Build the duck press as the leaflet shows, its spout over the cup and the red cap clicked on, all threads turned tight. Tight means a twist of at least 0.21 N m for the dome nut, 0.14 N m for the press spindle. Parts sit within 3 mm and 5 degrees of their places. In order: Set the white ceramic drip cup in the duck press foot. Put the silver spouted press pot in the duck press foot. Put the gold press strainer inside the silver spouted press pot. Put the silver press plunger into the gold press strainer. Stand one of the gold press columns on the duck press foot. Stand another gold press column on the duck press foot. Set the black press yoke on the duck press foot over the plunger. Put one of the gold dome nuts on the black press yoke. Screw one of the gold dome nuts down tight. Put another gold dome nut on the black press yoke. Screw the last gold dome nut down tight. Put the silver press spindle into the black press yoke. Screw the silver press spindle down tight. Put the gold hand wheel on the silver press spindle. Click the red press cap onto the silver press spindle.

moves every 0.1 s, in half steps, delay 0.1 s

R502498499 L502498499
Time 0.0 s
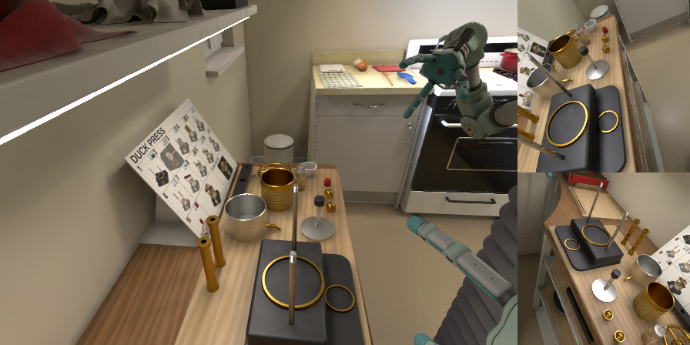C532 R595555420432535436435511575142t500418647i571541647m429541647e672594462 L553573302495543590600495508142t500582647i571459647m429459647e602584211

B502500505
B508501517
B517503534
B525504551
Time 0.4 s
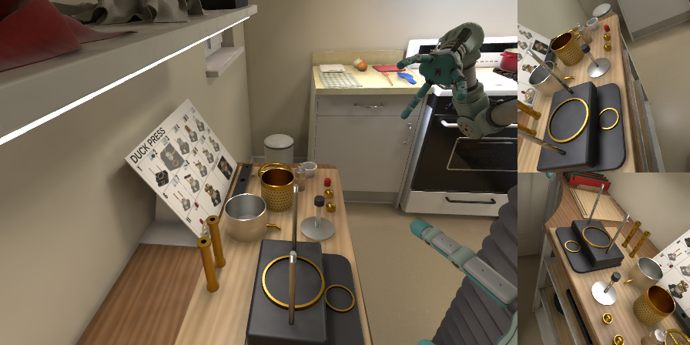C532 R590555417435535433431511572142t500418647i571541647m429541647e663593462 L552573298491544590599496512142t500582647i571459647m429459647e604584209

B531505564
B534506572
B535507574
B534507571
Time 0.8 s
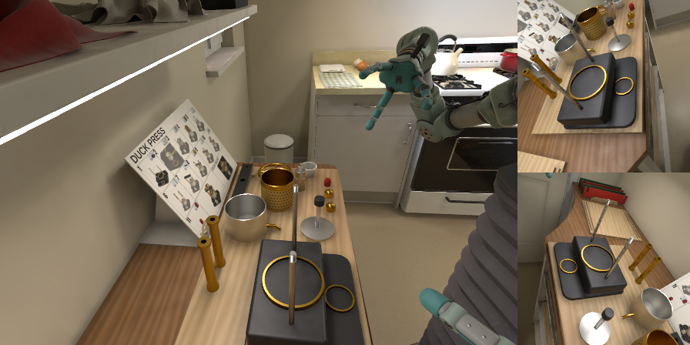C532 R563555402447535423421512560142t500418647i571541647m429541647e636593460 L546573278477544587596495528142t500582647i571459647m429459647e612584201

R512494498 B530506564
B525504553
B517503538
B509501520
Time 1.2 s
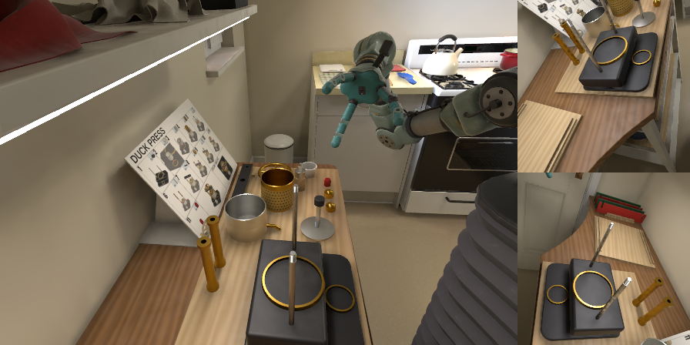C532 R542555382461536415412511545142t500418647i571541647m429541647e601594451 L545573257462543582590495544142t500582647i571459647m429459647e624584192

hold
hold
hold
hold
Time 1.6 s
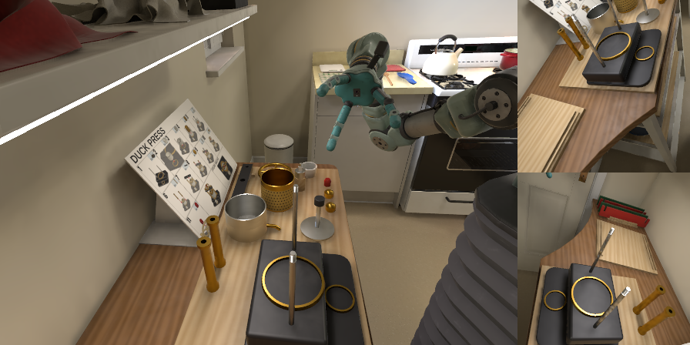C532 R541555381463535414411511544142t500418647i571541647m429541647e594594449 L547573256460544581589496546142t500582647i571459647m429459647e627584190

L497500497
hold
hold
hold
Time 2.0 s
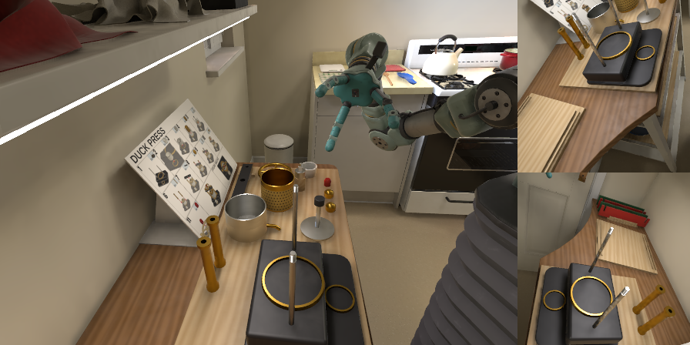C532 R539555380463535414411511544142t500418647i571541647m429541647e594593449 L546573255461544581589495546142t500582647i571459647m429459647e627584191

R504508516507504497500t500502500i499499500m501499500
R504520533514508492500t500510500i492495500m508495500
R501534553525516488500t500512500i490494500m510494500
R502544568531520486500t500511500i491495500m509495500
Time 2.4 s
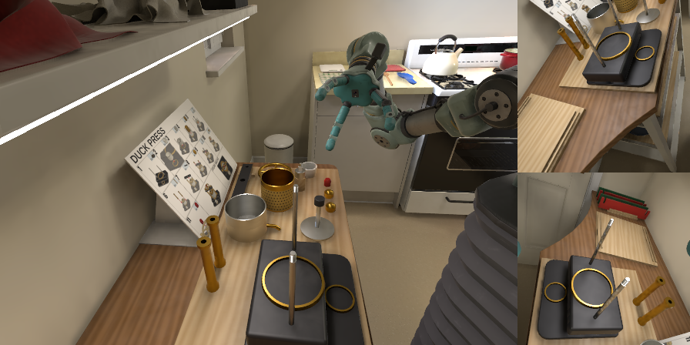C532 R540557383461540417412511546136t500424647i566538647m434538647e595593450 L546573255461544581589495546142t500582647i571459647m429459647e627584190

R500552579537526484500t500507499i491495499m509495499
R502558585537530484500t500506500i491495500m509495500
R501560587535532485500t500505500i491495500m509495500
R502562589533534485500t500506500i490494500m510494500 L502498499
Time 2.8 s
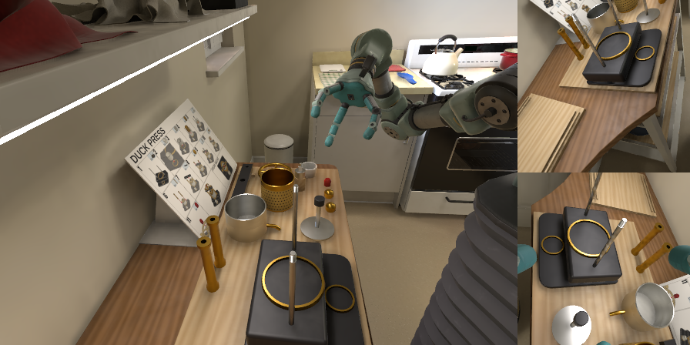C532 R539567397454559433421508561112t500435647i555531647m445531647e604588454 L546573255461544581589495546142t500582647i571459647m429459647e627584190

R501564594532536483500t500507500i490494500m510494500
R500568596530538482500t500508500i490494500m510494500
R500570601527538481500t500508500i491495500m509495500
R500572601524538478500t500508500i496498500m504498500
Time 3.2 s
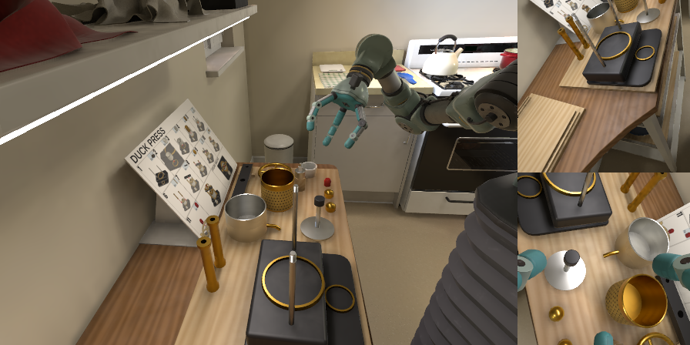C532 R539579413449573455436503577089t500443647i543525647m457525647e615584456 L546573255461544581589495546142t500582647i571459647m429459647e627584191

R500572601520536473500t500508500i496498500m504498500
R499570599516536468500t500508500e519468512
R498566595512532463500t500502500i494496499m506496499e502462516
R496562591511532462500t500514498i479488495m521488495e488456519
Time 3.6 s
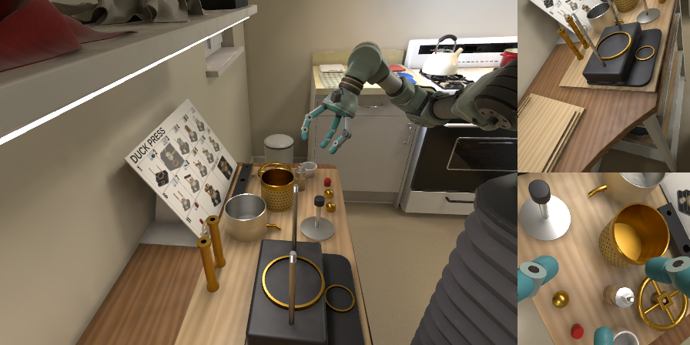C532 R538593432456586475455503589074t500453647i538522647m462522647e623579458 L546573255461544581589495546142t500582647i571459647m429459647e627584191

R497558587510530460500t500504499i495497499m505497499e476450522
R497556582512528459500t500502500i505503501m495503501
R496554579512526459500
R497554576515524460500
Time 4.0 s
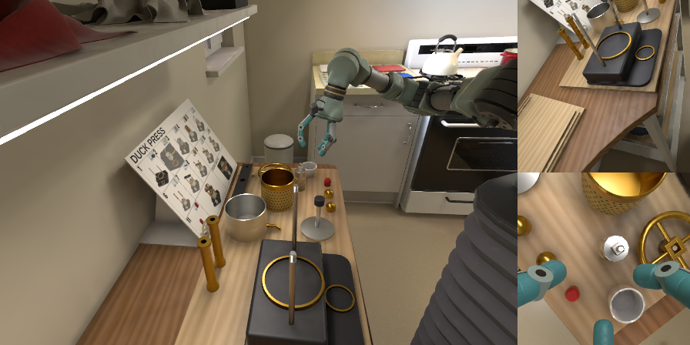C532 R538602445472595485470506595063t500458646i533519646m467519646e620573460 L546573255461544581589495546142t500582647i571459647m429459647e627584191

R495550572516524462500i503502500m497502500
R497546565514522465500e445472508
R498534552513518472500e450482504
R500524539511512479500e458490501
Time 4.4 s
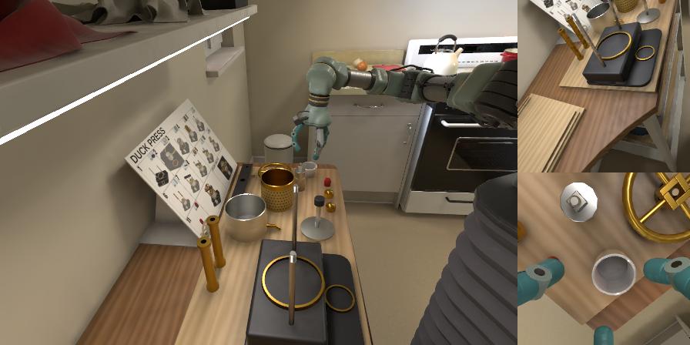C532 R537611458493600495484503599072t500456646i538522647m462522647e612564463 L546573255461544581589495546142t500582647i571459647m429459647e627584191

R501512521508506488500e473488502
R502504510
hold
hold
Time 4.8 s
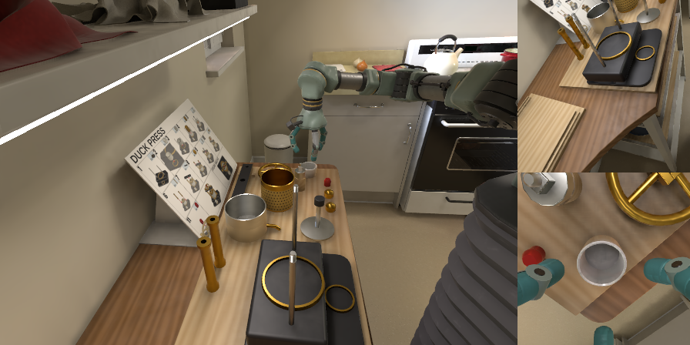C532 R537614462500600500488500599072t500456646i538522647m462522647e607563463 L546573255461544581589495546142t500582647i571459647m429459647e627584190

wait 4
R503494497
hold
hold
hold
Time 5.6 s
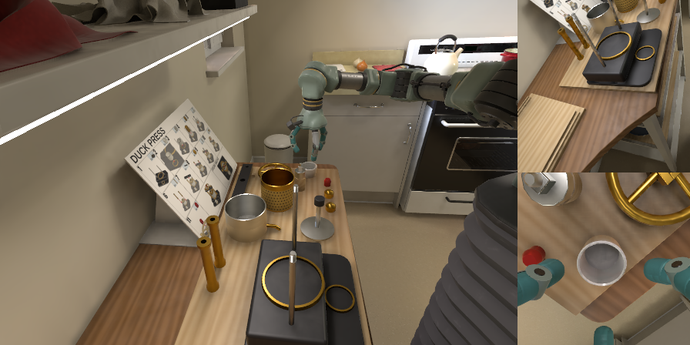C532 R537614462500600500488500599072t500456646i538522647m462522647e607563463 L546573255461544581589495546142t500582647i571459647m429459647e627584190

hold
R503506497
R502518495
R502534495
R503546497
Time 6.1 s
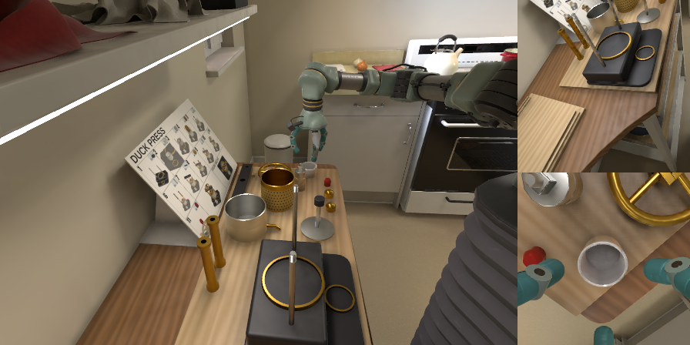C532 R537615461500600500488500599072t500456646i538522647m462522647e607563463 L546573255461544581589495546142t500582647i571459647m429459647e627584190

R502552499500502500500
R504552499
R502540499
R504528499
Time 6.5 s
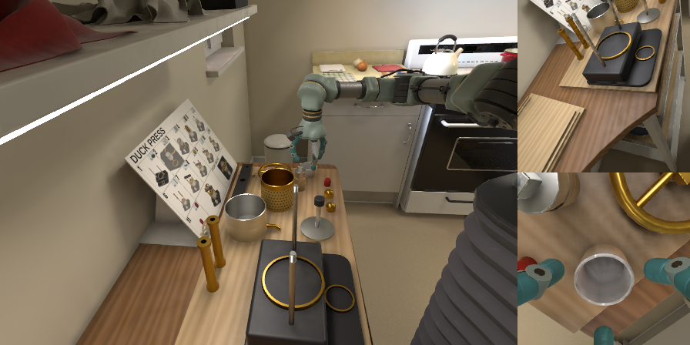C532 R537624461500600500489500599072t500456646i538522647m462522647e607567463 L546573255461544581589495546142t500582647i571459647m429459647e627584190

R502514499
hold
hold
hold
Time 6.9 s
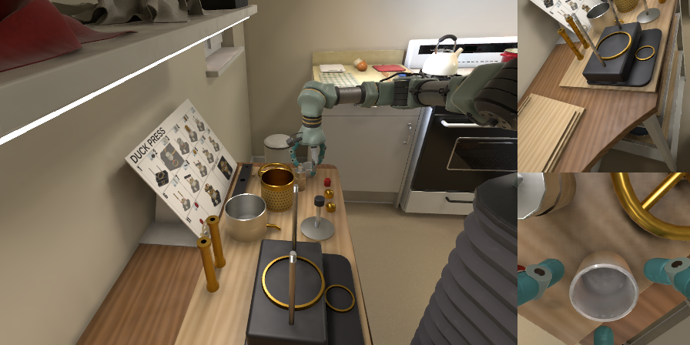C532 R537628461500600500489500599072t500456646i538522647m462522647e607568462 L546573255461544581589495546142t500582647i571459647m429459647e627584190

Rt500504500i496498500m504498500
Rt500505500
Rt500505500i496497500m504498500
Rt500505500i496497500m504497500
Rt500505500i496497500m504497500
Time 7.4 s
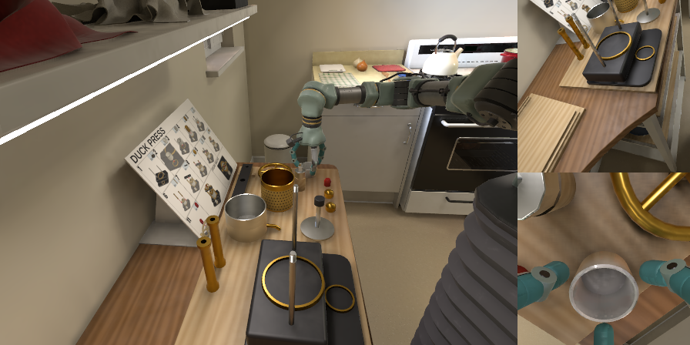C532 R537628461500600500489500599062t500462647i534519647m466520647e608568462 L546573255461544581589495546142t500582647i571459647m429459647e627584190

Rt500505500i495498500m504497500
Rt500505500i495498500m505498500
Rt500505500i495498500m505498500
Rt500501500i500499500m505498500
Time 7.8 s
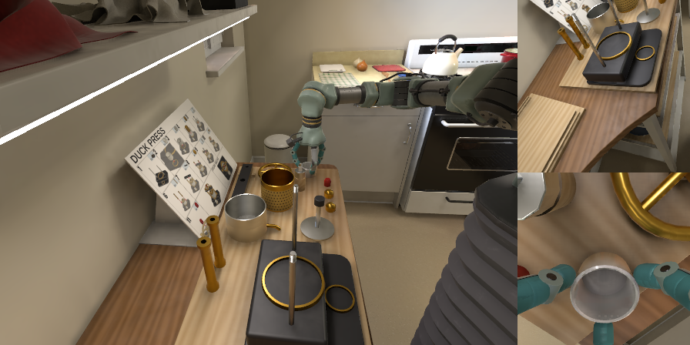C532 R537628461500600500489500599052t500467647i530518647m471517647e608568462 L546573255461544581589495546142t500582647i571459647m429459647e627584190

Rt500501500i499499500m501499500
Rt500505498i493495498m506496498
Rt500510497i487493496m510494496
R502494499t500513496i484491494m514492495
R502472499
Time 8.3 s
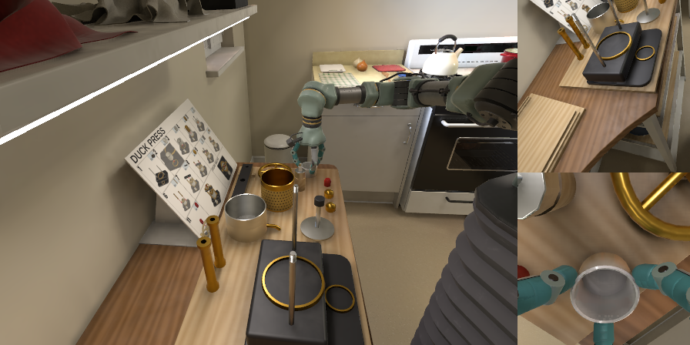C532 R537628461500600500489500599049t500468646i529517647m472516646e608568462 L546573255461544581589495546142t500582647i571459647m429459647e627584190

R503446497
R506432487501502502500
R510436470501508502500
R520452441503518501500e506502500
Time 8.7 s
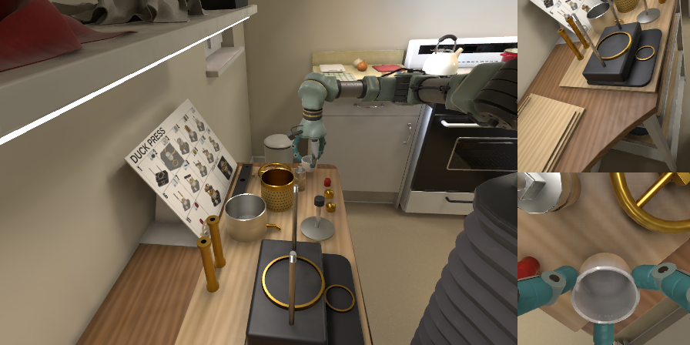C532 R538619460499600500490500599049t500469646i529517646m472516646e608565463 L546573255461544581589495546142t500582647i571459647m429459647e627584190

R529468412503528501500
R532482387503534501500
R533490374500536500500
R529496367498534494500
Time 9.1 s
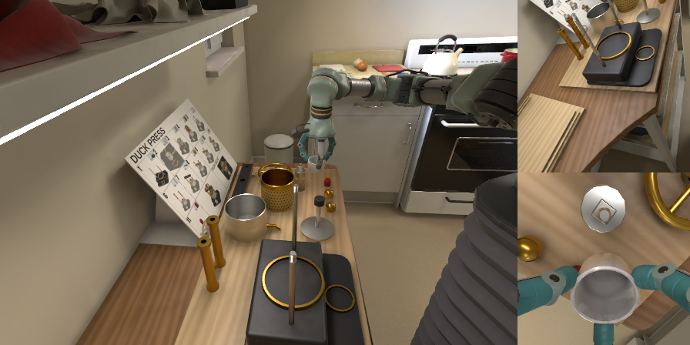C532 R542615443499600502507498600049t500469646i529517646m472516646e609568462 L546573255461544581589495546142t500582647i571459647m429459647e627584190

R525500364496532489500e444512493
R519504364494530485500e422498493
R515506366494530485500e411486491
R514506373494530485500
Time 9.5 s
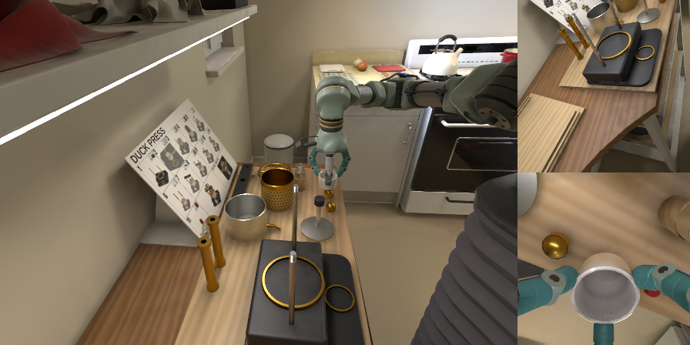C532 R545616423505600500523499597049t500469646i529517646m472516646e602569462 L546573255461544581589495546142t500582647i571459647m429459647e627584190

R513506382497530486500e401458488
R511506400498526490500e410450489
R510504424500522494500e427440493
R508502443499518498500e443450490
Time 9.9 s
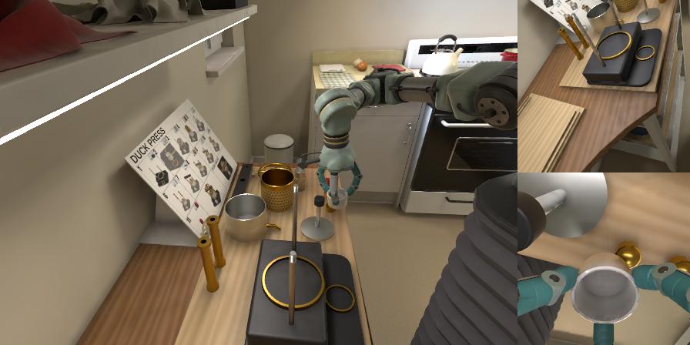C532 R547618404512599498538497593049t500469646i529517646m472516646e586563460 L546573255461544581589495546142t500582647i571459647m429459647e627584190

R509500456499516498500e459470492
R509500460500514500500e466510485
R509502460500514500500
R508502454502514499500
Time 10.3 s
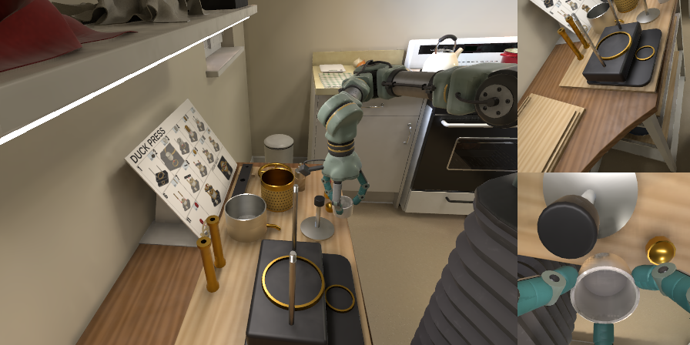C532 R549618395513599498547496588049t500469646i529517646m472516646e577559457 L546573255461544581589495546142t500582647i571459647m429459647e627584190

R508504431503520501500
R505504406504526500500
R500504382504526505500e398592406
R492500371505524507500e379562390
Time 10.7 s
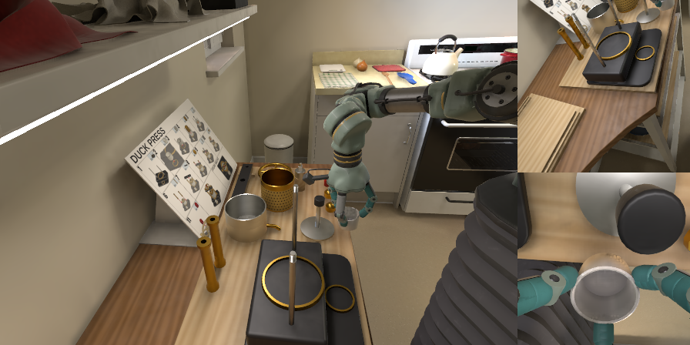C532 R550620382512599498558494581049t500469646i529517646m472516646e567575447 L546573255461544581589495546142t500582647i571459647m429459647e627584190

R481494366504516509500e372530382
R473490367504510509500e372506377
R462488371502502510500e382486376
R455488376500496511500e394468380
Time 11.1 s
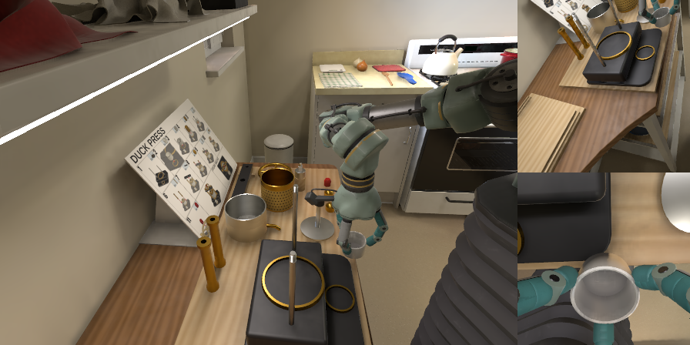C532 R546619362508600500564495577049t500469646i529517646m472516646e551579433 L546573255461544581589495546142t500582647i571459647m429459647e627584190

R451486388500492511500e411458395
R453486404499488509500e429454409
R462486429498488507500e451462433
R473490450498490505500e471480451
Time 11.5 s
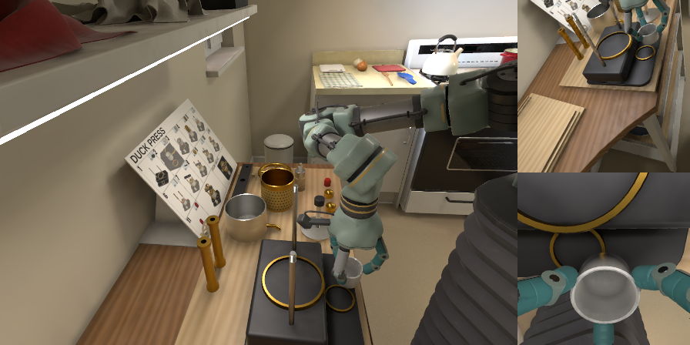C532 R538617344502600501561498579049t500469646i529517646m472516646e535573414 L546573255461543581589495546142t500582647i571459647m429459647e627584190

R483494472
R493498488499498503500
R499500498
hold
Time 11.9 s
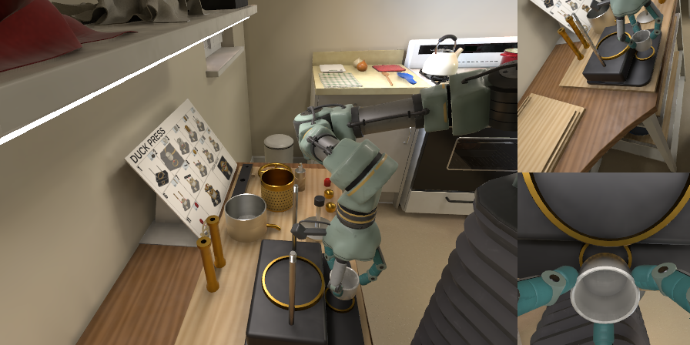C532 R535617338500600500558500581049t500469646i529517646m472516646e531570408 L546573255461543581589495546142t500582647i571459647m429459647e627584190

hold
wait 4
R501498504
hold
hold
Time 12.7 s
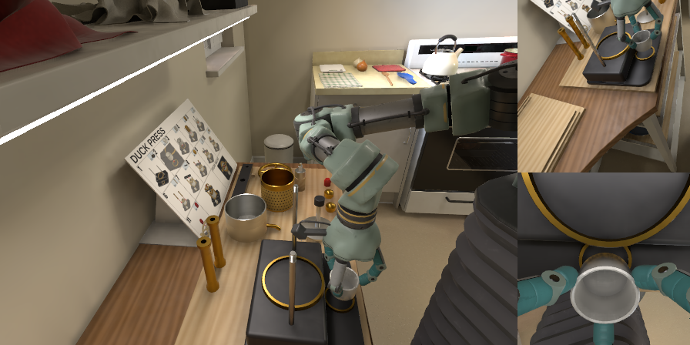C532 R535617339500600500558500581049t500469646i529517646m472516646e531571408 L546573255461543581589495546142t500582647i571459647m429459647e627584190

R501496504
hold
hold
R500502500
R498508501
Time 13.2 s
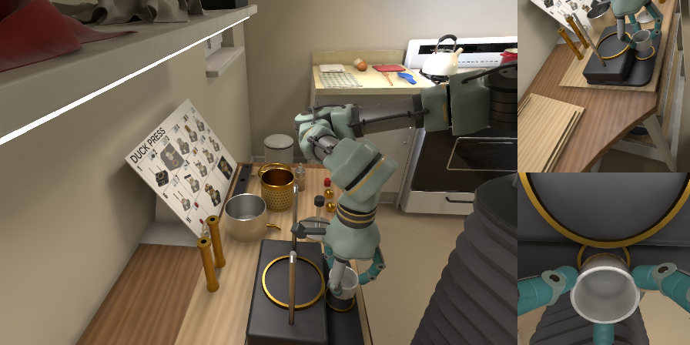C532 R535617339500600500558500581049t500469646i529517646m472516646e531570408 L546573255461543581589495546142t500582647i571459647m429459647e627584190

R498512501
R499514503
R501516502i486491495m514493495
R503518501
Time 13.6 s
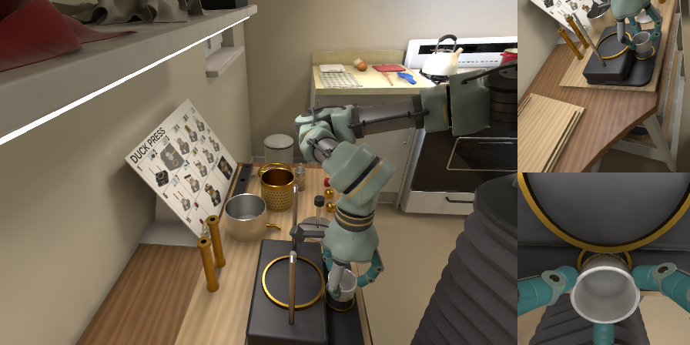C532 R534619339500600500558500581049t500469646i529517646m472516646e532571408 L546573255461543581589495546142t500582647i571459647m429459647e627584190

R503522501
R503522501
R503520501
R501514502
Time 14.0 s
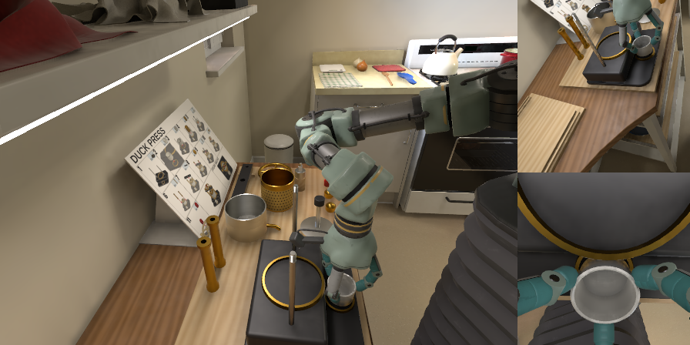C532 R534623339500600500558500581049t500469646i529517646m472516646e532574409 L546573255461543581589495546142t500582647i571459647m429459647e627584190

R501508502
hold
hold
R503498501t500508498i489494497m511495497
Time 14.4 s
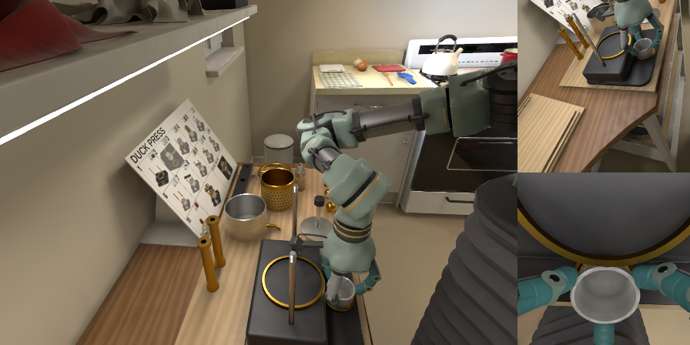C532 R534625339500600500558500581049t500468646i529517647m472516646e533575409 L546573255461543581589495546142t500582647i571459647m429459647e627584190

R503496501t500503499i496498499m504498499
R503492501t500499500i501500500m499500500
R503488501t500498500i502501500m498501500
R501478502t500497500i502501500m497502500
R501470502i502501500
R501462502t500498500
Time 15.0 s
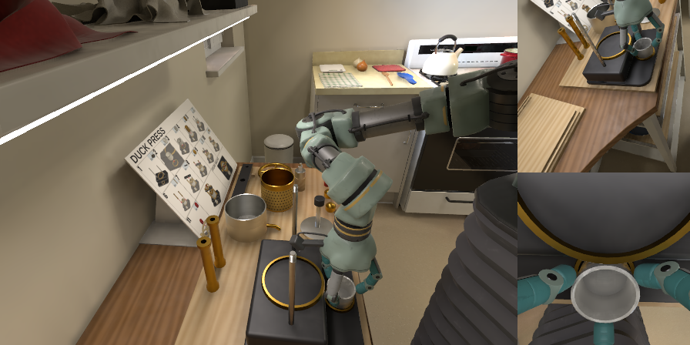C532 R534623339500600500558500581055t500466647i531518647m470518647e532573409 L546573255461543581589495546142t500582647i571459647m429459647e627584190

R503462501t500498500
R503472501
hold
hold
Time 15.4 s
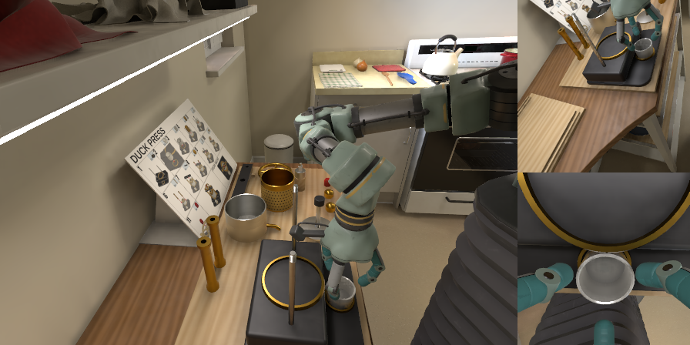C532 R534618339500600500558500581058t500463647i532519647m469519647e531570408 L546573255461543581589495546142t500582647i571459647m429459647e627584190

Rm499500500
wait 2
R496482519498500507500t500492500i507504500m493504500
R491466540497502514500t500483500i514508500m486508500
R479444564495504526500t500476500i521512500m479512500
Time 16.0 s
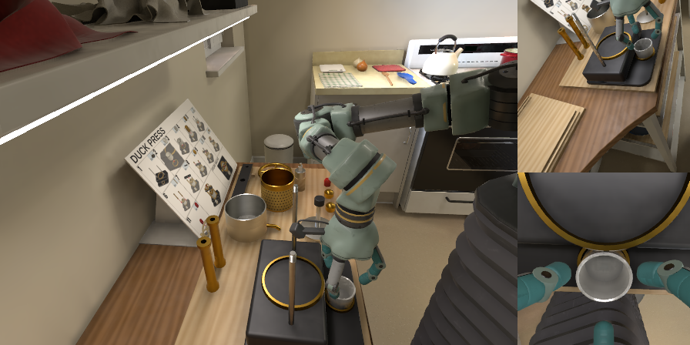C532 R534616340499600500558501581065t500460647i535520647m465520647e531570409 L546573255461543581589495546142t500582647i571459647m429459647e627584190

R471432577495504532500t500473500i524513500m476514500
R457424585495504538500t500480500i519511500m480511500
R449424586497504537500t500487499i512507499
R436428584499504537500
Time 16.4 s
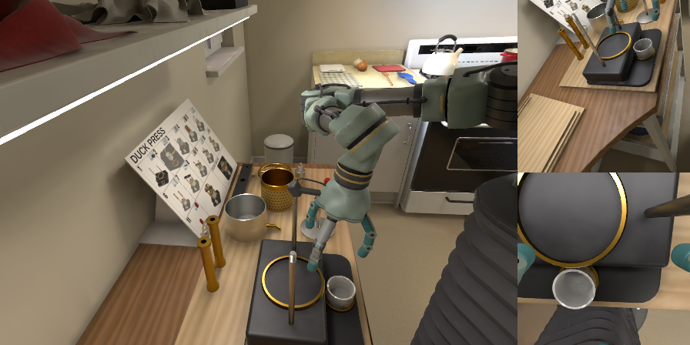C532 R526604354477597496558516580126t500429647i561535647m438535647e537559425 L546573255461543581589495546142t500582647i571459647m429459647e627584190

R427436583501504530500
R416452583503502520500
R410468585505502507500
R407488587505500492500
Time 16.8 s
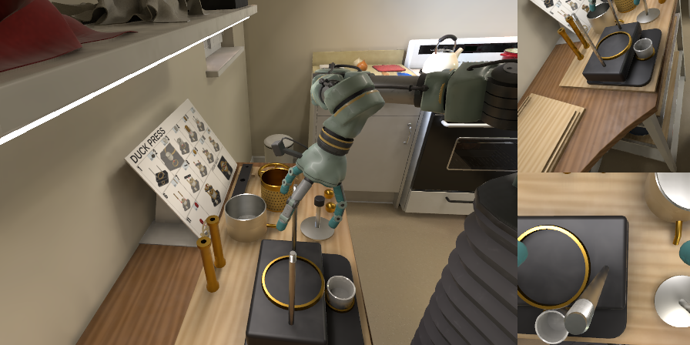C532 R514596366465594497557524579130t500427646i563536647m437536647e544553435 L546573255461543581589495546142t500582647i571459647m429459647e627584190

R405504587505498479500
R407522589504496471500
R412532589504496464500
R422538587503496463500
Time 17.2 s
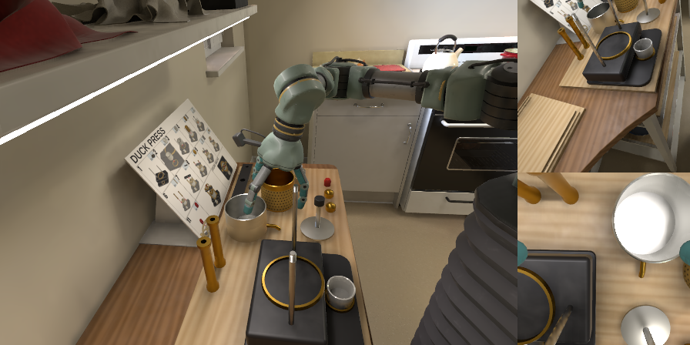C532 R497598382479598500558513580130t500427646i563536647m437536647e549551440 L546573255461544581589495546142t500582647i571459647m429459647e627584190

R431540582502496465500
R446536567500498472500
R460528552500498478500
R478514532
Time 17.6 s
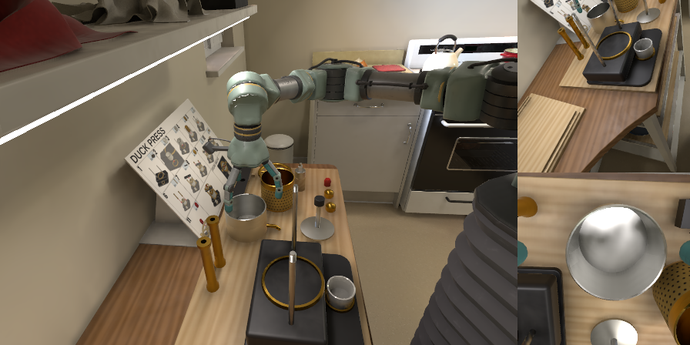C532 R487604393496600500558502581130t500427646i563536647m437536647e546551437 L546573255461544581589495546142t500582647i571459647m429459647e627584190

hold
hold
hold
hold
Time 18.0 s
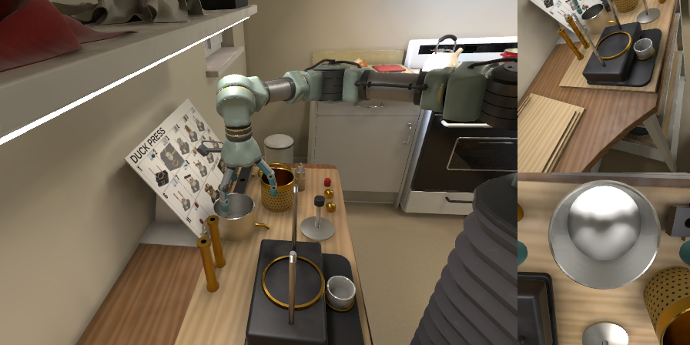C532 R485606396500600500558500582130t500427646i563536647m437536647e544551435 L546573255461544581589495546142t500582647i571459647m429459647e627584190

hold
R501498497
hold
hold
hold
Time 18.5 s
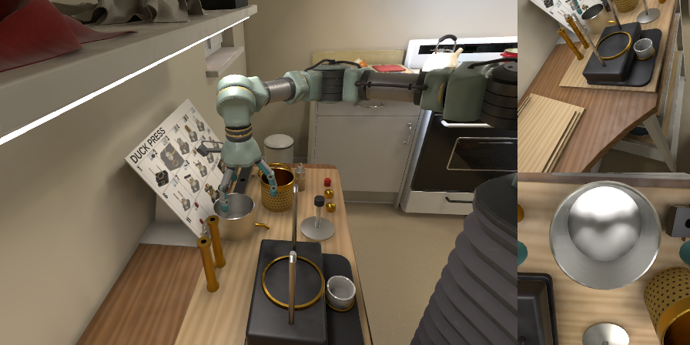C532 R485606396500600500558500582130t500427646i563536647m437536647e544551435 L546573255461544581589495546142t500582647i571459647m429459647e627584190

R488496502500502500500
R472496504
R460496507500504500500
R460498507
R474498504
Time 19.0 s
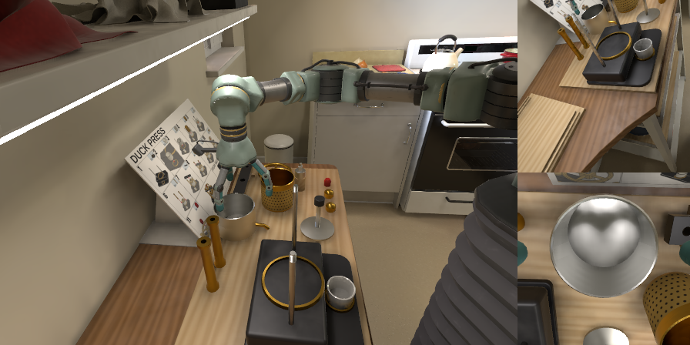C532 R480606397500600500559500581130t500427646i563536647m437536647e541551432 L546573255461544581589495546142t500582647i571459647m429459647e627584190

hold
hold
R503496501
hold
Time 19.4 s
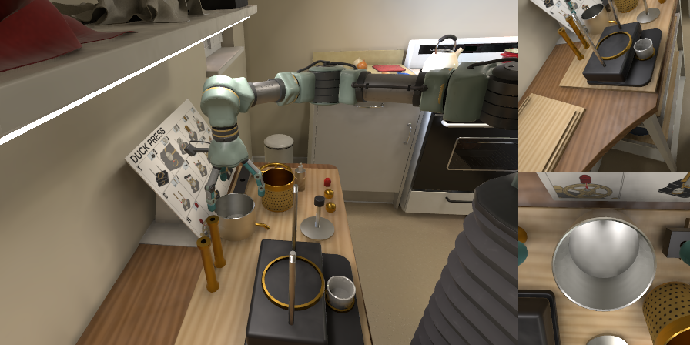C532 R478606397500600500559500580130t500427646i563536647m437536647e540551431 L546573255461544581589495546142t500582647i571459647m429459647e627584190

hold
R503506501
R503518501
R503538501
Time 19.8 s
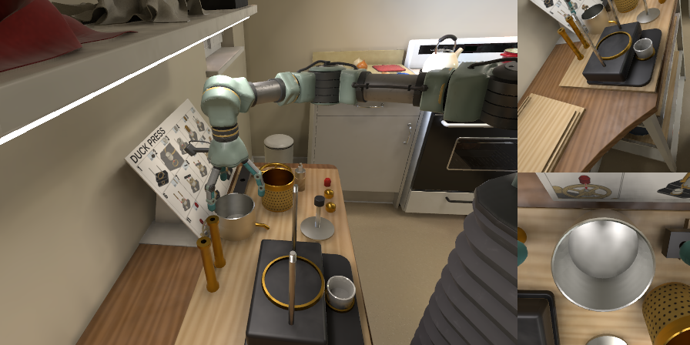C532 R478607397500600500559500580130t500427646i563536647m437536647e540551431 L546573255461544581589495546142t500582647i571459647m429459647e627584190

R503550501
R504558499
R504556499498502501500
R502546499
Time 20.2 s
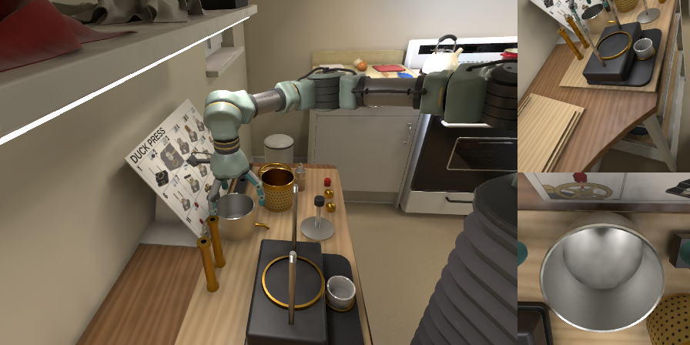C532 R478615397500600500559500580130t500427646i563536647m437536647e540554430 L546573255461544581589495546142t500582647i571459647m429459647e627584190

R502532499
R502516499
hold
hold
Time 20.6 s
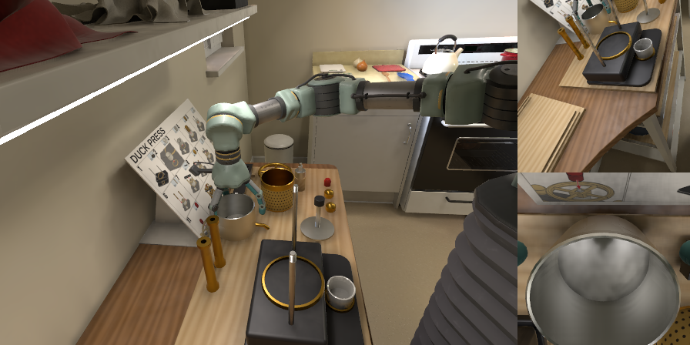C532 R478621397500600499560500580130t500427646i563536647m437536647e541558430 L546573255461544581589495546142t500582647i571459647m429459647e627584190

hold
Rt500506500i496498500m503499499
Rt500507500
Ri496497500m504498499
Ri496497500m504498500
Ri495497500m505497500
Rt500501500m505497500
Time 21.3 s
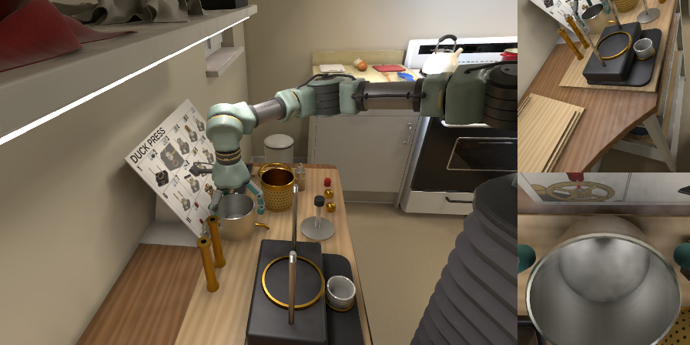C532 R478621397500600499560500580118t500434646i558533646m442534646e541558430 L546573255461544581589495546142t500582647i571459647m429459647e627584190

Rt500502500i495498500m505497500
Rt500503500i495497500m505497500
Rt500504500i495497500m505497500
Ri499500500m501499500
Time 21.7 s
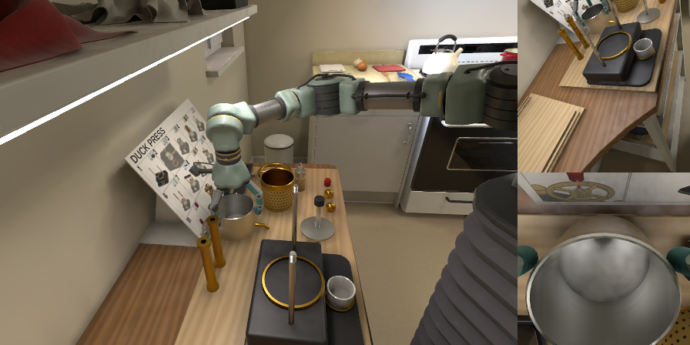C532 R478621397500600499560500580109t500436646i553531646m447531646e541558430 L546573255461544581589495546142t500582647i571459647m429459647e627584190

Rt500504500
Rt500503501i494497501m507496501
Rt500512501i481489500m519489500
Rt500521500i470482497m530483497
R503492501t500524499i467481495m533481495
R502470499m532482495
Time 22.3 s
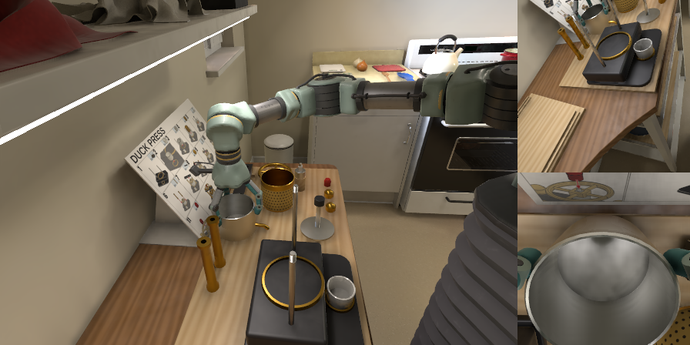C532 R478620397500600499560501580103t500439647i551529647m449529647e541558430 L546573255461544581589495546142t500582647i571459647m429459647e627584190

R504444499e495482498
R512414493502498506500m532483495
R527394487502498510500
R547384478503496520500
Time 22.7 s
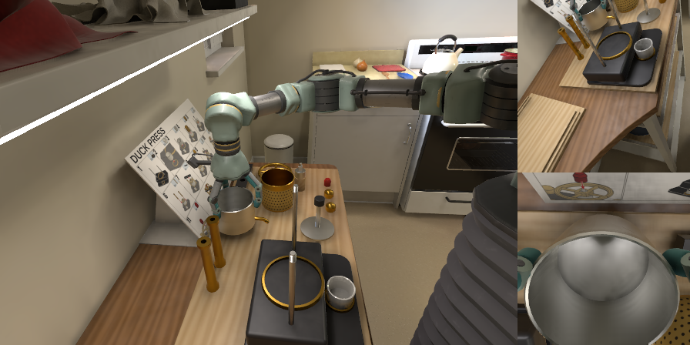C532 R478613397499600500560501580103t500439647i551529647m449529647e541556431 L545573255461544581589495546142t500582647i571459647m429459647e627584190

R563382468501496525500
R572382458502496529500
R572384453502496529500
R569382446504494526500
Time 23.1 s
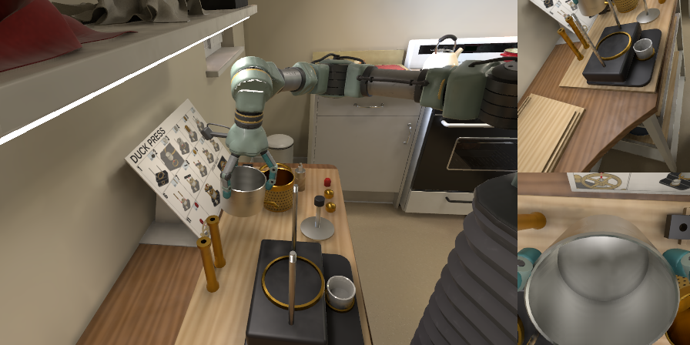C532 R489592391482598501557509582103t500439647i551529647m449529647e548547440 L546573255461544581589495546142t500582647i571459647m429459647e627584190

R563382442503494525500
R554382434502492516500
R543384428502494510500
R529388418502492499500
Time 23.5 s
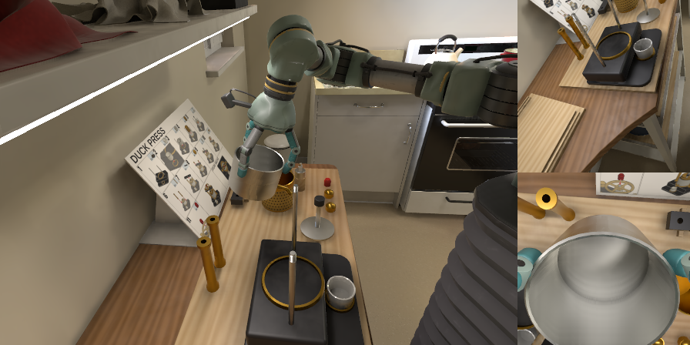C532 R498573381471596502552514584103t500439647i551529647m449529647e547540438 L546573255461544581589495546142t500582647i571459647m429459647e627584190

R515396409501494491500e444422425
R504420398498496484500e441424411
R497452392496498478500e443442406
R503506394495502481500e447486415
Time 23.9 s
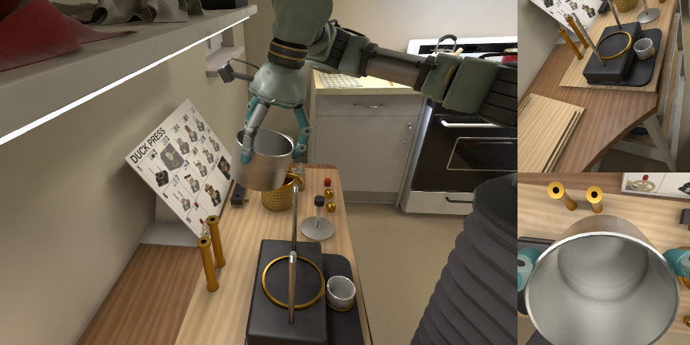C532 R499560367477597501551511586103t500439647i551529647m449529647e540530429 L546573255461544581589495546142t500582647i571459647m429459647e627584190

R511554406494504485500
R522592423494508489500
R528608438495508493500
R533618451497508493500
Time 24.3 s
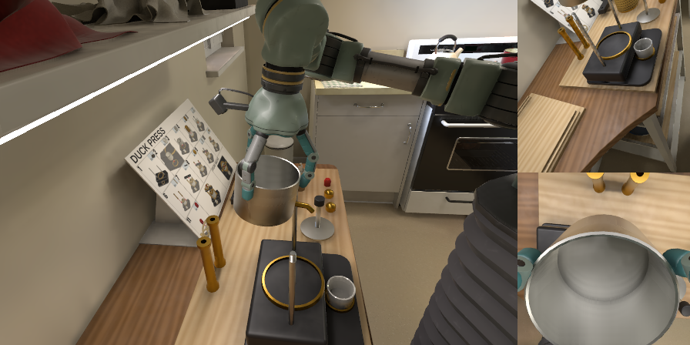C532 R501572350486599499555509583103t500439647i551529647m449529647e530534415 L546573255461543581589495546142t500582647i571459647m429459647e627584190

R538620460498506490500
R538616466499506485500
R539606472500504483500
R533584479503502484500e494564479
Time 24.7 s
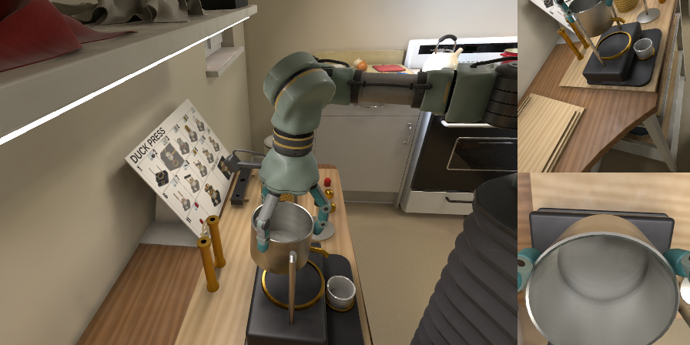C532 R507590344492600499558506581103t500439647i551529647m449529647e529545412 L546573255461544581589495546142t500582647i571459647m429459647e627584190

R527562486501500487500
R517534494501500491500
R510516498
hold
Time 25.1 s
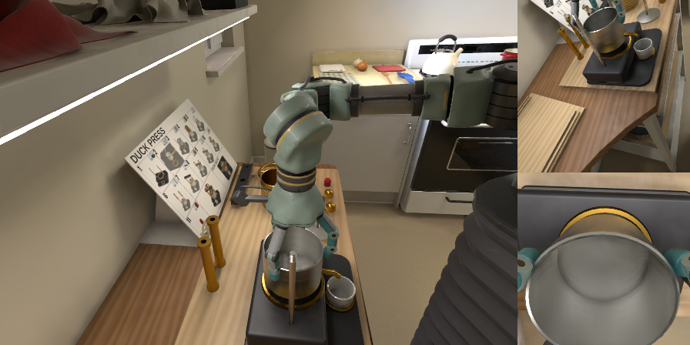C532 R511601342500600500558500581103t500439647i551529647m449529647e528554410 L546573255461544581589495546142t500582647i571459647m429459647e627584190

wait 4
R503492501
hold
hold
R503496503
R504498505
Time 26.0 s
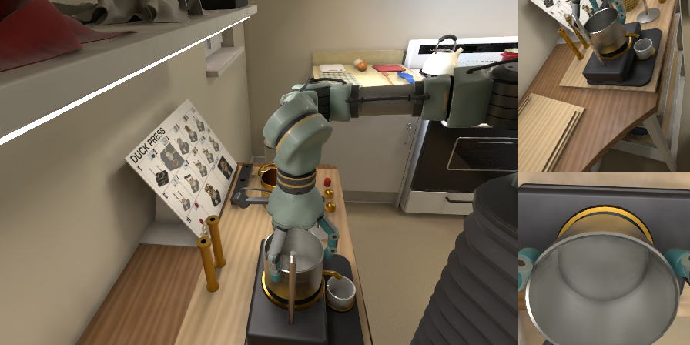C532 R511602342500600500558500581103t500439647i551529647m449529647e528555410 L546573255461543581589495546142t500582647i571459647m429459647e627584190

R504504505
R503508503498502501500
R503512501
R503512501
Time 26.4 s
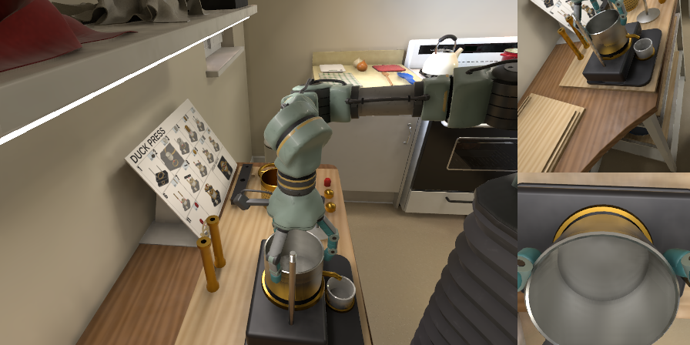C532 R511604342500600499559501581103t500439647i551529647m449529647e529556410 L546573255461543581589495546142t500582647i571459647m429459647e627584190

R503510501500500500500
R503508501
hold
hold
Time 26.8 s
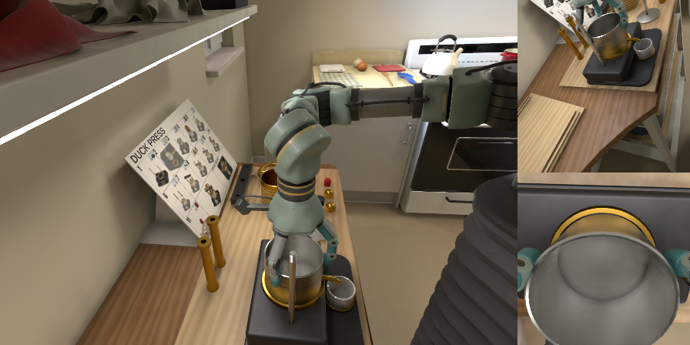C532 R511606343500600499559501581103t500439647i551529647m449529647e529558410 L546573255461543581589495546142t500582647i571459647m429459647e627584190

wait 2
R503496501t500512500i484490499m517491499
R503492501t500499500i500500501m500500501
R503470501t500498500i501501500m499501500
R503448503t500498500i502501500m498501500
R502436510500500504500t500497500i502502500m497501500
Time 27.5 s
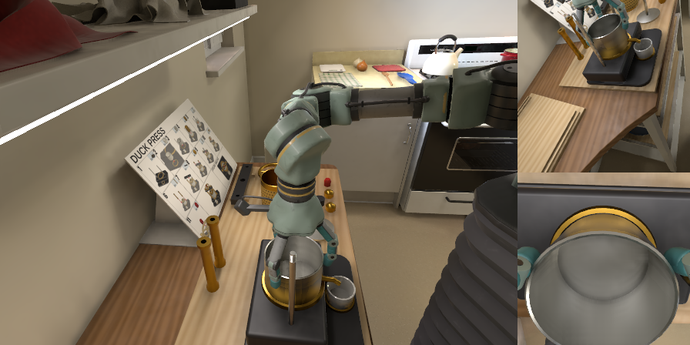C532 R511606342500600499559501581107t500437647i553530647m448530647e529557410 L546573255461543581589495546142t500582647i571459647m429459647e627584190

R502442523499500509500t500493500i507504500m493504500
R499456549499500520500t500494500i506504500
R497470576499500530500
R495484605498500539500
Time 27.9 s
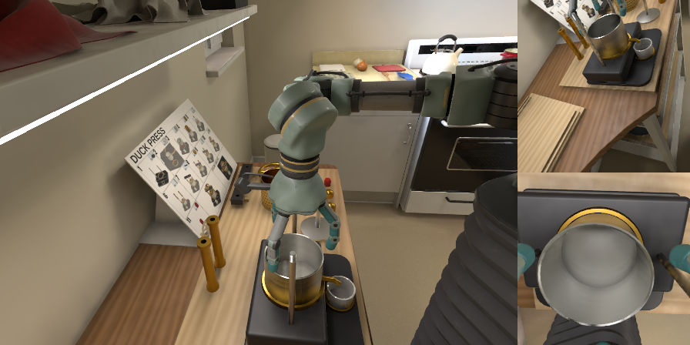C532 R510596347493600499558505581121t500431647i559534647m441533647e531550417 L546573255461543581589495546142t500582647i571459647m429459647e627584190

R495492622499500541500t500501500
R497498632500500539500
R497502634502502533500
R497504634504502522500
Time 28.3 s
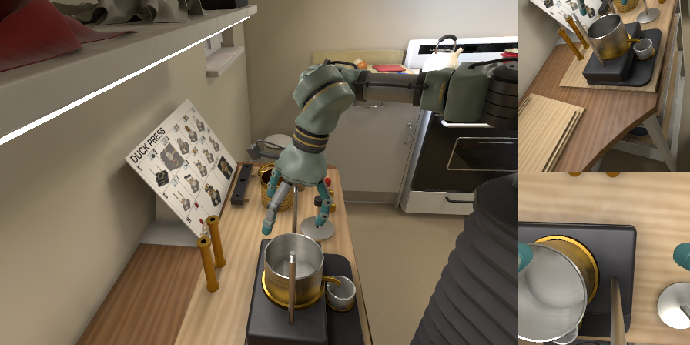C532 R509594367470595497556519581121t500431647i559534647m440534647e546550438 L546573255461543581589495546142t500582647i571459647m429459647e627584190

R497508634507500508500
R499510633507500491500
R499512633507500478500
R499512633503500469500
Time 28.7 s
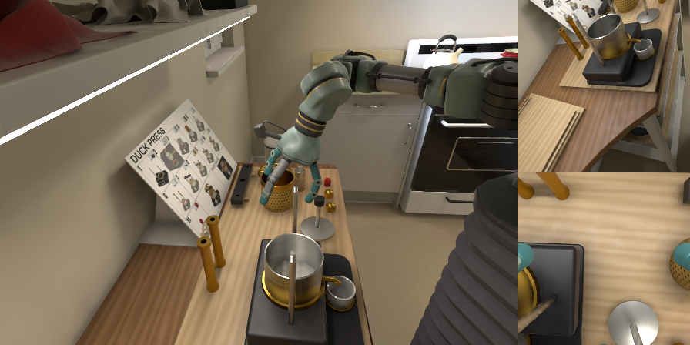C532 R508596386465594500555520581121t500431647i559534647m440534647e559548449 L546573255461543581589495546142t500582647i571459647m429459647e627584190

R499512633501500463500
R501514628498500462500
R502514619498500462500
R503512599498500471500
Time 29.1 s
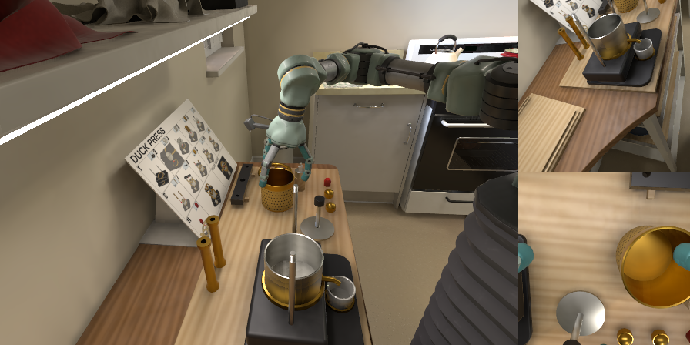C532 R508599411487599501558507581121t500431647i559534647m440534647e570545456 L546573255461544581589495546142t500582647i571459647m429459647e627584190

R503508576498500477500
R503504546
R503500520500500494500
hold
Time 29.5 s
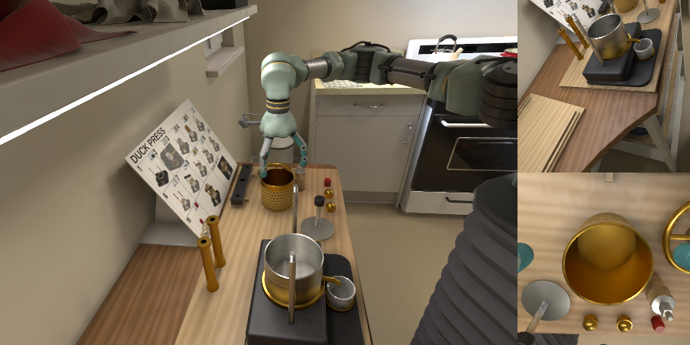C532 R508601423500600499558501581121t500431647i559534647m440534647e571545456 L546573255461544581589495546142t500582647i571459647m429459647e627584190

R504496499
hold
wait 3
R501498497
hold
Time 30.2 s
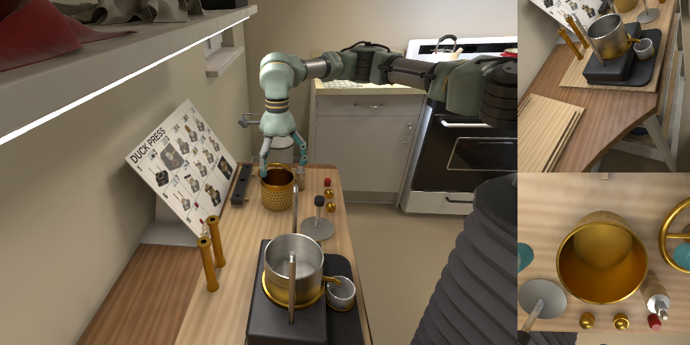C532 R508601424500600500558500581121t500431647i559534647m440534647e571545456 L546573255461544581589495546142t500582647i571459647m429459647e627584190

hold
hold
R502506499t500502500i499499500m502499500
R502516499t500506501i493496501m507496501
R502534499t500501500i499499500m501500500
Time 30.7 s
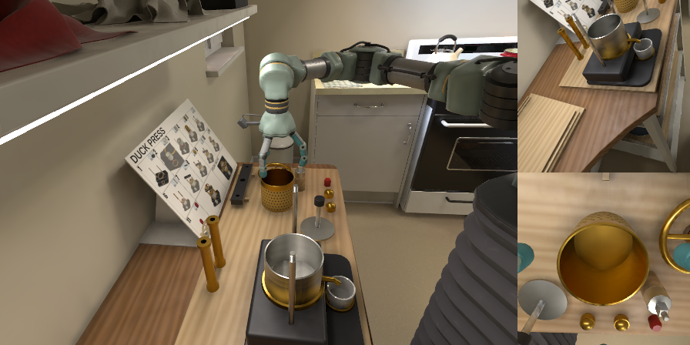C532 R508602423500600500558500581118t500433647i558533647m442533647e571545456 L546573255461544581589495546142t500582647i571459647m429459647e627584190

R504546499t500507501i491495501m509495501
R504552499t500498499i502502499m498502499
R504552499
R502540499i505503499m495503499
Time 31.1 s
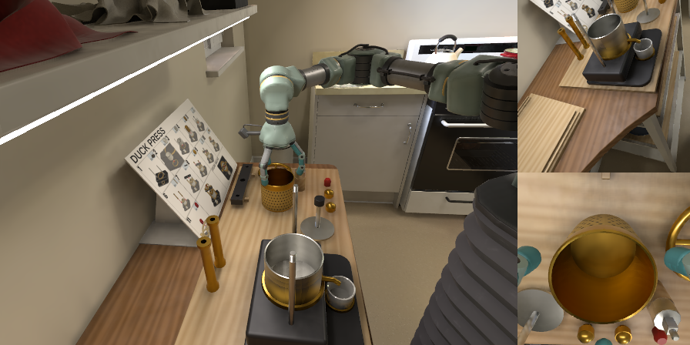C532 R508610423500600500558500581113t500435647i555532647m445532647e571547456 L546573255461544581589495546142t500582647i571459647m429459647e627584190

R502528499
R502514499
hold
hold
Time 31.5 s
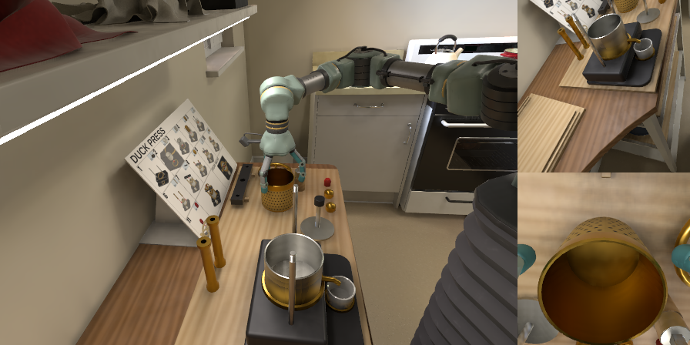C532 R508615423500600500558500581118t500433646i558534647m442534647e570547456 L546573255461544581589495546142t500582647i571459647m429459647e627584190

hold
Rt500506500i497498500m503498500
Rt500507500m504498500
Ri496498500m504498500
Rt500502500i496498500m504497500
Ri496498500m504497500
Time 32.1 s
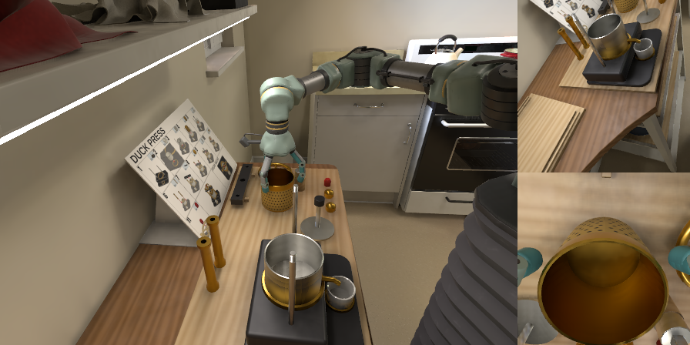C532 R508615423500600500558500581108t500440646i555532647m446532647e570547456 L546573255461544581589495546142t500582647i571459647m429459647e627584190

Ri496498500m504497500
Rt500502500i496497500m504498500
Rt500503500i496497500m504498500
Rt500504500i496497500m504498500
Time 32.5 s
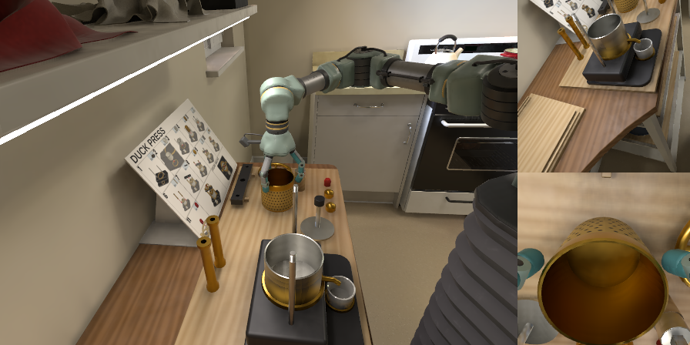C532 R508615423500600500558500581101t500440646i550529647m450529647e570547456 L546573255461544581589495546142t500582647i571459647m429459647e627584190

Rt500503500i496498500m504498500
Rt500503500i500501500m504498500
Rt500499500i499499500m501499500
Rt500508500i488493499m512493499
Rt500518499i476486497m523486497
R502494499t500524497i469482493m531482493
R502472499
R500444496
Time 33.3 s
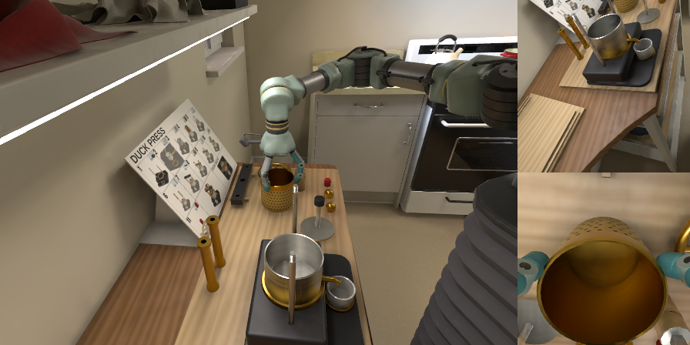C532 R508615423500600500558500581092t500445647i547527647m454526646e570547456 L546573255461544581589495546142t500582647i571459647m429459647e627584190

R497418486501500504500
R494404472502500506500
R485406444504500511500
R475412417504500516500
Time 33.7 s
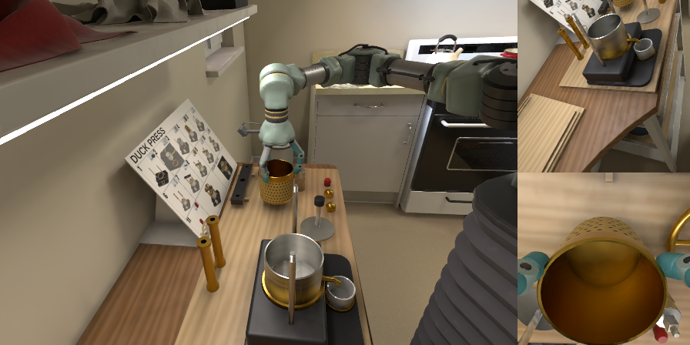C532 R507604422499600500558501581092t500445646i546527647m454526646e570546456 L546573255461544581589495546142t500582647i571459647m429459647e627584190

R467422397505502518500
R464428389505502518500
R466432387504502516500
R469432384503502514500
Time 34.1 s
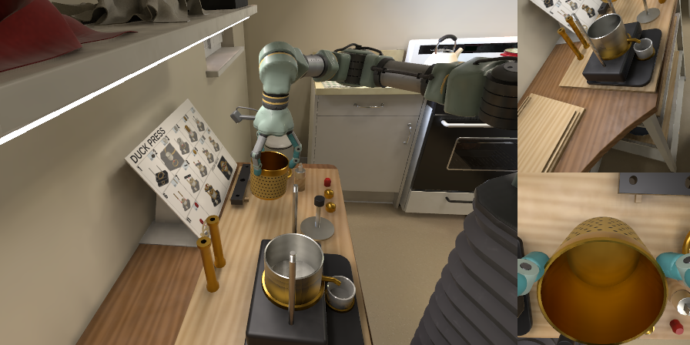C532 R502591407490599503559504581092t500445646i546527647m454526646e561546450 L546573255461544581589495546142t500582647i571459647m429459647e627584190

R473432384500502511500
R477434383498502507500
R483436382497502503500
R490440378497502499500e427454414
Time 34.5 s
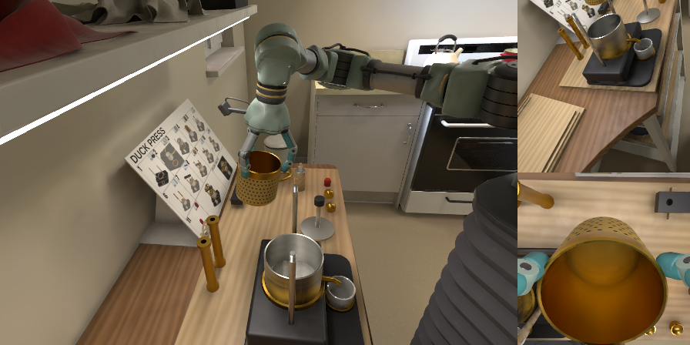C532 R496580385483599503559507580092t500445646i546527647m454526646e544542436 L546573255461544581589495546142t500582647i571459647m429459647e627584190

R504450375496500495500
R514464373495500491500
R532484375496498489500e445478412
R544502379496496484500e450492414
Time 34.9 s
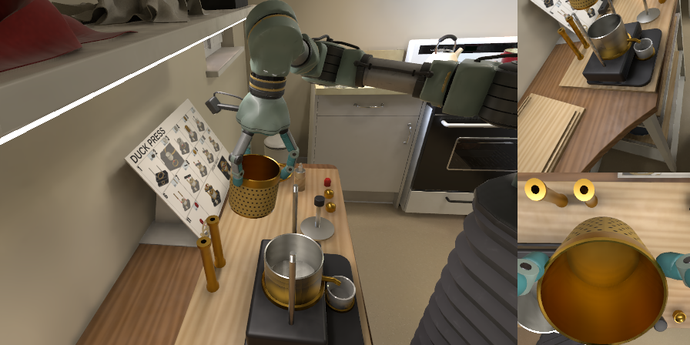C532 R496572364486599502560507580092t500445646i546527647m454526646e534536421 L546573255461544581589495546142t500582647i571459647m429459647e627584190

R560516392498496484500e458504422
R568524408498496484500e466516434
R564524433499498485500
R553522454498498488500
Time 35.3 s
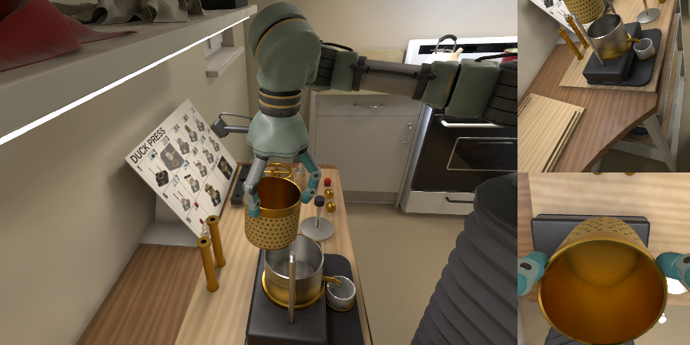C532 R504575348494600501559503581092t500445646i546527647m454526646e529536412 L546573255461543581589495546142t500582647i571459647m429459647e627583190

R534512476499498492500
R518506491
hold
hold
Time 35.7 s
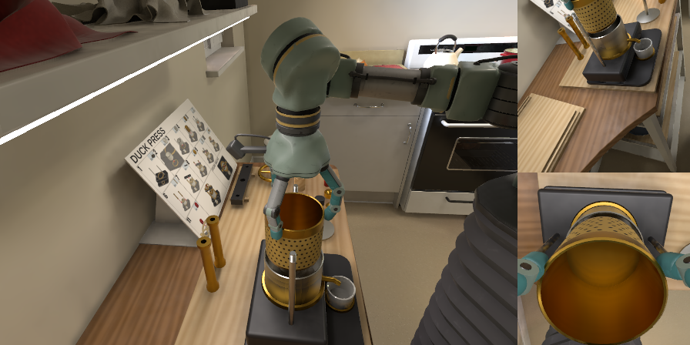C532 R511578342500600500558500582092t500445646i546527647m454526646e527539408 L546573255461543581589495546142t500582647i571459647m429459647e627584190

hold
R503496501
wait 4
R503496503
hold
hold
hold
R503500503
R503504503
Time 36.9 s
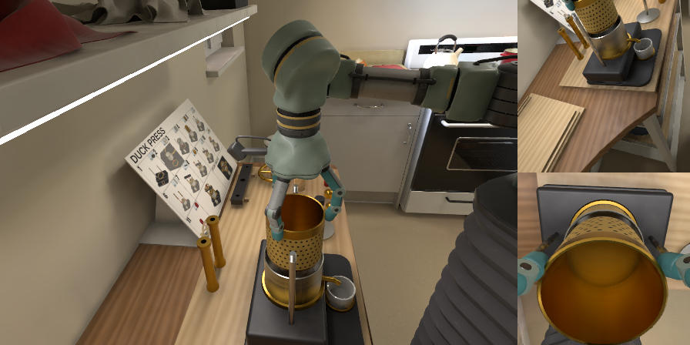C532 R511579342500600500558500582092t500445646i546527647m454526646e527540408 L546573255461543581589495546142t500582647i571459647m429459647e627584190

R503508503
R503510503
R503514501
R503516501
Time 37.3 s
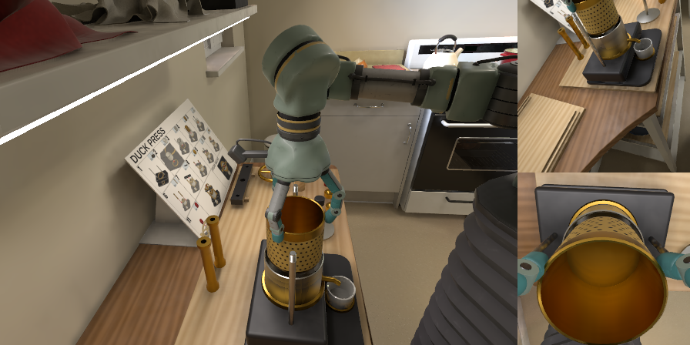C532 R511580342500600500558500582092t500445646i546527647m454526646e527541408 L546573255461543581589495546142t500582647i571459647m429459647e627584190

R501524502
R501532502
R501548502
R503562503
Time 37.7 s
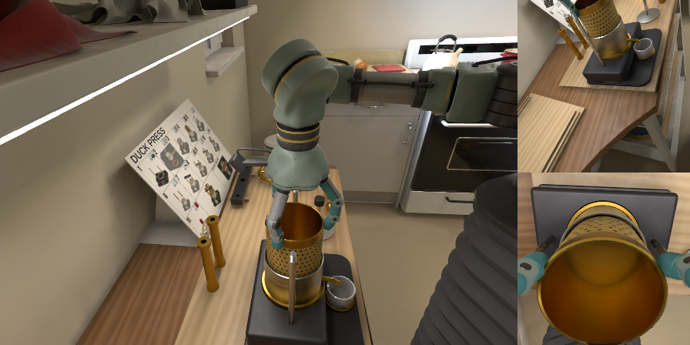C532 R511586342500600500558500582092t500445646i546527647m454526646e527545409 L546573255461543581589495546142t500582647i571459647m429459647e627584190

R503566501
R503560501
R503544501
R503528501
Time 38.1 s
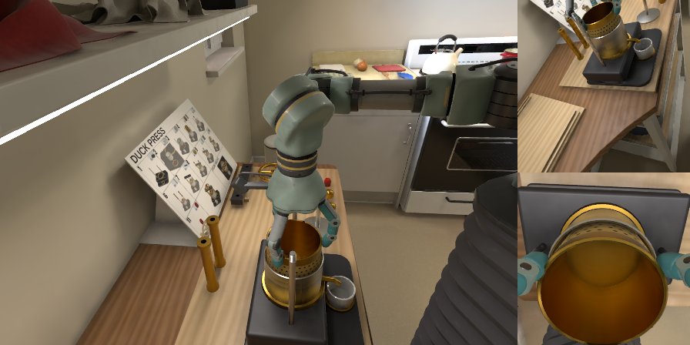C532 R511596342500600500558500582092t500445646i546527647m454526646e528551409 L546573255461543581589495546142t500582647i571459647m429459647e627584190

hold
R503502501
hold
hold
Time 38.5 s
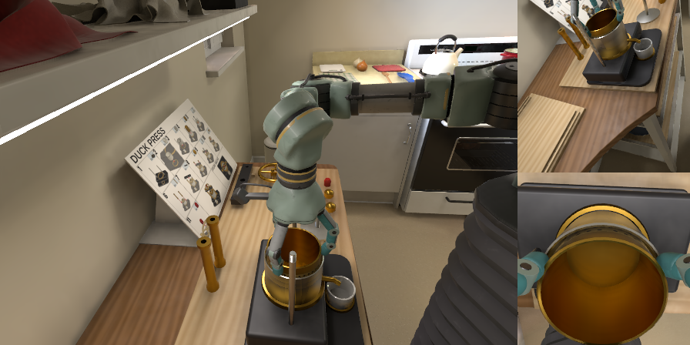C532 R511600343500600500558500582092t500445646i546527647m454526646e528553410 L546573255461543581589495546142t500582647i571459647m429459647e627584190

Rt500511500i485491499m515491499
Rt500499500i500500501m500500501
R503492501t500498500i501501500m499501500
R503488501t500497500i502501500m498501500
R503478501t500497500i503502500m497502500
R503470501t500493500i506504500m493504500
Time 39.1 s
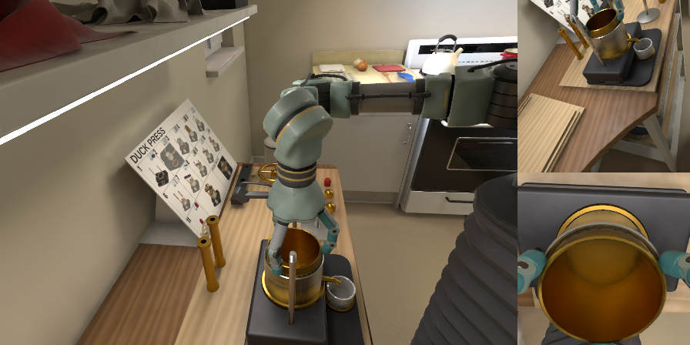C532 R511598343500600500558500582098t500441647i549528647m452528647e528552410 L546573255461543581589495546142t500582647i571459647m429459647e627584190

R503462501t500495500
R503464501t500497500e496484495
R503472501e497494493
Re497502493
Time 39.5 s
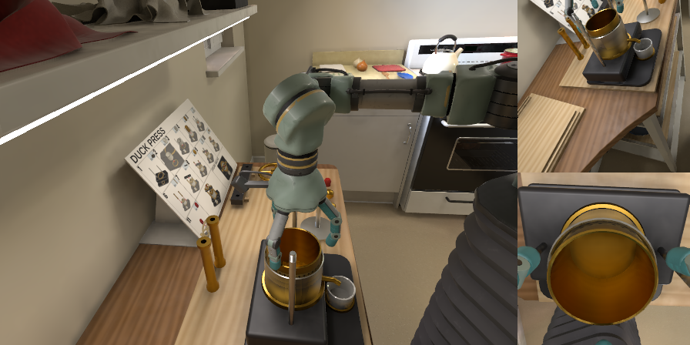C532 R511593342500600500558500582110t500437647i554531647m446531647e528549409 L546573255461543581589495546142t500582647i571459647m429459647e627584190

hold
hold
hold
hold
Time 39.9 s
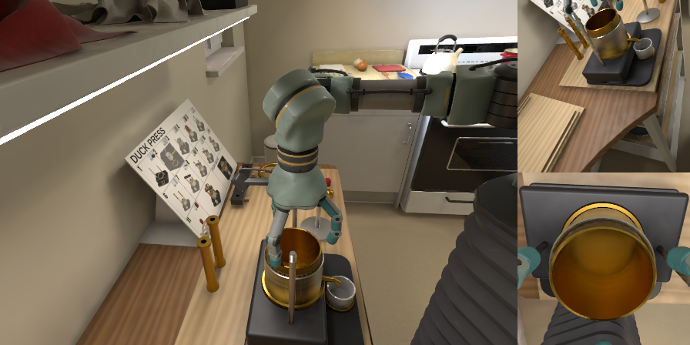C532 R511592342500600500558500582110t500437647i554532647m446531647e527550409 L546573255461543581589495546142t500582647i571459647m429459647e627584190

R506474511497500508500t500512500i494496500m507496500
R512446519496500517500t500516500i491494500m510494500
R519416538494498530500t500513500i491494500
R527402554495498538500i490494500m510494500
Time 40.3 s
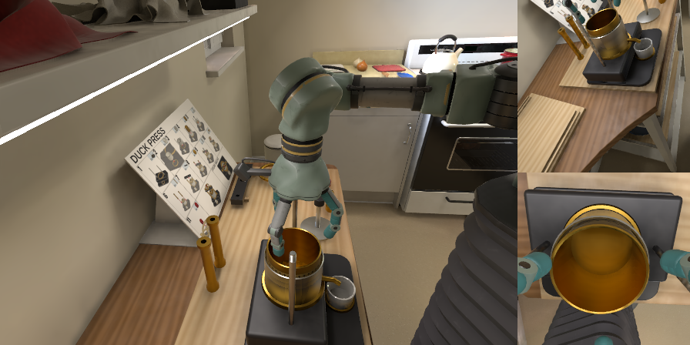C532 R512588344495600499558504582092t500449647i548528647m452528647e528548411 L546573255461543581589495546142t500582647i571459647m429459647e627584190

R537406576497498544500i490494500m510494500
R544420594497500544500t500501500i490494500m510494500
R548450610500502534500t500506500i490494500m511494500
R550480620501502521500t500511500i489494500m511494500
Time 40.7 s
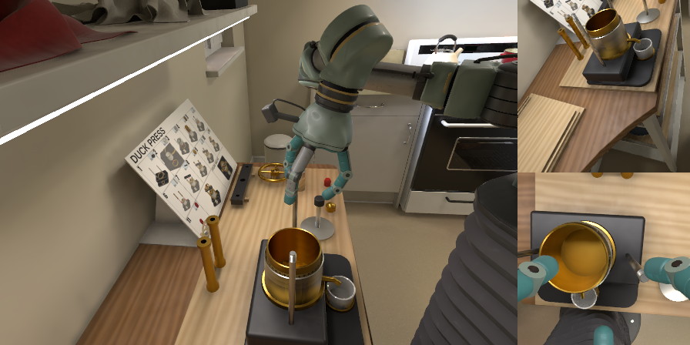C532 R518572359468595496554521582071t500453647i536520647m464520647e538538428 L546573255461543581589495546142t500582647i571459647m429459647e627584190

R551514622505502502500t500512500i494497500m505497500
R550540620506502487500t500512500i495497500m505497500
R545564607506502472500t500503500i495497499m505497499
R542582595505502462500t500508497i485492495m515491495
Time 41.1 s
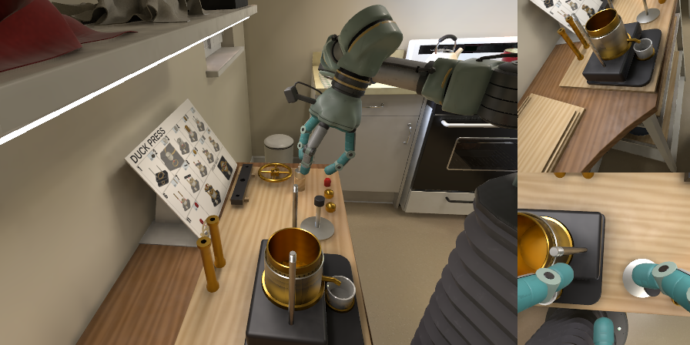C532 R525577379471596499555518582050t500466647i529516647m472516647e555541446 L546573255461543581589495546142t500582647i571459647m429459647e627584190

R536594578503502458500t500503499i496498499m504498499
R530596563500502460500t500511497i490494496m510494496
R524584546501500468500t500500501i506504502m493504502
R519564533500500477500i506503502
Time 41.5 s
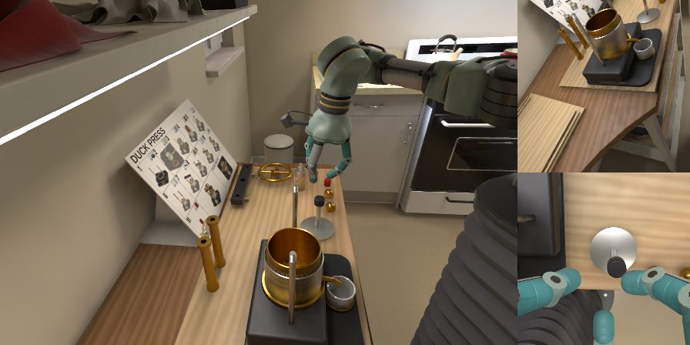C532 R531591390491600500558505581032t500473645i520511644m481511644e564544452 L546573255461544581589495546142t500582647i571459647m429459647e627584190

R513538518499500485500t500495502
R507516508500500494500
hold
hold
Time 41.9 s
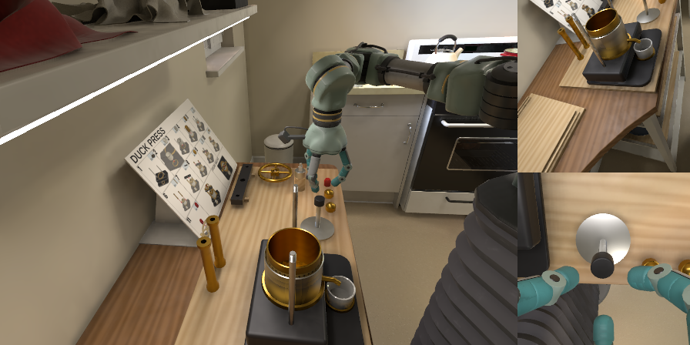C532 R533598393500600500558500581046t500469646i527515646m473515646e567545454 L546573255461544581589495546142t500582647i571459647m429459647e627584190

R502498499500500500500
hold
R502502499
R502510499
R502526499
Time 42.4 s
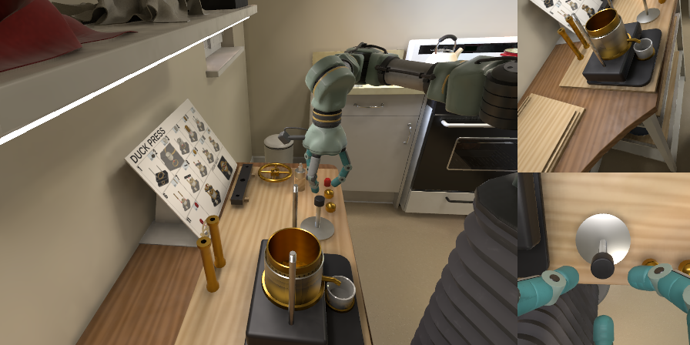C532 R533599393500600500558500581046t500469646i527515646m473515646e567545454 L546573255461544581589495546142t500582647i571459647m429459647e627584190

R502540499
R502550499
R502554499
R504548499
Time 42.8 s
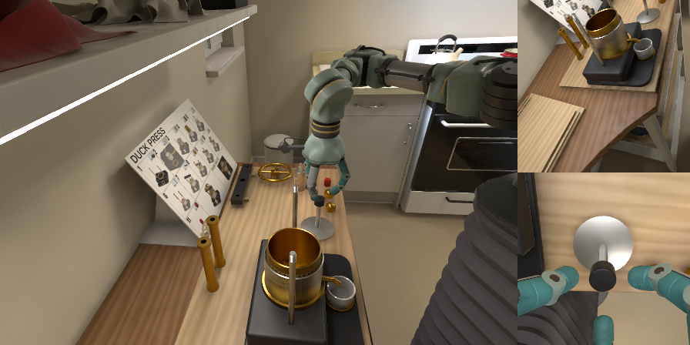C532 R533606393500600500558500581046t500469646i527515646m473515646e567547454 L546573255461544581589495546142t500582647i571459647m429459647e627584190

R502536499
R502522499
hold
hold
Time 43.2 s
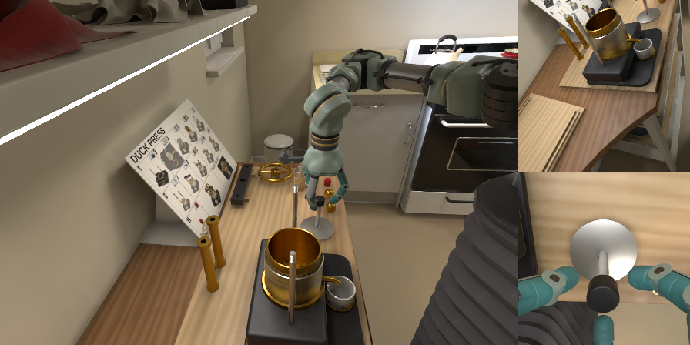C532 R532612393500600500558500581046t500469646i527515646m473515646e567548454 L546573255461544581589495546142t500582647i571459647m429459647e627584190

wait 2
Rt500505500i496498500m504498500
hold
Rt500505500i496498500
Rt500505500i496498500m504498500
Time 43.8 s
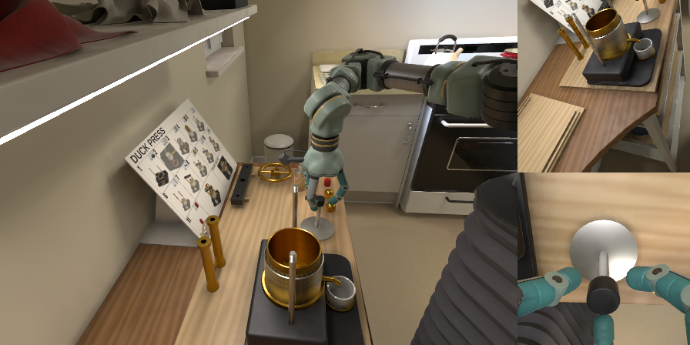C532 R533612393500600500558500581039t500473646i524514647m476514646e567549454 L546573255461544581589495546142t500582647i571459647m429459647e627584190

Rt500505500i496498500m504498500
Rt500505500i496498500
Rt500505500i496498500m504498500
Rt500505500i496498500m504498500
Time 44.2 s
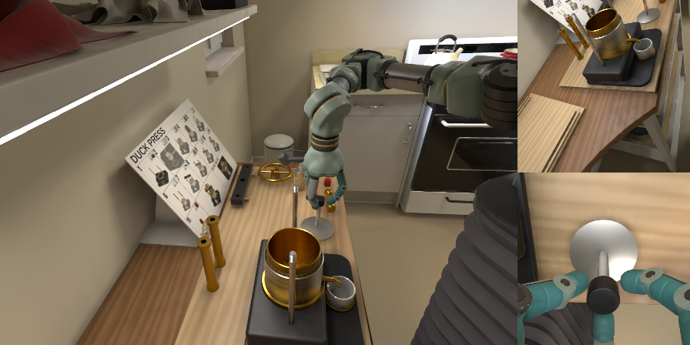C532 R533612393500600500558500581029t500479646i520511647m480512646e567549454 L546573255461544581589495546142t500582647i571459647m429459647e627584190

Rt500505500i496498500m504498500
Rt500499500i496497500m504498500
Ri500499500m504498501
Rt500505498i495497498m504497498
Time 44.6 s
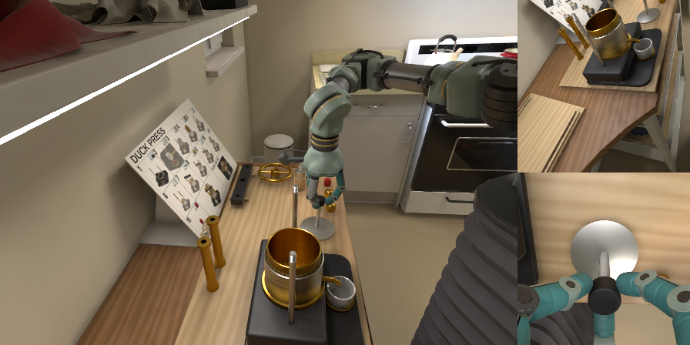C532 R533612393500600500558500581024t500479647i517510647m484510647e567549454 L546573255461544581589495546142t500582647i571459647m429459647e627584190

Rt500512495i488493493m511493493
Rt500517492i481490489m516490489
R502482499t500513495i485492492m513492493
R502454499m513493493
R503420490t500512495i485491492m514492493
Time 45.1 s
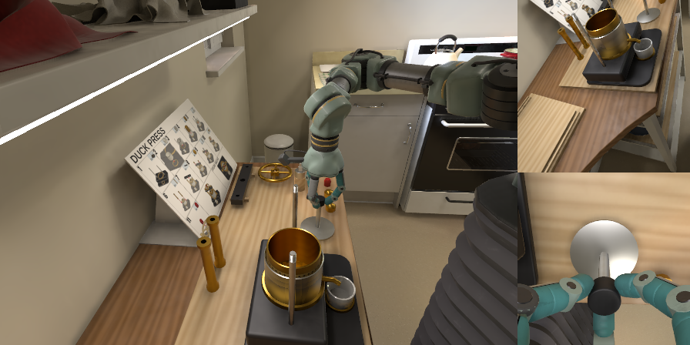C532 R533611393500600500558500581020t500482646i516510646m484509646e567548454 L546573255461544581589495546142t500582647i571459647m429459647e627584190

R502394476t500514493i483489490m516491490
R501382451500498500500t500516492i481488489m518490489
R499384423i481487488m519489489
R498390405501496497500m519490489
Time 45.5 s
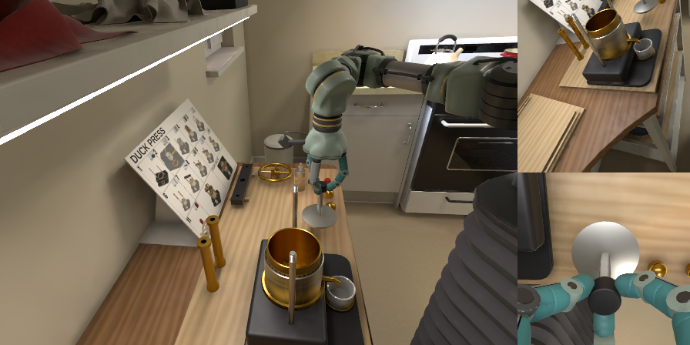C532 R532595388500600500558500582020t500483646i516510646m485509646e560546450 L546573255461544581589495546142t500582647i571459647m429459647e627584190

R499396396500496496500
R496400393500496494500
R490406390500498494500
R474420386500500494500
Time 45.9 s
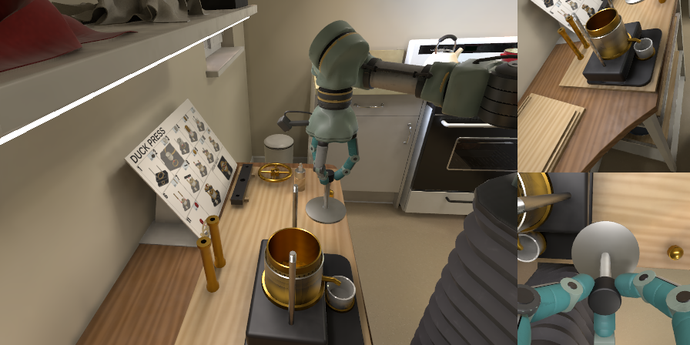C532 R531578371502600500556499583020t500483646i516509646m485510646e542540434 L546573255461544581589495546142t500582647i571459647m429459647e627584190

R456440384502502495500
R435464390501504497500
R419484400501504504500
R417498422498504507500
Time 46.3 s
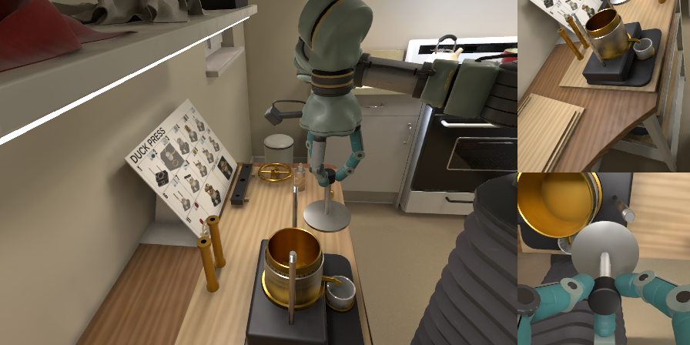C532 R525569354505600501556496582020t500483646i516509646m485510646e532535419 L546573255461544581589495546142t500582647i571459647m429459647e627584190

R428506446497502510500t500516492i480488488
R448508470497502510500
R472506487498500507500
R490502497
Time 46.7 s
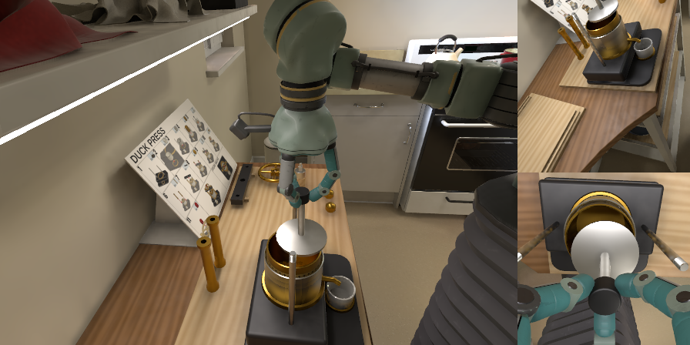C532 R512570343502600500558499581020t500483646i516510646m485510646e527533408 L546573255461543581589495546142t500582647i571459647m429459647e627584190

hold
hold
hold
R503500501499500503500
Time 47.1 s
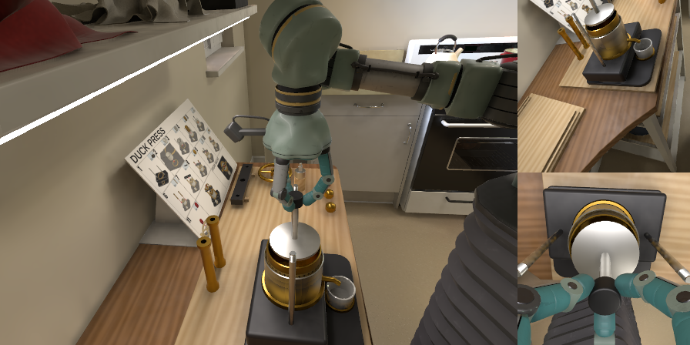C532 R511571342500600500558500582020t500483646i516510646m485510646e527534407 L546573255461544581589495546142t500582647i571459647m429459647e627584190

R503506501498500505500m518491490
R503510503
R503512503
R503514503
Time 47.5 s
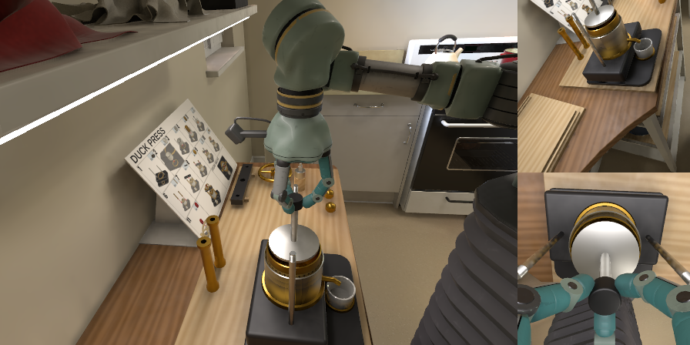C532 R511573342498600499558502582020t500483646i516510646m485510646e527535408 L546573255461543581589495546142t500582647i571459647m429459647e627584190

R503516501
R503520501
R504526499
R504538500
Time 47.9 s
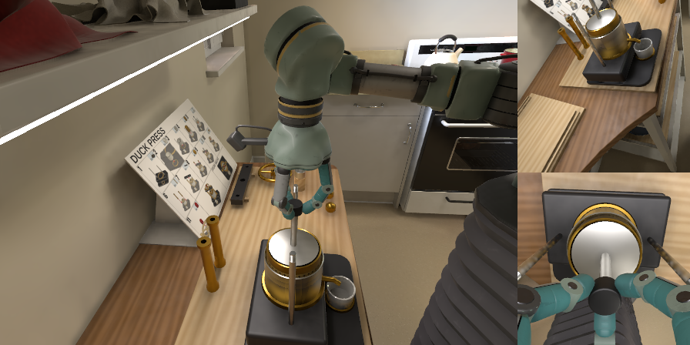C532 R511576342498600499558502582020t500483646i516510646m485510646e527538408 L546573255461543581589495546142t500582647i571459647m429459647e627584190

R504552500
R503566501
R501572502
R501566502
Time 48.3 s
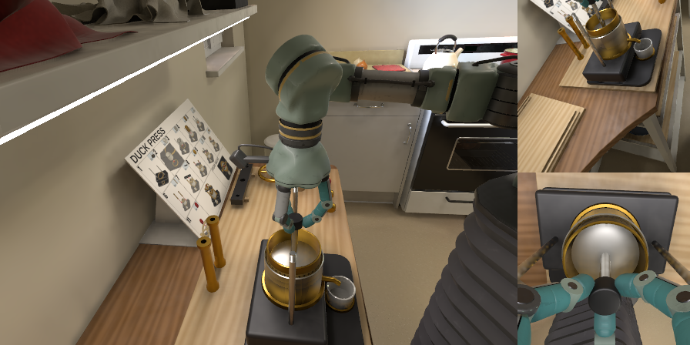C532 R511584342498600499558502582020t500483646i516510646m485510646e527543409 L546573255461543581589495546142t500582647i571459647m429459647e627584190

R503554501t500517491i479489488m518491490
R503536501
R504522500
hold
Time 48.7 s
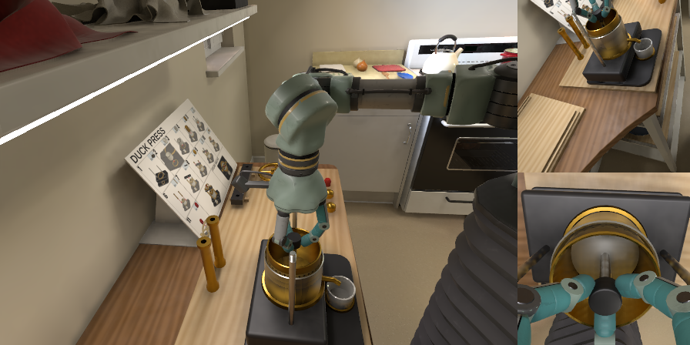C532 R511596342498600499558502582020t500484646i515510646m485510646e528550410 L546573255461543581589495546142t500582647i571459647m429459647e627584190

hold
R503498501
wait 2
Rt500508496i489494495m510496496
R503494501t500500501i499500500m501500500
R503474501t500498500i501501500m499501500
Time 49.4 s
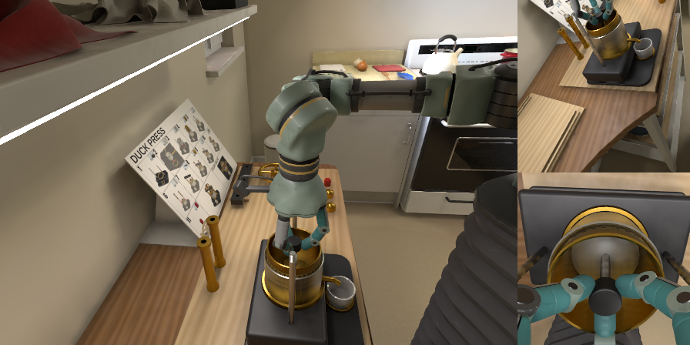C532 R511596342498600499558502582020t500483646i516510646m485510646e528551410 L546573255461543581589495546142t500582647i571459647m429459647e627584190

R501454504498500501500t500497500i502501500m498501500
R493442509498500507500t500497499i503502499m497502499
R483448517497502514500t500492500i507503500m493504500
R465466531494504524500t500489500i509504500m491504500
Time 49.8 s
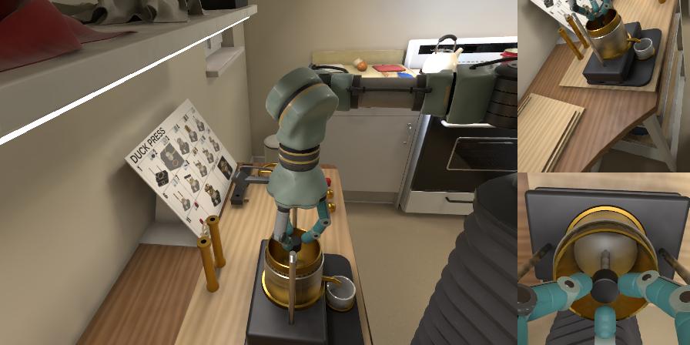C532 R510590342496600498558503582027t500479646i518512646m482512646e528546411 L546573255461543581589495546142t500582647i571459647m429459647e627584190

R447482541491506533500e521506545
R431502556491510538500e529524555 Le494502502
R422518564491514538500
R413532569492518524500
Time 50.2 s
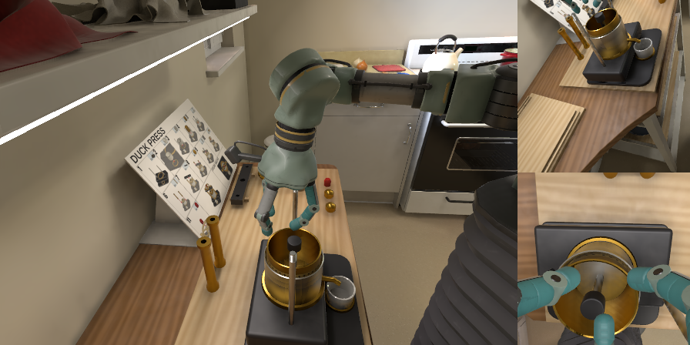C532 R501588349478597495559518579045t500469646i526516647m474515646e532548419 L546574255461543581589495546142t500582647i571459647m429459647e627584190

R409546571495520508500
R406546568499520487500
R403536560505516473500
R409520547505512464500
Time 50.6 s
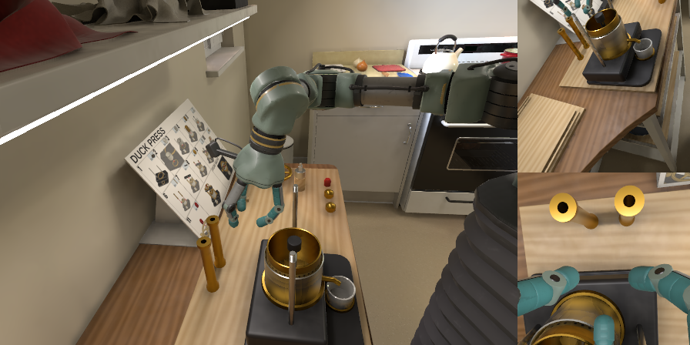C532 R487594359473596494565523572046t500469646i527516647m474515646e535552423 L546573255461544581589495546142t500582647i571459647m429459647e627584191

R421510534507508461500
R439498521505506468500
R459494511503504475500
R479492506
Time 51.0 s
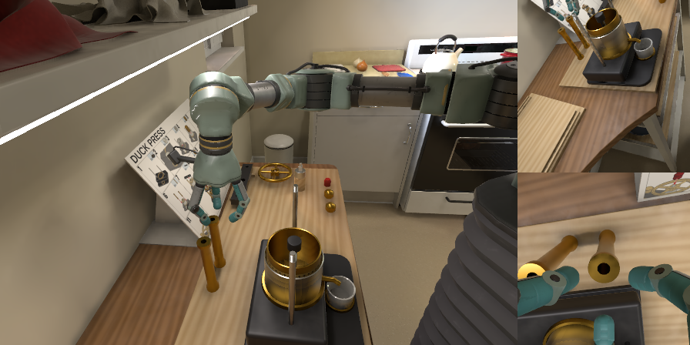C532 R472597366496600499573504568046t500469646i527516647m474515646e528547411 L546573255461544581589495546142t500582647i571459647m429459647e627584191

hold
R501496502502500499500
hold
hold
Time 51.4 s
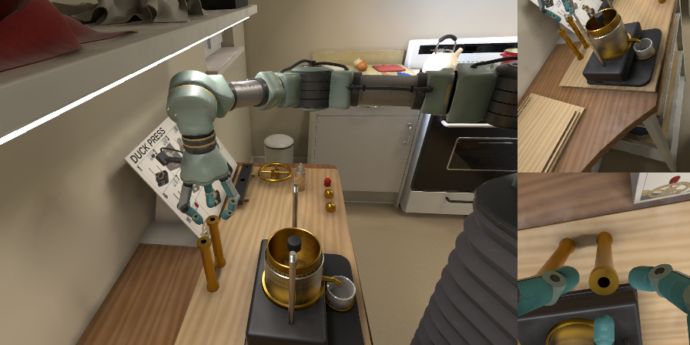C532 R470596366500600499573500568046t500469646i527516647m474515646e527546409 L546573255461543581589495546142t500582647i571459647m429459647e627584190

hold
R503508501
R503520501
R503538501
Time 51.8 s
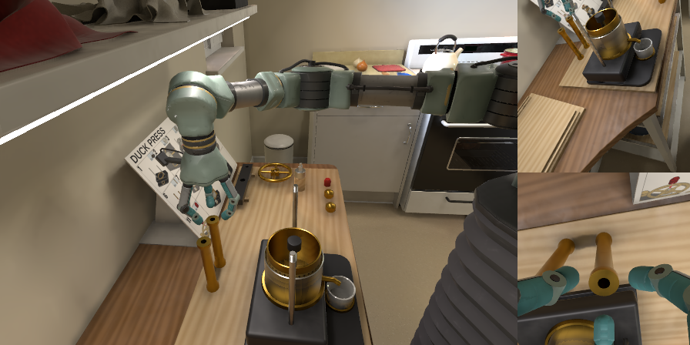C532 R470598366500600500573500568046t500469646i527516647m474515646e527546408 L546573255461543581589495546142t500582647i571459647m429459647e627584191

R503550501
R503558501
R503558501
R503546501
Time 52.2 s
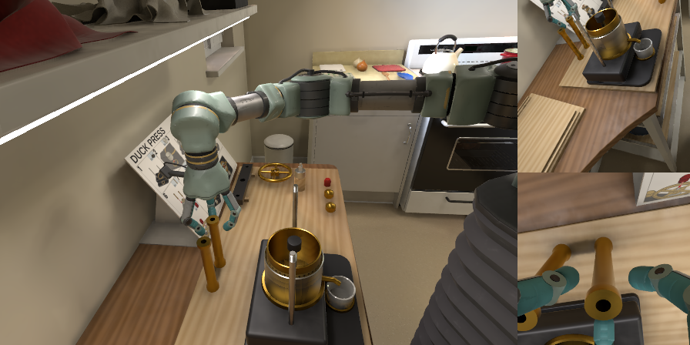C532 R470606366500600500573500568046t500469646i527516647m474515646e527550408 L546573255461544581589495546142t500582647i571459647m429459647e627584191

R503532501
hold
hold
R502498499
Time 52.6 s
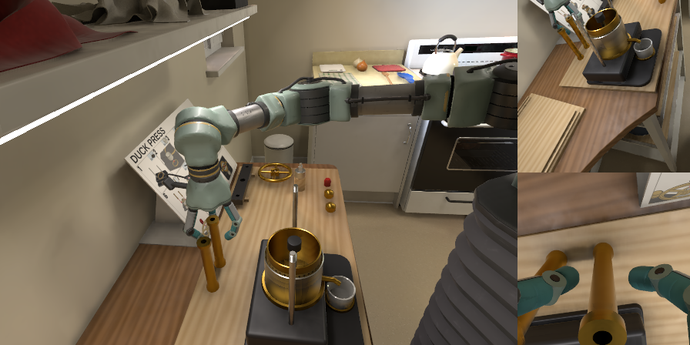C532 R470611366500600500573500568046t500469646i527516647m474515646e528554408 L546573255461543581589495546142t500582647i571459647m429459647e627584191

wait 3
Rt500504500i497498500m503498500
Ri496497500
Rt500505500i496497500m503498500
Rt500505500i496497500m504498500
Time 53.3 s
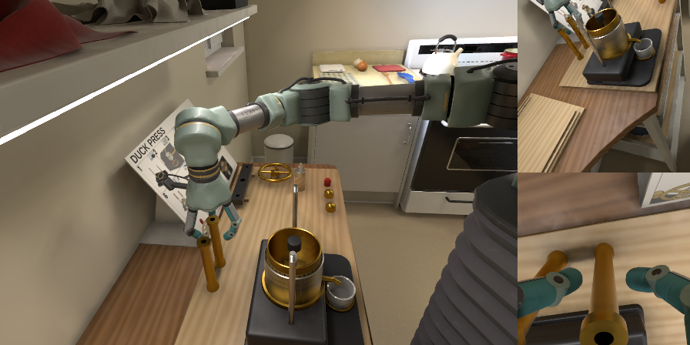C532 R470611366500600500573500568040t500473646i524514647m476514646e527554408 L546573255461543581589495546142t500582647i571459647m429459647e627584191

Rt500504500i496497500m504498500
Rt500504500i496498500
Rt500504500i496498500m504498500
Rt500504500i496498500m503498500
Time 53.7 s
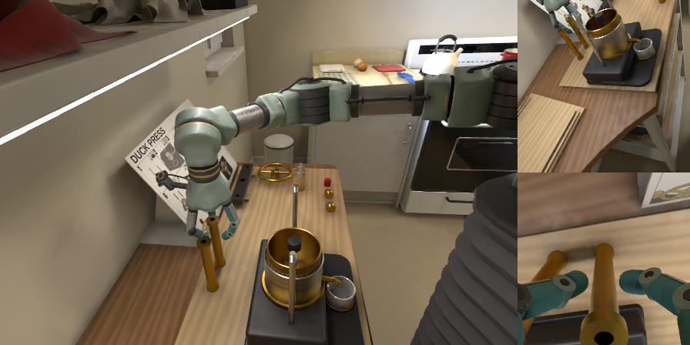C532 R470611366500600500573500568030t500478646i520511647m480512646e527554408 L546573255461543581589495546142t500582647i571459647m429459647e627584191

Rt500504500i496498500m503498500
Rt500504500i496497500m504498500
Rt500504500i496497500m504498500
Rt500504500i495497500m504498500
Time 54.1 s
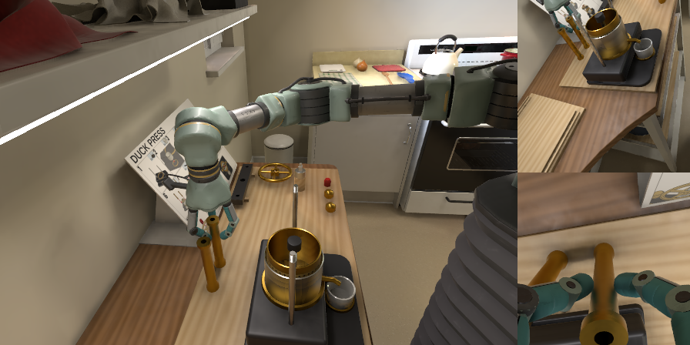C532 R470611366500600500573500568021t500482646i515509647m483510646e527554408 L546573255461543581589495546142t500582647i571459647m429459647e627584191

Rt500499500i499500500m504497500
Rt500501500i498499499m501499500
Rt500509495i488493493m510494494
Rt500517492i479488487m519489488
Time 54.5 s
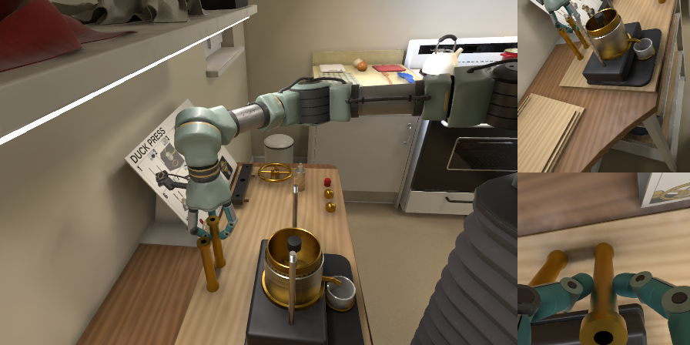C532 R470611366500600500573500568017t500483647i514508647m486508647e527554408 L546573255461543581589495546142t500582647i571459647m429459647e627584191

R503494501t500516492i480488488m518490489
R504472500i482489489
R504446500
R512430498500502504500t500516492i481489488m518489488
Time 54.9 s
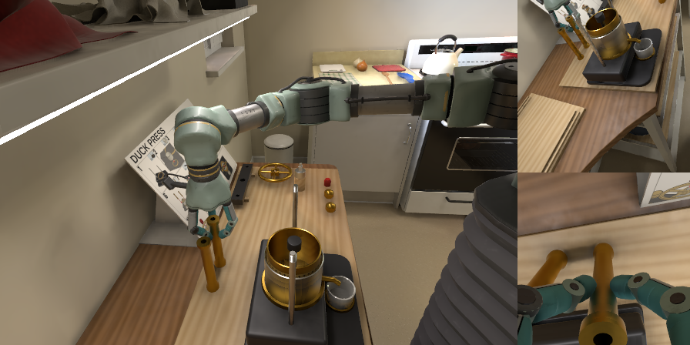C532 R470610366500600500573500568015t500485646i513507646m487508646e527554408 L546573255461544581589495546142t500582647i571459647m429459647e627584191

R526428496499502509500t500518491i479487486m520487486
R552440491498500518500t500519489i476486483m523486484e519492544
R578448485498500524500t500520488i475485482m524485483
R598446482497500527500
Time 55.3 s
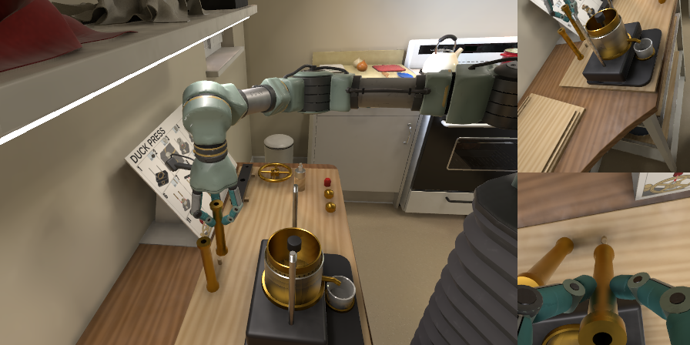C532 R476599365492600499573506568014t500485646i512507646m487508646e530550416 L546573255461543581589495546142t500582647i571459647m429459647e627584190

R606434481498502522500t500520489
R599412484498500511500
R582392486499500498500
R562378489501500487500
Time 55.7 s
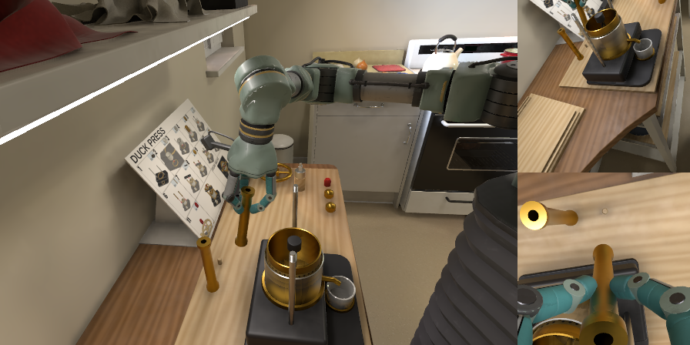C532 R492586363482598499573514567014t500485646i512507646m487509646e535545424 L546573255461544581589495546142t500582647i571459647m429459647e627584191

R548370492501500480500
R543368494501500480500
R545368496501500485500
R556376500500500489500
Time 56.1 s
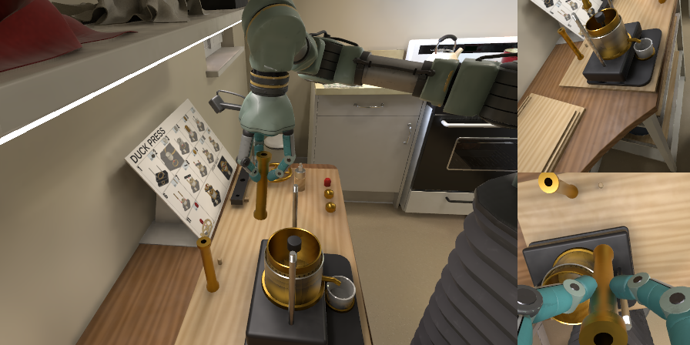C532 R499568362491600499574507567014t500485646i512507646m487509646e534535422 L546573255461544581589495546142t500582647i571459647m429459647e627584191

R565390503500500494500e519418499
R571422507501498491500e523436509
R566458511500498489500e520462514
R547486510500498489500m523484483e512484510
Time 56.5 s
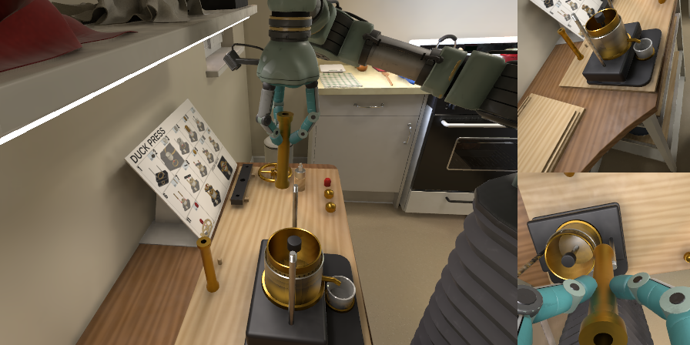C532 R511551362497600500574503568014t500485646i512507646m487509646e538519422 L546573255461543581589495546142t500582647i571459647m429459647e627584191

R524500508
R510500503501500497500
hold
hold
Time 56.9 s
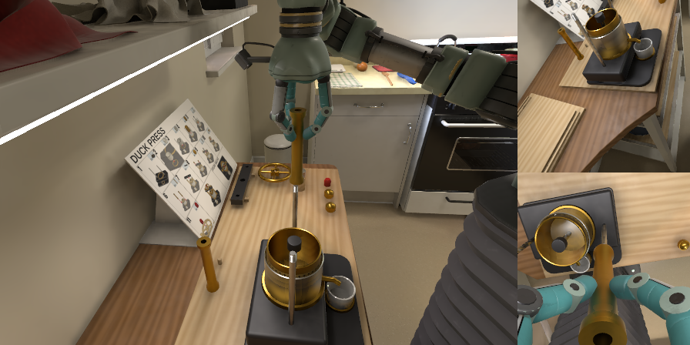C532 R513551363500600500574500568014t500485646i512507646m487508646e539519424 L546573255461544581589495546142t500582647i571459647m429459647e627584191

hold
hold
hold
R501502502
R501508502
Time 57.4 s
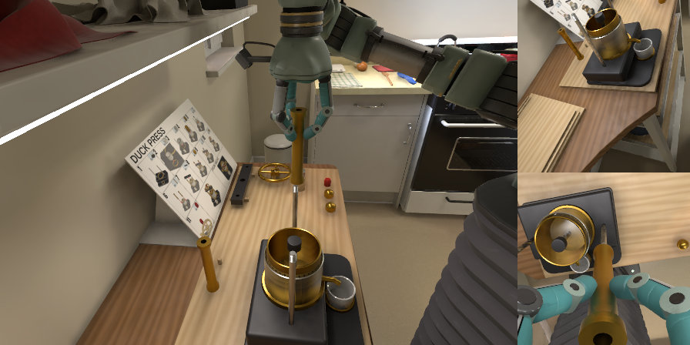C532 R514551363500600500574500568014t500485646i512507646m487508646e539519423 L546573255461543581589495546142t500582647i571459647m429459647e627584190

R501512502
R503514501
R503514501
R504516500
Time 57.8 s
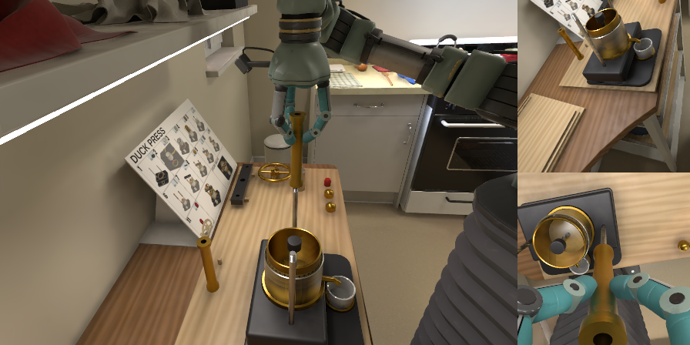C532 R513553363500600500574500568014t500485646i512507646m487508646e539520424 L546573255461544581589495546142t500582647i571459647m429459647e627584190

R504522500
R503532501i476486483m523483483
R503548501
R503564501
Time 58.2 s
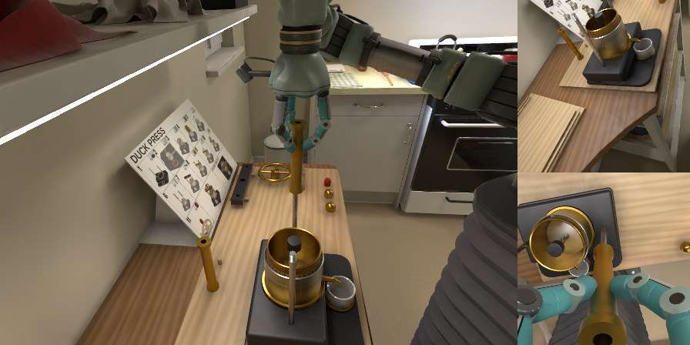C532 R513558363500600500574500568014t500485646i512507646m487508646e538523425 L546573255461544581589495546142t500582647i571459647m429459647e627584190

R503580501
R503590501
R503598501
R504600500
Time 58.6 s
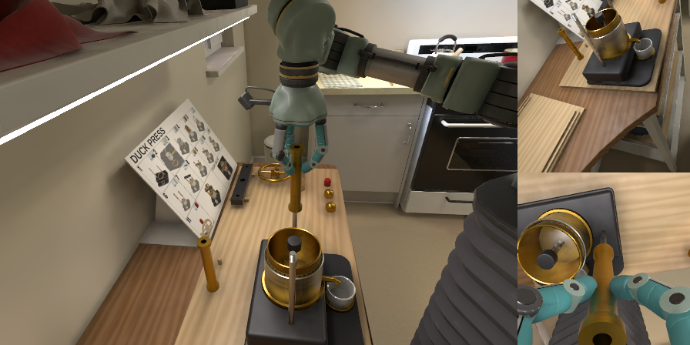C532 R513573363500600500574500568014t500485646i512507646m486508646e538534427 L546573255461544581589495546142t500582647i571459647m429459647e627584190

R504598500
R503592501
R503580501
R503566501
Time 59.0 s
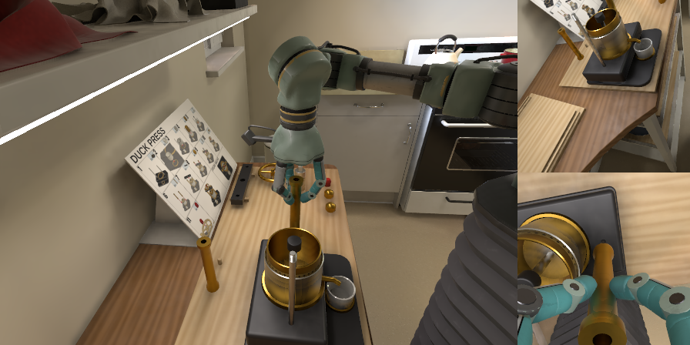C532 R513588363500600500574500568014t500485646i512507646m486508646e538541428 L546573255461544581589495546142t500582647i571459647m429459647e627584190

R503544501
R504526500
R502510499
R502502499
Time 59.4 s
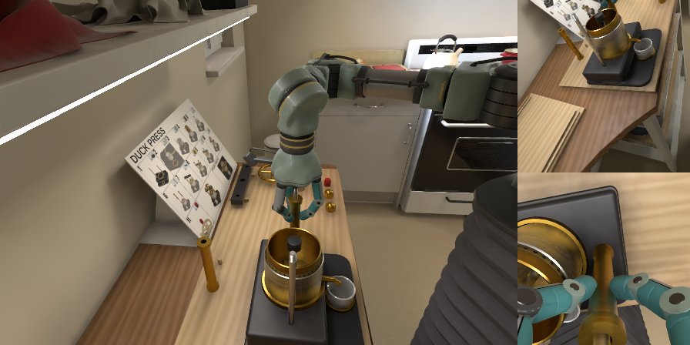C532 R513598364500600500574500568014t500485646i512507646m486508646e539547429 L546573255461544581589495546142t500582647i571459647m429459647e627584190

hold
Ri477485483m524484482
hold
hold
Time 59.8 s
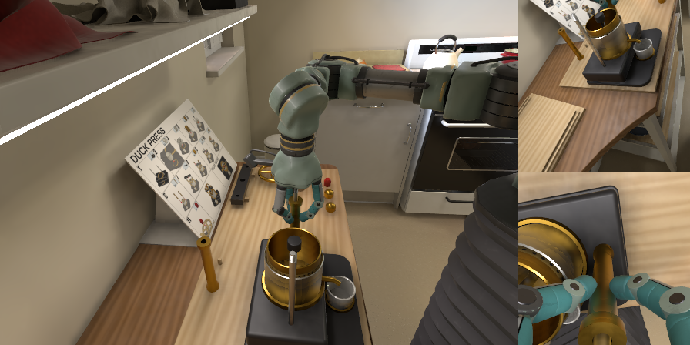C532 R513598363500600500574500568014t500485646i512507646m486508646e539547429 L546573255461544581589495546142t500582647i571459647m429459647e627584190

Rt500511495i488492493m513491493
R503494501t500501500i499500500m500499500
R503472501t500499500i501501500m499501500
R503444501t500497500i502501500m498501500
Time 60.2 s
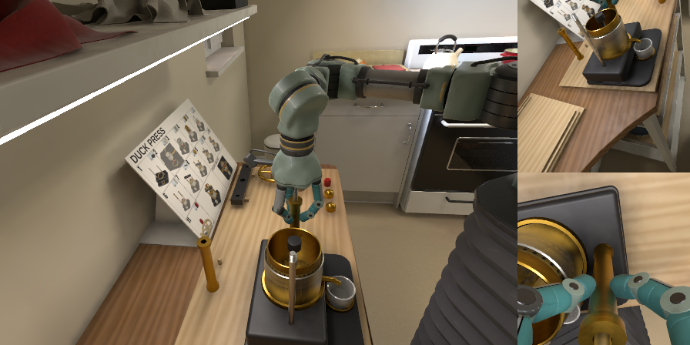C532 R513597363500600500574500568018t500483647i514508647m485509647e539547429 L546573255461544581589495546142t500582647i571459647m429459647e627584191

R503408501t500497499i503502499m497501499
R504388499t500492500i508505500m493503500
R502388499501500502500t500488500i512507500m488507500
R497404497500500504500t500489500i512507500m489506500
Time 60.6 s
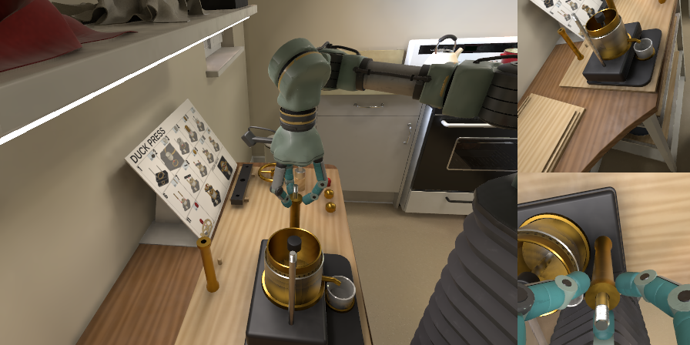C532 R513581363499600500574500568033t500475647i520512646m478512646e538538428 L546573255461543581589495546142t500582647i571459647m429459647e627584191

R483438489499500513500t500493500i507504500m494504500
R464470479498498522500t500498500m499501500
R441502469496496534500
R426524462496494540500e480530475
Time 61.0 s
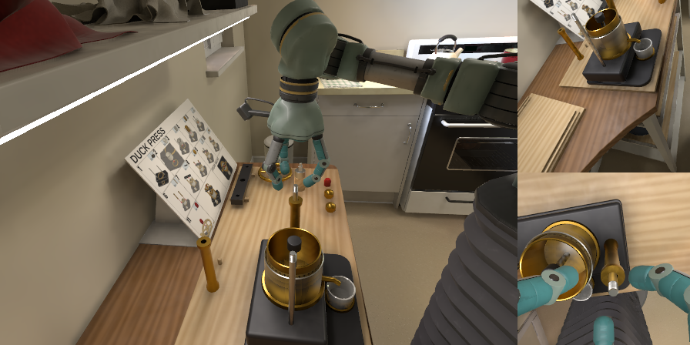C532 R508574360489599499573509568047t500469647i527516646m473516646e537534426 L546573255461544581589495546142t500582647i571459647m429459647e627584191

R414548460497492542500
R409564462499488537500
R408580471501482521500
R406586478504478505500
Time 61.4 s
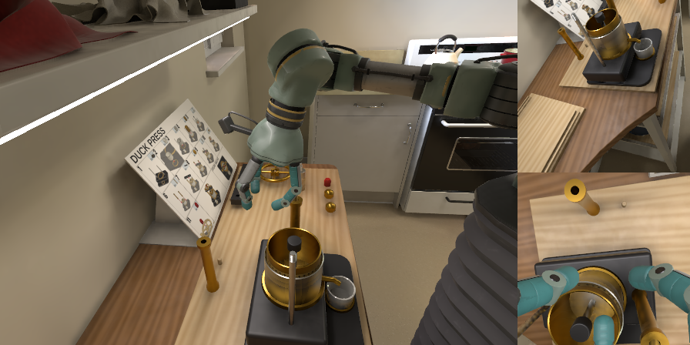C532 R492583354469595496565524572046t500469647i527516646m473516646e533541421 L546573255461543581589495546142t500582647i571459647m429459647e627584191

R402580484507480485500
R400566484508484471500
R408542488507488463500
R422520491507492461500
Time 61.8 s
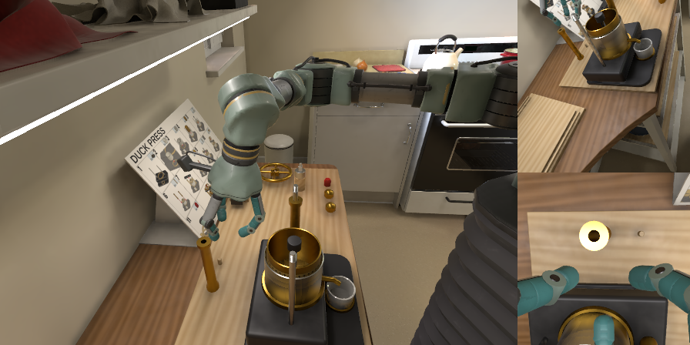C532 R478595351480598497560515579046t500469647i527516646m473516646e529545414 L546573255461544581589495546142t500582647i571459647m429459647e627584190

R443504496504494466500
R463496499503496475500
R482492503501498487500
hold
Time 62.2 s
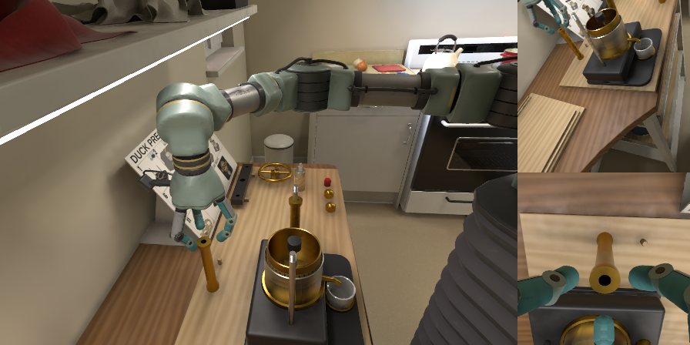C532 R468597350499600500558500582046t500469647i527516646m473516646e523542396 L546573255461543581589495546142t500582647i571459647m429459647e627584190

hold
hold
hold
hold
R502508499
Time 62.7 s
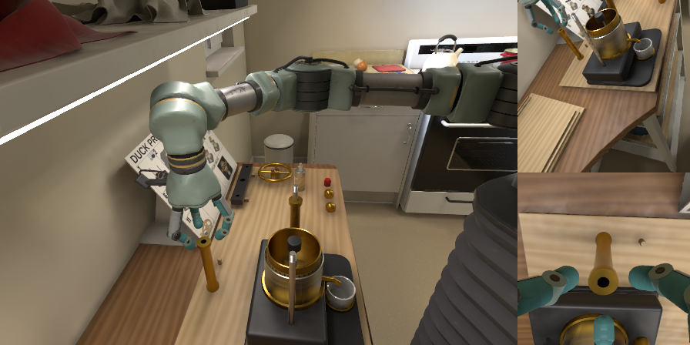C532 R468596350500600500558500581046t500469647i527516646m473516646e523541396 L546573255461543581589495546142t500582647i571459647m429459647e627584190

R503520501
R503538501
R501550502
R503558501
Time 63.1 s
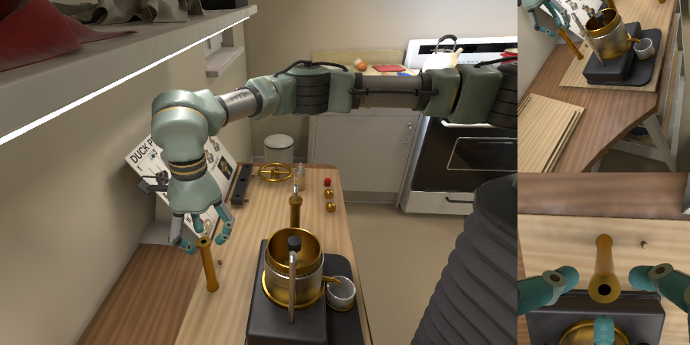C532 R468602350500600500558500582046t500469647i527516646m473516646e523544396 L546573255461543581589495546142t500582647i571459647m429459647e627584190

R503558501
R503546501
R503532501
R503516501
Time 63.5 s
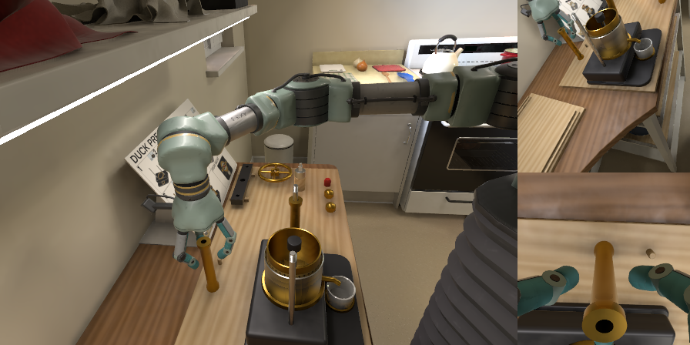C532 R468610350500600500558500581046t500469647i527516646m473516646e523549395 L546573255461543581589495546142t500582647i571459647m429459647e627584190

hold
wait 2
Rt500504500i497498500m503498500
Rt500505500i496498500m504498500
Rt500505500i496498500m504498500
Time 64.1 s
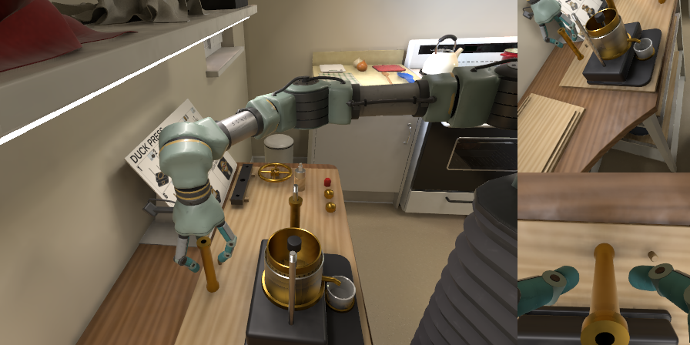C532 R468612350500600500558500581045t500470647i527516646m474515646e523550395 L546573255461543581589495546142t500582647i571459647m429459647e627584190

Rt500505500i496498500m504498500
Rt500505500i496498500m504498500
Rt500505500i496498500m504498500
Rt500505500i496497500m504497500
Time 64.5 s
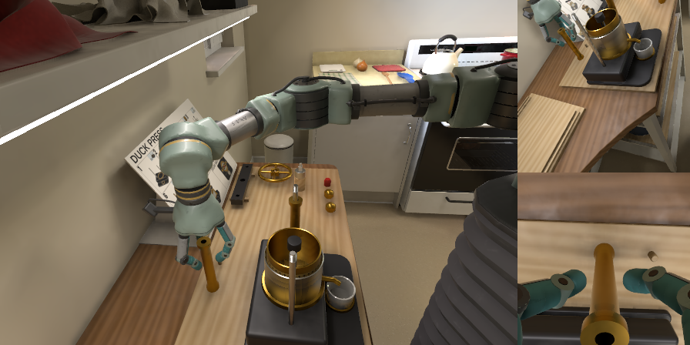C532 R468612350500600500558500581032t500477647i521513647m479512646e523550395 L546573255461543581589495546142t500582647i571459647m429459647e627584190

Rt500505500i496497500m504497500
Rt500505500i496497500m504497500
Rt500505500i496498500m504498500
Rt500505500i496498500m504498500
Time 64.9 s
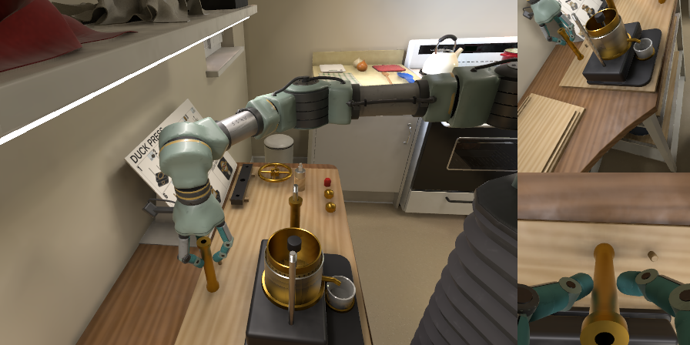C532 R468612350500600500558500581023t500482647i518510647m483510647e523550395 L546573255461543581589495546142t500582647i571459647m429459647e627584190

Rt500500499i496498500m504498500
Rt500501500i499499500m501500500
Rt500509495i490494494m510494494
Rt500518491i480489487m519489487
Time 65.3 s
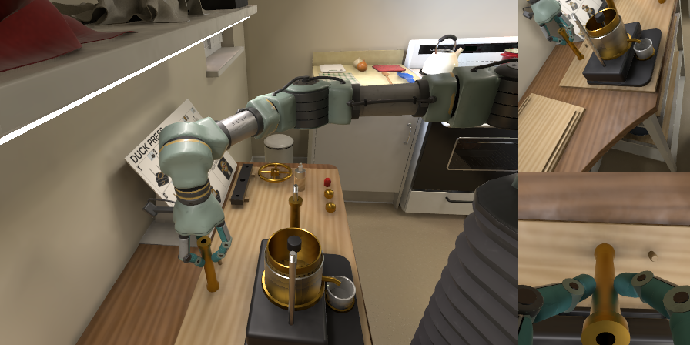C532 R468611350500600500558500581018t500484647i516509647m485509647e523550395 L546573255461543581589495546142t500582647i571459647m429459647e627584190

Rt500522487i474485481m526485481
R503492501t500521488i475485482m525486483
R503468501t500520489
R505442502i475486483
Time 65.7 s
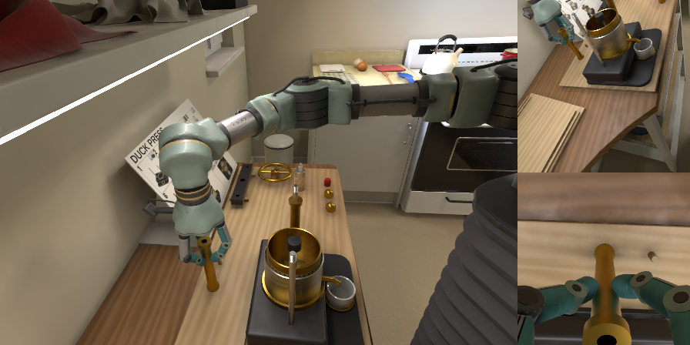C532 R468612350500600500558500581014t500487646i514508646m486507646e523550395 L546573255461543581589495546142t500582647i571459647m429459647e627584190

R517426500498500505500
R533424496497500510500
R560438490494500519500
R582448486493502526500e526504574 Le494500502
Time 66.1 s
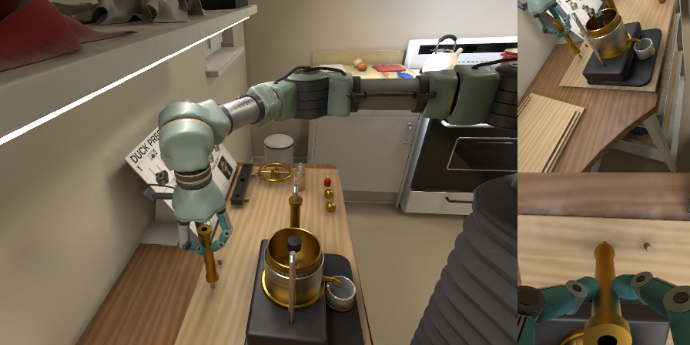C532 R469602350498600499558502582014t500487646i514508646m486507646e524545398 L546573255461543581589495546142t500582647i571459647m429459647e627584190

R595442479492502529500
R592422472491502527500
R576396465493500520500
R560378460495500510500
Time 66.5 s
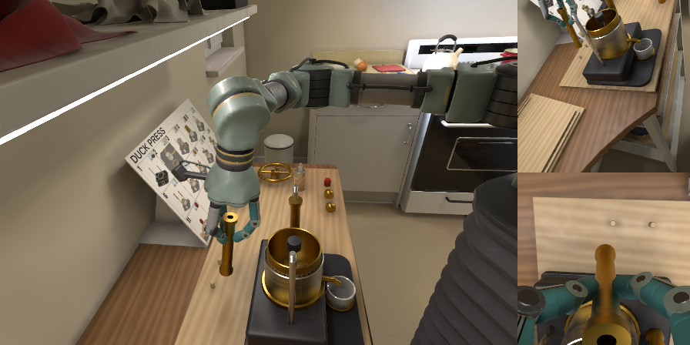C532 R483593347482598495558514581014t500487646i514508646m486507646e528544411 L546573255461544581589495546142t500582647i571459647m429459647e627584190

R548372456499500498500
R542370452502502489500
R544378442504500481500m526487482
R552386435504500477500
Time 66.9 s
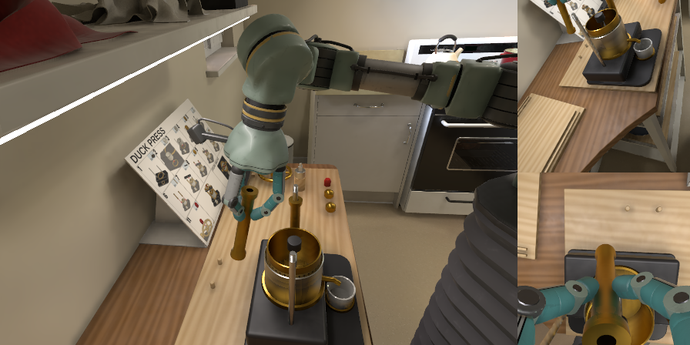C532 R492570339481598494558516580014t500487646i514508646m486507646e527529405 L546573255461543581589495546142t500582647i571459647m429459647e627584191

R562402427506498476500
R566418426508498476500
R562440434507498480500
R550458447505498485500
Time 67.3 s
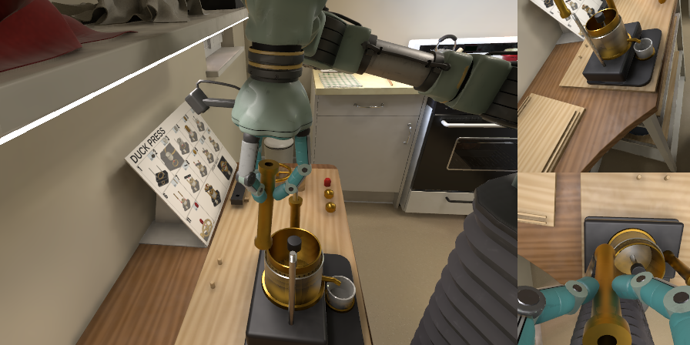C532 R502555327494600498559505581014t500487646i514508646m486507646e526516391 L546573255461543581589495546142t500582647i571459647m429459647e627584191

R535476468503498490500
R520490486
hold
hold
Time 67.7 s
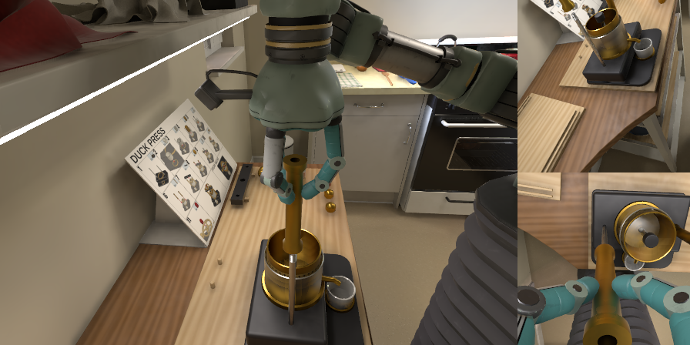C532 R508551321500600500558500582014t500487646i514508646m486507646e526514386 L546573255461543581589495546142t500582647i571459647m429459647e627584191

hold
R501496502
hold
Rt500519490i476485483m526488483
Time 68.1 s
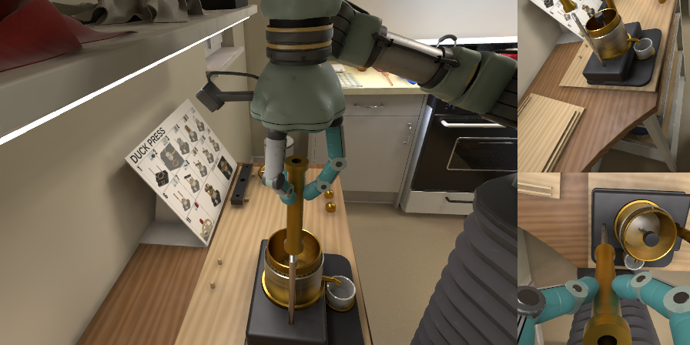C532 R508552321500600500558500582014t500487646i514508646m486507646e526514386 L546573255461543581589495546142t500582647i571459647m429459647e627584191

R503498501
R503502501
R503508501502500499500
R503510501
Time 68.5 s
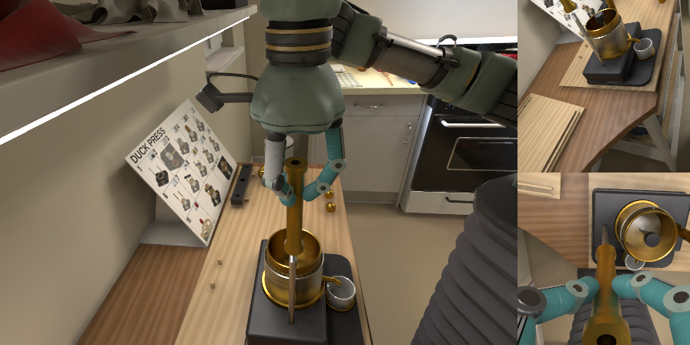C532 R508552321500600500558500582014t500487646i514508646m487508646e526514386 L546573255461543581589495546142t500582647i571459647m429459647e627584191

R503514501
R501514502
R501518502
R501524504
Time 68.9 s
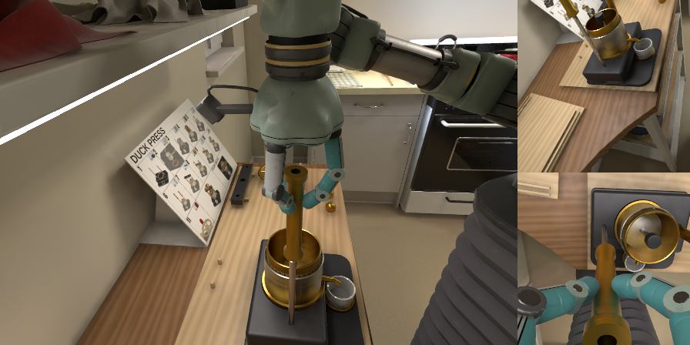C532 R508555320500600501558499582014t500487646i514508646m487508646e525516385 L546573255461543581589495546142t500582647i571459647m429459647e627584191

R503534503e490538502
R503548503
R503564503
R503582503
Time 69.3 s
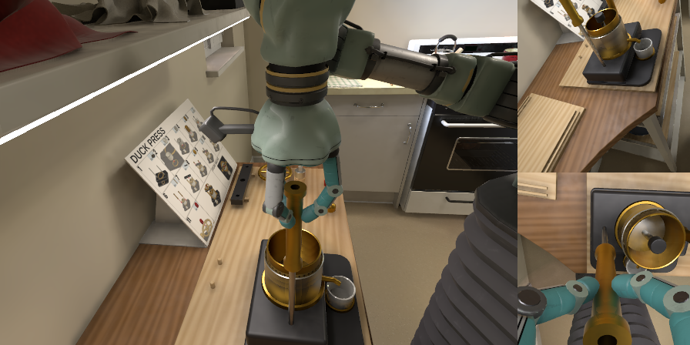C532 R508562320500600501558499582014t500487646i514508646m487508646e524521386 L546573255461543581589495546142t500582647i571459647m429459647e627584191

R503592503
R503598503i474486483m526487482
R503598503
R503598501
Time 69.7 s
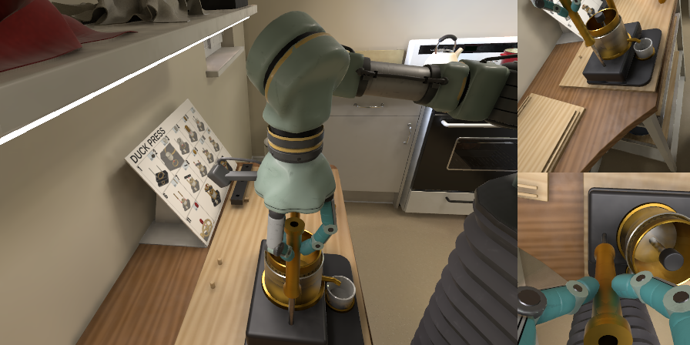C532 R508580320500600501558499582014t500487646i514508646m487508646e522535388 L546573255461543581589495546142t500582647i571459647m429459647e627584191

R503594501
R503580501
R503564503
R503542503
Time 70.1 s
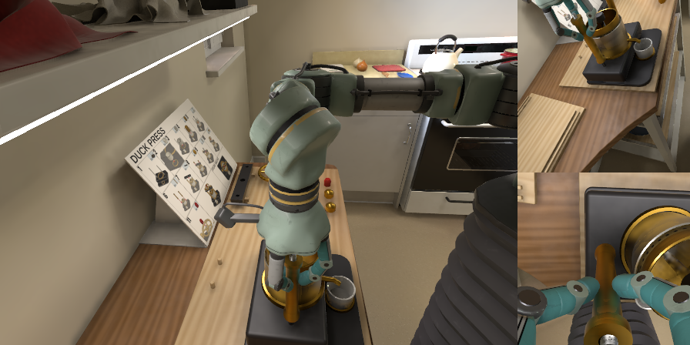C532 R508595320501600501558499582014t500488646i514508646m487508646e521544389 L546573255461543581589495546142t500582647i571459647m429459647e627584191

R503526503
hold
hold
Rt500517490i475487483m525487483
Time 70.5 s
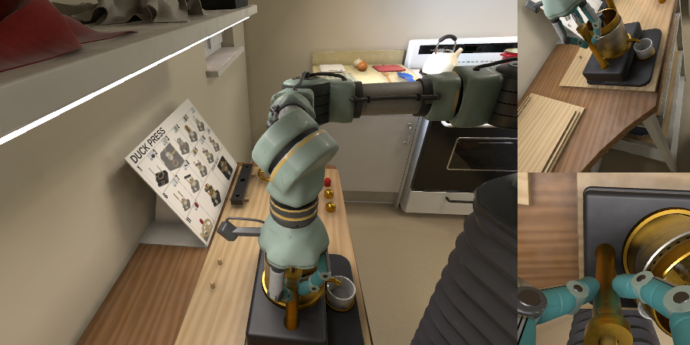C532 R508598320500600501558499582014t500488646i514508646m487508646e521547389 L546573255461543581589495546142t500582647i571459647m429459647e627584191

R501500502t500509495i487493493m513494493
R501494502t500499500i500500501m500500501
R501472502t500498500i501501500m499501500
R503446501t500497500i502501500m498501500e498474494
R503410501t500497500i503501499m497502499
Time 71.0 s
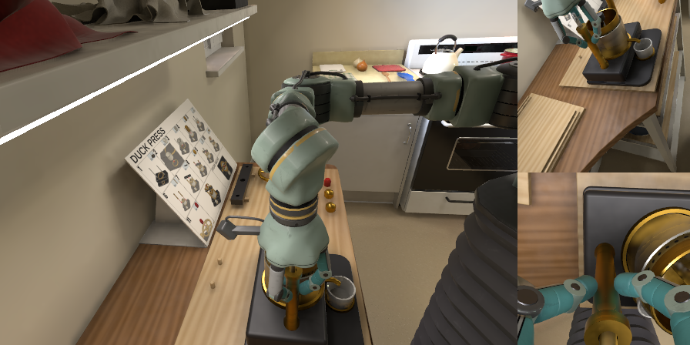C532 R508595320501600501558499582019t500485646i516509647m484510647e521545389 L546573255461543581589495546142t500582647i571459647m429459647e627584191

R503390503t500490500i508504499m493504499
R501390504t500482500i514508500m485508500
R501404508499502503500t500475499i522513499m478512499
R492442524498506507500t500480500i516510500m483509500
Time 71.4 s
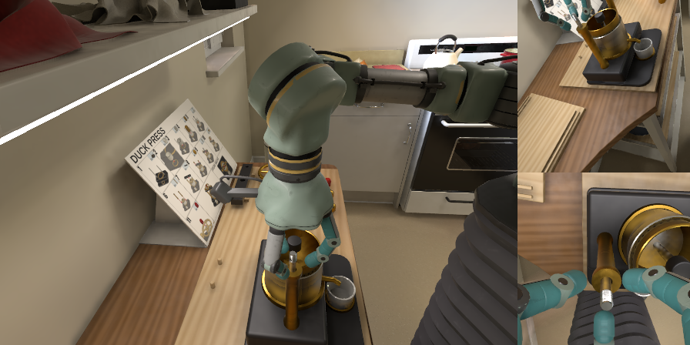C532 R508580321500600501558499582041t500472646i525514646m475515646e522536388 L546573255461543581589495546142t500582647i571459647m429459647e627584191

R484474547497512514500i509506500m490506500
R471506577494520524500
R465522599492526529500
R460534616491530533500
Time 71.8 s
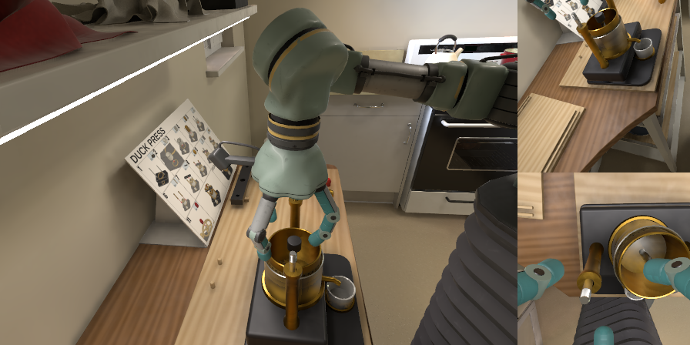C532 R504576328491600499564507577072t500456646i538522646m462522646e523532394 L546573255461543581589495546142t500582647i571459647m429459647e627584191

R458538621491532531500e540554617
R459540623490532530500
R460542624489532528500
R462542626491534523500
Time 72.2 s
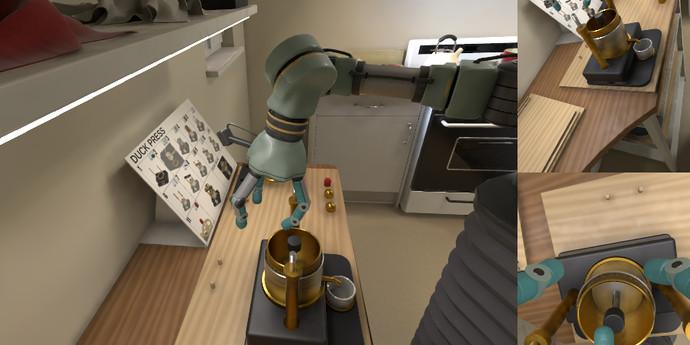C532 R496582348473596496574523563072t500456646i538522646m462522646e529540414 L546573255461543581589495546142t500582647i571459647m429459647e627584191

R467544626492534518500
R468540625492536512500
R473542626494534507500
R476540629494534500500
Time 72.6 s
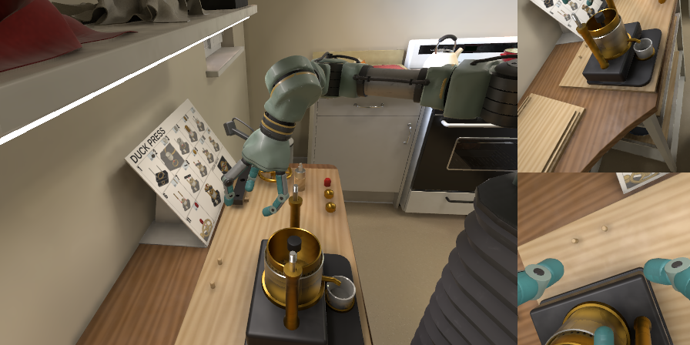C532 R489590371463593498583534544072t500456646i538522646m462522646e543548434 L546573255461543581589495546142t500582647i571459647m429459647e627584191

R481542629493534494500
R482540629494534489500
R484540628494532485500
R487540629495532482500
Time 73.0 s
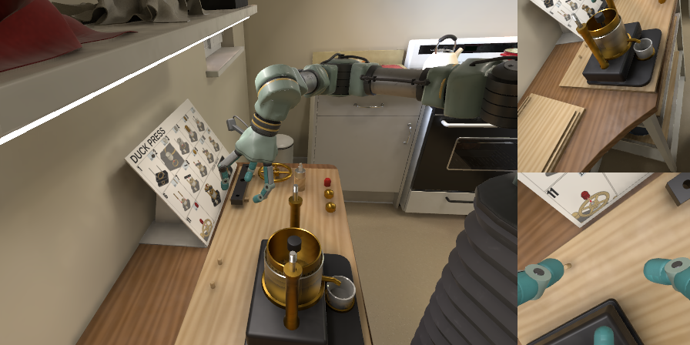C532 R485598393468595501592531526072t500456646i538522646m462522646e553549444 L546573255461544581589495546142t500582647i571459647m429459647e627584191

R489542630495530481500
R489542630494530479500
R491542629494528479500
R491542629495528476500
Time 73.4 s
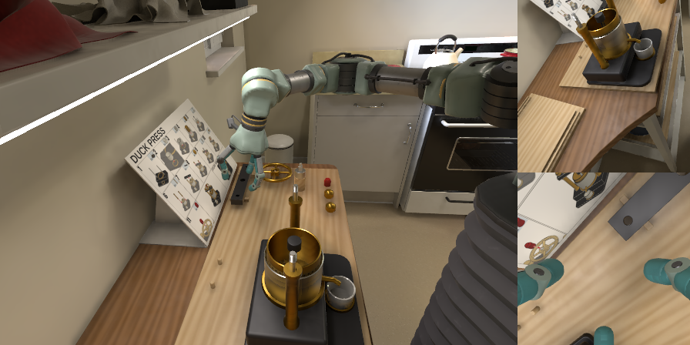C532 R484605412478598503597521510072t500456646i538522646m462522646e557550447 L546573255461544581589495546142t500582647i571459647m429459647e627584191

R493542629495528476500
R495538622495526476500
R497536610494524479500
R500528590495518482500
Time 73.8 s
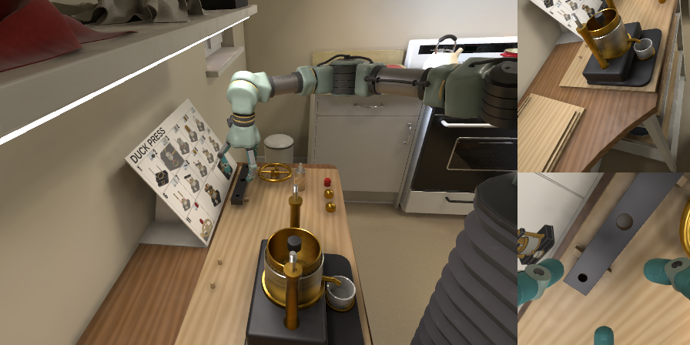C532 R482613436494600501600506493072t500456646i538522646m462522646e556551446 L546573255461544581589495546142t500582647i571459647m429459647e627584191

R501520566498514488500
R502508538
hold
hold
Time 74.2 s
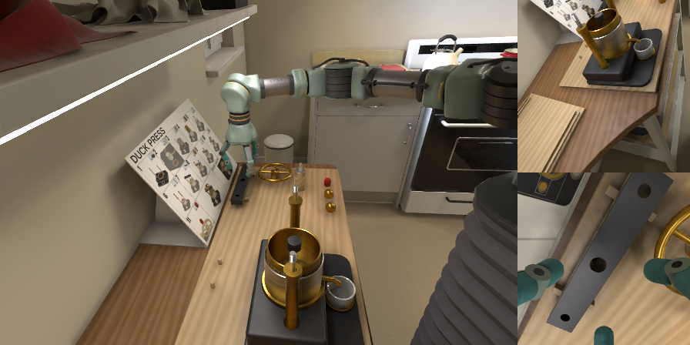C532 R482616444500600500599500487072t500456646i538522646m462522646e553552444 L546573255461544581589495546142t500582647i571459647m429459647e627584191

R504496499500500500500
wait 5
R503496497
hold
hold
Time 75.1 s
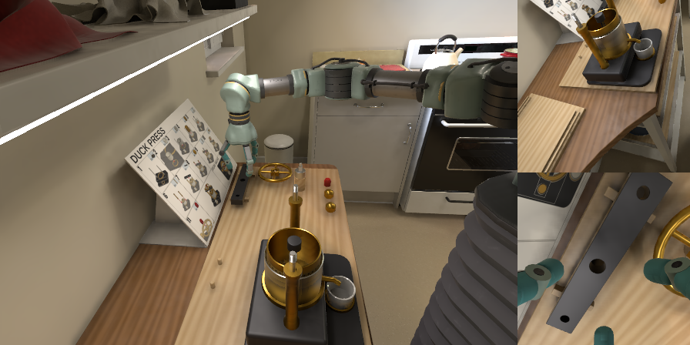C532 R482616444500600500599500487072t500456646i538522646m462522646e553552444 L546573255461544581589495546142t500582647i571459647m429459647e627584191

hold
R504506499
R503518497
R503536497
R501550497
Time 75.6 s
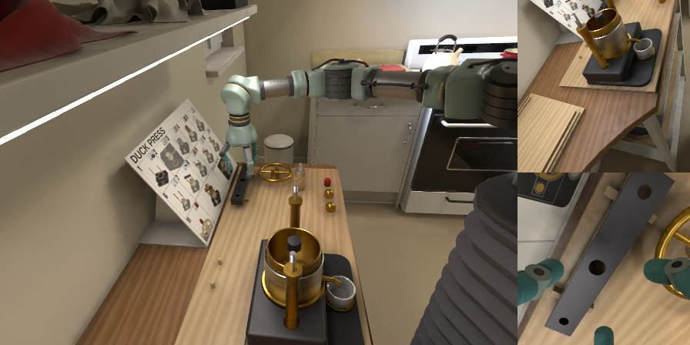C532 R482619444500600500599500487072t500456646i538522646m462522646e553553443 L546573255461544581589495546142t500582647i571459647m429459647e627584191

R502556499
R502556499
R503544497
R504530499
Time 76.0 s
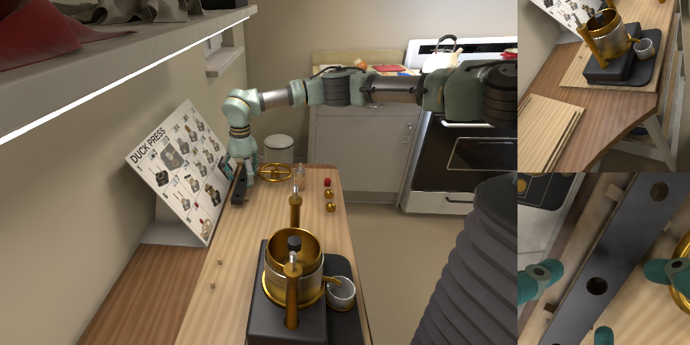C532 R482628444500600500599500487072t500456646i538522646m462522646e552557442 L546573255461544581589495546142t500582647i571459647m429459647e627584191

R504514499
hold
hold
hold
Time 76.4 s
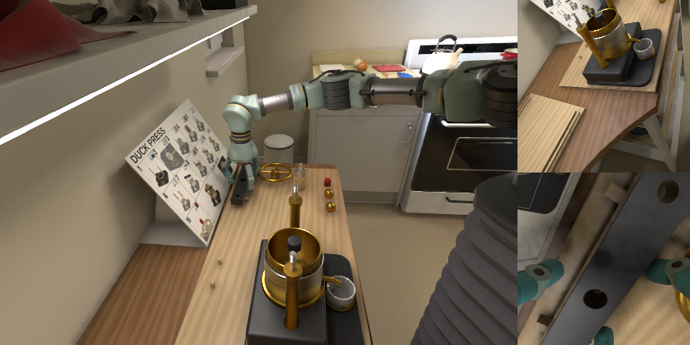C532 R482631444500600500599500487072t500456646i538522646m462522646e552558441 L546573255461544581589495546142t500582647i571459647m429459647e627584191

Rt500510500i491495500m509495500
Rt500509504i490494501m510494501
Rt500516500i490494501m510494501
Rt500518498i492495500m508495500
Rt500521495i491494499m510494499
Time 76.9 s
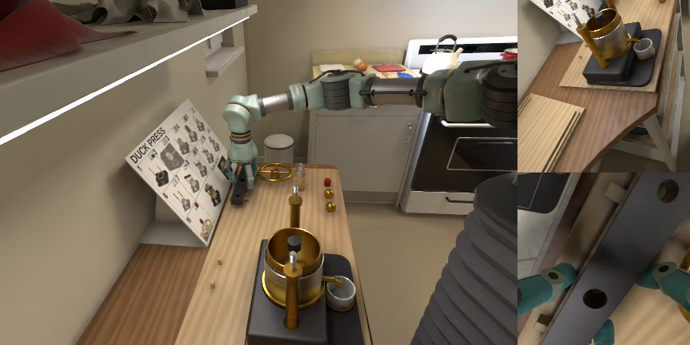C532 R482631444500600500599500487051t500468648i529517647m471517647e552558441 L546573255461544581589495546142t500582647i571459647m429459647e627584191

Rt500520495i488492497m511492498
Ri488489496m511490497
Ri488486494m511486495
Ri490482494m510482494
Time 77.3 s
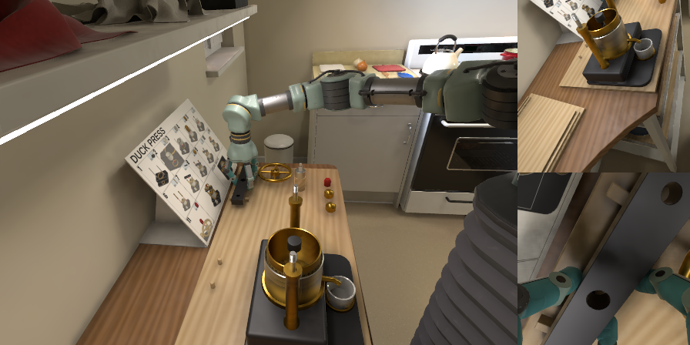C532 R482631444500600500599500487045t500472649i525519648m475519648e552558441 L546573255461544581589495546142t500582647i571459647m429459647e627584191

Ri491480494m509480494
hold
hold
R502470499
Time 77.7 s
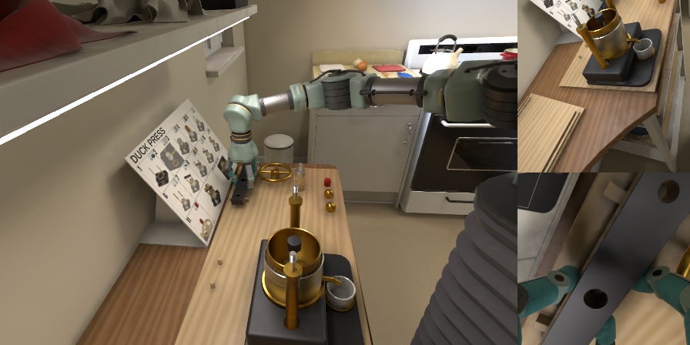C532 R482631444500600500599500487044t500470649i525516647m475516648e552558442 L546573255461544581589495546142t500582647i571459647m429459647e627584191

R502442495
R505414479501500504500
R511400455502500506500
R520394422504500509500
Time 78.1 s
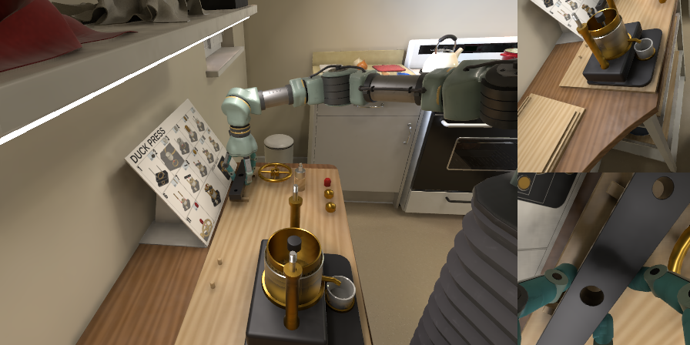C532 R482623443500600500599500487044t500468650i525514647m475514648e553556443 L545573256461544581589495546142t500582647i571459647m429459647e627584191

R525400396504500511500
R529410378505500513500
R528422372503500514500
R528428372503502514500
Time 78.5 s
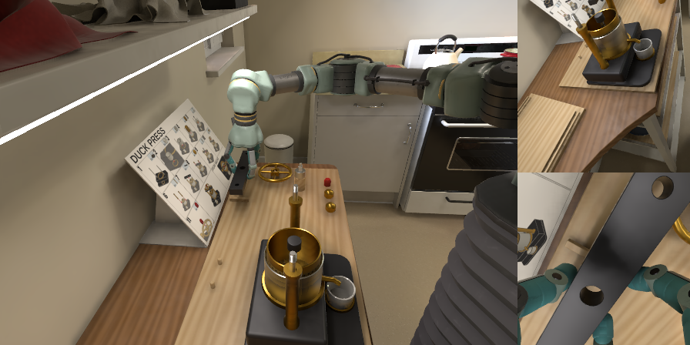C532 R486607424492600503599508487043t500467650i525513647m475514648e557550447 L546573255461544581589495546142t500582647i571459647m429459647e627584191

R531430373502502512500
R533428372
R535428371500500506500
R535426371499500503500
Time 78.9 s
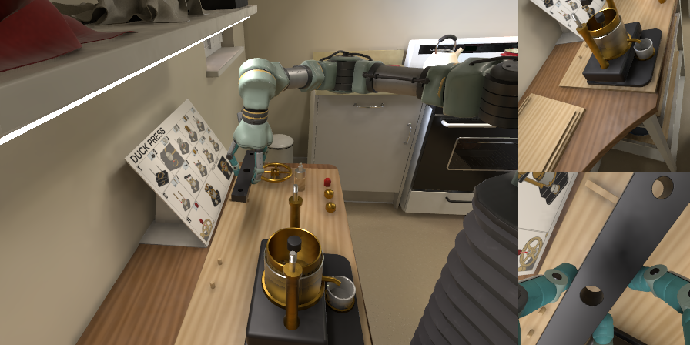C532 R491597403487599505598514486043t500468650i525513647m475514648e553548444 L546573255461544581589495546142t500582647i571459647m429459647e627584191

R535426373498500501500
R536424375497500497500
R537424377496500495500
R539424378495500493500
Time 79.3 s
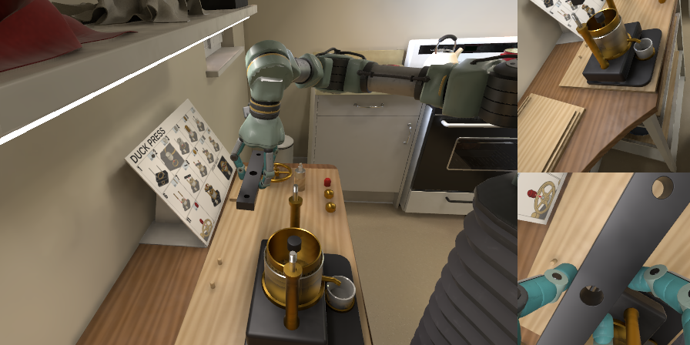C532 R496586382488599503598513486043t500468650i525513647m475514647e544545435 L546573255461544581589495546142t500582647i571459647m429459647e627584191

R541426377495500491500
R547432375496500491500e440462416
R549438375496500491500e446456414
R552454378498500488500e448466408
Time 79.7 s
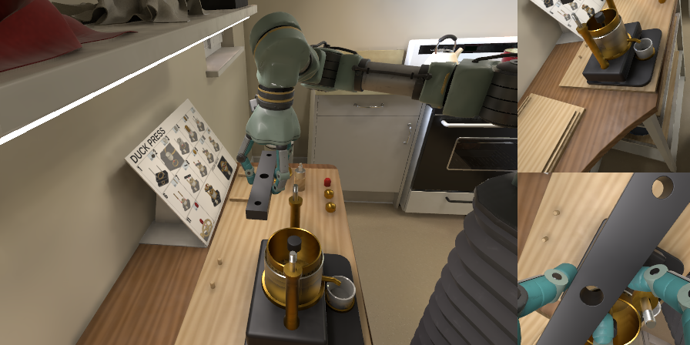C532 R503575361493600501599507486043t500468650i524513647m475514648e534539422 L546573255461544581589495546142t500582647i571459647m429459647e627584191

R552466384498498488500e453480411
R549482404498498490500e461494421
R539494428500498494500e471500436
R526500460e484506463
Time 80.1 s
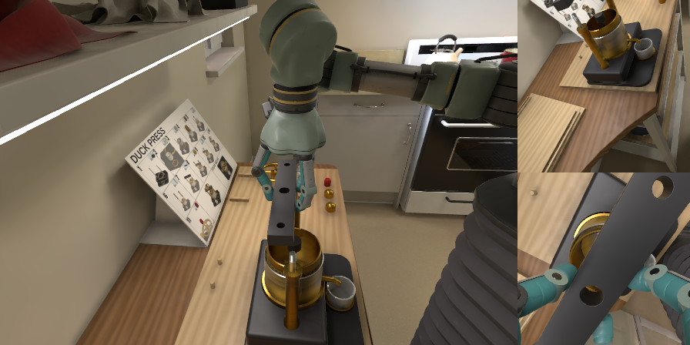C532 R511572344499600501599501486043t500467650i524513647m475514647e527536409 L546573255461543581589495546142t500582647i571459647m429459647e627584191

R514500482499500498500e492504479
Re497502493
hold
hold
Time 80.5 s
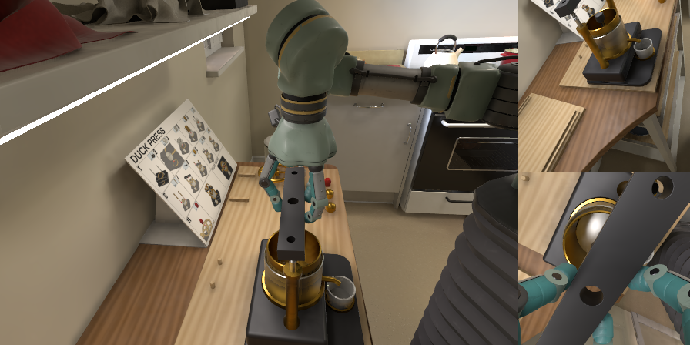C532 R513574341500600500599500486043t500467650i524513647m475514647e526537406 L546573255461544581589495546142t500582647i571459647m429459647e627584190

hold
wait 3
R503492503
R504492505
hold
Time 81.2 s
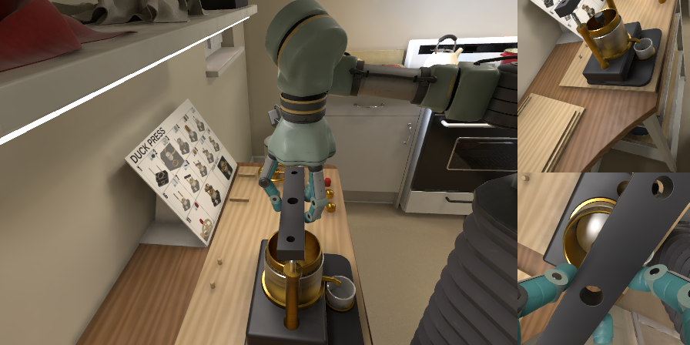C532 R512573342500600500599500486043t500467650i524513647m475514647e526537406 L546573255461544581589495546142t500582647i571459647m429459647e627584190

R503492503
hold
hold
R506492500502500510500
R510494498503500518500e501490504
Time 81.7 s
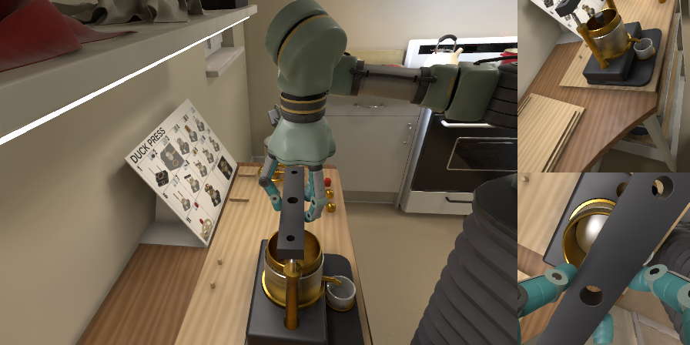C532 R512574342500600500599500486043t500467650i524513647m475514647e527537407 L546573255461544581589495546142t500582647i571459647m429459647e627584190

R511496500501500519500e503486503
R509498501e503492507
R505502502e501500502
R503504501e499502496
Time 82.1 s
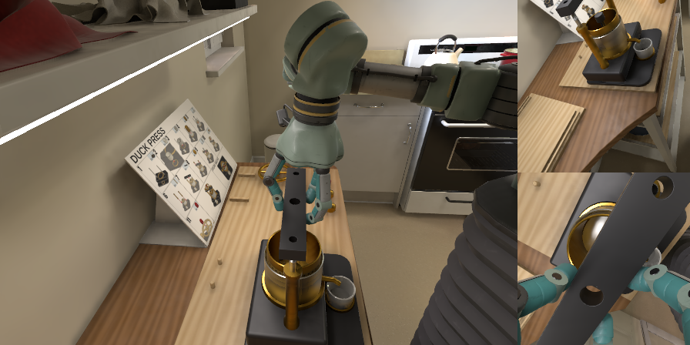C532 R513574342492600501599508486043t500467650i524513647m475514647e527536408 L546573255461543581589495546142t500582647i571459647m429459647e627584190

R502510499e499506496
R503514501
R504516500
R505518502
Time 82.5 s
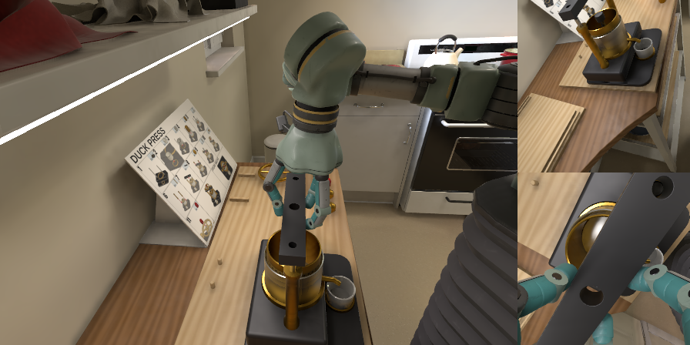C532 R513577342492600501599508486043t500467650i524513647m475514647e527537408 L546573255461544581589495546142t500582647i571459647m429459647e627584190

R504524500
R503528501
R503524501
R503514501
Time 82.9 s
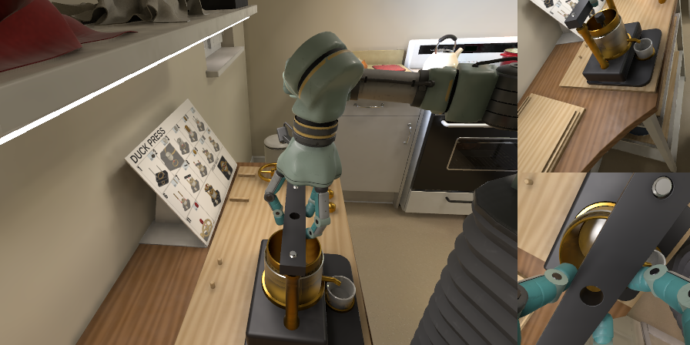C532 R513583342492600501599508486043t500467650i524513647m475514647e527541409 L546573255461543581589495546142t500582647i571459647m429459647e627584190

R503504501
hold
hold
R503498501t500516495i500501499m500500499
R503492501t500506499i500501500m500500499
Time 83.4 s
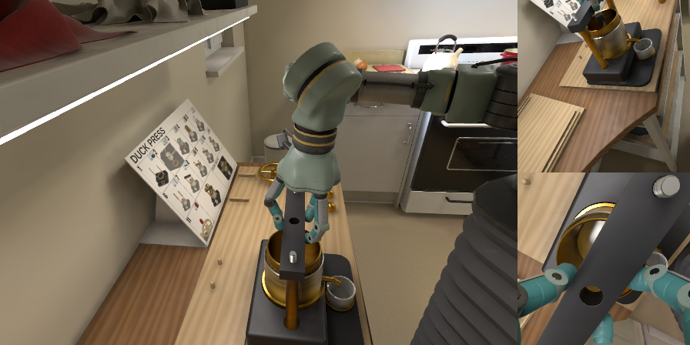C532 R513585342492600501599508486043t500467650i524513647m475514647e527543409 L546573255461543581589495546142t500582647i571459647m429459647e627584190

R503470501t500499500i501500500m499500500
R505446502t500496500i502498500m498498500
R508438514500494506500t500495500i503499500m497499500
R512448532501486513500t500495499i504500500m496500500
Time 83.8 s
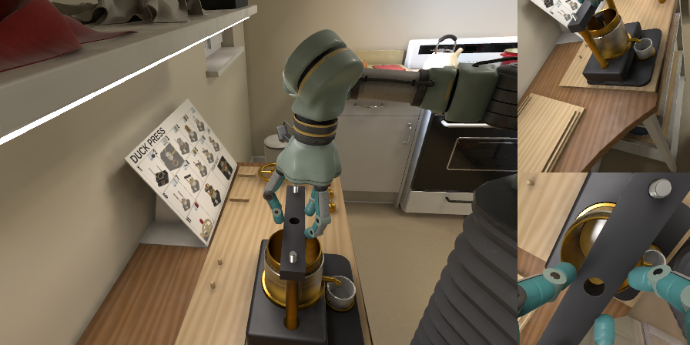C532 R513578342491600500599509487049t500465650i527515647m473515647e527538409 L546573255461543581589495546142t500582647i571459647m429459647e627584190

R518468559501476519500t500492498i509505500m492505500
R522482580501470525500t500493497i509506499m491506499
R522496597504464528500t500496497i506504499m494504499
R523508605506462528500t500500498
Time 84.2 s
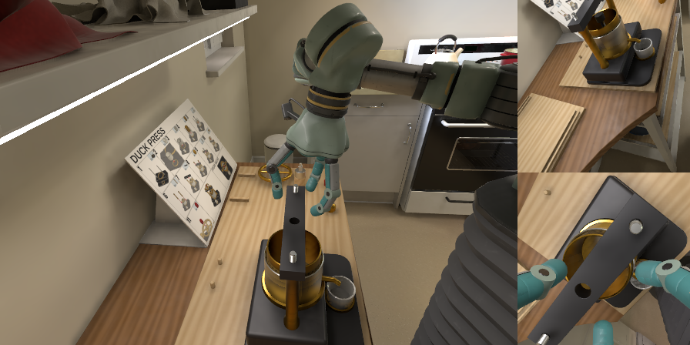C532 R516574353478598499597522502067t500457647i535520647m465520647e534536422 L546573255461543581589495546142t500582647i571459647m429459647e627584190

R523522611511460524500
R524536615515458516500
R528552618518456508500t500501500
R531564616519454499500
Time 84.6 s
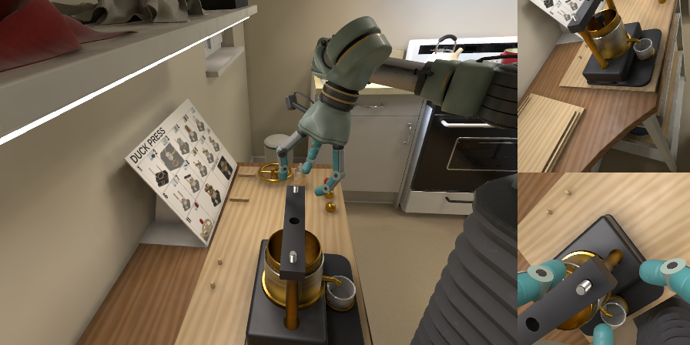C532 R518579369468595499592532524067t500458646i535520647m464520647e545538436 L546573255461543581589495546142t500582647i571459647m429459647e627584190

R537574610518456491500
R545580603518456485500
R553584593516458481500
R559584587513458478500
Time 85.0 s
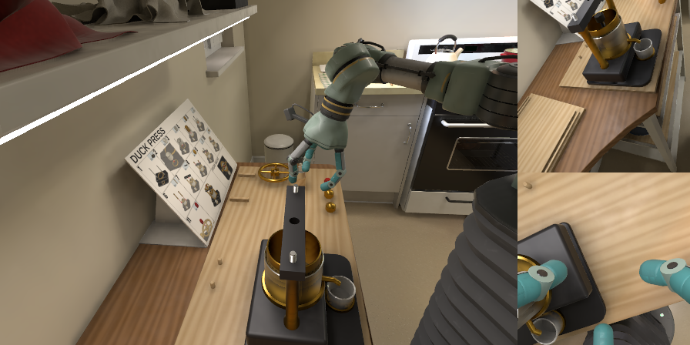C532 R524591388473596500583524550066t500459646i535520647m464520647e563543452 L546573255461544581589495546142t500582647i571459647m429459647e626584190

R565586582510460475500
R570586578507460474500
R571584574505462473500
R569578568503464473500
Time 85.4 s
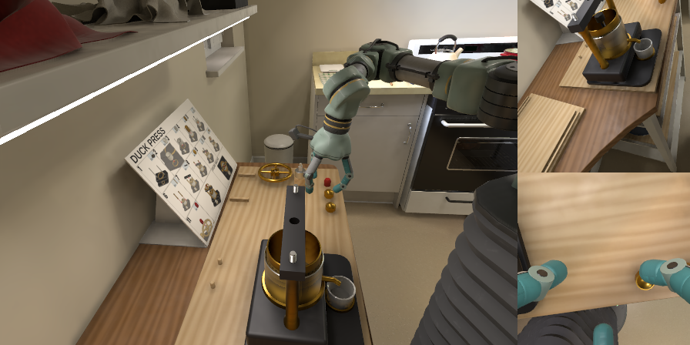C532 R535606402486599501572509569066t500459646i535520647m464520647e579544460 L546573255461544581589495546142t500582647i571459647m429459647e626584190

R558564557500470478500
R545548545498476484500
R527528526
hold
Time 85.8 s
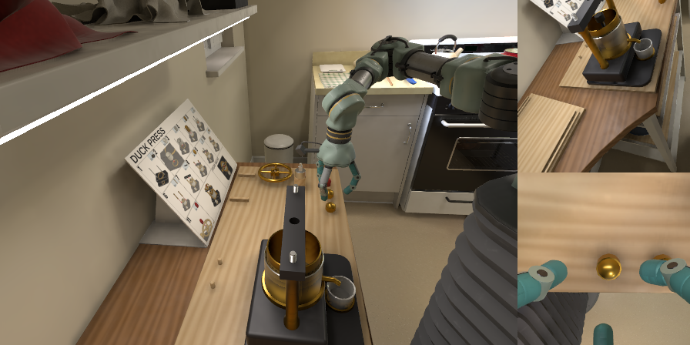C532 R545617411499600500559501581066t500459646i535520647m464520647e590543463 L546573255461544581589495546142t500582647i571459647m429459647e626584191

hold
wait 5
R501498497
hold
hold
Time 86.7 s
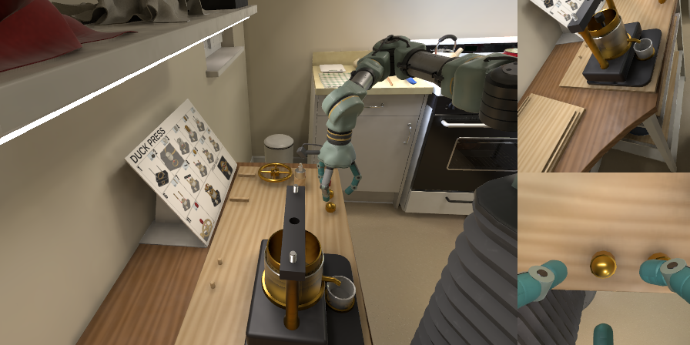C532 R545618412500600500558501581066t500459646i535520647m464520647e591542463 L546573255461544581589495546142t500582647i571459647m429459647e626584191

hold
R504506500t500504500i496498500m504498500
R504518500t500510500m509495500
R504536500t500507500i496498500m505498500
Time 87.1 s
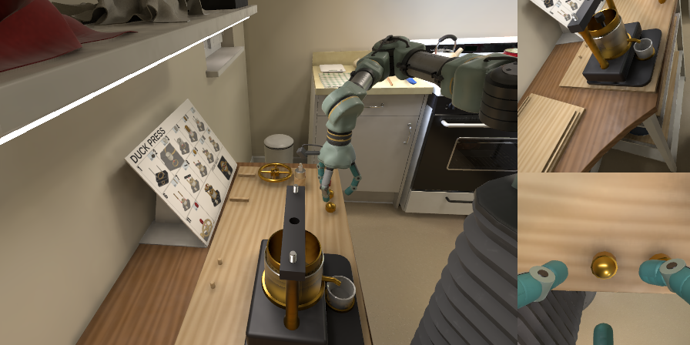C532 R545619412500600500558501581063t500461646i534519647m465520647e591542463 L546573255461544581589495546142t500582647i571459647m429459647e626584191

R502550499502500499500t500505500i496498500m505498500
R502558499t500503500i496498500m503498500
R502556499i496498500m503498500
R502546499t500503499i497498499m503498499
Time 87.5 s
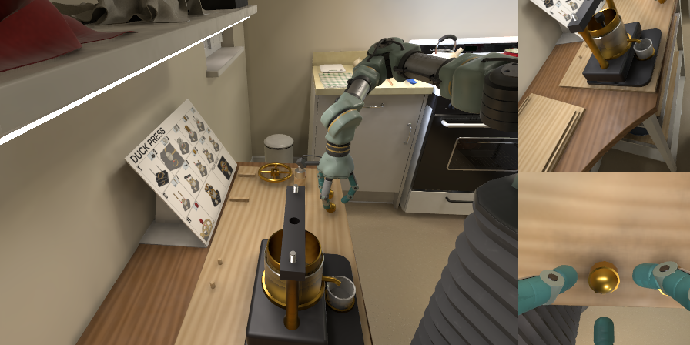C532 R546628412500600500558500581050t500468646i530517647m472516647e588543463 L546573255461544581589495546142t500582647i571459647m429459647e626584191

R504532500t500507498i491495497m509495497
R503516501t500500501i499499500m501500500
R503506501t500498501m499501501
hold
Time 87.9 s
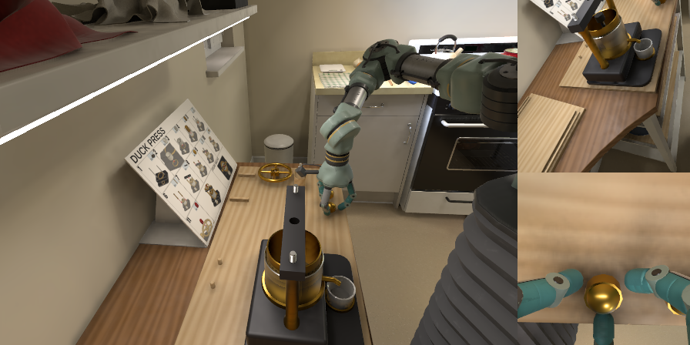C532 R546633412500600500558500581040t500472646i525514645m477514645e586545462 L546573255461544581589495546142t500582647i571459647m429459647e626584191

hold
hold
Rt500504500i497499500m504498500
Rt500505500i496498500m504497500
Rt500505500m504497500
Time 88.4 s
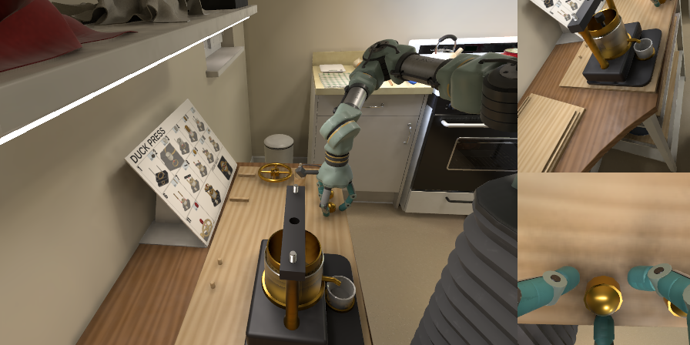C532 R546633412500600500558500581041t500472647i525514646m476514647e586545462 L546573255461544581589495546142t500582647i571459647m429459647e626584191

Rt500505500i496498500m504497500
Rt500505500i496498500m505498500
Rt500505500i496498500m505498500
Rt500505500i496498500m505498500
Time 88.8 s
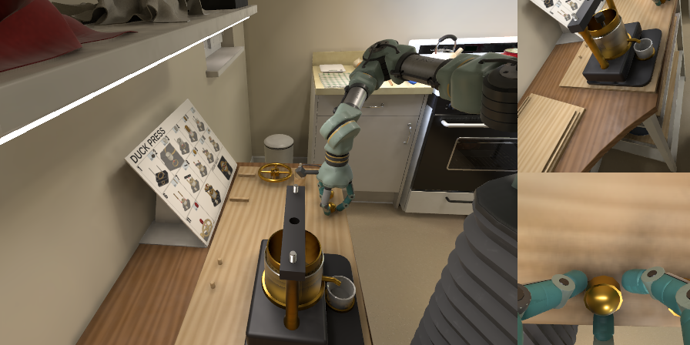C532 R546633412500600500558500581030t500478647i521512646m481511647e586545462 L546573255461544581589495546142t500582647i571459647m429459647e626584191

Rt500505500i496498500m504497500
Rt500500499i499499500m500499500
Rt500505498i494496498m506496497
Rt500510495i488493494m513492493
Rt500514494i484491491m517490490
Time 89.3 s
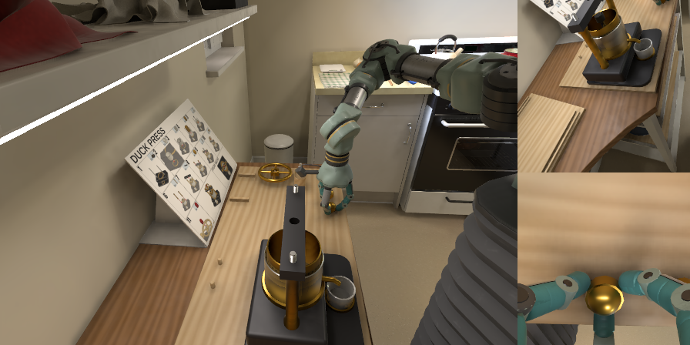C532 R546633412500600500558500581026t500479647i519511647m483510647e586545462 L546573255461544581589495546142t500582647i571459647m429459647e626584191

R502492499
R502470499i485491492
R501442497m515492492
R499414485500498500500
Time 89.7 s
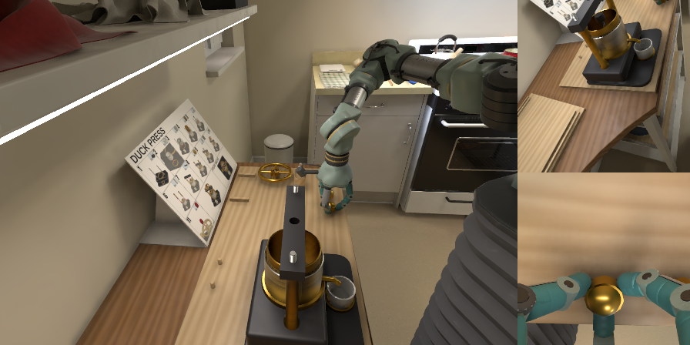C532 R545632412500600500558500581024t500480646i518510646m484509646e586545462 L546573255461544581589495546142t500582647i571459647m429459647e626584191

R494396468498496501500
R486394441500494500500
R480400418500492500500
R475410400500490500500
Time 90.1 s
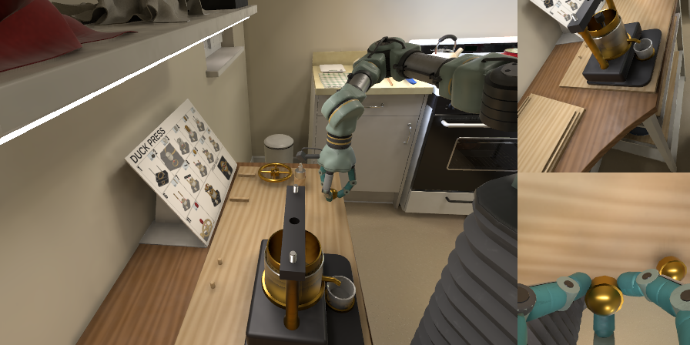C532 R544617408500600500557500582024t500480646i518510646m484510646e587543462 L546573255461544581589495546142t500582647i571459647m429459647e626584191

R472416393500490500500e378510450
R469420390500490500500e373498437 Le501498502
R469422390500488500500
R469424390501488502500
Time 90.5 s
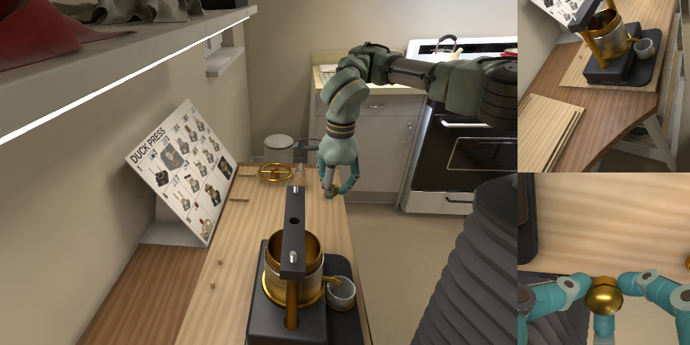C532 R540603391500600500552500585024t500480646i518510646m484510646e569545455 L546573255461544581589495546142t500582647i571459647m429459647e626584191

R469424390500488500500
R464424389499486503500
R462426388498486501500
R457430388498484501500
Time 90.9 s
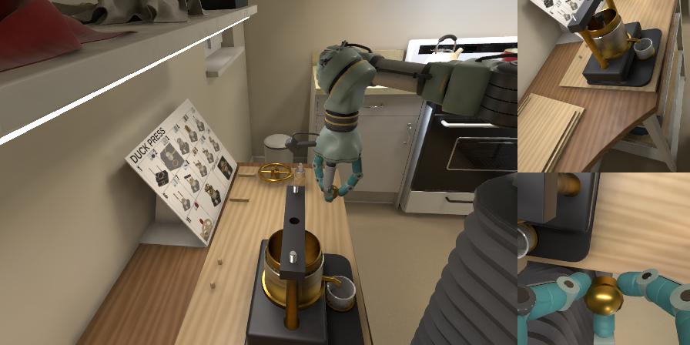C532 R534591372499600500546500589024t500480646i518510646m484510646e549542440 L546573255461544581589495546142t500582647i571459647m429459647e627584191

R453434387500482500500
R449440387500480500500
R446448386500480500500
R443456385500480500500
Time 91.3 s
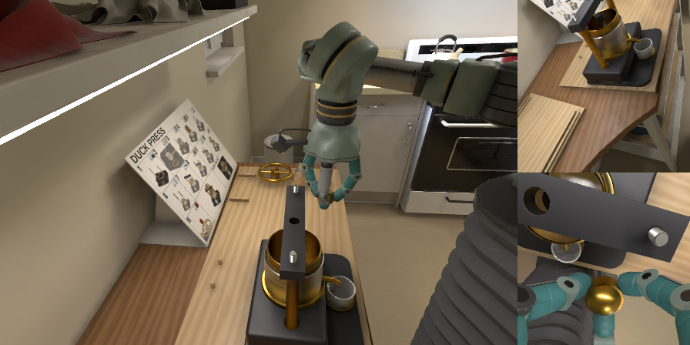C532 R525579351499600500535500594024t500480646i518510646m484510646e531533417 L546573255461544581589495546142t500582647i571459647m429459647e627584191

R440464386500482500500
R439472390498482501500
R442482398498484501500
R451490416498488501500i486490492m514491492
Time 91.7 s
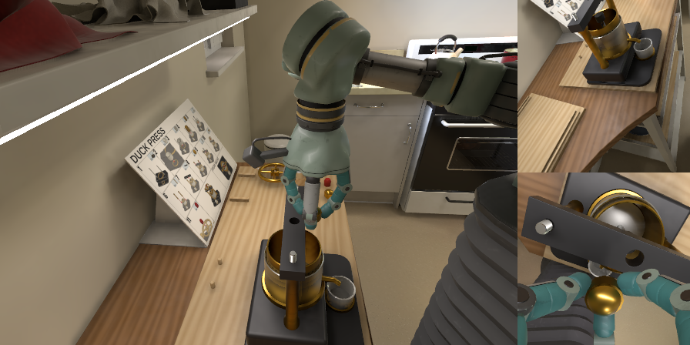C532 R514573332500600500525500597024t500480646i518510646m484510646e525528398 L546573255461543581589495546142t500582647i571459647m429459647e627584191

R463496437500492500500
R478500465
R491500486
hold
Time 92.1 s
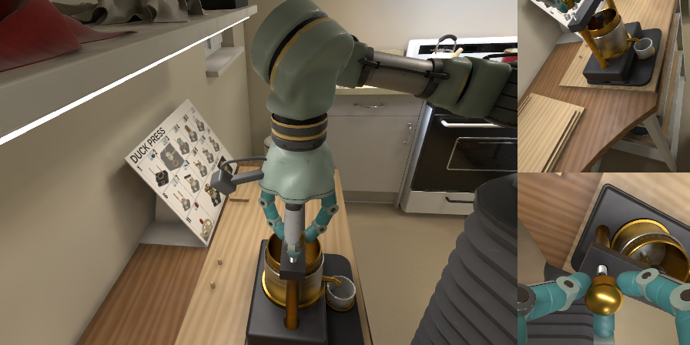C532 R508573321500600500520499598024t500480646i518510646m484509646e523526389 L546573255461543581589495546142t500582647i571459647m429459647e627584191

hold
R503498503
hold
hold
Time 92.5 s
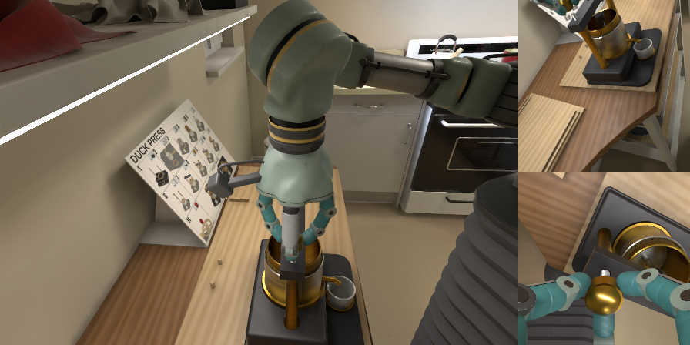C532 R508573321500600500520500598024t500480646i518510646m484509646e523526389 L546573255461543581589495546142t500582647i571459647m429459647e627584191

hold
hold
R502498506
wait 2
R503498503500498500500
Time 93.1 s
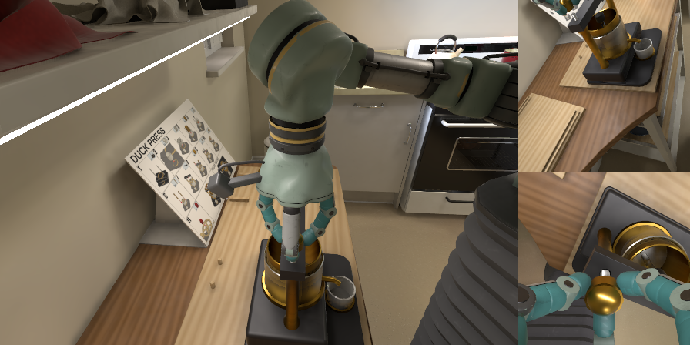C532 R508573321500600500520500598024t500480646i518510646m484509646e523527389 L546573255461543581589495546142t500582647i571459647m429459647e627584191

hold
hold
hold
R501502504
R503506503
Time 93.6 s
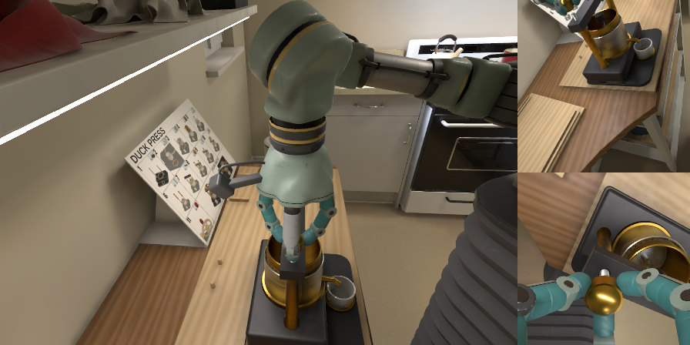C532 R508573321500600500519500598024t500480646i518510646m484509646e523527389 L546573255461543581589495546142t500582647i571459647m429459647e627584191

R503512503
R503514503m513491493
R501516502
R501516502499500503500
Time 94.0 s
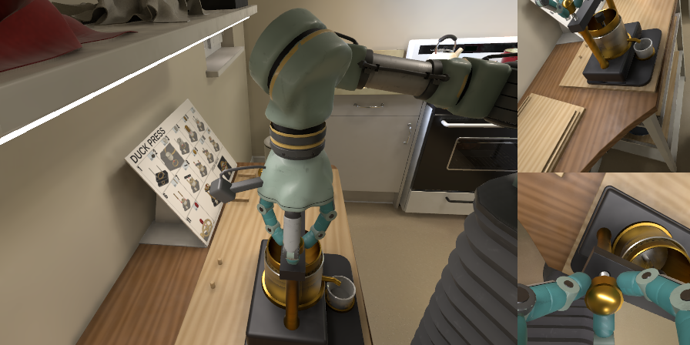C532 R508575321500600500519500598024t500480646i518510646m484509646e523528389 L546573255461543581589495546142t500582647i571459647m429459647e627584191

R501514502
R503512503
hold
hold
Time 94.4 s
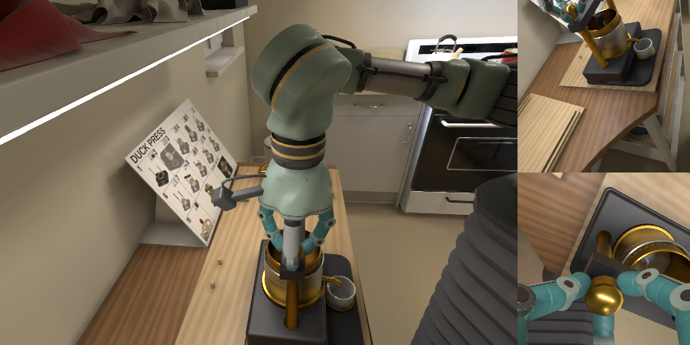C532 R508579321499600500519500598024t500480646i518510646m484509646e523530390 L546573255461543581589495546142t500582647i571459647m429459647e627584191

hold
R501498502500546500500
R501498502500590500500i486491493m512492494
R501498502500628500500
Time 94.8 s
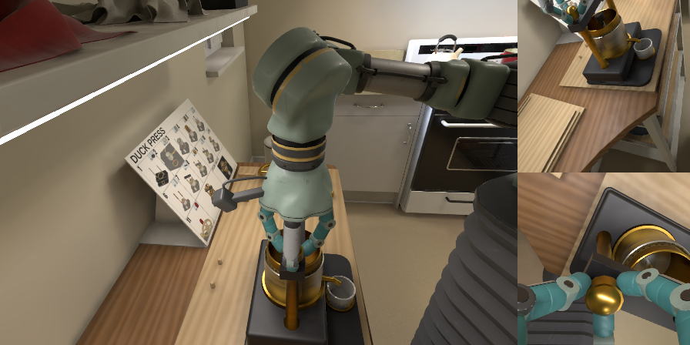C532 R508579321499600500530500595024t500480646i518510646m484509646e522531389 L546573255461543581589495546142t500582647i571459647m429459647e627584191

R501498502500638500500t500512494i487491493m511493494e495536491
R501498504498640501500t500512495
R501498504498640501500
R501498504498640501500t500511495i488492493
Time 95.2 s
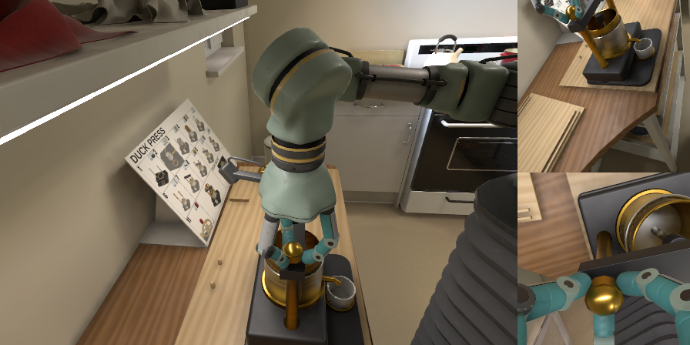C532 R508579321499600500589501546024t500480646i518510646m484510646e522537388 L546573255461543581589495546142t500582647i571459647m429459647e627584191

R501498504499642498500e498520488
R501498504499642498500e498508494 Le496500500
R501498504500642500500e500500494
R504496505500640500500e500496500
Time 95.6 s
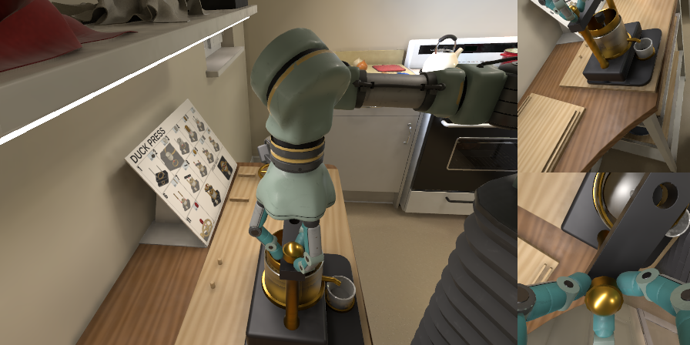C532 R508579321500600500595500468024t500480646i518510645m484510646e521539387 L546573255461543581589495546142t500582647i571459647m429459647e627584190

R504498505498640501500e499502498
R504496505498640501500e499502498
R503498503498640501500e499506498
R503498503500640500500e499506498
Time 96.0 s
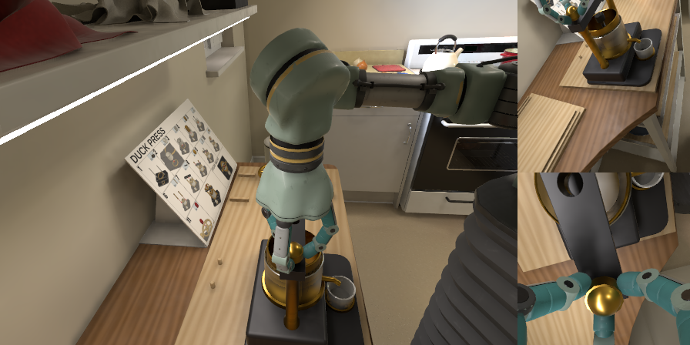C532 R508579321499600500551501414024t500480646i518510645m484510646e521539388 L546573255461543581589495546142t500582647i571459647m429459647e627584190

R503498503500642500500
R503498503500642500500
R505498502498634501500
R503498503498596501500
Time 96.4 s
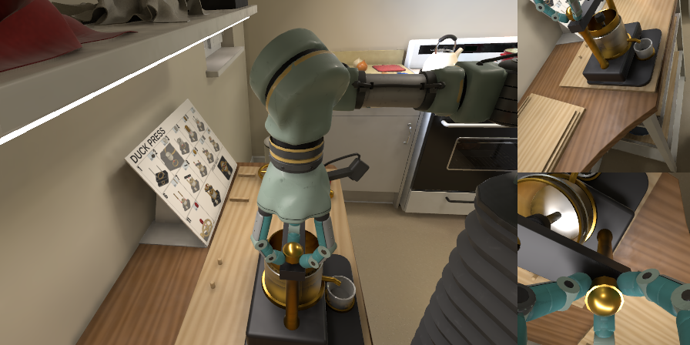C532 R508579321499600501463501407024t500480646i518510645m484510646e521542387 L546573255461543581589495546142t500582647i571459647m429459647e628583191

hold
hold
hold
hold
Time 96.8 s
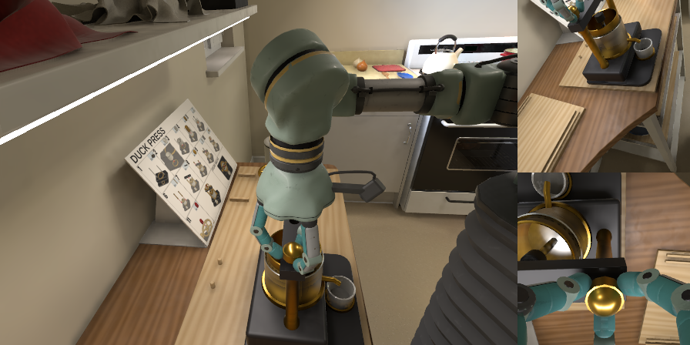C532 R508579321499600500436500423024t500480646i518510645m484510646e521543386 L546573255461543581589495546142t500582647i571459647m429459647e628583191

R503498501500500500500t500508497i491494496m508493496
Rt500503499i497498499m503498499
Rt500499500i501500500m499500500
Rt500498500i502501500m498501500
Rt500497500i503501500m497502500
R503498503t500497500i503502500
Ri502501500
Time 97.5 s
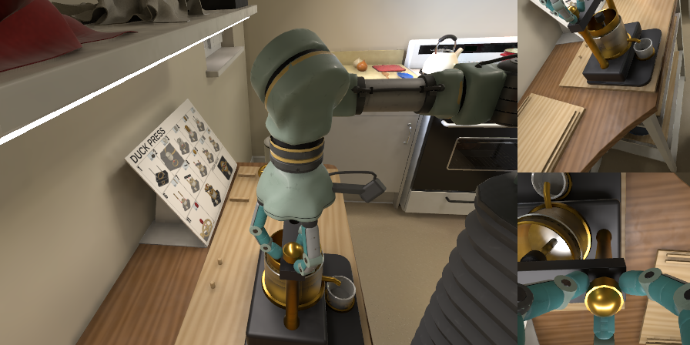C532 R508579321500600501436500424029t500478646i520511646m481511646e521543386 L546573255461543581589495546142t500582647i571459647m429459647e628583191

Rt500498500m497501500
R501498504500494500500t500498500
R501496502500456500500i501500501
R501496502500414500500i501501501e500470506 Le494502502
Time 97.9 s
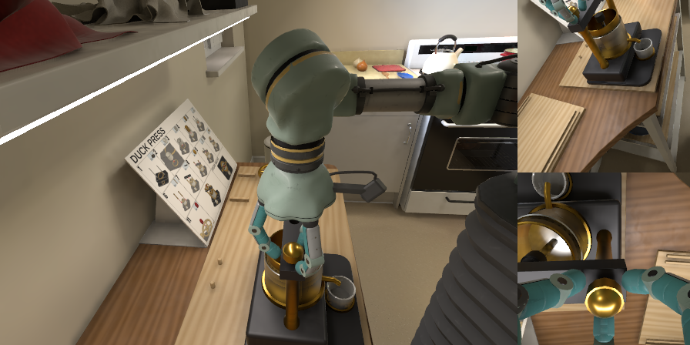C532 R508579321500600501437500422035t500475646i522512646m478513647e521543386 L546573255461543581589495546142t500582647i571459647m429459647e628583191

R503496501500380500500t500499500
R503496503500368500500
R503496503500364500500
R503496503500364500500
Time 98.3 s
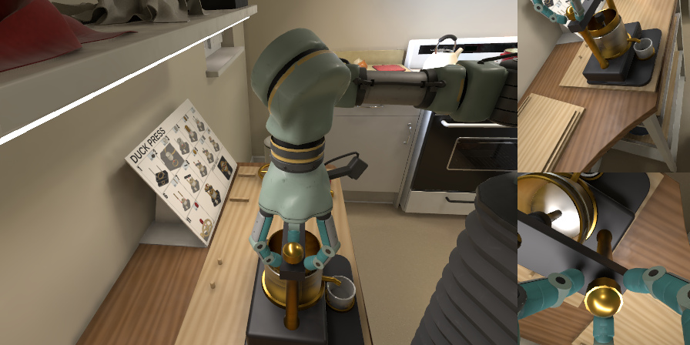C532 R508579321499600501497501400037t500474646i523513647m478513647e521538388 L546573255461543581589495546142t500582647i571459647m429459647e627583191

R501496502502364499500
R501496502502364499500
R501496502502364499500
R503496503500362500500
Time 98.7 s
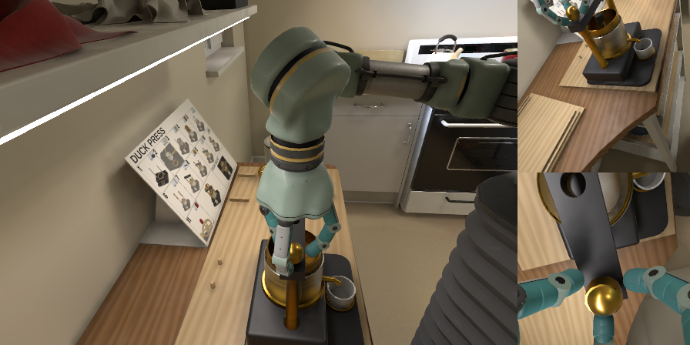C532 R508579321500600501569501427037t500473646i523513647m478513647e522532389 L546573255461543581589495546142t500582647i571459647m429459647e627583191

R503496503500362500500
R503496503500362500500
R503498503500364500500
R503498501500364500500
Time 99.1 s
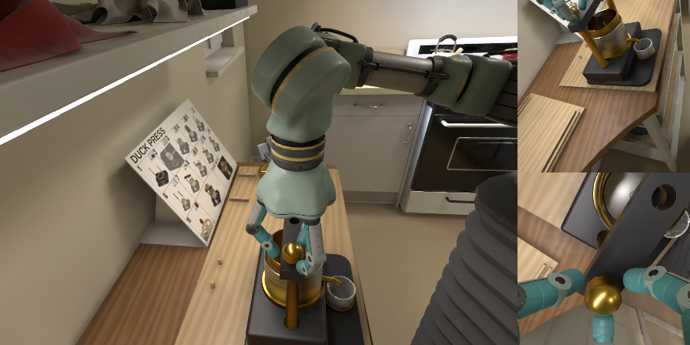C532 R508578321499600500600501498037t500473646i523513647m478513647e523527390 L546573255461543581589495546142t500582647i571459647m429459647e627583191

R501498502500364500500
R501498502502364499500
R501498504502364499500
R503498503500362500500
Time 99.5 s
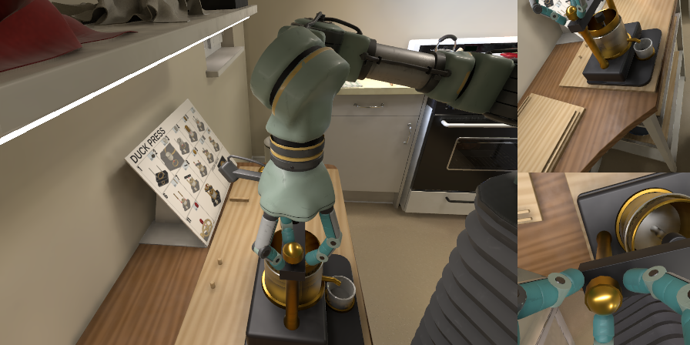C532 R508578321500600500572500569037t500473646i523513647m478513647e524523390 L546573255461543581589495546142t500582647i571459647m429459647e627583191

R503498503500362500500
R501496502500362500500
R501496502500364500500
R501496502500364500500
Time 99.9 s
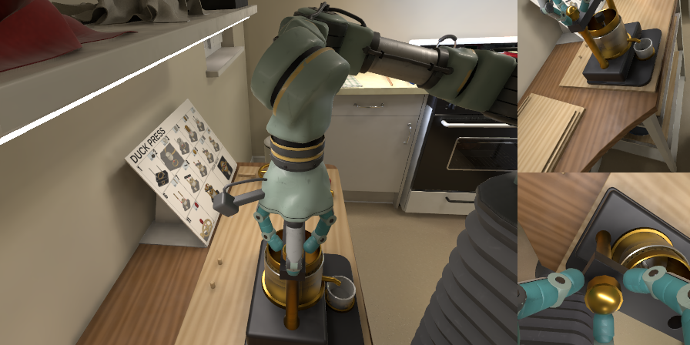C532 R508579321500600500501500600037t500473646i523513647m478513647e525519390 L546573255461543581589495546142t500582647i571459647m429459647e627583191

R503498503500364500500
R503498503500362500500
R503498503500362500500
R503498501500362500500
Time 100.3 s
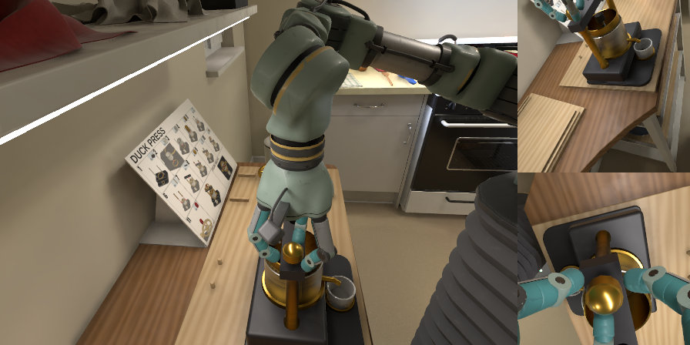C532 R508578321500600500430500571037t500473646i523513647m478513647e526516390 L546573255461543581589495546142t500582647i571459647m429459647e627583191

R501498502500364500500
R501498502500364500500
R501498504502364499500
R503498503503370501500
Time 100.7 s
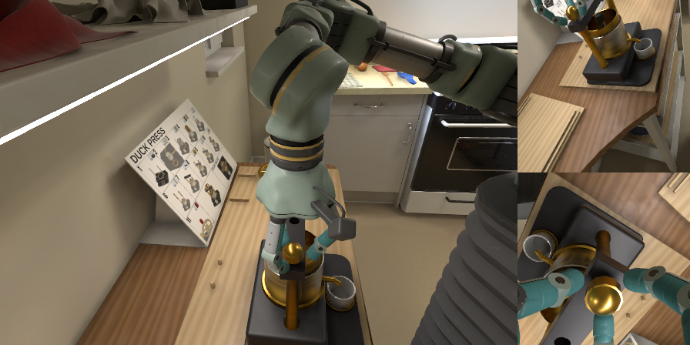C532 R508579321500600500400500491037t500473646i523513647m478513647e526513389 L546573255461543581589495546142t500582647i571459647m429459647e627583191

R503496501500406500500
hold
hold
R501498504500496500500
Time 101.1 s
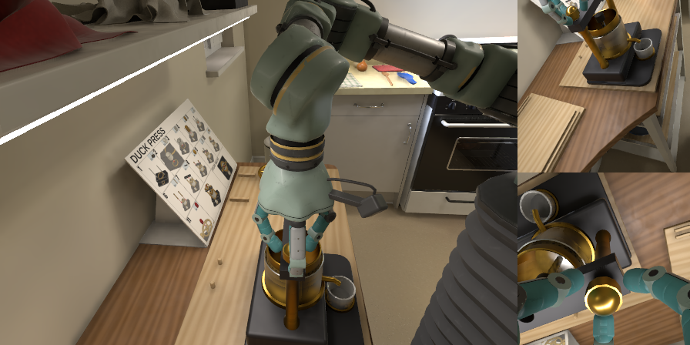C532 R508578321500600500412500452037t500473646i523513647m478513647e527511389 L546573255461543581589495546142t500582647i571459647m429459647e627583191

hold
hold
hold
Rt500505500i496497500m504498500
hold
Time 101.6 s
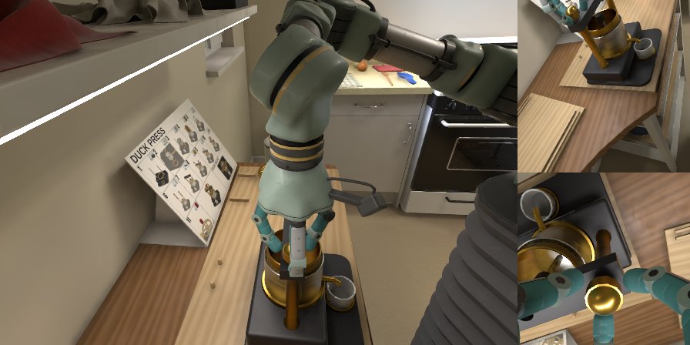C532 R508578321500600500413500451037t500474646i523513647m478513647e527511389 L546573255461543581589495546142t500582647i571459647m429459647e627583191

Ri495497500m504498500
Rt500505500i495497500m504498500
Rt500505500i495498500m501500500
Rt500501500i498499500m501499500
Rt500503498i493497497m507496497
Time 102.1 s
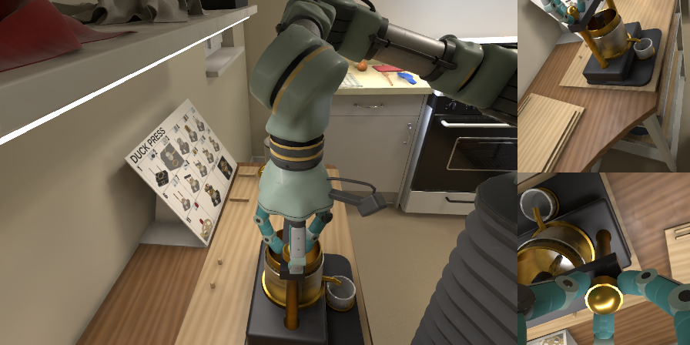C532 R508578321500600500413500451026t500480647i518510648m481511647e527511389 L546573255461543581589495546142t500582647i571459647m429459647e627583191

Rt500507496i489493494m512493494
Ri489494494
Rm510494495
R503498503500524500500
R503498503500566500500
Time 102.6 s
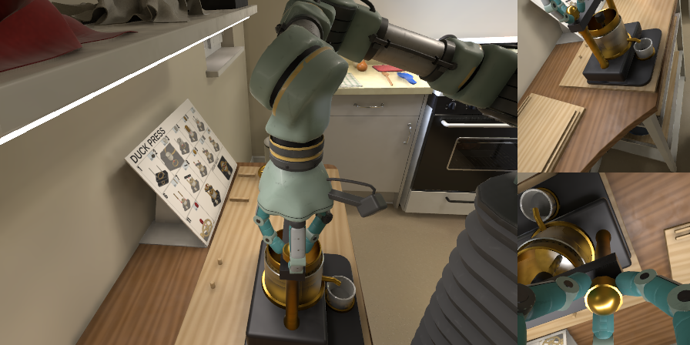C532 R508578321500600500413500452025t500480646i517510647m482510646e527511389 L546573255461543581589495546142t500582647i571459647m429459647e627583191

R503498503498604501500m511495495e493518498
R503498503498626501500t500507497i489495495m511494495
R503498503498634501500
R503498501500636500500i488495494
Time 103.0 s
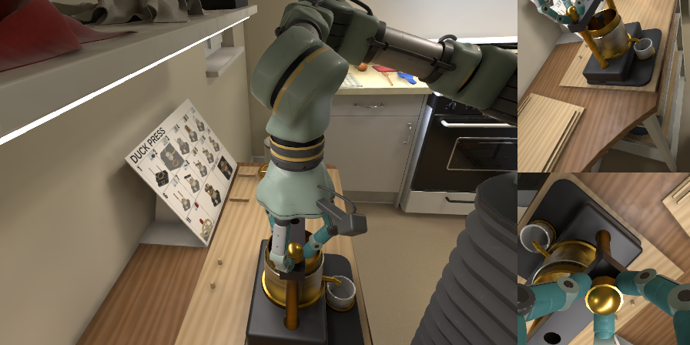C532 R508579321500600500400500506024t500480646i518509647m482511646e526513389 L546573255461543581589495546142t500582647i571459647m429459647e627583191

R503498501500636500500i487494494
R501498502500636500500
R501498504498636501500
R503498503498636501500t500508497m511493495
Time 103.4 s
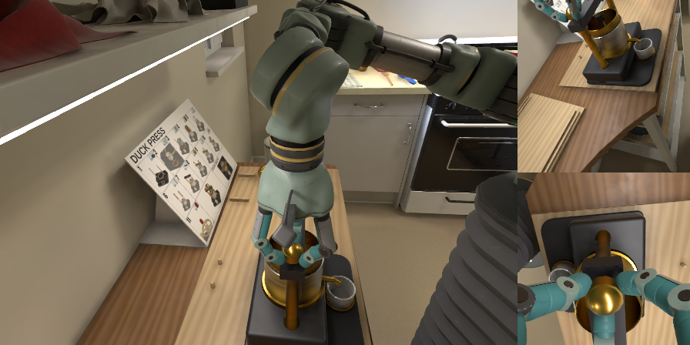C532 R508579321500600500433500575024t500480646i518509647m482510646e525516389 L546573255461543581589495546142t500582647i571459647m429459647e627583191

R503498503498636501500i486495494
R503498503500636500500
R503498503500634500500
R503498503500634500500e493528498
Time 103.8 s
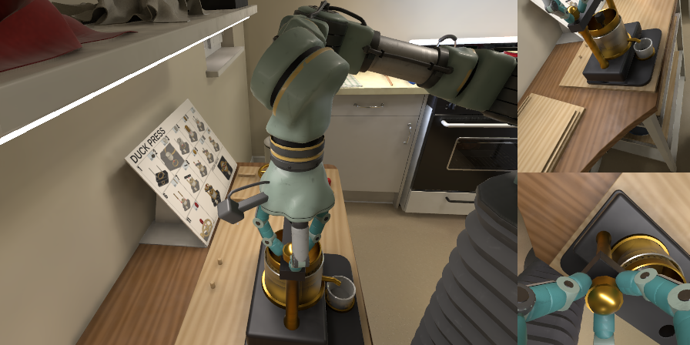C532 R508579321500600500505500600024t500480646i518509647m483510646e525518390 L546573255461543581589495546142t500582647i571459647m429459647e627583191

R503498503498634501500t500509496i485495493m512493494
R503498503498636501500i484494493m513492494
R503498503498636501500
R503498503500636500500t500510496
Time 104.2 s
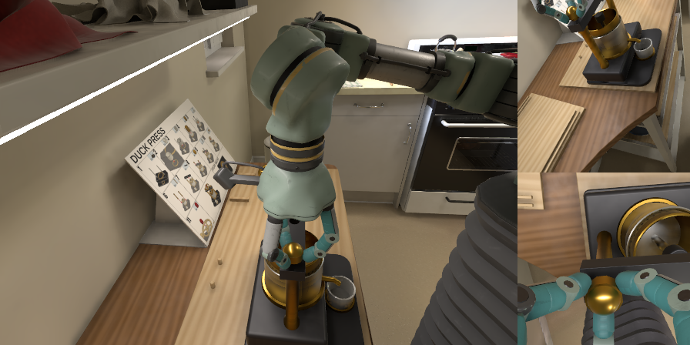C532 R508579321499600500580501560024t500480646i518509646m482510646e524523390 L546573255461543581589495546142t500582647i571459647m429459647e627583191

R503498501500636500500
R503498501500636500500
R503498501500636500500
R503498503498636501500
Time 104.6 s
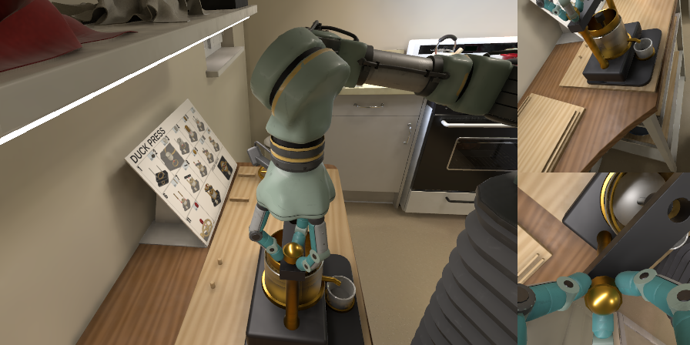C532 R508579321499600500599501486024t500480646i517509647m482510646e523527390 L546573255461543581589495546142t500582647i571459647m429459647e627583191

R503498503498636501500
R503498503498634501500
R503498503500634500500
R503498501500634500500
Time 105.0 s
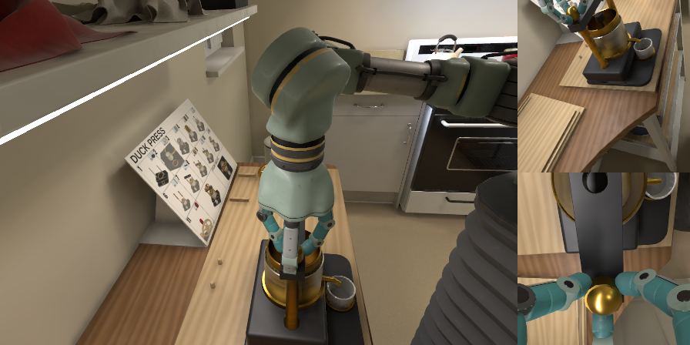C532 R508579321499600500569501427024t500480646i517509647m482510647e522530390 L546573255461543581589495546142t500582647i571459647m429459647e627583191

R501498502500636500500e494534485
R501498502498636501500
R501498504498636501500
R503498503498636501500
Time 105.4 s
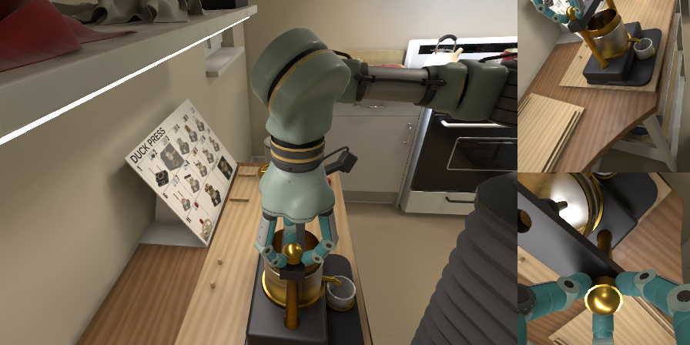C532 R508579321499600501498501400024t500480646i517509647m482510647e522535388 L546573255461543581589495546142t500582647i571459647m429459647e627583191

R503498503500612500500m514493493
R503498501500570500500
hold
hold
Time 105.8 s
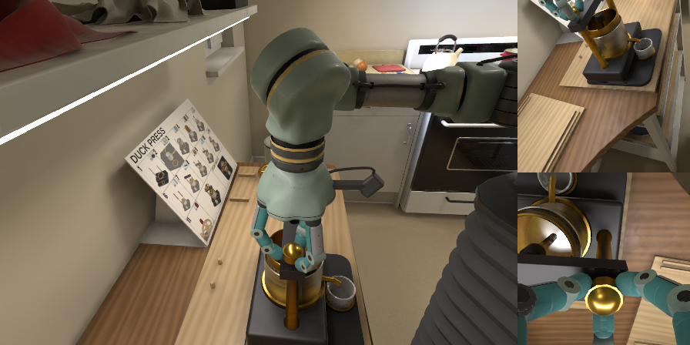C532 R508579321500600501443500418024t500481646i517510647m482510647e521540387 L546573255461543581589495546142t500582647i571459647m429459647e627583191

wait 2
Rt500505498i492497497m507496497
Rt500501500i500500501m501500500
Rt500498500i501501500m499501500
Rt500497500i502501500m498501500
Rt500496499i503502499m497502499
Rt500495500i505503500m496502500
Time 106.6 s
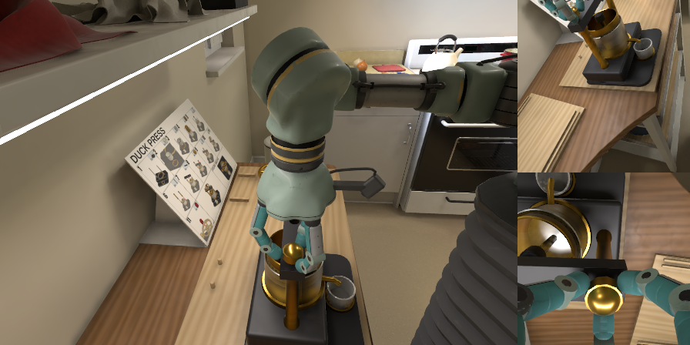C532 R508579321500600501442500419029t500478646i519511647m480511647e521540387 L546573255461543581589495546142t500582647i571459647m429459647e627583191

R501498504t500497500i504502500m497502500
Rt500498501
R501498504500478500500
R501498504500436500500
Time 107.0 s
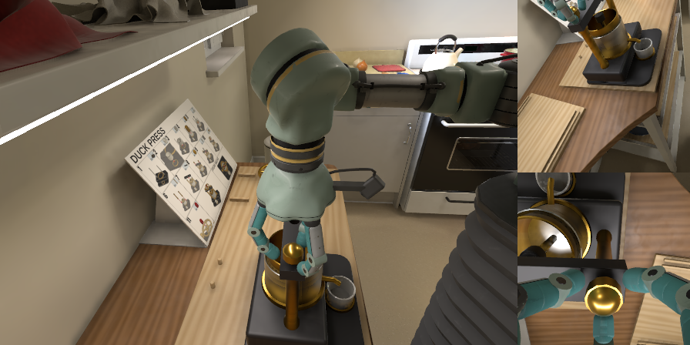C532 R508579321500600501442500419037t500474647i523513647m477513647e521540387 L546573255461543581589495546142t500582647i571459647m429459647e627583191

R501498502500396500500
R503496501500372500500
R503496501500364500500
R503496503500364500500
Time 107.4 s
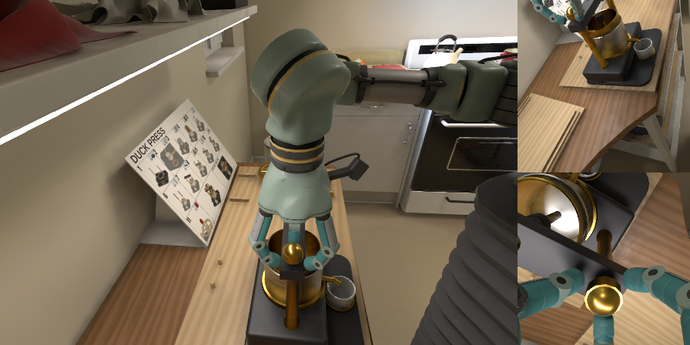C532 R508579321499600501495501400037t500474647i523513647m477513647e521537388 L546573255461543581589495546142t500582647i571459647m429459647e627583191

R501498504500364500500
R501498504502364499500
R501498504502362499500
R503496501502362499500e503480501
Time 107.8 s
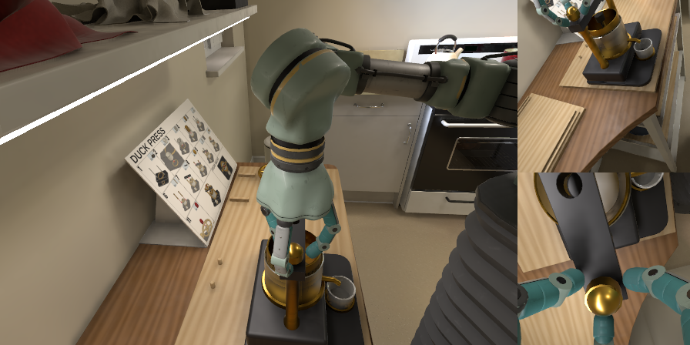C532 R508579321499600501567501426037t500474647i523513647m477513647e522531389 L546573255461543581589495546142t500582647i571459647m429459647e627584191

R503496501500362500500
R503498501500364500500
R501498504500364500500
R503498503500364500500
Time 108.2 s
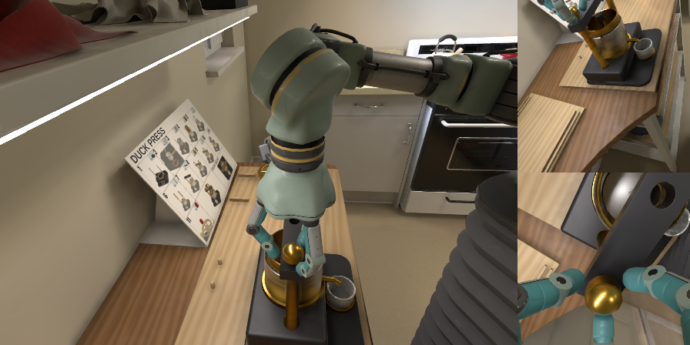C532 R508579321499600500600501505037t500474647i523513647m477513647e523526390 L546573255461543581589495546142t500582647i571459647m429459647e628583191

R503498503500364500500
R503498501500362500500
R501498502500362500500
R501496502500362500500
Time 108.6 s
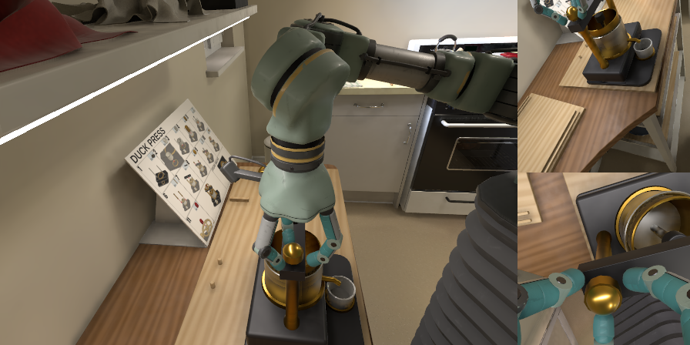C532 R508579321500600500574500568037t500474647i523513647m477513647e524523390 L546573255461543581589495546142t500582647i571459647m429459647e628583191

R501498504500364500500
R503498503501364502500
R503498503500364500500
R503498501500362500500
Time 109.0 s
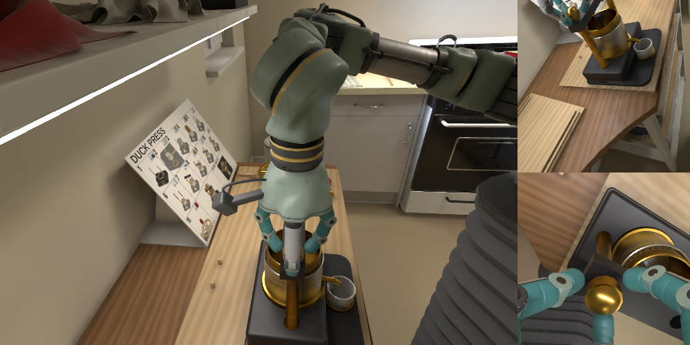C532 R508579321499600500494500600037t500474647i523513647m477513647e525518390 L546573255461543581589495546142t500582647i571459647m429459647e628583191

R501496502502362499500
R501496502500362500500
R501496504501364502500
R503498503500364500500
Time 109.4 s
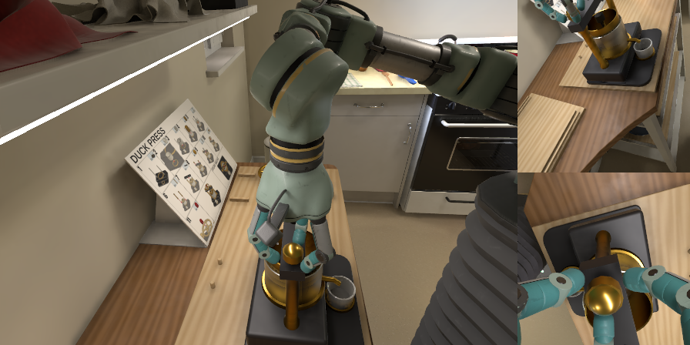C532 R508579321500600500432500573037t500474647i523513647m477513647e525516390 L546573255461543581589495546142t500582647i571459647m429459647e628583191

R503498503500364500500
R503498501502362499500
R501498502500362500500
R501498502500362500500
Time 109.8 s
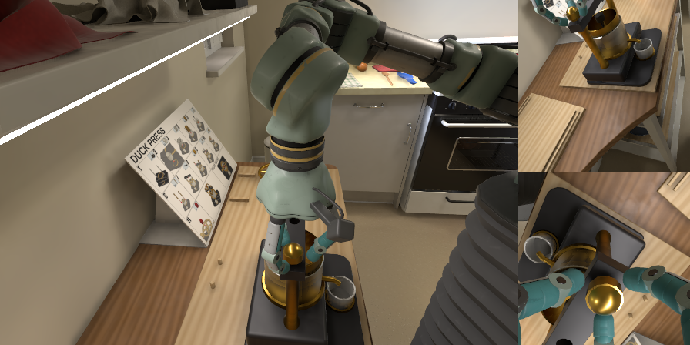C532 R508579321500600500400500503037t500474647i523513647m477513647e526513389 L546573255461543581589495546142t500582647i571459647m429459647e628583191

R501498502500386500500
R503496503500430500500
hold
R503498503500492500500
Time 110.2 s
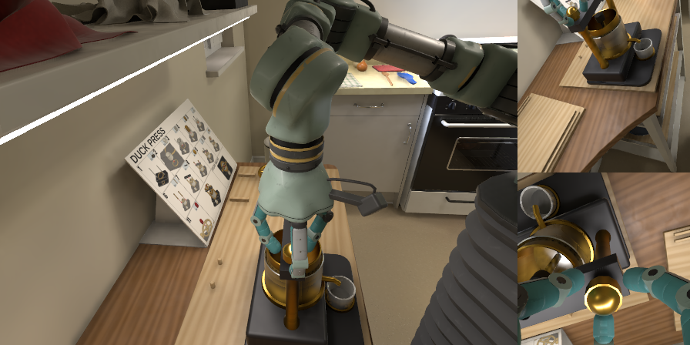C532 R508579321500600500416500446037t500474647i523513647m477513647e527511389 L546573255461543581589495546142t500582647i571459647m429459647e628583191

hold
hold
Rt500505500i495498500m504498500
Rt500506500i494497500m505497500
Rt500506500
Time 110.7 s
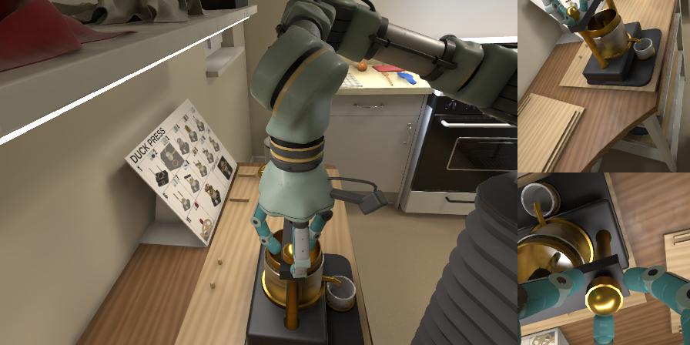C532 R508579321500600500416500445034t500476647i522512647m478513647e527511389 L546573255461543581589495546142t500582647i571459647m429459647e628583191

Rt500506500i494497500m505497500
Rt500501499i498499499m505497499
Rt500504498i495497497m504498498
Rt500508496i490494494m509495495
Rt500511495i487492493m512493493
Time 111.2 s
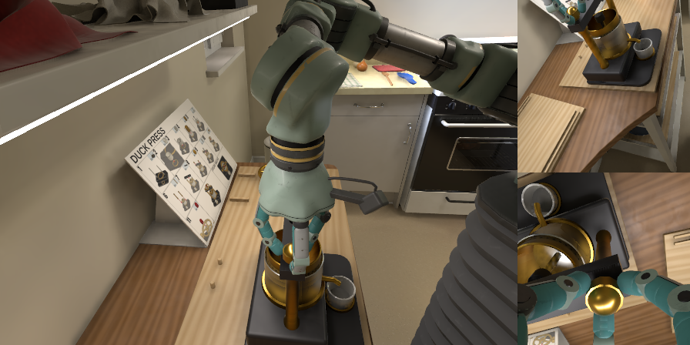C532 R508579321500600500416500445026t500479647i518510647m482511647e527511389 L546573255461543581589495546142t500582647i571459647m429459647e627583191

R503496501500508500500t500509496i489494495m510494495
R501496502500544500500
R501496502500586500500t500508497
R501496504498620501500m509494496
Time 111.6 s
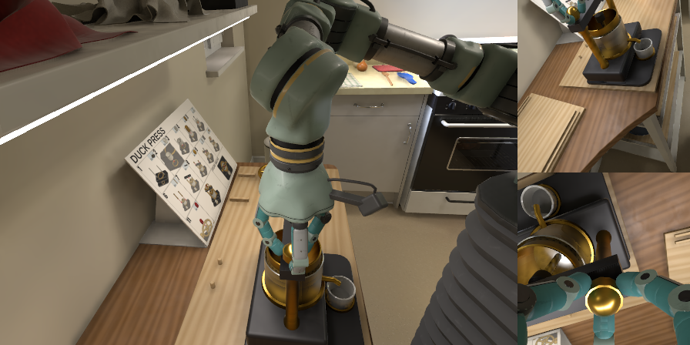C532 R508579321500600500413500450025t500480646i517510646m482511646e527511389 L546573255461543581589495546142t500582647i571459647m429459647e627583191

R501496504499632503500
R503496503499636503500
R503498503500636500500t500509496i488495495m509493495e493522498
R503498503498638501500m509492495
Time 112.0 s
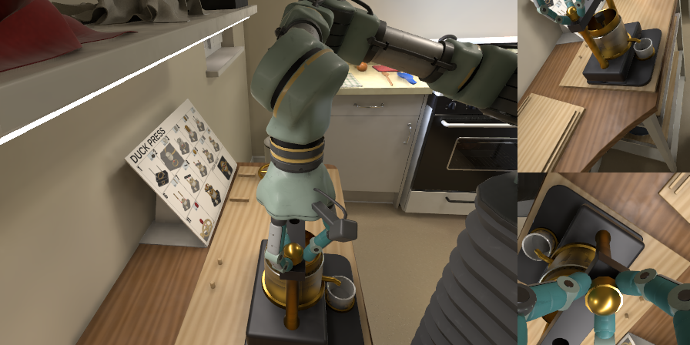C532 R508579321499600500402499518025t500480647i518509647m483511646e526513389 L546573255461543581589495546142t500582647i571459647m429459647e628583191

R501498504498638501500t500510496
R501496504498638501500i487494494m510492495
R503496503498636501500
R503496503500636500500m510491495
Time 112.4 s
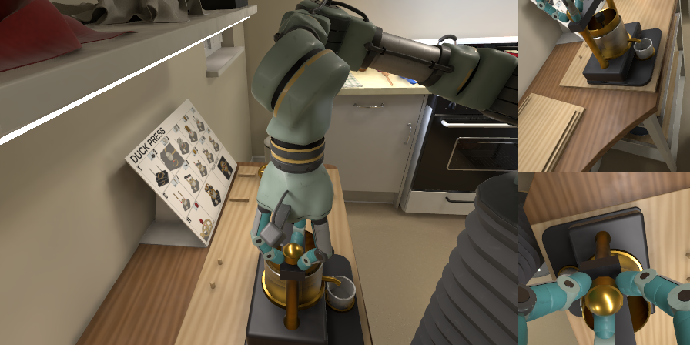C532 R508579321499600500444499583024t500480646i518509647m483511646e525517390 L546573255461543581589495546142t500582647i571459647m429459647e627583191

R503498503500636500500i487494494m510491494
R503498503500638500500t500511495i486494493m511491494
R503496503498638501500t500512495i485493493m512490493
R503496503498638501500
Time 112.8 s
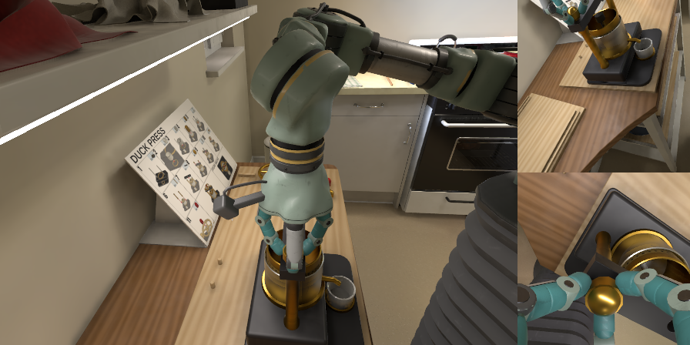C532 R508579321499600501529500596024t500480647i518509646m483510646e524520390 L546573255461543581589495546142t500582647i571459647m429459647e627583191

R503496503498638501500
R503496503498636501500
R503496503498636501500
R503496501500636500500e493530494
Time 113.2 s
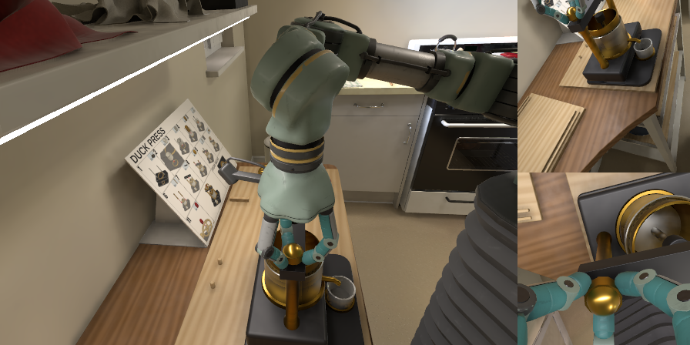C532 R508579321499600500583500555024t500480647i517509646m482510646e524523390 L546573255461543581589495546142t500582647i571459647m429459647e627583191

R503496501500638500500
R503498501500638500500
R503496501498638501500
R503496501498636501500
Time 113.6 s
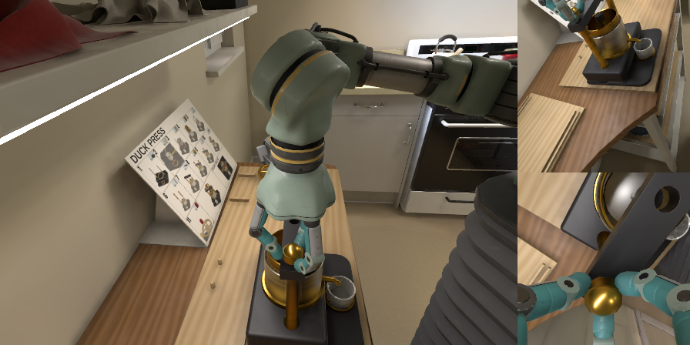C532 R508579321499600501598501480024t500480647i517509646m482510646e523527390 L546573255461543581589495546142t500582647i571459647m429459647e627583191

R503496501498636501500
R503496501498636501500
R503496501500638500500
R501498502500638500500
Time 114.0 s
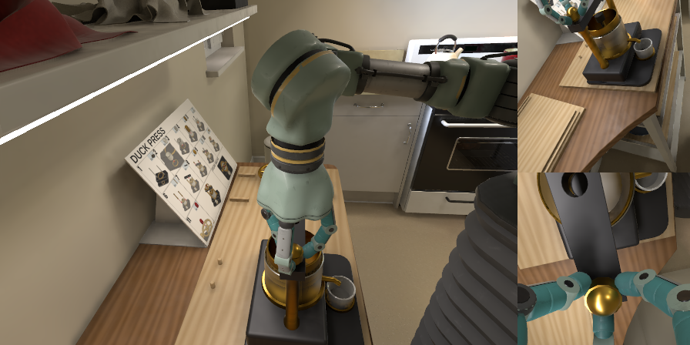C532 R508579321499600500547501412024t500480647i517509646m482510646e522533389 L546573255461543581589495546142t500582647i571459647m429459647e627583191

R501498502498638501500
R501496504498636501500
R501496504498630501500
R501496504500592500500
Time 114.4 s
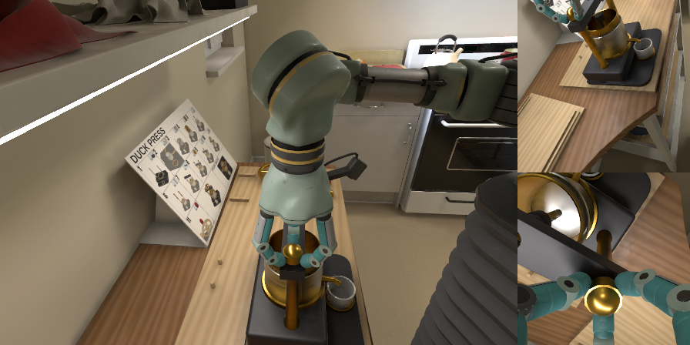C532 R508579321499600500479500402024t500480647i517509646m482510646e521537388 L546573255461543581589495546142t500582647i571459647m429459647e627583191

R501498504500550500500
hold
hold
R501496504
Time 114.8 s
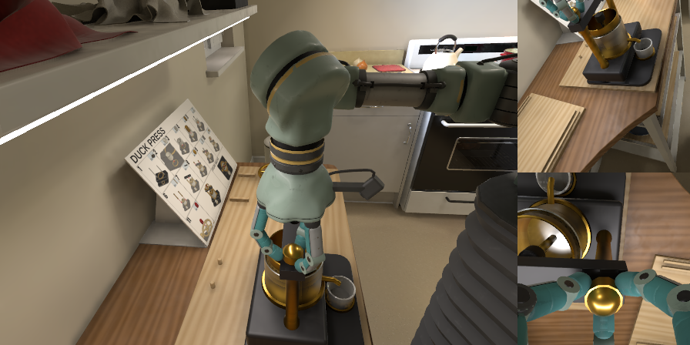C532 R508579321500600501442500418024t500480647i517509647m482510646e521539388 L546573255461543581589495546142t500582647i571459647m429459647e627583191

hold
Rt500506498i493497497m506494497
Rt500501500i499500500m501500500
Rt500499500i501501500m499501500
Rt500497500i502501500m498501500
Rt500496499i503502499m497501499
Rt500495499i504503499m495502499
R503498501m497502500
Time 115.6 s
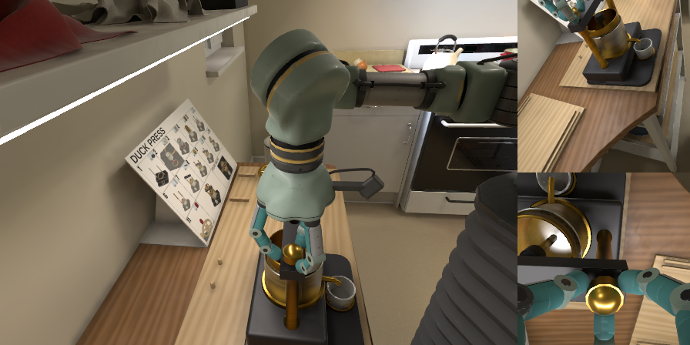C532 R508579321500600501442500418031t500476647i520511647m480512646e521539388 L546573255461543581589495546142t500582647i571459647m429459647e627583191

Rt500498500
R503498501500478500500
R503498501500436500500e501492502
R503498503500394500500
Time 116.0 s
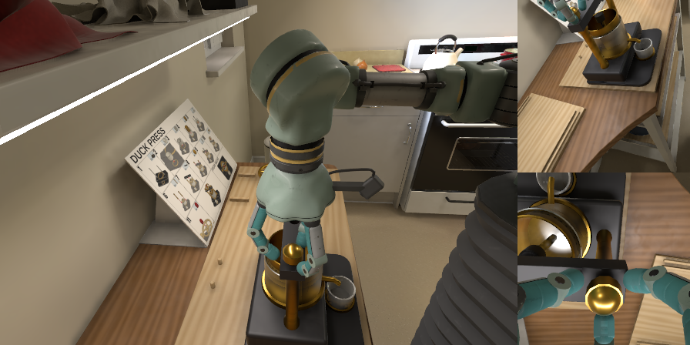C532 R508579321500600501444500417037t500473646i523513646m477514646e521539387 L546573255461543581589495546142t500582647i571459647m429459647e627583191

R503498503500372500500
R501498504500364500500
R501498504500364500500
R501496502500362500500
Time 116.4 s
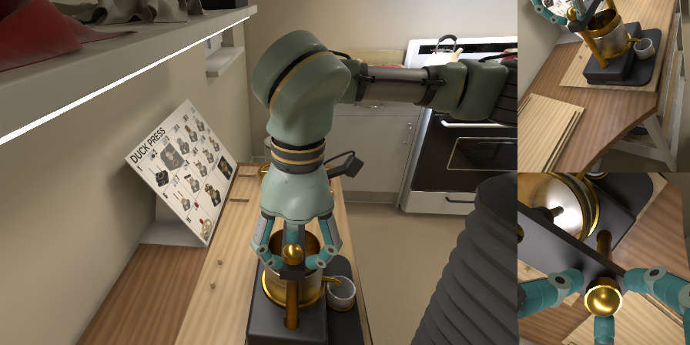C532 R508579321499600501506501400038t500473646i523513646m477514646e522535389 L546573255461543581589495546142t500582647i571459647m429459647e627583191

R503496501500362500500
R503498501502362499500
R503498503502364499500
R501498504500364500500
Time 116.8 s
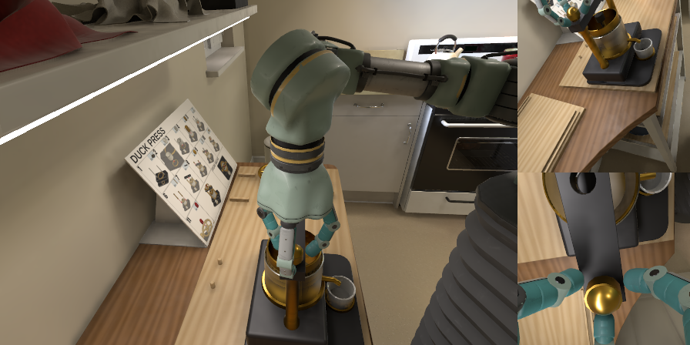C532 R508579321500600500575501434038t500473646i523513646m477514646e522530390 L546573255461543581589495546142t500582647i571459647m429459647e627583191

R501498502500364500500
R501496502500362500500
R503498501500362500500e503482497
R503496503500362500500
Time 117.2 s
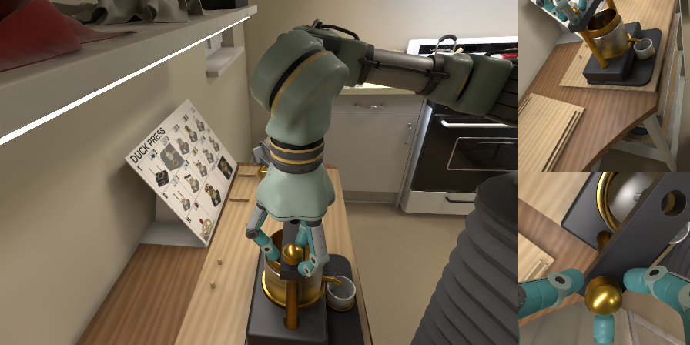C532 R508579321500600500600500507038t500473646i523513646m477514646e523525390 L546573255461543581589495546142t500582647i571459647m429459647e627583191

R503498503500364500500
R501496504500364500500
R501498504500362500500
R503498501500362500500
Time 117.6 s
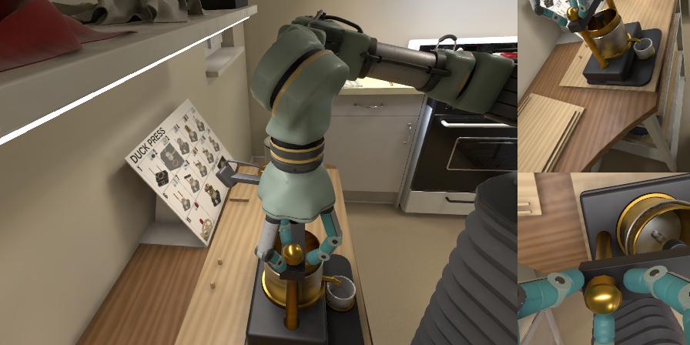C532 R508579321500600500558500582038t500473646i523513646m477514646e524521390 L546573255461543581589495546142t500582647i571459647m429459647e627583191

R503498501500362500500
R503498501501364502500
R501496504501362502500
R501498504500362500500
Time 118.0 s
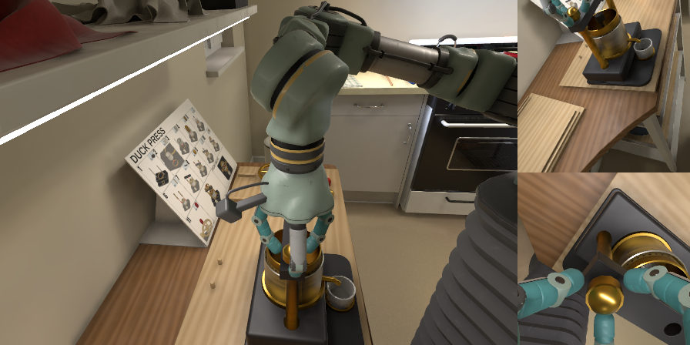C532 R508579321500600500492500600038t500473646i523513646m477514646e525518390 L546573255461543581589495546142t500582647i571459647m429459647e627583191

R503498503502362499500
R501498502502364499500
R503498501500364500500
R501496502500364500500
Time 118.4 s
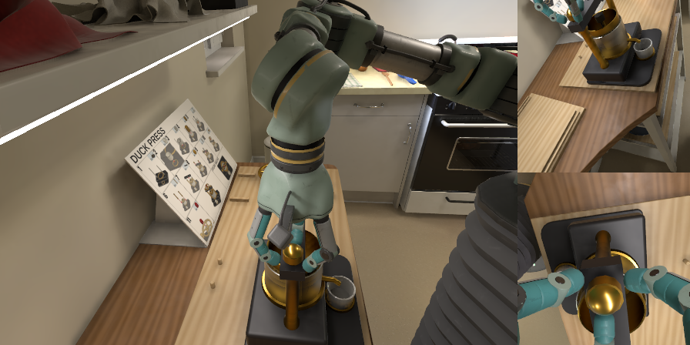C532 R508579321500600501423499564038t500473646i523513646m477514646e526515389 L546573255461543581589495546142t500582647i571459647m429459647e627583191

R503496501500362500500
R501498504502362499500
R503498503502362499500
R503498503500386500500
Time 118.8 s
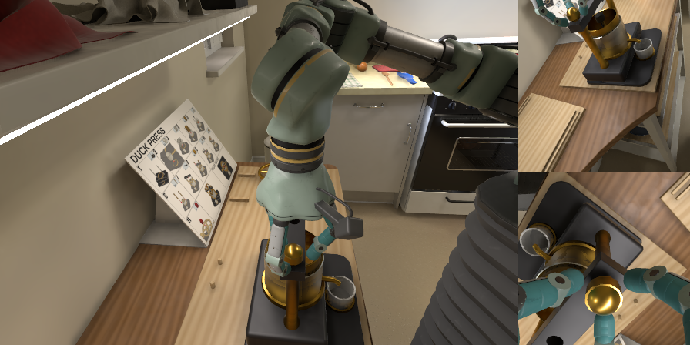C532 R508579321499600500400499491038t500473646i523513646m477514646e526512389 L546573255461543581589495546142t500582647i571459647m429459647e627583191

R503496501500428500500
hold
hold
hold
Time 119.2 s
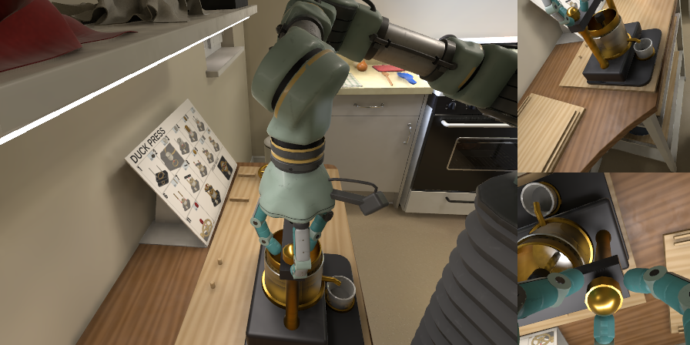C532 R508579321500600501418500443038t500473646i523513646m477514646e527511389 L546573255461543581589495546142t500582647i571459647m429459647e627583191

hold
Rt500504500i497498500m504497500
R501498504
Rt500504500i497498500
Rt500504500i496498500m504498500
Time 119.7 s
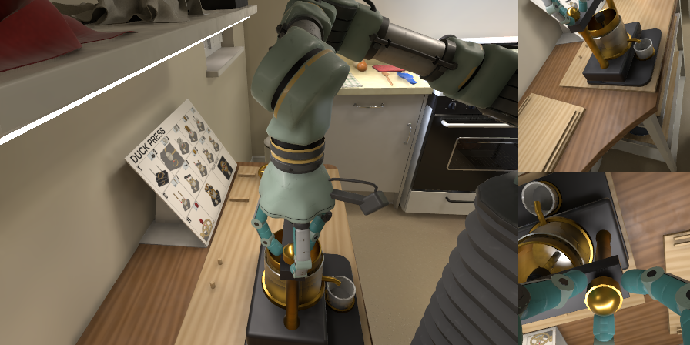C532 R508579321500600501418500443030t500477646i521512646m480511647e527511389 L546573255461543581589495546142t500582647i571459647m429459647e627583191

Rt500504500m504498500
Rt500504500i496498500m504497500
Rt500501499i498499499m503498498
Rt500505498i493496497m508495496
Rt500509496i488493494m513493493
Rt500510495i487492493m514492493
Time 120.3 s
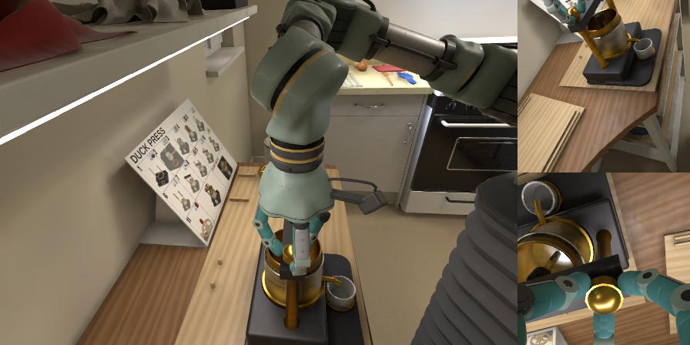C532 R508579321500600501418500443025t500480646i518510646m483510646e527511389 L546573255461543581589495546142t500582647i571459647m429459647e627583191

R503498501500524500500
R503498501498564501500t500509496i487493494
R503498501498604501500t500507497i489495495m511494495
R503498501498628501500t500506498i491496497m509495496
R503498501500636500500i491496496
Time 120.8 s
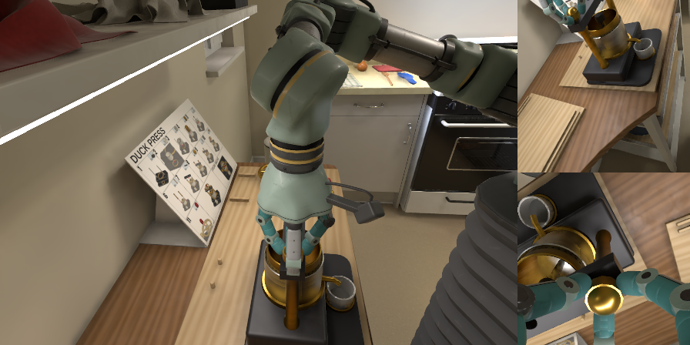C532 R508579321500600500405500468024t500480646i518510646m483510646e527512389 L546573255461543581589495546142t500582647i571459647m429459647e627583191

R503498501500638500500e493520498
R503498501498636501500
R503498501498636501500
R503498503498636501500
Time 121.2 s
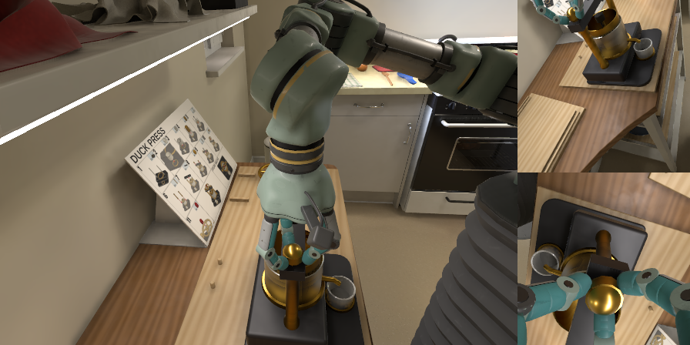C532 R508579321500600501410500545025t500480646i518510646m483510646e526514389 L546573255461543581589495546142t500582647i571459647m429459647e627583191

R501498504498638501500
R501498504500638500500
R501498502500638500500
R501498502500636500500
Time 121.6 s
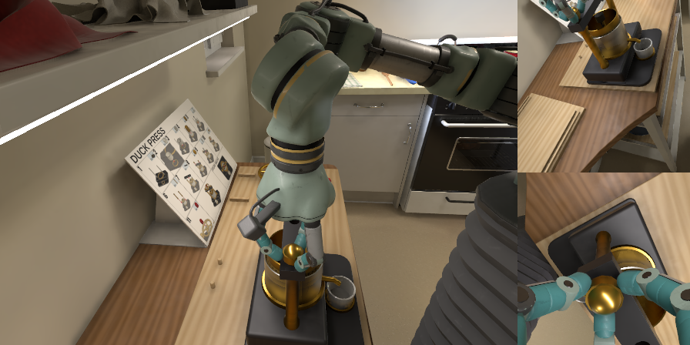C532 R508579321500600500478500597025t500480646i519510646m483510646e525518390 L546573255461543581589495546142t500582647i571459647m429459647e627583191

R501498502498636501500
R501498504498636501500
R503498503498638501500i490497496m508494496
R503498503500638500500e493530498
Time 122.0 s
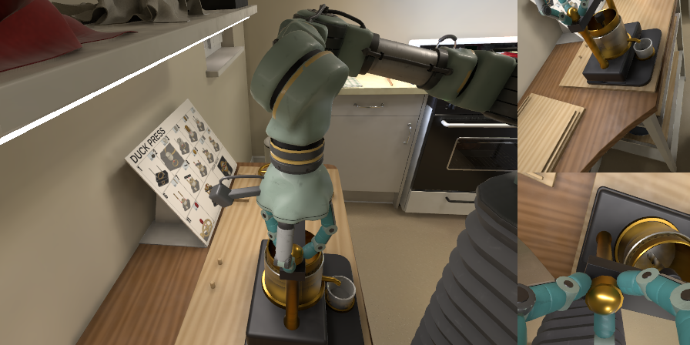C532 R508579321500600500544500590025t500480646i519510646m483510646e524520390 L546573255461543581589495546142t500582647i571459647m429459647e627583191

R503498503500638500500
R503498503500636500500
R503498503500636500500
R503498503500612500500
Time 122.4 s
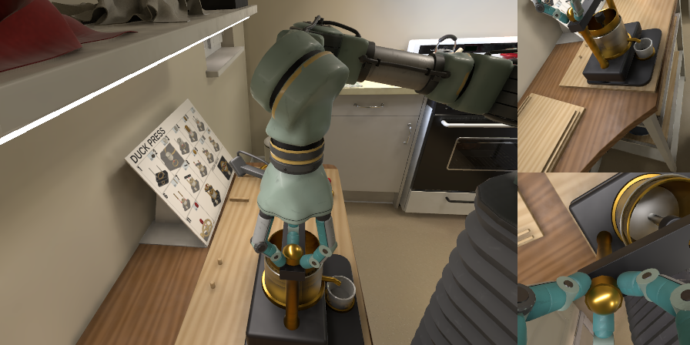C532 R508579321500600500598500522025t500480646i518510646m483510646e523525390 L546573255461543581589495546142t500582647i571459647m429459647e627583191

R503498503500572500500t500507497i490496496m509494496
Rt500509496i489495495m511493495
Ri488494494m511493494
Rm512493494
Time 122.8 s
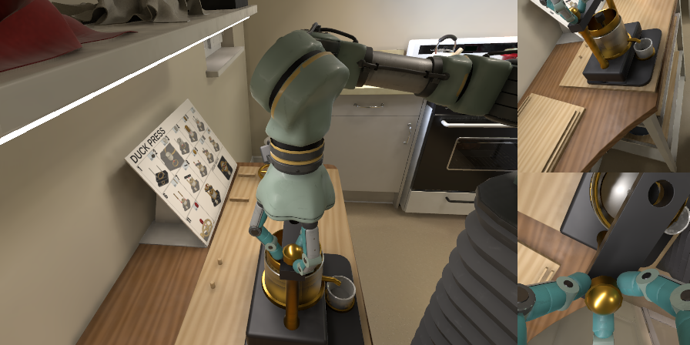C532 R508579321500600501598500482025t500480646i518510646m483510646e523527390 L546573255461543581589495546142t500582647i571459647m429459647e627583191

Rt500510496i487494494
Rt500512494i484492492m516491491
Rt500520490i476487486m524486485
R503498503500502500500t500522488i473486483m527485482
R503496503500512500500
R503496503498524501500
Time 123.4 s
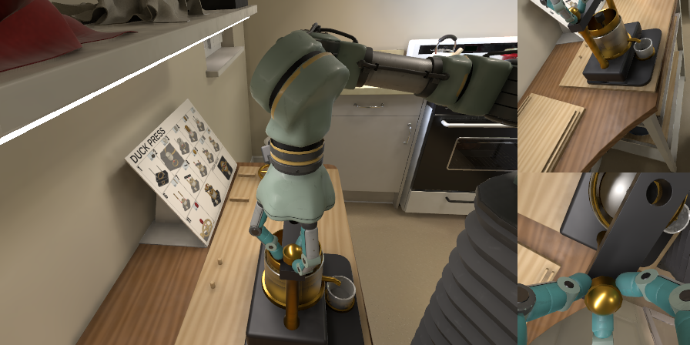C532 R508580321500600501598500481023t500481646i517510645m483509646e523527390 L546573255461543581589495546142t500582647i571459647m429459647e627583191

R503496503498534501500i474486483
R503496503498538501500
R503496503500540500500
R503496501500540500500
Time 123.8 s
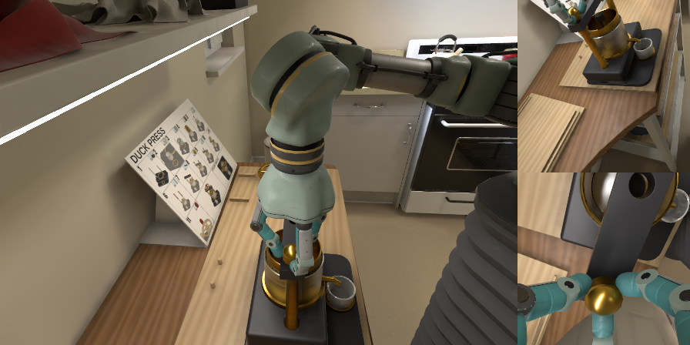C532 R508580321499600500592501460023t500481646i517510645m483509646e523528390 L546573255461543581589495546142t500582647i571459647m429459647e627583191

R503496501500540500500
R503496503500538500500
R503496503500538500500t500516492i480490488m521489488
R503498503500538500500t500515493i481490490m519490489
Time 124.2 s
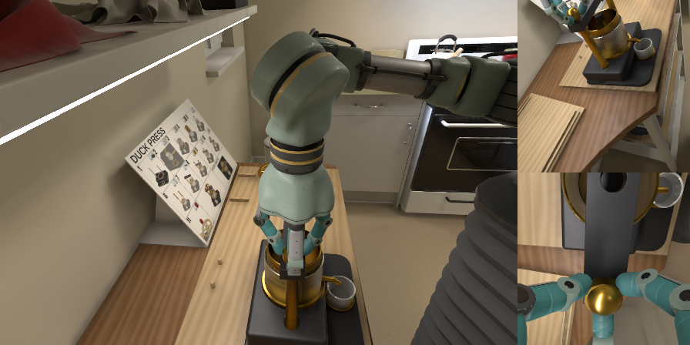C532 R508580321500600500582501443023t500481646i517510645m483509646e522529390 L546573255461543581589495546142t500582647i571459647m429459647e627583191

R503498503500538500500t500517492i479489488m522488487
R503498503500538500500t500519490i476487485m525487484
R503498503500538500500t500522488i473486482m527485482
R503496503500540500500
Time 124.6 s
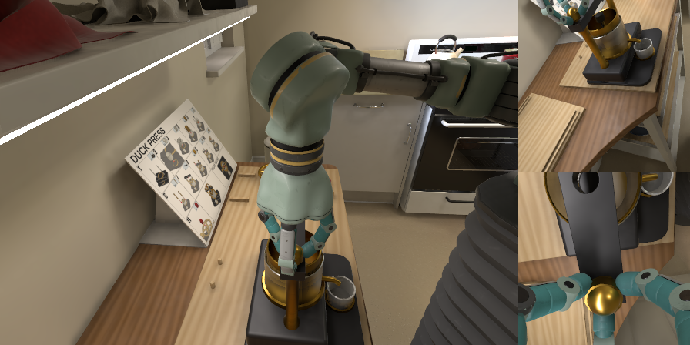C532 R508580321500600501566501425023t500481646i518509646m484510646e522531389 L546573255461543581589495546142t500582647i571459647m429459647e627583191

R503496503500540500500
R503496503500540500500m524483483
R503496503500538500500
R506496504498538501500
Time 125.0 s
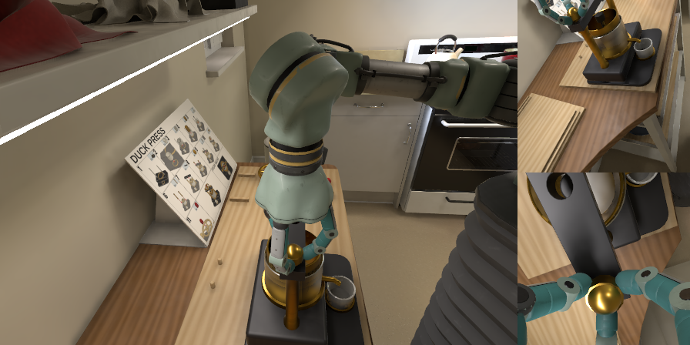C532 R508580321500600501550501413023t500481646i519508646m486511645e522531389 L546573255461543581589495546142t500582647i571459647m429459647e627583191

R506496504498540501500i471488482m522481483
R506496504500538500500
R505496502500528500500i470489482
hold
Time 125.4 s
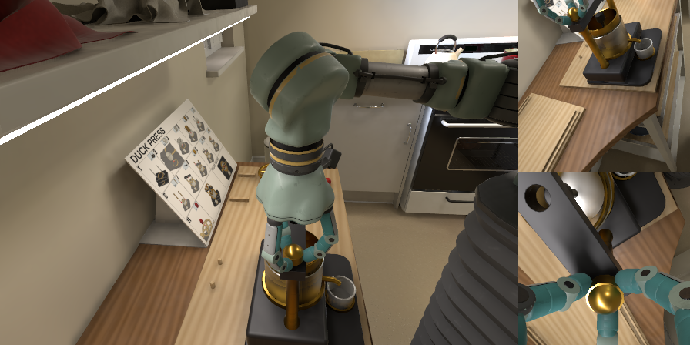C532 R508580321499600501529501404023t500481646i520507646m487512645e522533389 L546573255461543581589495546142t500582647i571459647m429459647e628583191

Ri469491482m520478483
R503496503
hold
Ri471493483m521476482
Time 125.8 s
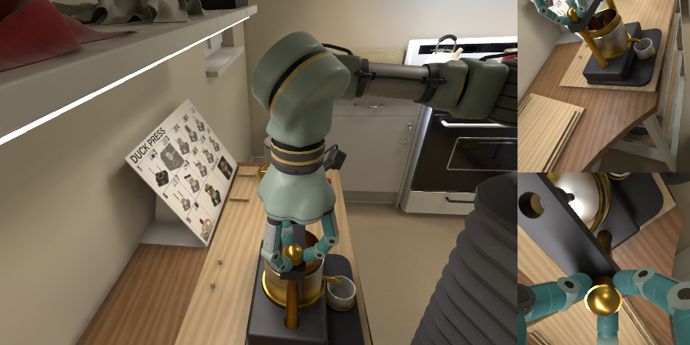C532 R508580321499600501526501404023t500481646i518507645m485513646e522533389 L546573255461543581589495546142t500582647i571459647m429459647e627583191

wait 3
R501496502500512500500t501522488i471493483m521475482
R501496502500524500500
R501498502500534500500
R501498502500536500500t501522488i471494483m520473481
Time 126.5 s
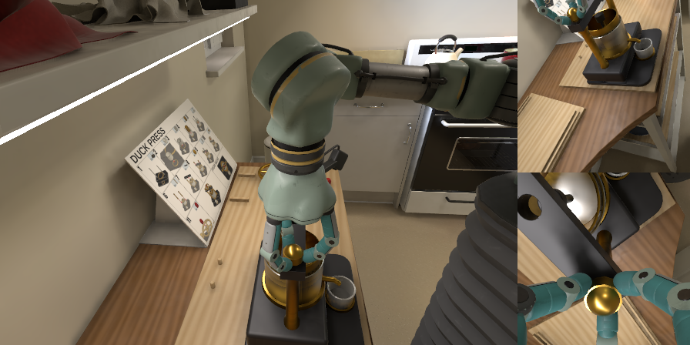C532 R508580321500600501522501402022t500481646i517507645m485512646e522534389 L546573255461543581589495546142t500582647i571459647m429459647e627583191

R501496502498526501500
hold
Rt501522488i471496484m519471481
R500496504500504500500
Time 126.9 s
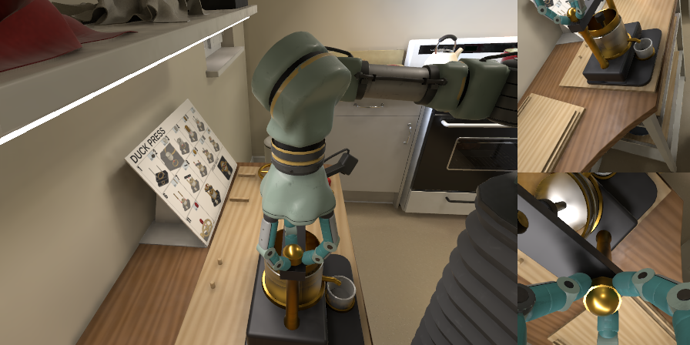C532 R508580321500600500507500400022t500480646i517507645m486513646e522535389 L546573255461543581589495546142t500582647i571459647m429459647e627583191

hold
Rt501522488m518470481
hold
hold
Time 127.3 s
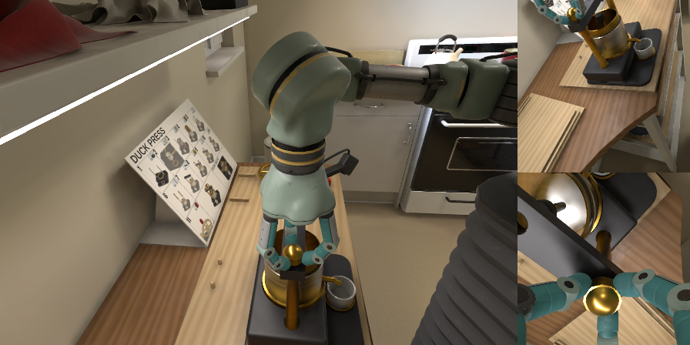C532 R508580321500600501506501400022t500480646i516508645m485513646e522535389 L546573255461543581589495546142t500582647i571459647m429459647e627583191

R499498503500514500500t501522488i472496485m518469481
R499498503500524500500t501523488
R500498504500534500500t501522488i472497485m517468480
R500496504498536501500
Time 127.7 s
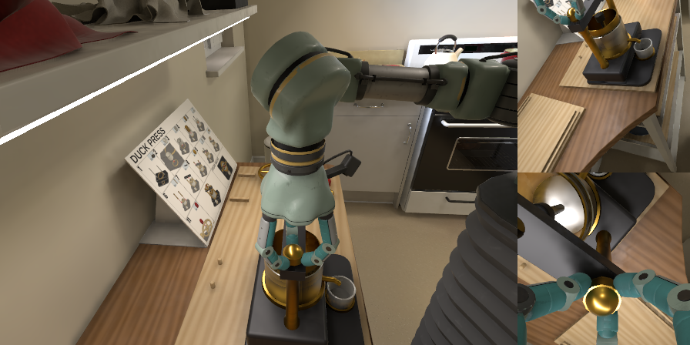C532 R508580321500600501497501400022t500480646i516508645m485512646e522535388 L546573255461543581589495546142t500582647i571459647m429459647e627583191

R500498504498528501500
hold
hold
hold
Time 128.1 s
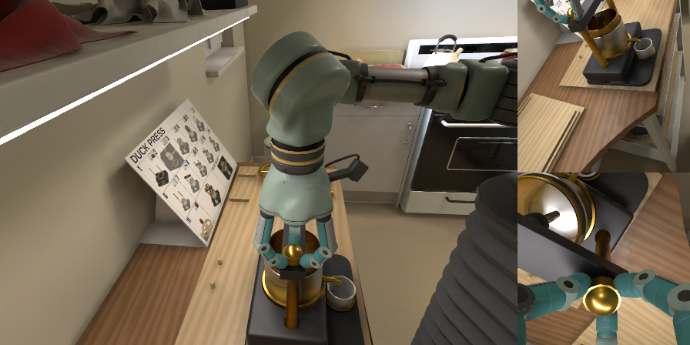C532 R508580321500600500486500401022t500480646i516508645m485512646e522536389 L546573255461543581589495546142t500582647i571459647m429459647e627583191

R500496504t501517491i480494489m516476485
R500490504t500506498i492499498m506493497
R500470504t500499500i500501500m499500500
R502448506t500498500i501502500m498501500
R504436511499500503500t500497500i501502499m497500500
R510442522500494504500t500496500i503502499m495502500
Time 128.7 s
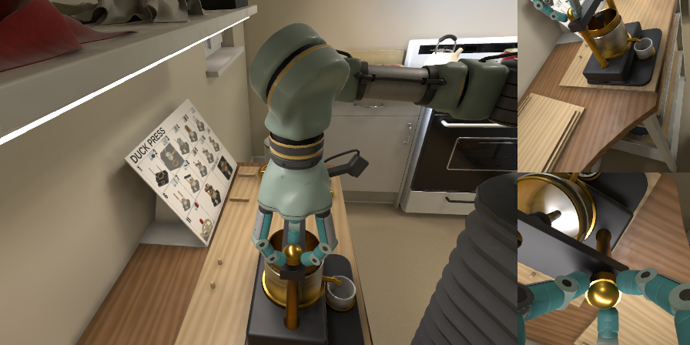C532 R508576321500600500485500401026t500479646i518510646m484513646e522534388 L546573255461543581589495546142t500582647i571459647m429459647e627583191

R517460545500486511500t500492500i508505500m491503500
R522476569498476518500t500493500i507505501m492502500
R528490590498468522500i506504501m494501500
R531498604498464524500i503502501m496500500
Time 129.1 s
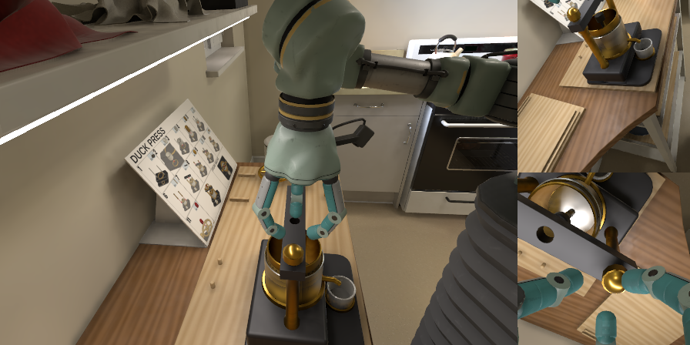C532 R510568328493600499494498400042t500470646i524514646m476515646e525528399 L546573255461543581589495546142t500582647i571459647m429459647e627583191

R534504611501462525500
R534508613503460525500
R534512613504458522500
R535516615508458521500
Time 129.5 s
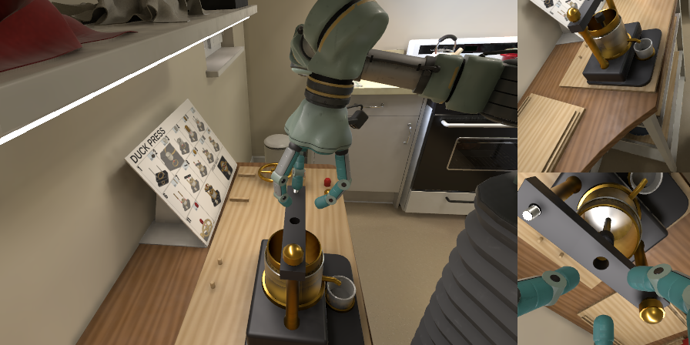C532 R515569346479598496516499401045t500469646i526515646m473515646e533530419 L546573255461543581589495546142t500582647i571459647m429459647e627583191

R536520617511458517500
R535526619514458514500
R535532621516458509500
R536538619519458504500
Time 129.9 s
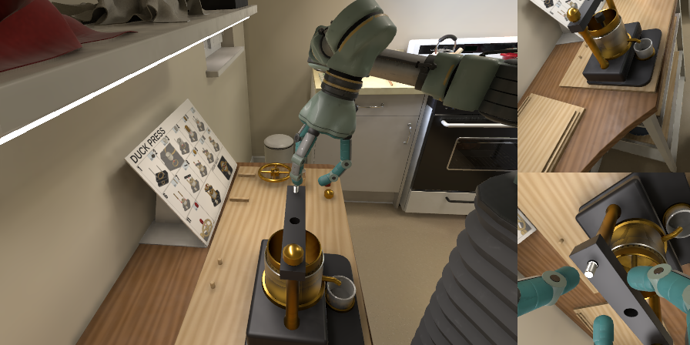C532 R519572363471595495537506407045t500469646i526515646m473515646e544532434 L546573255461543581589495546142t500582647i571459647m429459647e627583191

R538544616519458499500
R538550612519458495500
R539556607520458490500
R541562602518458487500
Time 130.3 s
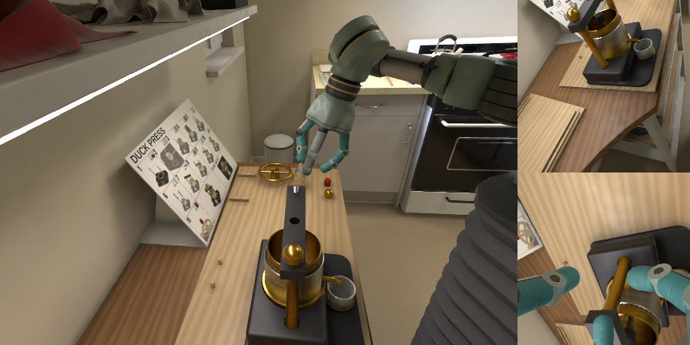C532 R525581385471596498561516422045t500469646i526515646m473515646e567538454 L546573255461543581589495546142t500582647i571459647m429459647e627583191

R544568599518458485500
R545572596514458482500
R548576593513458482500
R549578590510458481500
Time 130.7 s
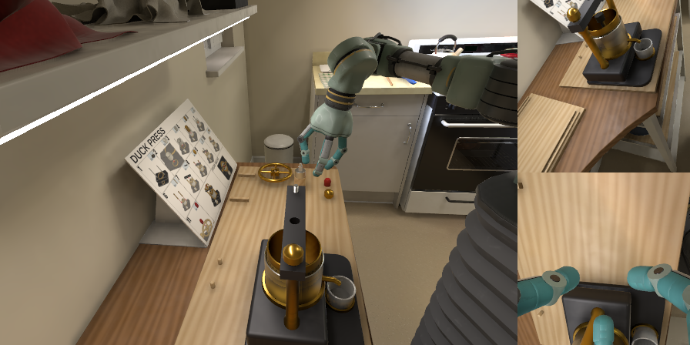C532 R532591400479598501577517438045t500469646i526515646m473515646e580541460 L546573255461544581589495546142t500582647i571459647m429459647e627583191

R551582590507458480500
R552582587505458479500
R551580583504460481500
R548574576502464482500
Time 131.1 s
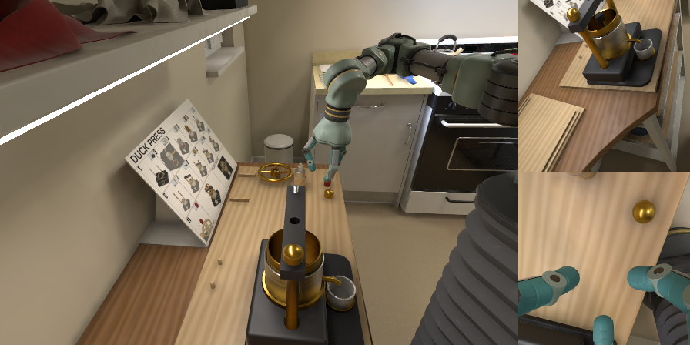C532 R540605415490600501591509460045t500469646i526515646m473515646e595541464 L546573255461544581589495546142t500582647i571459647m429459647e627583191

R540560562499470487500e537498503
R530544546498478490500e527502503
R519524527499486496500
hold
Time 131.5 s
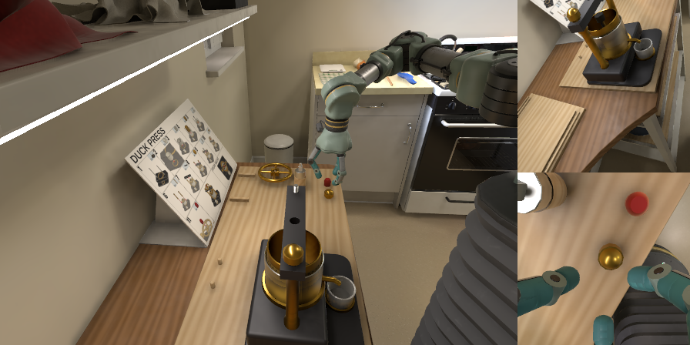C532 R547617427500600500598500479045t500469646i526515646m473515646e605541465 L546573255461544581589495546142t500582647i571459647m429459647e627583191

R503500503
R502498499
hold
hold
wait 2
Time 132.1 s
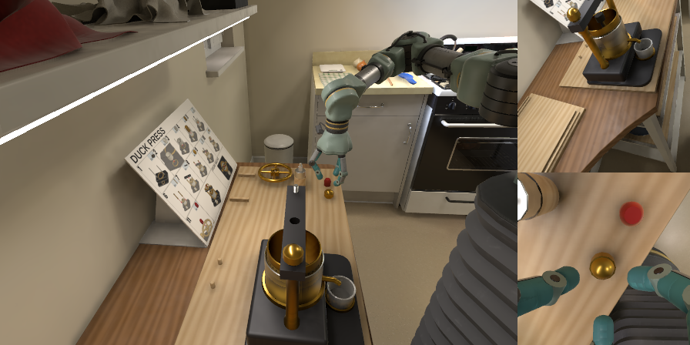C532 R548618428500600500598500480045t500469646i526515646m473515646e605541465 L546573255461544581589495546142t500582647i571459647m429459647e627583191

R501498497
R500496496
hold
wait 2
R504508499
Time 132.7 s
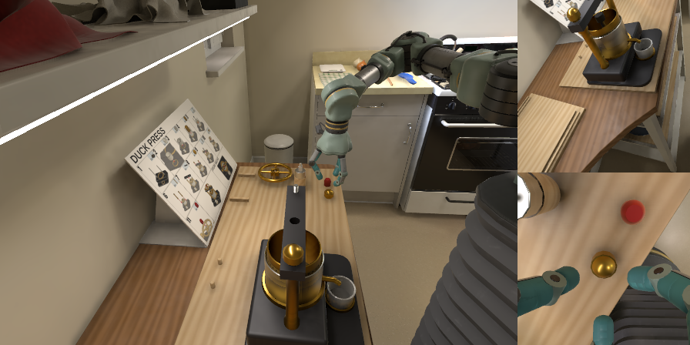C532 R547618428500600500598500480045t500469646i526515646m473515646e605541465 L546573255461544581589495546142t500582647i571459647m429459647e627583191

R504520499
R504538499
R502552499
R502558499
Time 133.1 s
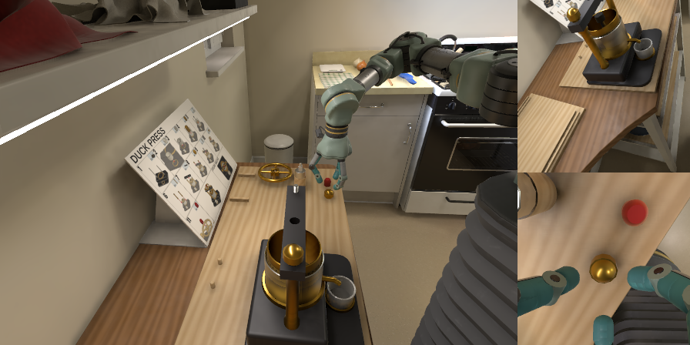C532 R548624428500600500598500480045t500469646i526515646m473515646e603541465 L546573255461544581589495546142t500582647i571459647m429459647e627583191

R502556499
R502544499500500500500
R502532499
R502516499
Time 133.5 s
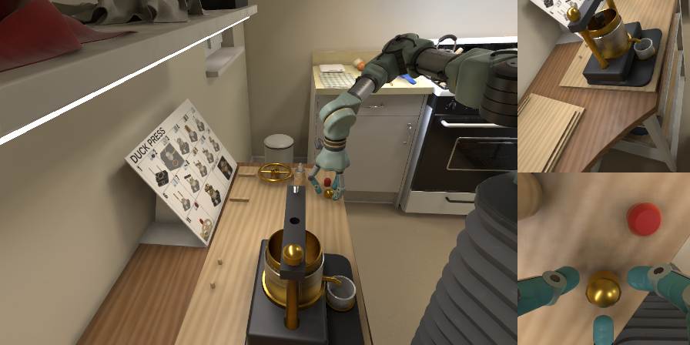C532 R548632428500600500598500480045t500469646i526515646m473515646e600542465 L546573255461544581589495546142t500582647i571459647m429459647e627583191

R504506499
hold
hold
hold
Rt500503500i497498500m503499500
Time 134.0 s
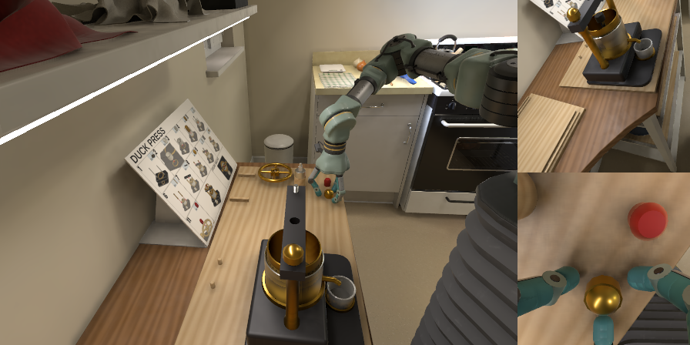C532 R548633428500600500598500480045t500469646i526515646m473515646e599542465 L546573255461544581589495546142t500582647i571459647m429459647e627583191

Rt500504500i496498500m504498500
Rt500504500
Rt500504500i496498500m504498500
Rt500504500i496498500m504498500
Rt500504500i496498500
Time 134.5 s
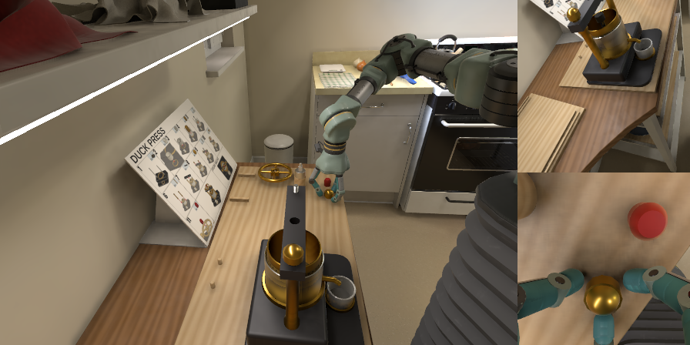C532 R548633428500600500598500480035t500475646i522513646m477513646e599542465 L546573255461544581589495546142t500582647i571459647m429459647e627583191

Rt500504500i496498500m504498500
Rt500504500i496498500m503498500
Rt500502500i496498500m503498500
Rt500499500i501500500m504498500
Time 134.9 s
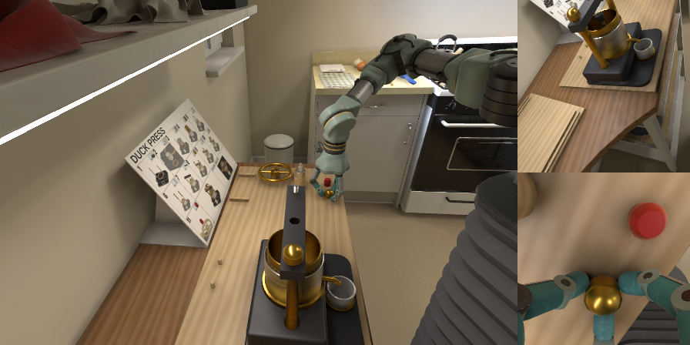C532 R548633428500600500598500480028t500478646i519511647m481511646e599542465 L546573255461544581589495546142t500582647i571459647m429459647e627583191

Rt500502499i497497498m502499499
Rt500508497i491494495m508495496
Rt500511496i487493494m510494495
hold
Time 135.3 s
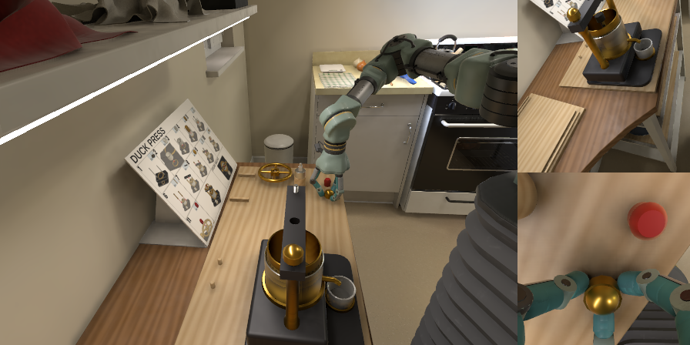C532 R548633428500600500598500480026t500478646i518510646m482510646e599542465 L546573255461544581589495546142t500582647i571459647m429459647e627583191

R502494499
R502470499i489492495
R501442497500498500500
R496412489500492500500
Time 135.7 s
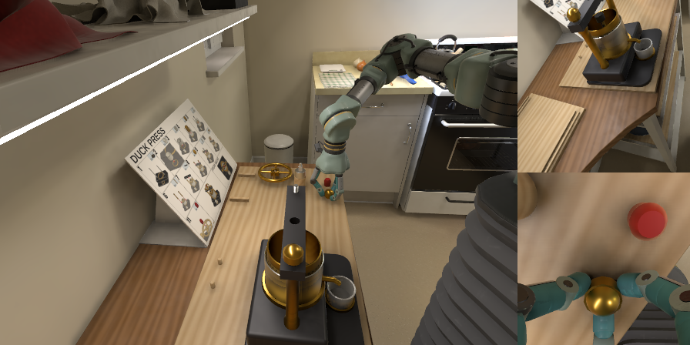C532 R548633428500600500598500480025t500480646i517511646m483510646e599542465 L546573255461544581589495546142t500582647i571459647m429459647e627583191

R491398476500482500500e504496500
R481398460500470500500t500510495i487492493m512494494e483500496
R475406445500460500500t500511495i486491492m513493493
R470418437500454500500t500513494i484490491m515492492
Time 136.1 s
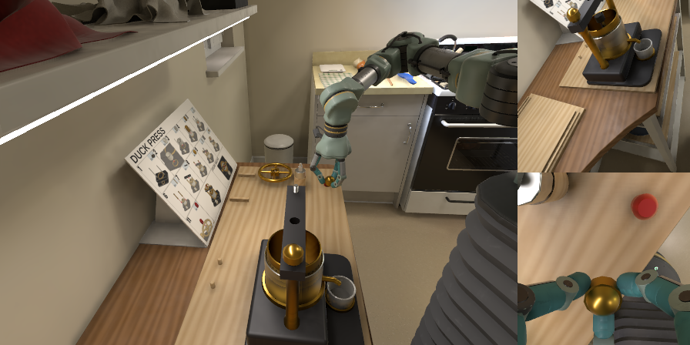C532 R546618425500600500599500488024t500480646i517511646m483510646e601541465 L546573255461544581589495546142t500582647i571459647m429459647e627583191

R466426434500452500500t500512495
R466430432500452500500
R465430430500452500500
R464428428500454500500
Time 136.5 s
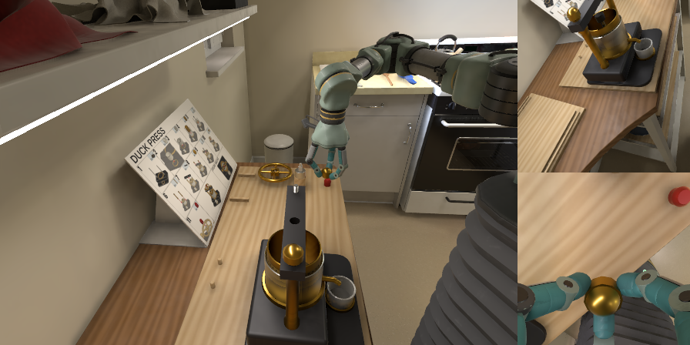C532 R540603413500600500598500519024t500480646i517511646m483510646e588541462 L546573255461544581589495546142t500582647i571459647m429459647e627583191

R463426424500454500500
R461426421500454500500
R461426419500452500500
R460428417500452500500
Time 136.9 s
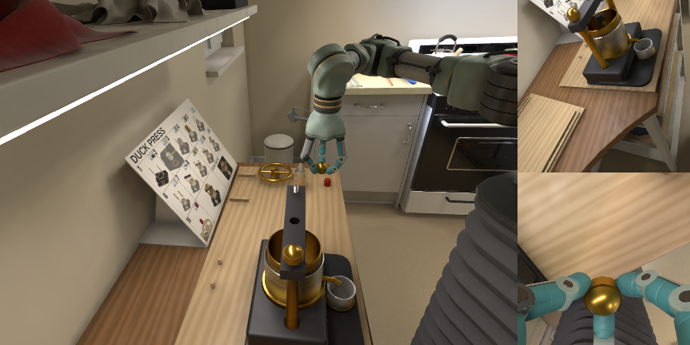C532 R533592400500600500590500544024t500480646i517511646m483510646e571541456 L546573255461544581589495546142t500582647i571459647m429459647e627583191

R458432418500452500500
R459436415500452500500e402472432
R457440416500454500500
R459446415500454500500
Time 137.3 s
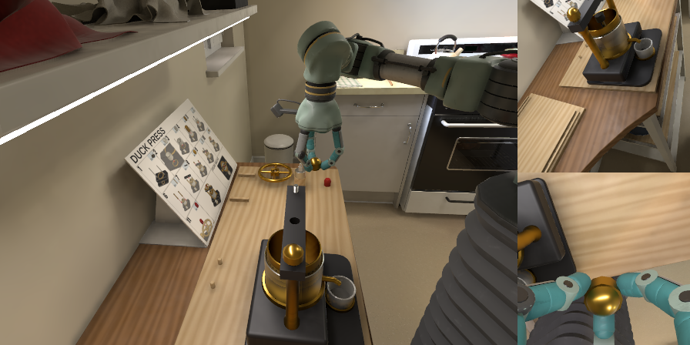C532 R526581386500600500574500567024t500480646i517511646m483510646e555537446 L546573255461544581589495546142t500582647i571459647m429459647e627583191

R457454416500454500500
R459466415500454500500
R459476419501458502500
R466486432499464503500i485489492m514492493
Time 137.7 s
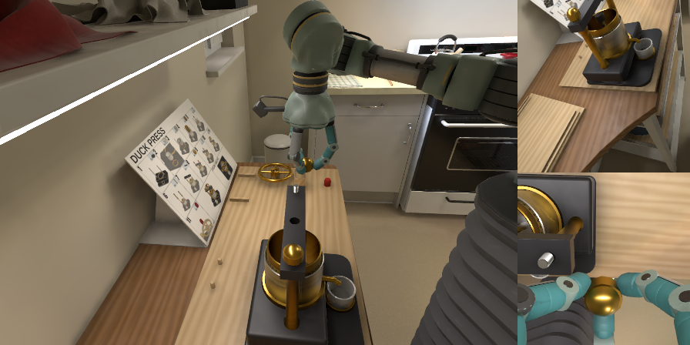C532 R518574372501600500553499585024t500480646i517511646m483510646e542532433 L546573255461544581589495546142t500582647i571459647m429459647e627583191

R474492448498474501500
R486498469498484501500
hold
R501502497
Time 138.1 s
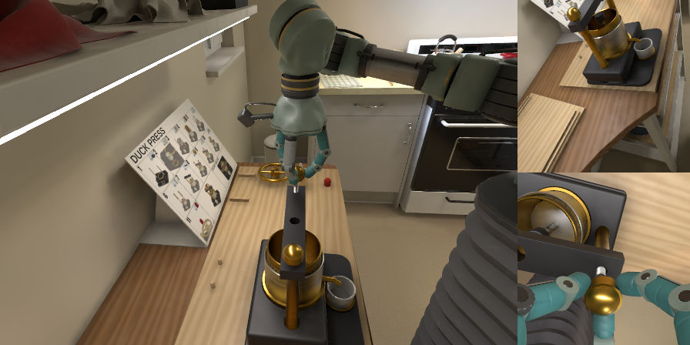C532 R514573363500600500540500592024t500480646i517510646m484510646e538531427 L546573255461543581589495546142t500582647i571459647m429459647e627583191

hold
R503498501
hold
hold
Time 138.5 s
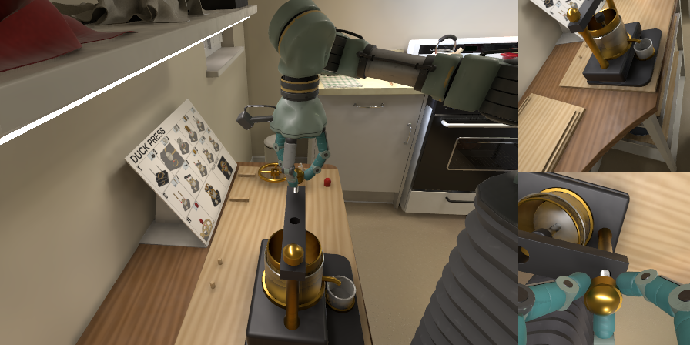C532 R514573363500600500540500592024t500480646i518510646m484510646e538531427 L546573255461544581589495546142t500582647i571459647m429459647e627583191

R503502501
R503506503
R503512503
R503514503
R503516501
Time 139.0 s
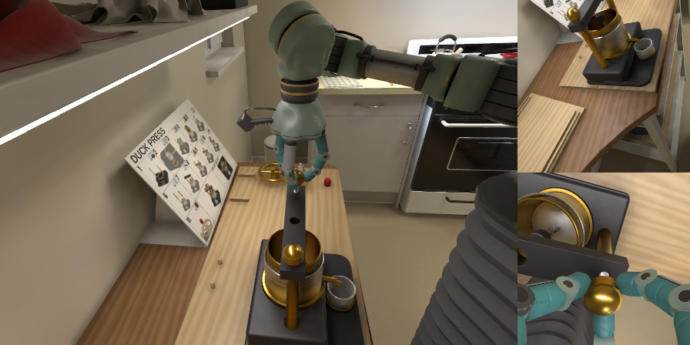C532 R514575363500600500540500592024t500480646i518510646m484510646e538533427 L546573255461544581589495546142t500582647i571459647m429459647e627583191

R503516501
R502516499
R503512501
R503508501
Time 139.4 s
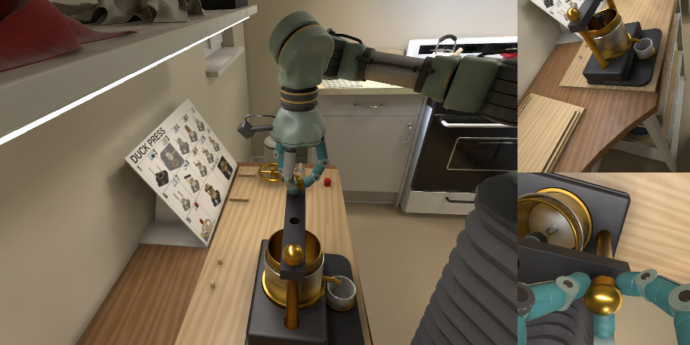C532 R514578363500600500540500592024t500480646i518510646m484510646e538534428 L546573255461544581589495546142t500582647i571459647m429459647e627583191

Ri484490491m512491493
hold
hold
R502498499500544500500
R502498499500590500500i485491492m511492494
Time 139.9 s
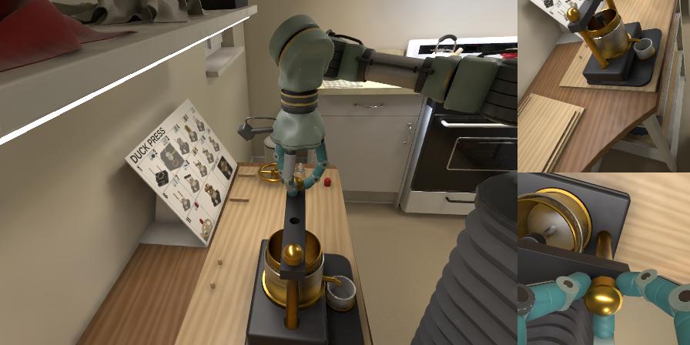C532 R514579363500600500540500592024t500480646i517510646m483510646e538535428 L546573255461544581589495546142t500582647i571459647m429459647e627583191

R502498499498628501500
R502498499498638501500t501511496i486491493
R502498499498640501500
R502498499499640498500
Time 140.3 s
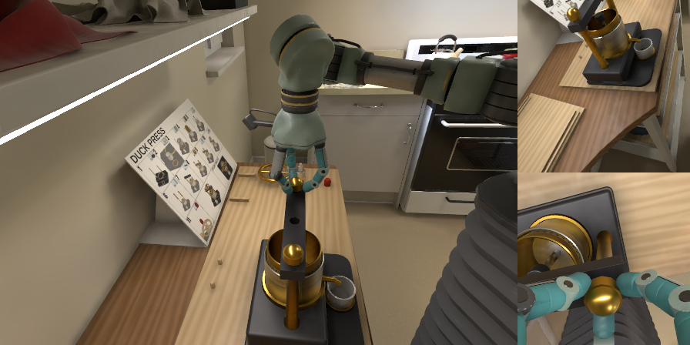C532 R514579363499600500589501546024t500480646i517510646m483510646e537538427 L546573255461544581589495546142t500582647i571459647m429459647e627583191

R502498499499642498500t501511495i487491493m510493495
R502498499499642498500
R503498501500642500500t501511495e493514494
R503498501498640501500t501511495e497508497
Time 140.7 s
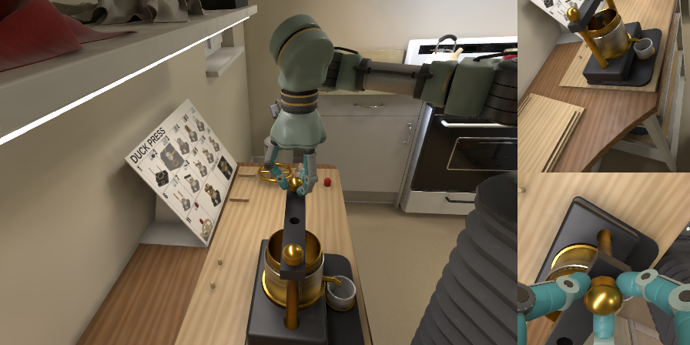C532 R514579363500600500597500476024t500480646i517510646m483510646e537541426 L546573255461544581589495546142t500582647i571459647m429459647e627583191

R503498501498640501500e497500499
R503498501498640501500e497500499
R503498501497642499500e497500497
R503498501497642499500e497500497
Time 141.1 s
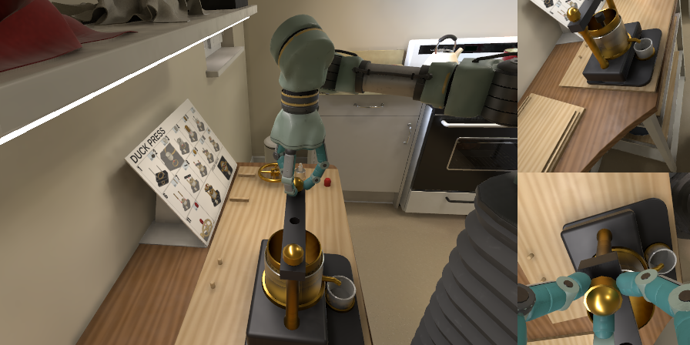C532 R514579363499600500541500409024t500480646i517510646m483510646e537542426 L546573255461543581589495546142t500582647i571459647m429459647e627583191

R503498501497642499500e496500495
R504498500499640498500
R504498500499640498500
R504498500500634500500
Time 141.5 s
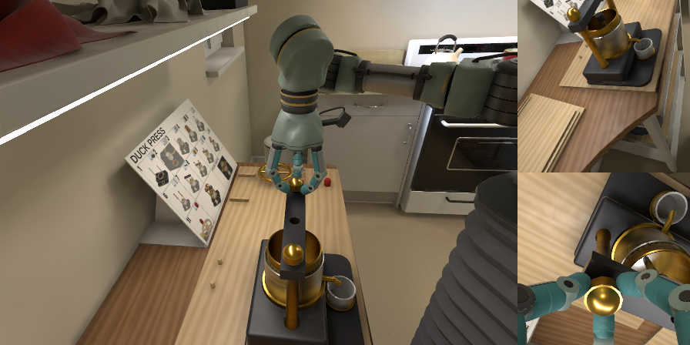C532 R514579363499600500462500407024t500480646i517510646m483510646e536543426 L546573255461544581589495546142t500582647i571459647m429459647e627583191

R504498500498596501500
R504498500498552501500
hold
R504498500500504500500
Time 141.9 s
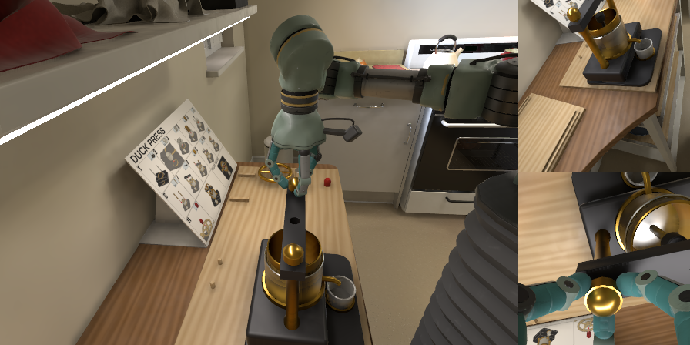C532 R514579363499600499421499439024t500480646i517510646m483510646e536546425 L546573255461544581589495546142t500582647i571459647m429459647e627583191

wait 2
Rt500505498i493496497m506496497
Rt500501500i500500501m501500500
Rt500498500i501501500m499501500
Rt500497500i503501500m498501500
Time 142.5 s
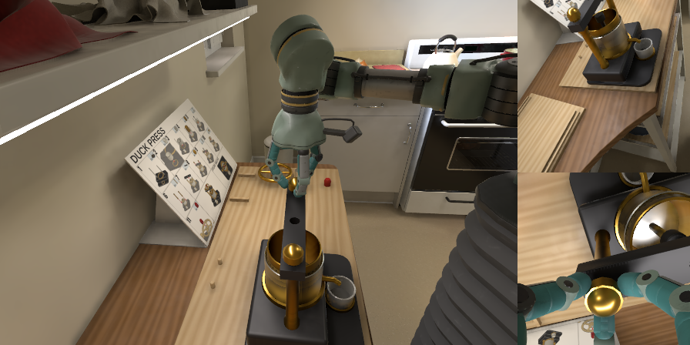C532 R514579363499600500420499439027t500479646i518512647m481512647e536546425 L546573255461544581589495546142t500582647i571459647m429459647e627583191

Rt500496499i503501499m497501499
Rt500497500
Ri502501500m498501500
Rt500499500i502501500
R500498500500476500500t500499500
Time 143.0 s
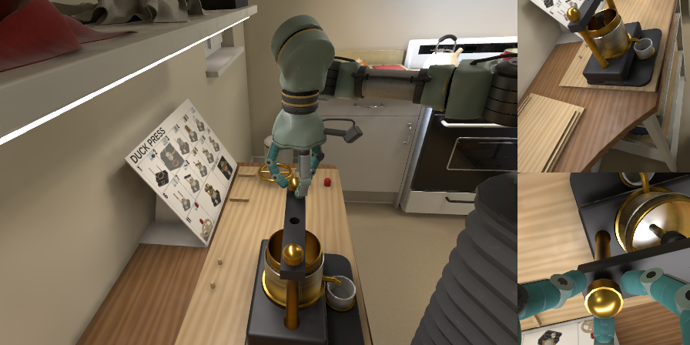C532 R514579363499600500421499439033t500476646i521513646m479512646e536546425 L546573255461544581589495546142t500582647i571459647m429459647e627583191

R500498500500434500500t500498500m499500500
R501496502500392500500i501500500
R503496501501370502500m499500500
R503496501501364502500
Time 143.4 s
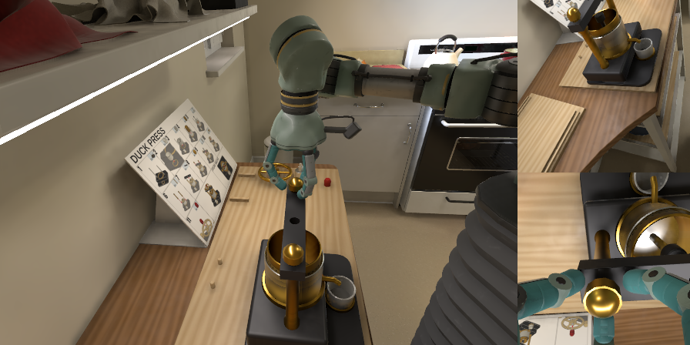C532 R514579363500600499449499414036t500474646i522513646m478513646e536543426 L546573255461543581589495546142t500582647i571459647m429459647e627583191

R504496500501362502500
R503496501503362501500
R503496501503362501500
R503496501502362499500
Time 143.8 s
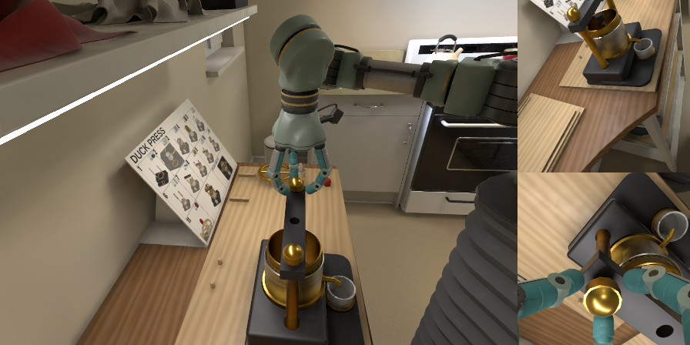C532 R514579363499600500516500401037t500474646i523513646m478513646e537539427 L546573255461543581589495546142t500582647i571459647m429459647e627583191

R503496501500362500500
R503496501500362500500
R503498501501362502500
R503498501501362502500
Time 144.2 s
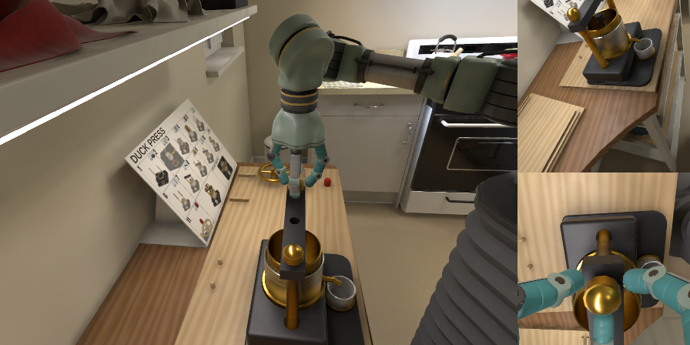C532 R514578363500600500582500443037t500474646i523513646m477513646e538535428 L546573255461543581589495546142t500582647i571459647m429459647e627583191

R502498499501362502500
R502496499500362500500
R503498501502362499500
R503498501503362501500
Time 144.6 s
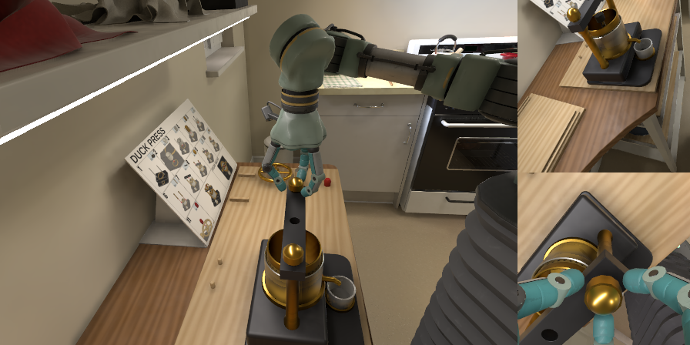C532 R514578363500600500596501528037t500474646i523513646m477513646e539530428 L546573255461543581589495546142t500582647i571459647m429459647e627583191

R503498501501362502500
R503496501501362502500
R503496501500362500500
R503496501500362500500
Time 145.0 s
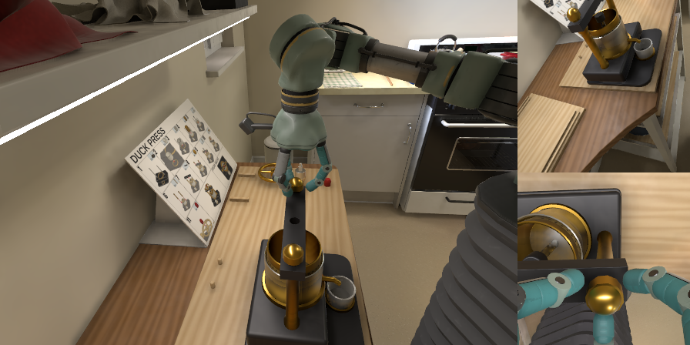C532 R514579363499600500547500588037t500474646i523513646m477513646e540527429 L546573255461543581589495546142t500582647i571459647m429459647e627583191

R502498499500362500500
R502498499501362502500
R503498501501362502500
R503498501501362502500
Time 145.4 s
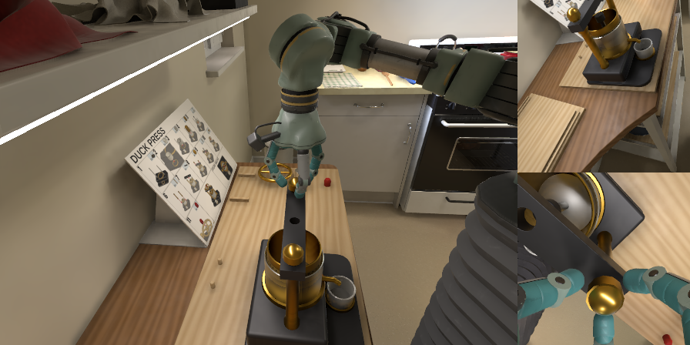C532 R514579363500600500480500598037t500474646i523513646m477513646e540525429 L546573255461544581589495546142t500582647i571459647m429459647e627583191

R503498501503362501500
R503498501503362501500
R503496501502362499500
R503496501500362500500
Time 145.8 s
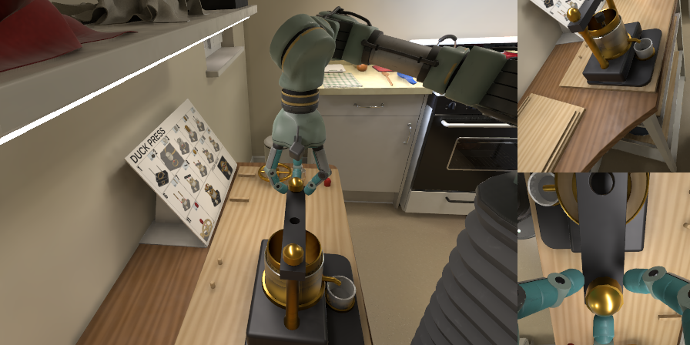C532 R514579363499600500416499554037t500474646i523513646m477513646e541522429 L546573255461543581589495546142t500582647i571459647m429459647e627583191

R502498499500362500500
R502498499500386500500
R503498501501428502500
hold
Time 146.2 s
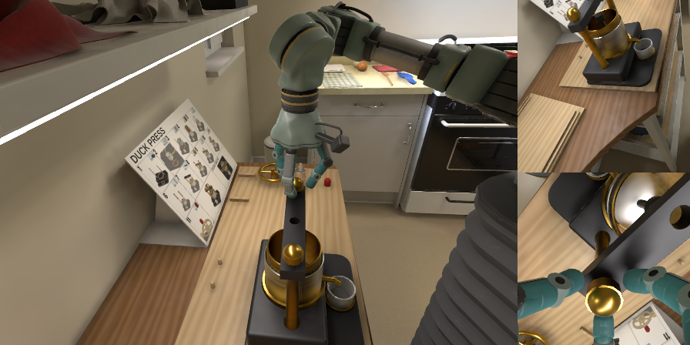C532 R514579363500600499403499474037t500474646i523513646m477513646e542520428 L546573255461543581589495546142t500582647i571459647m429459647e627583191

hold
hold
hold
hold
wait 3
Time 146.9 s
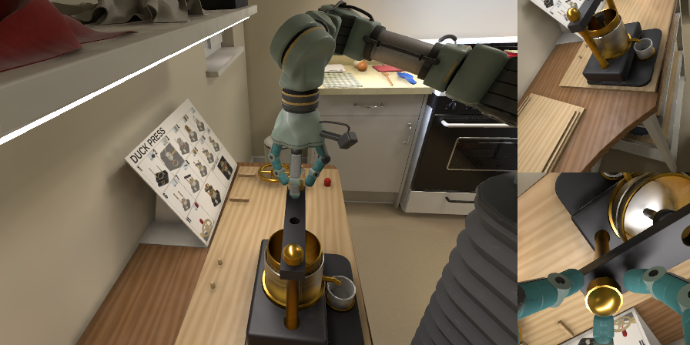C532 R514578363499600499406499467037t500474646i523513646m477513646e542520429 L546573255461543581589495546142t500582647i571459647m429459647e627583191

Rt500504500i496498500m503498500
hold
Ri496498500
Rt500504500i496497500m503498500
Ri496497500m504498500
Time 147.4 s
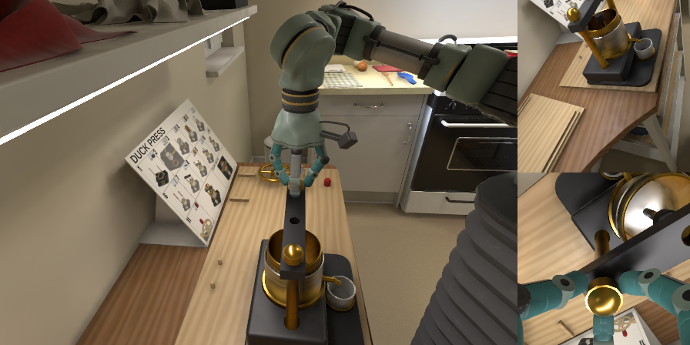C532 R514578363499600499406499467029t500478646i519511646m480511646e542520429 L546573255461544581589495546142t500582647i571459647m429459647e627583191

R503498501t500504500m500501500
Rt500501500i497498499m503499499
Rt500505498i492496496m508496496
Rt500506497i490494495m510494495
hold
R503498501500522500500m509495496
R503498501500564500500i491495496e496500495
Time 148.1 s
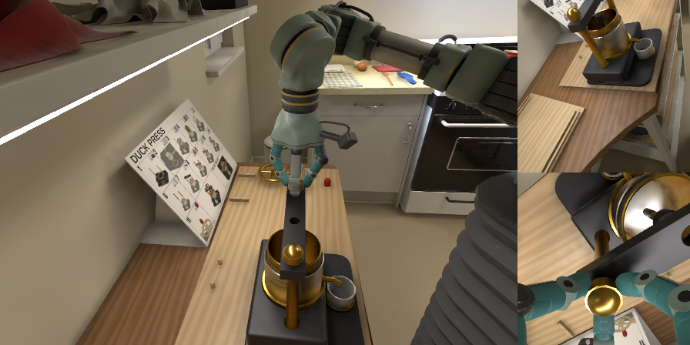C532 R514579363499600499406499467025t500480646i517510646m482511646e542520429 L546573255461543581589495546142t500582647i571459647m429459647e627583191

R503498503499604498500
R503498501499628498500t500506497i490496495m508494496
R503498501497634499500
R503498501498636501500t500507497i488495494m509492496
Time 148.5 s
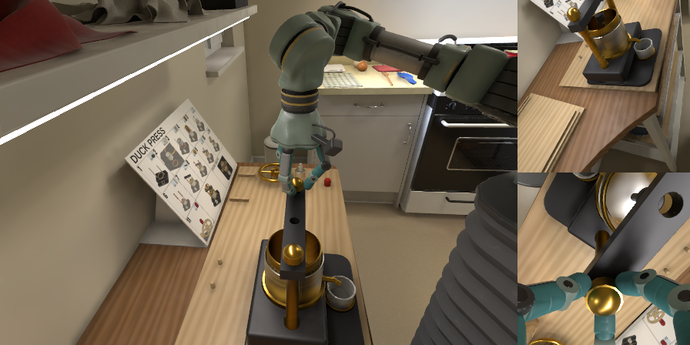C532 R514579363500600500401500513025t500480646i517509646m482511646e541521429 L546573255461543581589495546142t500582647i571459647m429459647e627583191

R503496503498636501500m510492495
R503498503500636500500t500508497
R505496502499636498500t500509496i486494493
R504498500499638498500
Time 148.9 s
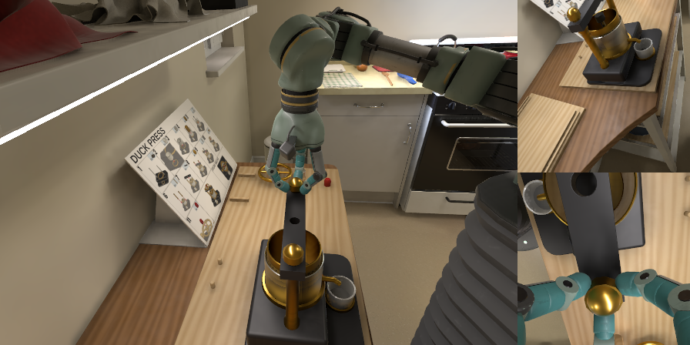C532 R513579363499600500439500579024t500480646i517509646m482510646e541523429 L546573255461544581589495546142t500582647i571459647m429459647e627583191

R504498500497638499500m510492495
R504498500498638501500
R504496500500636500500
R504496500500636500500
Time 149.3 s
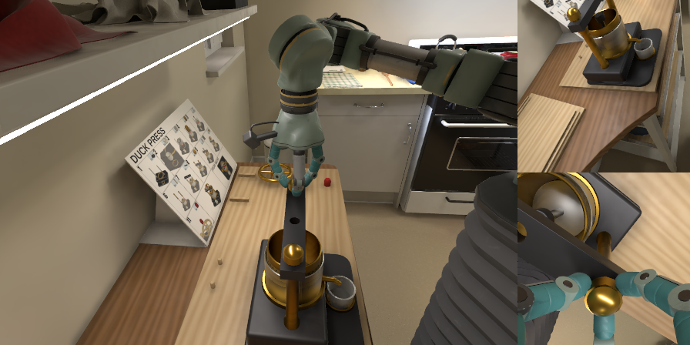C532 R513579363499600499513501599024t500480646i517509646m482510646e540526429 L546573255461544581589495546142t500582647i571459647m429459647e627583191

R504496500499636498500
R504496500498636501500
R504496500498636501500
R504496500498636501500
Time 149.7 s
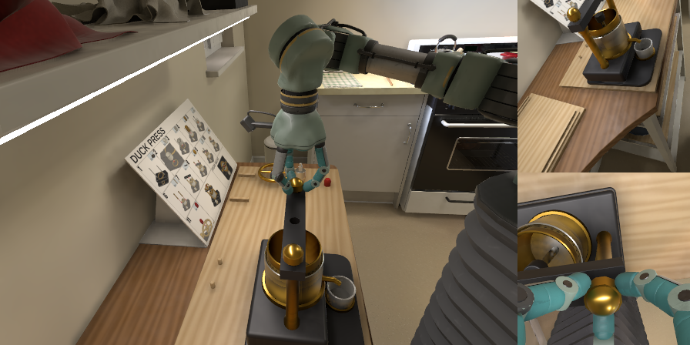C532 R514579363500600500579500561024t500480646i517509646m482510646e539529429 L546573255461544581589495546142t500582647i571459647m429459647e627583191

R504498500499636498500
R502496499499636498500i487496494m510492495e493512494
R502496499499636498500
R502496499500636500500
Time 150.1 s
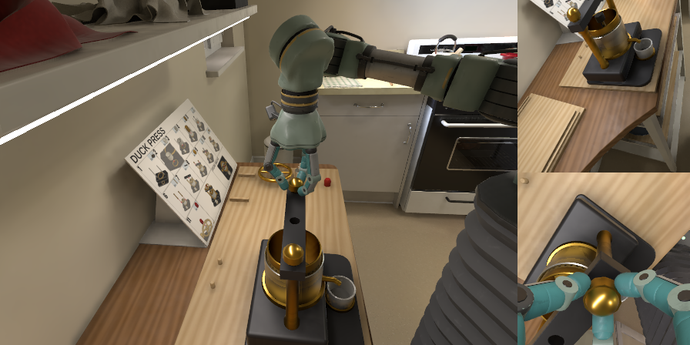C532 R514579363500600500598500478024t500480646i516509646m482510646e539533428 L546573255461544581589495546142t500582647i571459647m429459647e627583191

R502498499500636500500
R502498499500636500500
R502498499498636501500
R503496501498636501500
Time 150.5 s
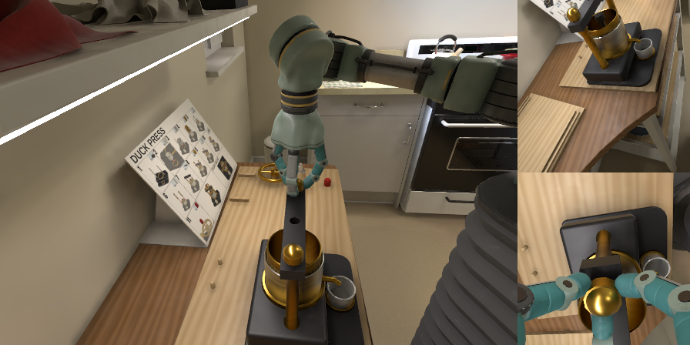C532 R514579363500600500554500416024t500480646i516510646m481510646e538536428 L546573255461544581589495546142t500582647i571459647m429459647e627583191

R503496501498636501500
R503498501500636500500
R501498502499636498500i488494494m512492494
R501498502499636498500
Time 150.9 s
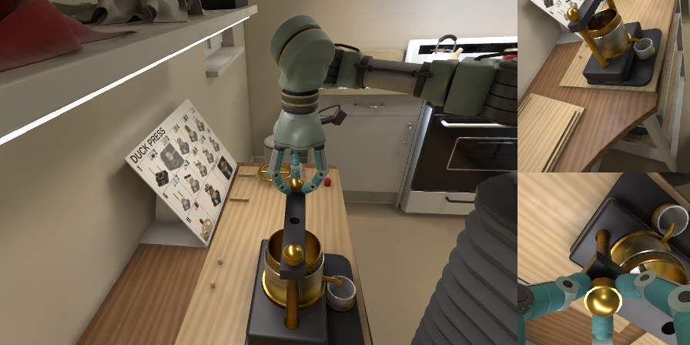C532 R514579363499600500488499401024t500480646i516510646m481510646e537540427 L546573255461543581589495546142t500582647i571459647m429459647e627583191

R501496502497614499500
R503496501500572500500
hold
hold
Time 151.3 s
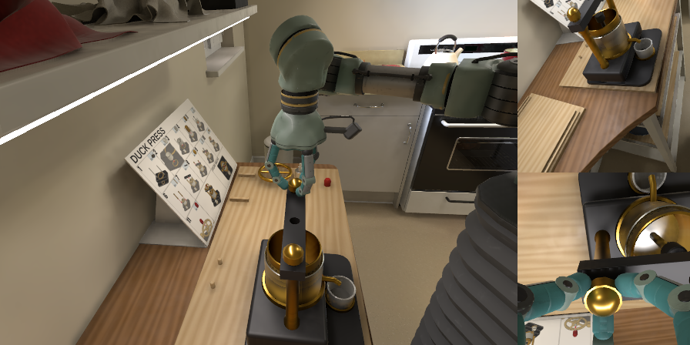C532 R514579363500600499429499430024t500480646i516510646m482510646e536543426 L546573255461543581589495546142t500582647i571459647m429459647e627583191

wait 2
Rt500505498i494497497m506496497
Rt500499500i500499500m501500500
Rt500498500i501501500m499501500
Rt500497500i502501500m498501500
Rt500497500i502502500m497501500
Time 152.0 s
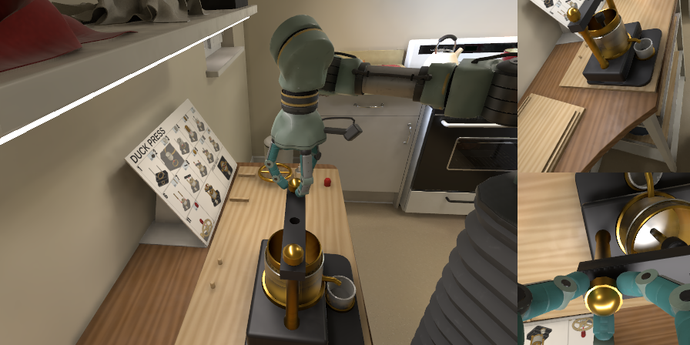C532 R514579363500600500427500432028t500478646i518511646m480511646e536543426 L546573255461543581589495546142t500582647i571459647m429459647e627583191

Rt500498500
hold
Rt500499500i503501500m499501500
R503498501500476500500t500498501i503501500m499501500
R503498501500434500500
R503498501501396502500
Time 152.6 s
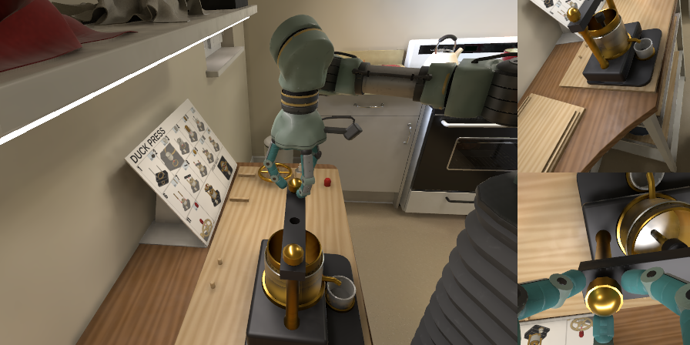C532 R514579363500600500435500424036t500474646i522513646m477513646e536543426 L546573255461544581589495546142t500582647i571459647m429459647e627583191

R503498501501372502500
R503498501501366502500
R503498501500364500500
R503498501502364499500
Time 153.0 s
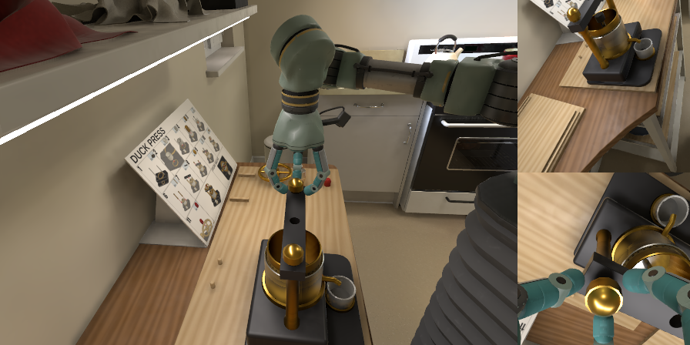C532 R514579363499600500495500400036t500474647i522513646m477513646e537539427 L546573255461543581589495546142t500582647i571459647m429459647e627583191

R502498499502362499500
R502498499501362502500
R503498501500362500500
R503496501501364502500
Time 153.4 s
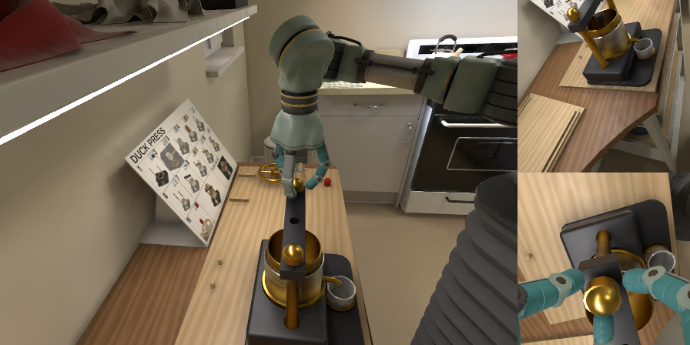C532 R514579363499600500567500426036t500474647i523513646m477513646e538535428 L546573255461543581589495546142t500582647i571459647m429459647e627583191

R503496501501364502500
R503496501501364502500
R503498501502364499500
R503498501502362499500
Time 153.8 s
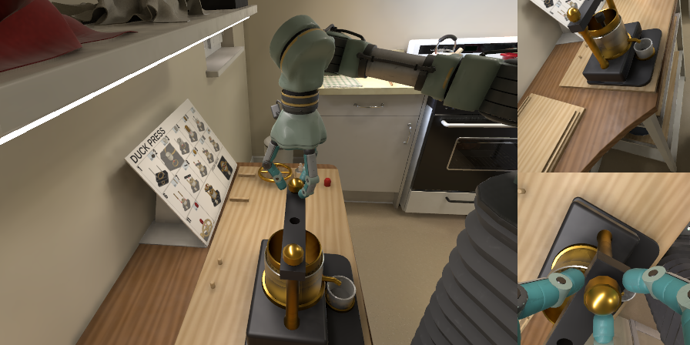C532 R514579363499600500600501505036t500474647i523513646m477513646e539531429 L546573255461543581589495546142t500582647i571459647m429459647e627583191

R503498501503362501500
R503498501501362502500
R503496501501364502500
R503498501500364500500
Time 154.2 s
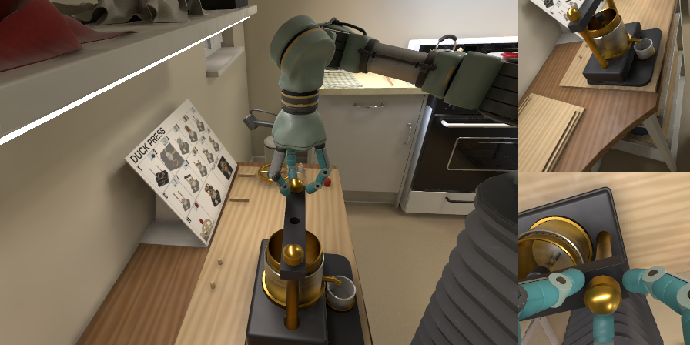C532 R514579363499600500566500575036t500474647i523513646m477513646e540528429 L546573255461543581589495546142t500582647i571459647m429459647e627583191

R502496499500364500500
R502498499500362500500
R502496499501362502500
R503498501503362501500
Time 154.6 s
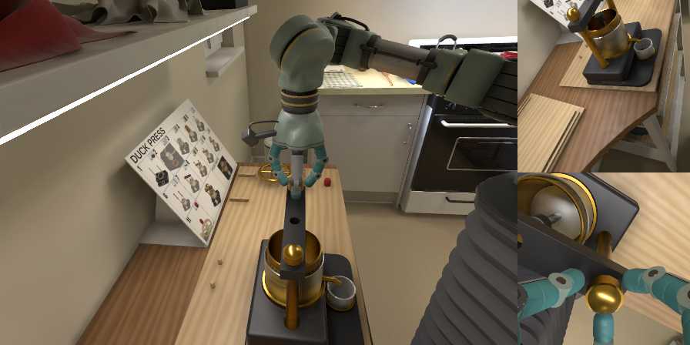C532 R514579363499600500494500600036t500474647i523513646m477513646e540525429 L546573255461544581589495546142t500582647i571459647m429459647e627583191

R503498501503364501500
R503498501502364499500
R503498501500364500500
R503498501500362500500
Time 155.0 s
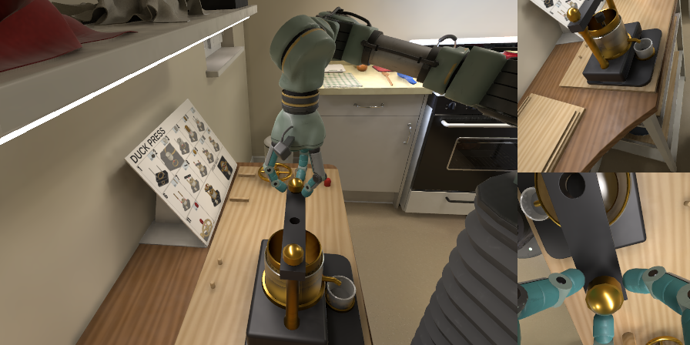C532 R514579363499600500432499573036t500474647i523513646m477513646e541523429 L546573255461543581589495546142t500582647i571459647m429459647e627583191

R503496501500362500500
R503498501501362502500
R503498501501364502500
R502498499501386502500
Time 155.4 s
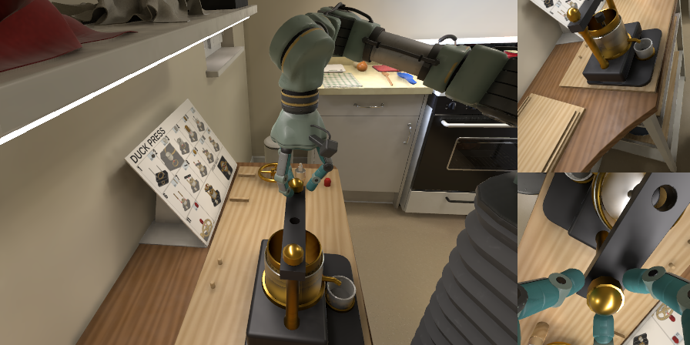C532 R514579363499600499400499493036t500474647i523513646m477513646e542520429 L546573255461543581589495546142t500582647i571459647m429459647e627583191

R503498501502428499500
hold
hold
hold
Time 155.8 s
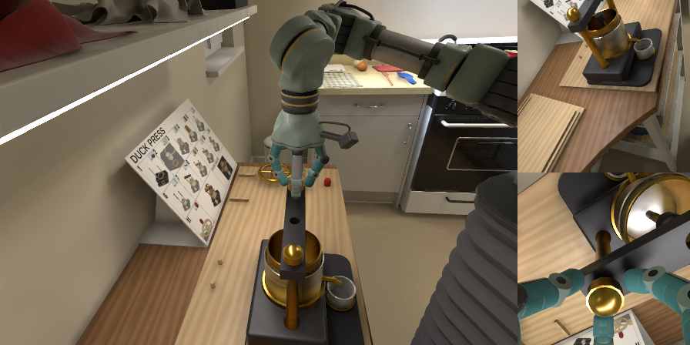C532 R514579363500600500407500462036t500474647i523513646m477513646e542519429 L546573255461543581589495546142t500582647i571459647m429459647e627583191

hold
Rt500505500i496498500m504498500
hold
Rt500505500i496498500m504498500
Rt500505500i496498500m504498500
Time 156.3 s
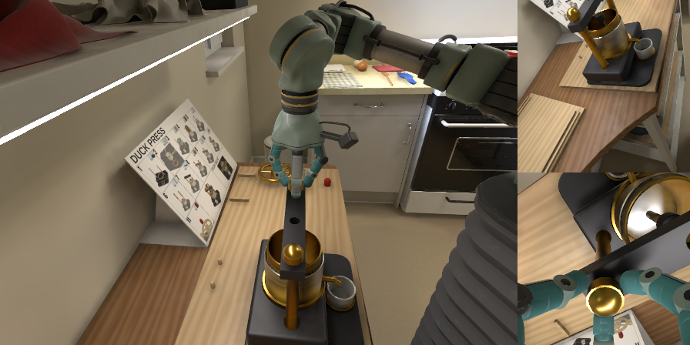C532 R514579363500600500407500462029t500479647i520511647m480511647e542519429 L546573255461543581589495546142t500582647i571459647m429459647e627583191

Rt500505500i501500500m504498500
Rt500501500i499499500m501500500
Rt500504498i494496497m506497497
Rt500507496i488493495m510494495
R502498499500524500500t500508496i489494495
R502496499498566501500
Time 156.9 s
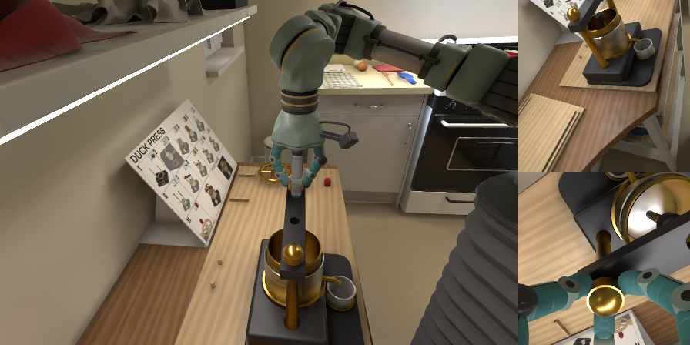C532 R514579363500600500407500462025t500481647i519511646m482511646e542519429 L546573255461544581589495546142t500582647i571459647m429459647e627583191

R503496501498606501500
R503496501498628501500
R503496501500636500500i489495495m510494495
R503496501500636500500
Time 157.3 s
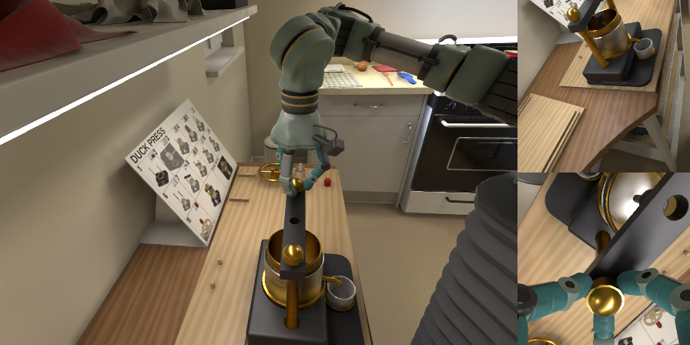C532 R514579363499600500402499519025t500481646i519510646m482510646e541522429 L546573255461544581589495546142t500582647i571459647m429459647e627583191

R503496501498638501500t500508497i488495495e494510496
R501496502498638501500m510494495
R503496501498638501500t500509496
R503498501497638499500m511494495
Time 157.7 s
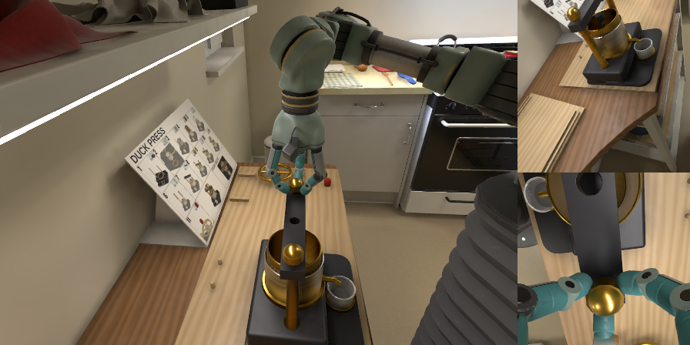C532 R514579363499600500436499577025t500481647i519510646m482510646e541523429 L546573255461543581589495546142t500582647i571459647m429459647e627583191

R503496501497638499500i486494494
R503496503497638499500t500510495i485494493m512493494
R503496503500636500500
R503496503500636500500
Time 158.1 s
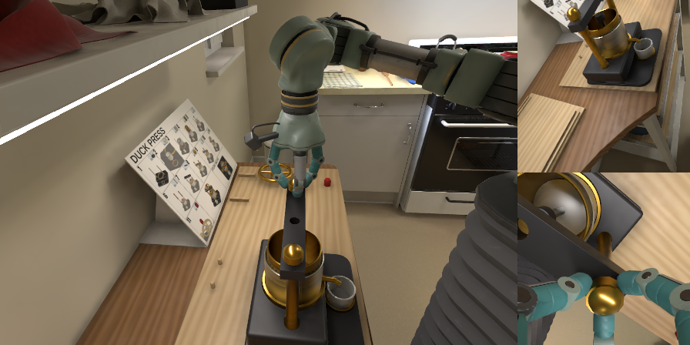C532 R514579363499600499510501599024t500481646i519510646m483510646e540526429 L546573255461543581589495546142t500582647i571459647m429459647e627583191

R503496503500638500500t500511495
R505496502497638499500
R505496502497638499500
R505496502499638498500
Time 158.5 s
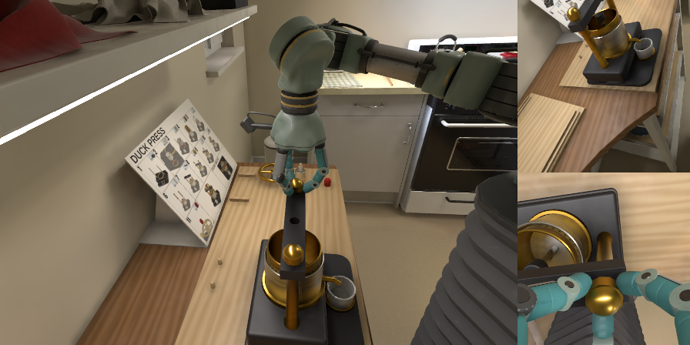C532 R513579363499600500578501563024t500481646i518510646m482509646e539529429 L546573255461543581589495546142t500582647i571459647m429459647e627583191

R504496500499638498500
R504496500500638500500
R504496500500636500500
R504496500500636500500
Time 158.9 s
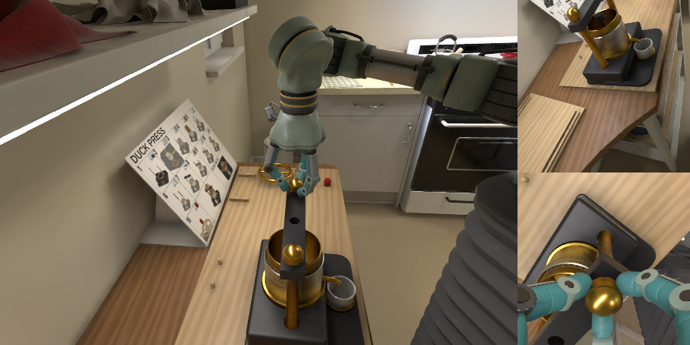C532 R513579363500600500599500489024t500481646i518510646m482509646e539533429 L546573255461544581589495546142t500582647i571459647m429459647e627583191

R504496500497636499500
R504496500498638501500e493518492
R504496500498638501500
R504496500500638500500
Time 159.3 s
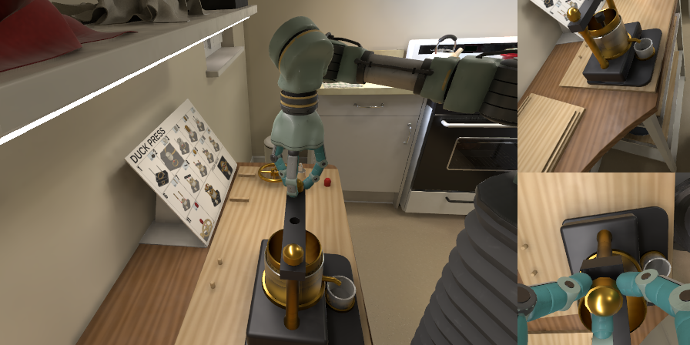C532 R514579363499600499562500422024t500481646i517510646m482509646e538536428 L546573255461544581589495546142t500582647i571459647m429459647e628583191

R504496499499638498500
R502496499499636498500i487493494m514494494
R502496499497636499500
R502496499498636501500
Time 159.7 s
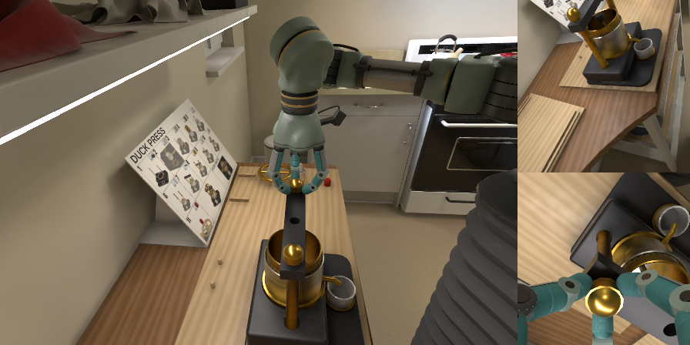C532 R514579363500600500488500401024t500481646i517510646m482510646e537540427 L546573255461544581589495546142t500582647i571459647m429459647e628583191

R502496499498614501500
R502496499500572500500
R503496501500532500500
hold
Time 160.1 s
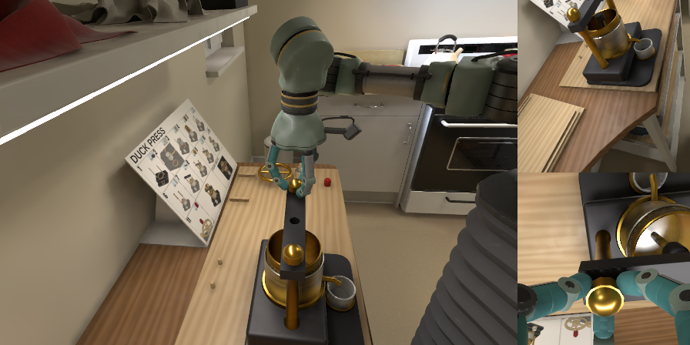C532 R514579363500600499427499431024t500481646i518510646m482510646e536544426 L546573255461544581589495546142t500582647i571459647m429459647e628583191

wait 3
Rt500508497i489495495m510495495
Rt500503499i496498499m503498499
Rt500499500i501500500m499500500
Rt500498500i502501500m498501500
Rt500497500i503502500m497502500
Rt500496500i503502500m497502500
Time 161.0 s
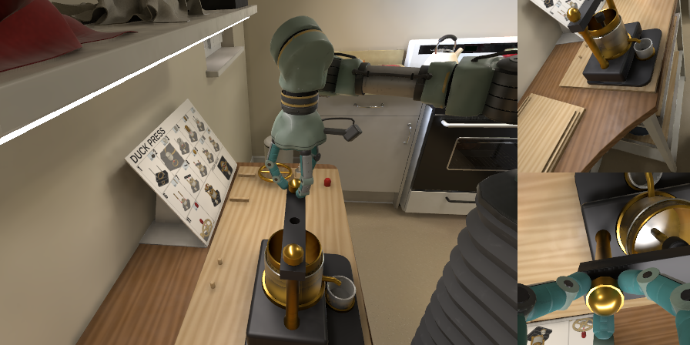C532 R514579363499600499426499432028t500479647i520511647m481511647e536544426 L546573255461543581589495546142t500582647i571459647m429459647e628583191

Rt500496500
Rt500497500m498501500
R502498499t500498500
hold
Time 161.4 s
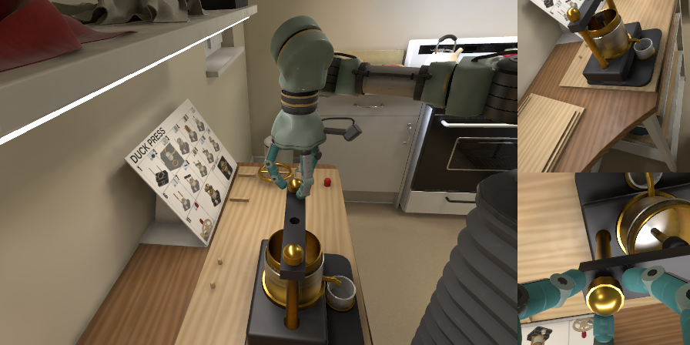C532 R514579363499600500426499432036t500475647i523513647m478513647e536544426 L546573255461544581589495546142t500582647i571459647m429459647e628583191

R502498499500492500500t500499500
R503498501500456500500
R503498501500414500500
R503498501501380502500
R503498501501368502500
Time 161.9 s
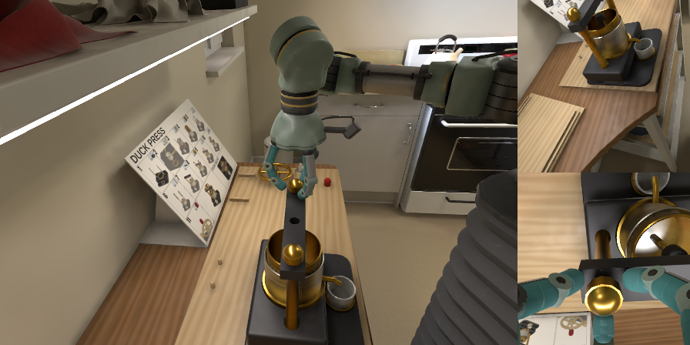C532 R514579363500600499448499414037t500474647i523513647m477513647e537542427 L546573255461543581589495546142t500582647i571459647m429459647e628583191

R503498501501364502500
R503496501503364501500
R503498501503364501500
R502496499502364499500
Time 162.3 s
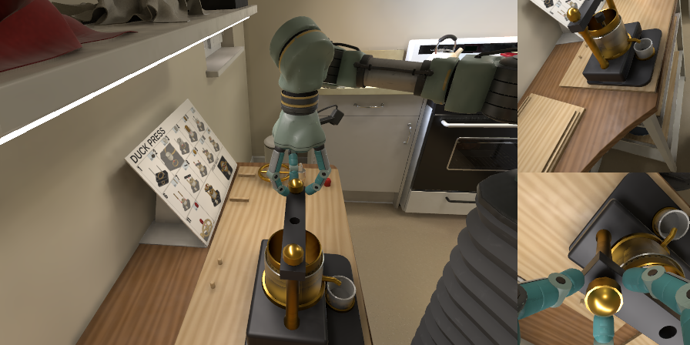C532 R514579363499600500524500403037t500474647i523513647m477513647e538537428 L546573255461544581589495546142t500582647i571459647m429459647e628583191

R502498499500362500500
R503496501500362500500
R503498501501362502500
R503498501501364502500
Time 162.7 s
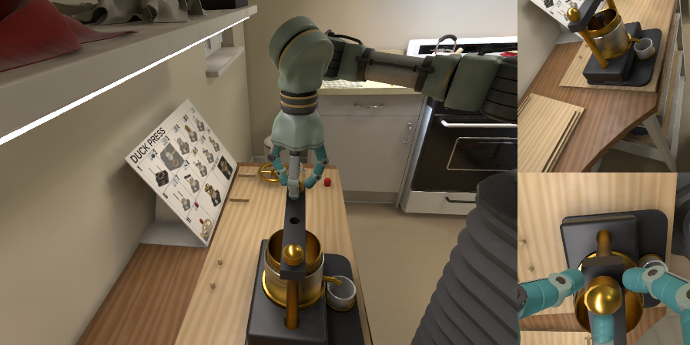C532 R514579363500600500586500449037t500474647i523513647m477513647e538533428 L546573255461543581589495546142t500582647i571459647m429459647e628583191

R503498501501364502500
R503496501500364500500
R503498501502362499500
R503496501503362501500
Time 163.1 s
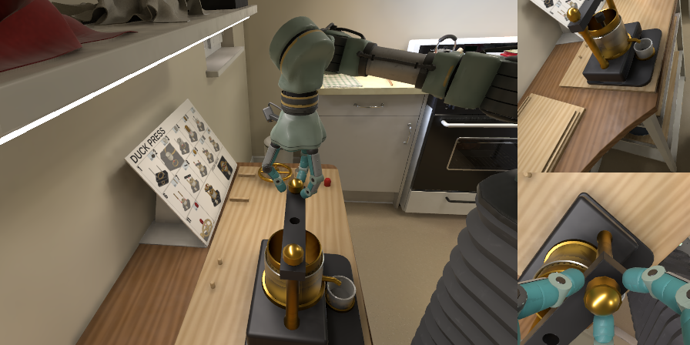C532 R514579363500600500597500524037t500474647i523513647m477513647e539530429 L546573255461543581589495546142t500582647i571459647m429459647e628583191

R503498501501362502500
R503498501501364502500
R503498501500364500500
R503498501502364499500
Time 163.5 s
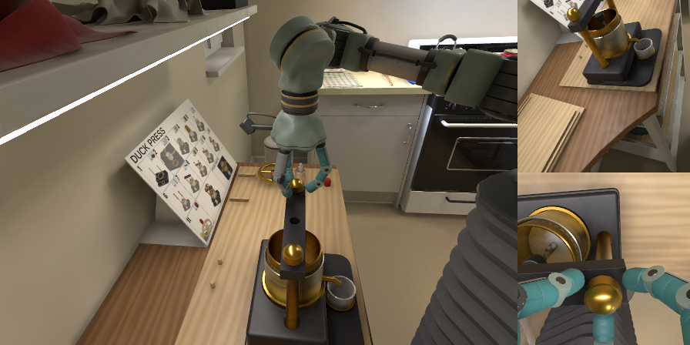C532 R514579363499600500551500586037t500474647i523513647m477513647e540527429 L546573255461543581589495546142t500582647i571459647m429459647e628583191

R502496499500362500500
R502496499501362502500
R502496499501362502500
R503498501501364502500
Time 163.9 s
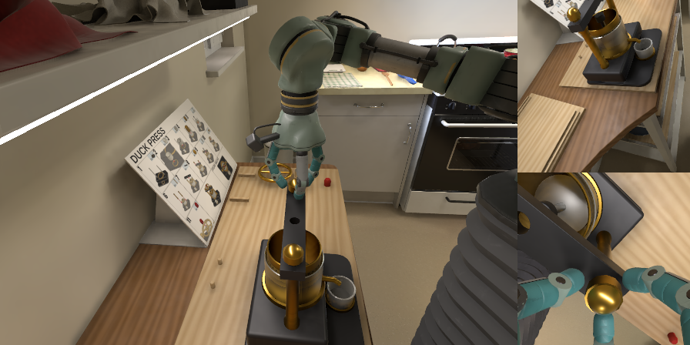C532 R514579363499600500474500597037t500474647i523513647m477513647e540524429 L546573255461544581589495546142t500582647i571459647m429459647e628583191

R503498501500364500500
R503498501502364499500
R503498501502362499500
R503498501501362502500
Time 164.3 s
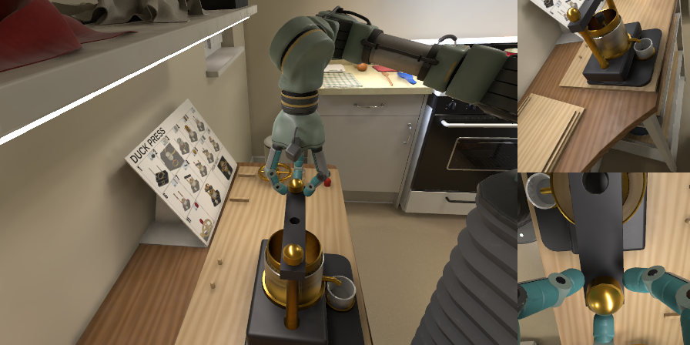C532 R514579363499600500419500559037t500474647i523513647m477513647e541522429 L546573255461543581589495546142t500582647i571459647m429459647e628583191

R503498501501362502500
R503498501501370502500
R503496501502408499500
R502496499500450500500
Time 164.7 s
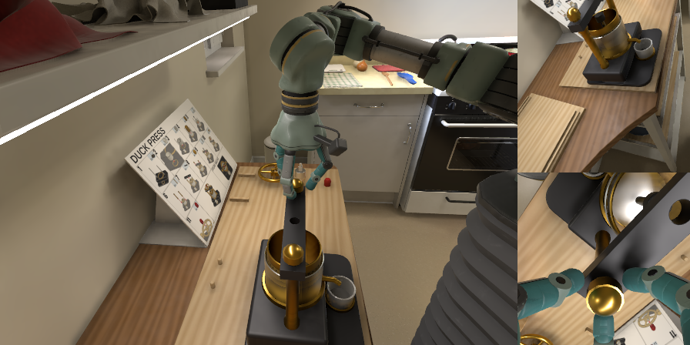C532 R514579363499600500401499484037t500474647i523513647m477513647e542520429 L546573255461543581589495546142t500582647i571459647m429459647e628583191

hold
hold
R503498501
hold
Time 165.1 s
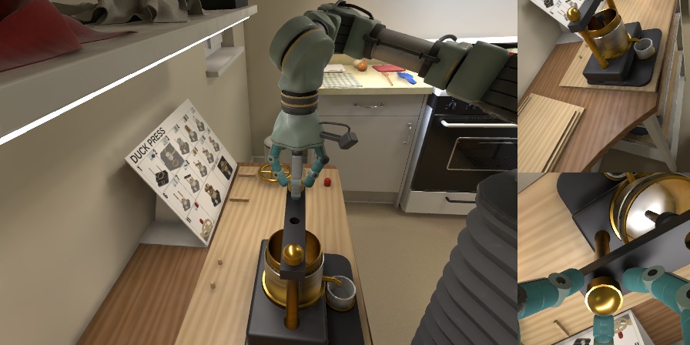C532 R514579363499600499407499463037t500474647i523513647m477513647e542519429 L546573255461543581589495546142t500582647i571459647m429459647e628583191

Rt500505500i495498500m505497500
hold
Rt500505500i495497500
Rt500505500i495497500
Rt500505500i497498500m500500499
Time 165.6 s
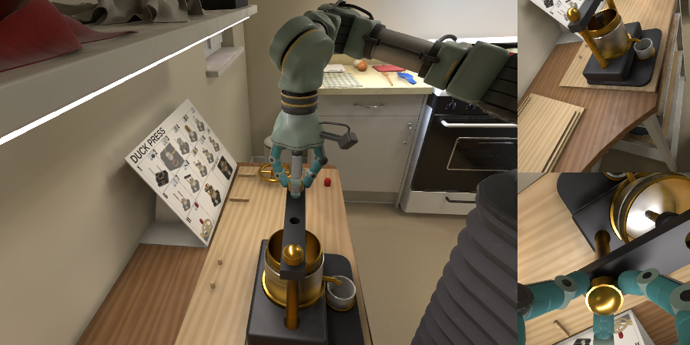C532 R514579363499600499407499463027t500479647i519511647m481511647e542519429 L546573255461544581589495546142t500582647i571459647m429459647e628583191

Rt500502499i496498498m504498498
Rt500505497i491495495m509495496
Rt500507496i489493494m512493495
R503498501500522500500i490494495
R503498501500564500500
R503498501500604500500
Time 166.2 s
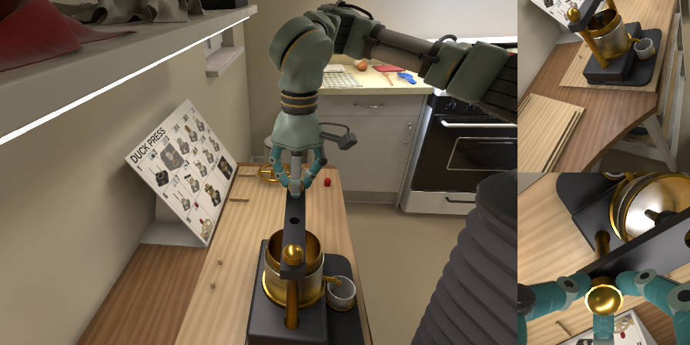C532 R514579363499600499404499474025t500480646i518509647m482511646e542520429 L546573255461544581589495546142t500582647i571459647m429459647e628583191

R503498501500626500500i489495495
R503496501500634500500i488496495
R503498501497634499500e494512496
R503498501498636501500
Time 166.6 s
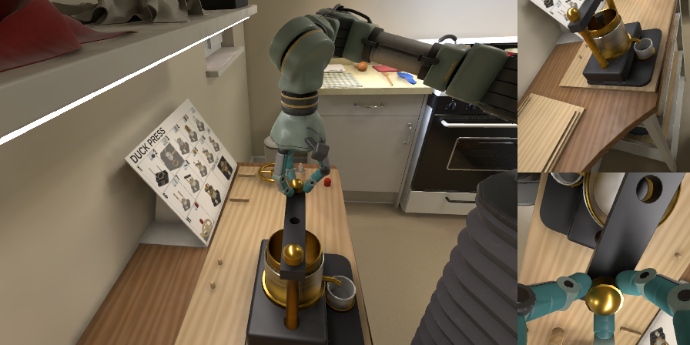C532 R514579363499600500411499545025t500480646i518509647m482511646e541522429 L546573255461543581589495546142t500582647i571459647m429459647e628583191

R503498501498634501500
R503498501498636501500
R503498501497636499500
R503498501497636499500
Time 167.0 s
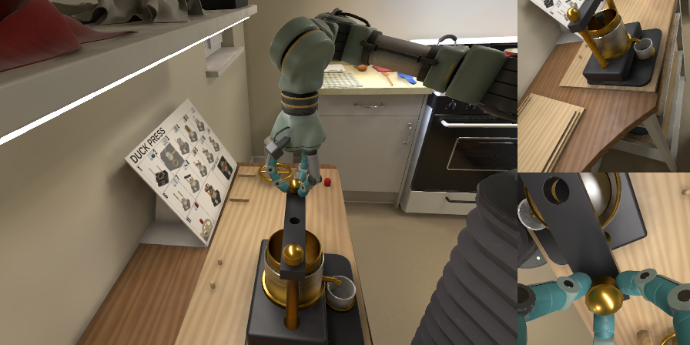C532 R514579363499600500468500595025t500480646i518509647m482510646e540524429 L546573255461543581589495546142t500582647i571459647m429459647e628583191

R503496501499634498500t500508497
R503498501500634500500i487496494m510493495
R503498501500634500500
R504498500500636500500
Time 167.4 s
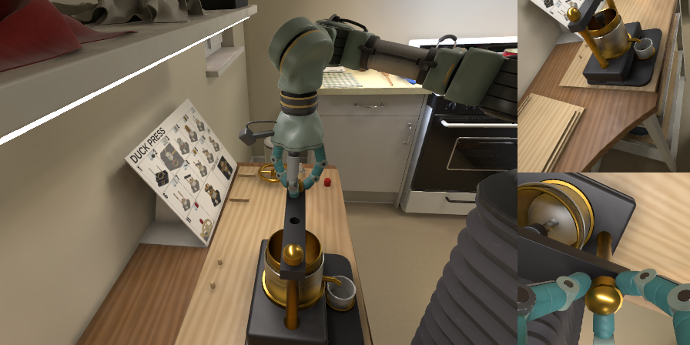C532 R514579363499600500544500590024t500480646i518509647m482510646e540527429 L546573255461543581589495546142t500582647i571459647m429459647e628583191

R503496501498636501500
R504498500498636501500
R503498501498634501500t500510495i486495493m513493494
R504496500499634498500
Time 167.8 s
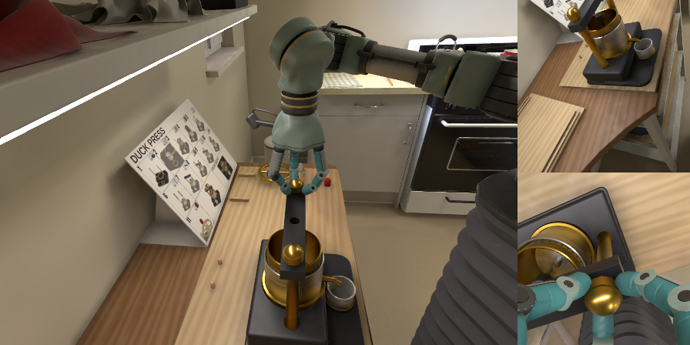C532 R514579363499600500591501542024t500480646i517509646m482510646e539530429 L546573255461544581589495546142t500582647i571459647m429459647e628583191

R503496501499634498500i485494493
R504496500499612498500m514492493e497508497
R503496501500570500500
R504496500500532500500
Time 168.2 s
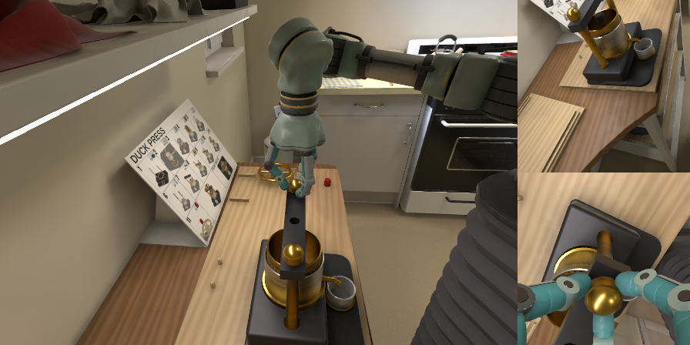C532 R514580363500600500596500472024t500480646i517509646m482510646e538533428 L546573255461544581589495546142t500582647i571459647m429459647e628583191

hold
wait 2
Rt500513494i483493491m517491491
R503496501501502502500t500520489i474488484m525486484
R503496501500512500500t500523488i472487482m528484482
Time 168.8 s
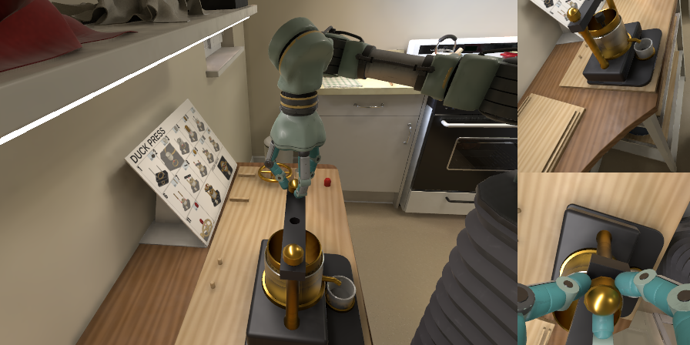C532 R514580363500600500594500465024t500480646i517509646m482510646e539533428 L546573255461544581589495546142t500582647i571459647m429459647e628583191

R503496501500524500500i471486481m528484481
R503496501500534500500
R504496500500538500500
R504496500500538500500
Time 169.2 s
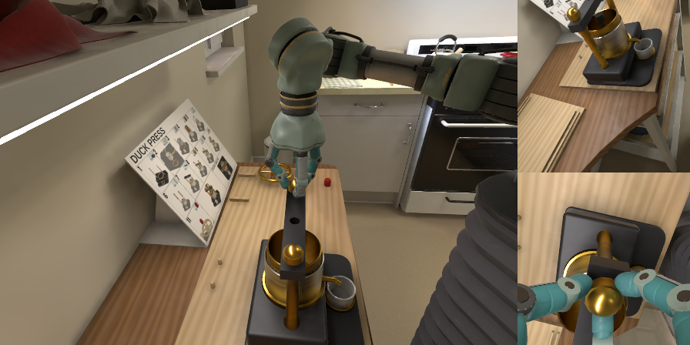C532 R513580363500600500589500455023t500481645i517509646m482509646e539533428 L546573255461544581589495546142t500582647i571459647m429459647e628583191

R504496500500538500500
R504496500500538500500
R504496500500540500500
R504496500500540500500
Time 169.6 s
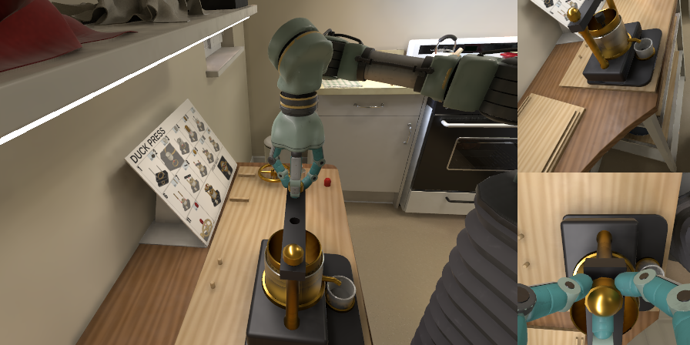C532 R514580363500600500576500434023t500481645i517509646m482510646e538534428 L546573255461544581589495546142t500582647i571459647m429459647e628583191

R504496500500540500500
R504496500500538500500
R504496500500538500500i470488481
R504496500500538500500
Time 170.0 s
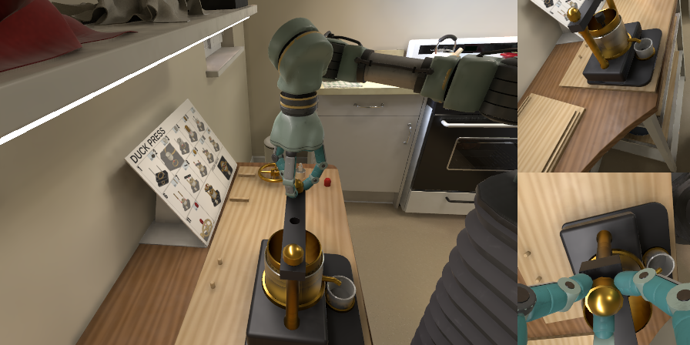C532 R514580363500600500559500419023t500481645i517508646m483510646e538536428 L546573255461544581589495546142t500582647i571459647m429459647e628583191

R504496500500540500500
R504496500500540500500
R504496500500540500500
R504496500500540500500t500521489i468491481m526480481
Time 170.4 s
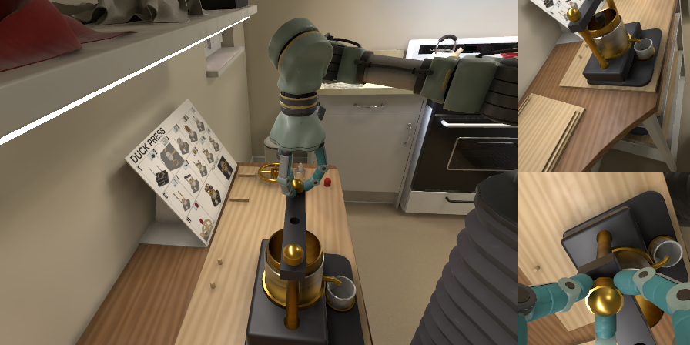C532 R514580363500600500542500409023t500482645i518507646m484512646e538536428 L546573255461544581589495546142t500582647i571459647m429459647e628583191

R504496500500540500500
R504496499500538500500
R504496499500536500500
R504496499500526500500i467493481m524478481
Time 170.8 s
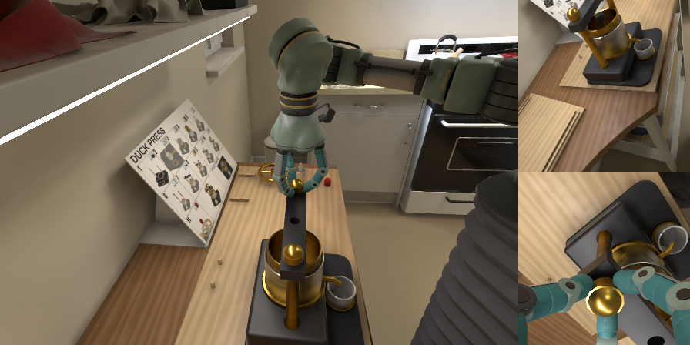C532 R514580363500600500519500402023t500482645i518507646m485513646e538538428 L546573255461544581589495546142t500582647i571459647m429459647e628583191

hold
Rt500520489i466495480m524476481
hold
Rm523475480
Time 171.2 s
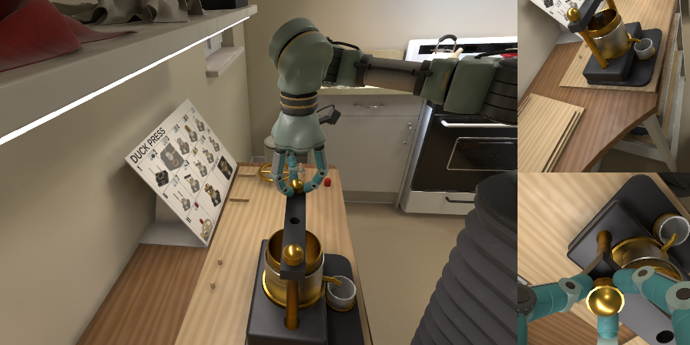C532 R514580364500600500511500401023t500482645i518506646m485513646e537538427 L546573255461544581589495546142t500582647i571459647m429459647e628583191

hold
Ri465496480
hold
Rt500511495i481496492m514488492
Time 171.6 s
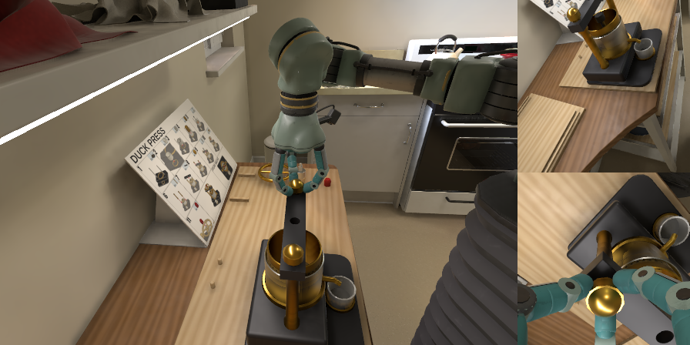C532 R514580363500600500511500401022t500482645i518507646m483511646e537538427 L546573255461544581589495546142t500582647i571459647m429459647e628583191

R502494499t500499500i500499500m501501500
R502480499t500498500i501500500m499501500
R503456501t500498500i502502500m498502500
R504442505500500504500t500497499i502502499m497501499
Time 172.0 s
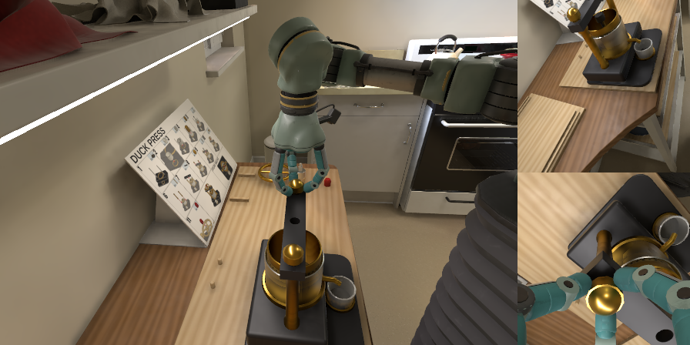C532 R514578363500600500510500401027t500479646i521507647m482512647e537537427 L546573255461544581589495546142t500582647i571459647m429459647e628583191

R506442511500498506500t500492500i506506500m493503500
R510466526501492513500t500489501i508507500m491504500
R513492546503484520500i507507500
R517516566506476528500m495502500
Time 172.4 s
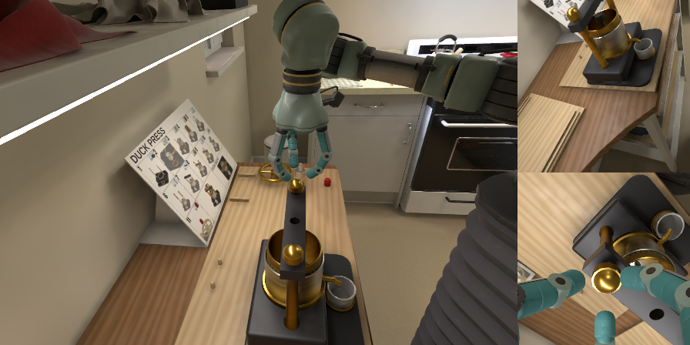C532 R514571365497600500511500401039t500472646i525511646m477515646e538533428 L546573255461543581589495546142t500582647i571459647m429459647e628583191

R518530581509470531500t500498500
R521540590512466532500i500502500
R522546597515464529500t500499500
R523550605517462523500
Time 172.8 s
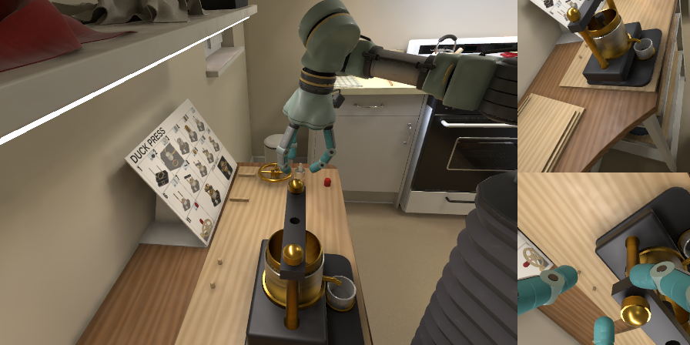C532 R516575377480598502526508404049t500468646i529516646m472517646e549535440 L546573255461543581589495546142t500582647i571459647m429459647e628583191

R523552611518460514500
R522552616519458504500
R524554619519458493500
R522552620515458484500
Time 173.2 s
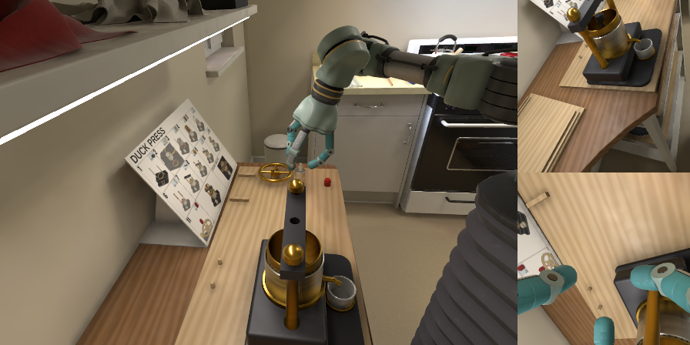C532 R519584395469595506546520413050t500467646i528517646m472517646e567539454 L546573255461543581589495546142t500582647i571459647m429459647e627583191

R522552620513460478500
R519552619507460474500
R519552619504462471500
R519552617499462470500
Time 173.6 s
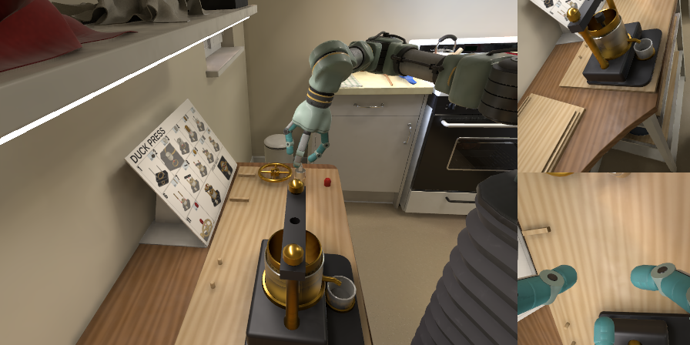C532 R522593415478597507567520429050t500467646i528517646m472517646e584540461 L546573255461544581589495546142t500582647i571459647m429459647e627583191

R519548613498464471500
R518542598495468474500
R515534580495474481500
R510522554495482487500
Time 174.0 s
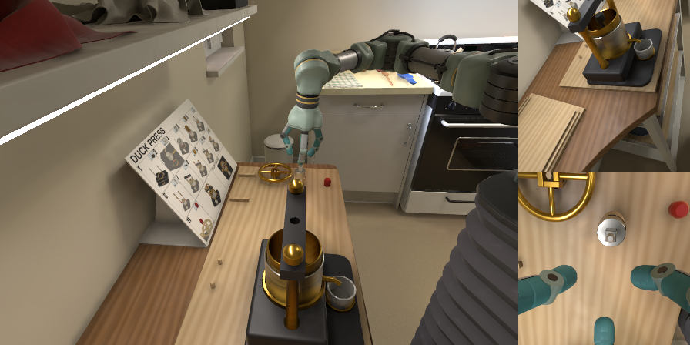C532 R525602434495600502583506444050t500467646i528517646m472517646e592539463 L546573255461544581589495546142t500582647i571459647m429459647e627583191

R507510529
hold
hold
hold
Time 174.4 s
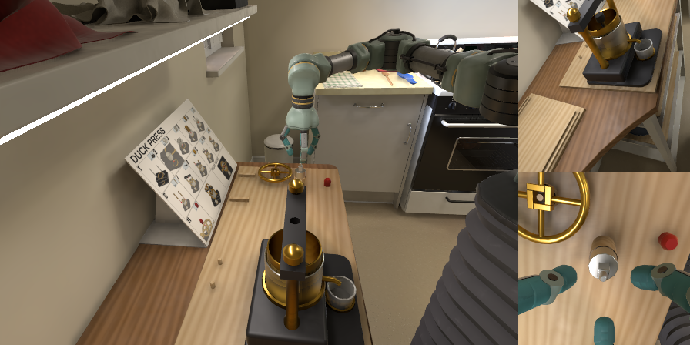C532 R527605441500600500587499451050t500467646i528517646m472517646e593539464 L546573255461544581589495546142t500582647i571459647m429459647e627583191

hold
hold
R501496497
R500496496
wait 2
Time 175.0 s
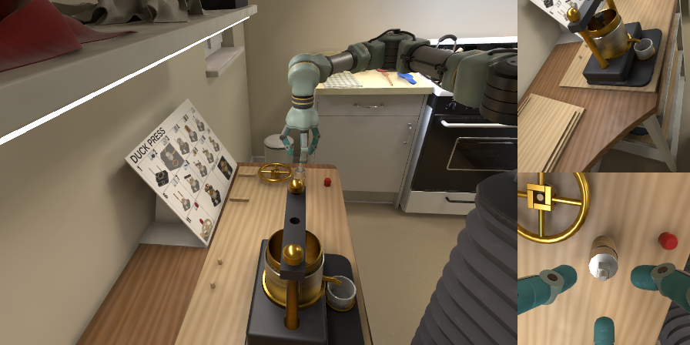C532 R526605441500600500587500451050t500467646i528517646m472517646e593539464 L546573255461544581589495546142t500582647i571459647m429459647e627583191

hold
hold
R504508499
R504522499
R504542499
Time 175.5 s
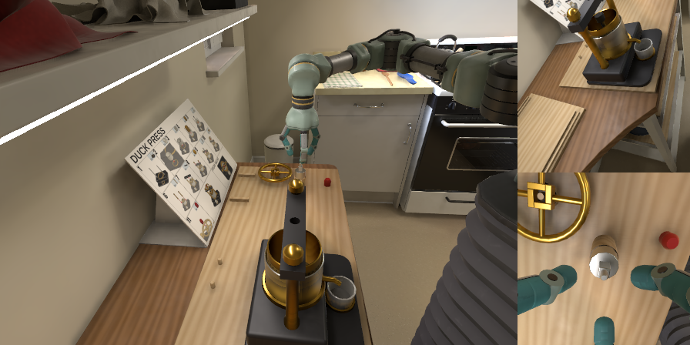C532 R526606441500600500587500451050t500467646i528517646m472517646e593539464 L546573255461544581589495546142t500582647i571459647m429459647e627583191

R502554499
R502562499
R503560501
R504550500
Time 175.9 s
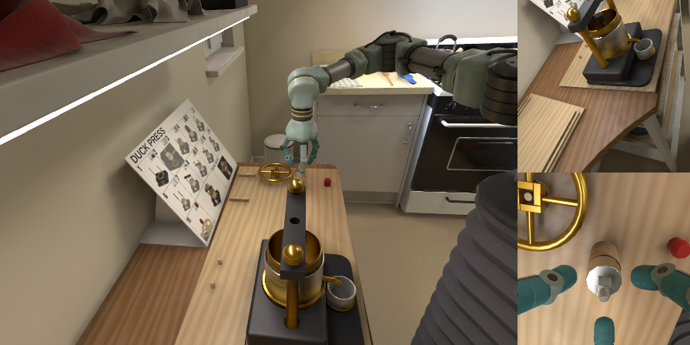C532 R526615441500600500587500451050t500467646i528517646m472517646e592540463 L546573255461544581589495546142t500582647i571459647m429459647e627583191

R504534499
R504518499
hold
hold
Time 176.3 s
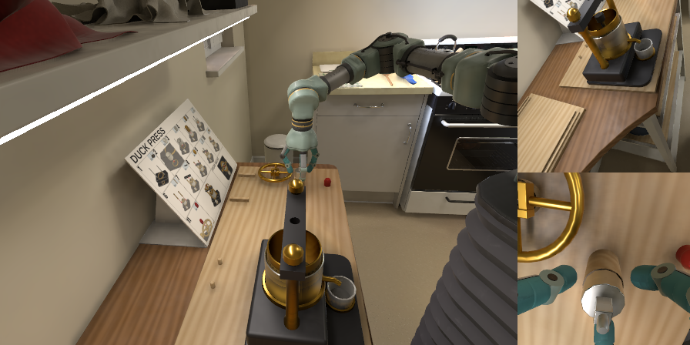C532 R527621441500600500587500451050t500467646i528517646m472517646e590540463 L546573255461544581589495546142t500582647i571459647m429459647e627583191

hold
Rt500504500i497498500m503498500
hold
Rt500504500i497498500m503498500
Rt500504500i497498500m503498500
Rt500504500i497498500m503498500
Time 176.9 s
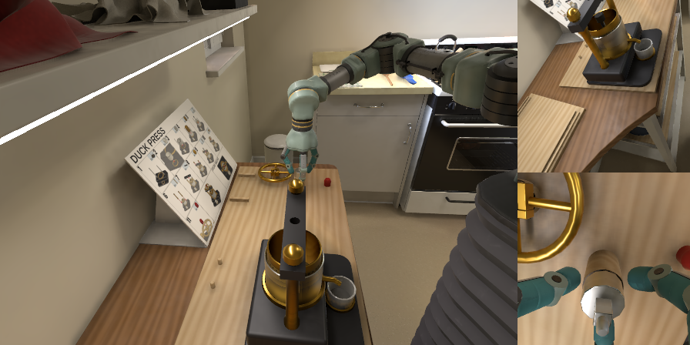C532 R527621441500600500587500451043t500471646i526515646m474515646e590540463 L546573255461544581589495546142t500582647i571459647m429459647e627583191

Rt500504500i497498500m503498500
Rt500504500i496498500m504498500
Rt500504500i497498500m503498500
Rt500504500i496498500m504498500
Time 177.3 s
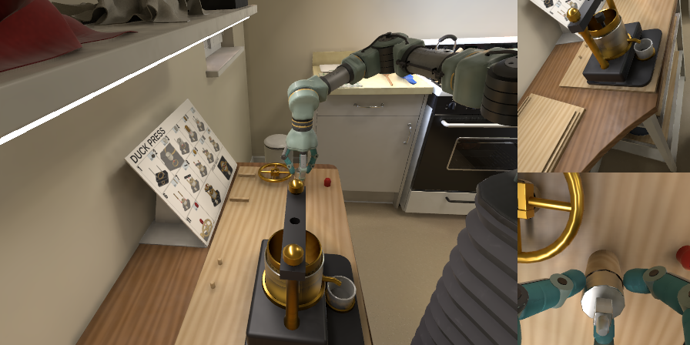C532 R527621441500600500587500451035t500475646i522513646m478513646e590540463 L546573255461544581589495546142t500582647i571459647m429459647e627583191

Rt500499500i496498500m504498500
Rt500501500i499499500m501499500
Rt500507497i492495496m508495496
Rt500514494i485491492m515491492
Rt500517492i481489489m520488489
R501492497
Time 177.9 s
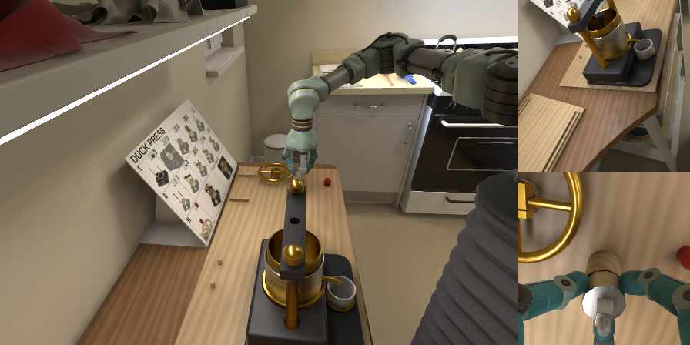C532 R527621441500600500587500451029t500478646i519511646m481511646e590540463 L546573255461544581589495546142t500582647i571459647m429459647e627583191

R501468497
R501438497
R502412495
R503398486500498500500
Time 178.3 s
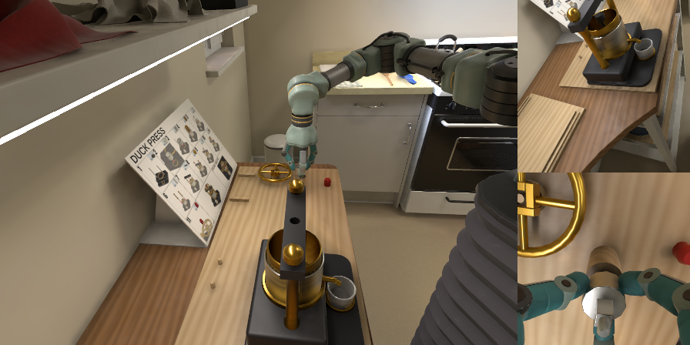C532 R526616441500600500587500451028t500478646i519511646m481511646e591540463 L546573255461544581589495546142t500582647i571459647m429459647e627583191

R503400458500496500500
R501406425500492500500
R501418395500490500500
R501426378500490500500
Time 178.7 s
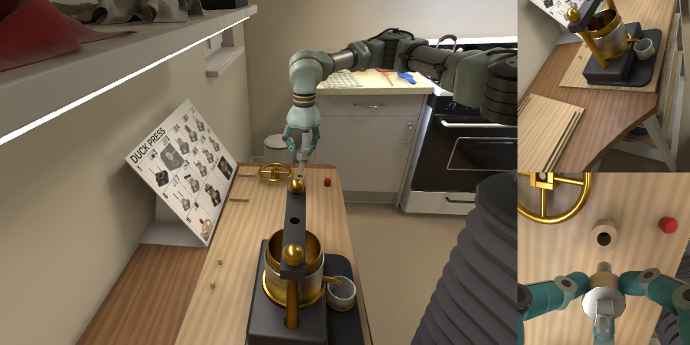C532 R526600433500600500588500453028t500478646i519511646m481511646e591538463 L546573255461544581589495546142t500582647i571459647m429459647e627583191

R502434371499488498500
R503436368499488498500
R506438369499488498500e400502461 Le499500503
R506436369499490498500
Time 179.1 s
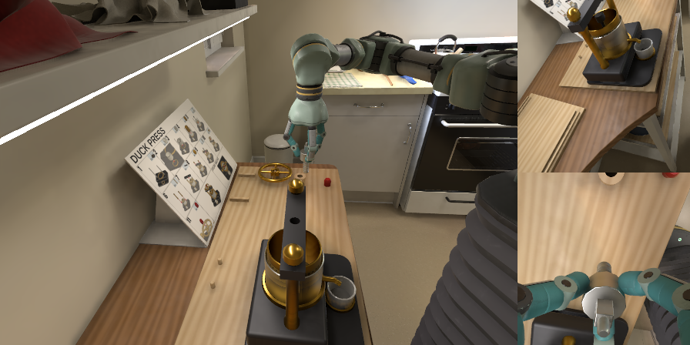C532 R526590412501600500591499459028t500478646i519511646m481511646e580540460 L546573255461544581589495546142t500582647i571459647m429459647e627583191

R504436370499490496500
R502436371499490496500
R498438370498490494500
R493436370499488496500
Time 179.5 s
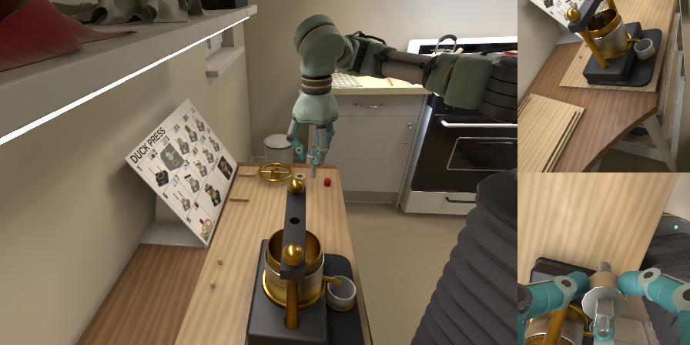C532 R527578388503600500594498465028t500478646i519511646m481511646e557538448 L546573255461544581589495546142t500582647i571459647m429459647e628583191

R485436371500488496500
R481440370500488496500
R470446370499488498500
R462454371500488500500
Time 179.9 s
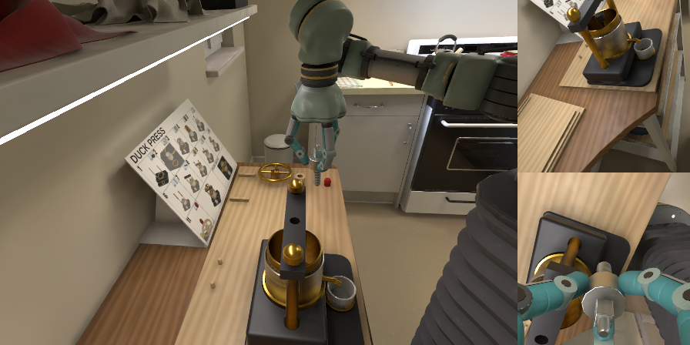C532 R524570369505600500596495471028t500478646i519511646m481511646e543534434 L546573255461544581589495546142t500582647i571459647m429459647e628583191

R452468379499488503500
R446480390500490506500
R448492413499490509500
R459498436499492509500
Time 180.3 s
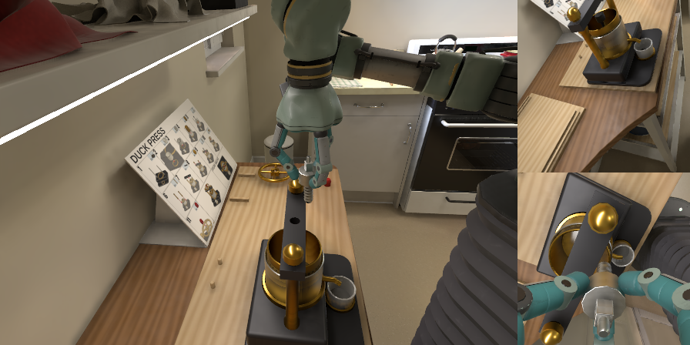C532 R515565347503600501598497478028t500478646i519511646m481511646e529528411 L546573255461543581589495546142t500582647i571459647m429459647e628583191

R476502464
R490504485
hold
hold
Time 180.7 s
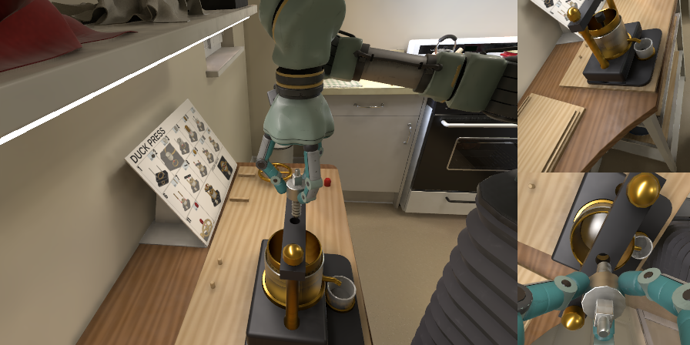C532 R511566342501600501598500480028t500478646i519511646m481511646e527528407 L546573255461543581589495546142t500582647i571459647m429459647e628583191

R501496504498500501500
Rm518488489
R503496501
hold
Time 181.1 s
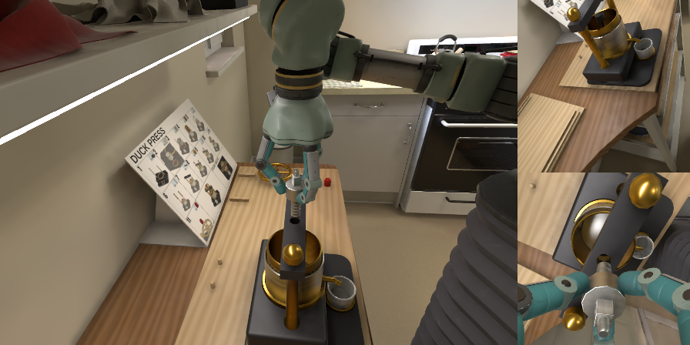C532 R511566342500600500598500480028t500478646i519511645m481511646e527528407 L546573255461543581589495546142t500582647i571459647m429459647e628583191

R503498501
R503504503501500502500
R504508505
R503512503
R503514503
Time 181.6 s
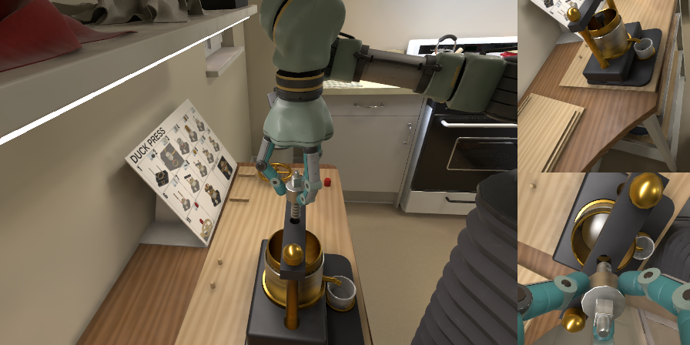C532 R511567342500600500598500480028t500478646i519511645m481511646e527529407 L546573255461543581589495546142t500582647i571459647m429459647e628583191

R501516502
R501520502
R501526502
R503528501
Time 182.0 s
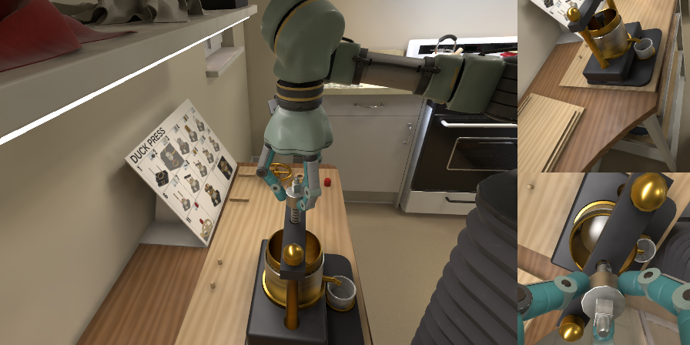C532 R511570342500600500598500480028t500478646i519511645m481511646e527531408 L546573255461543581589495546142t500582647i571459647m429459647e628583191

R503526501
R503516501
hold
hold
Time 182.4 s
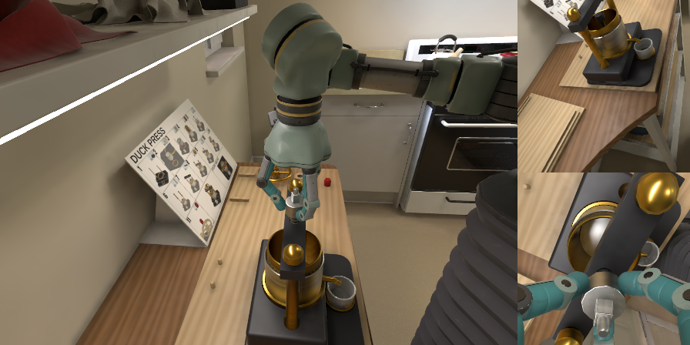C532 R511575342500600500598500480028t500478646i519510646m481511645e527535408 L546573255461543581589495546142t500582647i571459647m429459647e628583191

hold
hold
hold
R503498501500542500500t500514494i483492492m515489491
R504498500500582500500t500513495i484493493m514490493
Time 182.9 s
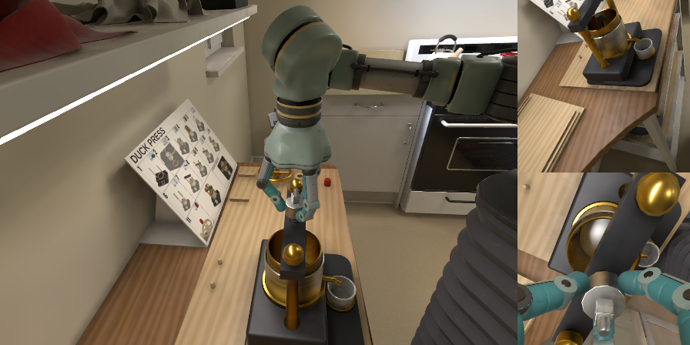C532 R511575342500600500598500480028t500478646i519510646m481511645e527535408 L546573255461544581589495546142t500582647i571459647m429459647e628583191

R504498500500616500500t500512495i485493493m513490493e495518493
R504498500500626500500i486494494e496512491 Le496498500
R504498499500628500500t500512495i487494494m512491493e497504493
R502498499500630500500t500511496m512491494e498504494
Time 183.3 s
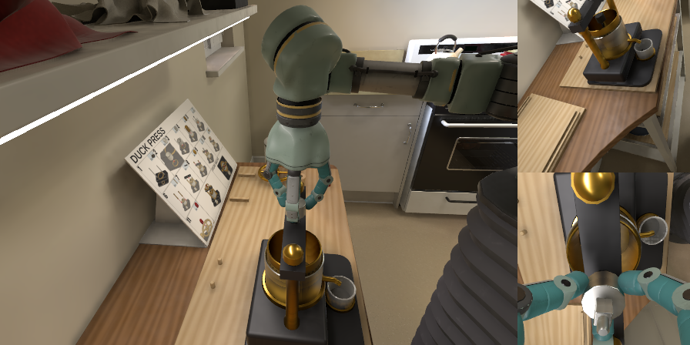C532 R511575342500600501567501426028t500478646i519511646m481511646e527537407 L546573255461543581589495546142t500582647i571459647m429459647e628582191

R502498499500630500500i487494495e498502494
R502498499500630500500i488495495m512492494e498500494
R503498501501630502500
R503498501501628502500
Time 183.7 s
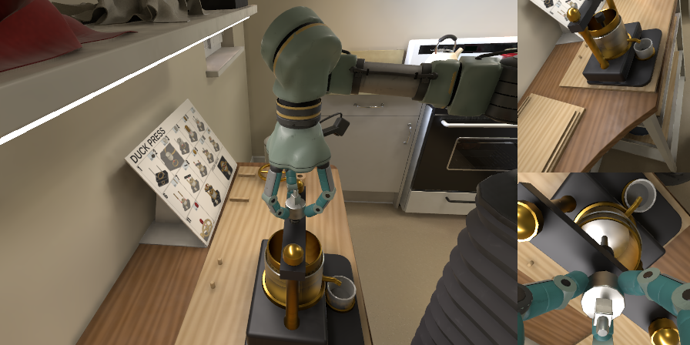C532 R511575342500600501499501400029t500478646i519510646m480510646e526537407 L546573255461544581589495546142t500582647i571459647m429459647e628583191

R503498501499630503500
R503498501498622501500
R503498501498588501500
R503498501500548500500
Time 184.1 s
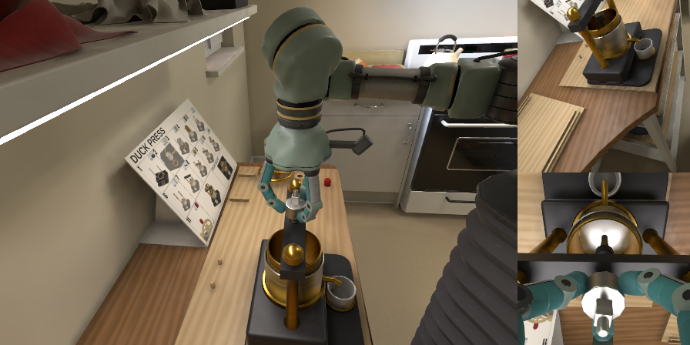C532 R511576342500600501429501430028t500478646i519511646m480511646e526542406 L546573255461543581589495546142t500582647i571459647m429459647e628583191

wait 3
R503498501t500508497i492495496m509494496
Rt500503499i497498499m503498499
Rt500499500i501500500m499500500
Rt500498500i502501500m498501500
Rt500497500i503502500m497501500
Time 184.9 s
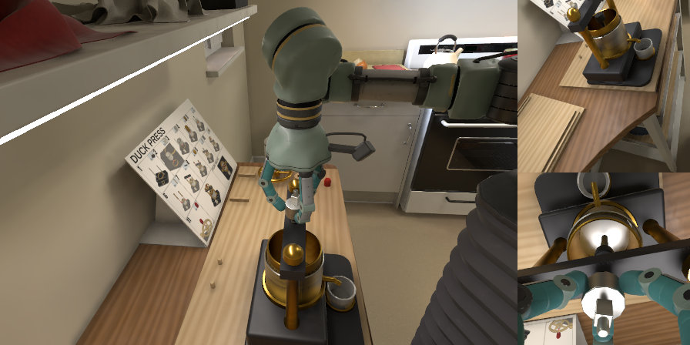C532 R511576342500600501424501435032t500476647i520512646m478512646e526542406 L546573255461543581589495546142t500582647i571459647m429459647e628583191

Rt500497500m498501500
hold
Rt500498500i501501500
R503498501500492500500i501501500m500501500
R503498501500456500500t500499500i501501500
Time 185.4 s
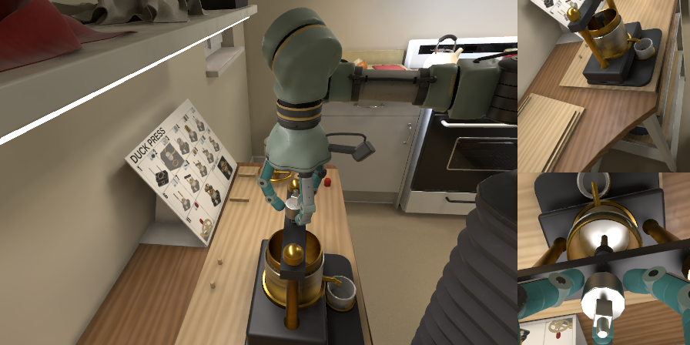C532 R511576342500600501424501435037t500473647i523513646m476513646e526542406 L546573255461543581589495546142t500582647i571459647m429459647e628583191

R503498501500412500500t500499500m499501500
R501496502500378500500
R503496501499366498500i501500500
R503496501499362498500
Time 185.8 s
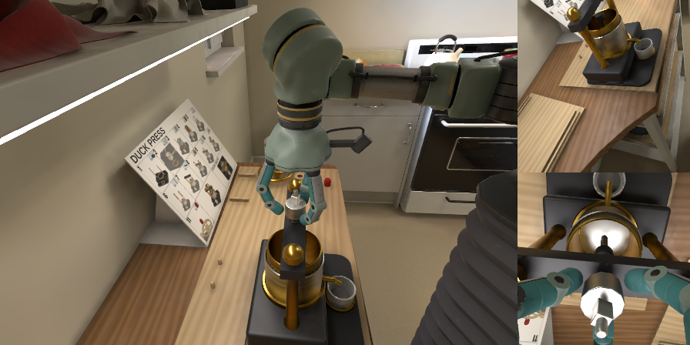C532 R511576342500600501464501407039t500472647i523514646m476514646e526538407 L546573255461543581589495546142t500582647i571459647m429459647e628583191

R503496501499362498500
R503496501500362500500
R501496502500362500500
R503498501500360500500
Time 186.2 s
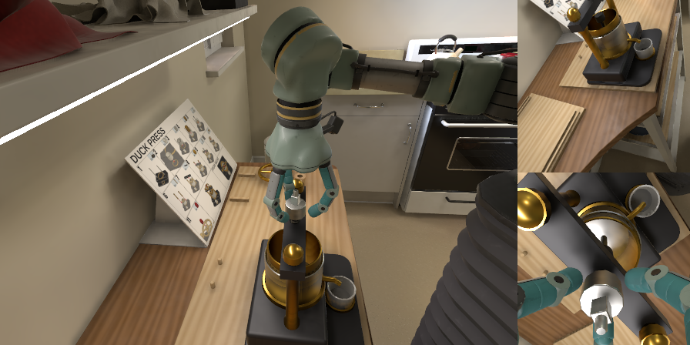C532 R511575342500600501541501409040t500472647i524514646m476514646e527532408 L546573255461543581589495546142t500582647i571459647m429459647e628583191

R503498503500360500500
R503498503500360500500
R501498502500362500500
R501498502500362500500
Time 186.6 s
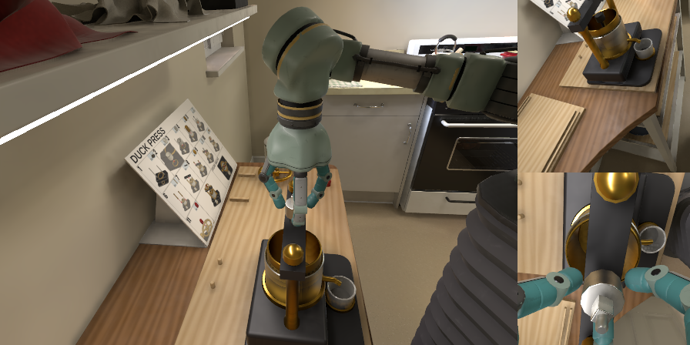C532 R511575342500600501590501457040t500472647i524514646m476514646e528529409 L546573255461543581589495546142t500582647i571459647m429459647e628583191

R501496502500362500500
R503496501500362500500
R503498501500360500500
R503498501500360500500
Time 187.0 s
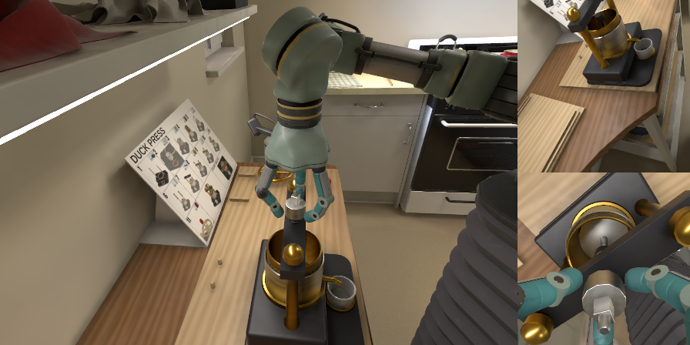C532 R511575342500600500590500544040t500472647i524514646m476514646e529523410 L546573255461543581589495546142t500582647i571459647m429459647e628583191

R503498501502360499500
R503496501502362499500
R503498501502362499500
R503498501499362498500
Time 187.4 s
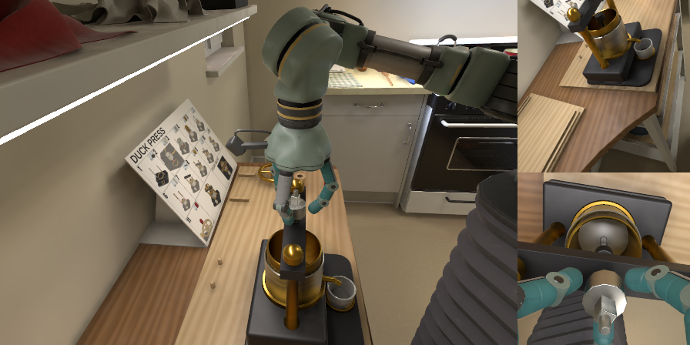C532 R511575342500600501540499592040t500472647i524514646m476514646e530520410 L546573255461543581589495546142t500582647i571459647m429459647e628583191

R503498501499360498500
R503496501499360498500
R501498504500360500500
R501496502500362500500
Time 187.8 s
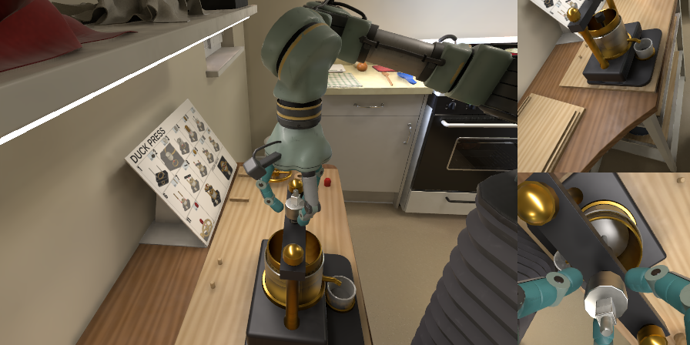C532 R511575342500600501453500588040t500472647i524514646m476514646e531516409 L546573255461543581589495546142t500582647i571459647m429459647e628583191

R503498501500362500500
R503498501500362500500
R503498501500360500500
R503498501500360500500
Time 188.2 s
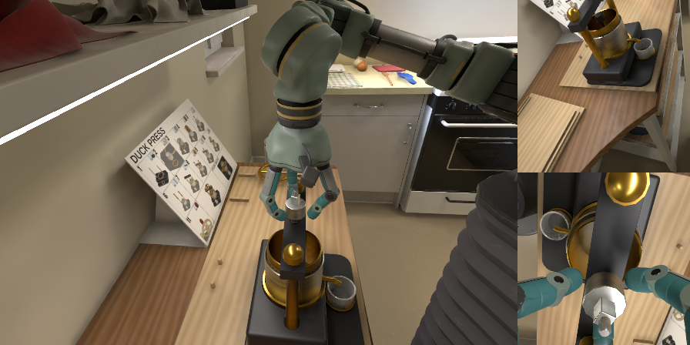C532 R511575342500600501407500538040t500472647i524514646m476514646e532514409 L546573255461543581589495546142t500582647i571459647m429459647e628583191

R503496501502368499500
R503498501502406499500
hold
R503498501499482498500
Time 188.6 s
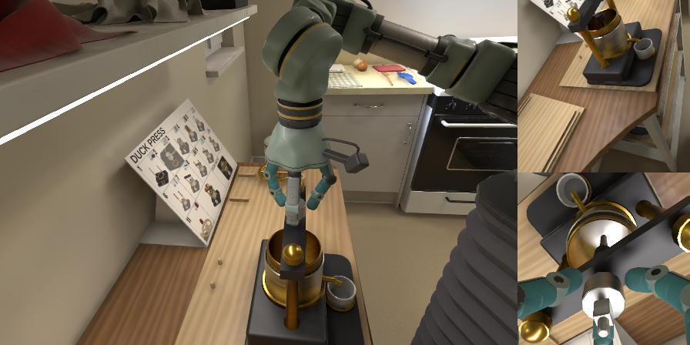C532 R511575342500600501408500461040t500472647i524514646m476514646e532512409 L546573255461543581589495546142t500582647i571459647m429459647e628583191

hold
hold
hold
Rt500505500i497498500m504498500
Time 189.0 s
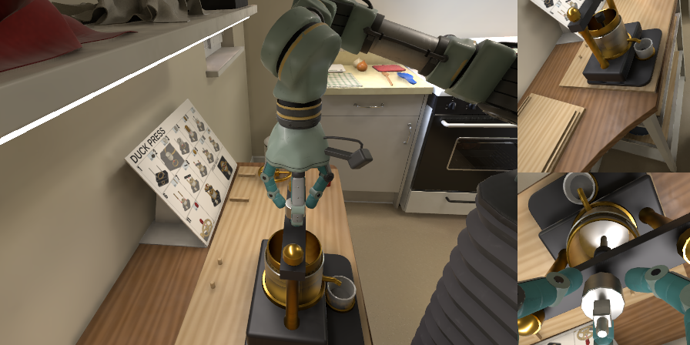C532 R511575342501600501410501457040t500472647i524514646m476514646e532512409 L546573255461543581589495546142t500582647i571459647m429459647e628583191

hold
Rt500505500i497498500
Rt500505500i496498500m500501500
Rt500501500
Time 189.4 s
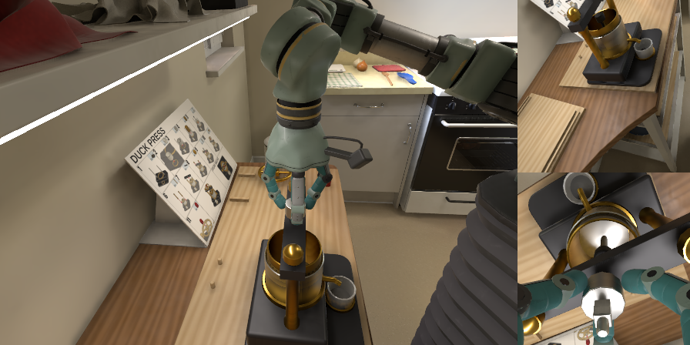C532 R511575342501600501409501458032t500477647i521512646m478513647e532512409 L546573255461543581589495546142t500582647i571459647m429459647e628583191

Ri497498501
Rt500502499i500499500m501499500
R501498502t500506498i496497498m505496498
Rt500507498i495497497m507496498
Rt500507497i494497497m507496497
R501498502501524502500t500508497i493496497m508496497
R501498502501566502500t500509496i491495496m509495496
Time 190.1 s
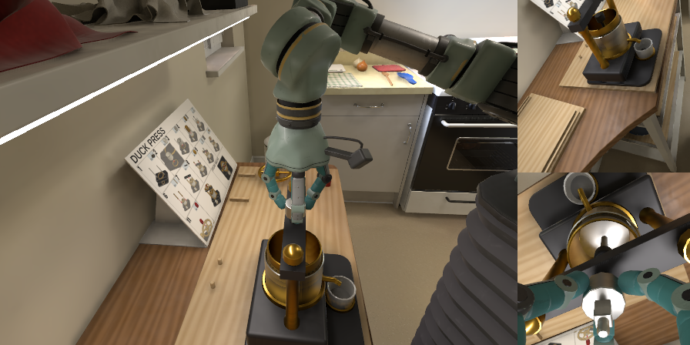C532 R511575342501600501409501458030t500478647i519511646m479512646e532512409 L546573255461543581589495546142t500582647i571459647m429459647e628583191

R501498502501604502500
R501498502498626501500t500510496i489495495m509493496
R501498502498634501500m509492496
R501498502499636503500
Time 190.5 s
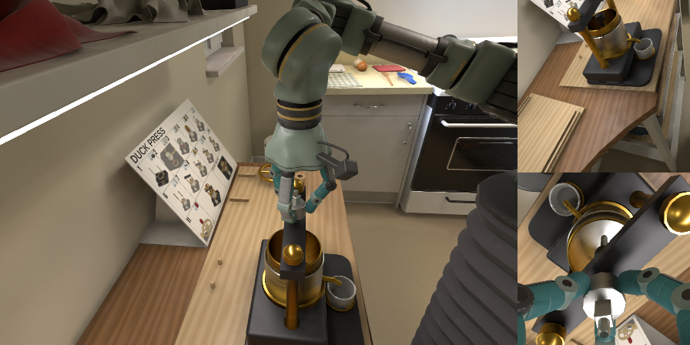C532 R511576342500600501401500513029t500479646i519510646m480513646e532514409 L546573255461543581589495546142t500582647i571459647m429459647e628583191

R503498501501636502500t500511496i488495494m510492495
R503498503501636502500i487494494m511491495
R503498503498636501500
R503498503498636501500
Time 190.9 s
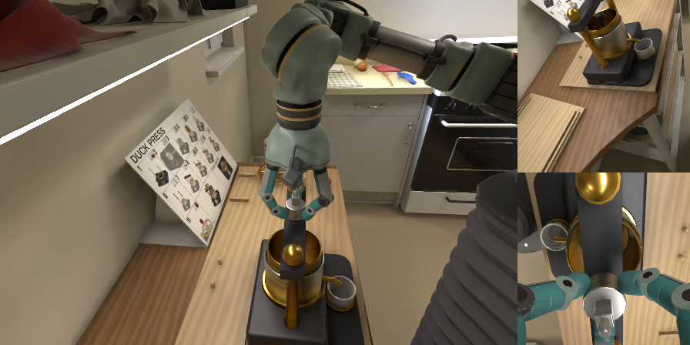C532 R511576342500600501439499579028t500479646i519511646m480513646e531517409 L546573255461543581589495546142t500582647i571459647m429459647e628583191

R503498503498636501500t500511495m511491494
R505498502500636500500
R505498502500636500500
R505498502500634500500
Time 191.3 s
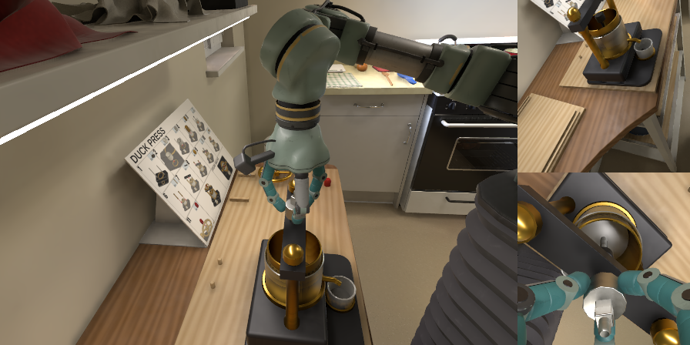C532 R511576342500600500512500599028t500479646i519510646m480513646e530520410 L546573255461543581589495546142t500582647i571459647m429459647e628583191

R505498502500634500500
R506498500501634502500
R506498500501636502500
R506498500500636500500
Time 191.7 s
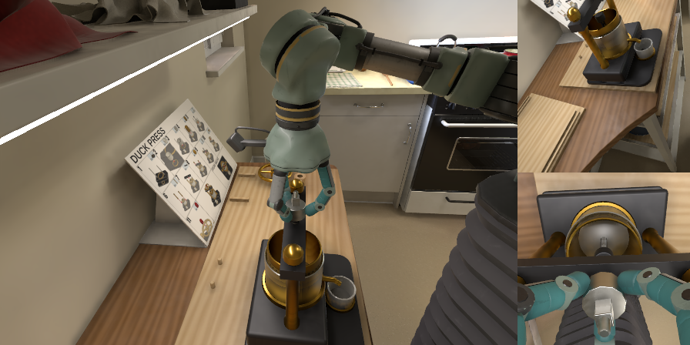C532 R511576342500600500578500562028t500479646i519510646m480512646e530523410 L546573255461544581589495546142t500582647i571459647m429459647e628583191

R506498500500636500500e490530491
R506498500500636500500
R506498498500636500500i486495493m510491495
R504498499500634500500
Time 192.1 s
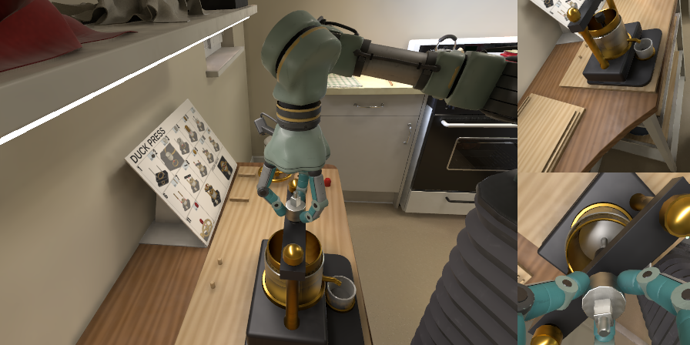C532 R511576343500600501599501489028t500479647i519510646m480512646e528528410 L546573255461544581589495546142t500582647i571459647m429459647e628583191

R504498499500634500500
R504498499500634500500
R503498497499636503500
R503498497499636503500
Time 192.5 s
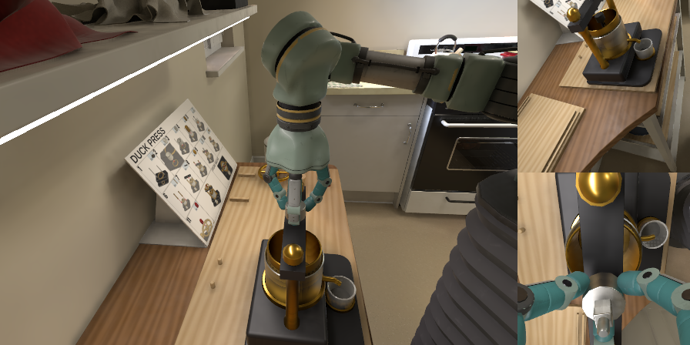C532 R511577343500600501563501423028t500479647i519510646m480512646e528532409 L546573255461544581589495546142t500582647i571459647m429459647e628583191

R501498497501636502500
R502498499500636500500
R502498499500636500500
R502498499498636501500
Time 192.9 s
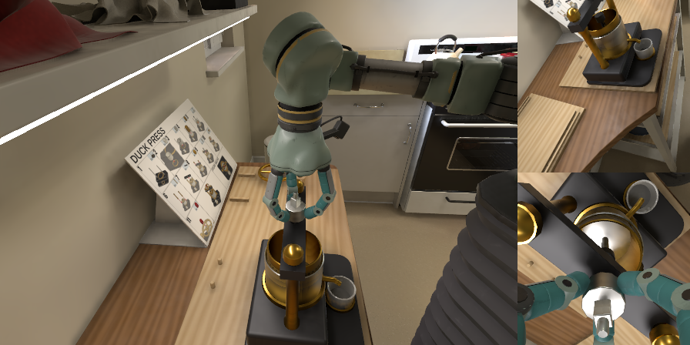C532 R511577342500600501490501400028t500479646i519510646m480512646e527537408 L546573255461544581589495546142t500582647i571459647m429459647e628583191

R500498500498612501500
R500498500498570501500
hold
hold
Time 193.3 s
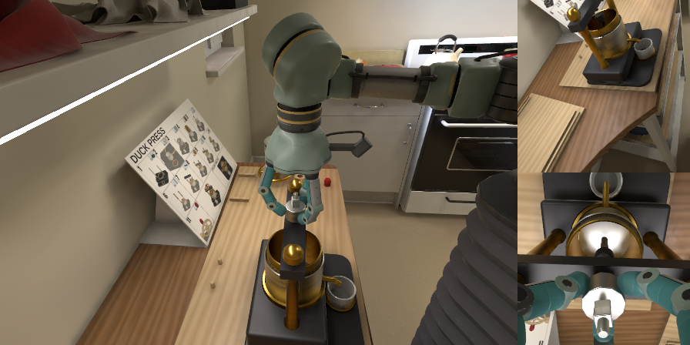C532 R511577342500600501438501421028t500479646i519510645m479512646e526540407 L546573255461543581589495546142t500582647i571459647m429459647e628583191

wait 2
Rt500506498i494497498m505495498
Rt500501500i499500500m501500500
Rt500498500i501501500m499501500
Rt500497500i502502500m498501500
Rt500497499i503502499m497502499
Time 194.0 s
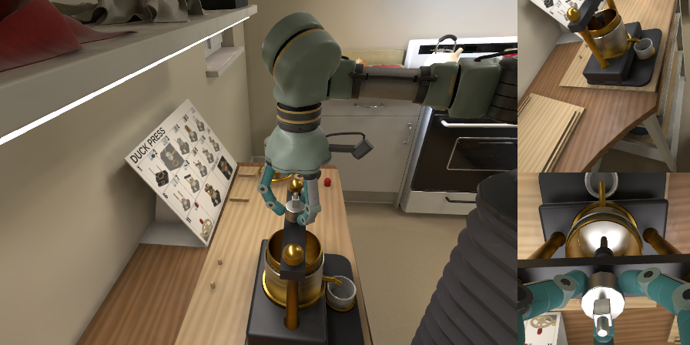C532 R511577342500600501436501424033t500476647i520511646m478512646e526540407 L546573255461543581589495546142t500582647i571459647m429459647e628583191

Rm497502500
Ri501501500m499500500
Rt500498500
R503498503500476500500i501501501m501500500
R503498503500436500500m500500501
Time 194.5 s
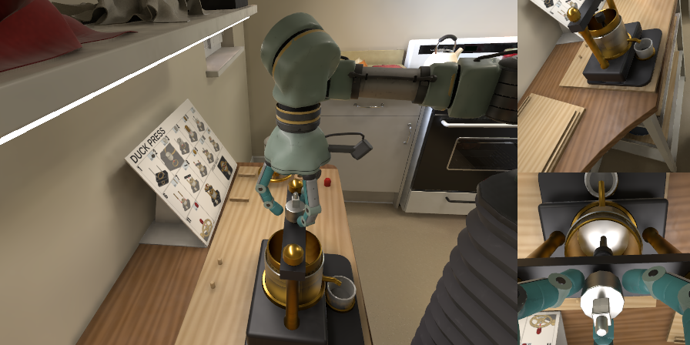C532 R511577342500600501436501423037t500474646i522513646m476513646e526540407 L546573255461543581589495546142t500582647i571459647m429459647e628583191

R503496501500394500500i502501500e501482502
R503496501500372500500i501501500
R503496501500364500500
R503498501502364499500
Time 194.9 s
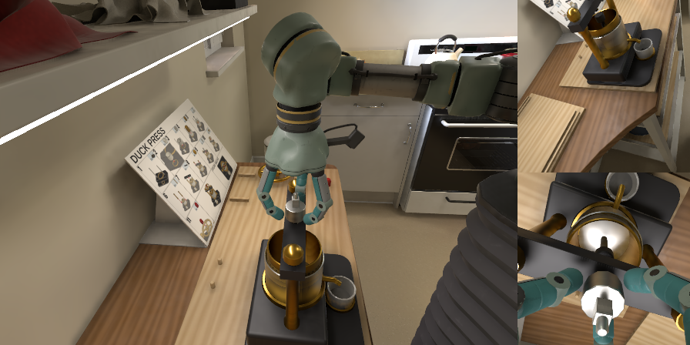C532 R511577342500600501488501401039t500472646i524514646m476514647e527537408 L546573255461543581589495546142t500582647i571459647m429459647e628582191

R503498501500364500500
R503498501500364500500
R503498501500364500500
R503496501500364500500
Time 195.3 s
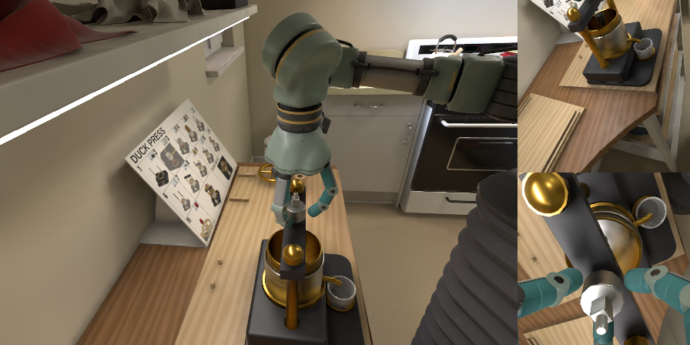C532 R511577342500600501562501421039t500472646i524514646m476514647e528531409 L546573255461543581589495546142t500582647i571459647m429459647e628582191

R501496502500364500500
R501498502500362500500
R501498502500362500500
R503498501500362500500
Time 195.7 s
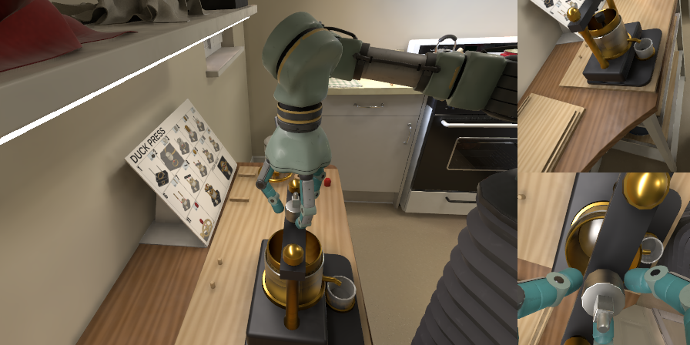C532 R511577342500600501599500488039t500472646i524514646m476514647e529527410 L546573255461543581589495546142t500582647i571459647m429459647e628582191

R503498501502364499500
R503496501502364499500
R503498501502364499500
R503496501499364498500
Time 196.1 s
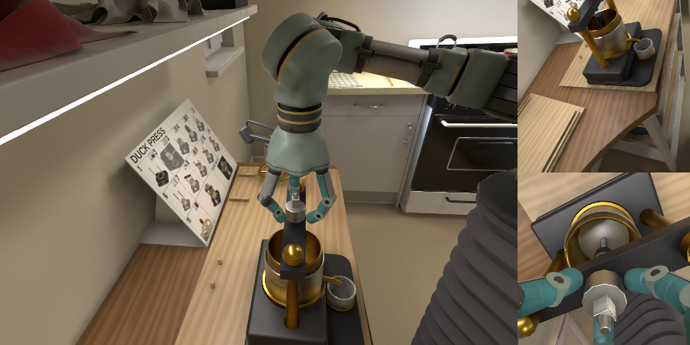C532 R511577342500600501584500554039t500472646i524514646m476514647e529524410 L546573255461543581589495546142t500582647i571459647m429459647e628582191

R503498503499364498500
R503498503499362498500
R503498503500362500500
R503498501500362500500
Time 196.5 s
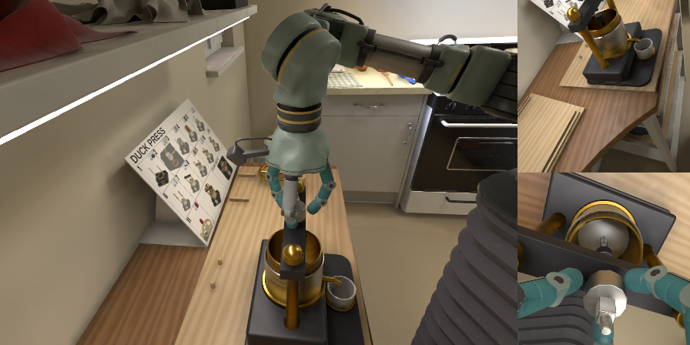C532 R511577342500600501511499599039t500472646i524514646m476514647e530519410 L546573255461543581589495546142t500582647i571459647m429459647e628582191

R503496501500364500500
R501498502500364500500
R501498502499364498500
R501498502499362498500
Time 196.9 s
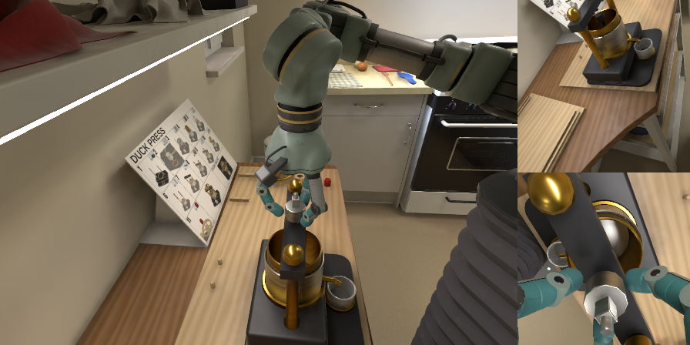C532 R511577342500600501438499578039t500472646i524514646m476514647e531516410 L546573255461543581589495546142t500582647i571459647m429459647e628582191

R503498501500362500500
R503496501500364500500
R503496501500364500500
R503498501502364499500
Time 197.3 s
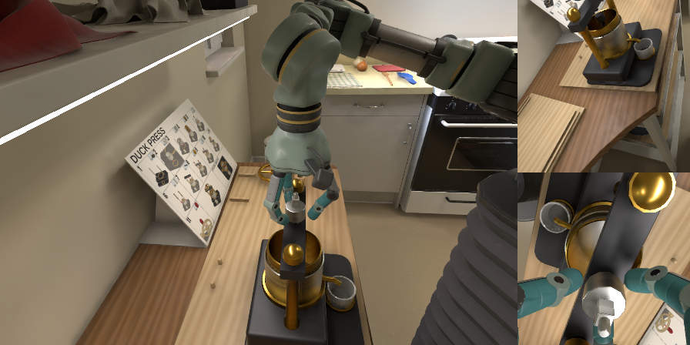C532 R511577342500600501401500511039t500472646i524514646m476514647e532513409 L546573255461543581589495546142t500582647i571459647m429459647e628582191

R503498501502386499500
R503498501500428500500
hold
hold
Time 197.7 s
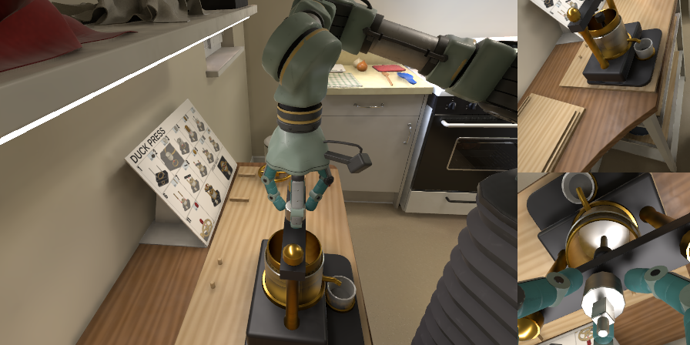C532 R511577342500600501412500453039t500472646i524514646m476514647e532512409 L546573255461543581589495546142t500582647i571459647m429459647e628582191

hold
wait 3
R501498504
R502498506
hold
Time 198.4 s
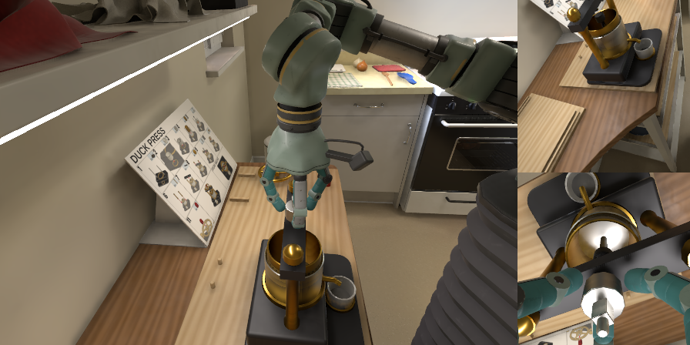C532 R511577342500600501412500452039t500472646i524514646m476514647e532512409 L546573255461543581589495546142t500582647i571459647m429459647e628582191

R503498503
hold
hold
Rt500505500i497498500m505497499
hold
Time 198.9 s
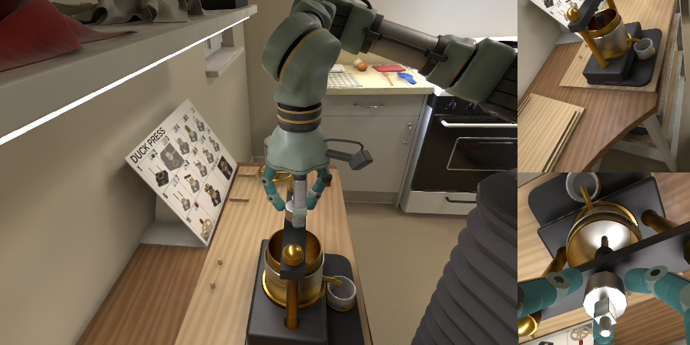C532 R511577342500600501412500452038t500473646i523514646m477513647e532512409 L546573255461543581589495546142t500582647i571459647m429459647e628582191

Ri497498501m505497500
Rt500505500i497498500m501500500
Rt500505500i496498500
Rt500501499i497499499m504498498
Rt500504498i493496497m510494496
Rt500506496i490494495m513493494
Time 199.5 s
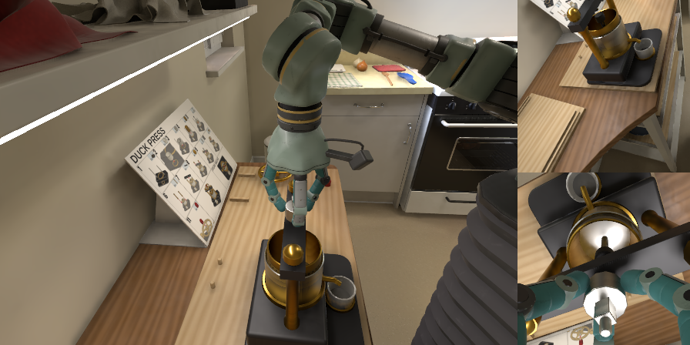C532 R511577342500600501412500452031t500478647i520512647m479512647e532512409 L546573255461543581589495546142t500582647i571459647m429459647e628582191

R501498502500522500500t500507497m511493495
R503498501500564500500i491495496m510494496
R503498501500604500500
R503498501500628500500
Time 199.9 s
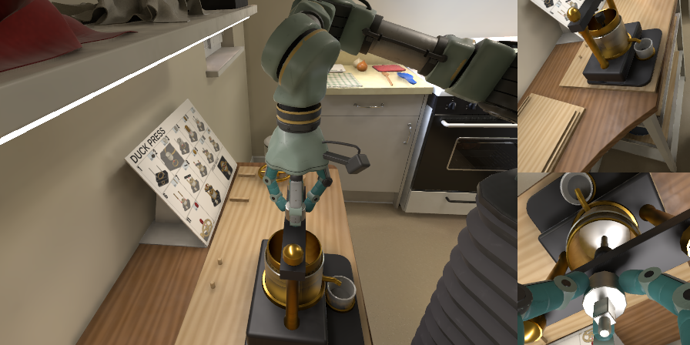C532 R511577342500600501402500478029t500478646i520511646m480511646e532513409 L546573255461543581589495546142t500582647i571459647m429459647e628582191

R503498503501636502500
R503498503501638502500
R503498503499636503500
R503498503498636501500
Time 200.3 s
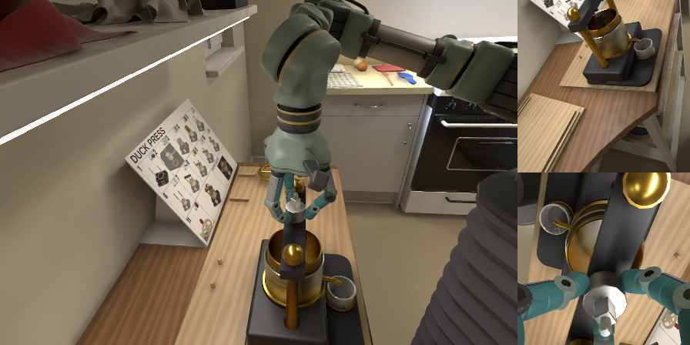C532 R511577342500600501415499553029t500478646i521511646m481511646e531515410 L546573255461543581589495546142t500582647i571459647m429459647e628582191

R503498503498636501500i489497496
R503500503500638500500
R503498503500638500500t500508497i488497495m510493495
R503498503500638500500t500509496i486496494m511492494
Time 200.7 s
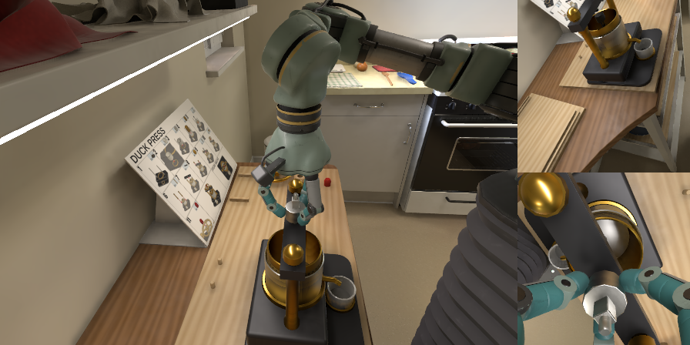C532 R511577342500600501477500597029t500478646i521511646m481511646e531519410 L546573255461543581589495546142t500582647i571459647m429459647e628582191

R503498503501636502500t500510496i485495494m512491494
R503498503501636502500
R503498503501636502500
R503498503498636501500
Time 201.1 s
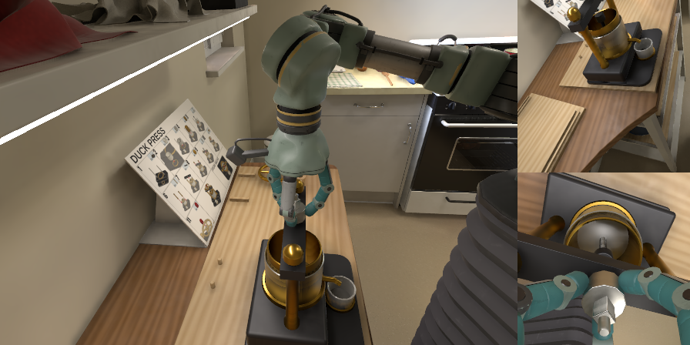C532 R511578342500600501553499585029t500478646i520510646m480510646e530522410 L546573255461543581589495546142t500582647i571459647m429459647e628582191

R503498503498636501500
R503498503500636500500
R503498503500638500500
R505498502500638500500
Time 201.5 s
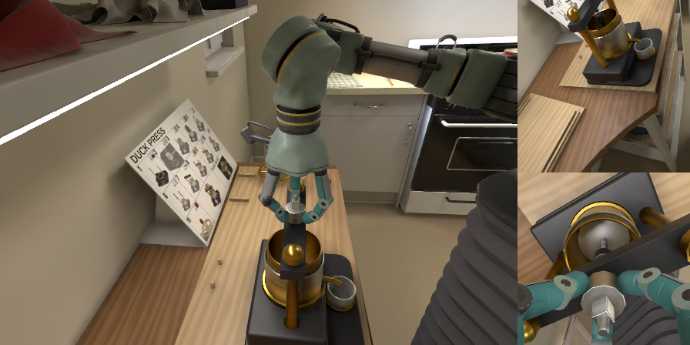C532 R511578342500600500595500532029t500478646i519511646m480510646e529525411 L546573255461543581589495546142t500582647i571459647m429459647e628582191

R505498502501638502500
R503498503501636502500t500510496i489496495m513494494
R503498501500636500500t500511495i488495494m515494493
R503498501500636500500e492534490
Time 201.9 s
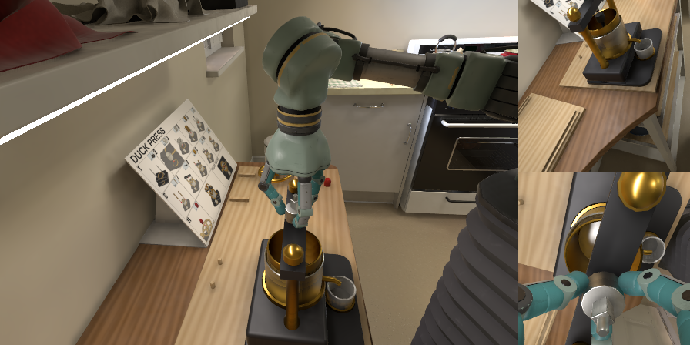C532 R511578342499600501585501447029t500478646i519511646m480510646e528530410 L546573255461543581589495546142t500582647i571459647m429459647e628582191

R503498501500636500500
R505498502500636500500t500509497i489496496m512494495
R505498502500636500500t500507497i491496496m510494496
R504498500501636502500
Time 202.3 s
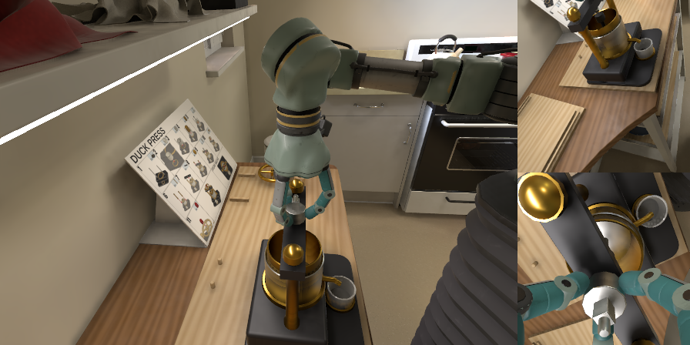C532 R511578343500600501522501403029t500478646i519512646m480511647e527535409 L546573255461543581589495546142t500582647i571459647m429459647e628583191

R503500501501636502500t500508497i490495496m512493495
R503500501501636502500t500509496i488495495m513493494
R503498503498614501500t500508497i490496496m512494495
R503498501498572501500t500507497i491496496m510494495
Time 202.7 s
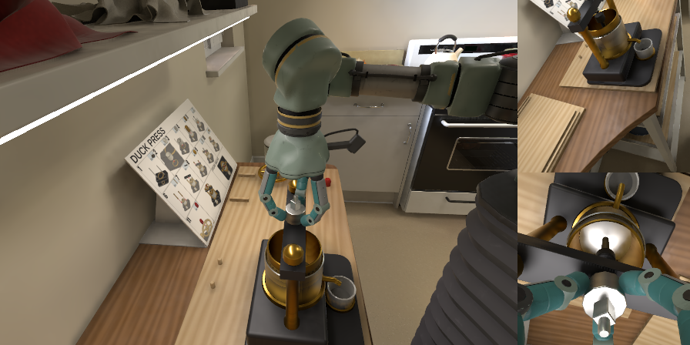C532 R511578342500600501449501414029t500479646i519512646m480511647e527540407 L546573255461543581589495546142t500582647i571459647m429459647e628583191

Rm510494496
R503498501500508500500
hold
hold
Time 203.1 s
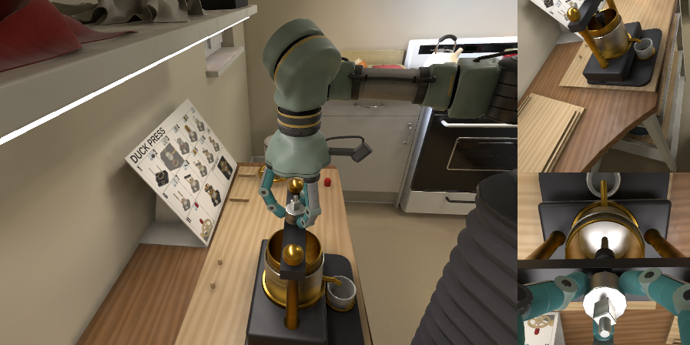C532 R511578342500600501437501422031t500478646i521512646m479512647e526541407 L546573255461543581589495546142t500582647i571459647m429459647e628583191

Rt500505498i493497497m508495497
Rt500502499i498499499m503498499
Rt500499500i501500500m499500500
Rt500498500i502501500m498501500
Rt500497500i503502500m497502500
Rt500497500
Rm498501500
Rt500498500
R503498501500492500500t500498500
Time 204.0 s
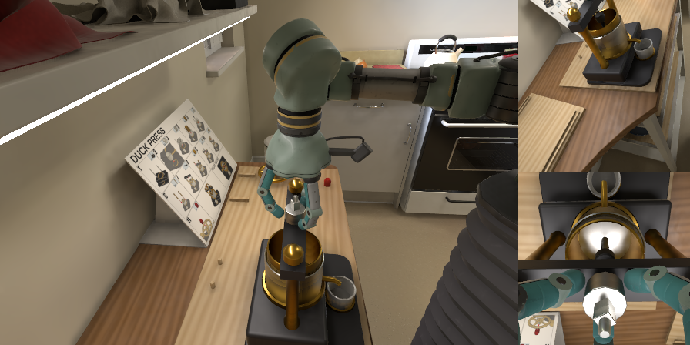C532 R511578342500600501437501422038t500474646i523514646m476513647e526541407 L546573255461543581589495546142t500582647i571459647m429459647e628583191

R503498501500456500500
R503496501500414500500i501500500
R501496502500380500500
R501498504500368500500
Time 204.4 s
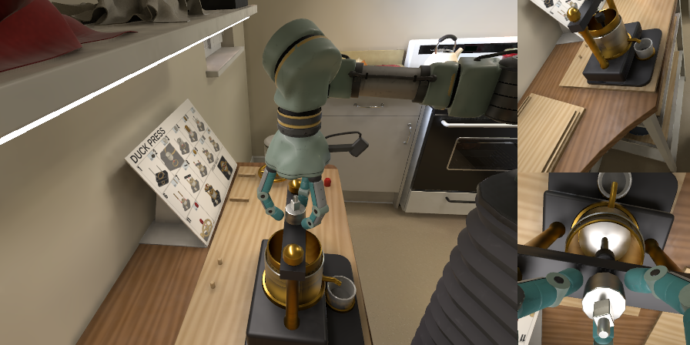C532 R511578342500600501462501408039t500473646i524514646m476513647e527540408 L546573255461543581589495546142t500582647i571459647m429459647e628583191

R503498503502364499500
R503498503502364499500
R503498501502364499500
R503498501499364498500
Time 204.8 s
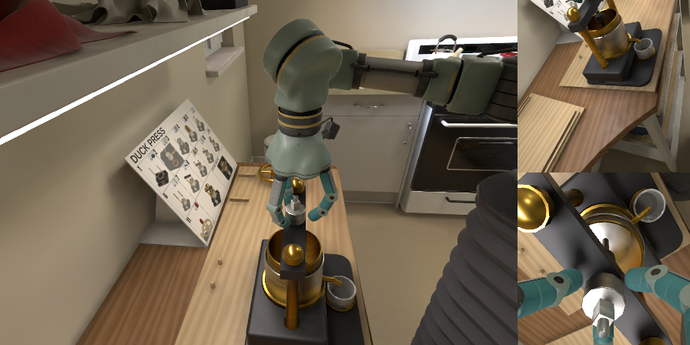C532 R511579343499600501547501412040t500473646i524514646m476513647e528533409 L546573255461543581589495546142t500582647i571459647m429459647e628583191

R503496501499364498500
R503496501499364498500
R503498501500364500500
R503498501500364500500
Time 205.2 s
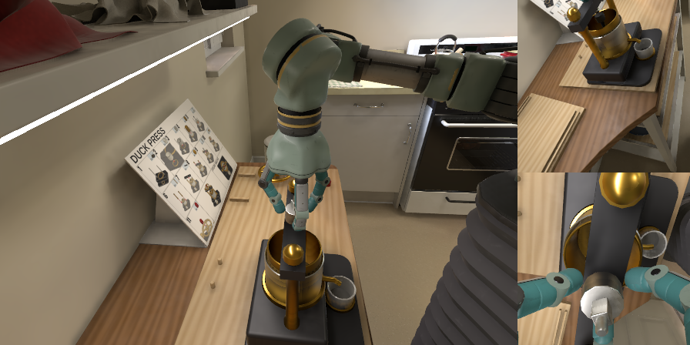C532 R511578342500600501596500470040t500473646i524514646m476513647e528528410 L546573255461543581589495546142t500582647i571459647m429459647e628583191

R503498501500362500500
R503496501500362500500
R501496502500362500500
R501498502500364500500
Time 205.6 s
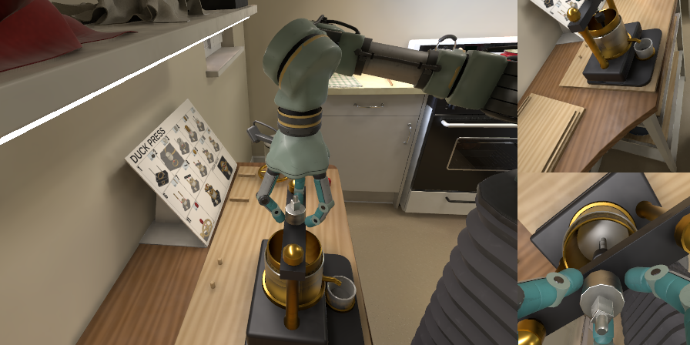C532 R511578342500600500592500538040t500473646i524514646m476513647e529525410 L546573255461543581589495546142t500582647i571459647m429459647e628583191

R503498501502364499500
R503498501502364499500
R503496501500364500500
R503498501499364498500
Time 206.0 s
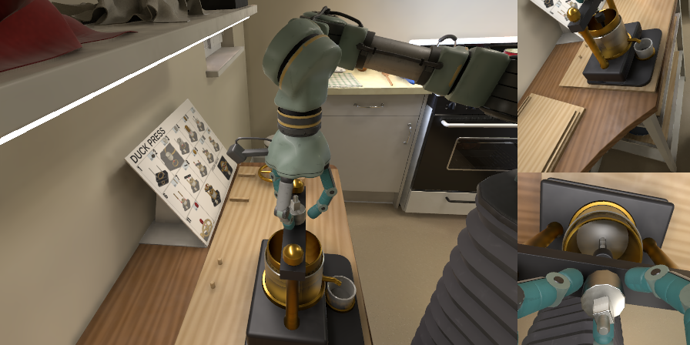C532 R511578342500600501538499592040t500473646i524514646m476513647e530521410 L546573255461543581589495546142t500582647i571459647m429459647e628583191

R503498501499362498500
R503498501500362500500
R501498502500362500500
R503498503500364500500
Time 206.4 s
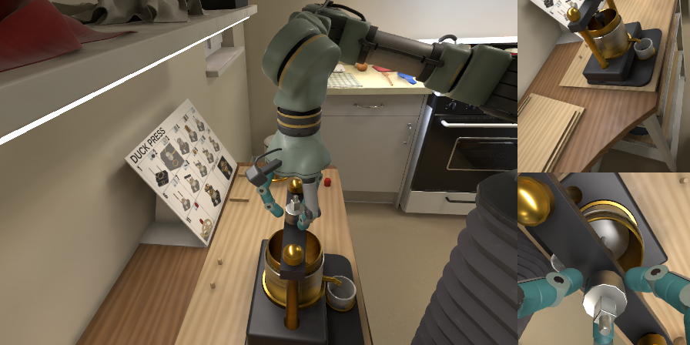C532 R511578342500600501452499588040t500473646i524514646m476513647e531518410 L546573255461543581589495546142t500582647i571459647m429459647e628583191

R503498501500364500500
R503496501500364500500
R503498501502364499500
R501498502502364499500
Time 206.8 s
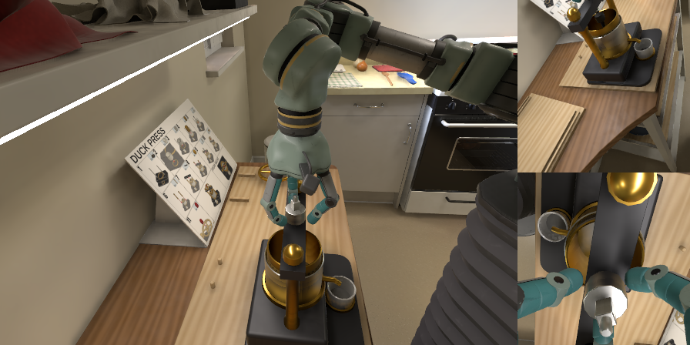C532 R511578342500600500407500538040t500473646i524514646m476513647e531516410 L546573255461543581589495546142t500582647i571459647m429459647e628583191

R501498502502362499500
R503498501499370498500
R503496501499406498500
hold
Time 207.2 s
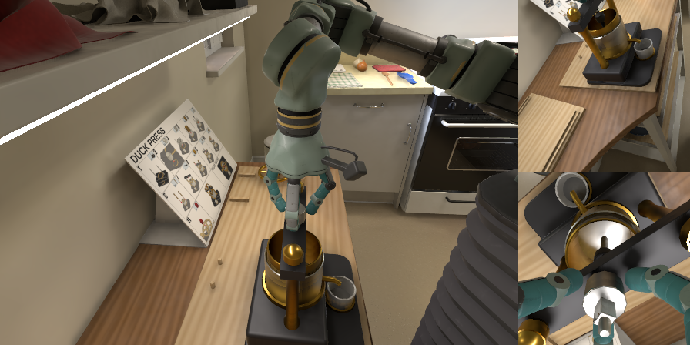C532 R511578342500600501407500463040t500473646i524514646m476513647e532513409 L546573255461543581589495546142t500582647i571459647m429459647e628583191

hold
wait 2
Rt500503500i497498500m504498499
Rt500504500i496498500m505498499
Rm505498500
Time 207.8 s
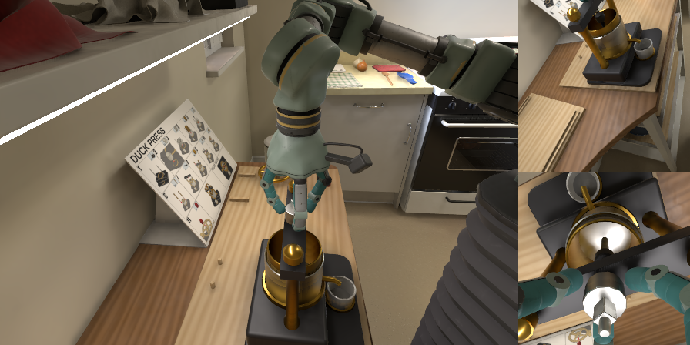C532 R511578342500600501413501451037t500474646i523513646m477513647e532512409 L546573255461543581589495546142t500582647i571459647m429459647e628583191

Rt500504500i496498500m501500500
Rt500504500i496498500m499500500
Ri500501500
Rt500501499i497498498m505497498
Rt500505498i491495496m511494496
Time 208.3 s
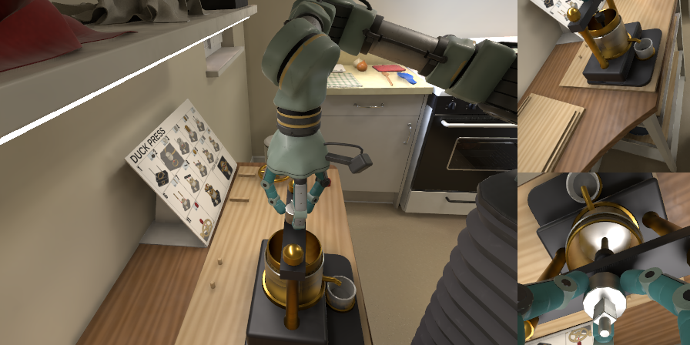C532 R511578342500600501413501451031t500478646i521512646m479512646e532512409 L546573255461543581589495546142t500582647i571459647m429459647e628583191

Rt500509496i486492493m516491493
Rt500506498i490494496m511494496
R503498501500506500500m510495496
R503498503501542502500i491495496
R503498503501584502500
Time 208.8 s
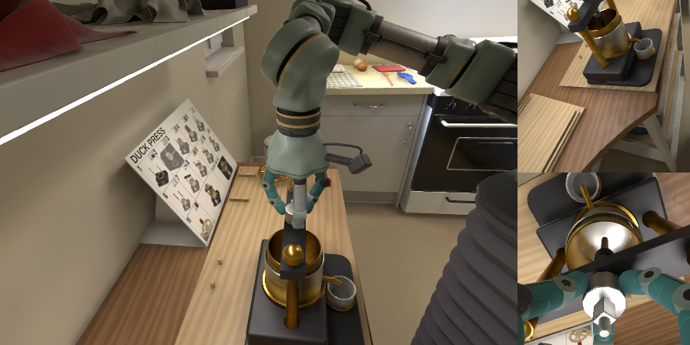C532 R511578342500600501412501452029t500478646i520511646m480511646e532512409 L546573255461543581589495546142t500582647i571459647m429459647e628583191

R503498501499618503500i490496496
R503498501498630501500
R503498501498634501500
R503498503498634501500
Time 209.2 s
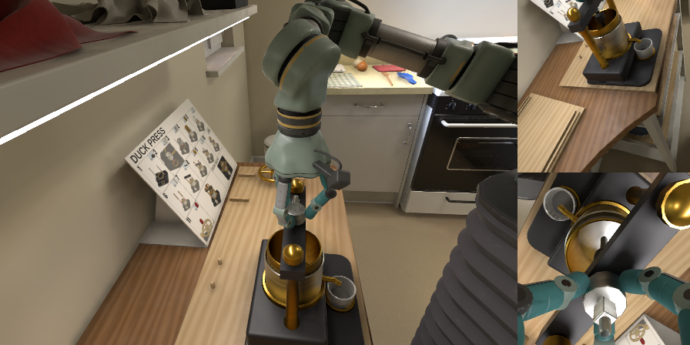C532 R511579342500600501401500514029t500478646i520511646m480512646e532514410 L546573255461543581589495546142t500582647i571459647m429459647e628583191

R503500503500636500500
R503498503500634500500
R503500503500636500500
R501500504501634502500t500507497i487496495m509493496
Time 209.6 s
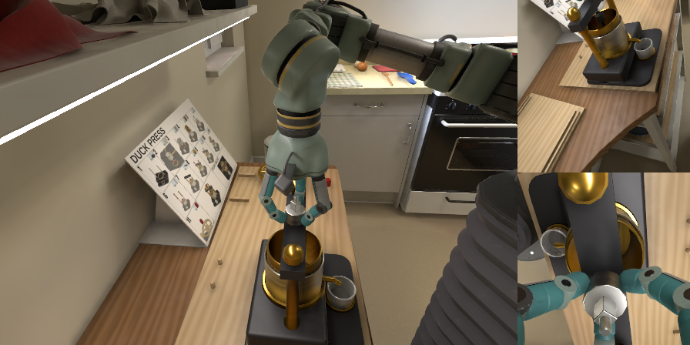C532 R511579342500600500447500585029t500478646i521511646m481512646e531518410 L546573255461543581589495546142t500582647i571459647m429459647e628583191

R503498503501636502500t500508496i486495494m510492495
R503498503501634502500t500510496i484495494m512492495
R503498503498634501500i485495494
R503498503498634501500t500510496
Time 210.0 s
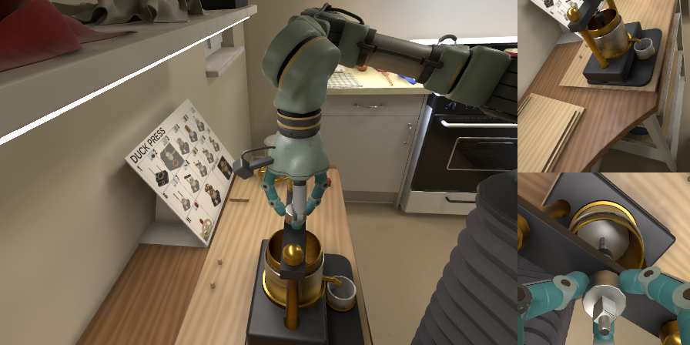C532 R511579342500600501512499599029t500478646i520510646m481511646e530520410 L546573255461543581589495546142t500582647i571459647m429459647e628583191

R503498503500636500500m512493494
R503500503500636500500
R503500503500634500500
R503498503501634502500
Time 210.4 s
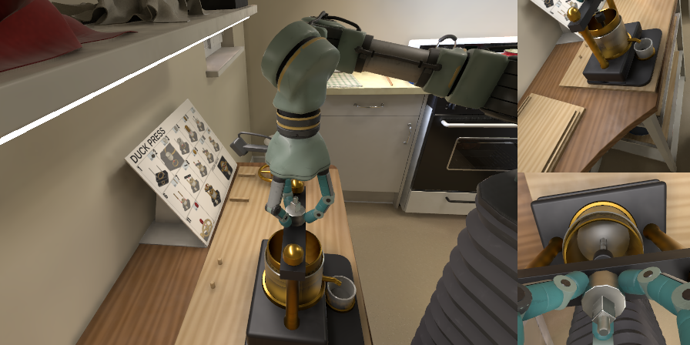C532 R511579342500600500584500555029t500478646i520510646m481511646e529525411 L546573255461543581589495546142t500582647i571459647m429459647e628583191

R503498503501634502500t500509496i487496495m511494495
R503498503501636502500t500510495i486495494m513493494
R505500502500634500500
R503498503500628500500t500510496
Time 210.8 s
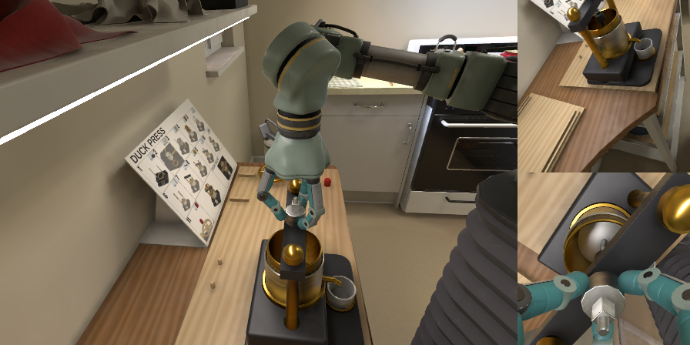C532 R511579342499600501600501490029t500478646i519511646m480510646e529527410 L546573255461543581589495546142t500582647i571459647m429459647e628583191

R503498503500592500500t500509497i489496495m511494495
Rt500510496i488495494m513494494
Ri487494494m514493494
hold
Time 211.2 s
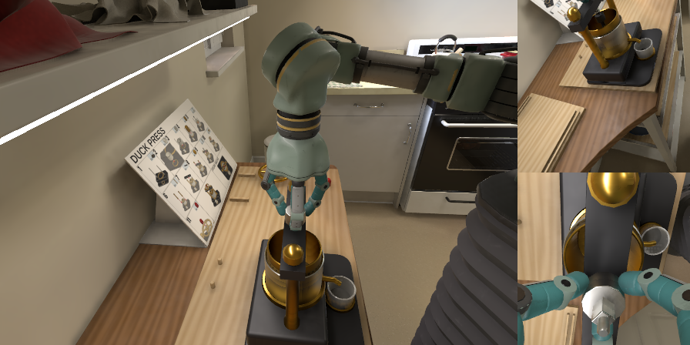C532 R511579342500600501583501444029t500478646i519511646m480511646e528531410 L546573255461543581589495546142t500582647i571459647m429459647e628583191

R504498500500500500500
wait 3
Rt500516493i480490490m521490489
R503498503500502500500t500522489i474486484m528486483
R503498503500510500500t500522488i473486483m529485482
R503498503500522500500t500522488
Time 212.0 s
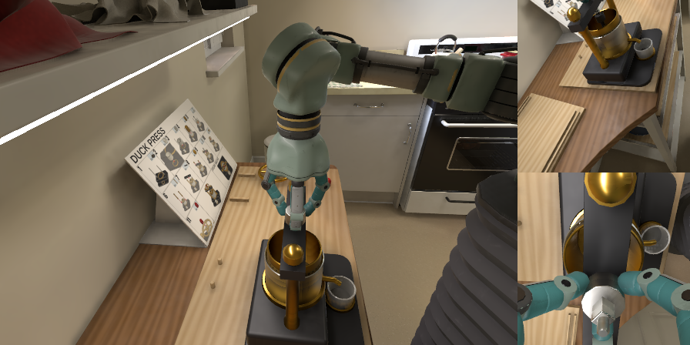C532 R511580342500600501582501443028t500478646i519511646m480510646e528531410 L546573255461543581589495546142t500582647i571459647m429459647e628583191

R505498502500530500500i474485483
R505498502500534500500
R505498502500534500500
R505498502500536500500
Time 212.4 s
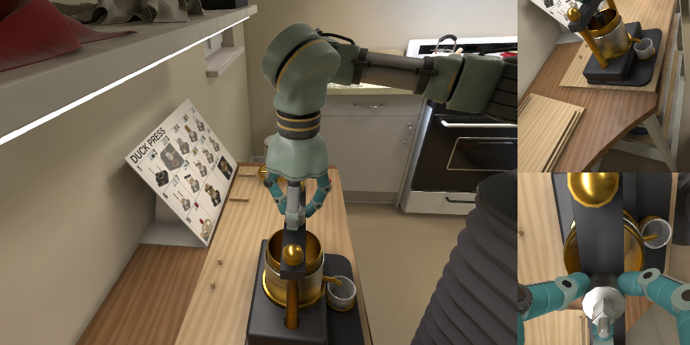C532 R511580343500600501571501430027t500479645i519511646m480511646e528532410 L546573255461543581589495546142t500582647i571459647m429459647e628583191

R505498502500536500500
R505498502500536500500e496516495
R505498502500536500500
R505498502500536500500
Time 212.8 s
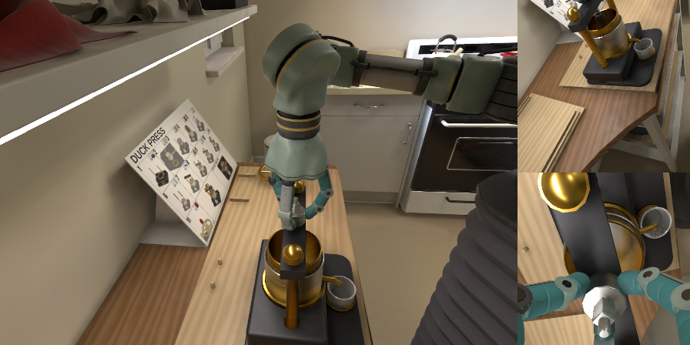C532 R511580342500600501558501418027t500479645i519510646m481512646e528533410 L546573255461543581589495546142t500582647i571459647m429459647e628583191

R505498502500536500500i472487483m526483483
R505498502500536500500
R505498502502536499500
R505498502502536499500
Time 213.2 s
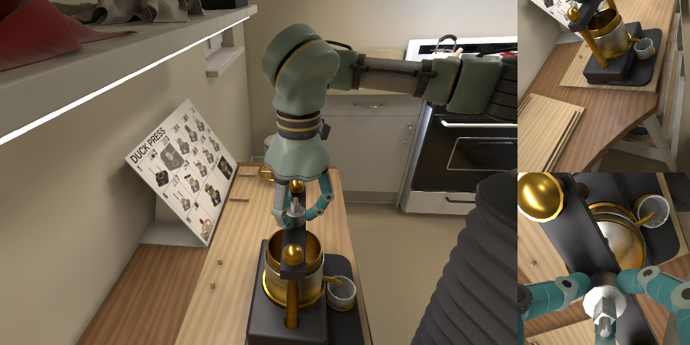C532 R511580342500600500540500408027t500479645i520509646m482512646e528535410 L546573255461543581589495546142t500582647i571459647m429459647e628582191

R505496502500536500500
R505496502500536500500i470489483m525481483
R505496502500536500500
R505496502500534500500
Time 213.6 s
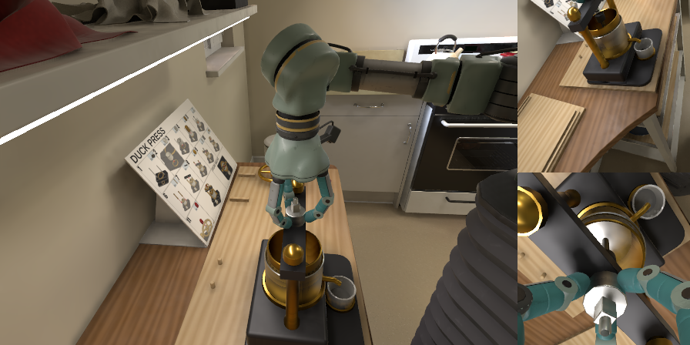C532 R511580342500600501518501402027t500479645i521509646m483513646e527536409 L546573255461543581589495546142t500582647i571459647m429459647e628582191

R507496502500526500500i468491482m523479483
hold
Ri467493482m522477483
hold
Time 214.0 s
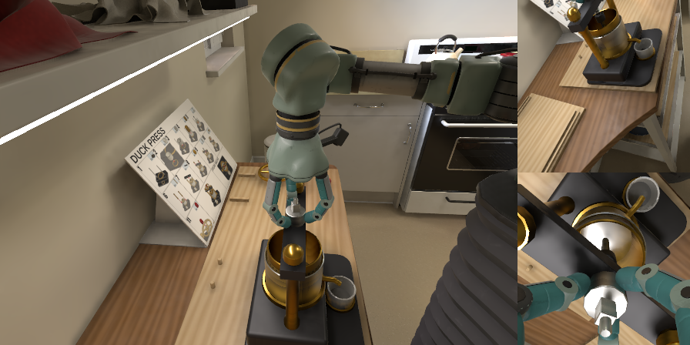C532 R511580343500600501506501400027t500480645i521507646m484515646e527537409 L546573255461544581589495546142t500582647i571459647m429459647e628582191

Ri467494482m521475483
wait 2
R505496502500512500500i467496482m520474482
R505496502500520500500
R505496502500520500500i466497482m520473482
hold
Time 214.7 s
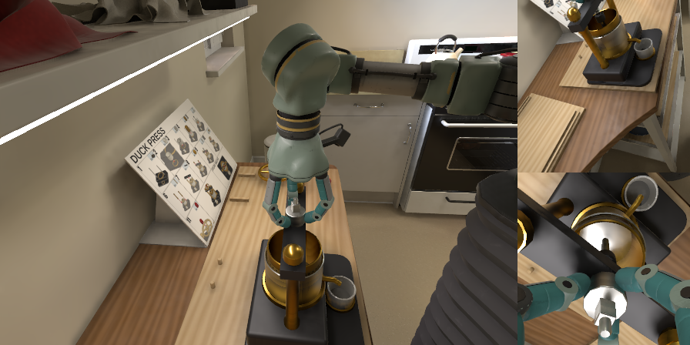C532 R511580343500600501501501400027t500480645i521507646m483515646e527537409 L546573255461544581589495546142t500582647i571459647m429459647e628582191

Ri466499483m519470482
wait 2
Rt500511496i481499493m511483493
R503490501t500501500i500499500m501500500
R503468501t500498500i501501500m499501500
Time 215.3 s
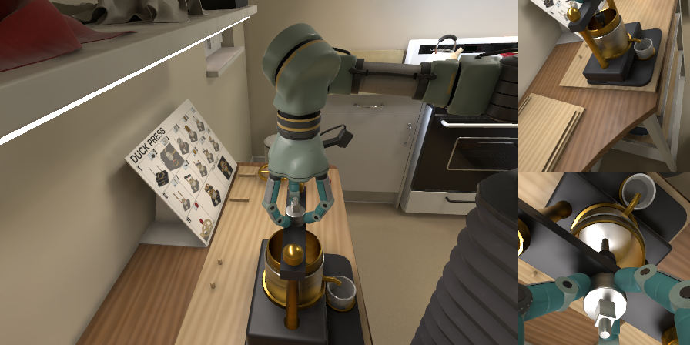C532 R511580343500600501497501400028t500479645i521507646m483516646e527537409 L546573255461543581589495546142t500582647i571459647m429459647e628582191

R503442501t500497500i502502500m498501500
R503420501t500497499i503502499m497500499
R503418507501502502500t500492500i507506500m492502499
R504440528501500508500t500483501i513511501m484505500
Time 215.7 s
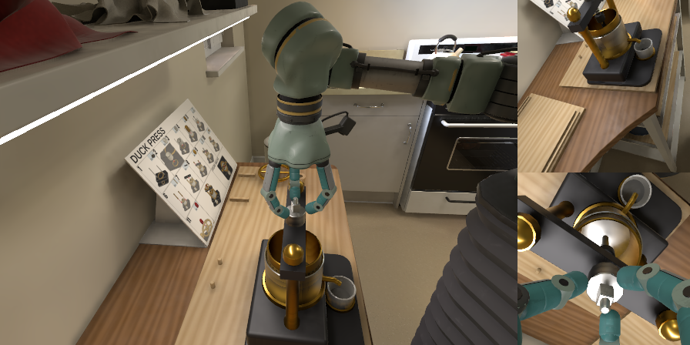C532 R511571343500600501496501400034t500476645i523508646m480517646e527530408 L546573255461543581589495546142t500582647i571459647m429459647e628582191

R506468555500498517500t500476501i519515501m478508500
R509496591500496528500t500472501i522516501m475511501
R512516617501496536500t500472500i524516500m475513500
R512528634502494540500t500472500i525516500m475513500
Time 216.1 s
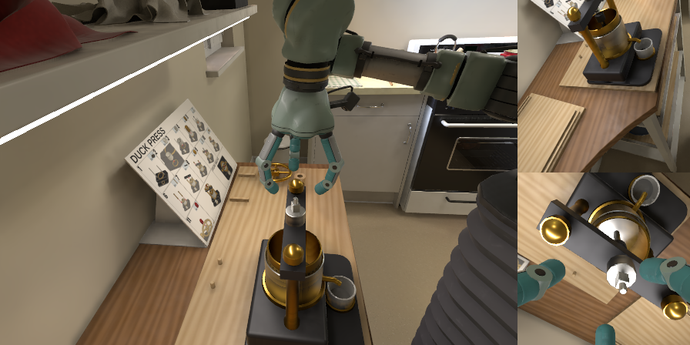C532 R511565350492600501497501400077t500453647i540522647m461524647e531528415 L546573255461543581589495546142t500582647i571459647m429459647e628582191

R512536639504494539500i519512499m480510499
R509540636506492534500t500487500i512507499
R508544634509492531500
R505550631511492524500t500497500
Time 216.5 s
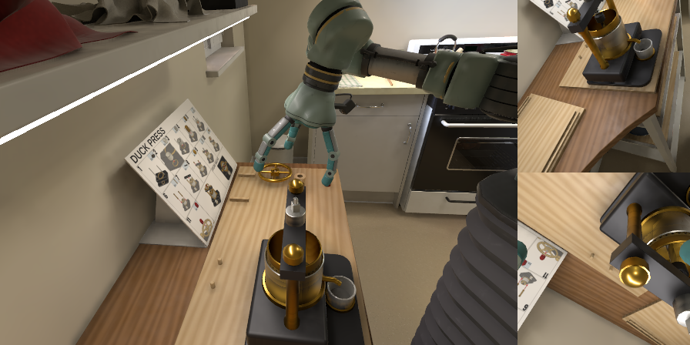C532 R512571372470595501500501400134t500425647i565537647m435537647e546533437 L546573255461543581589495546142t500582647i571459647m429459647e628583191

R502554630512490519500t500501500
R500558629513490512500t500501500
R497560627514490503500
R496562625513492495500
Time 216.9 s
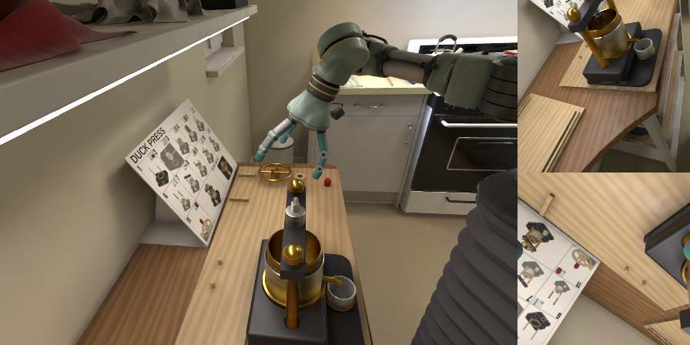C532 R512581397458591506506509401138t500423647i566538647m433538646e571540456 L546573255461544581589495546142t500582647i571459647m429459647e628583191

R494564624510492488500
R493566622506492483500
R491566623504492477500
R491566623500494472500
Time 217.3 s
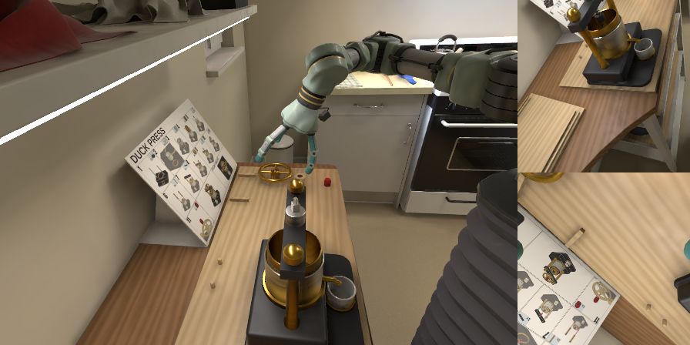C532 R510593418464593509512514402138t500423647i566538647m433538646e584539461 L546573255461544581589495546142t500582647i571459647m429459647e628583191

R492566625499494468500
R493566622496496467500
R493566622494496466500
R493564616492496469500
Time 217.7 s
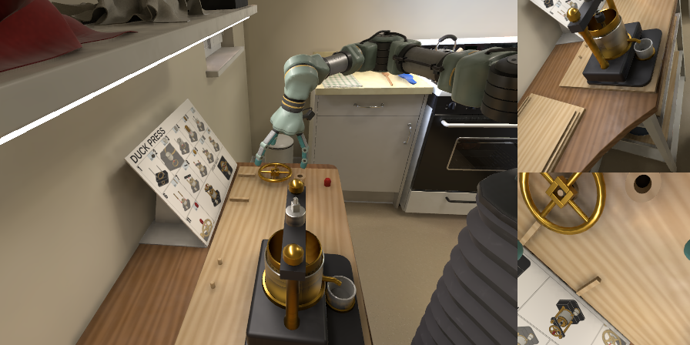C532 R509604438482598506517510402138t500423647i566538647m433538646e584540461 L546573255461544581589495546142t500582647i571459647m429459647e628583191

R494560607491496471500
R497550587492496479500
R497538565494496485500
R499520537
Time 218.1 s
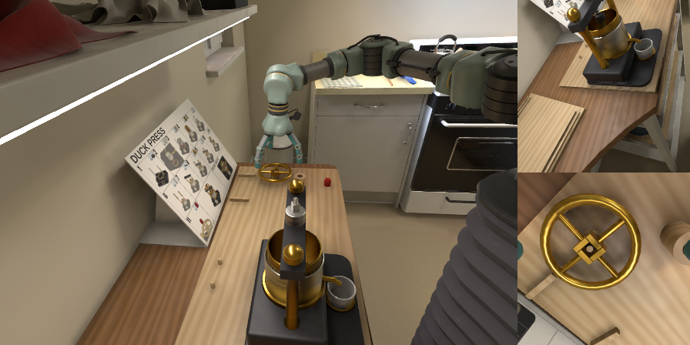C532 R508615456498600501520501402138t500423647i566538647m433538646e578542459 L546573255461544581589495546142t500582647i571459647m429459647e628583191

hold
R503498503
hold
hold
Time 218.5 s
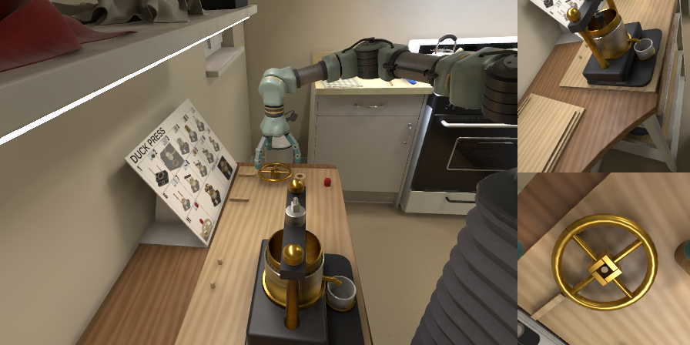C532 R508617459500600500521500402138t500423647i566538647m433538646e577542459 L546573255461544581589495546142t500582647i571459647m429459647e628582191

hold
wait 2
R500496496
hold
hold
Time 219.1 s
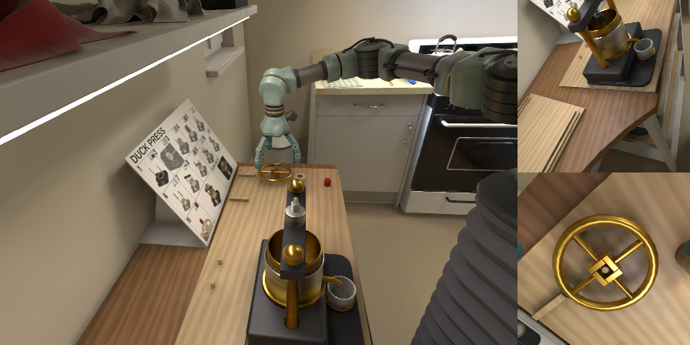C532 R507617459500600500521500402138t500423647i566538647m433538646e577543459 L546573255461544581589495546142t500582647i571459647m429459647e628582191

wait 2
R503506497
R503518497
R503536497
R503548497
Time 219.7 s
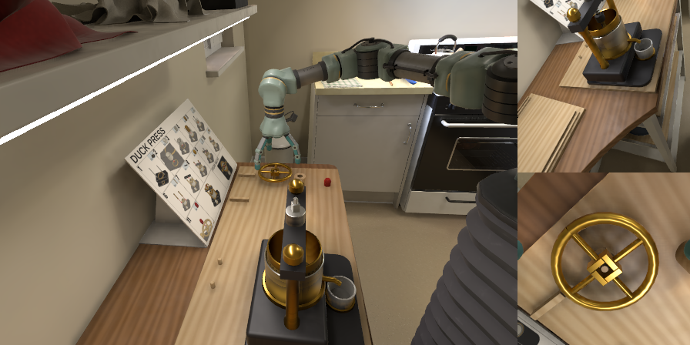C532 R507619458500600500521500402138t500423647i566538647m433538646e576543458 L546573255461544581589495546142t500582647i571459647m429459647e628582191

R504556499
R502554499
R502544499
R502532499500500500500
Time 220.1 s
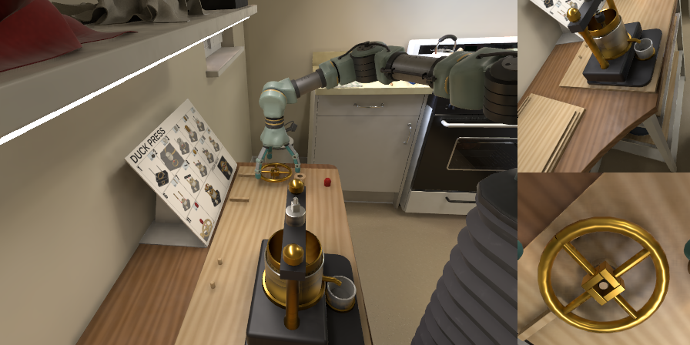C532 R507627458500600500521500402138t500423647i566538647m433538646e575545458 L546573255461544581589495546142t500582647i571459647m429459647e628583191

hold
hold
hold
hold
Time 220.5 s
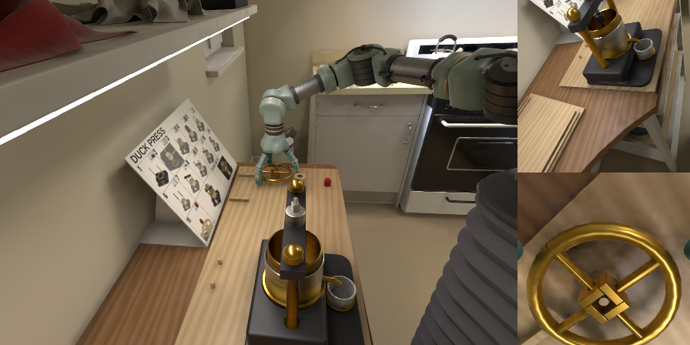C532 R507632458500600500521500402138t500423647i566538647m433538646e573546457 L546573255461544581589495546142t500582647i571459647m429459647e628582191

Rt500505500i496498500m505498500
hold
Ri496498500m505498500
Rt500502500i496498500m504497500
Rt500502500i496498500m504497500
Rt500502500i496498500m504497500
Rt500503500i496498500m505497500
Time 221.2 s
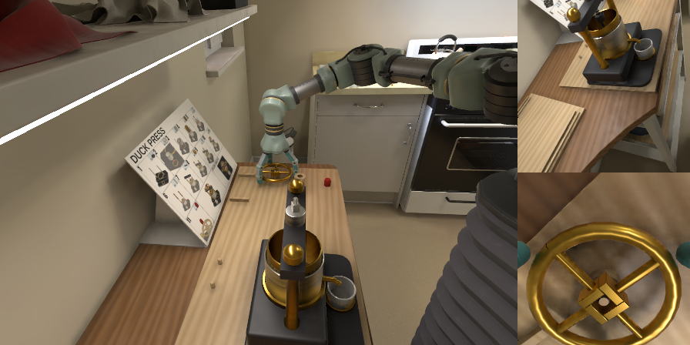C532 R507632458500600500521500402122t500429647i560535647m441534646e573546457 L546573255461544581589495546142t500582647i571459647m429459647e628582191

Rt500503500i496498500m505497500
Rt500503500i496498500m505497500
Rt500503500i496498500m500500501
Rt500504500i501500500
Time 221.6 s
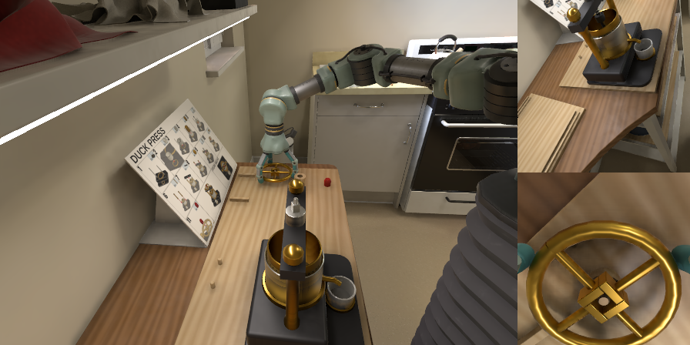C532 R507632458500600500521500402115t500433647i556533647m444532646e573546457 L546573255461544581589495546142t500582647i571459647m429459647e628582191

Ri494496501m508496501
Rt500509501i487492501m517490500
Rt500514501i479488500m522487499
R504482499m520489500
R504454499m518490500
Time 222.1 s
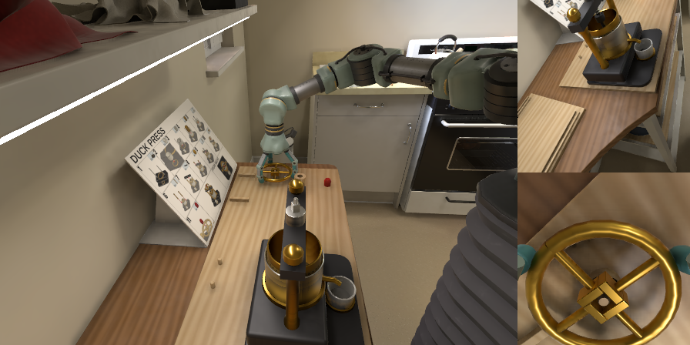C532 R507632458500600500521500402112t500434647i555531647m446531647e573546457 L546573255461544581589495546142t500582647i571459647m429459647e628583191

R502422489i481490500
R503396469500498500500
R505386440500494500500
R505390412499492498500
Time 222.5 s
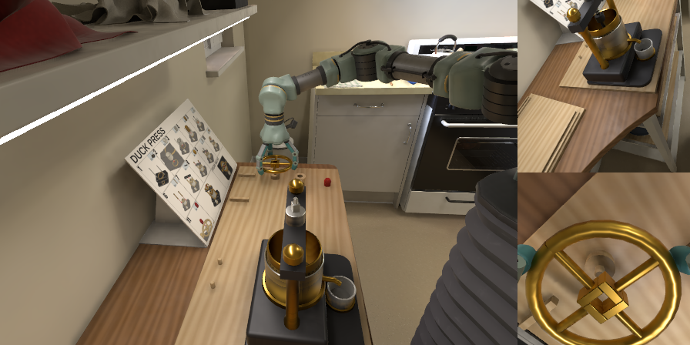C532 R508618455500600500522500402111t500434647i555531647m446531647e577543459 L546573256461544581589495546142t500582647i571459647m429459647e628582191

R505402393499490498500
R505412383499490498500
R505420378499490498500
R506422376499490498500
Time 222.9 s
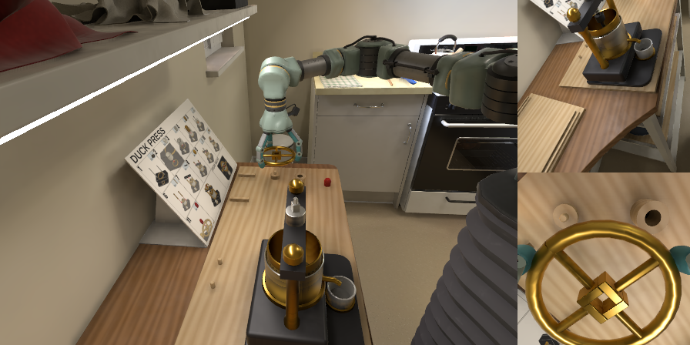C532 R508603436501600500528500404111t500434647i555531647m446531647e575542458 L546573255461544581589495546142t500582647i571459647m429459647e628582191

R506422376499490498500e450494476 Le496500500
R506422374497488499500
R506422376497488499500
R506422374499488498500m518489500
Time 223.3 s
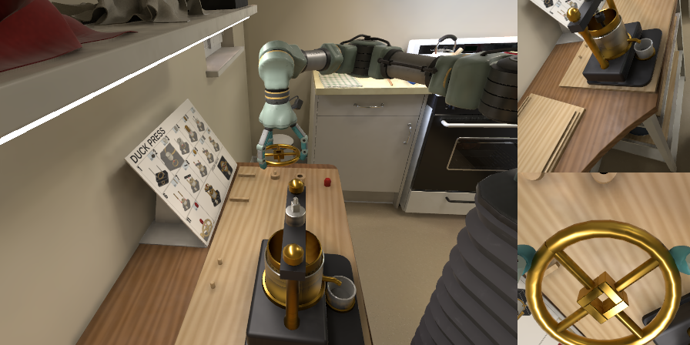C532 R509593418501600500533499406111t500434647i555531647m446531647e569541455 L546573255461544581589495546142t500582647i571459647m429459647e628583191

R506424376499490498500
R506426374499490498500
R507430371499490498500
R508434369499490498500
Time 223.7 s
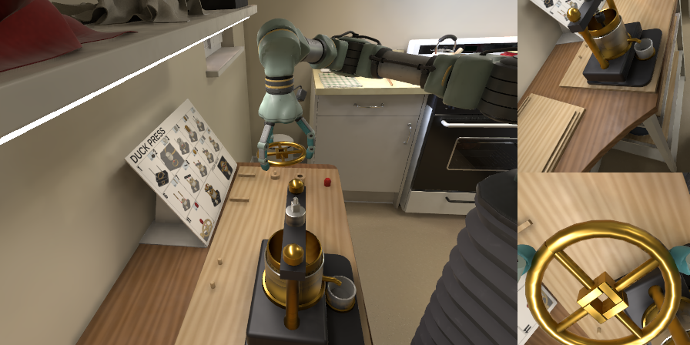C532 R509581398502600500538499408111t500434647i555531647m446531647e558538448 L546573255461544581589495546142t500582647i571459647m429459647e628582191

R507440367500490500500i482489500
R509446366498490501500
R508454364499488503500
R510458362499490503500
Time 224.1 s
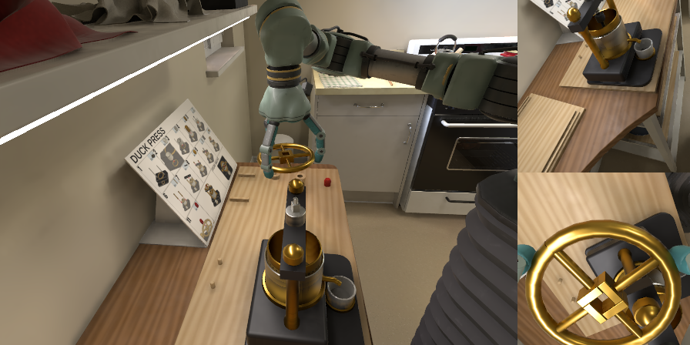C532 R510572375503600500544499410111t500434647i555531647m446531647e544534435 L546573255461544581589495546142t500582647i571459647m429459647e628582191

R508466362501490502500
R507472367501492502500
R505480383499494503500
R503486407500496504500
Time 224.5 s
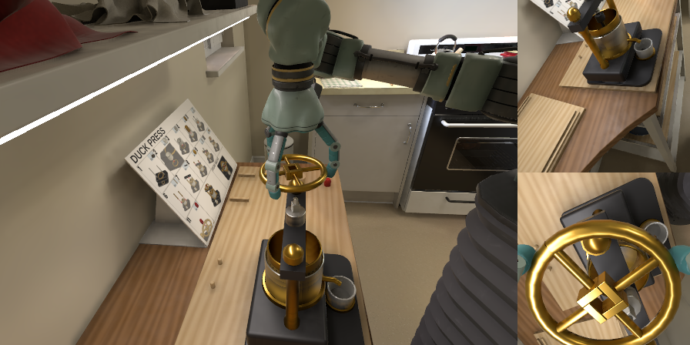C532 R511566350501600501549500413111t500434647i555531647m446531647e530530414 L546573255461544581589495546142t500582647i571459647m429459647e628582191

R502492437
R503496469
R503498490
hold
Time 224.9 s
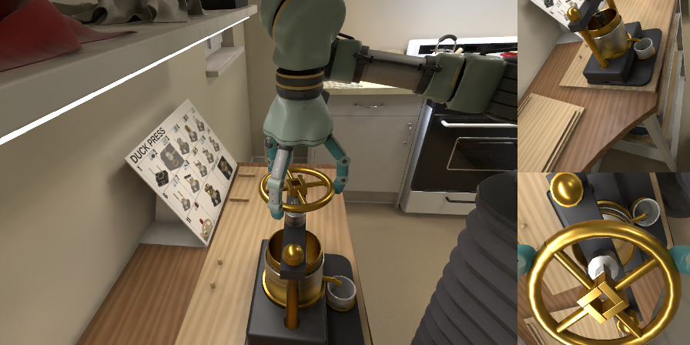C532 R511566342500600501550501413111t500434647i555531647m446531647e527529407 L546573255461543581589495546142t500582647i571459647m429459647e628582191

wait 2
R503496501
hold
Rt501514501m518488500
hold
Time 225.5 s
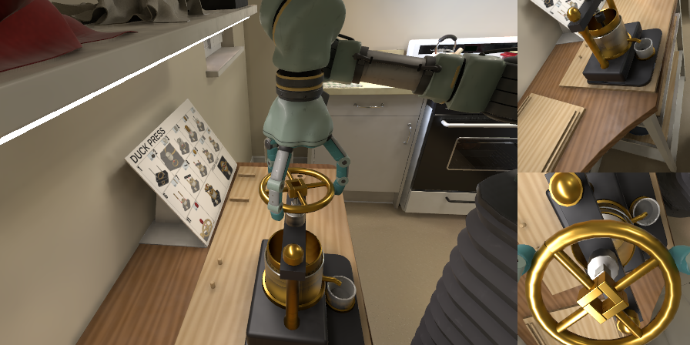C532 R511566342500600500550500413111t500434647i555531647m446530647e527530407 L546573255461543581589495546142t500582647i571459647m429459647e628582191

R503496503
R504496505
hold
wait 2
R504500499501496502500
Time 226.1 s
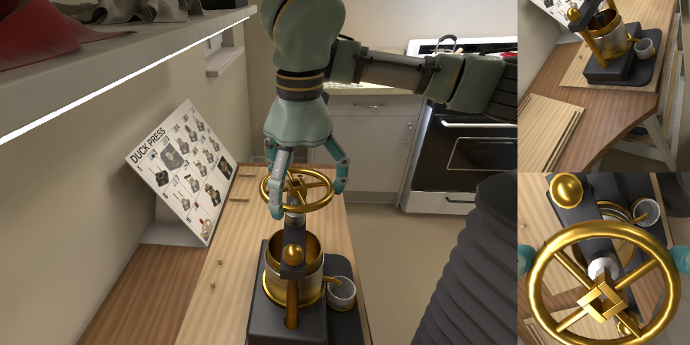C532 R511567342500600500550500413111t500434647i555531647m446530647e527530407 L546573255461543581589495546142t500582647i571459647m429459647e628582191

R504504499
R504510499501496502500
R502512499501498502500t501514501i483489500
R503514501
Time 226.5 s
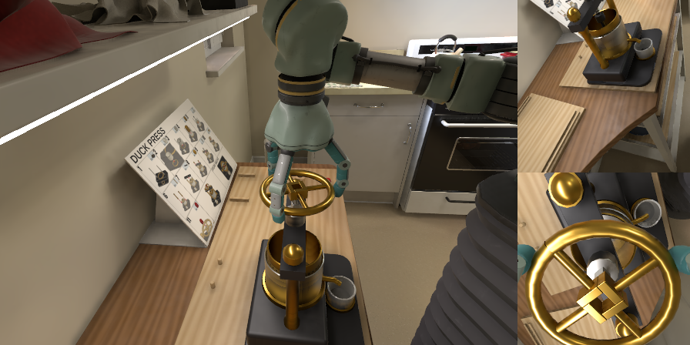C532 R511569342499600501552501414111t500434647i555531647m446530647e527531407 L546573255461543581589495546142t500582647i571459647m429459647e628582191

R503514501
R503516501
R503516501
R503520501t501515501m517488500
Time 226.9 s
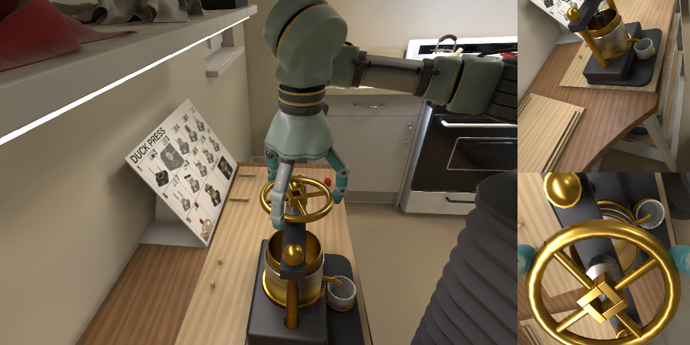C532 R511571342499600501552502414111t500434647i555530647m446530647e527532407 L546573255461543581589495546142t500582647i571459647m429459647e628582191

R503520501
R503518501t501514501
R503512501
hold
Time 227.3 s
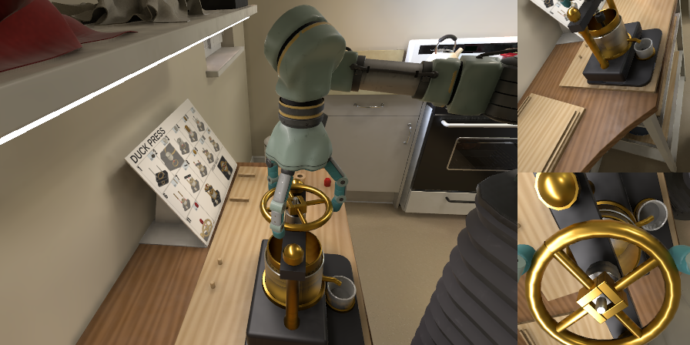C532 R511576342499600501552502415111t500434647i555530647m446530647e527536408 L546573255461543581589495546142t500582647i571459647m429459647e628582191

Rt501514501
Rt501514501
Rt501514501
Rt501514501
Rt501514501i483489500
R503498503t501507501i491494501m509494501
Rt500499500i500500501m500500501
R503494503t500499500i501501500m499501500
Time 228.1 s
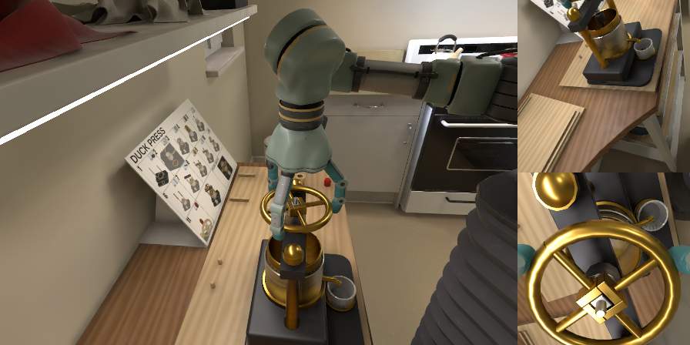C532 R511576342499600501552502415112t500433647i555530647m445530647e527536407 L546573255461543581589495546142t500582647i571459647m429459647e628582191

R503490501t500498500i502501500m498501500
R503478501t500497500i503502500m497501500
R503464501t500493500i507504500m493504500
R503454501t500495500i508505500m492505500
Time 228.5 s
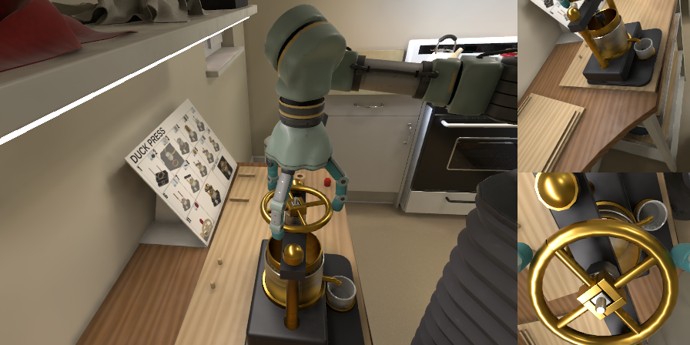C532 R511573342499600501552502414122t500429647i559533647m441532647e527534407 L546573255461543581589495546142t500582647i571459647m429459647e628582191

R503450501t500498500i505503500m495504500
R501456502i501502500m499502500
hold
hold
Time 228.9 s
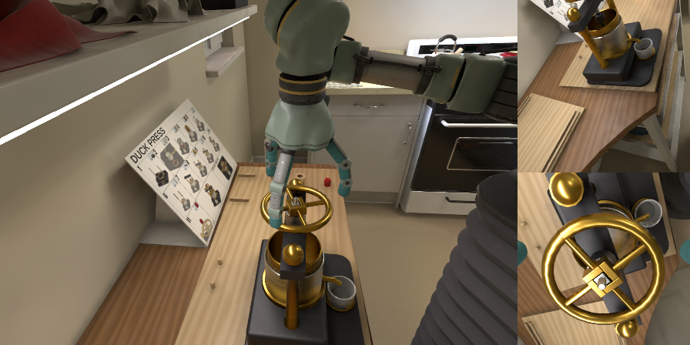C532 R511566342499600501552502414131t500426647i564537647m436536647e527529407 L546573255461543581589495546142t500582647i571459647m429459647e628582191

R503496501
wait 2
R502496527500502506500t500509500i494496500m506496500
R500496556499504515500t500513500i490494500m510495500
R499500594501506525500m510495500
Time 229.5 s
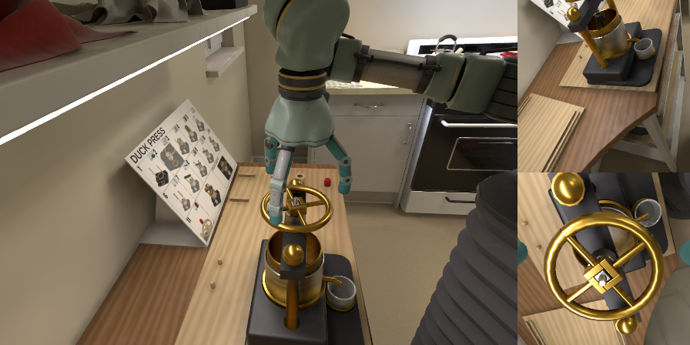C532 R511566343497600501551502414124t500431647i561535647m439535647e528529410 L546573255461543581589495546142t500582647i571459647m429459647e628582191

R502508619501506532500t500507500i491495500m509495500
R507520632505504535500i490494500m509494500
R512532634506504534500t500503500i490494500m509494500
R517542630508502531500t500505500i490494500m510494500
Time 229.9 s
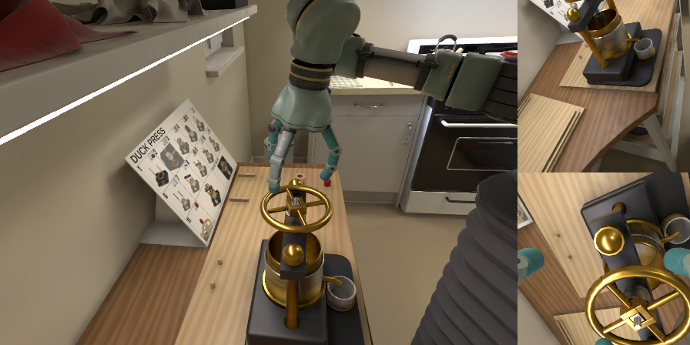C532 R511568362479598502548512413099t500440647i549528647m451528647e539532429 L546573255461543581589495546142t500582647i571459647m429459647e628582191

R524550626509502529500t500508500i490494500m510495500
R532558623509500522500t500509500i490494500m510495500
R538562618511500517500t500508500i490494500m510494500
R544564616t500508500i489494500m511494500
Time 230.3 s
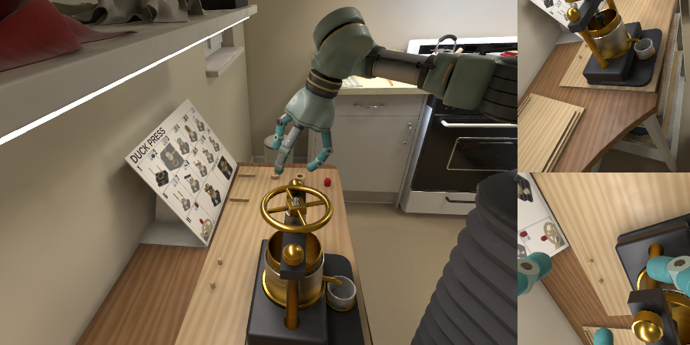C532 R514577384464593507544523413076t500449647i537522647m462522647e557538447 L546573255461543581589495546142t500582647i571459647m429459647e628583191

R549566612508500503500t500511500i489494500m511494500
R552566609505500496500t500512500i495497500m506496500
R557568605504500488500t500512500i495497500m505497500
R561568603500500483500t500512500i497498500m504498500
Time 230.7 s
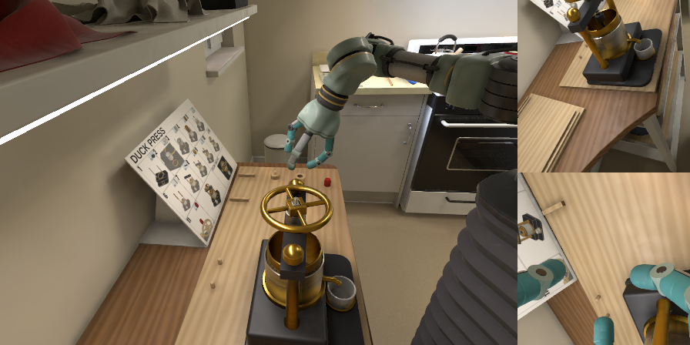C532 R521588403463592510544527414052t500461647i527516647m472516647e579540459 L546573255461544581589495546142t500582647i571459647m429459647e628582191

R564568602498500477500t500503499i493496498m506496498
R565566599497500475500t500503500i498499500m502499500
R567566599496500472500t500504499i496498499m504498499e592492517
R569566598493498471500t500510498i492495497m509495497e586496512
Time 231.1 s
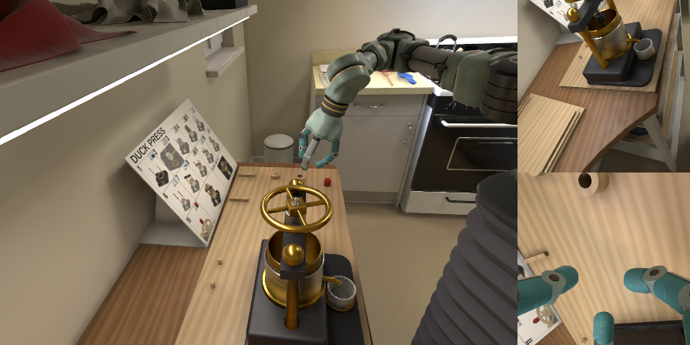C532 R530599418473596510547522414041t500468646i523513646m477513646e594538464 L546573255461544581589495546142t500582647i571459647m429459647e628583191

R571568597491498469500t500501500i499500500m501500500
R569564592489498472500t500499501i503502501m497502501
R564560585490500474500t500497501
R552548570490500480500m496502501
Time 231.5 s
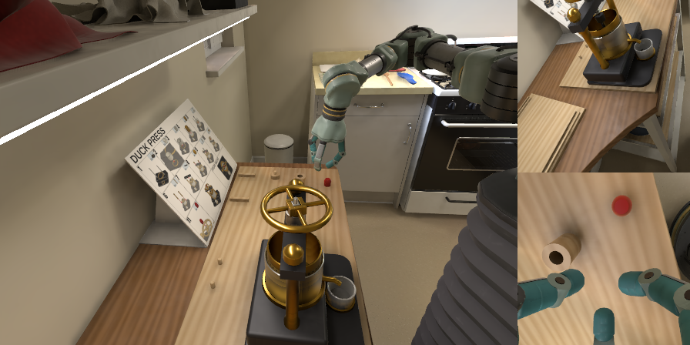C532 R542611434490599505550509414034t500473646i520512646m480512646e608537465 L546573255461544581589495546142t500582647i571459647m429459647e628582191

R539534552492500486500
R524518529
hold
R505500502
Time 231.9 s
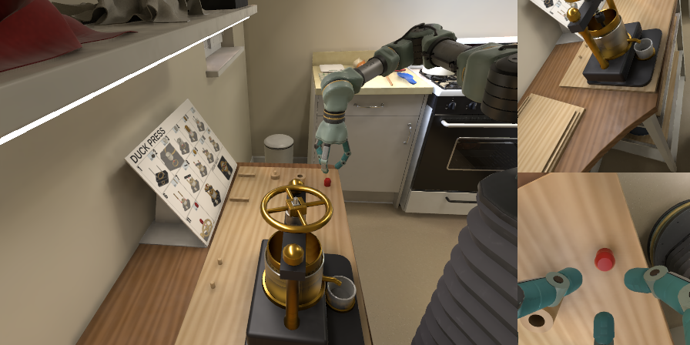C532 R550618444500600500551500414040t500472646i524514647m476514647e613536465 L546573255461544581589495546142t500582647i571459647m429459647e628582191

hold
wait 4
R501496497
R500496496
hold
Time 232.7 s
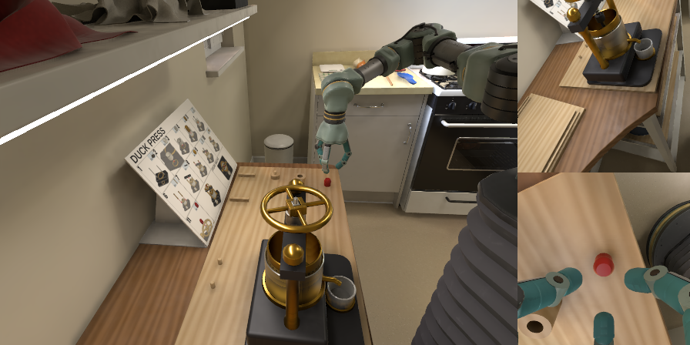C532 R550618444500600500551500414040t500472646i524514647m476514647e613536466 L546573255461544581589495546142t500582647i571459647m429459647e628582191

hold
hold
R502506499
R504516499
R503534501
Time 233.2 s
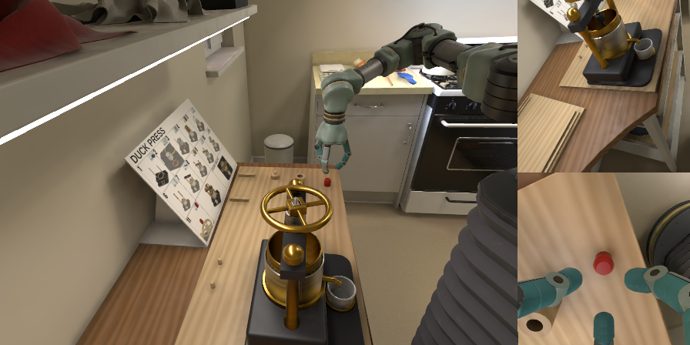C532 R550619444500600500551500414040t500472646i524514647m476514647e612536465 L546573255461544581589495546142t500582647i571459647m429459647e628582191

R503546501
R503552501
R502550499
R502540499
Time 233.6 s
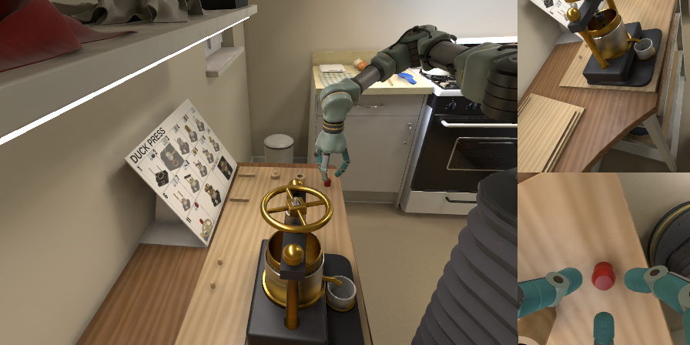C532 R550626444500600500551500414040t500472646i524514647m476514647e610537466 L546573255461544581589495546142t500582647i571459647m429459647e628582191

R502528499500500500500e487514501
R504516499
hold
hold
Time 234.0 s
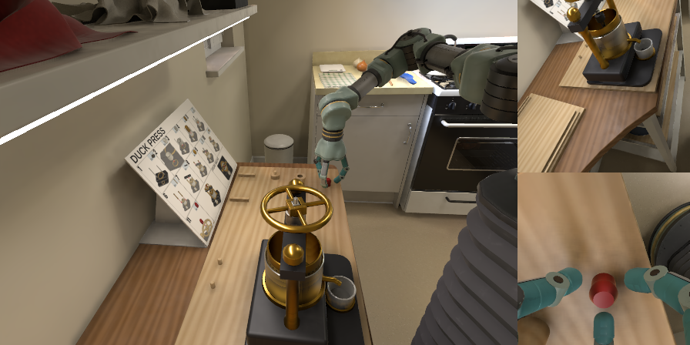C532 R550632444500600500551500414040t500472646i524514647m476514647e608539466 L546573255461544581589495546142t500582647i571459647m429459647e628582191

R502496499
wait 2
Rt500505500i496497500m504497500
hold
Ri496497500m505497500
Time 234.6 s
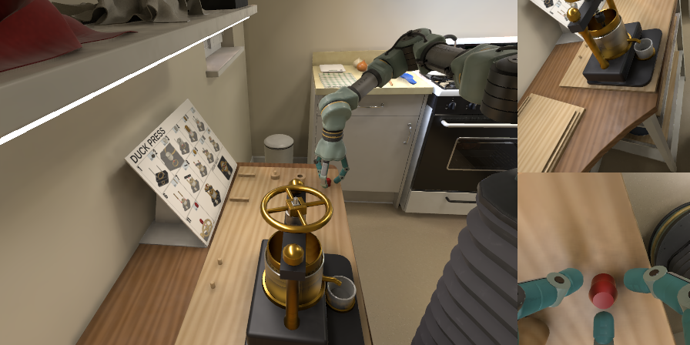C532 R550632444500600500551500414036t500474646i522513647m477513647e608539466 L546573255461544581589495546142t500582647i571459647m429459647e628582191

Rt500505500i495497500m505498500
Rt500505500i495498500m505498500
Ri495498500m505497500
Rt500505500i495497500m505497500
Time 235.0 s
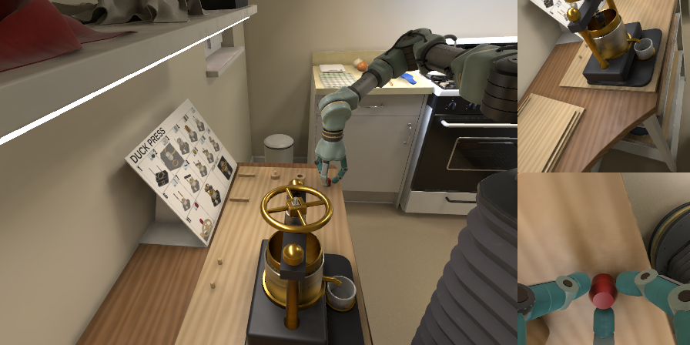C532 R550632444500600500551500414023t500481646i516510647m483510647e608539466 L546573255461544581589495546142t500582647i571459647m429459647e628582191

Rt500505500i495497500m501499500
Rt500504498i494496497m506497497
Rt500508496i488493493m512493493
Rt500510494i486491491m516491491
Rt500508496i489494494m512493494
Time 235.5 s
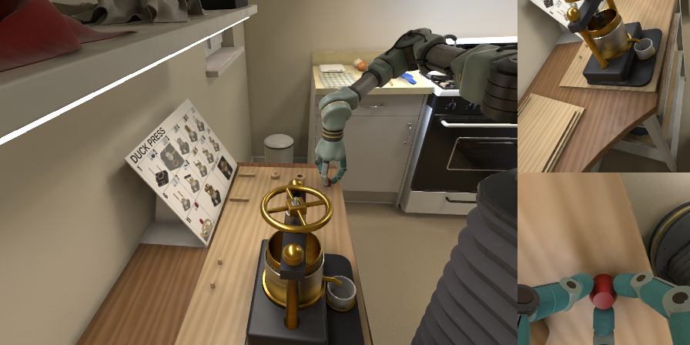C532 R550632444500600500551500414020t500482647i515509647m485509647e608539466 L546573255461544581589495546142t500582647i571459647m429459647e628582191

R502484499m511494494
R502458499
R499428492
R496406478
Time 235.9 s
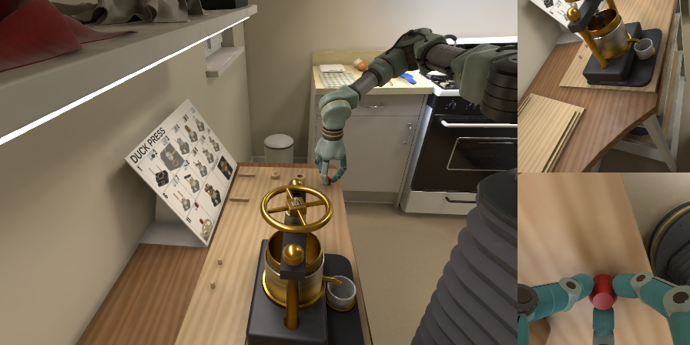C532 R550628444500600500551500414019t500482646i515508647m485508646e610538466 L546573255461544581589495546142t500582647i571459647m429459647e628582191

R487398456
R476402430t500509496i488493493m512494494
R467412408t500511495i486492492m514493493
R462420395t500512495i485491491m516492492
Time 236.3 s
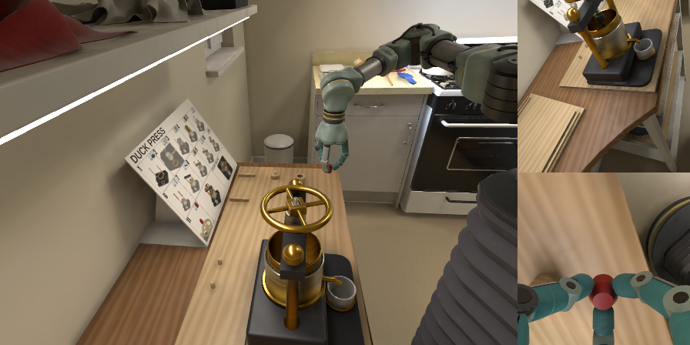C532 R547612436500600500551500414019t500482646i515508646m485508646e607536465 L546573255461544581589495546142t500582647i571459647m429459647e628582191

R460426389t500512494
R460426389
R460428389
R460426389
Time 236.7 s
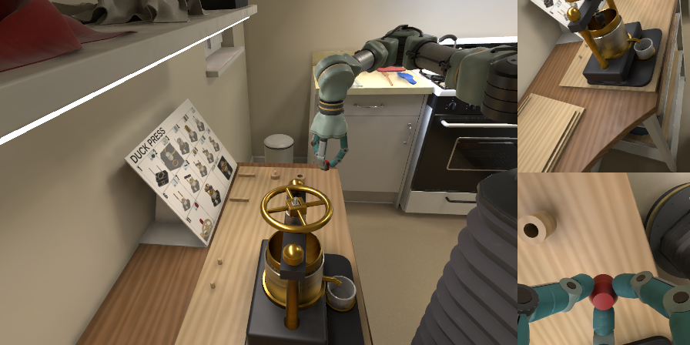C532 R541602420500600500551500414018t500483646i515508646m485509646e596537464 L546573255461544581589495546142t500582647i571459647m429459647e628582191

R460426389
R460426389
R460428389
R459428387e369492426 Le498502501
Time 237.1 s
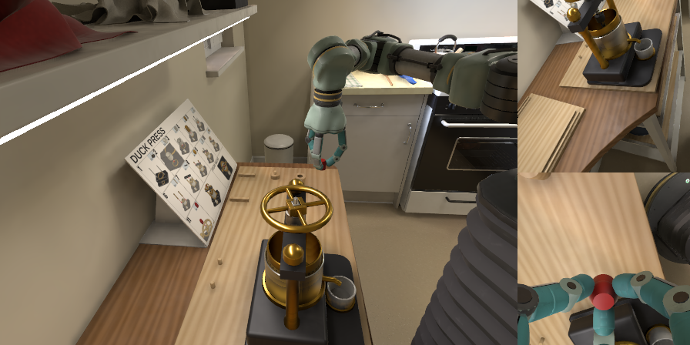C532 R533588400500600500551500414018t500483646i515508646m485509646e570540455 L546573255461544581589495546142t500582647i571459647m429459647e628582191

R459430387
R459430387
R459434387
R459438385
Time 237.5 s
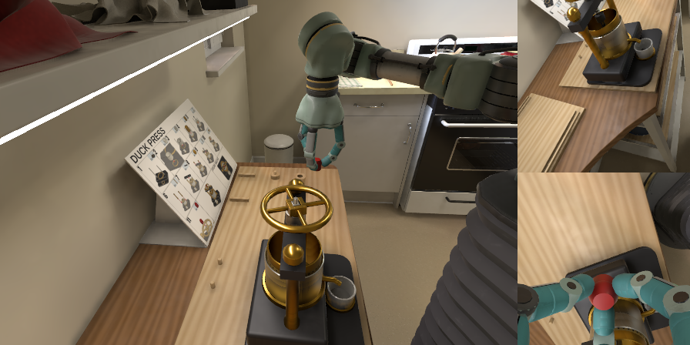C532 R526577381500600500551500414018t500483646i515508646m485509646e549537441 L546573255461544581589495546142t500582647i571459647m429459647e628582191

R459442381
R458448379
R457454381
R459464385
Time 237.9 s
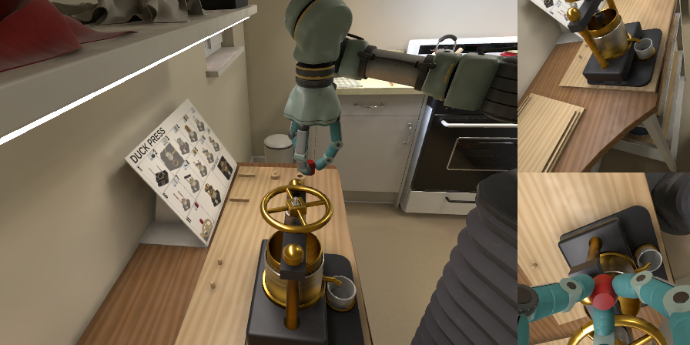C532 R519569363500600500551500414018t500483646i515508646m485509646e538532427 L546573255461544581589495546142t500582647i571459647m429459647e628582191

R464472400
R472482421t500511495i484492491m515491492
R480490448
R490498474
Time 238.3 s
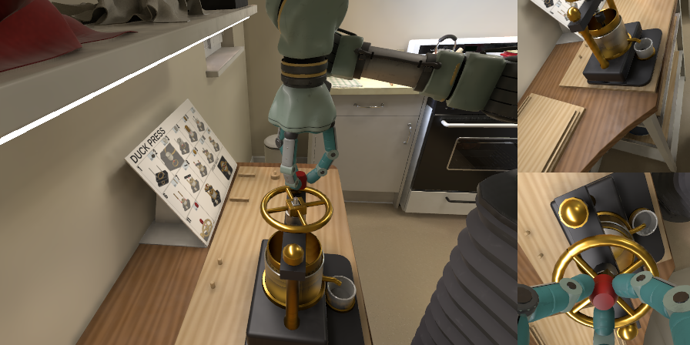C532 R512563344501600501551500414018t500483646i514508646m485508646e528527408 L546573255461543581589495546142t500582647i571459647m429459647e628582191

hold
hold
R503498503498500501500
hold
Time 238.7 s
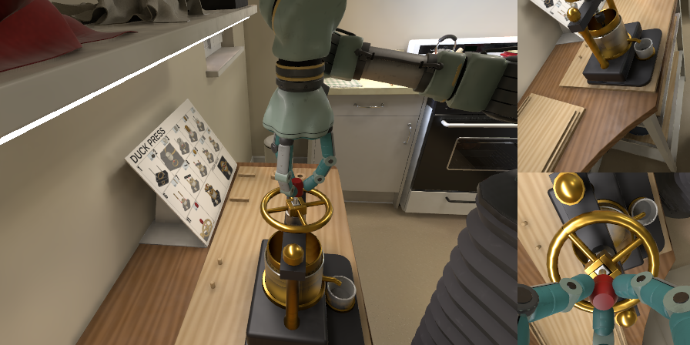C532 R511564342500600500551500414018t500483646i514509646m485508646e527527407 L546573255461543581589495546142t500582647i571459647m429459647e628582191

R503498501
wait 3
R501498504
R502498506
hold
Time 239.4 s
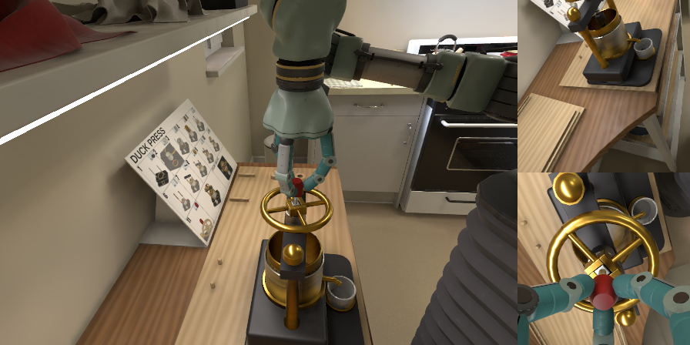C532 R511564342500600500551500414018t500483646i514509646m485508646e527528407 L546573255461543581589495546142t500582647i571459647m429459647e628582191

R503498503
hold
hold
R503504501
R503510501
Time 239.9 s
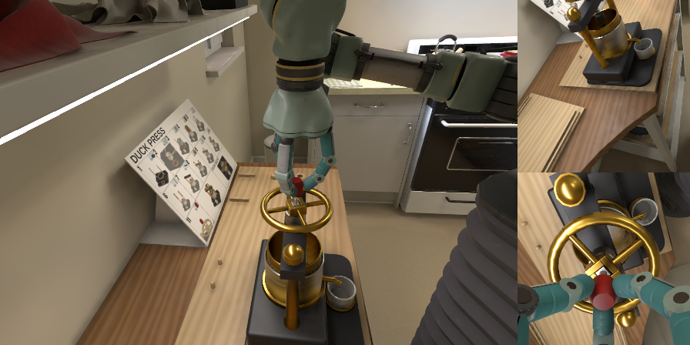C532 R511564342500600500551500414018t500483646i514509646m485508646e527528407 L546573255461543581589495546142t500582647i571459647m429459647e628582191

R503514501
R503516501i485490491
R503514501
R503514501m516492492
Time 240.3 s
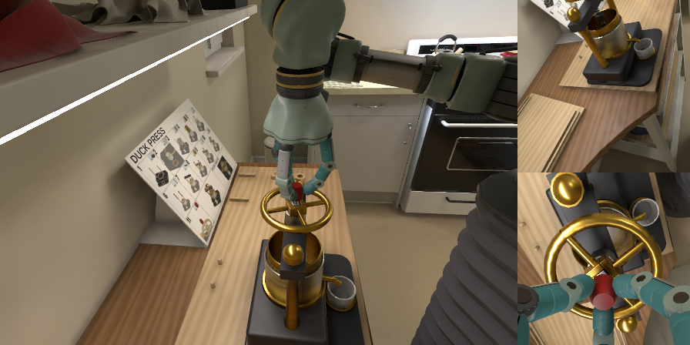C532 R511567342500600500551500414018t500483646i514508646m485508646e527530407 L546573255461543581589495546142t500582647i571459647m429459647e628582191

R503512501
R503510501
R503506501
hold
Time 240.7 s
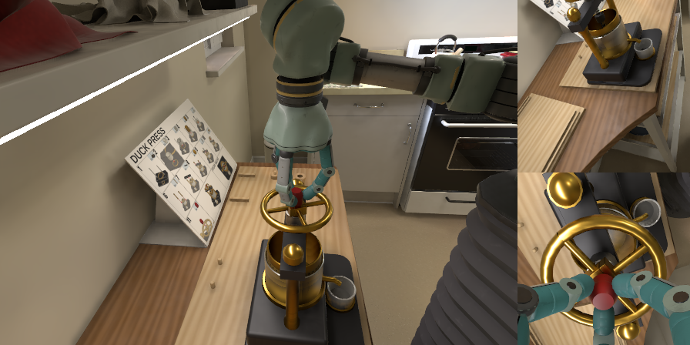C532 R511569342500600500551500414018t500483646i515508646m485508646e527531407 L546573255461543581589495546142t500582647i571459647m429459647e628582191

hold
R503504503t500514493i481489488m519490489
R503508503t500523487i471484478m529484479
R503512503t500526484i467482473m533482474
R503516501t500526484m533482474
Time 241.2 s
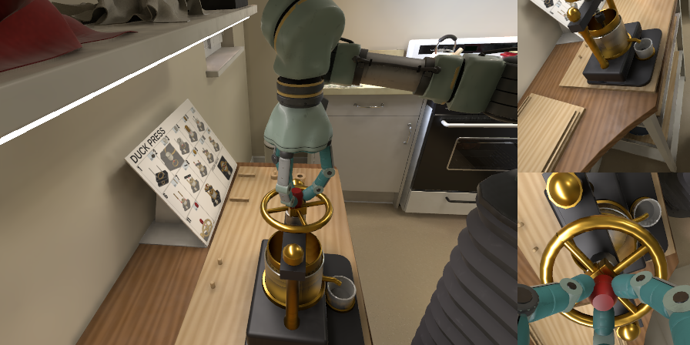C532 R511569342500600500551500414017t500483645i514508645m486508646e527532408 L546573255461543581589495546142t500582647i571459647m429459647e628582191

R503518501
R503520501
hold
hold
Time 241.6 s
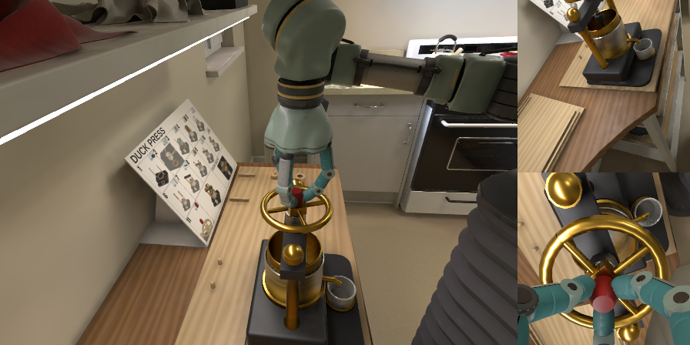C532 R511569342499600499551500414016t500484645i513508645m486508645e527532408 L546573255461543581589495546142t500582647i571459647m429459647e628582191

R501512502
R503504501
R503498501
R503496503
R503494503
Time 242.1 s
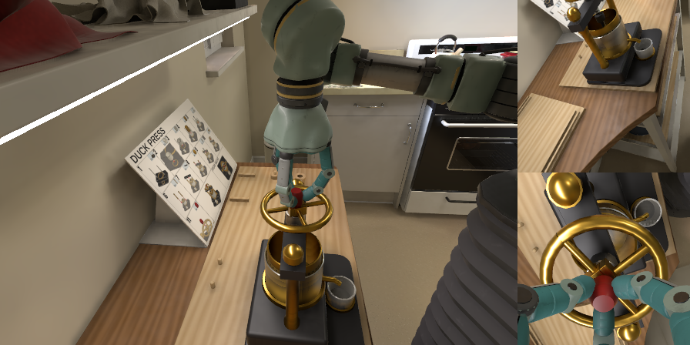C532 R511569342500600500551500414016t500484645i514508645m486508645e527531408 L546573255461543581589495546142t500582647i571459647m429459647e628583191

Rm532481474
hold
hold
hold
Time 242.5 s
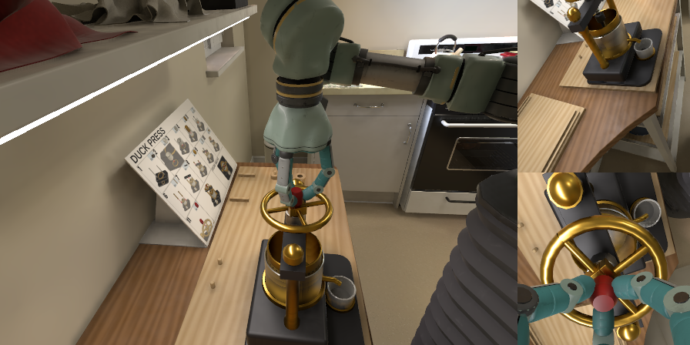C532 R511569342500600500551500414016t500484645i513508645m486508645e527531408 L546573255461543581589495546142t500582647i571459647m429459647e628582191

R503496501
R503494501
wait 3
R503506501
R503512501
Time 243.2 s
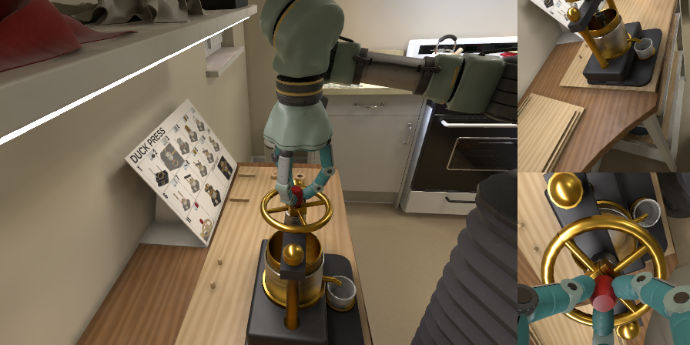C532 R511568342500600500551500414016t500484645i513508645m486508645e527531408 L546573255461543581589495546142t500582647i571459647m429459647e628582191

R503516501
R503516501
R503524501
R503532501
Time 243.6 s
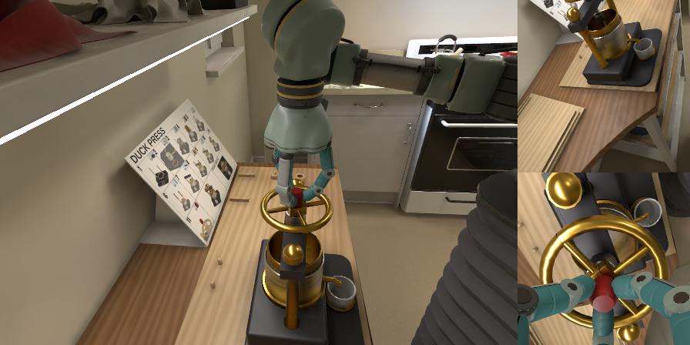C532 R511569342499600499551500414016t500484645i513508645m486508645e527532408 L546573255461543581589495546142t500582647i571459647m429459647e628582191

hold
hold
R501514502
R501502504
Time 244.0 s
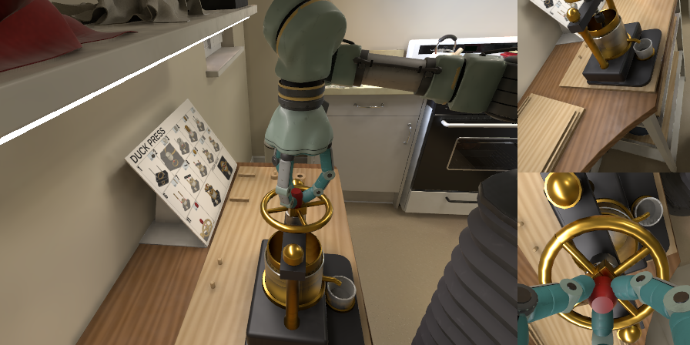C532 R511570342499600499551500414016t500483645i513507644m486507645e527532408 L546573255461543581589495546142t500582647i571459647m429459647e628582191

R501496504
R503494503
R503494503
hold
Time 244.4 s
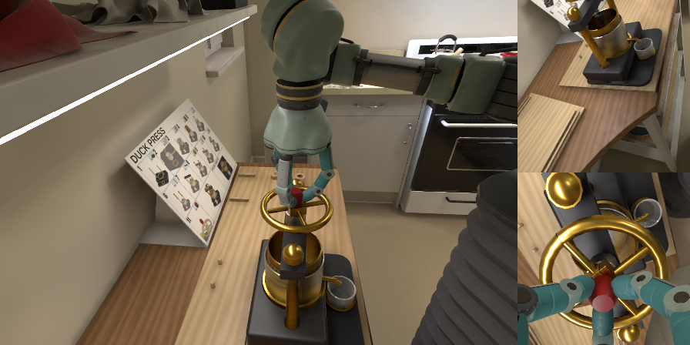C532 R511569342500600500551500414016t500483645i514508645m486507645e527532408 L546573255461543581589495546142t500582647i571459647m429459647e628583191

R503494501
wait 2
Rt500520489i475485482m526486482
R503488501t500507497i490494495m510495495
R503470503t500499500i501500500m499500500
R503450503t500498500i501501500m499501500
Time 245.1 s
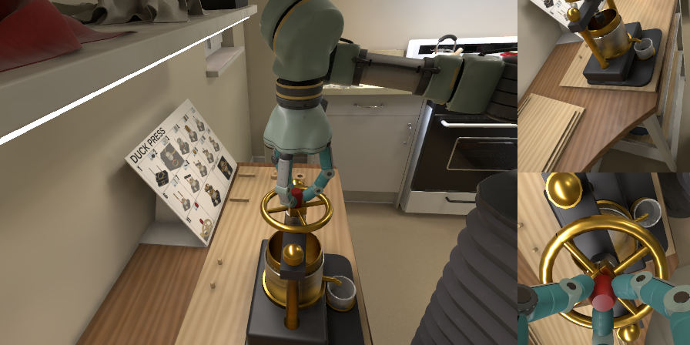C532 R511569342500600500551500414018t500482646i514508646m485508646e527531408 L546573255461543581589495546142t500582647i571459647m429459647e628582191

R505448513t500497499i502501499m498501499
R507466525t500493500i506504500m494504500
R509496552t500485501i514508501m486508501
R512514577503500501500t500478501i520512501m480512501
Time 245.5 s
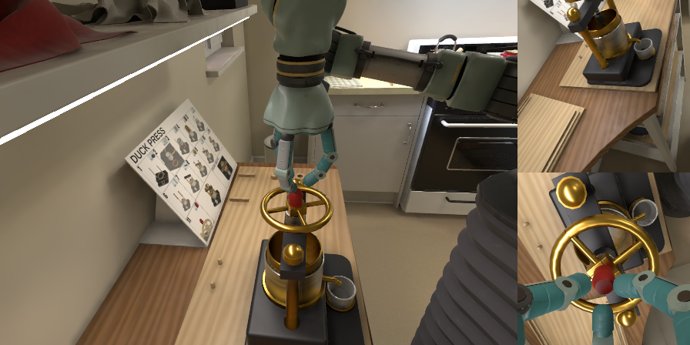C532 R511562344500600500551500414024t500479645i516509645m483509645e528526408 L546573255461543581589495546142t500582647i571459647m429459647e628582191

R516528603t500483501i517510501
R518534620503500503500
R521536629506500504500t500497500
R522534631507500508500
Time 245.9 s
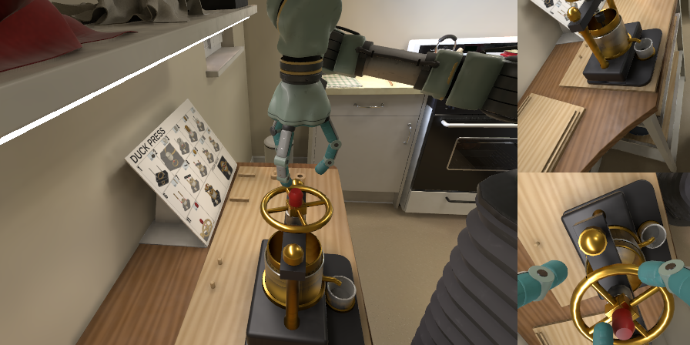C532 R513567361499600501551501414067t500458646i536521647m464520646e537530426 L546573255461543581589495546142t500582647i571459647m429459647e628582191

R521530629510500509500t500499500m499501500
R521526629512500510500
R521524629514500510500
R522522631515500511500
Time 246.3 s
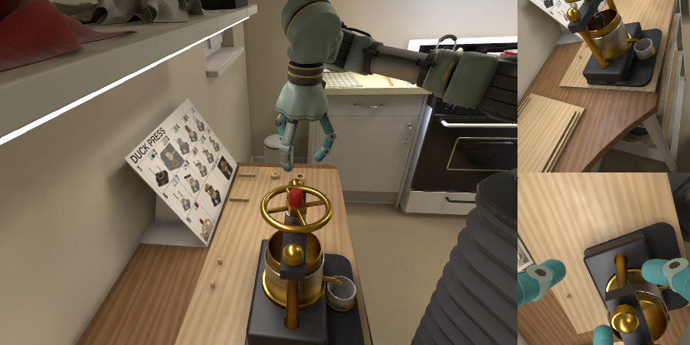C532 R516572380494600505551507414069t500457646i537521647m463521646e547532439 L546573255461543581589495546142t500582647i571459647m429459647e628582191

R522518631516500513500
R523516633519500516500
R524512632520500518500
R524510630522500519500
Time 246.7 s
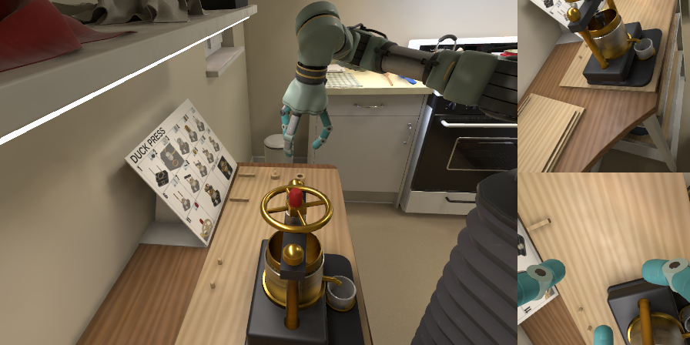C532 R519575402487598514550519415070t500457646i537521647m463521646e564535452 L546573255461544581589495546142t500582647i571459647m429459647e628582191

R524508630525500521500
R522506631526500522500
R522502631528500524500
R522500631530500527500
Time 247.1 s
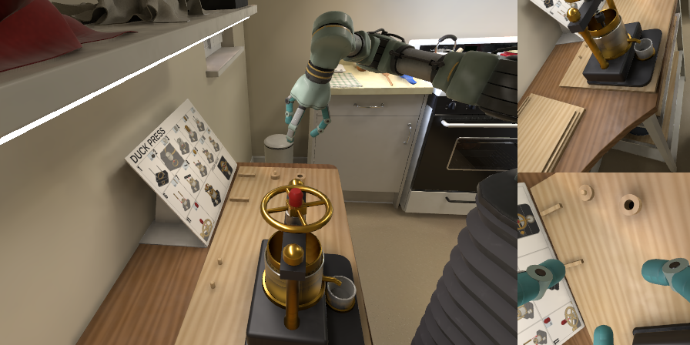C532 R522577428474592528546537420070t500457646i537521647m463521646e586541462 L546573255461544581589495546142t500582647i571459647m429459647e628582191

R524496630532500528500e621506525
R526494629533502530500e625490519
R525490621532502528500e619474510 Le497498499
R522488609531500527500e606474503
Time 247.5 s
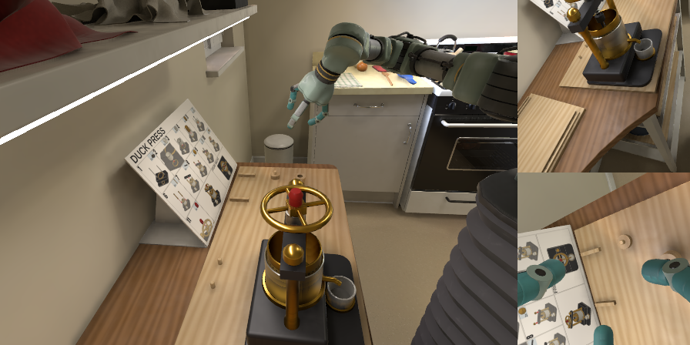C532 R525577447462583541540555427070t500457646i537521647m463521646e602542465 L546573255461544581589495546142t500582647i571459647m429459647e628582191

R516490586526500522500e578472498
R511490564519500516500e558466495 Le494504502
R507494536511500511500e533468496
R505496518
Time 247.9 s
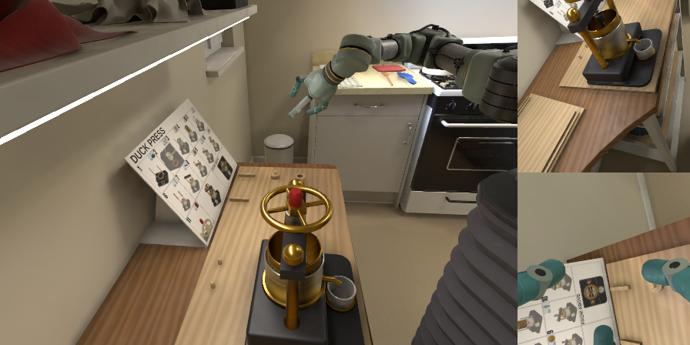C532 R527575465451568554530571437070t500457646i537521647m463521646e619535465 L546573255461544581589495546142t500582647i571459647m429459647e628582191

hold
R502496499
hold
hold
hold
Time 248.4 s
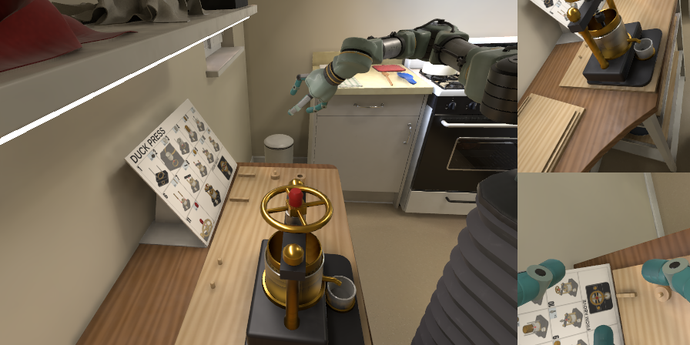C532 R527575466450567555529573438070t500457646i537521647m463521646e620535465 L546573255461544581589495546142t500582647i571459647m429459647e627583191

hold
R503496497
hold
hold
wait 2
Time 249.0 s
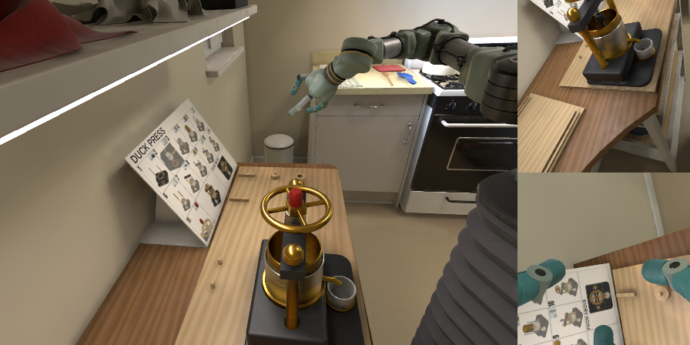C532 R527575466450567555529573438070t500457646i537521647m463521646e620535465 L546573255461544581589495546142t500582647i571459647m429459647e627583191

hold
hold
hold
hold
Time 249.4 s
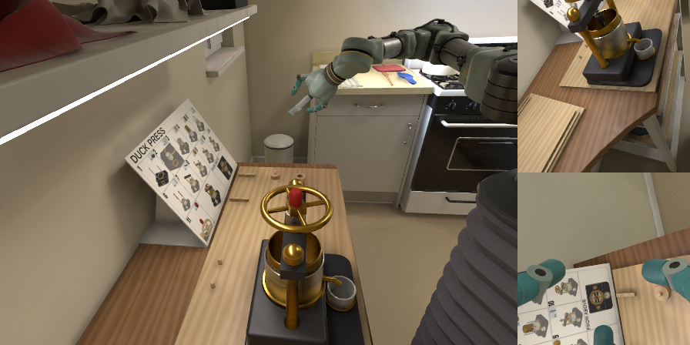C532 R527575466450567555529573438070t500457646i537521647m463521646e620535465 L546573255461544581589495546142t500582647i571459647m429459647e627583191

hold
hold
hold
hold
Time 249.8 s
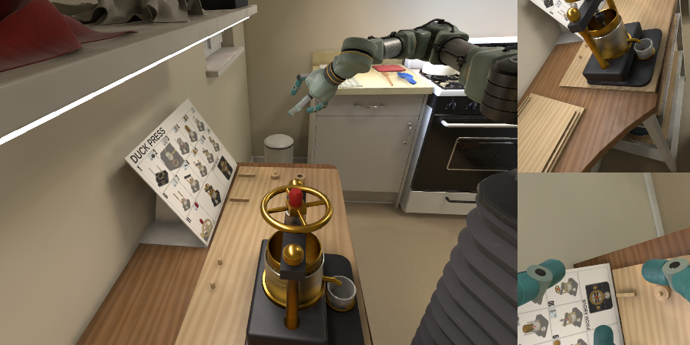C532 R527575466450567555529573438070t500457646i537521647m463521646e620535465 L546573255461544581589495546142t500582647i571459647m429459647e627583191

done
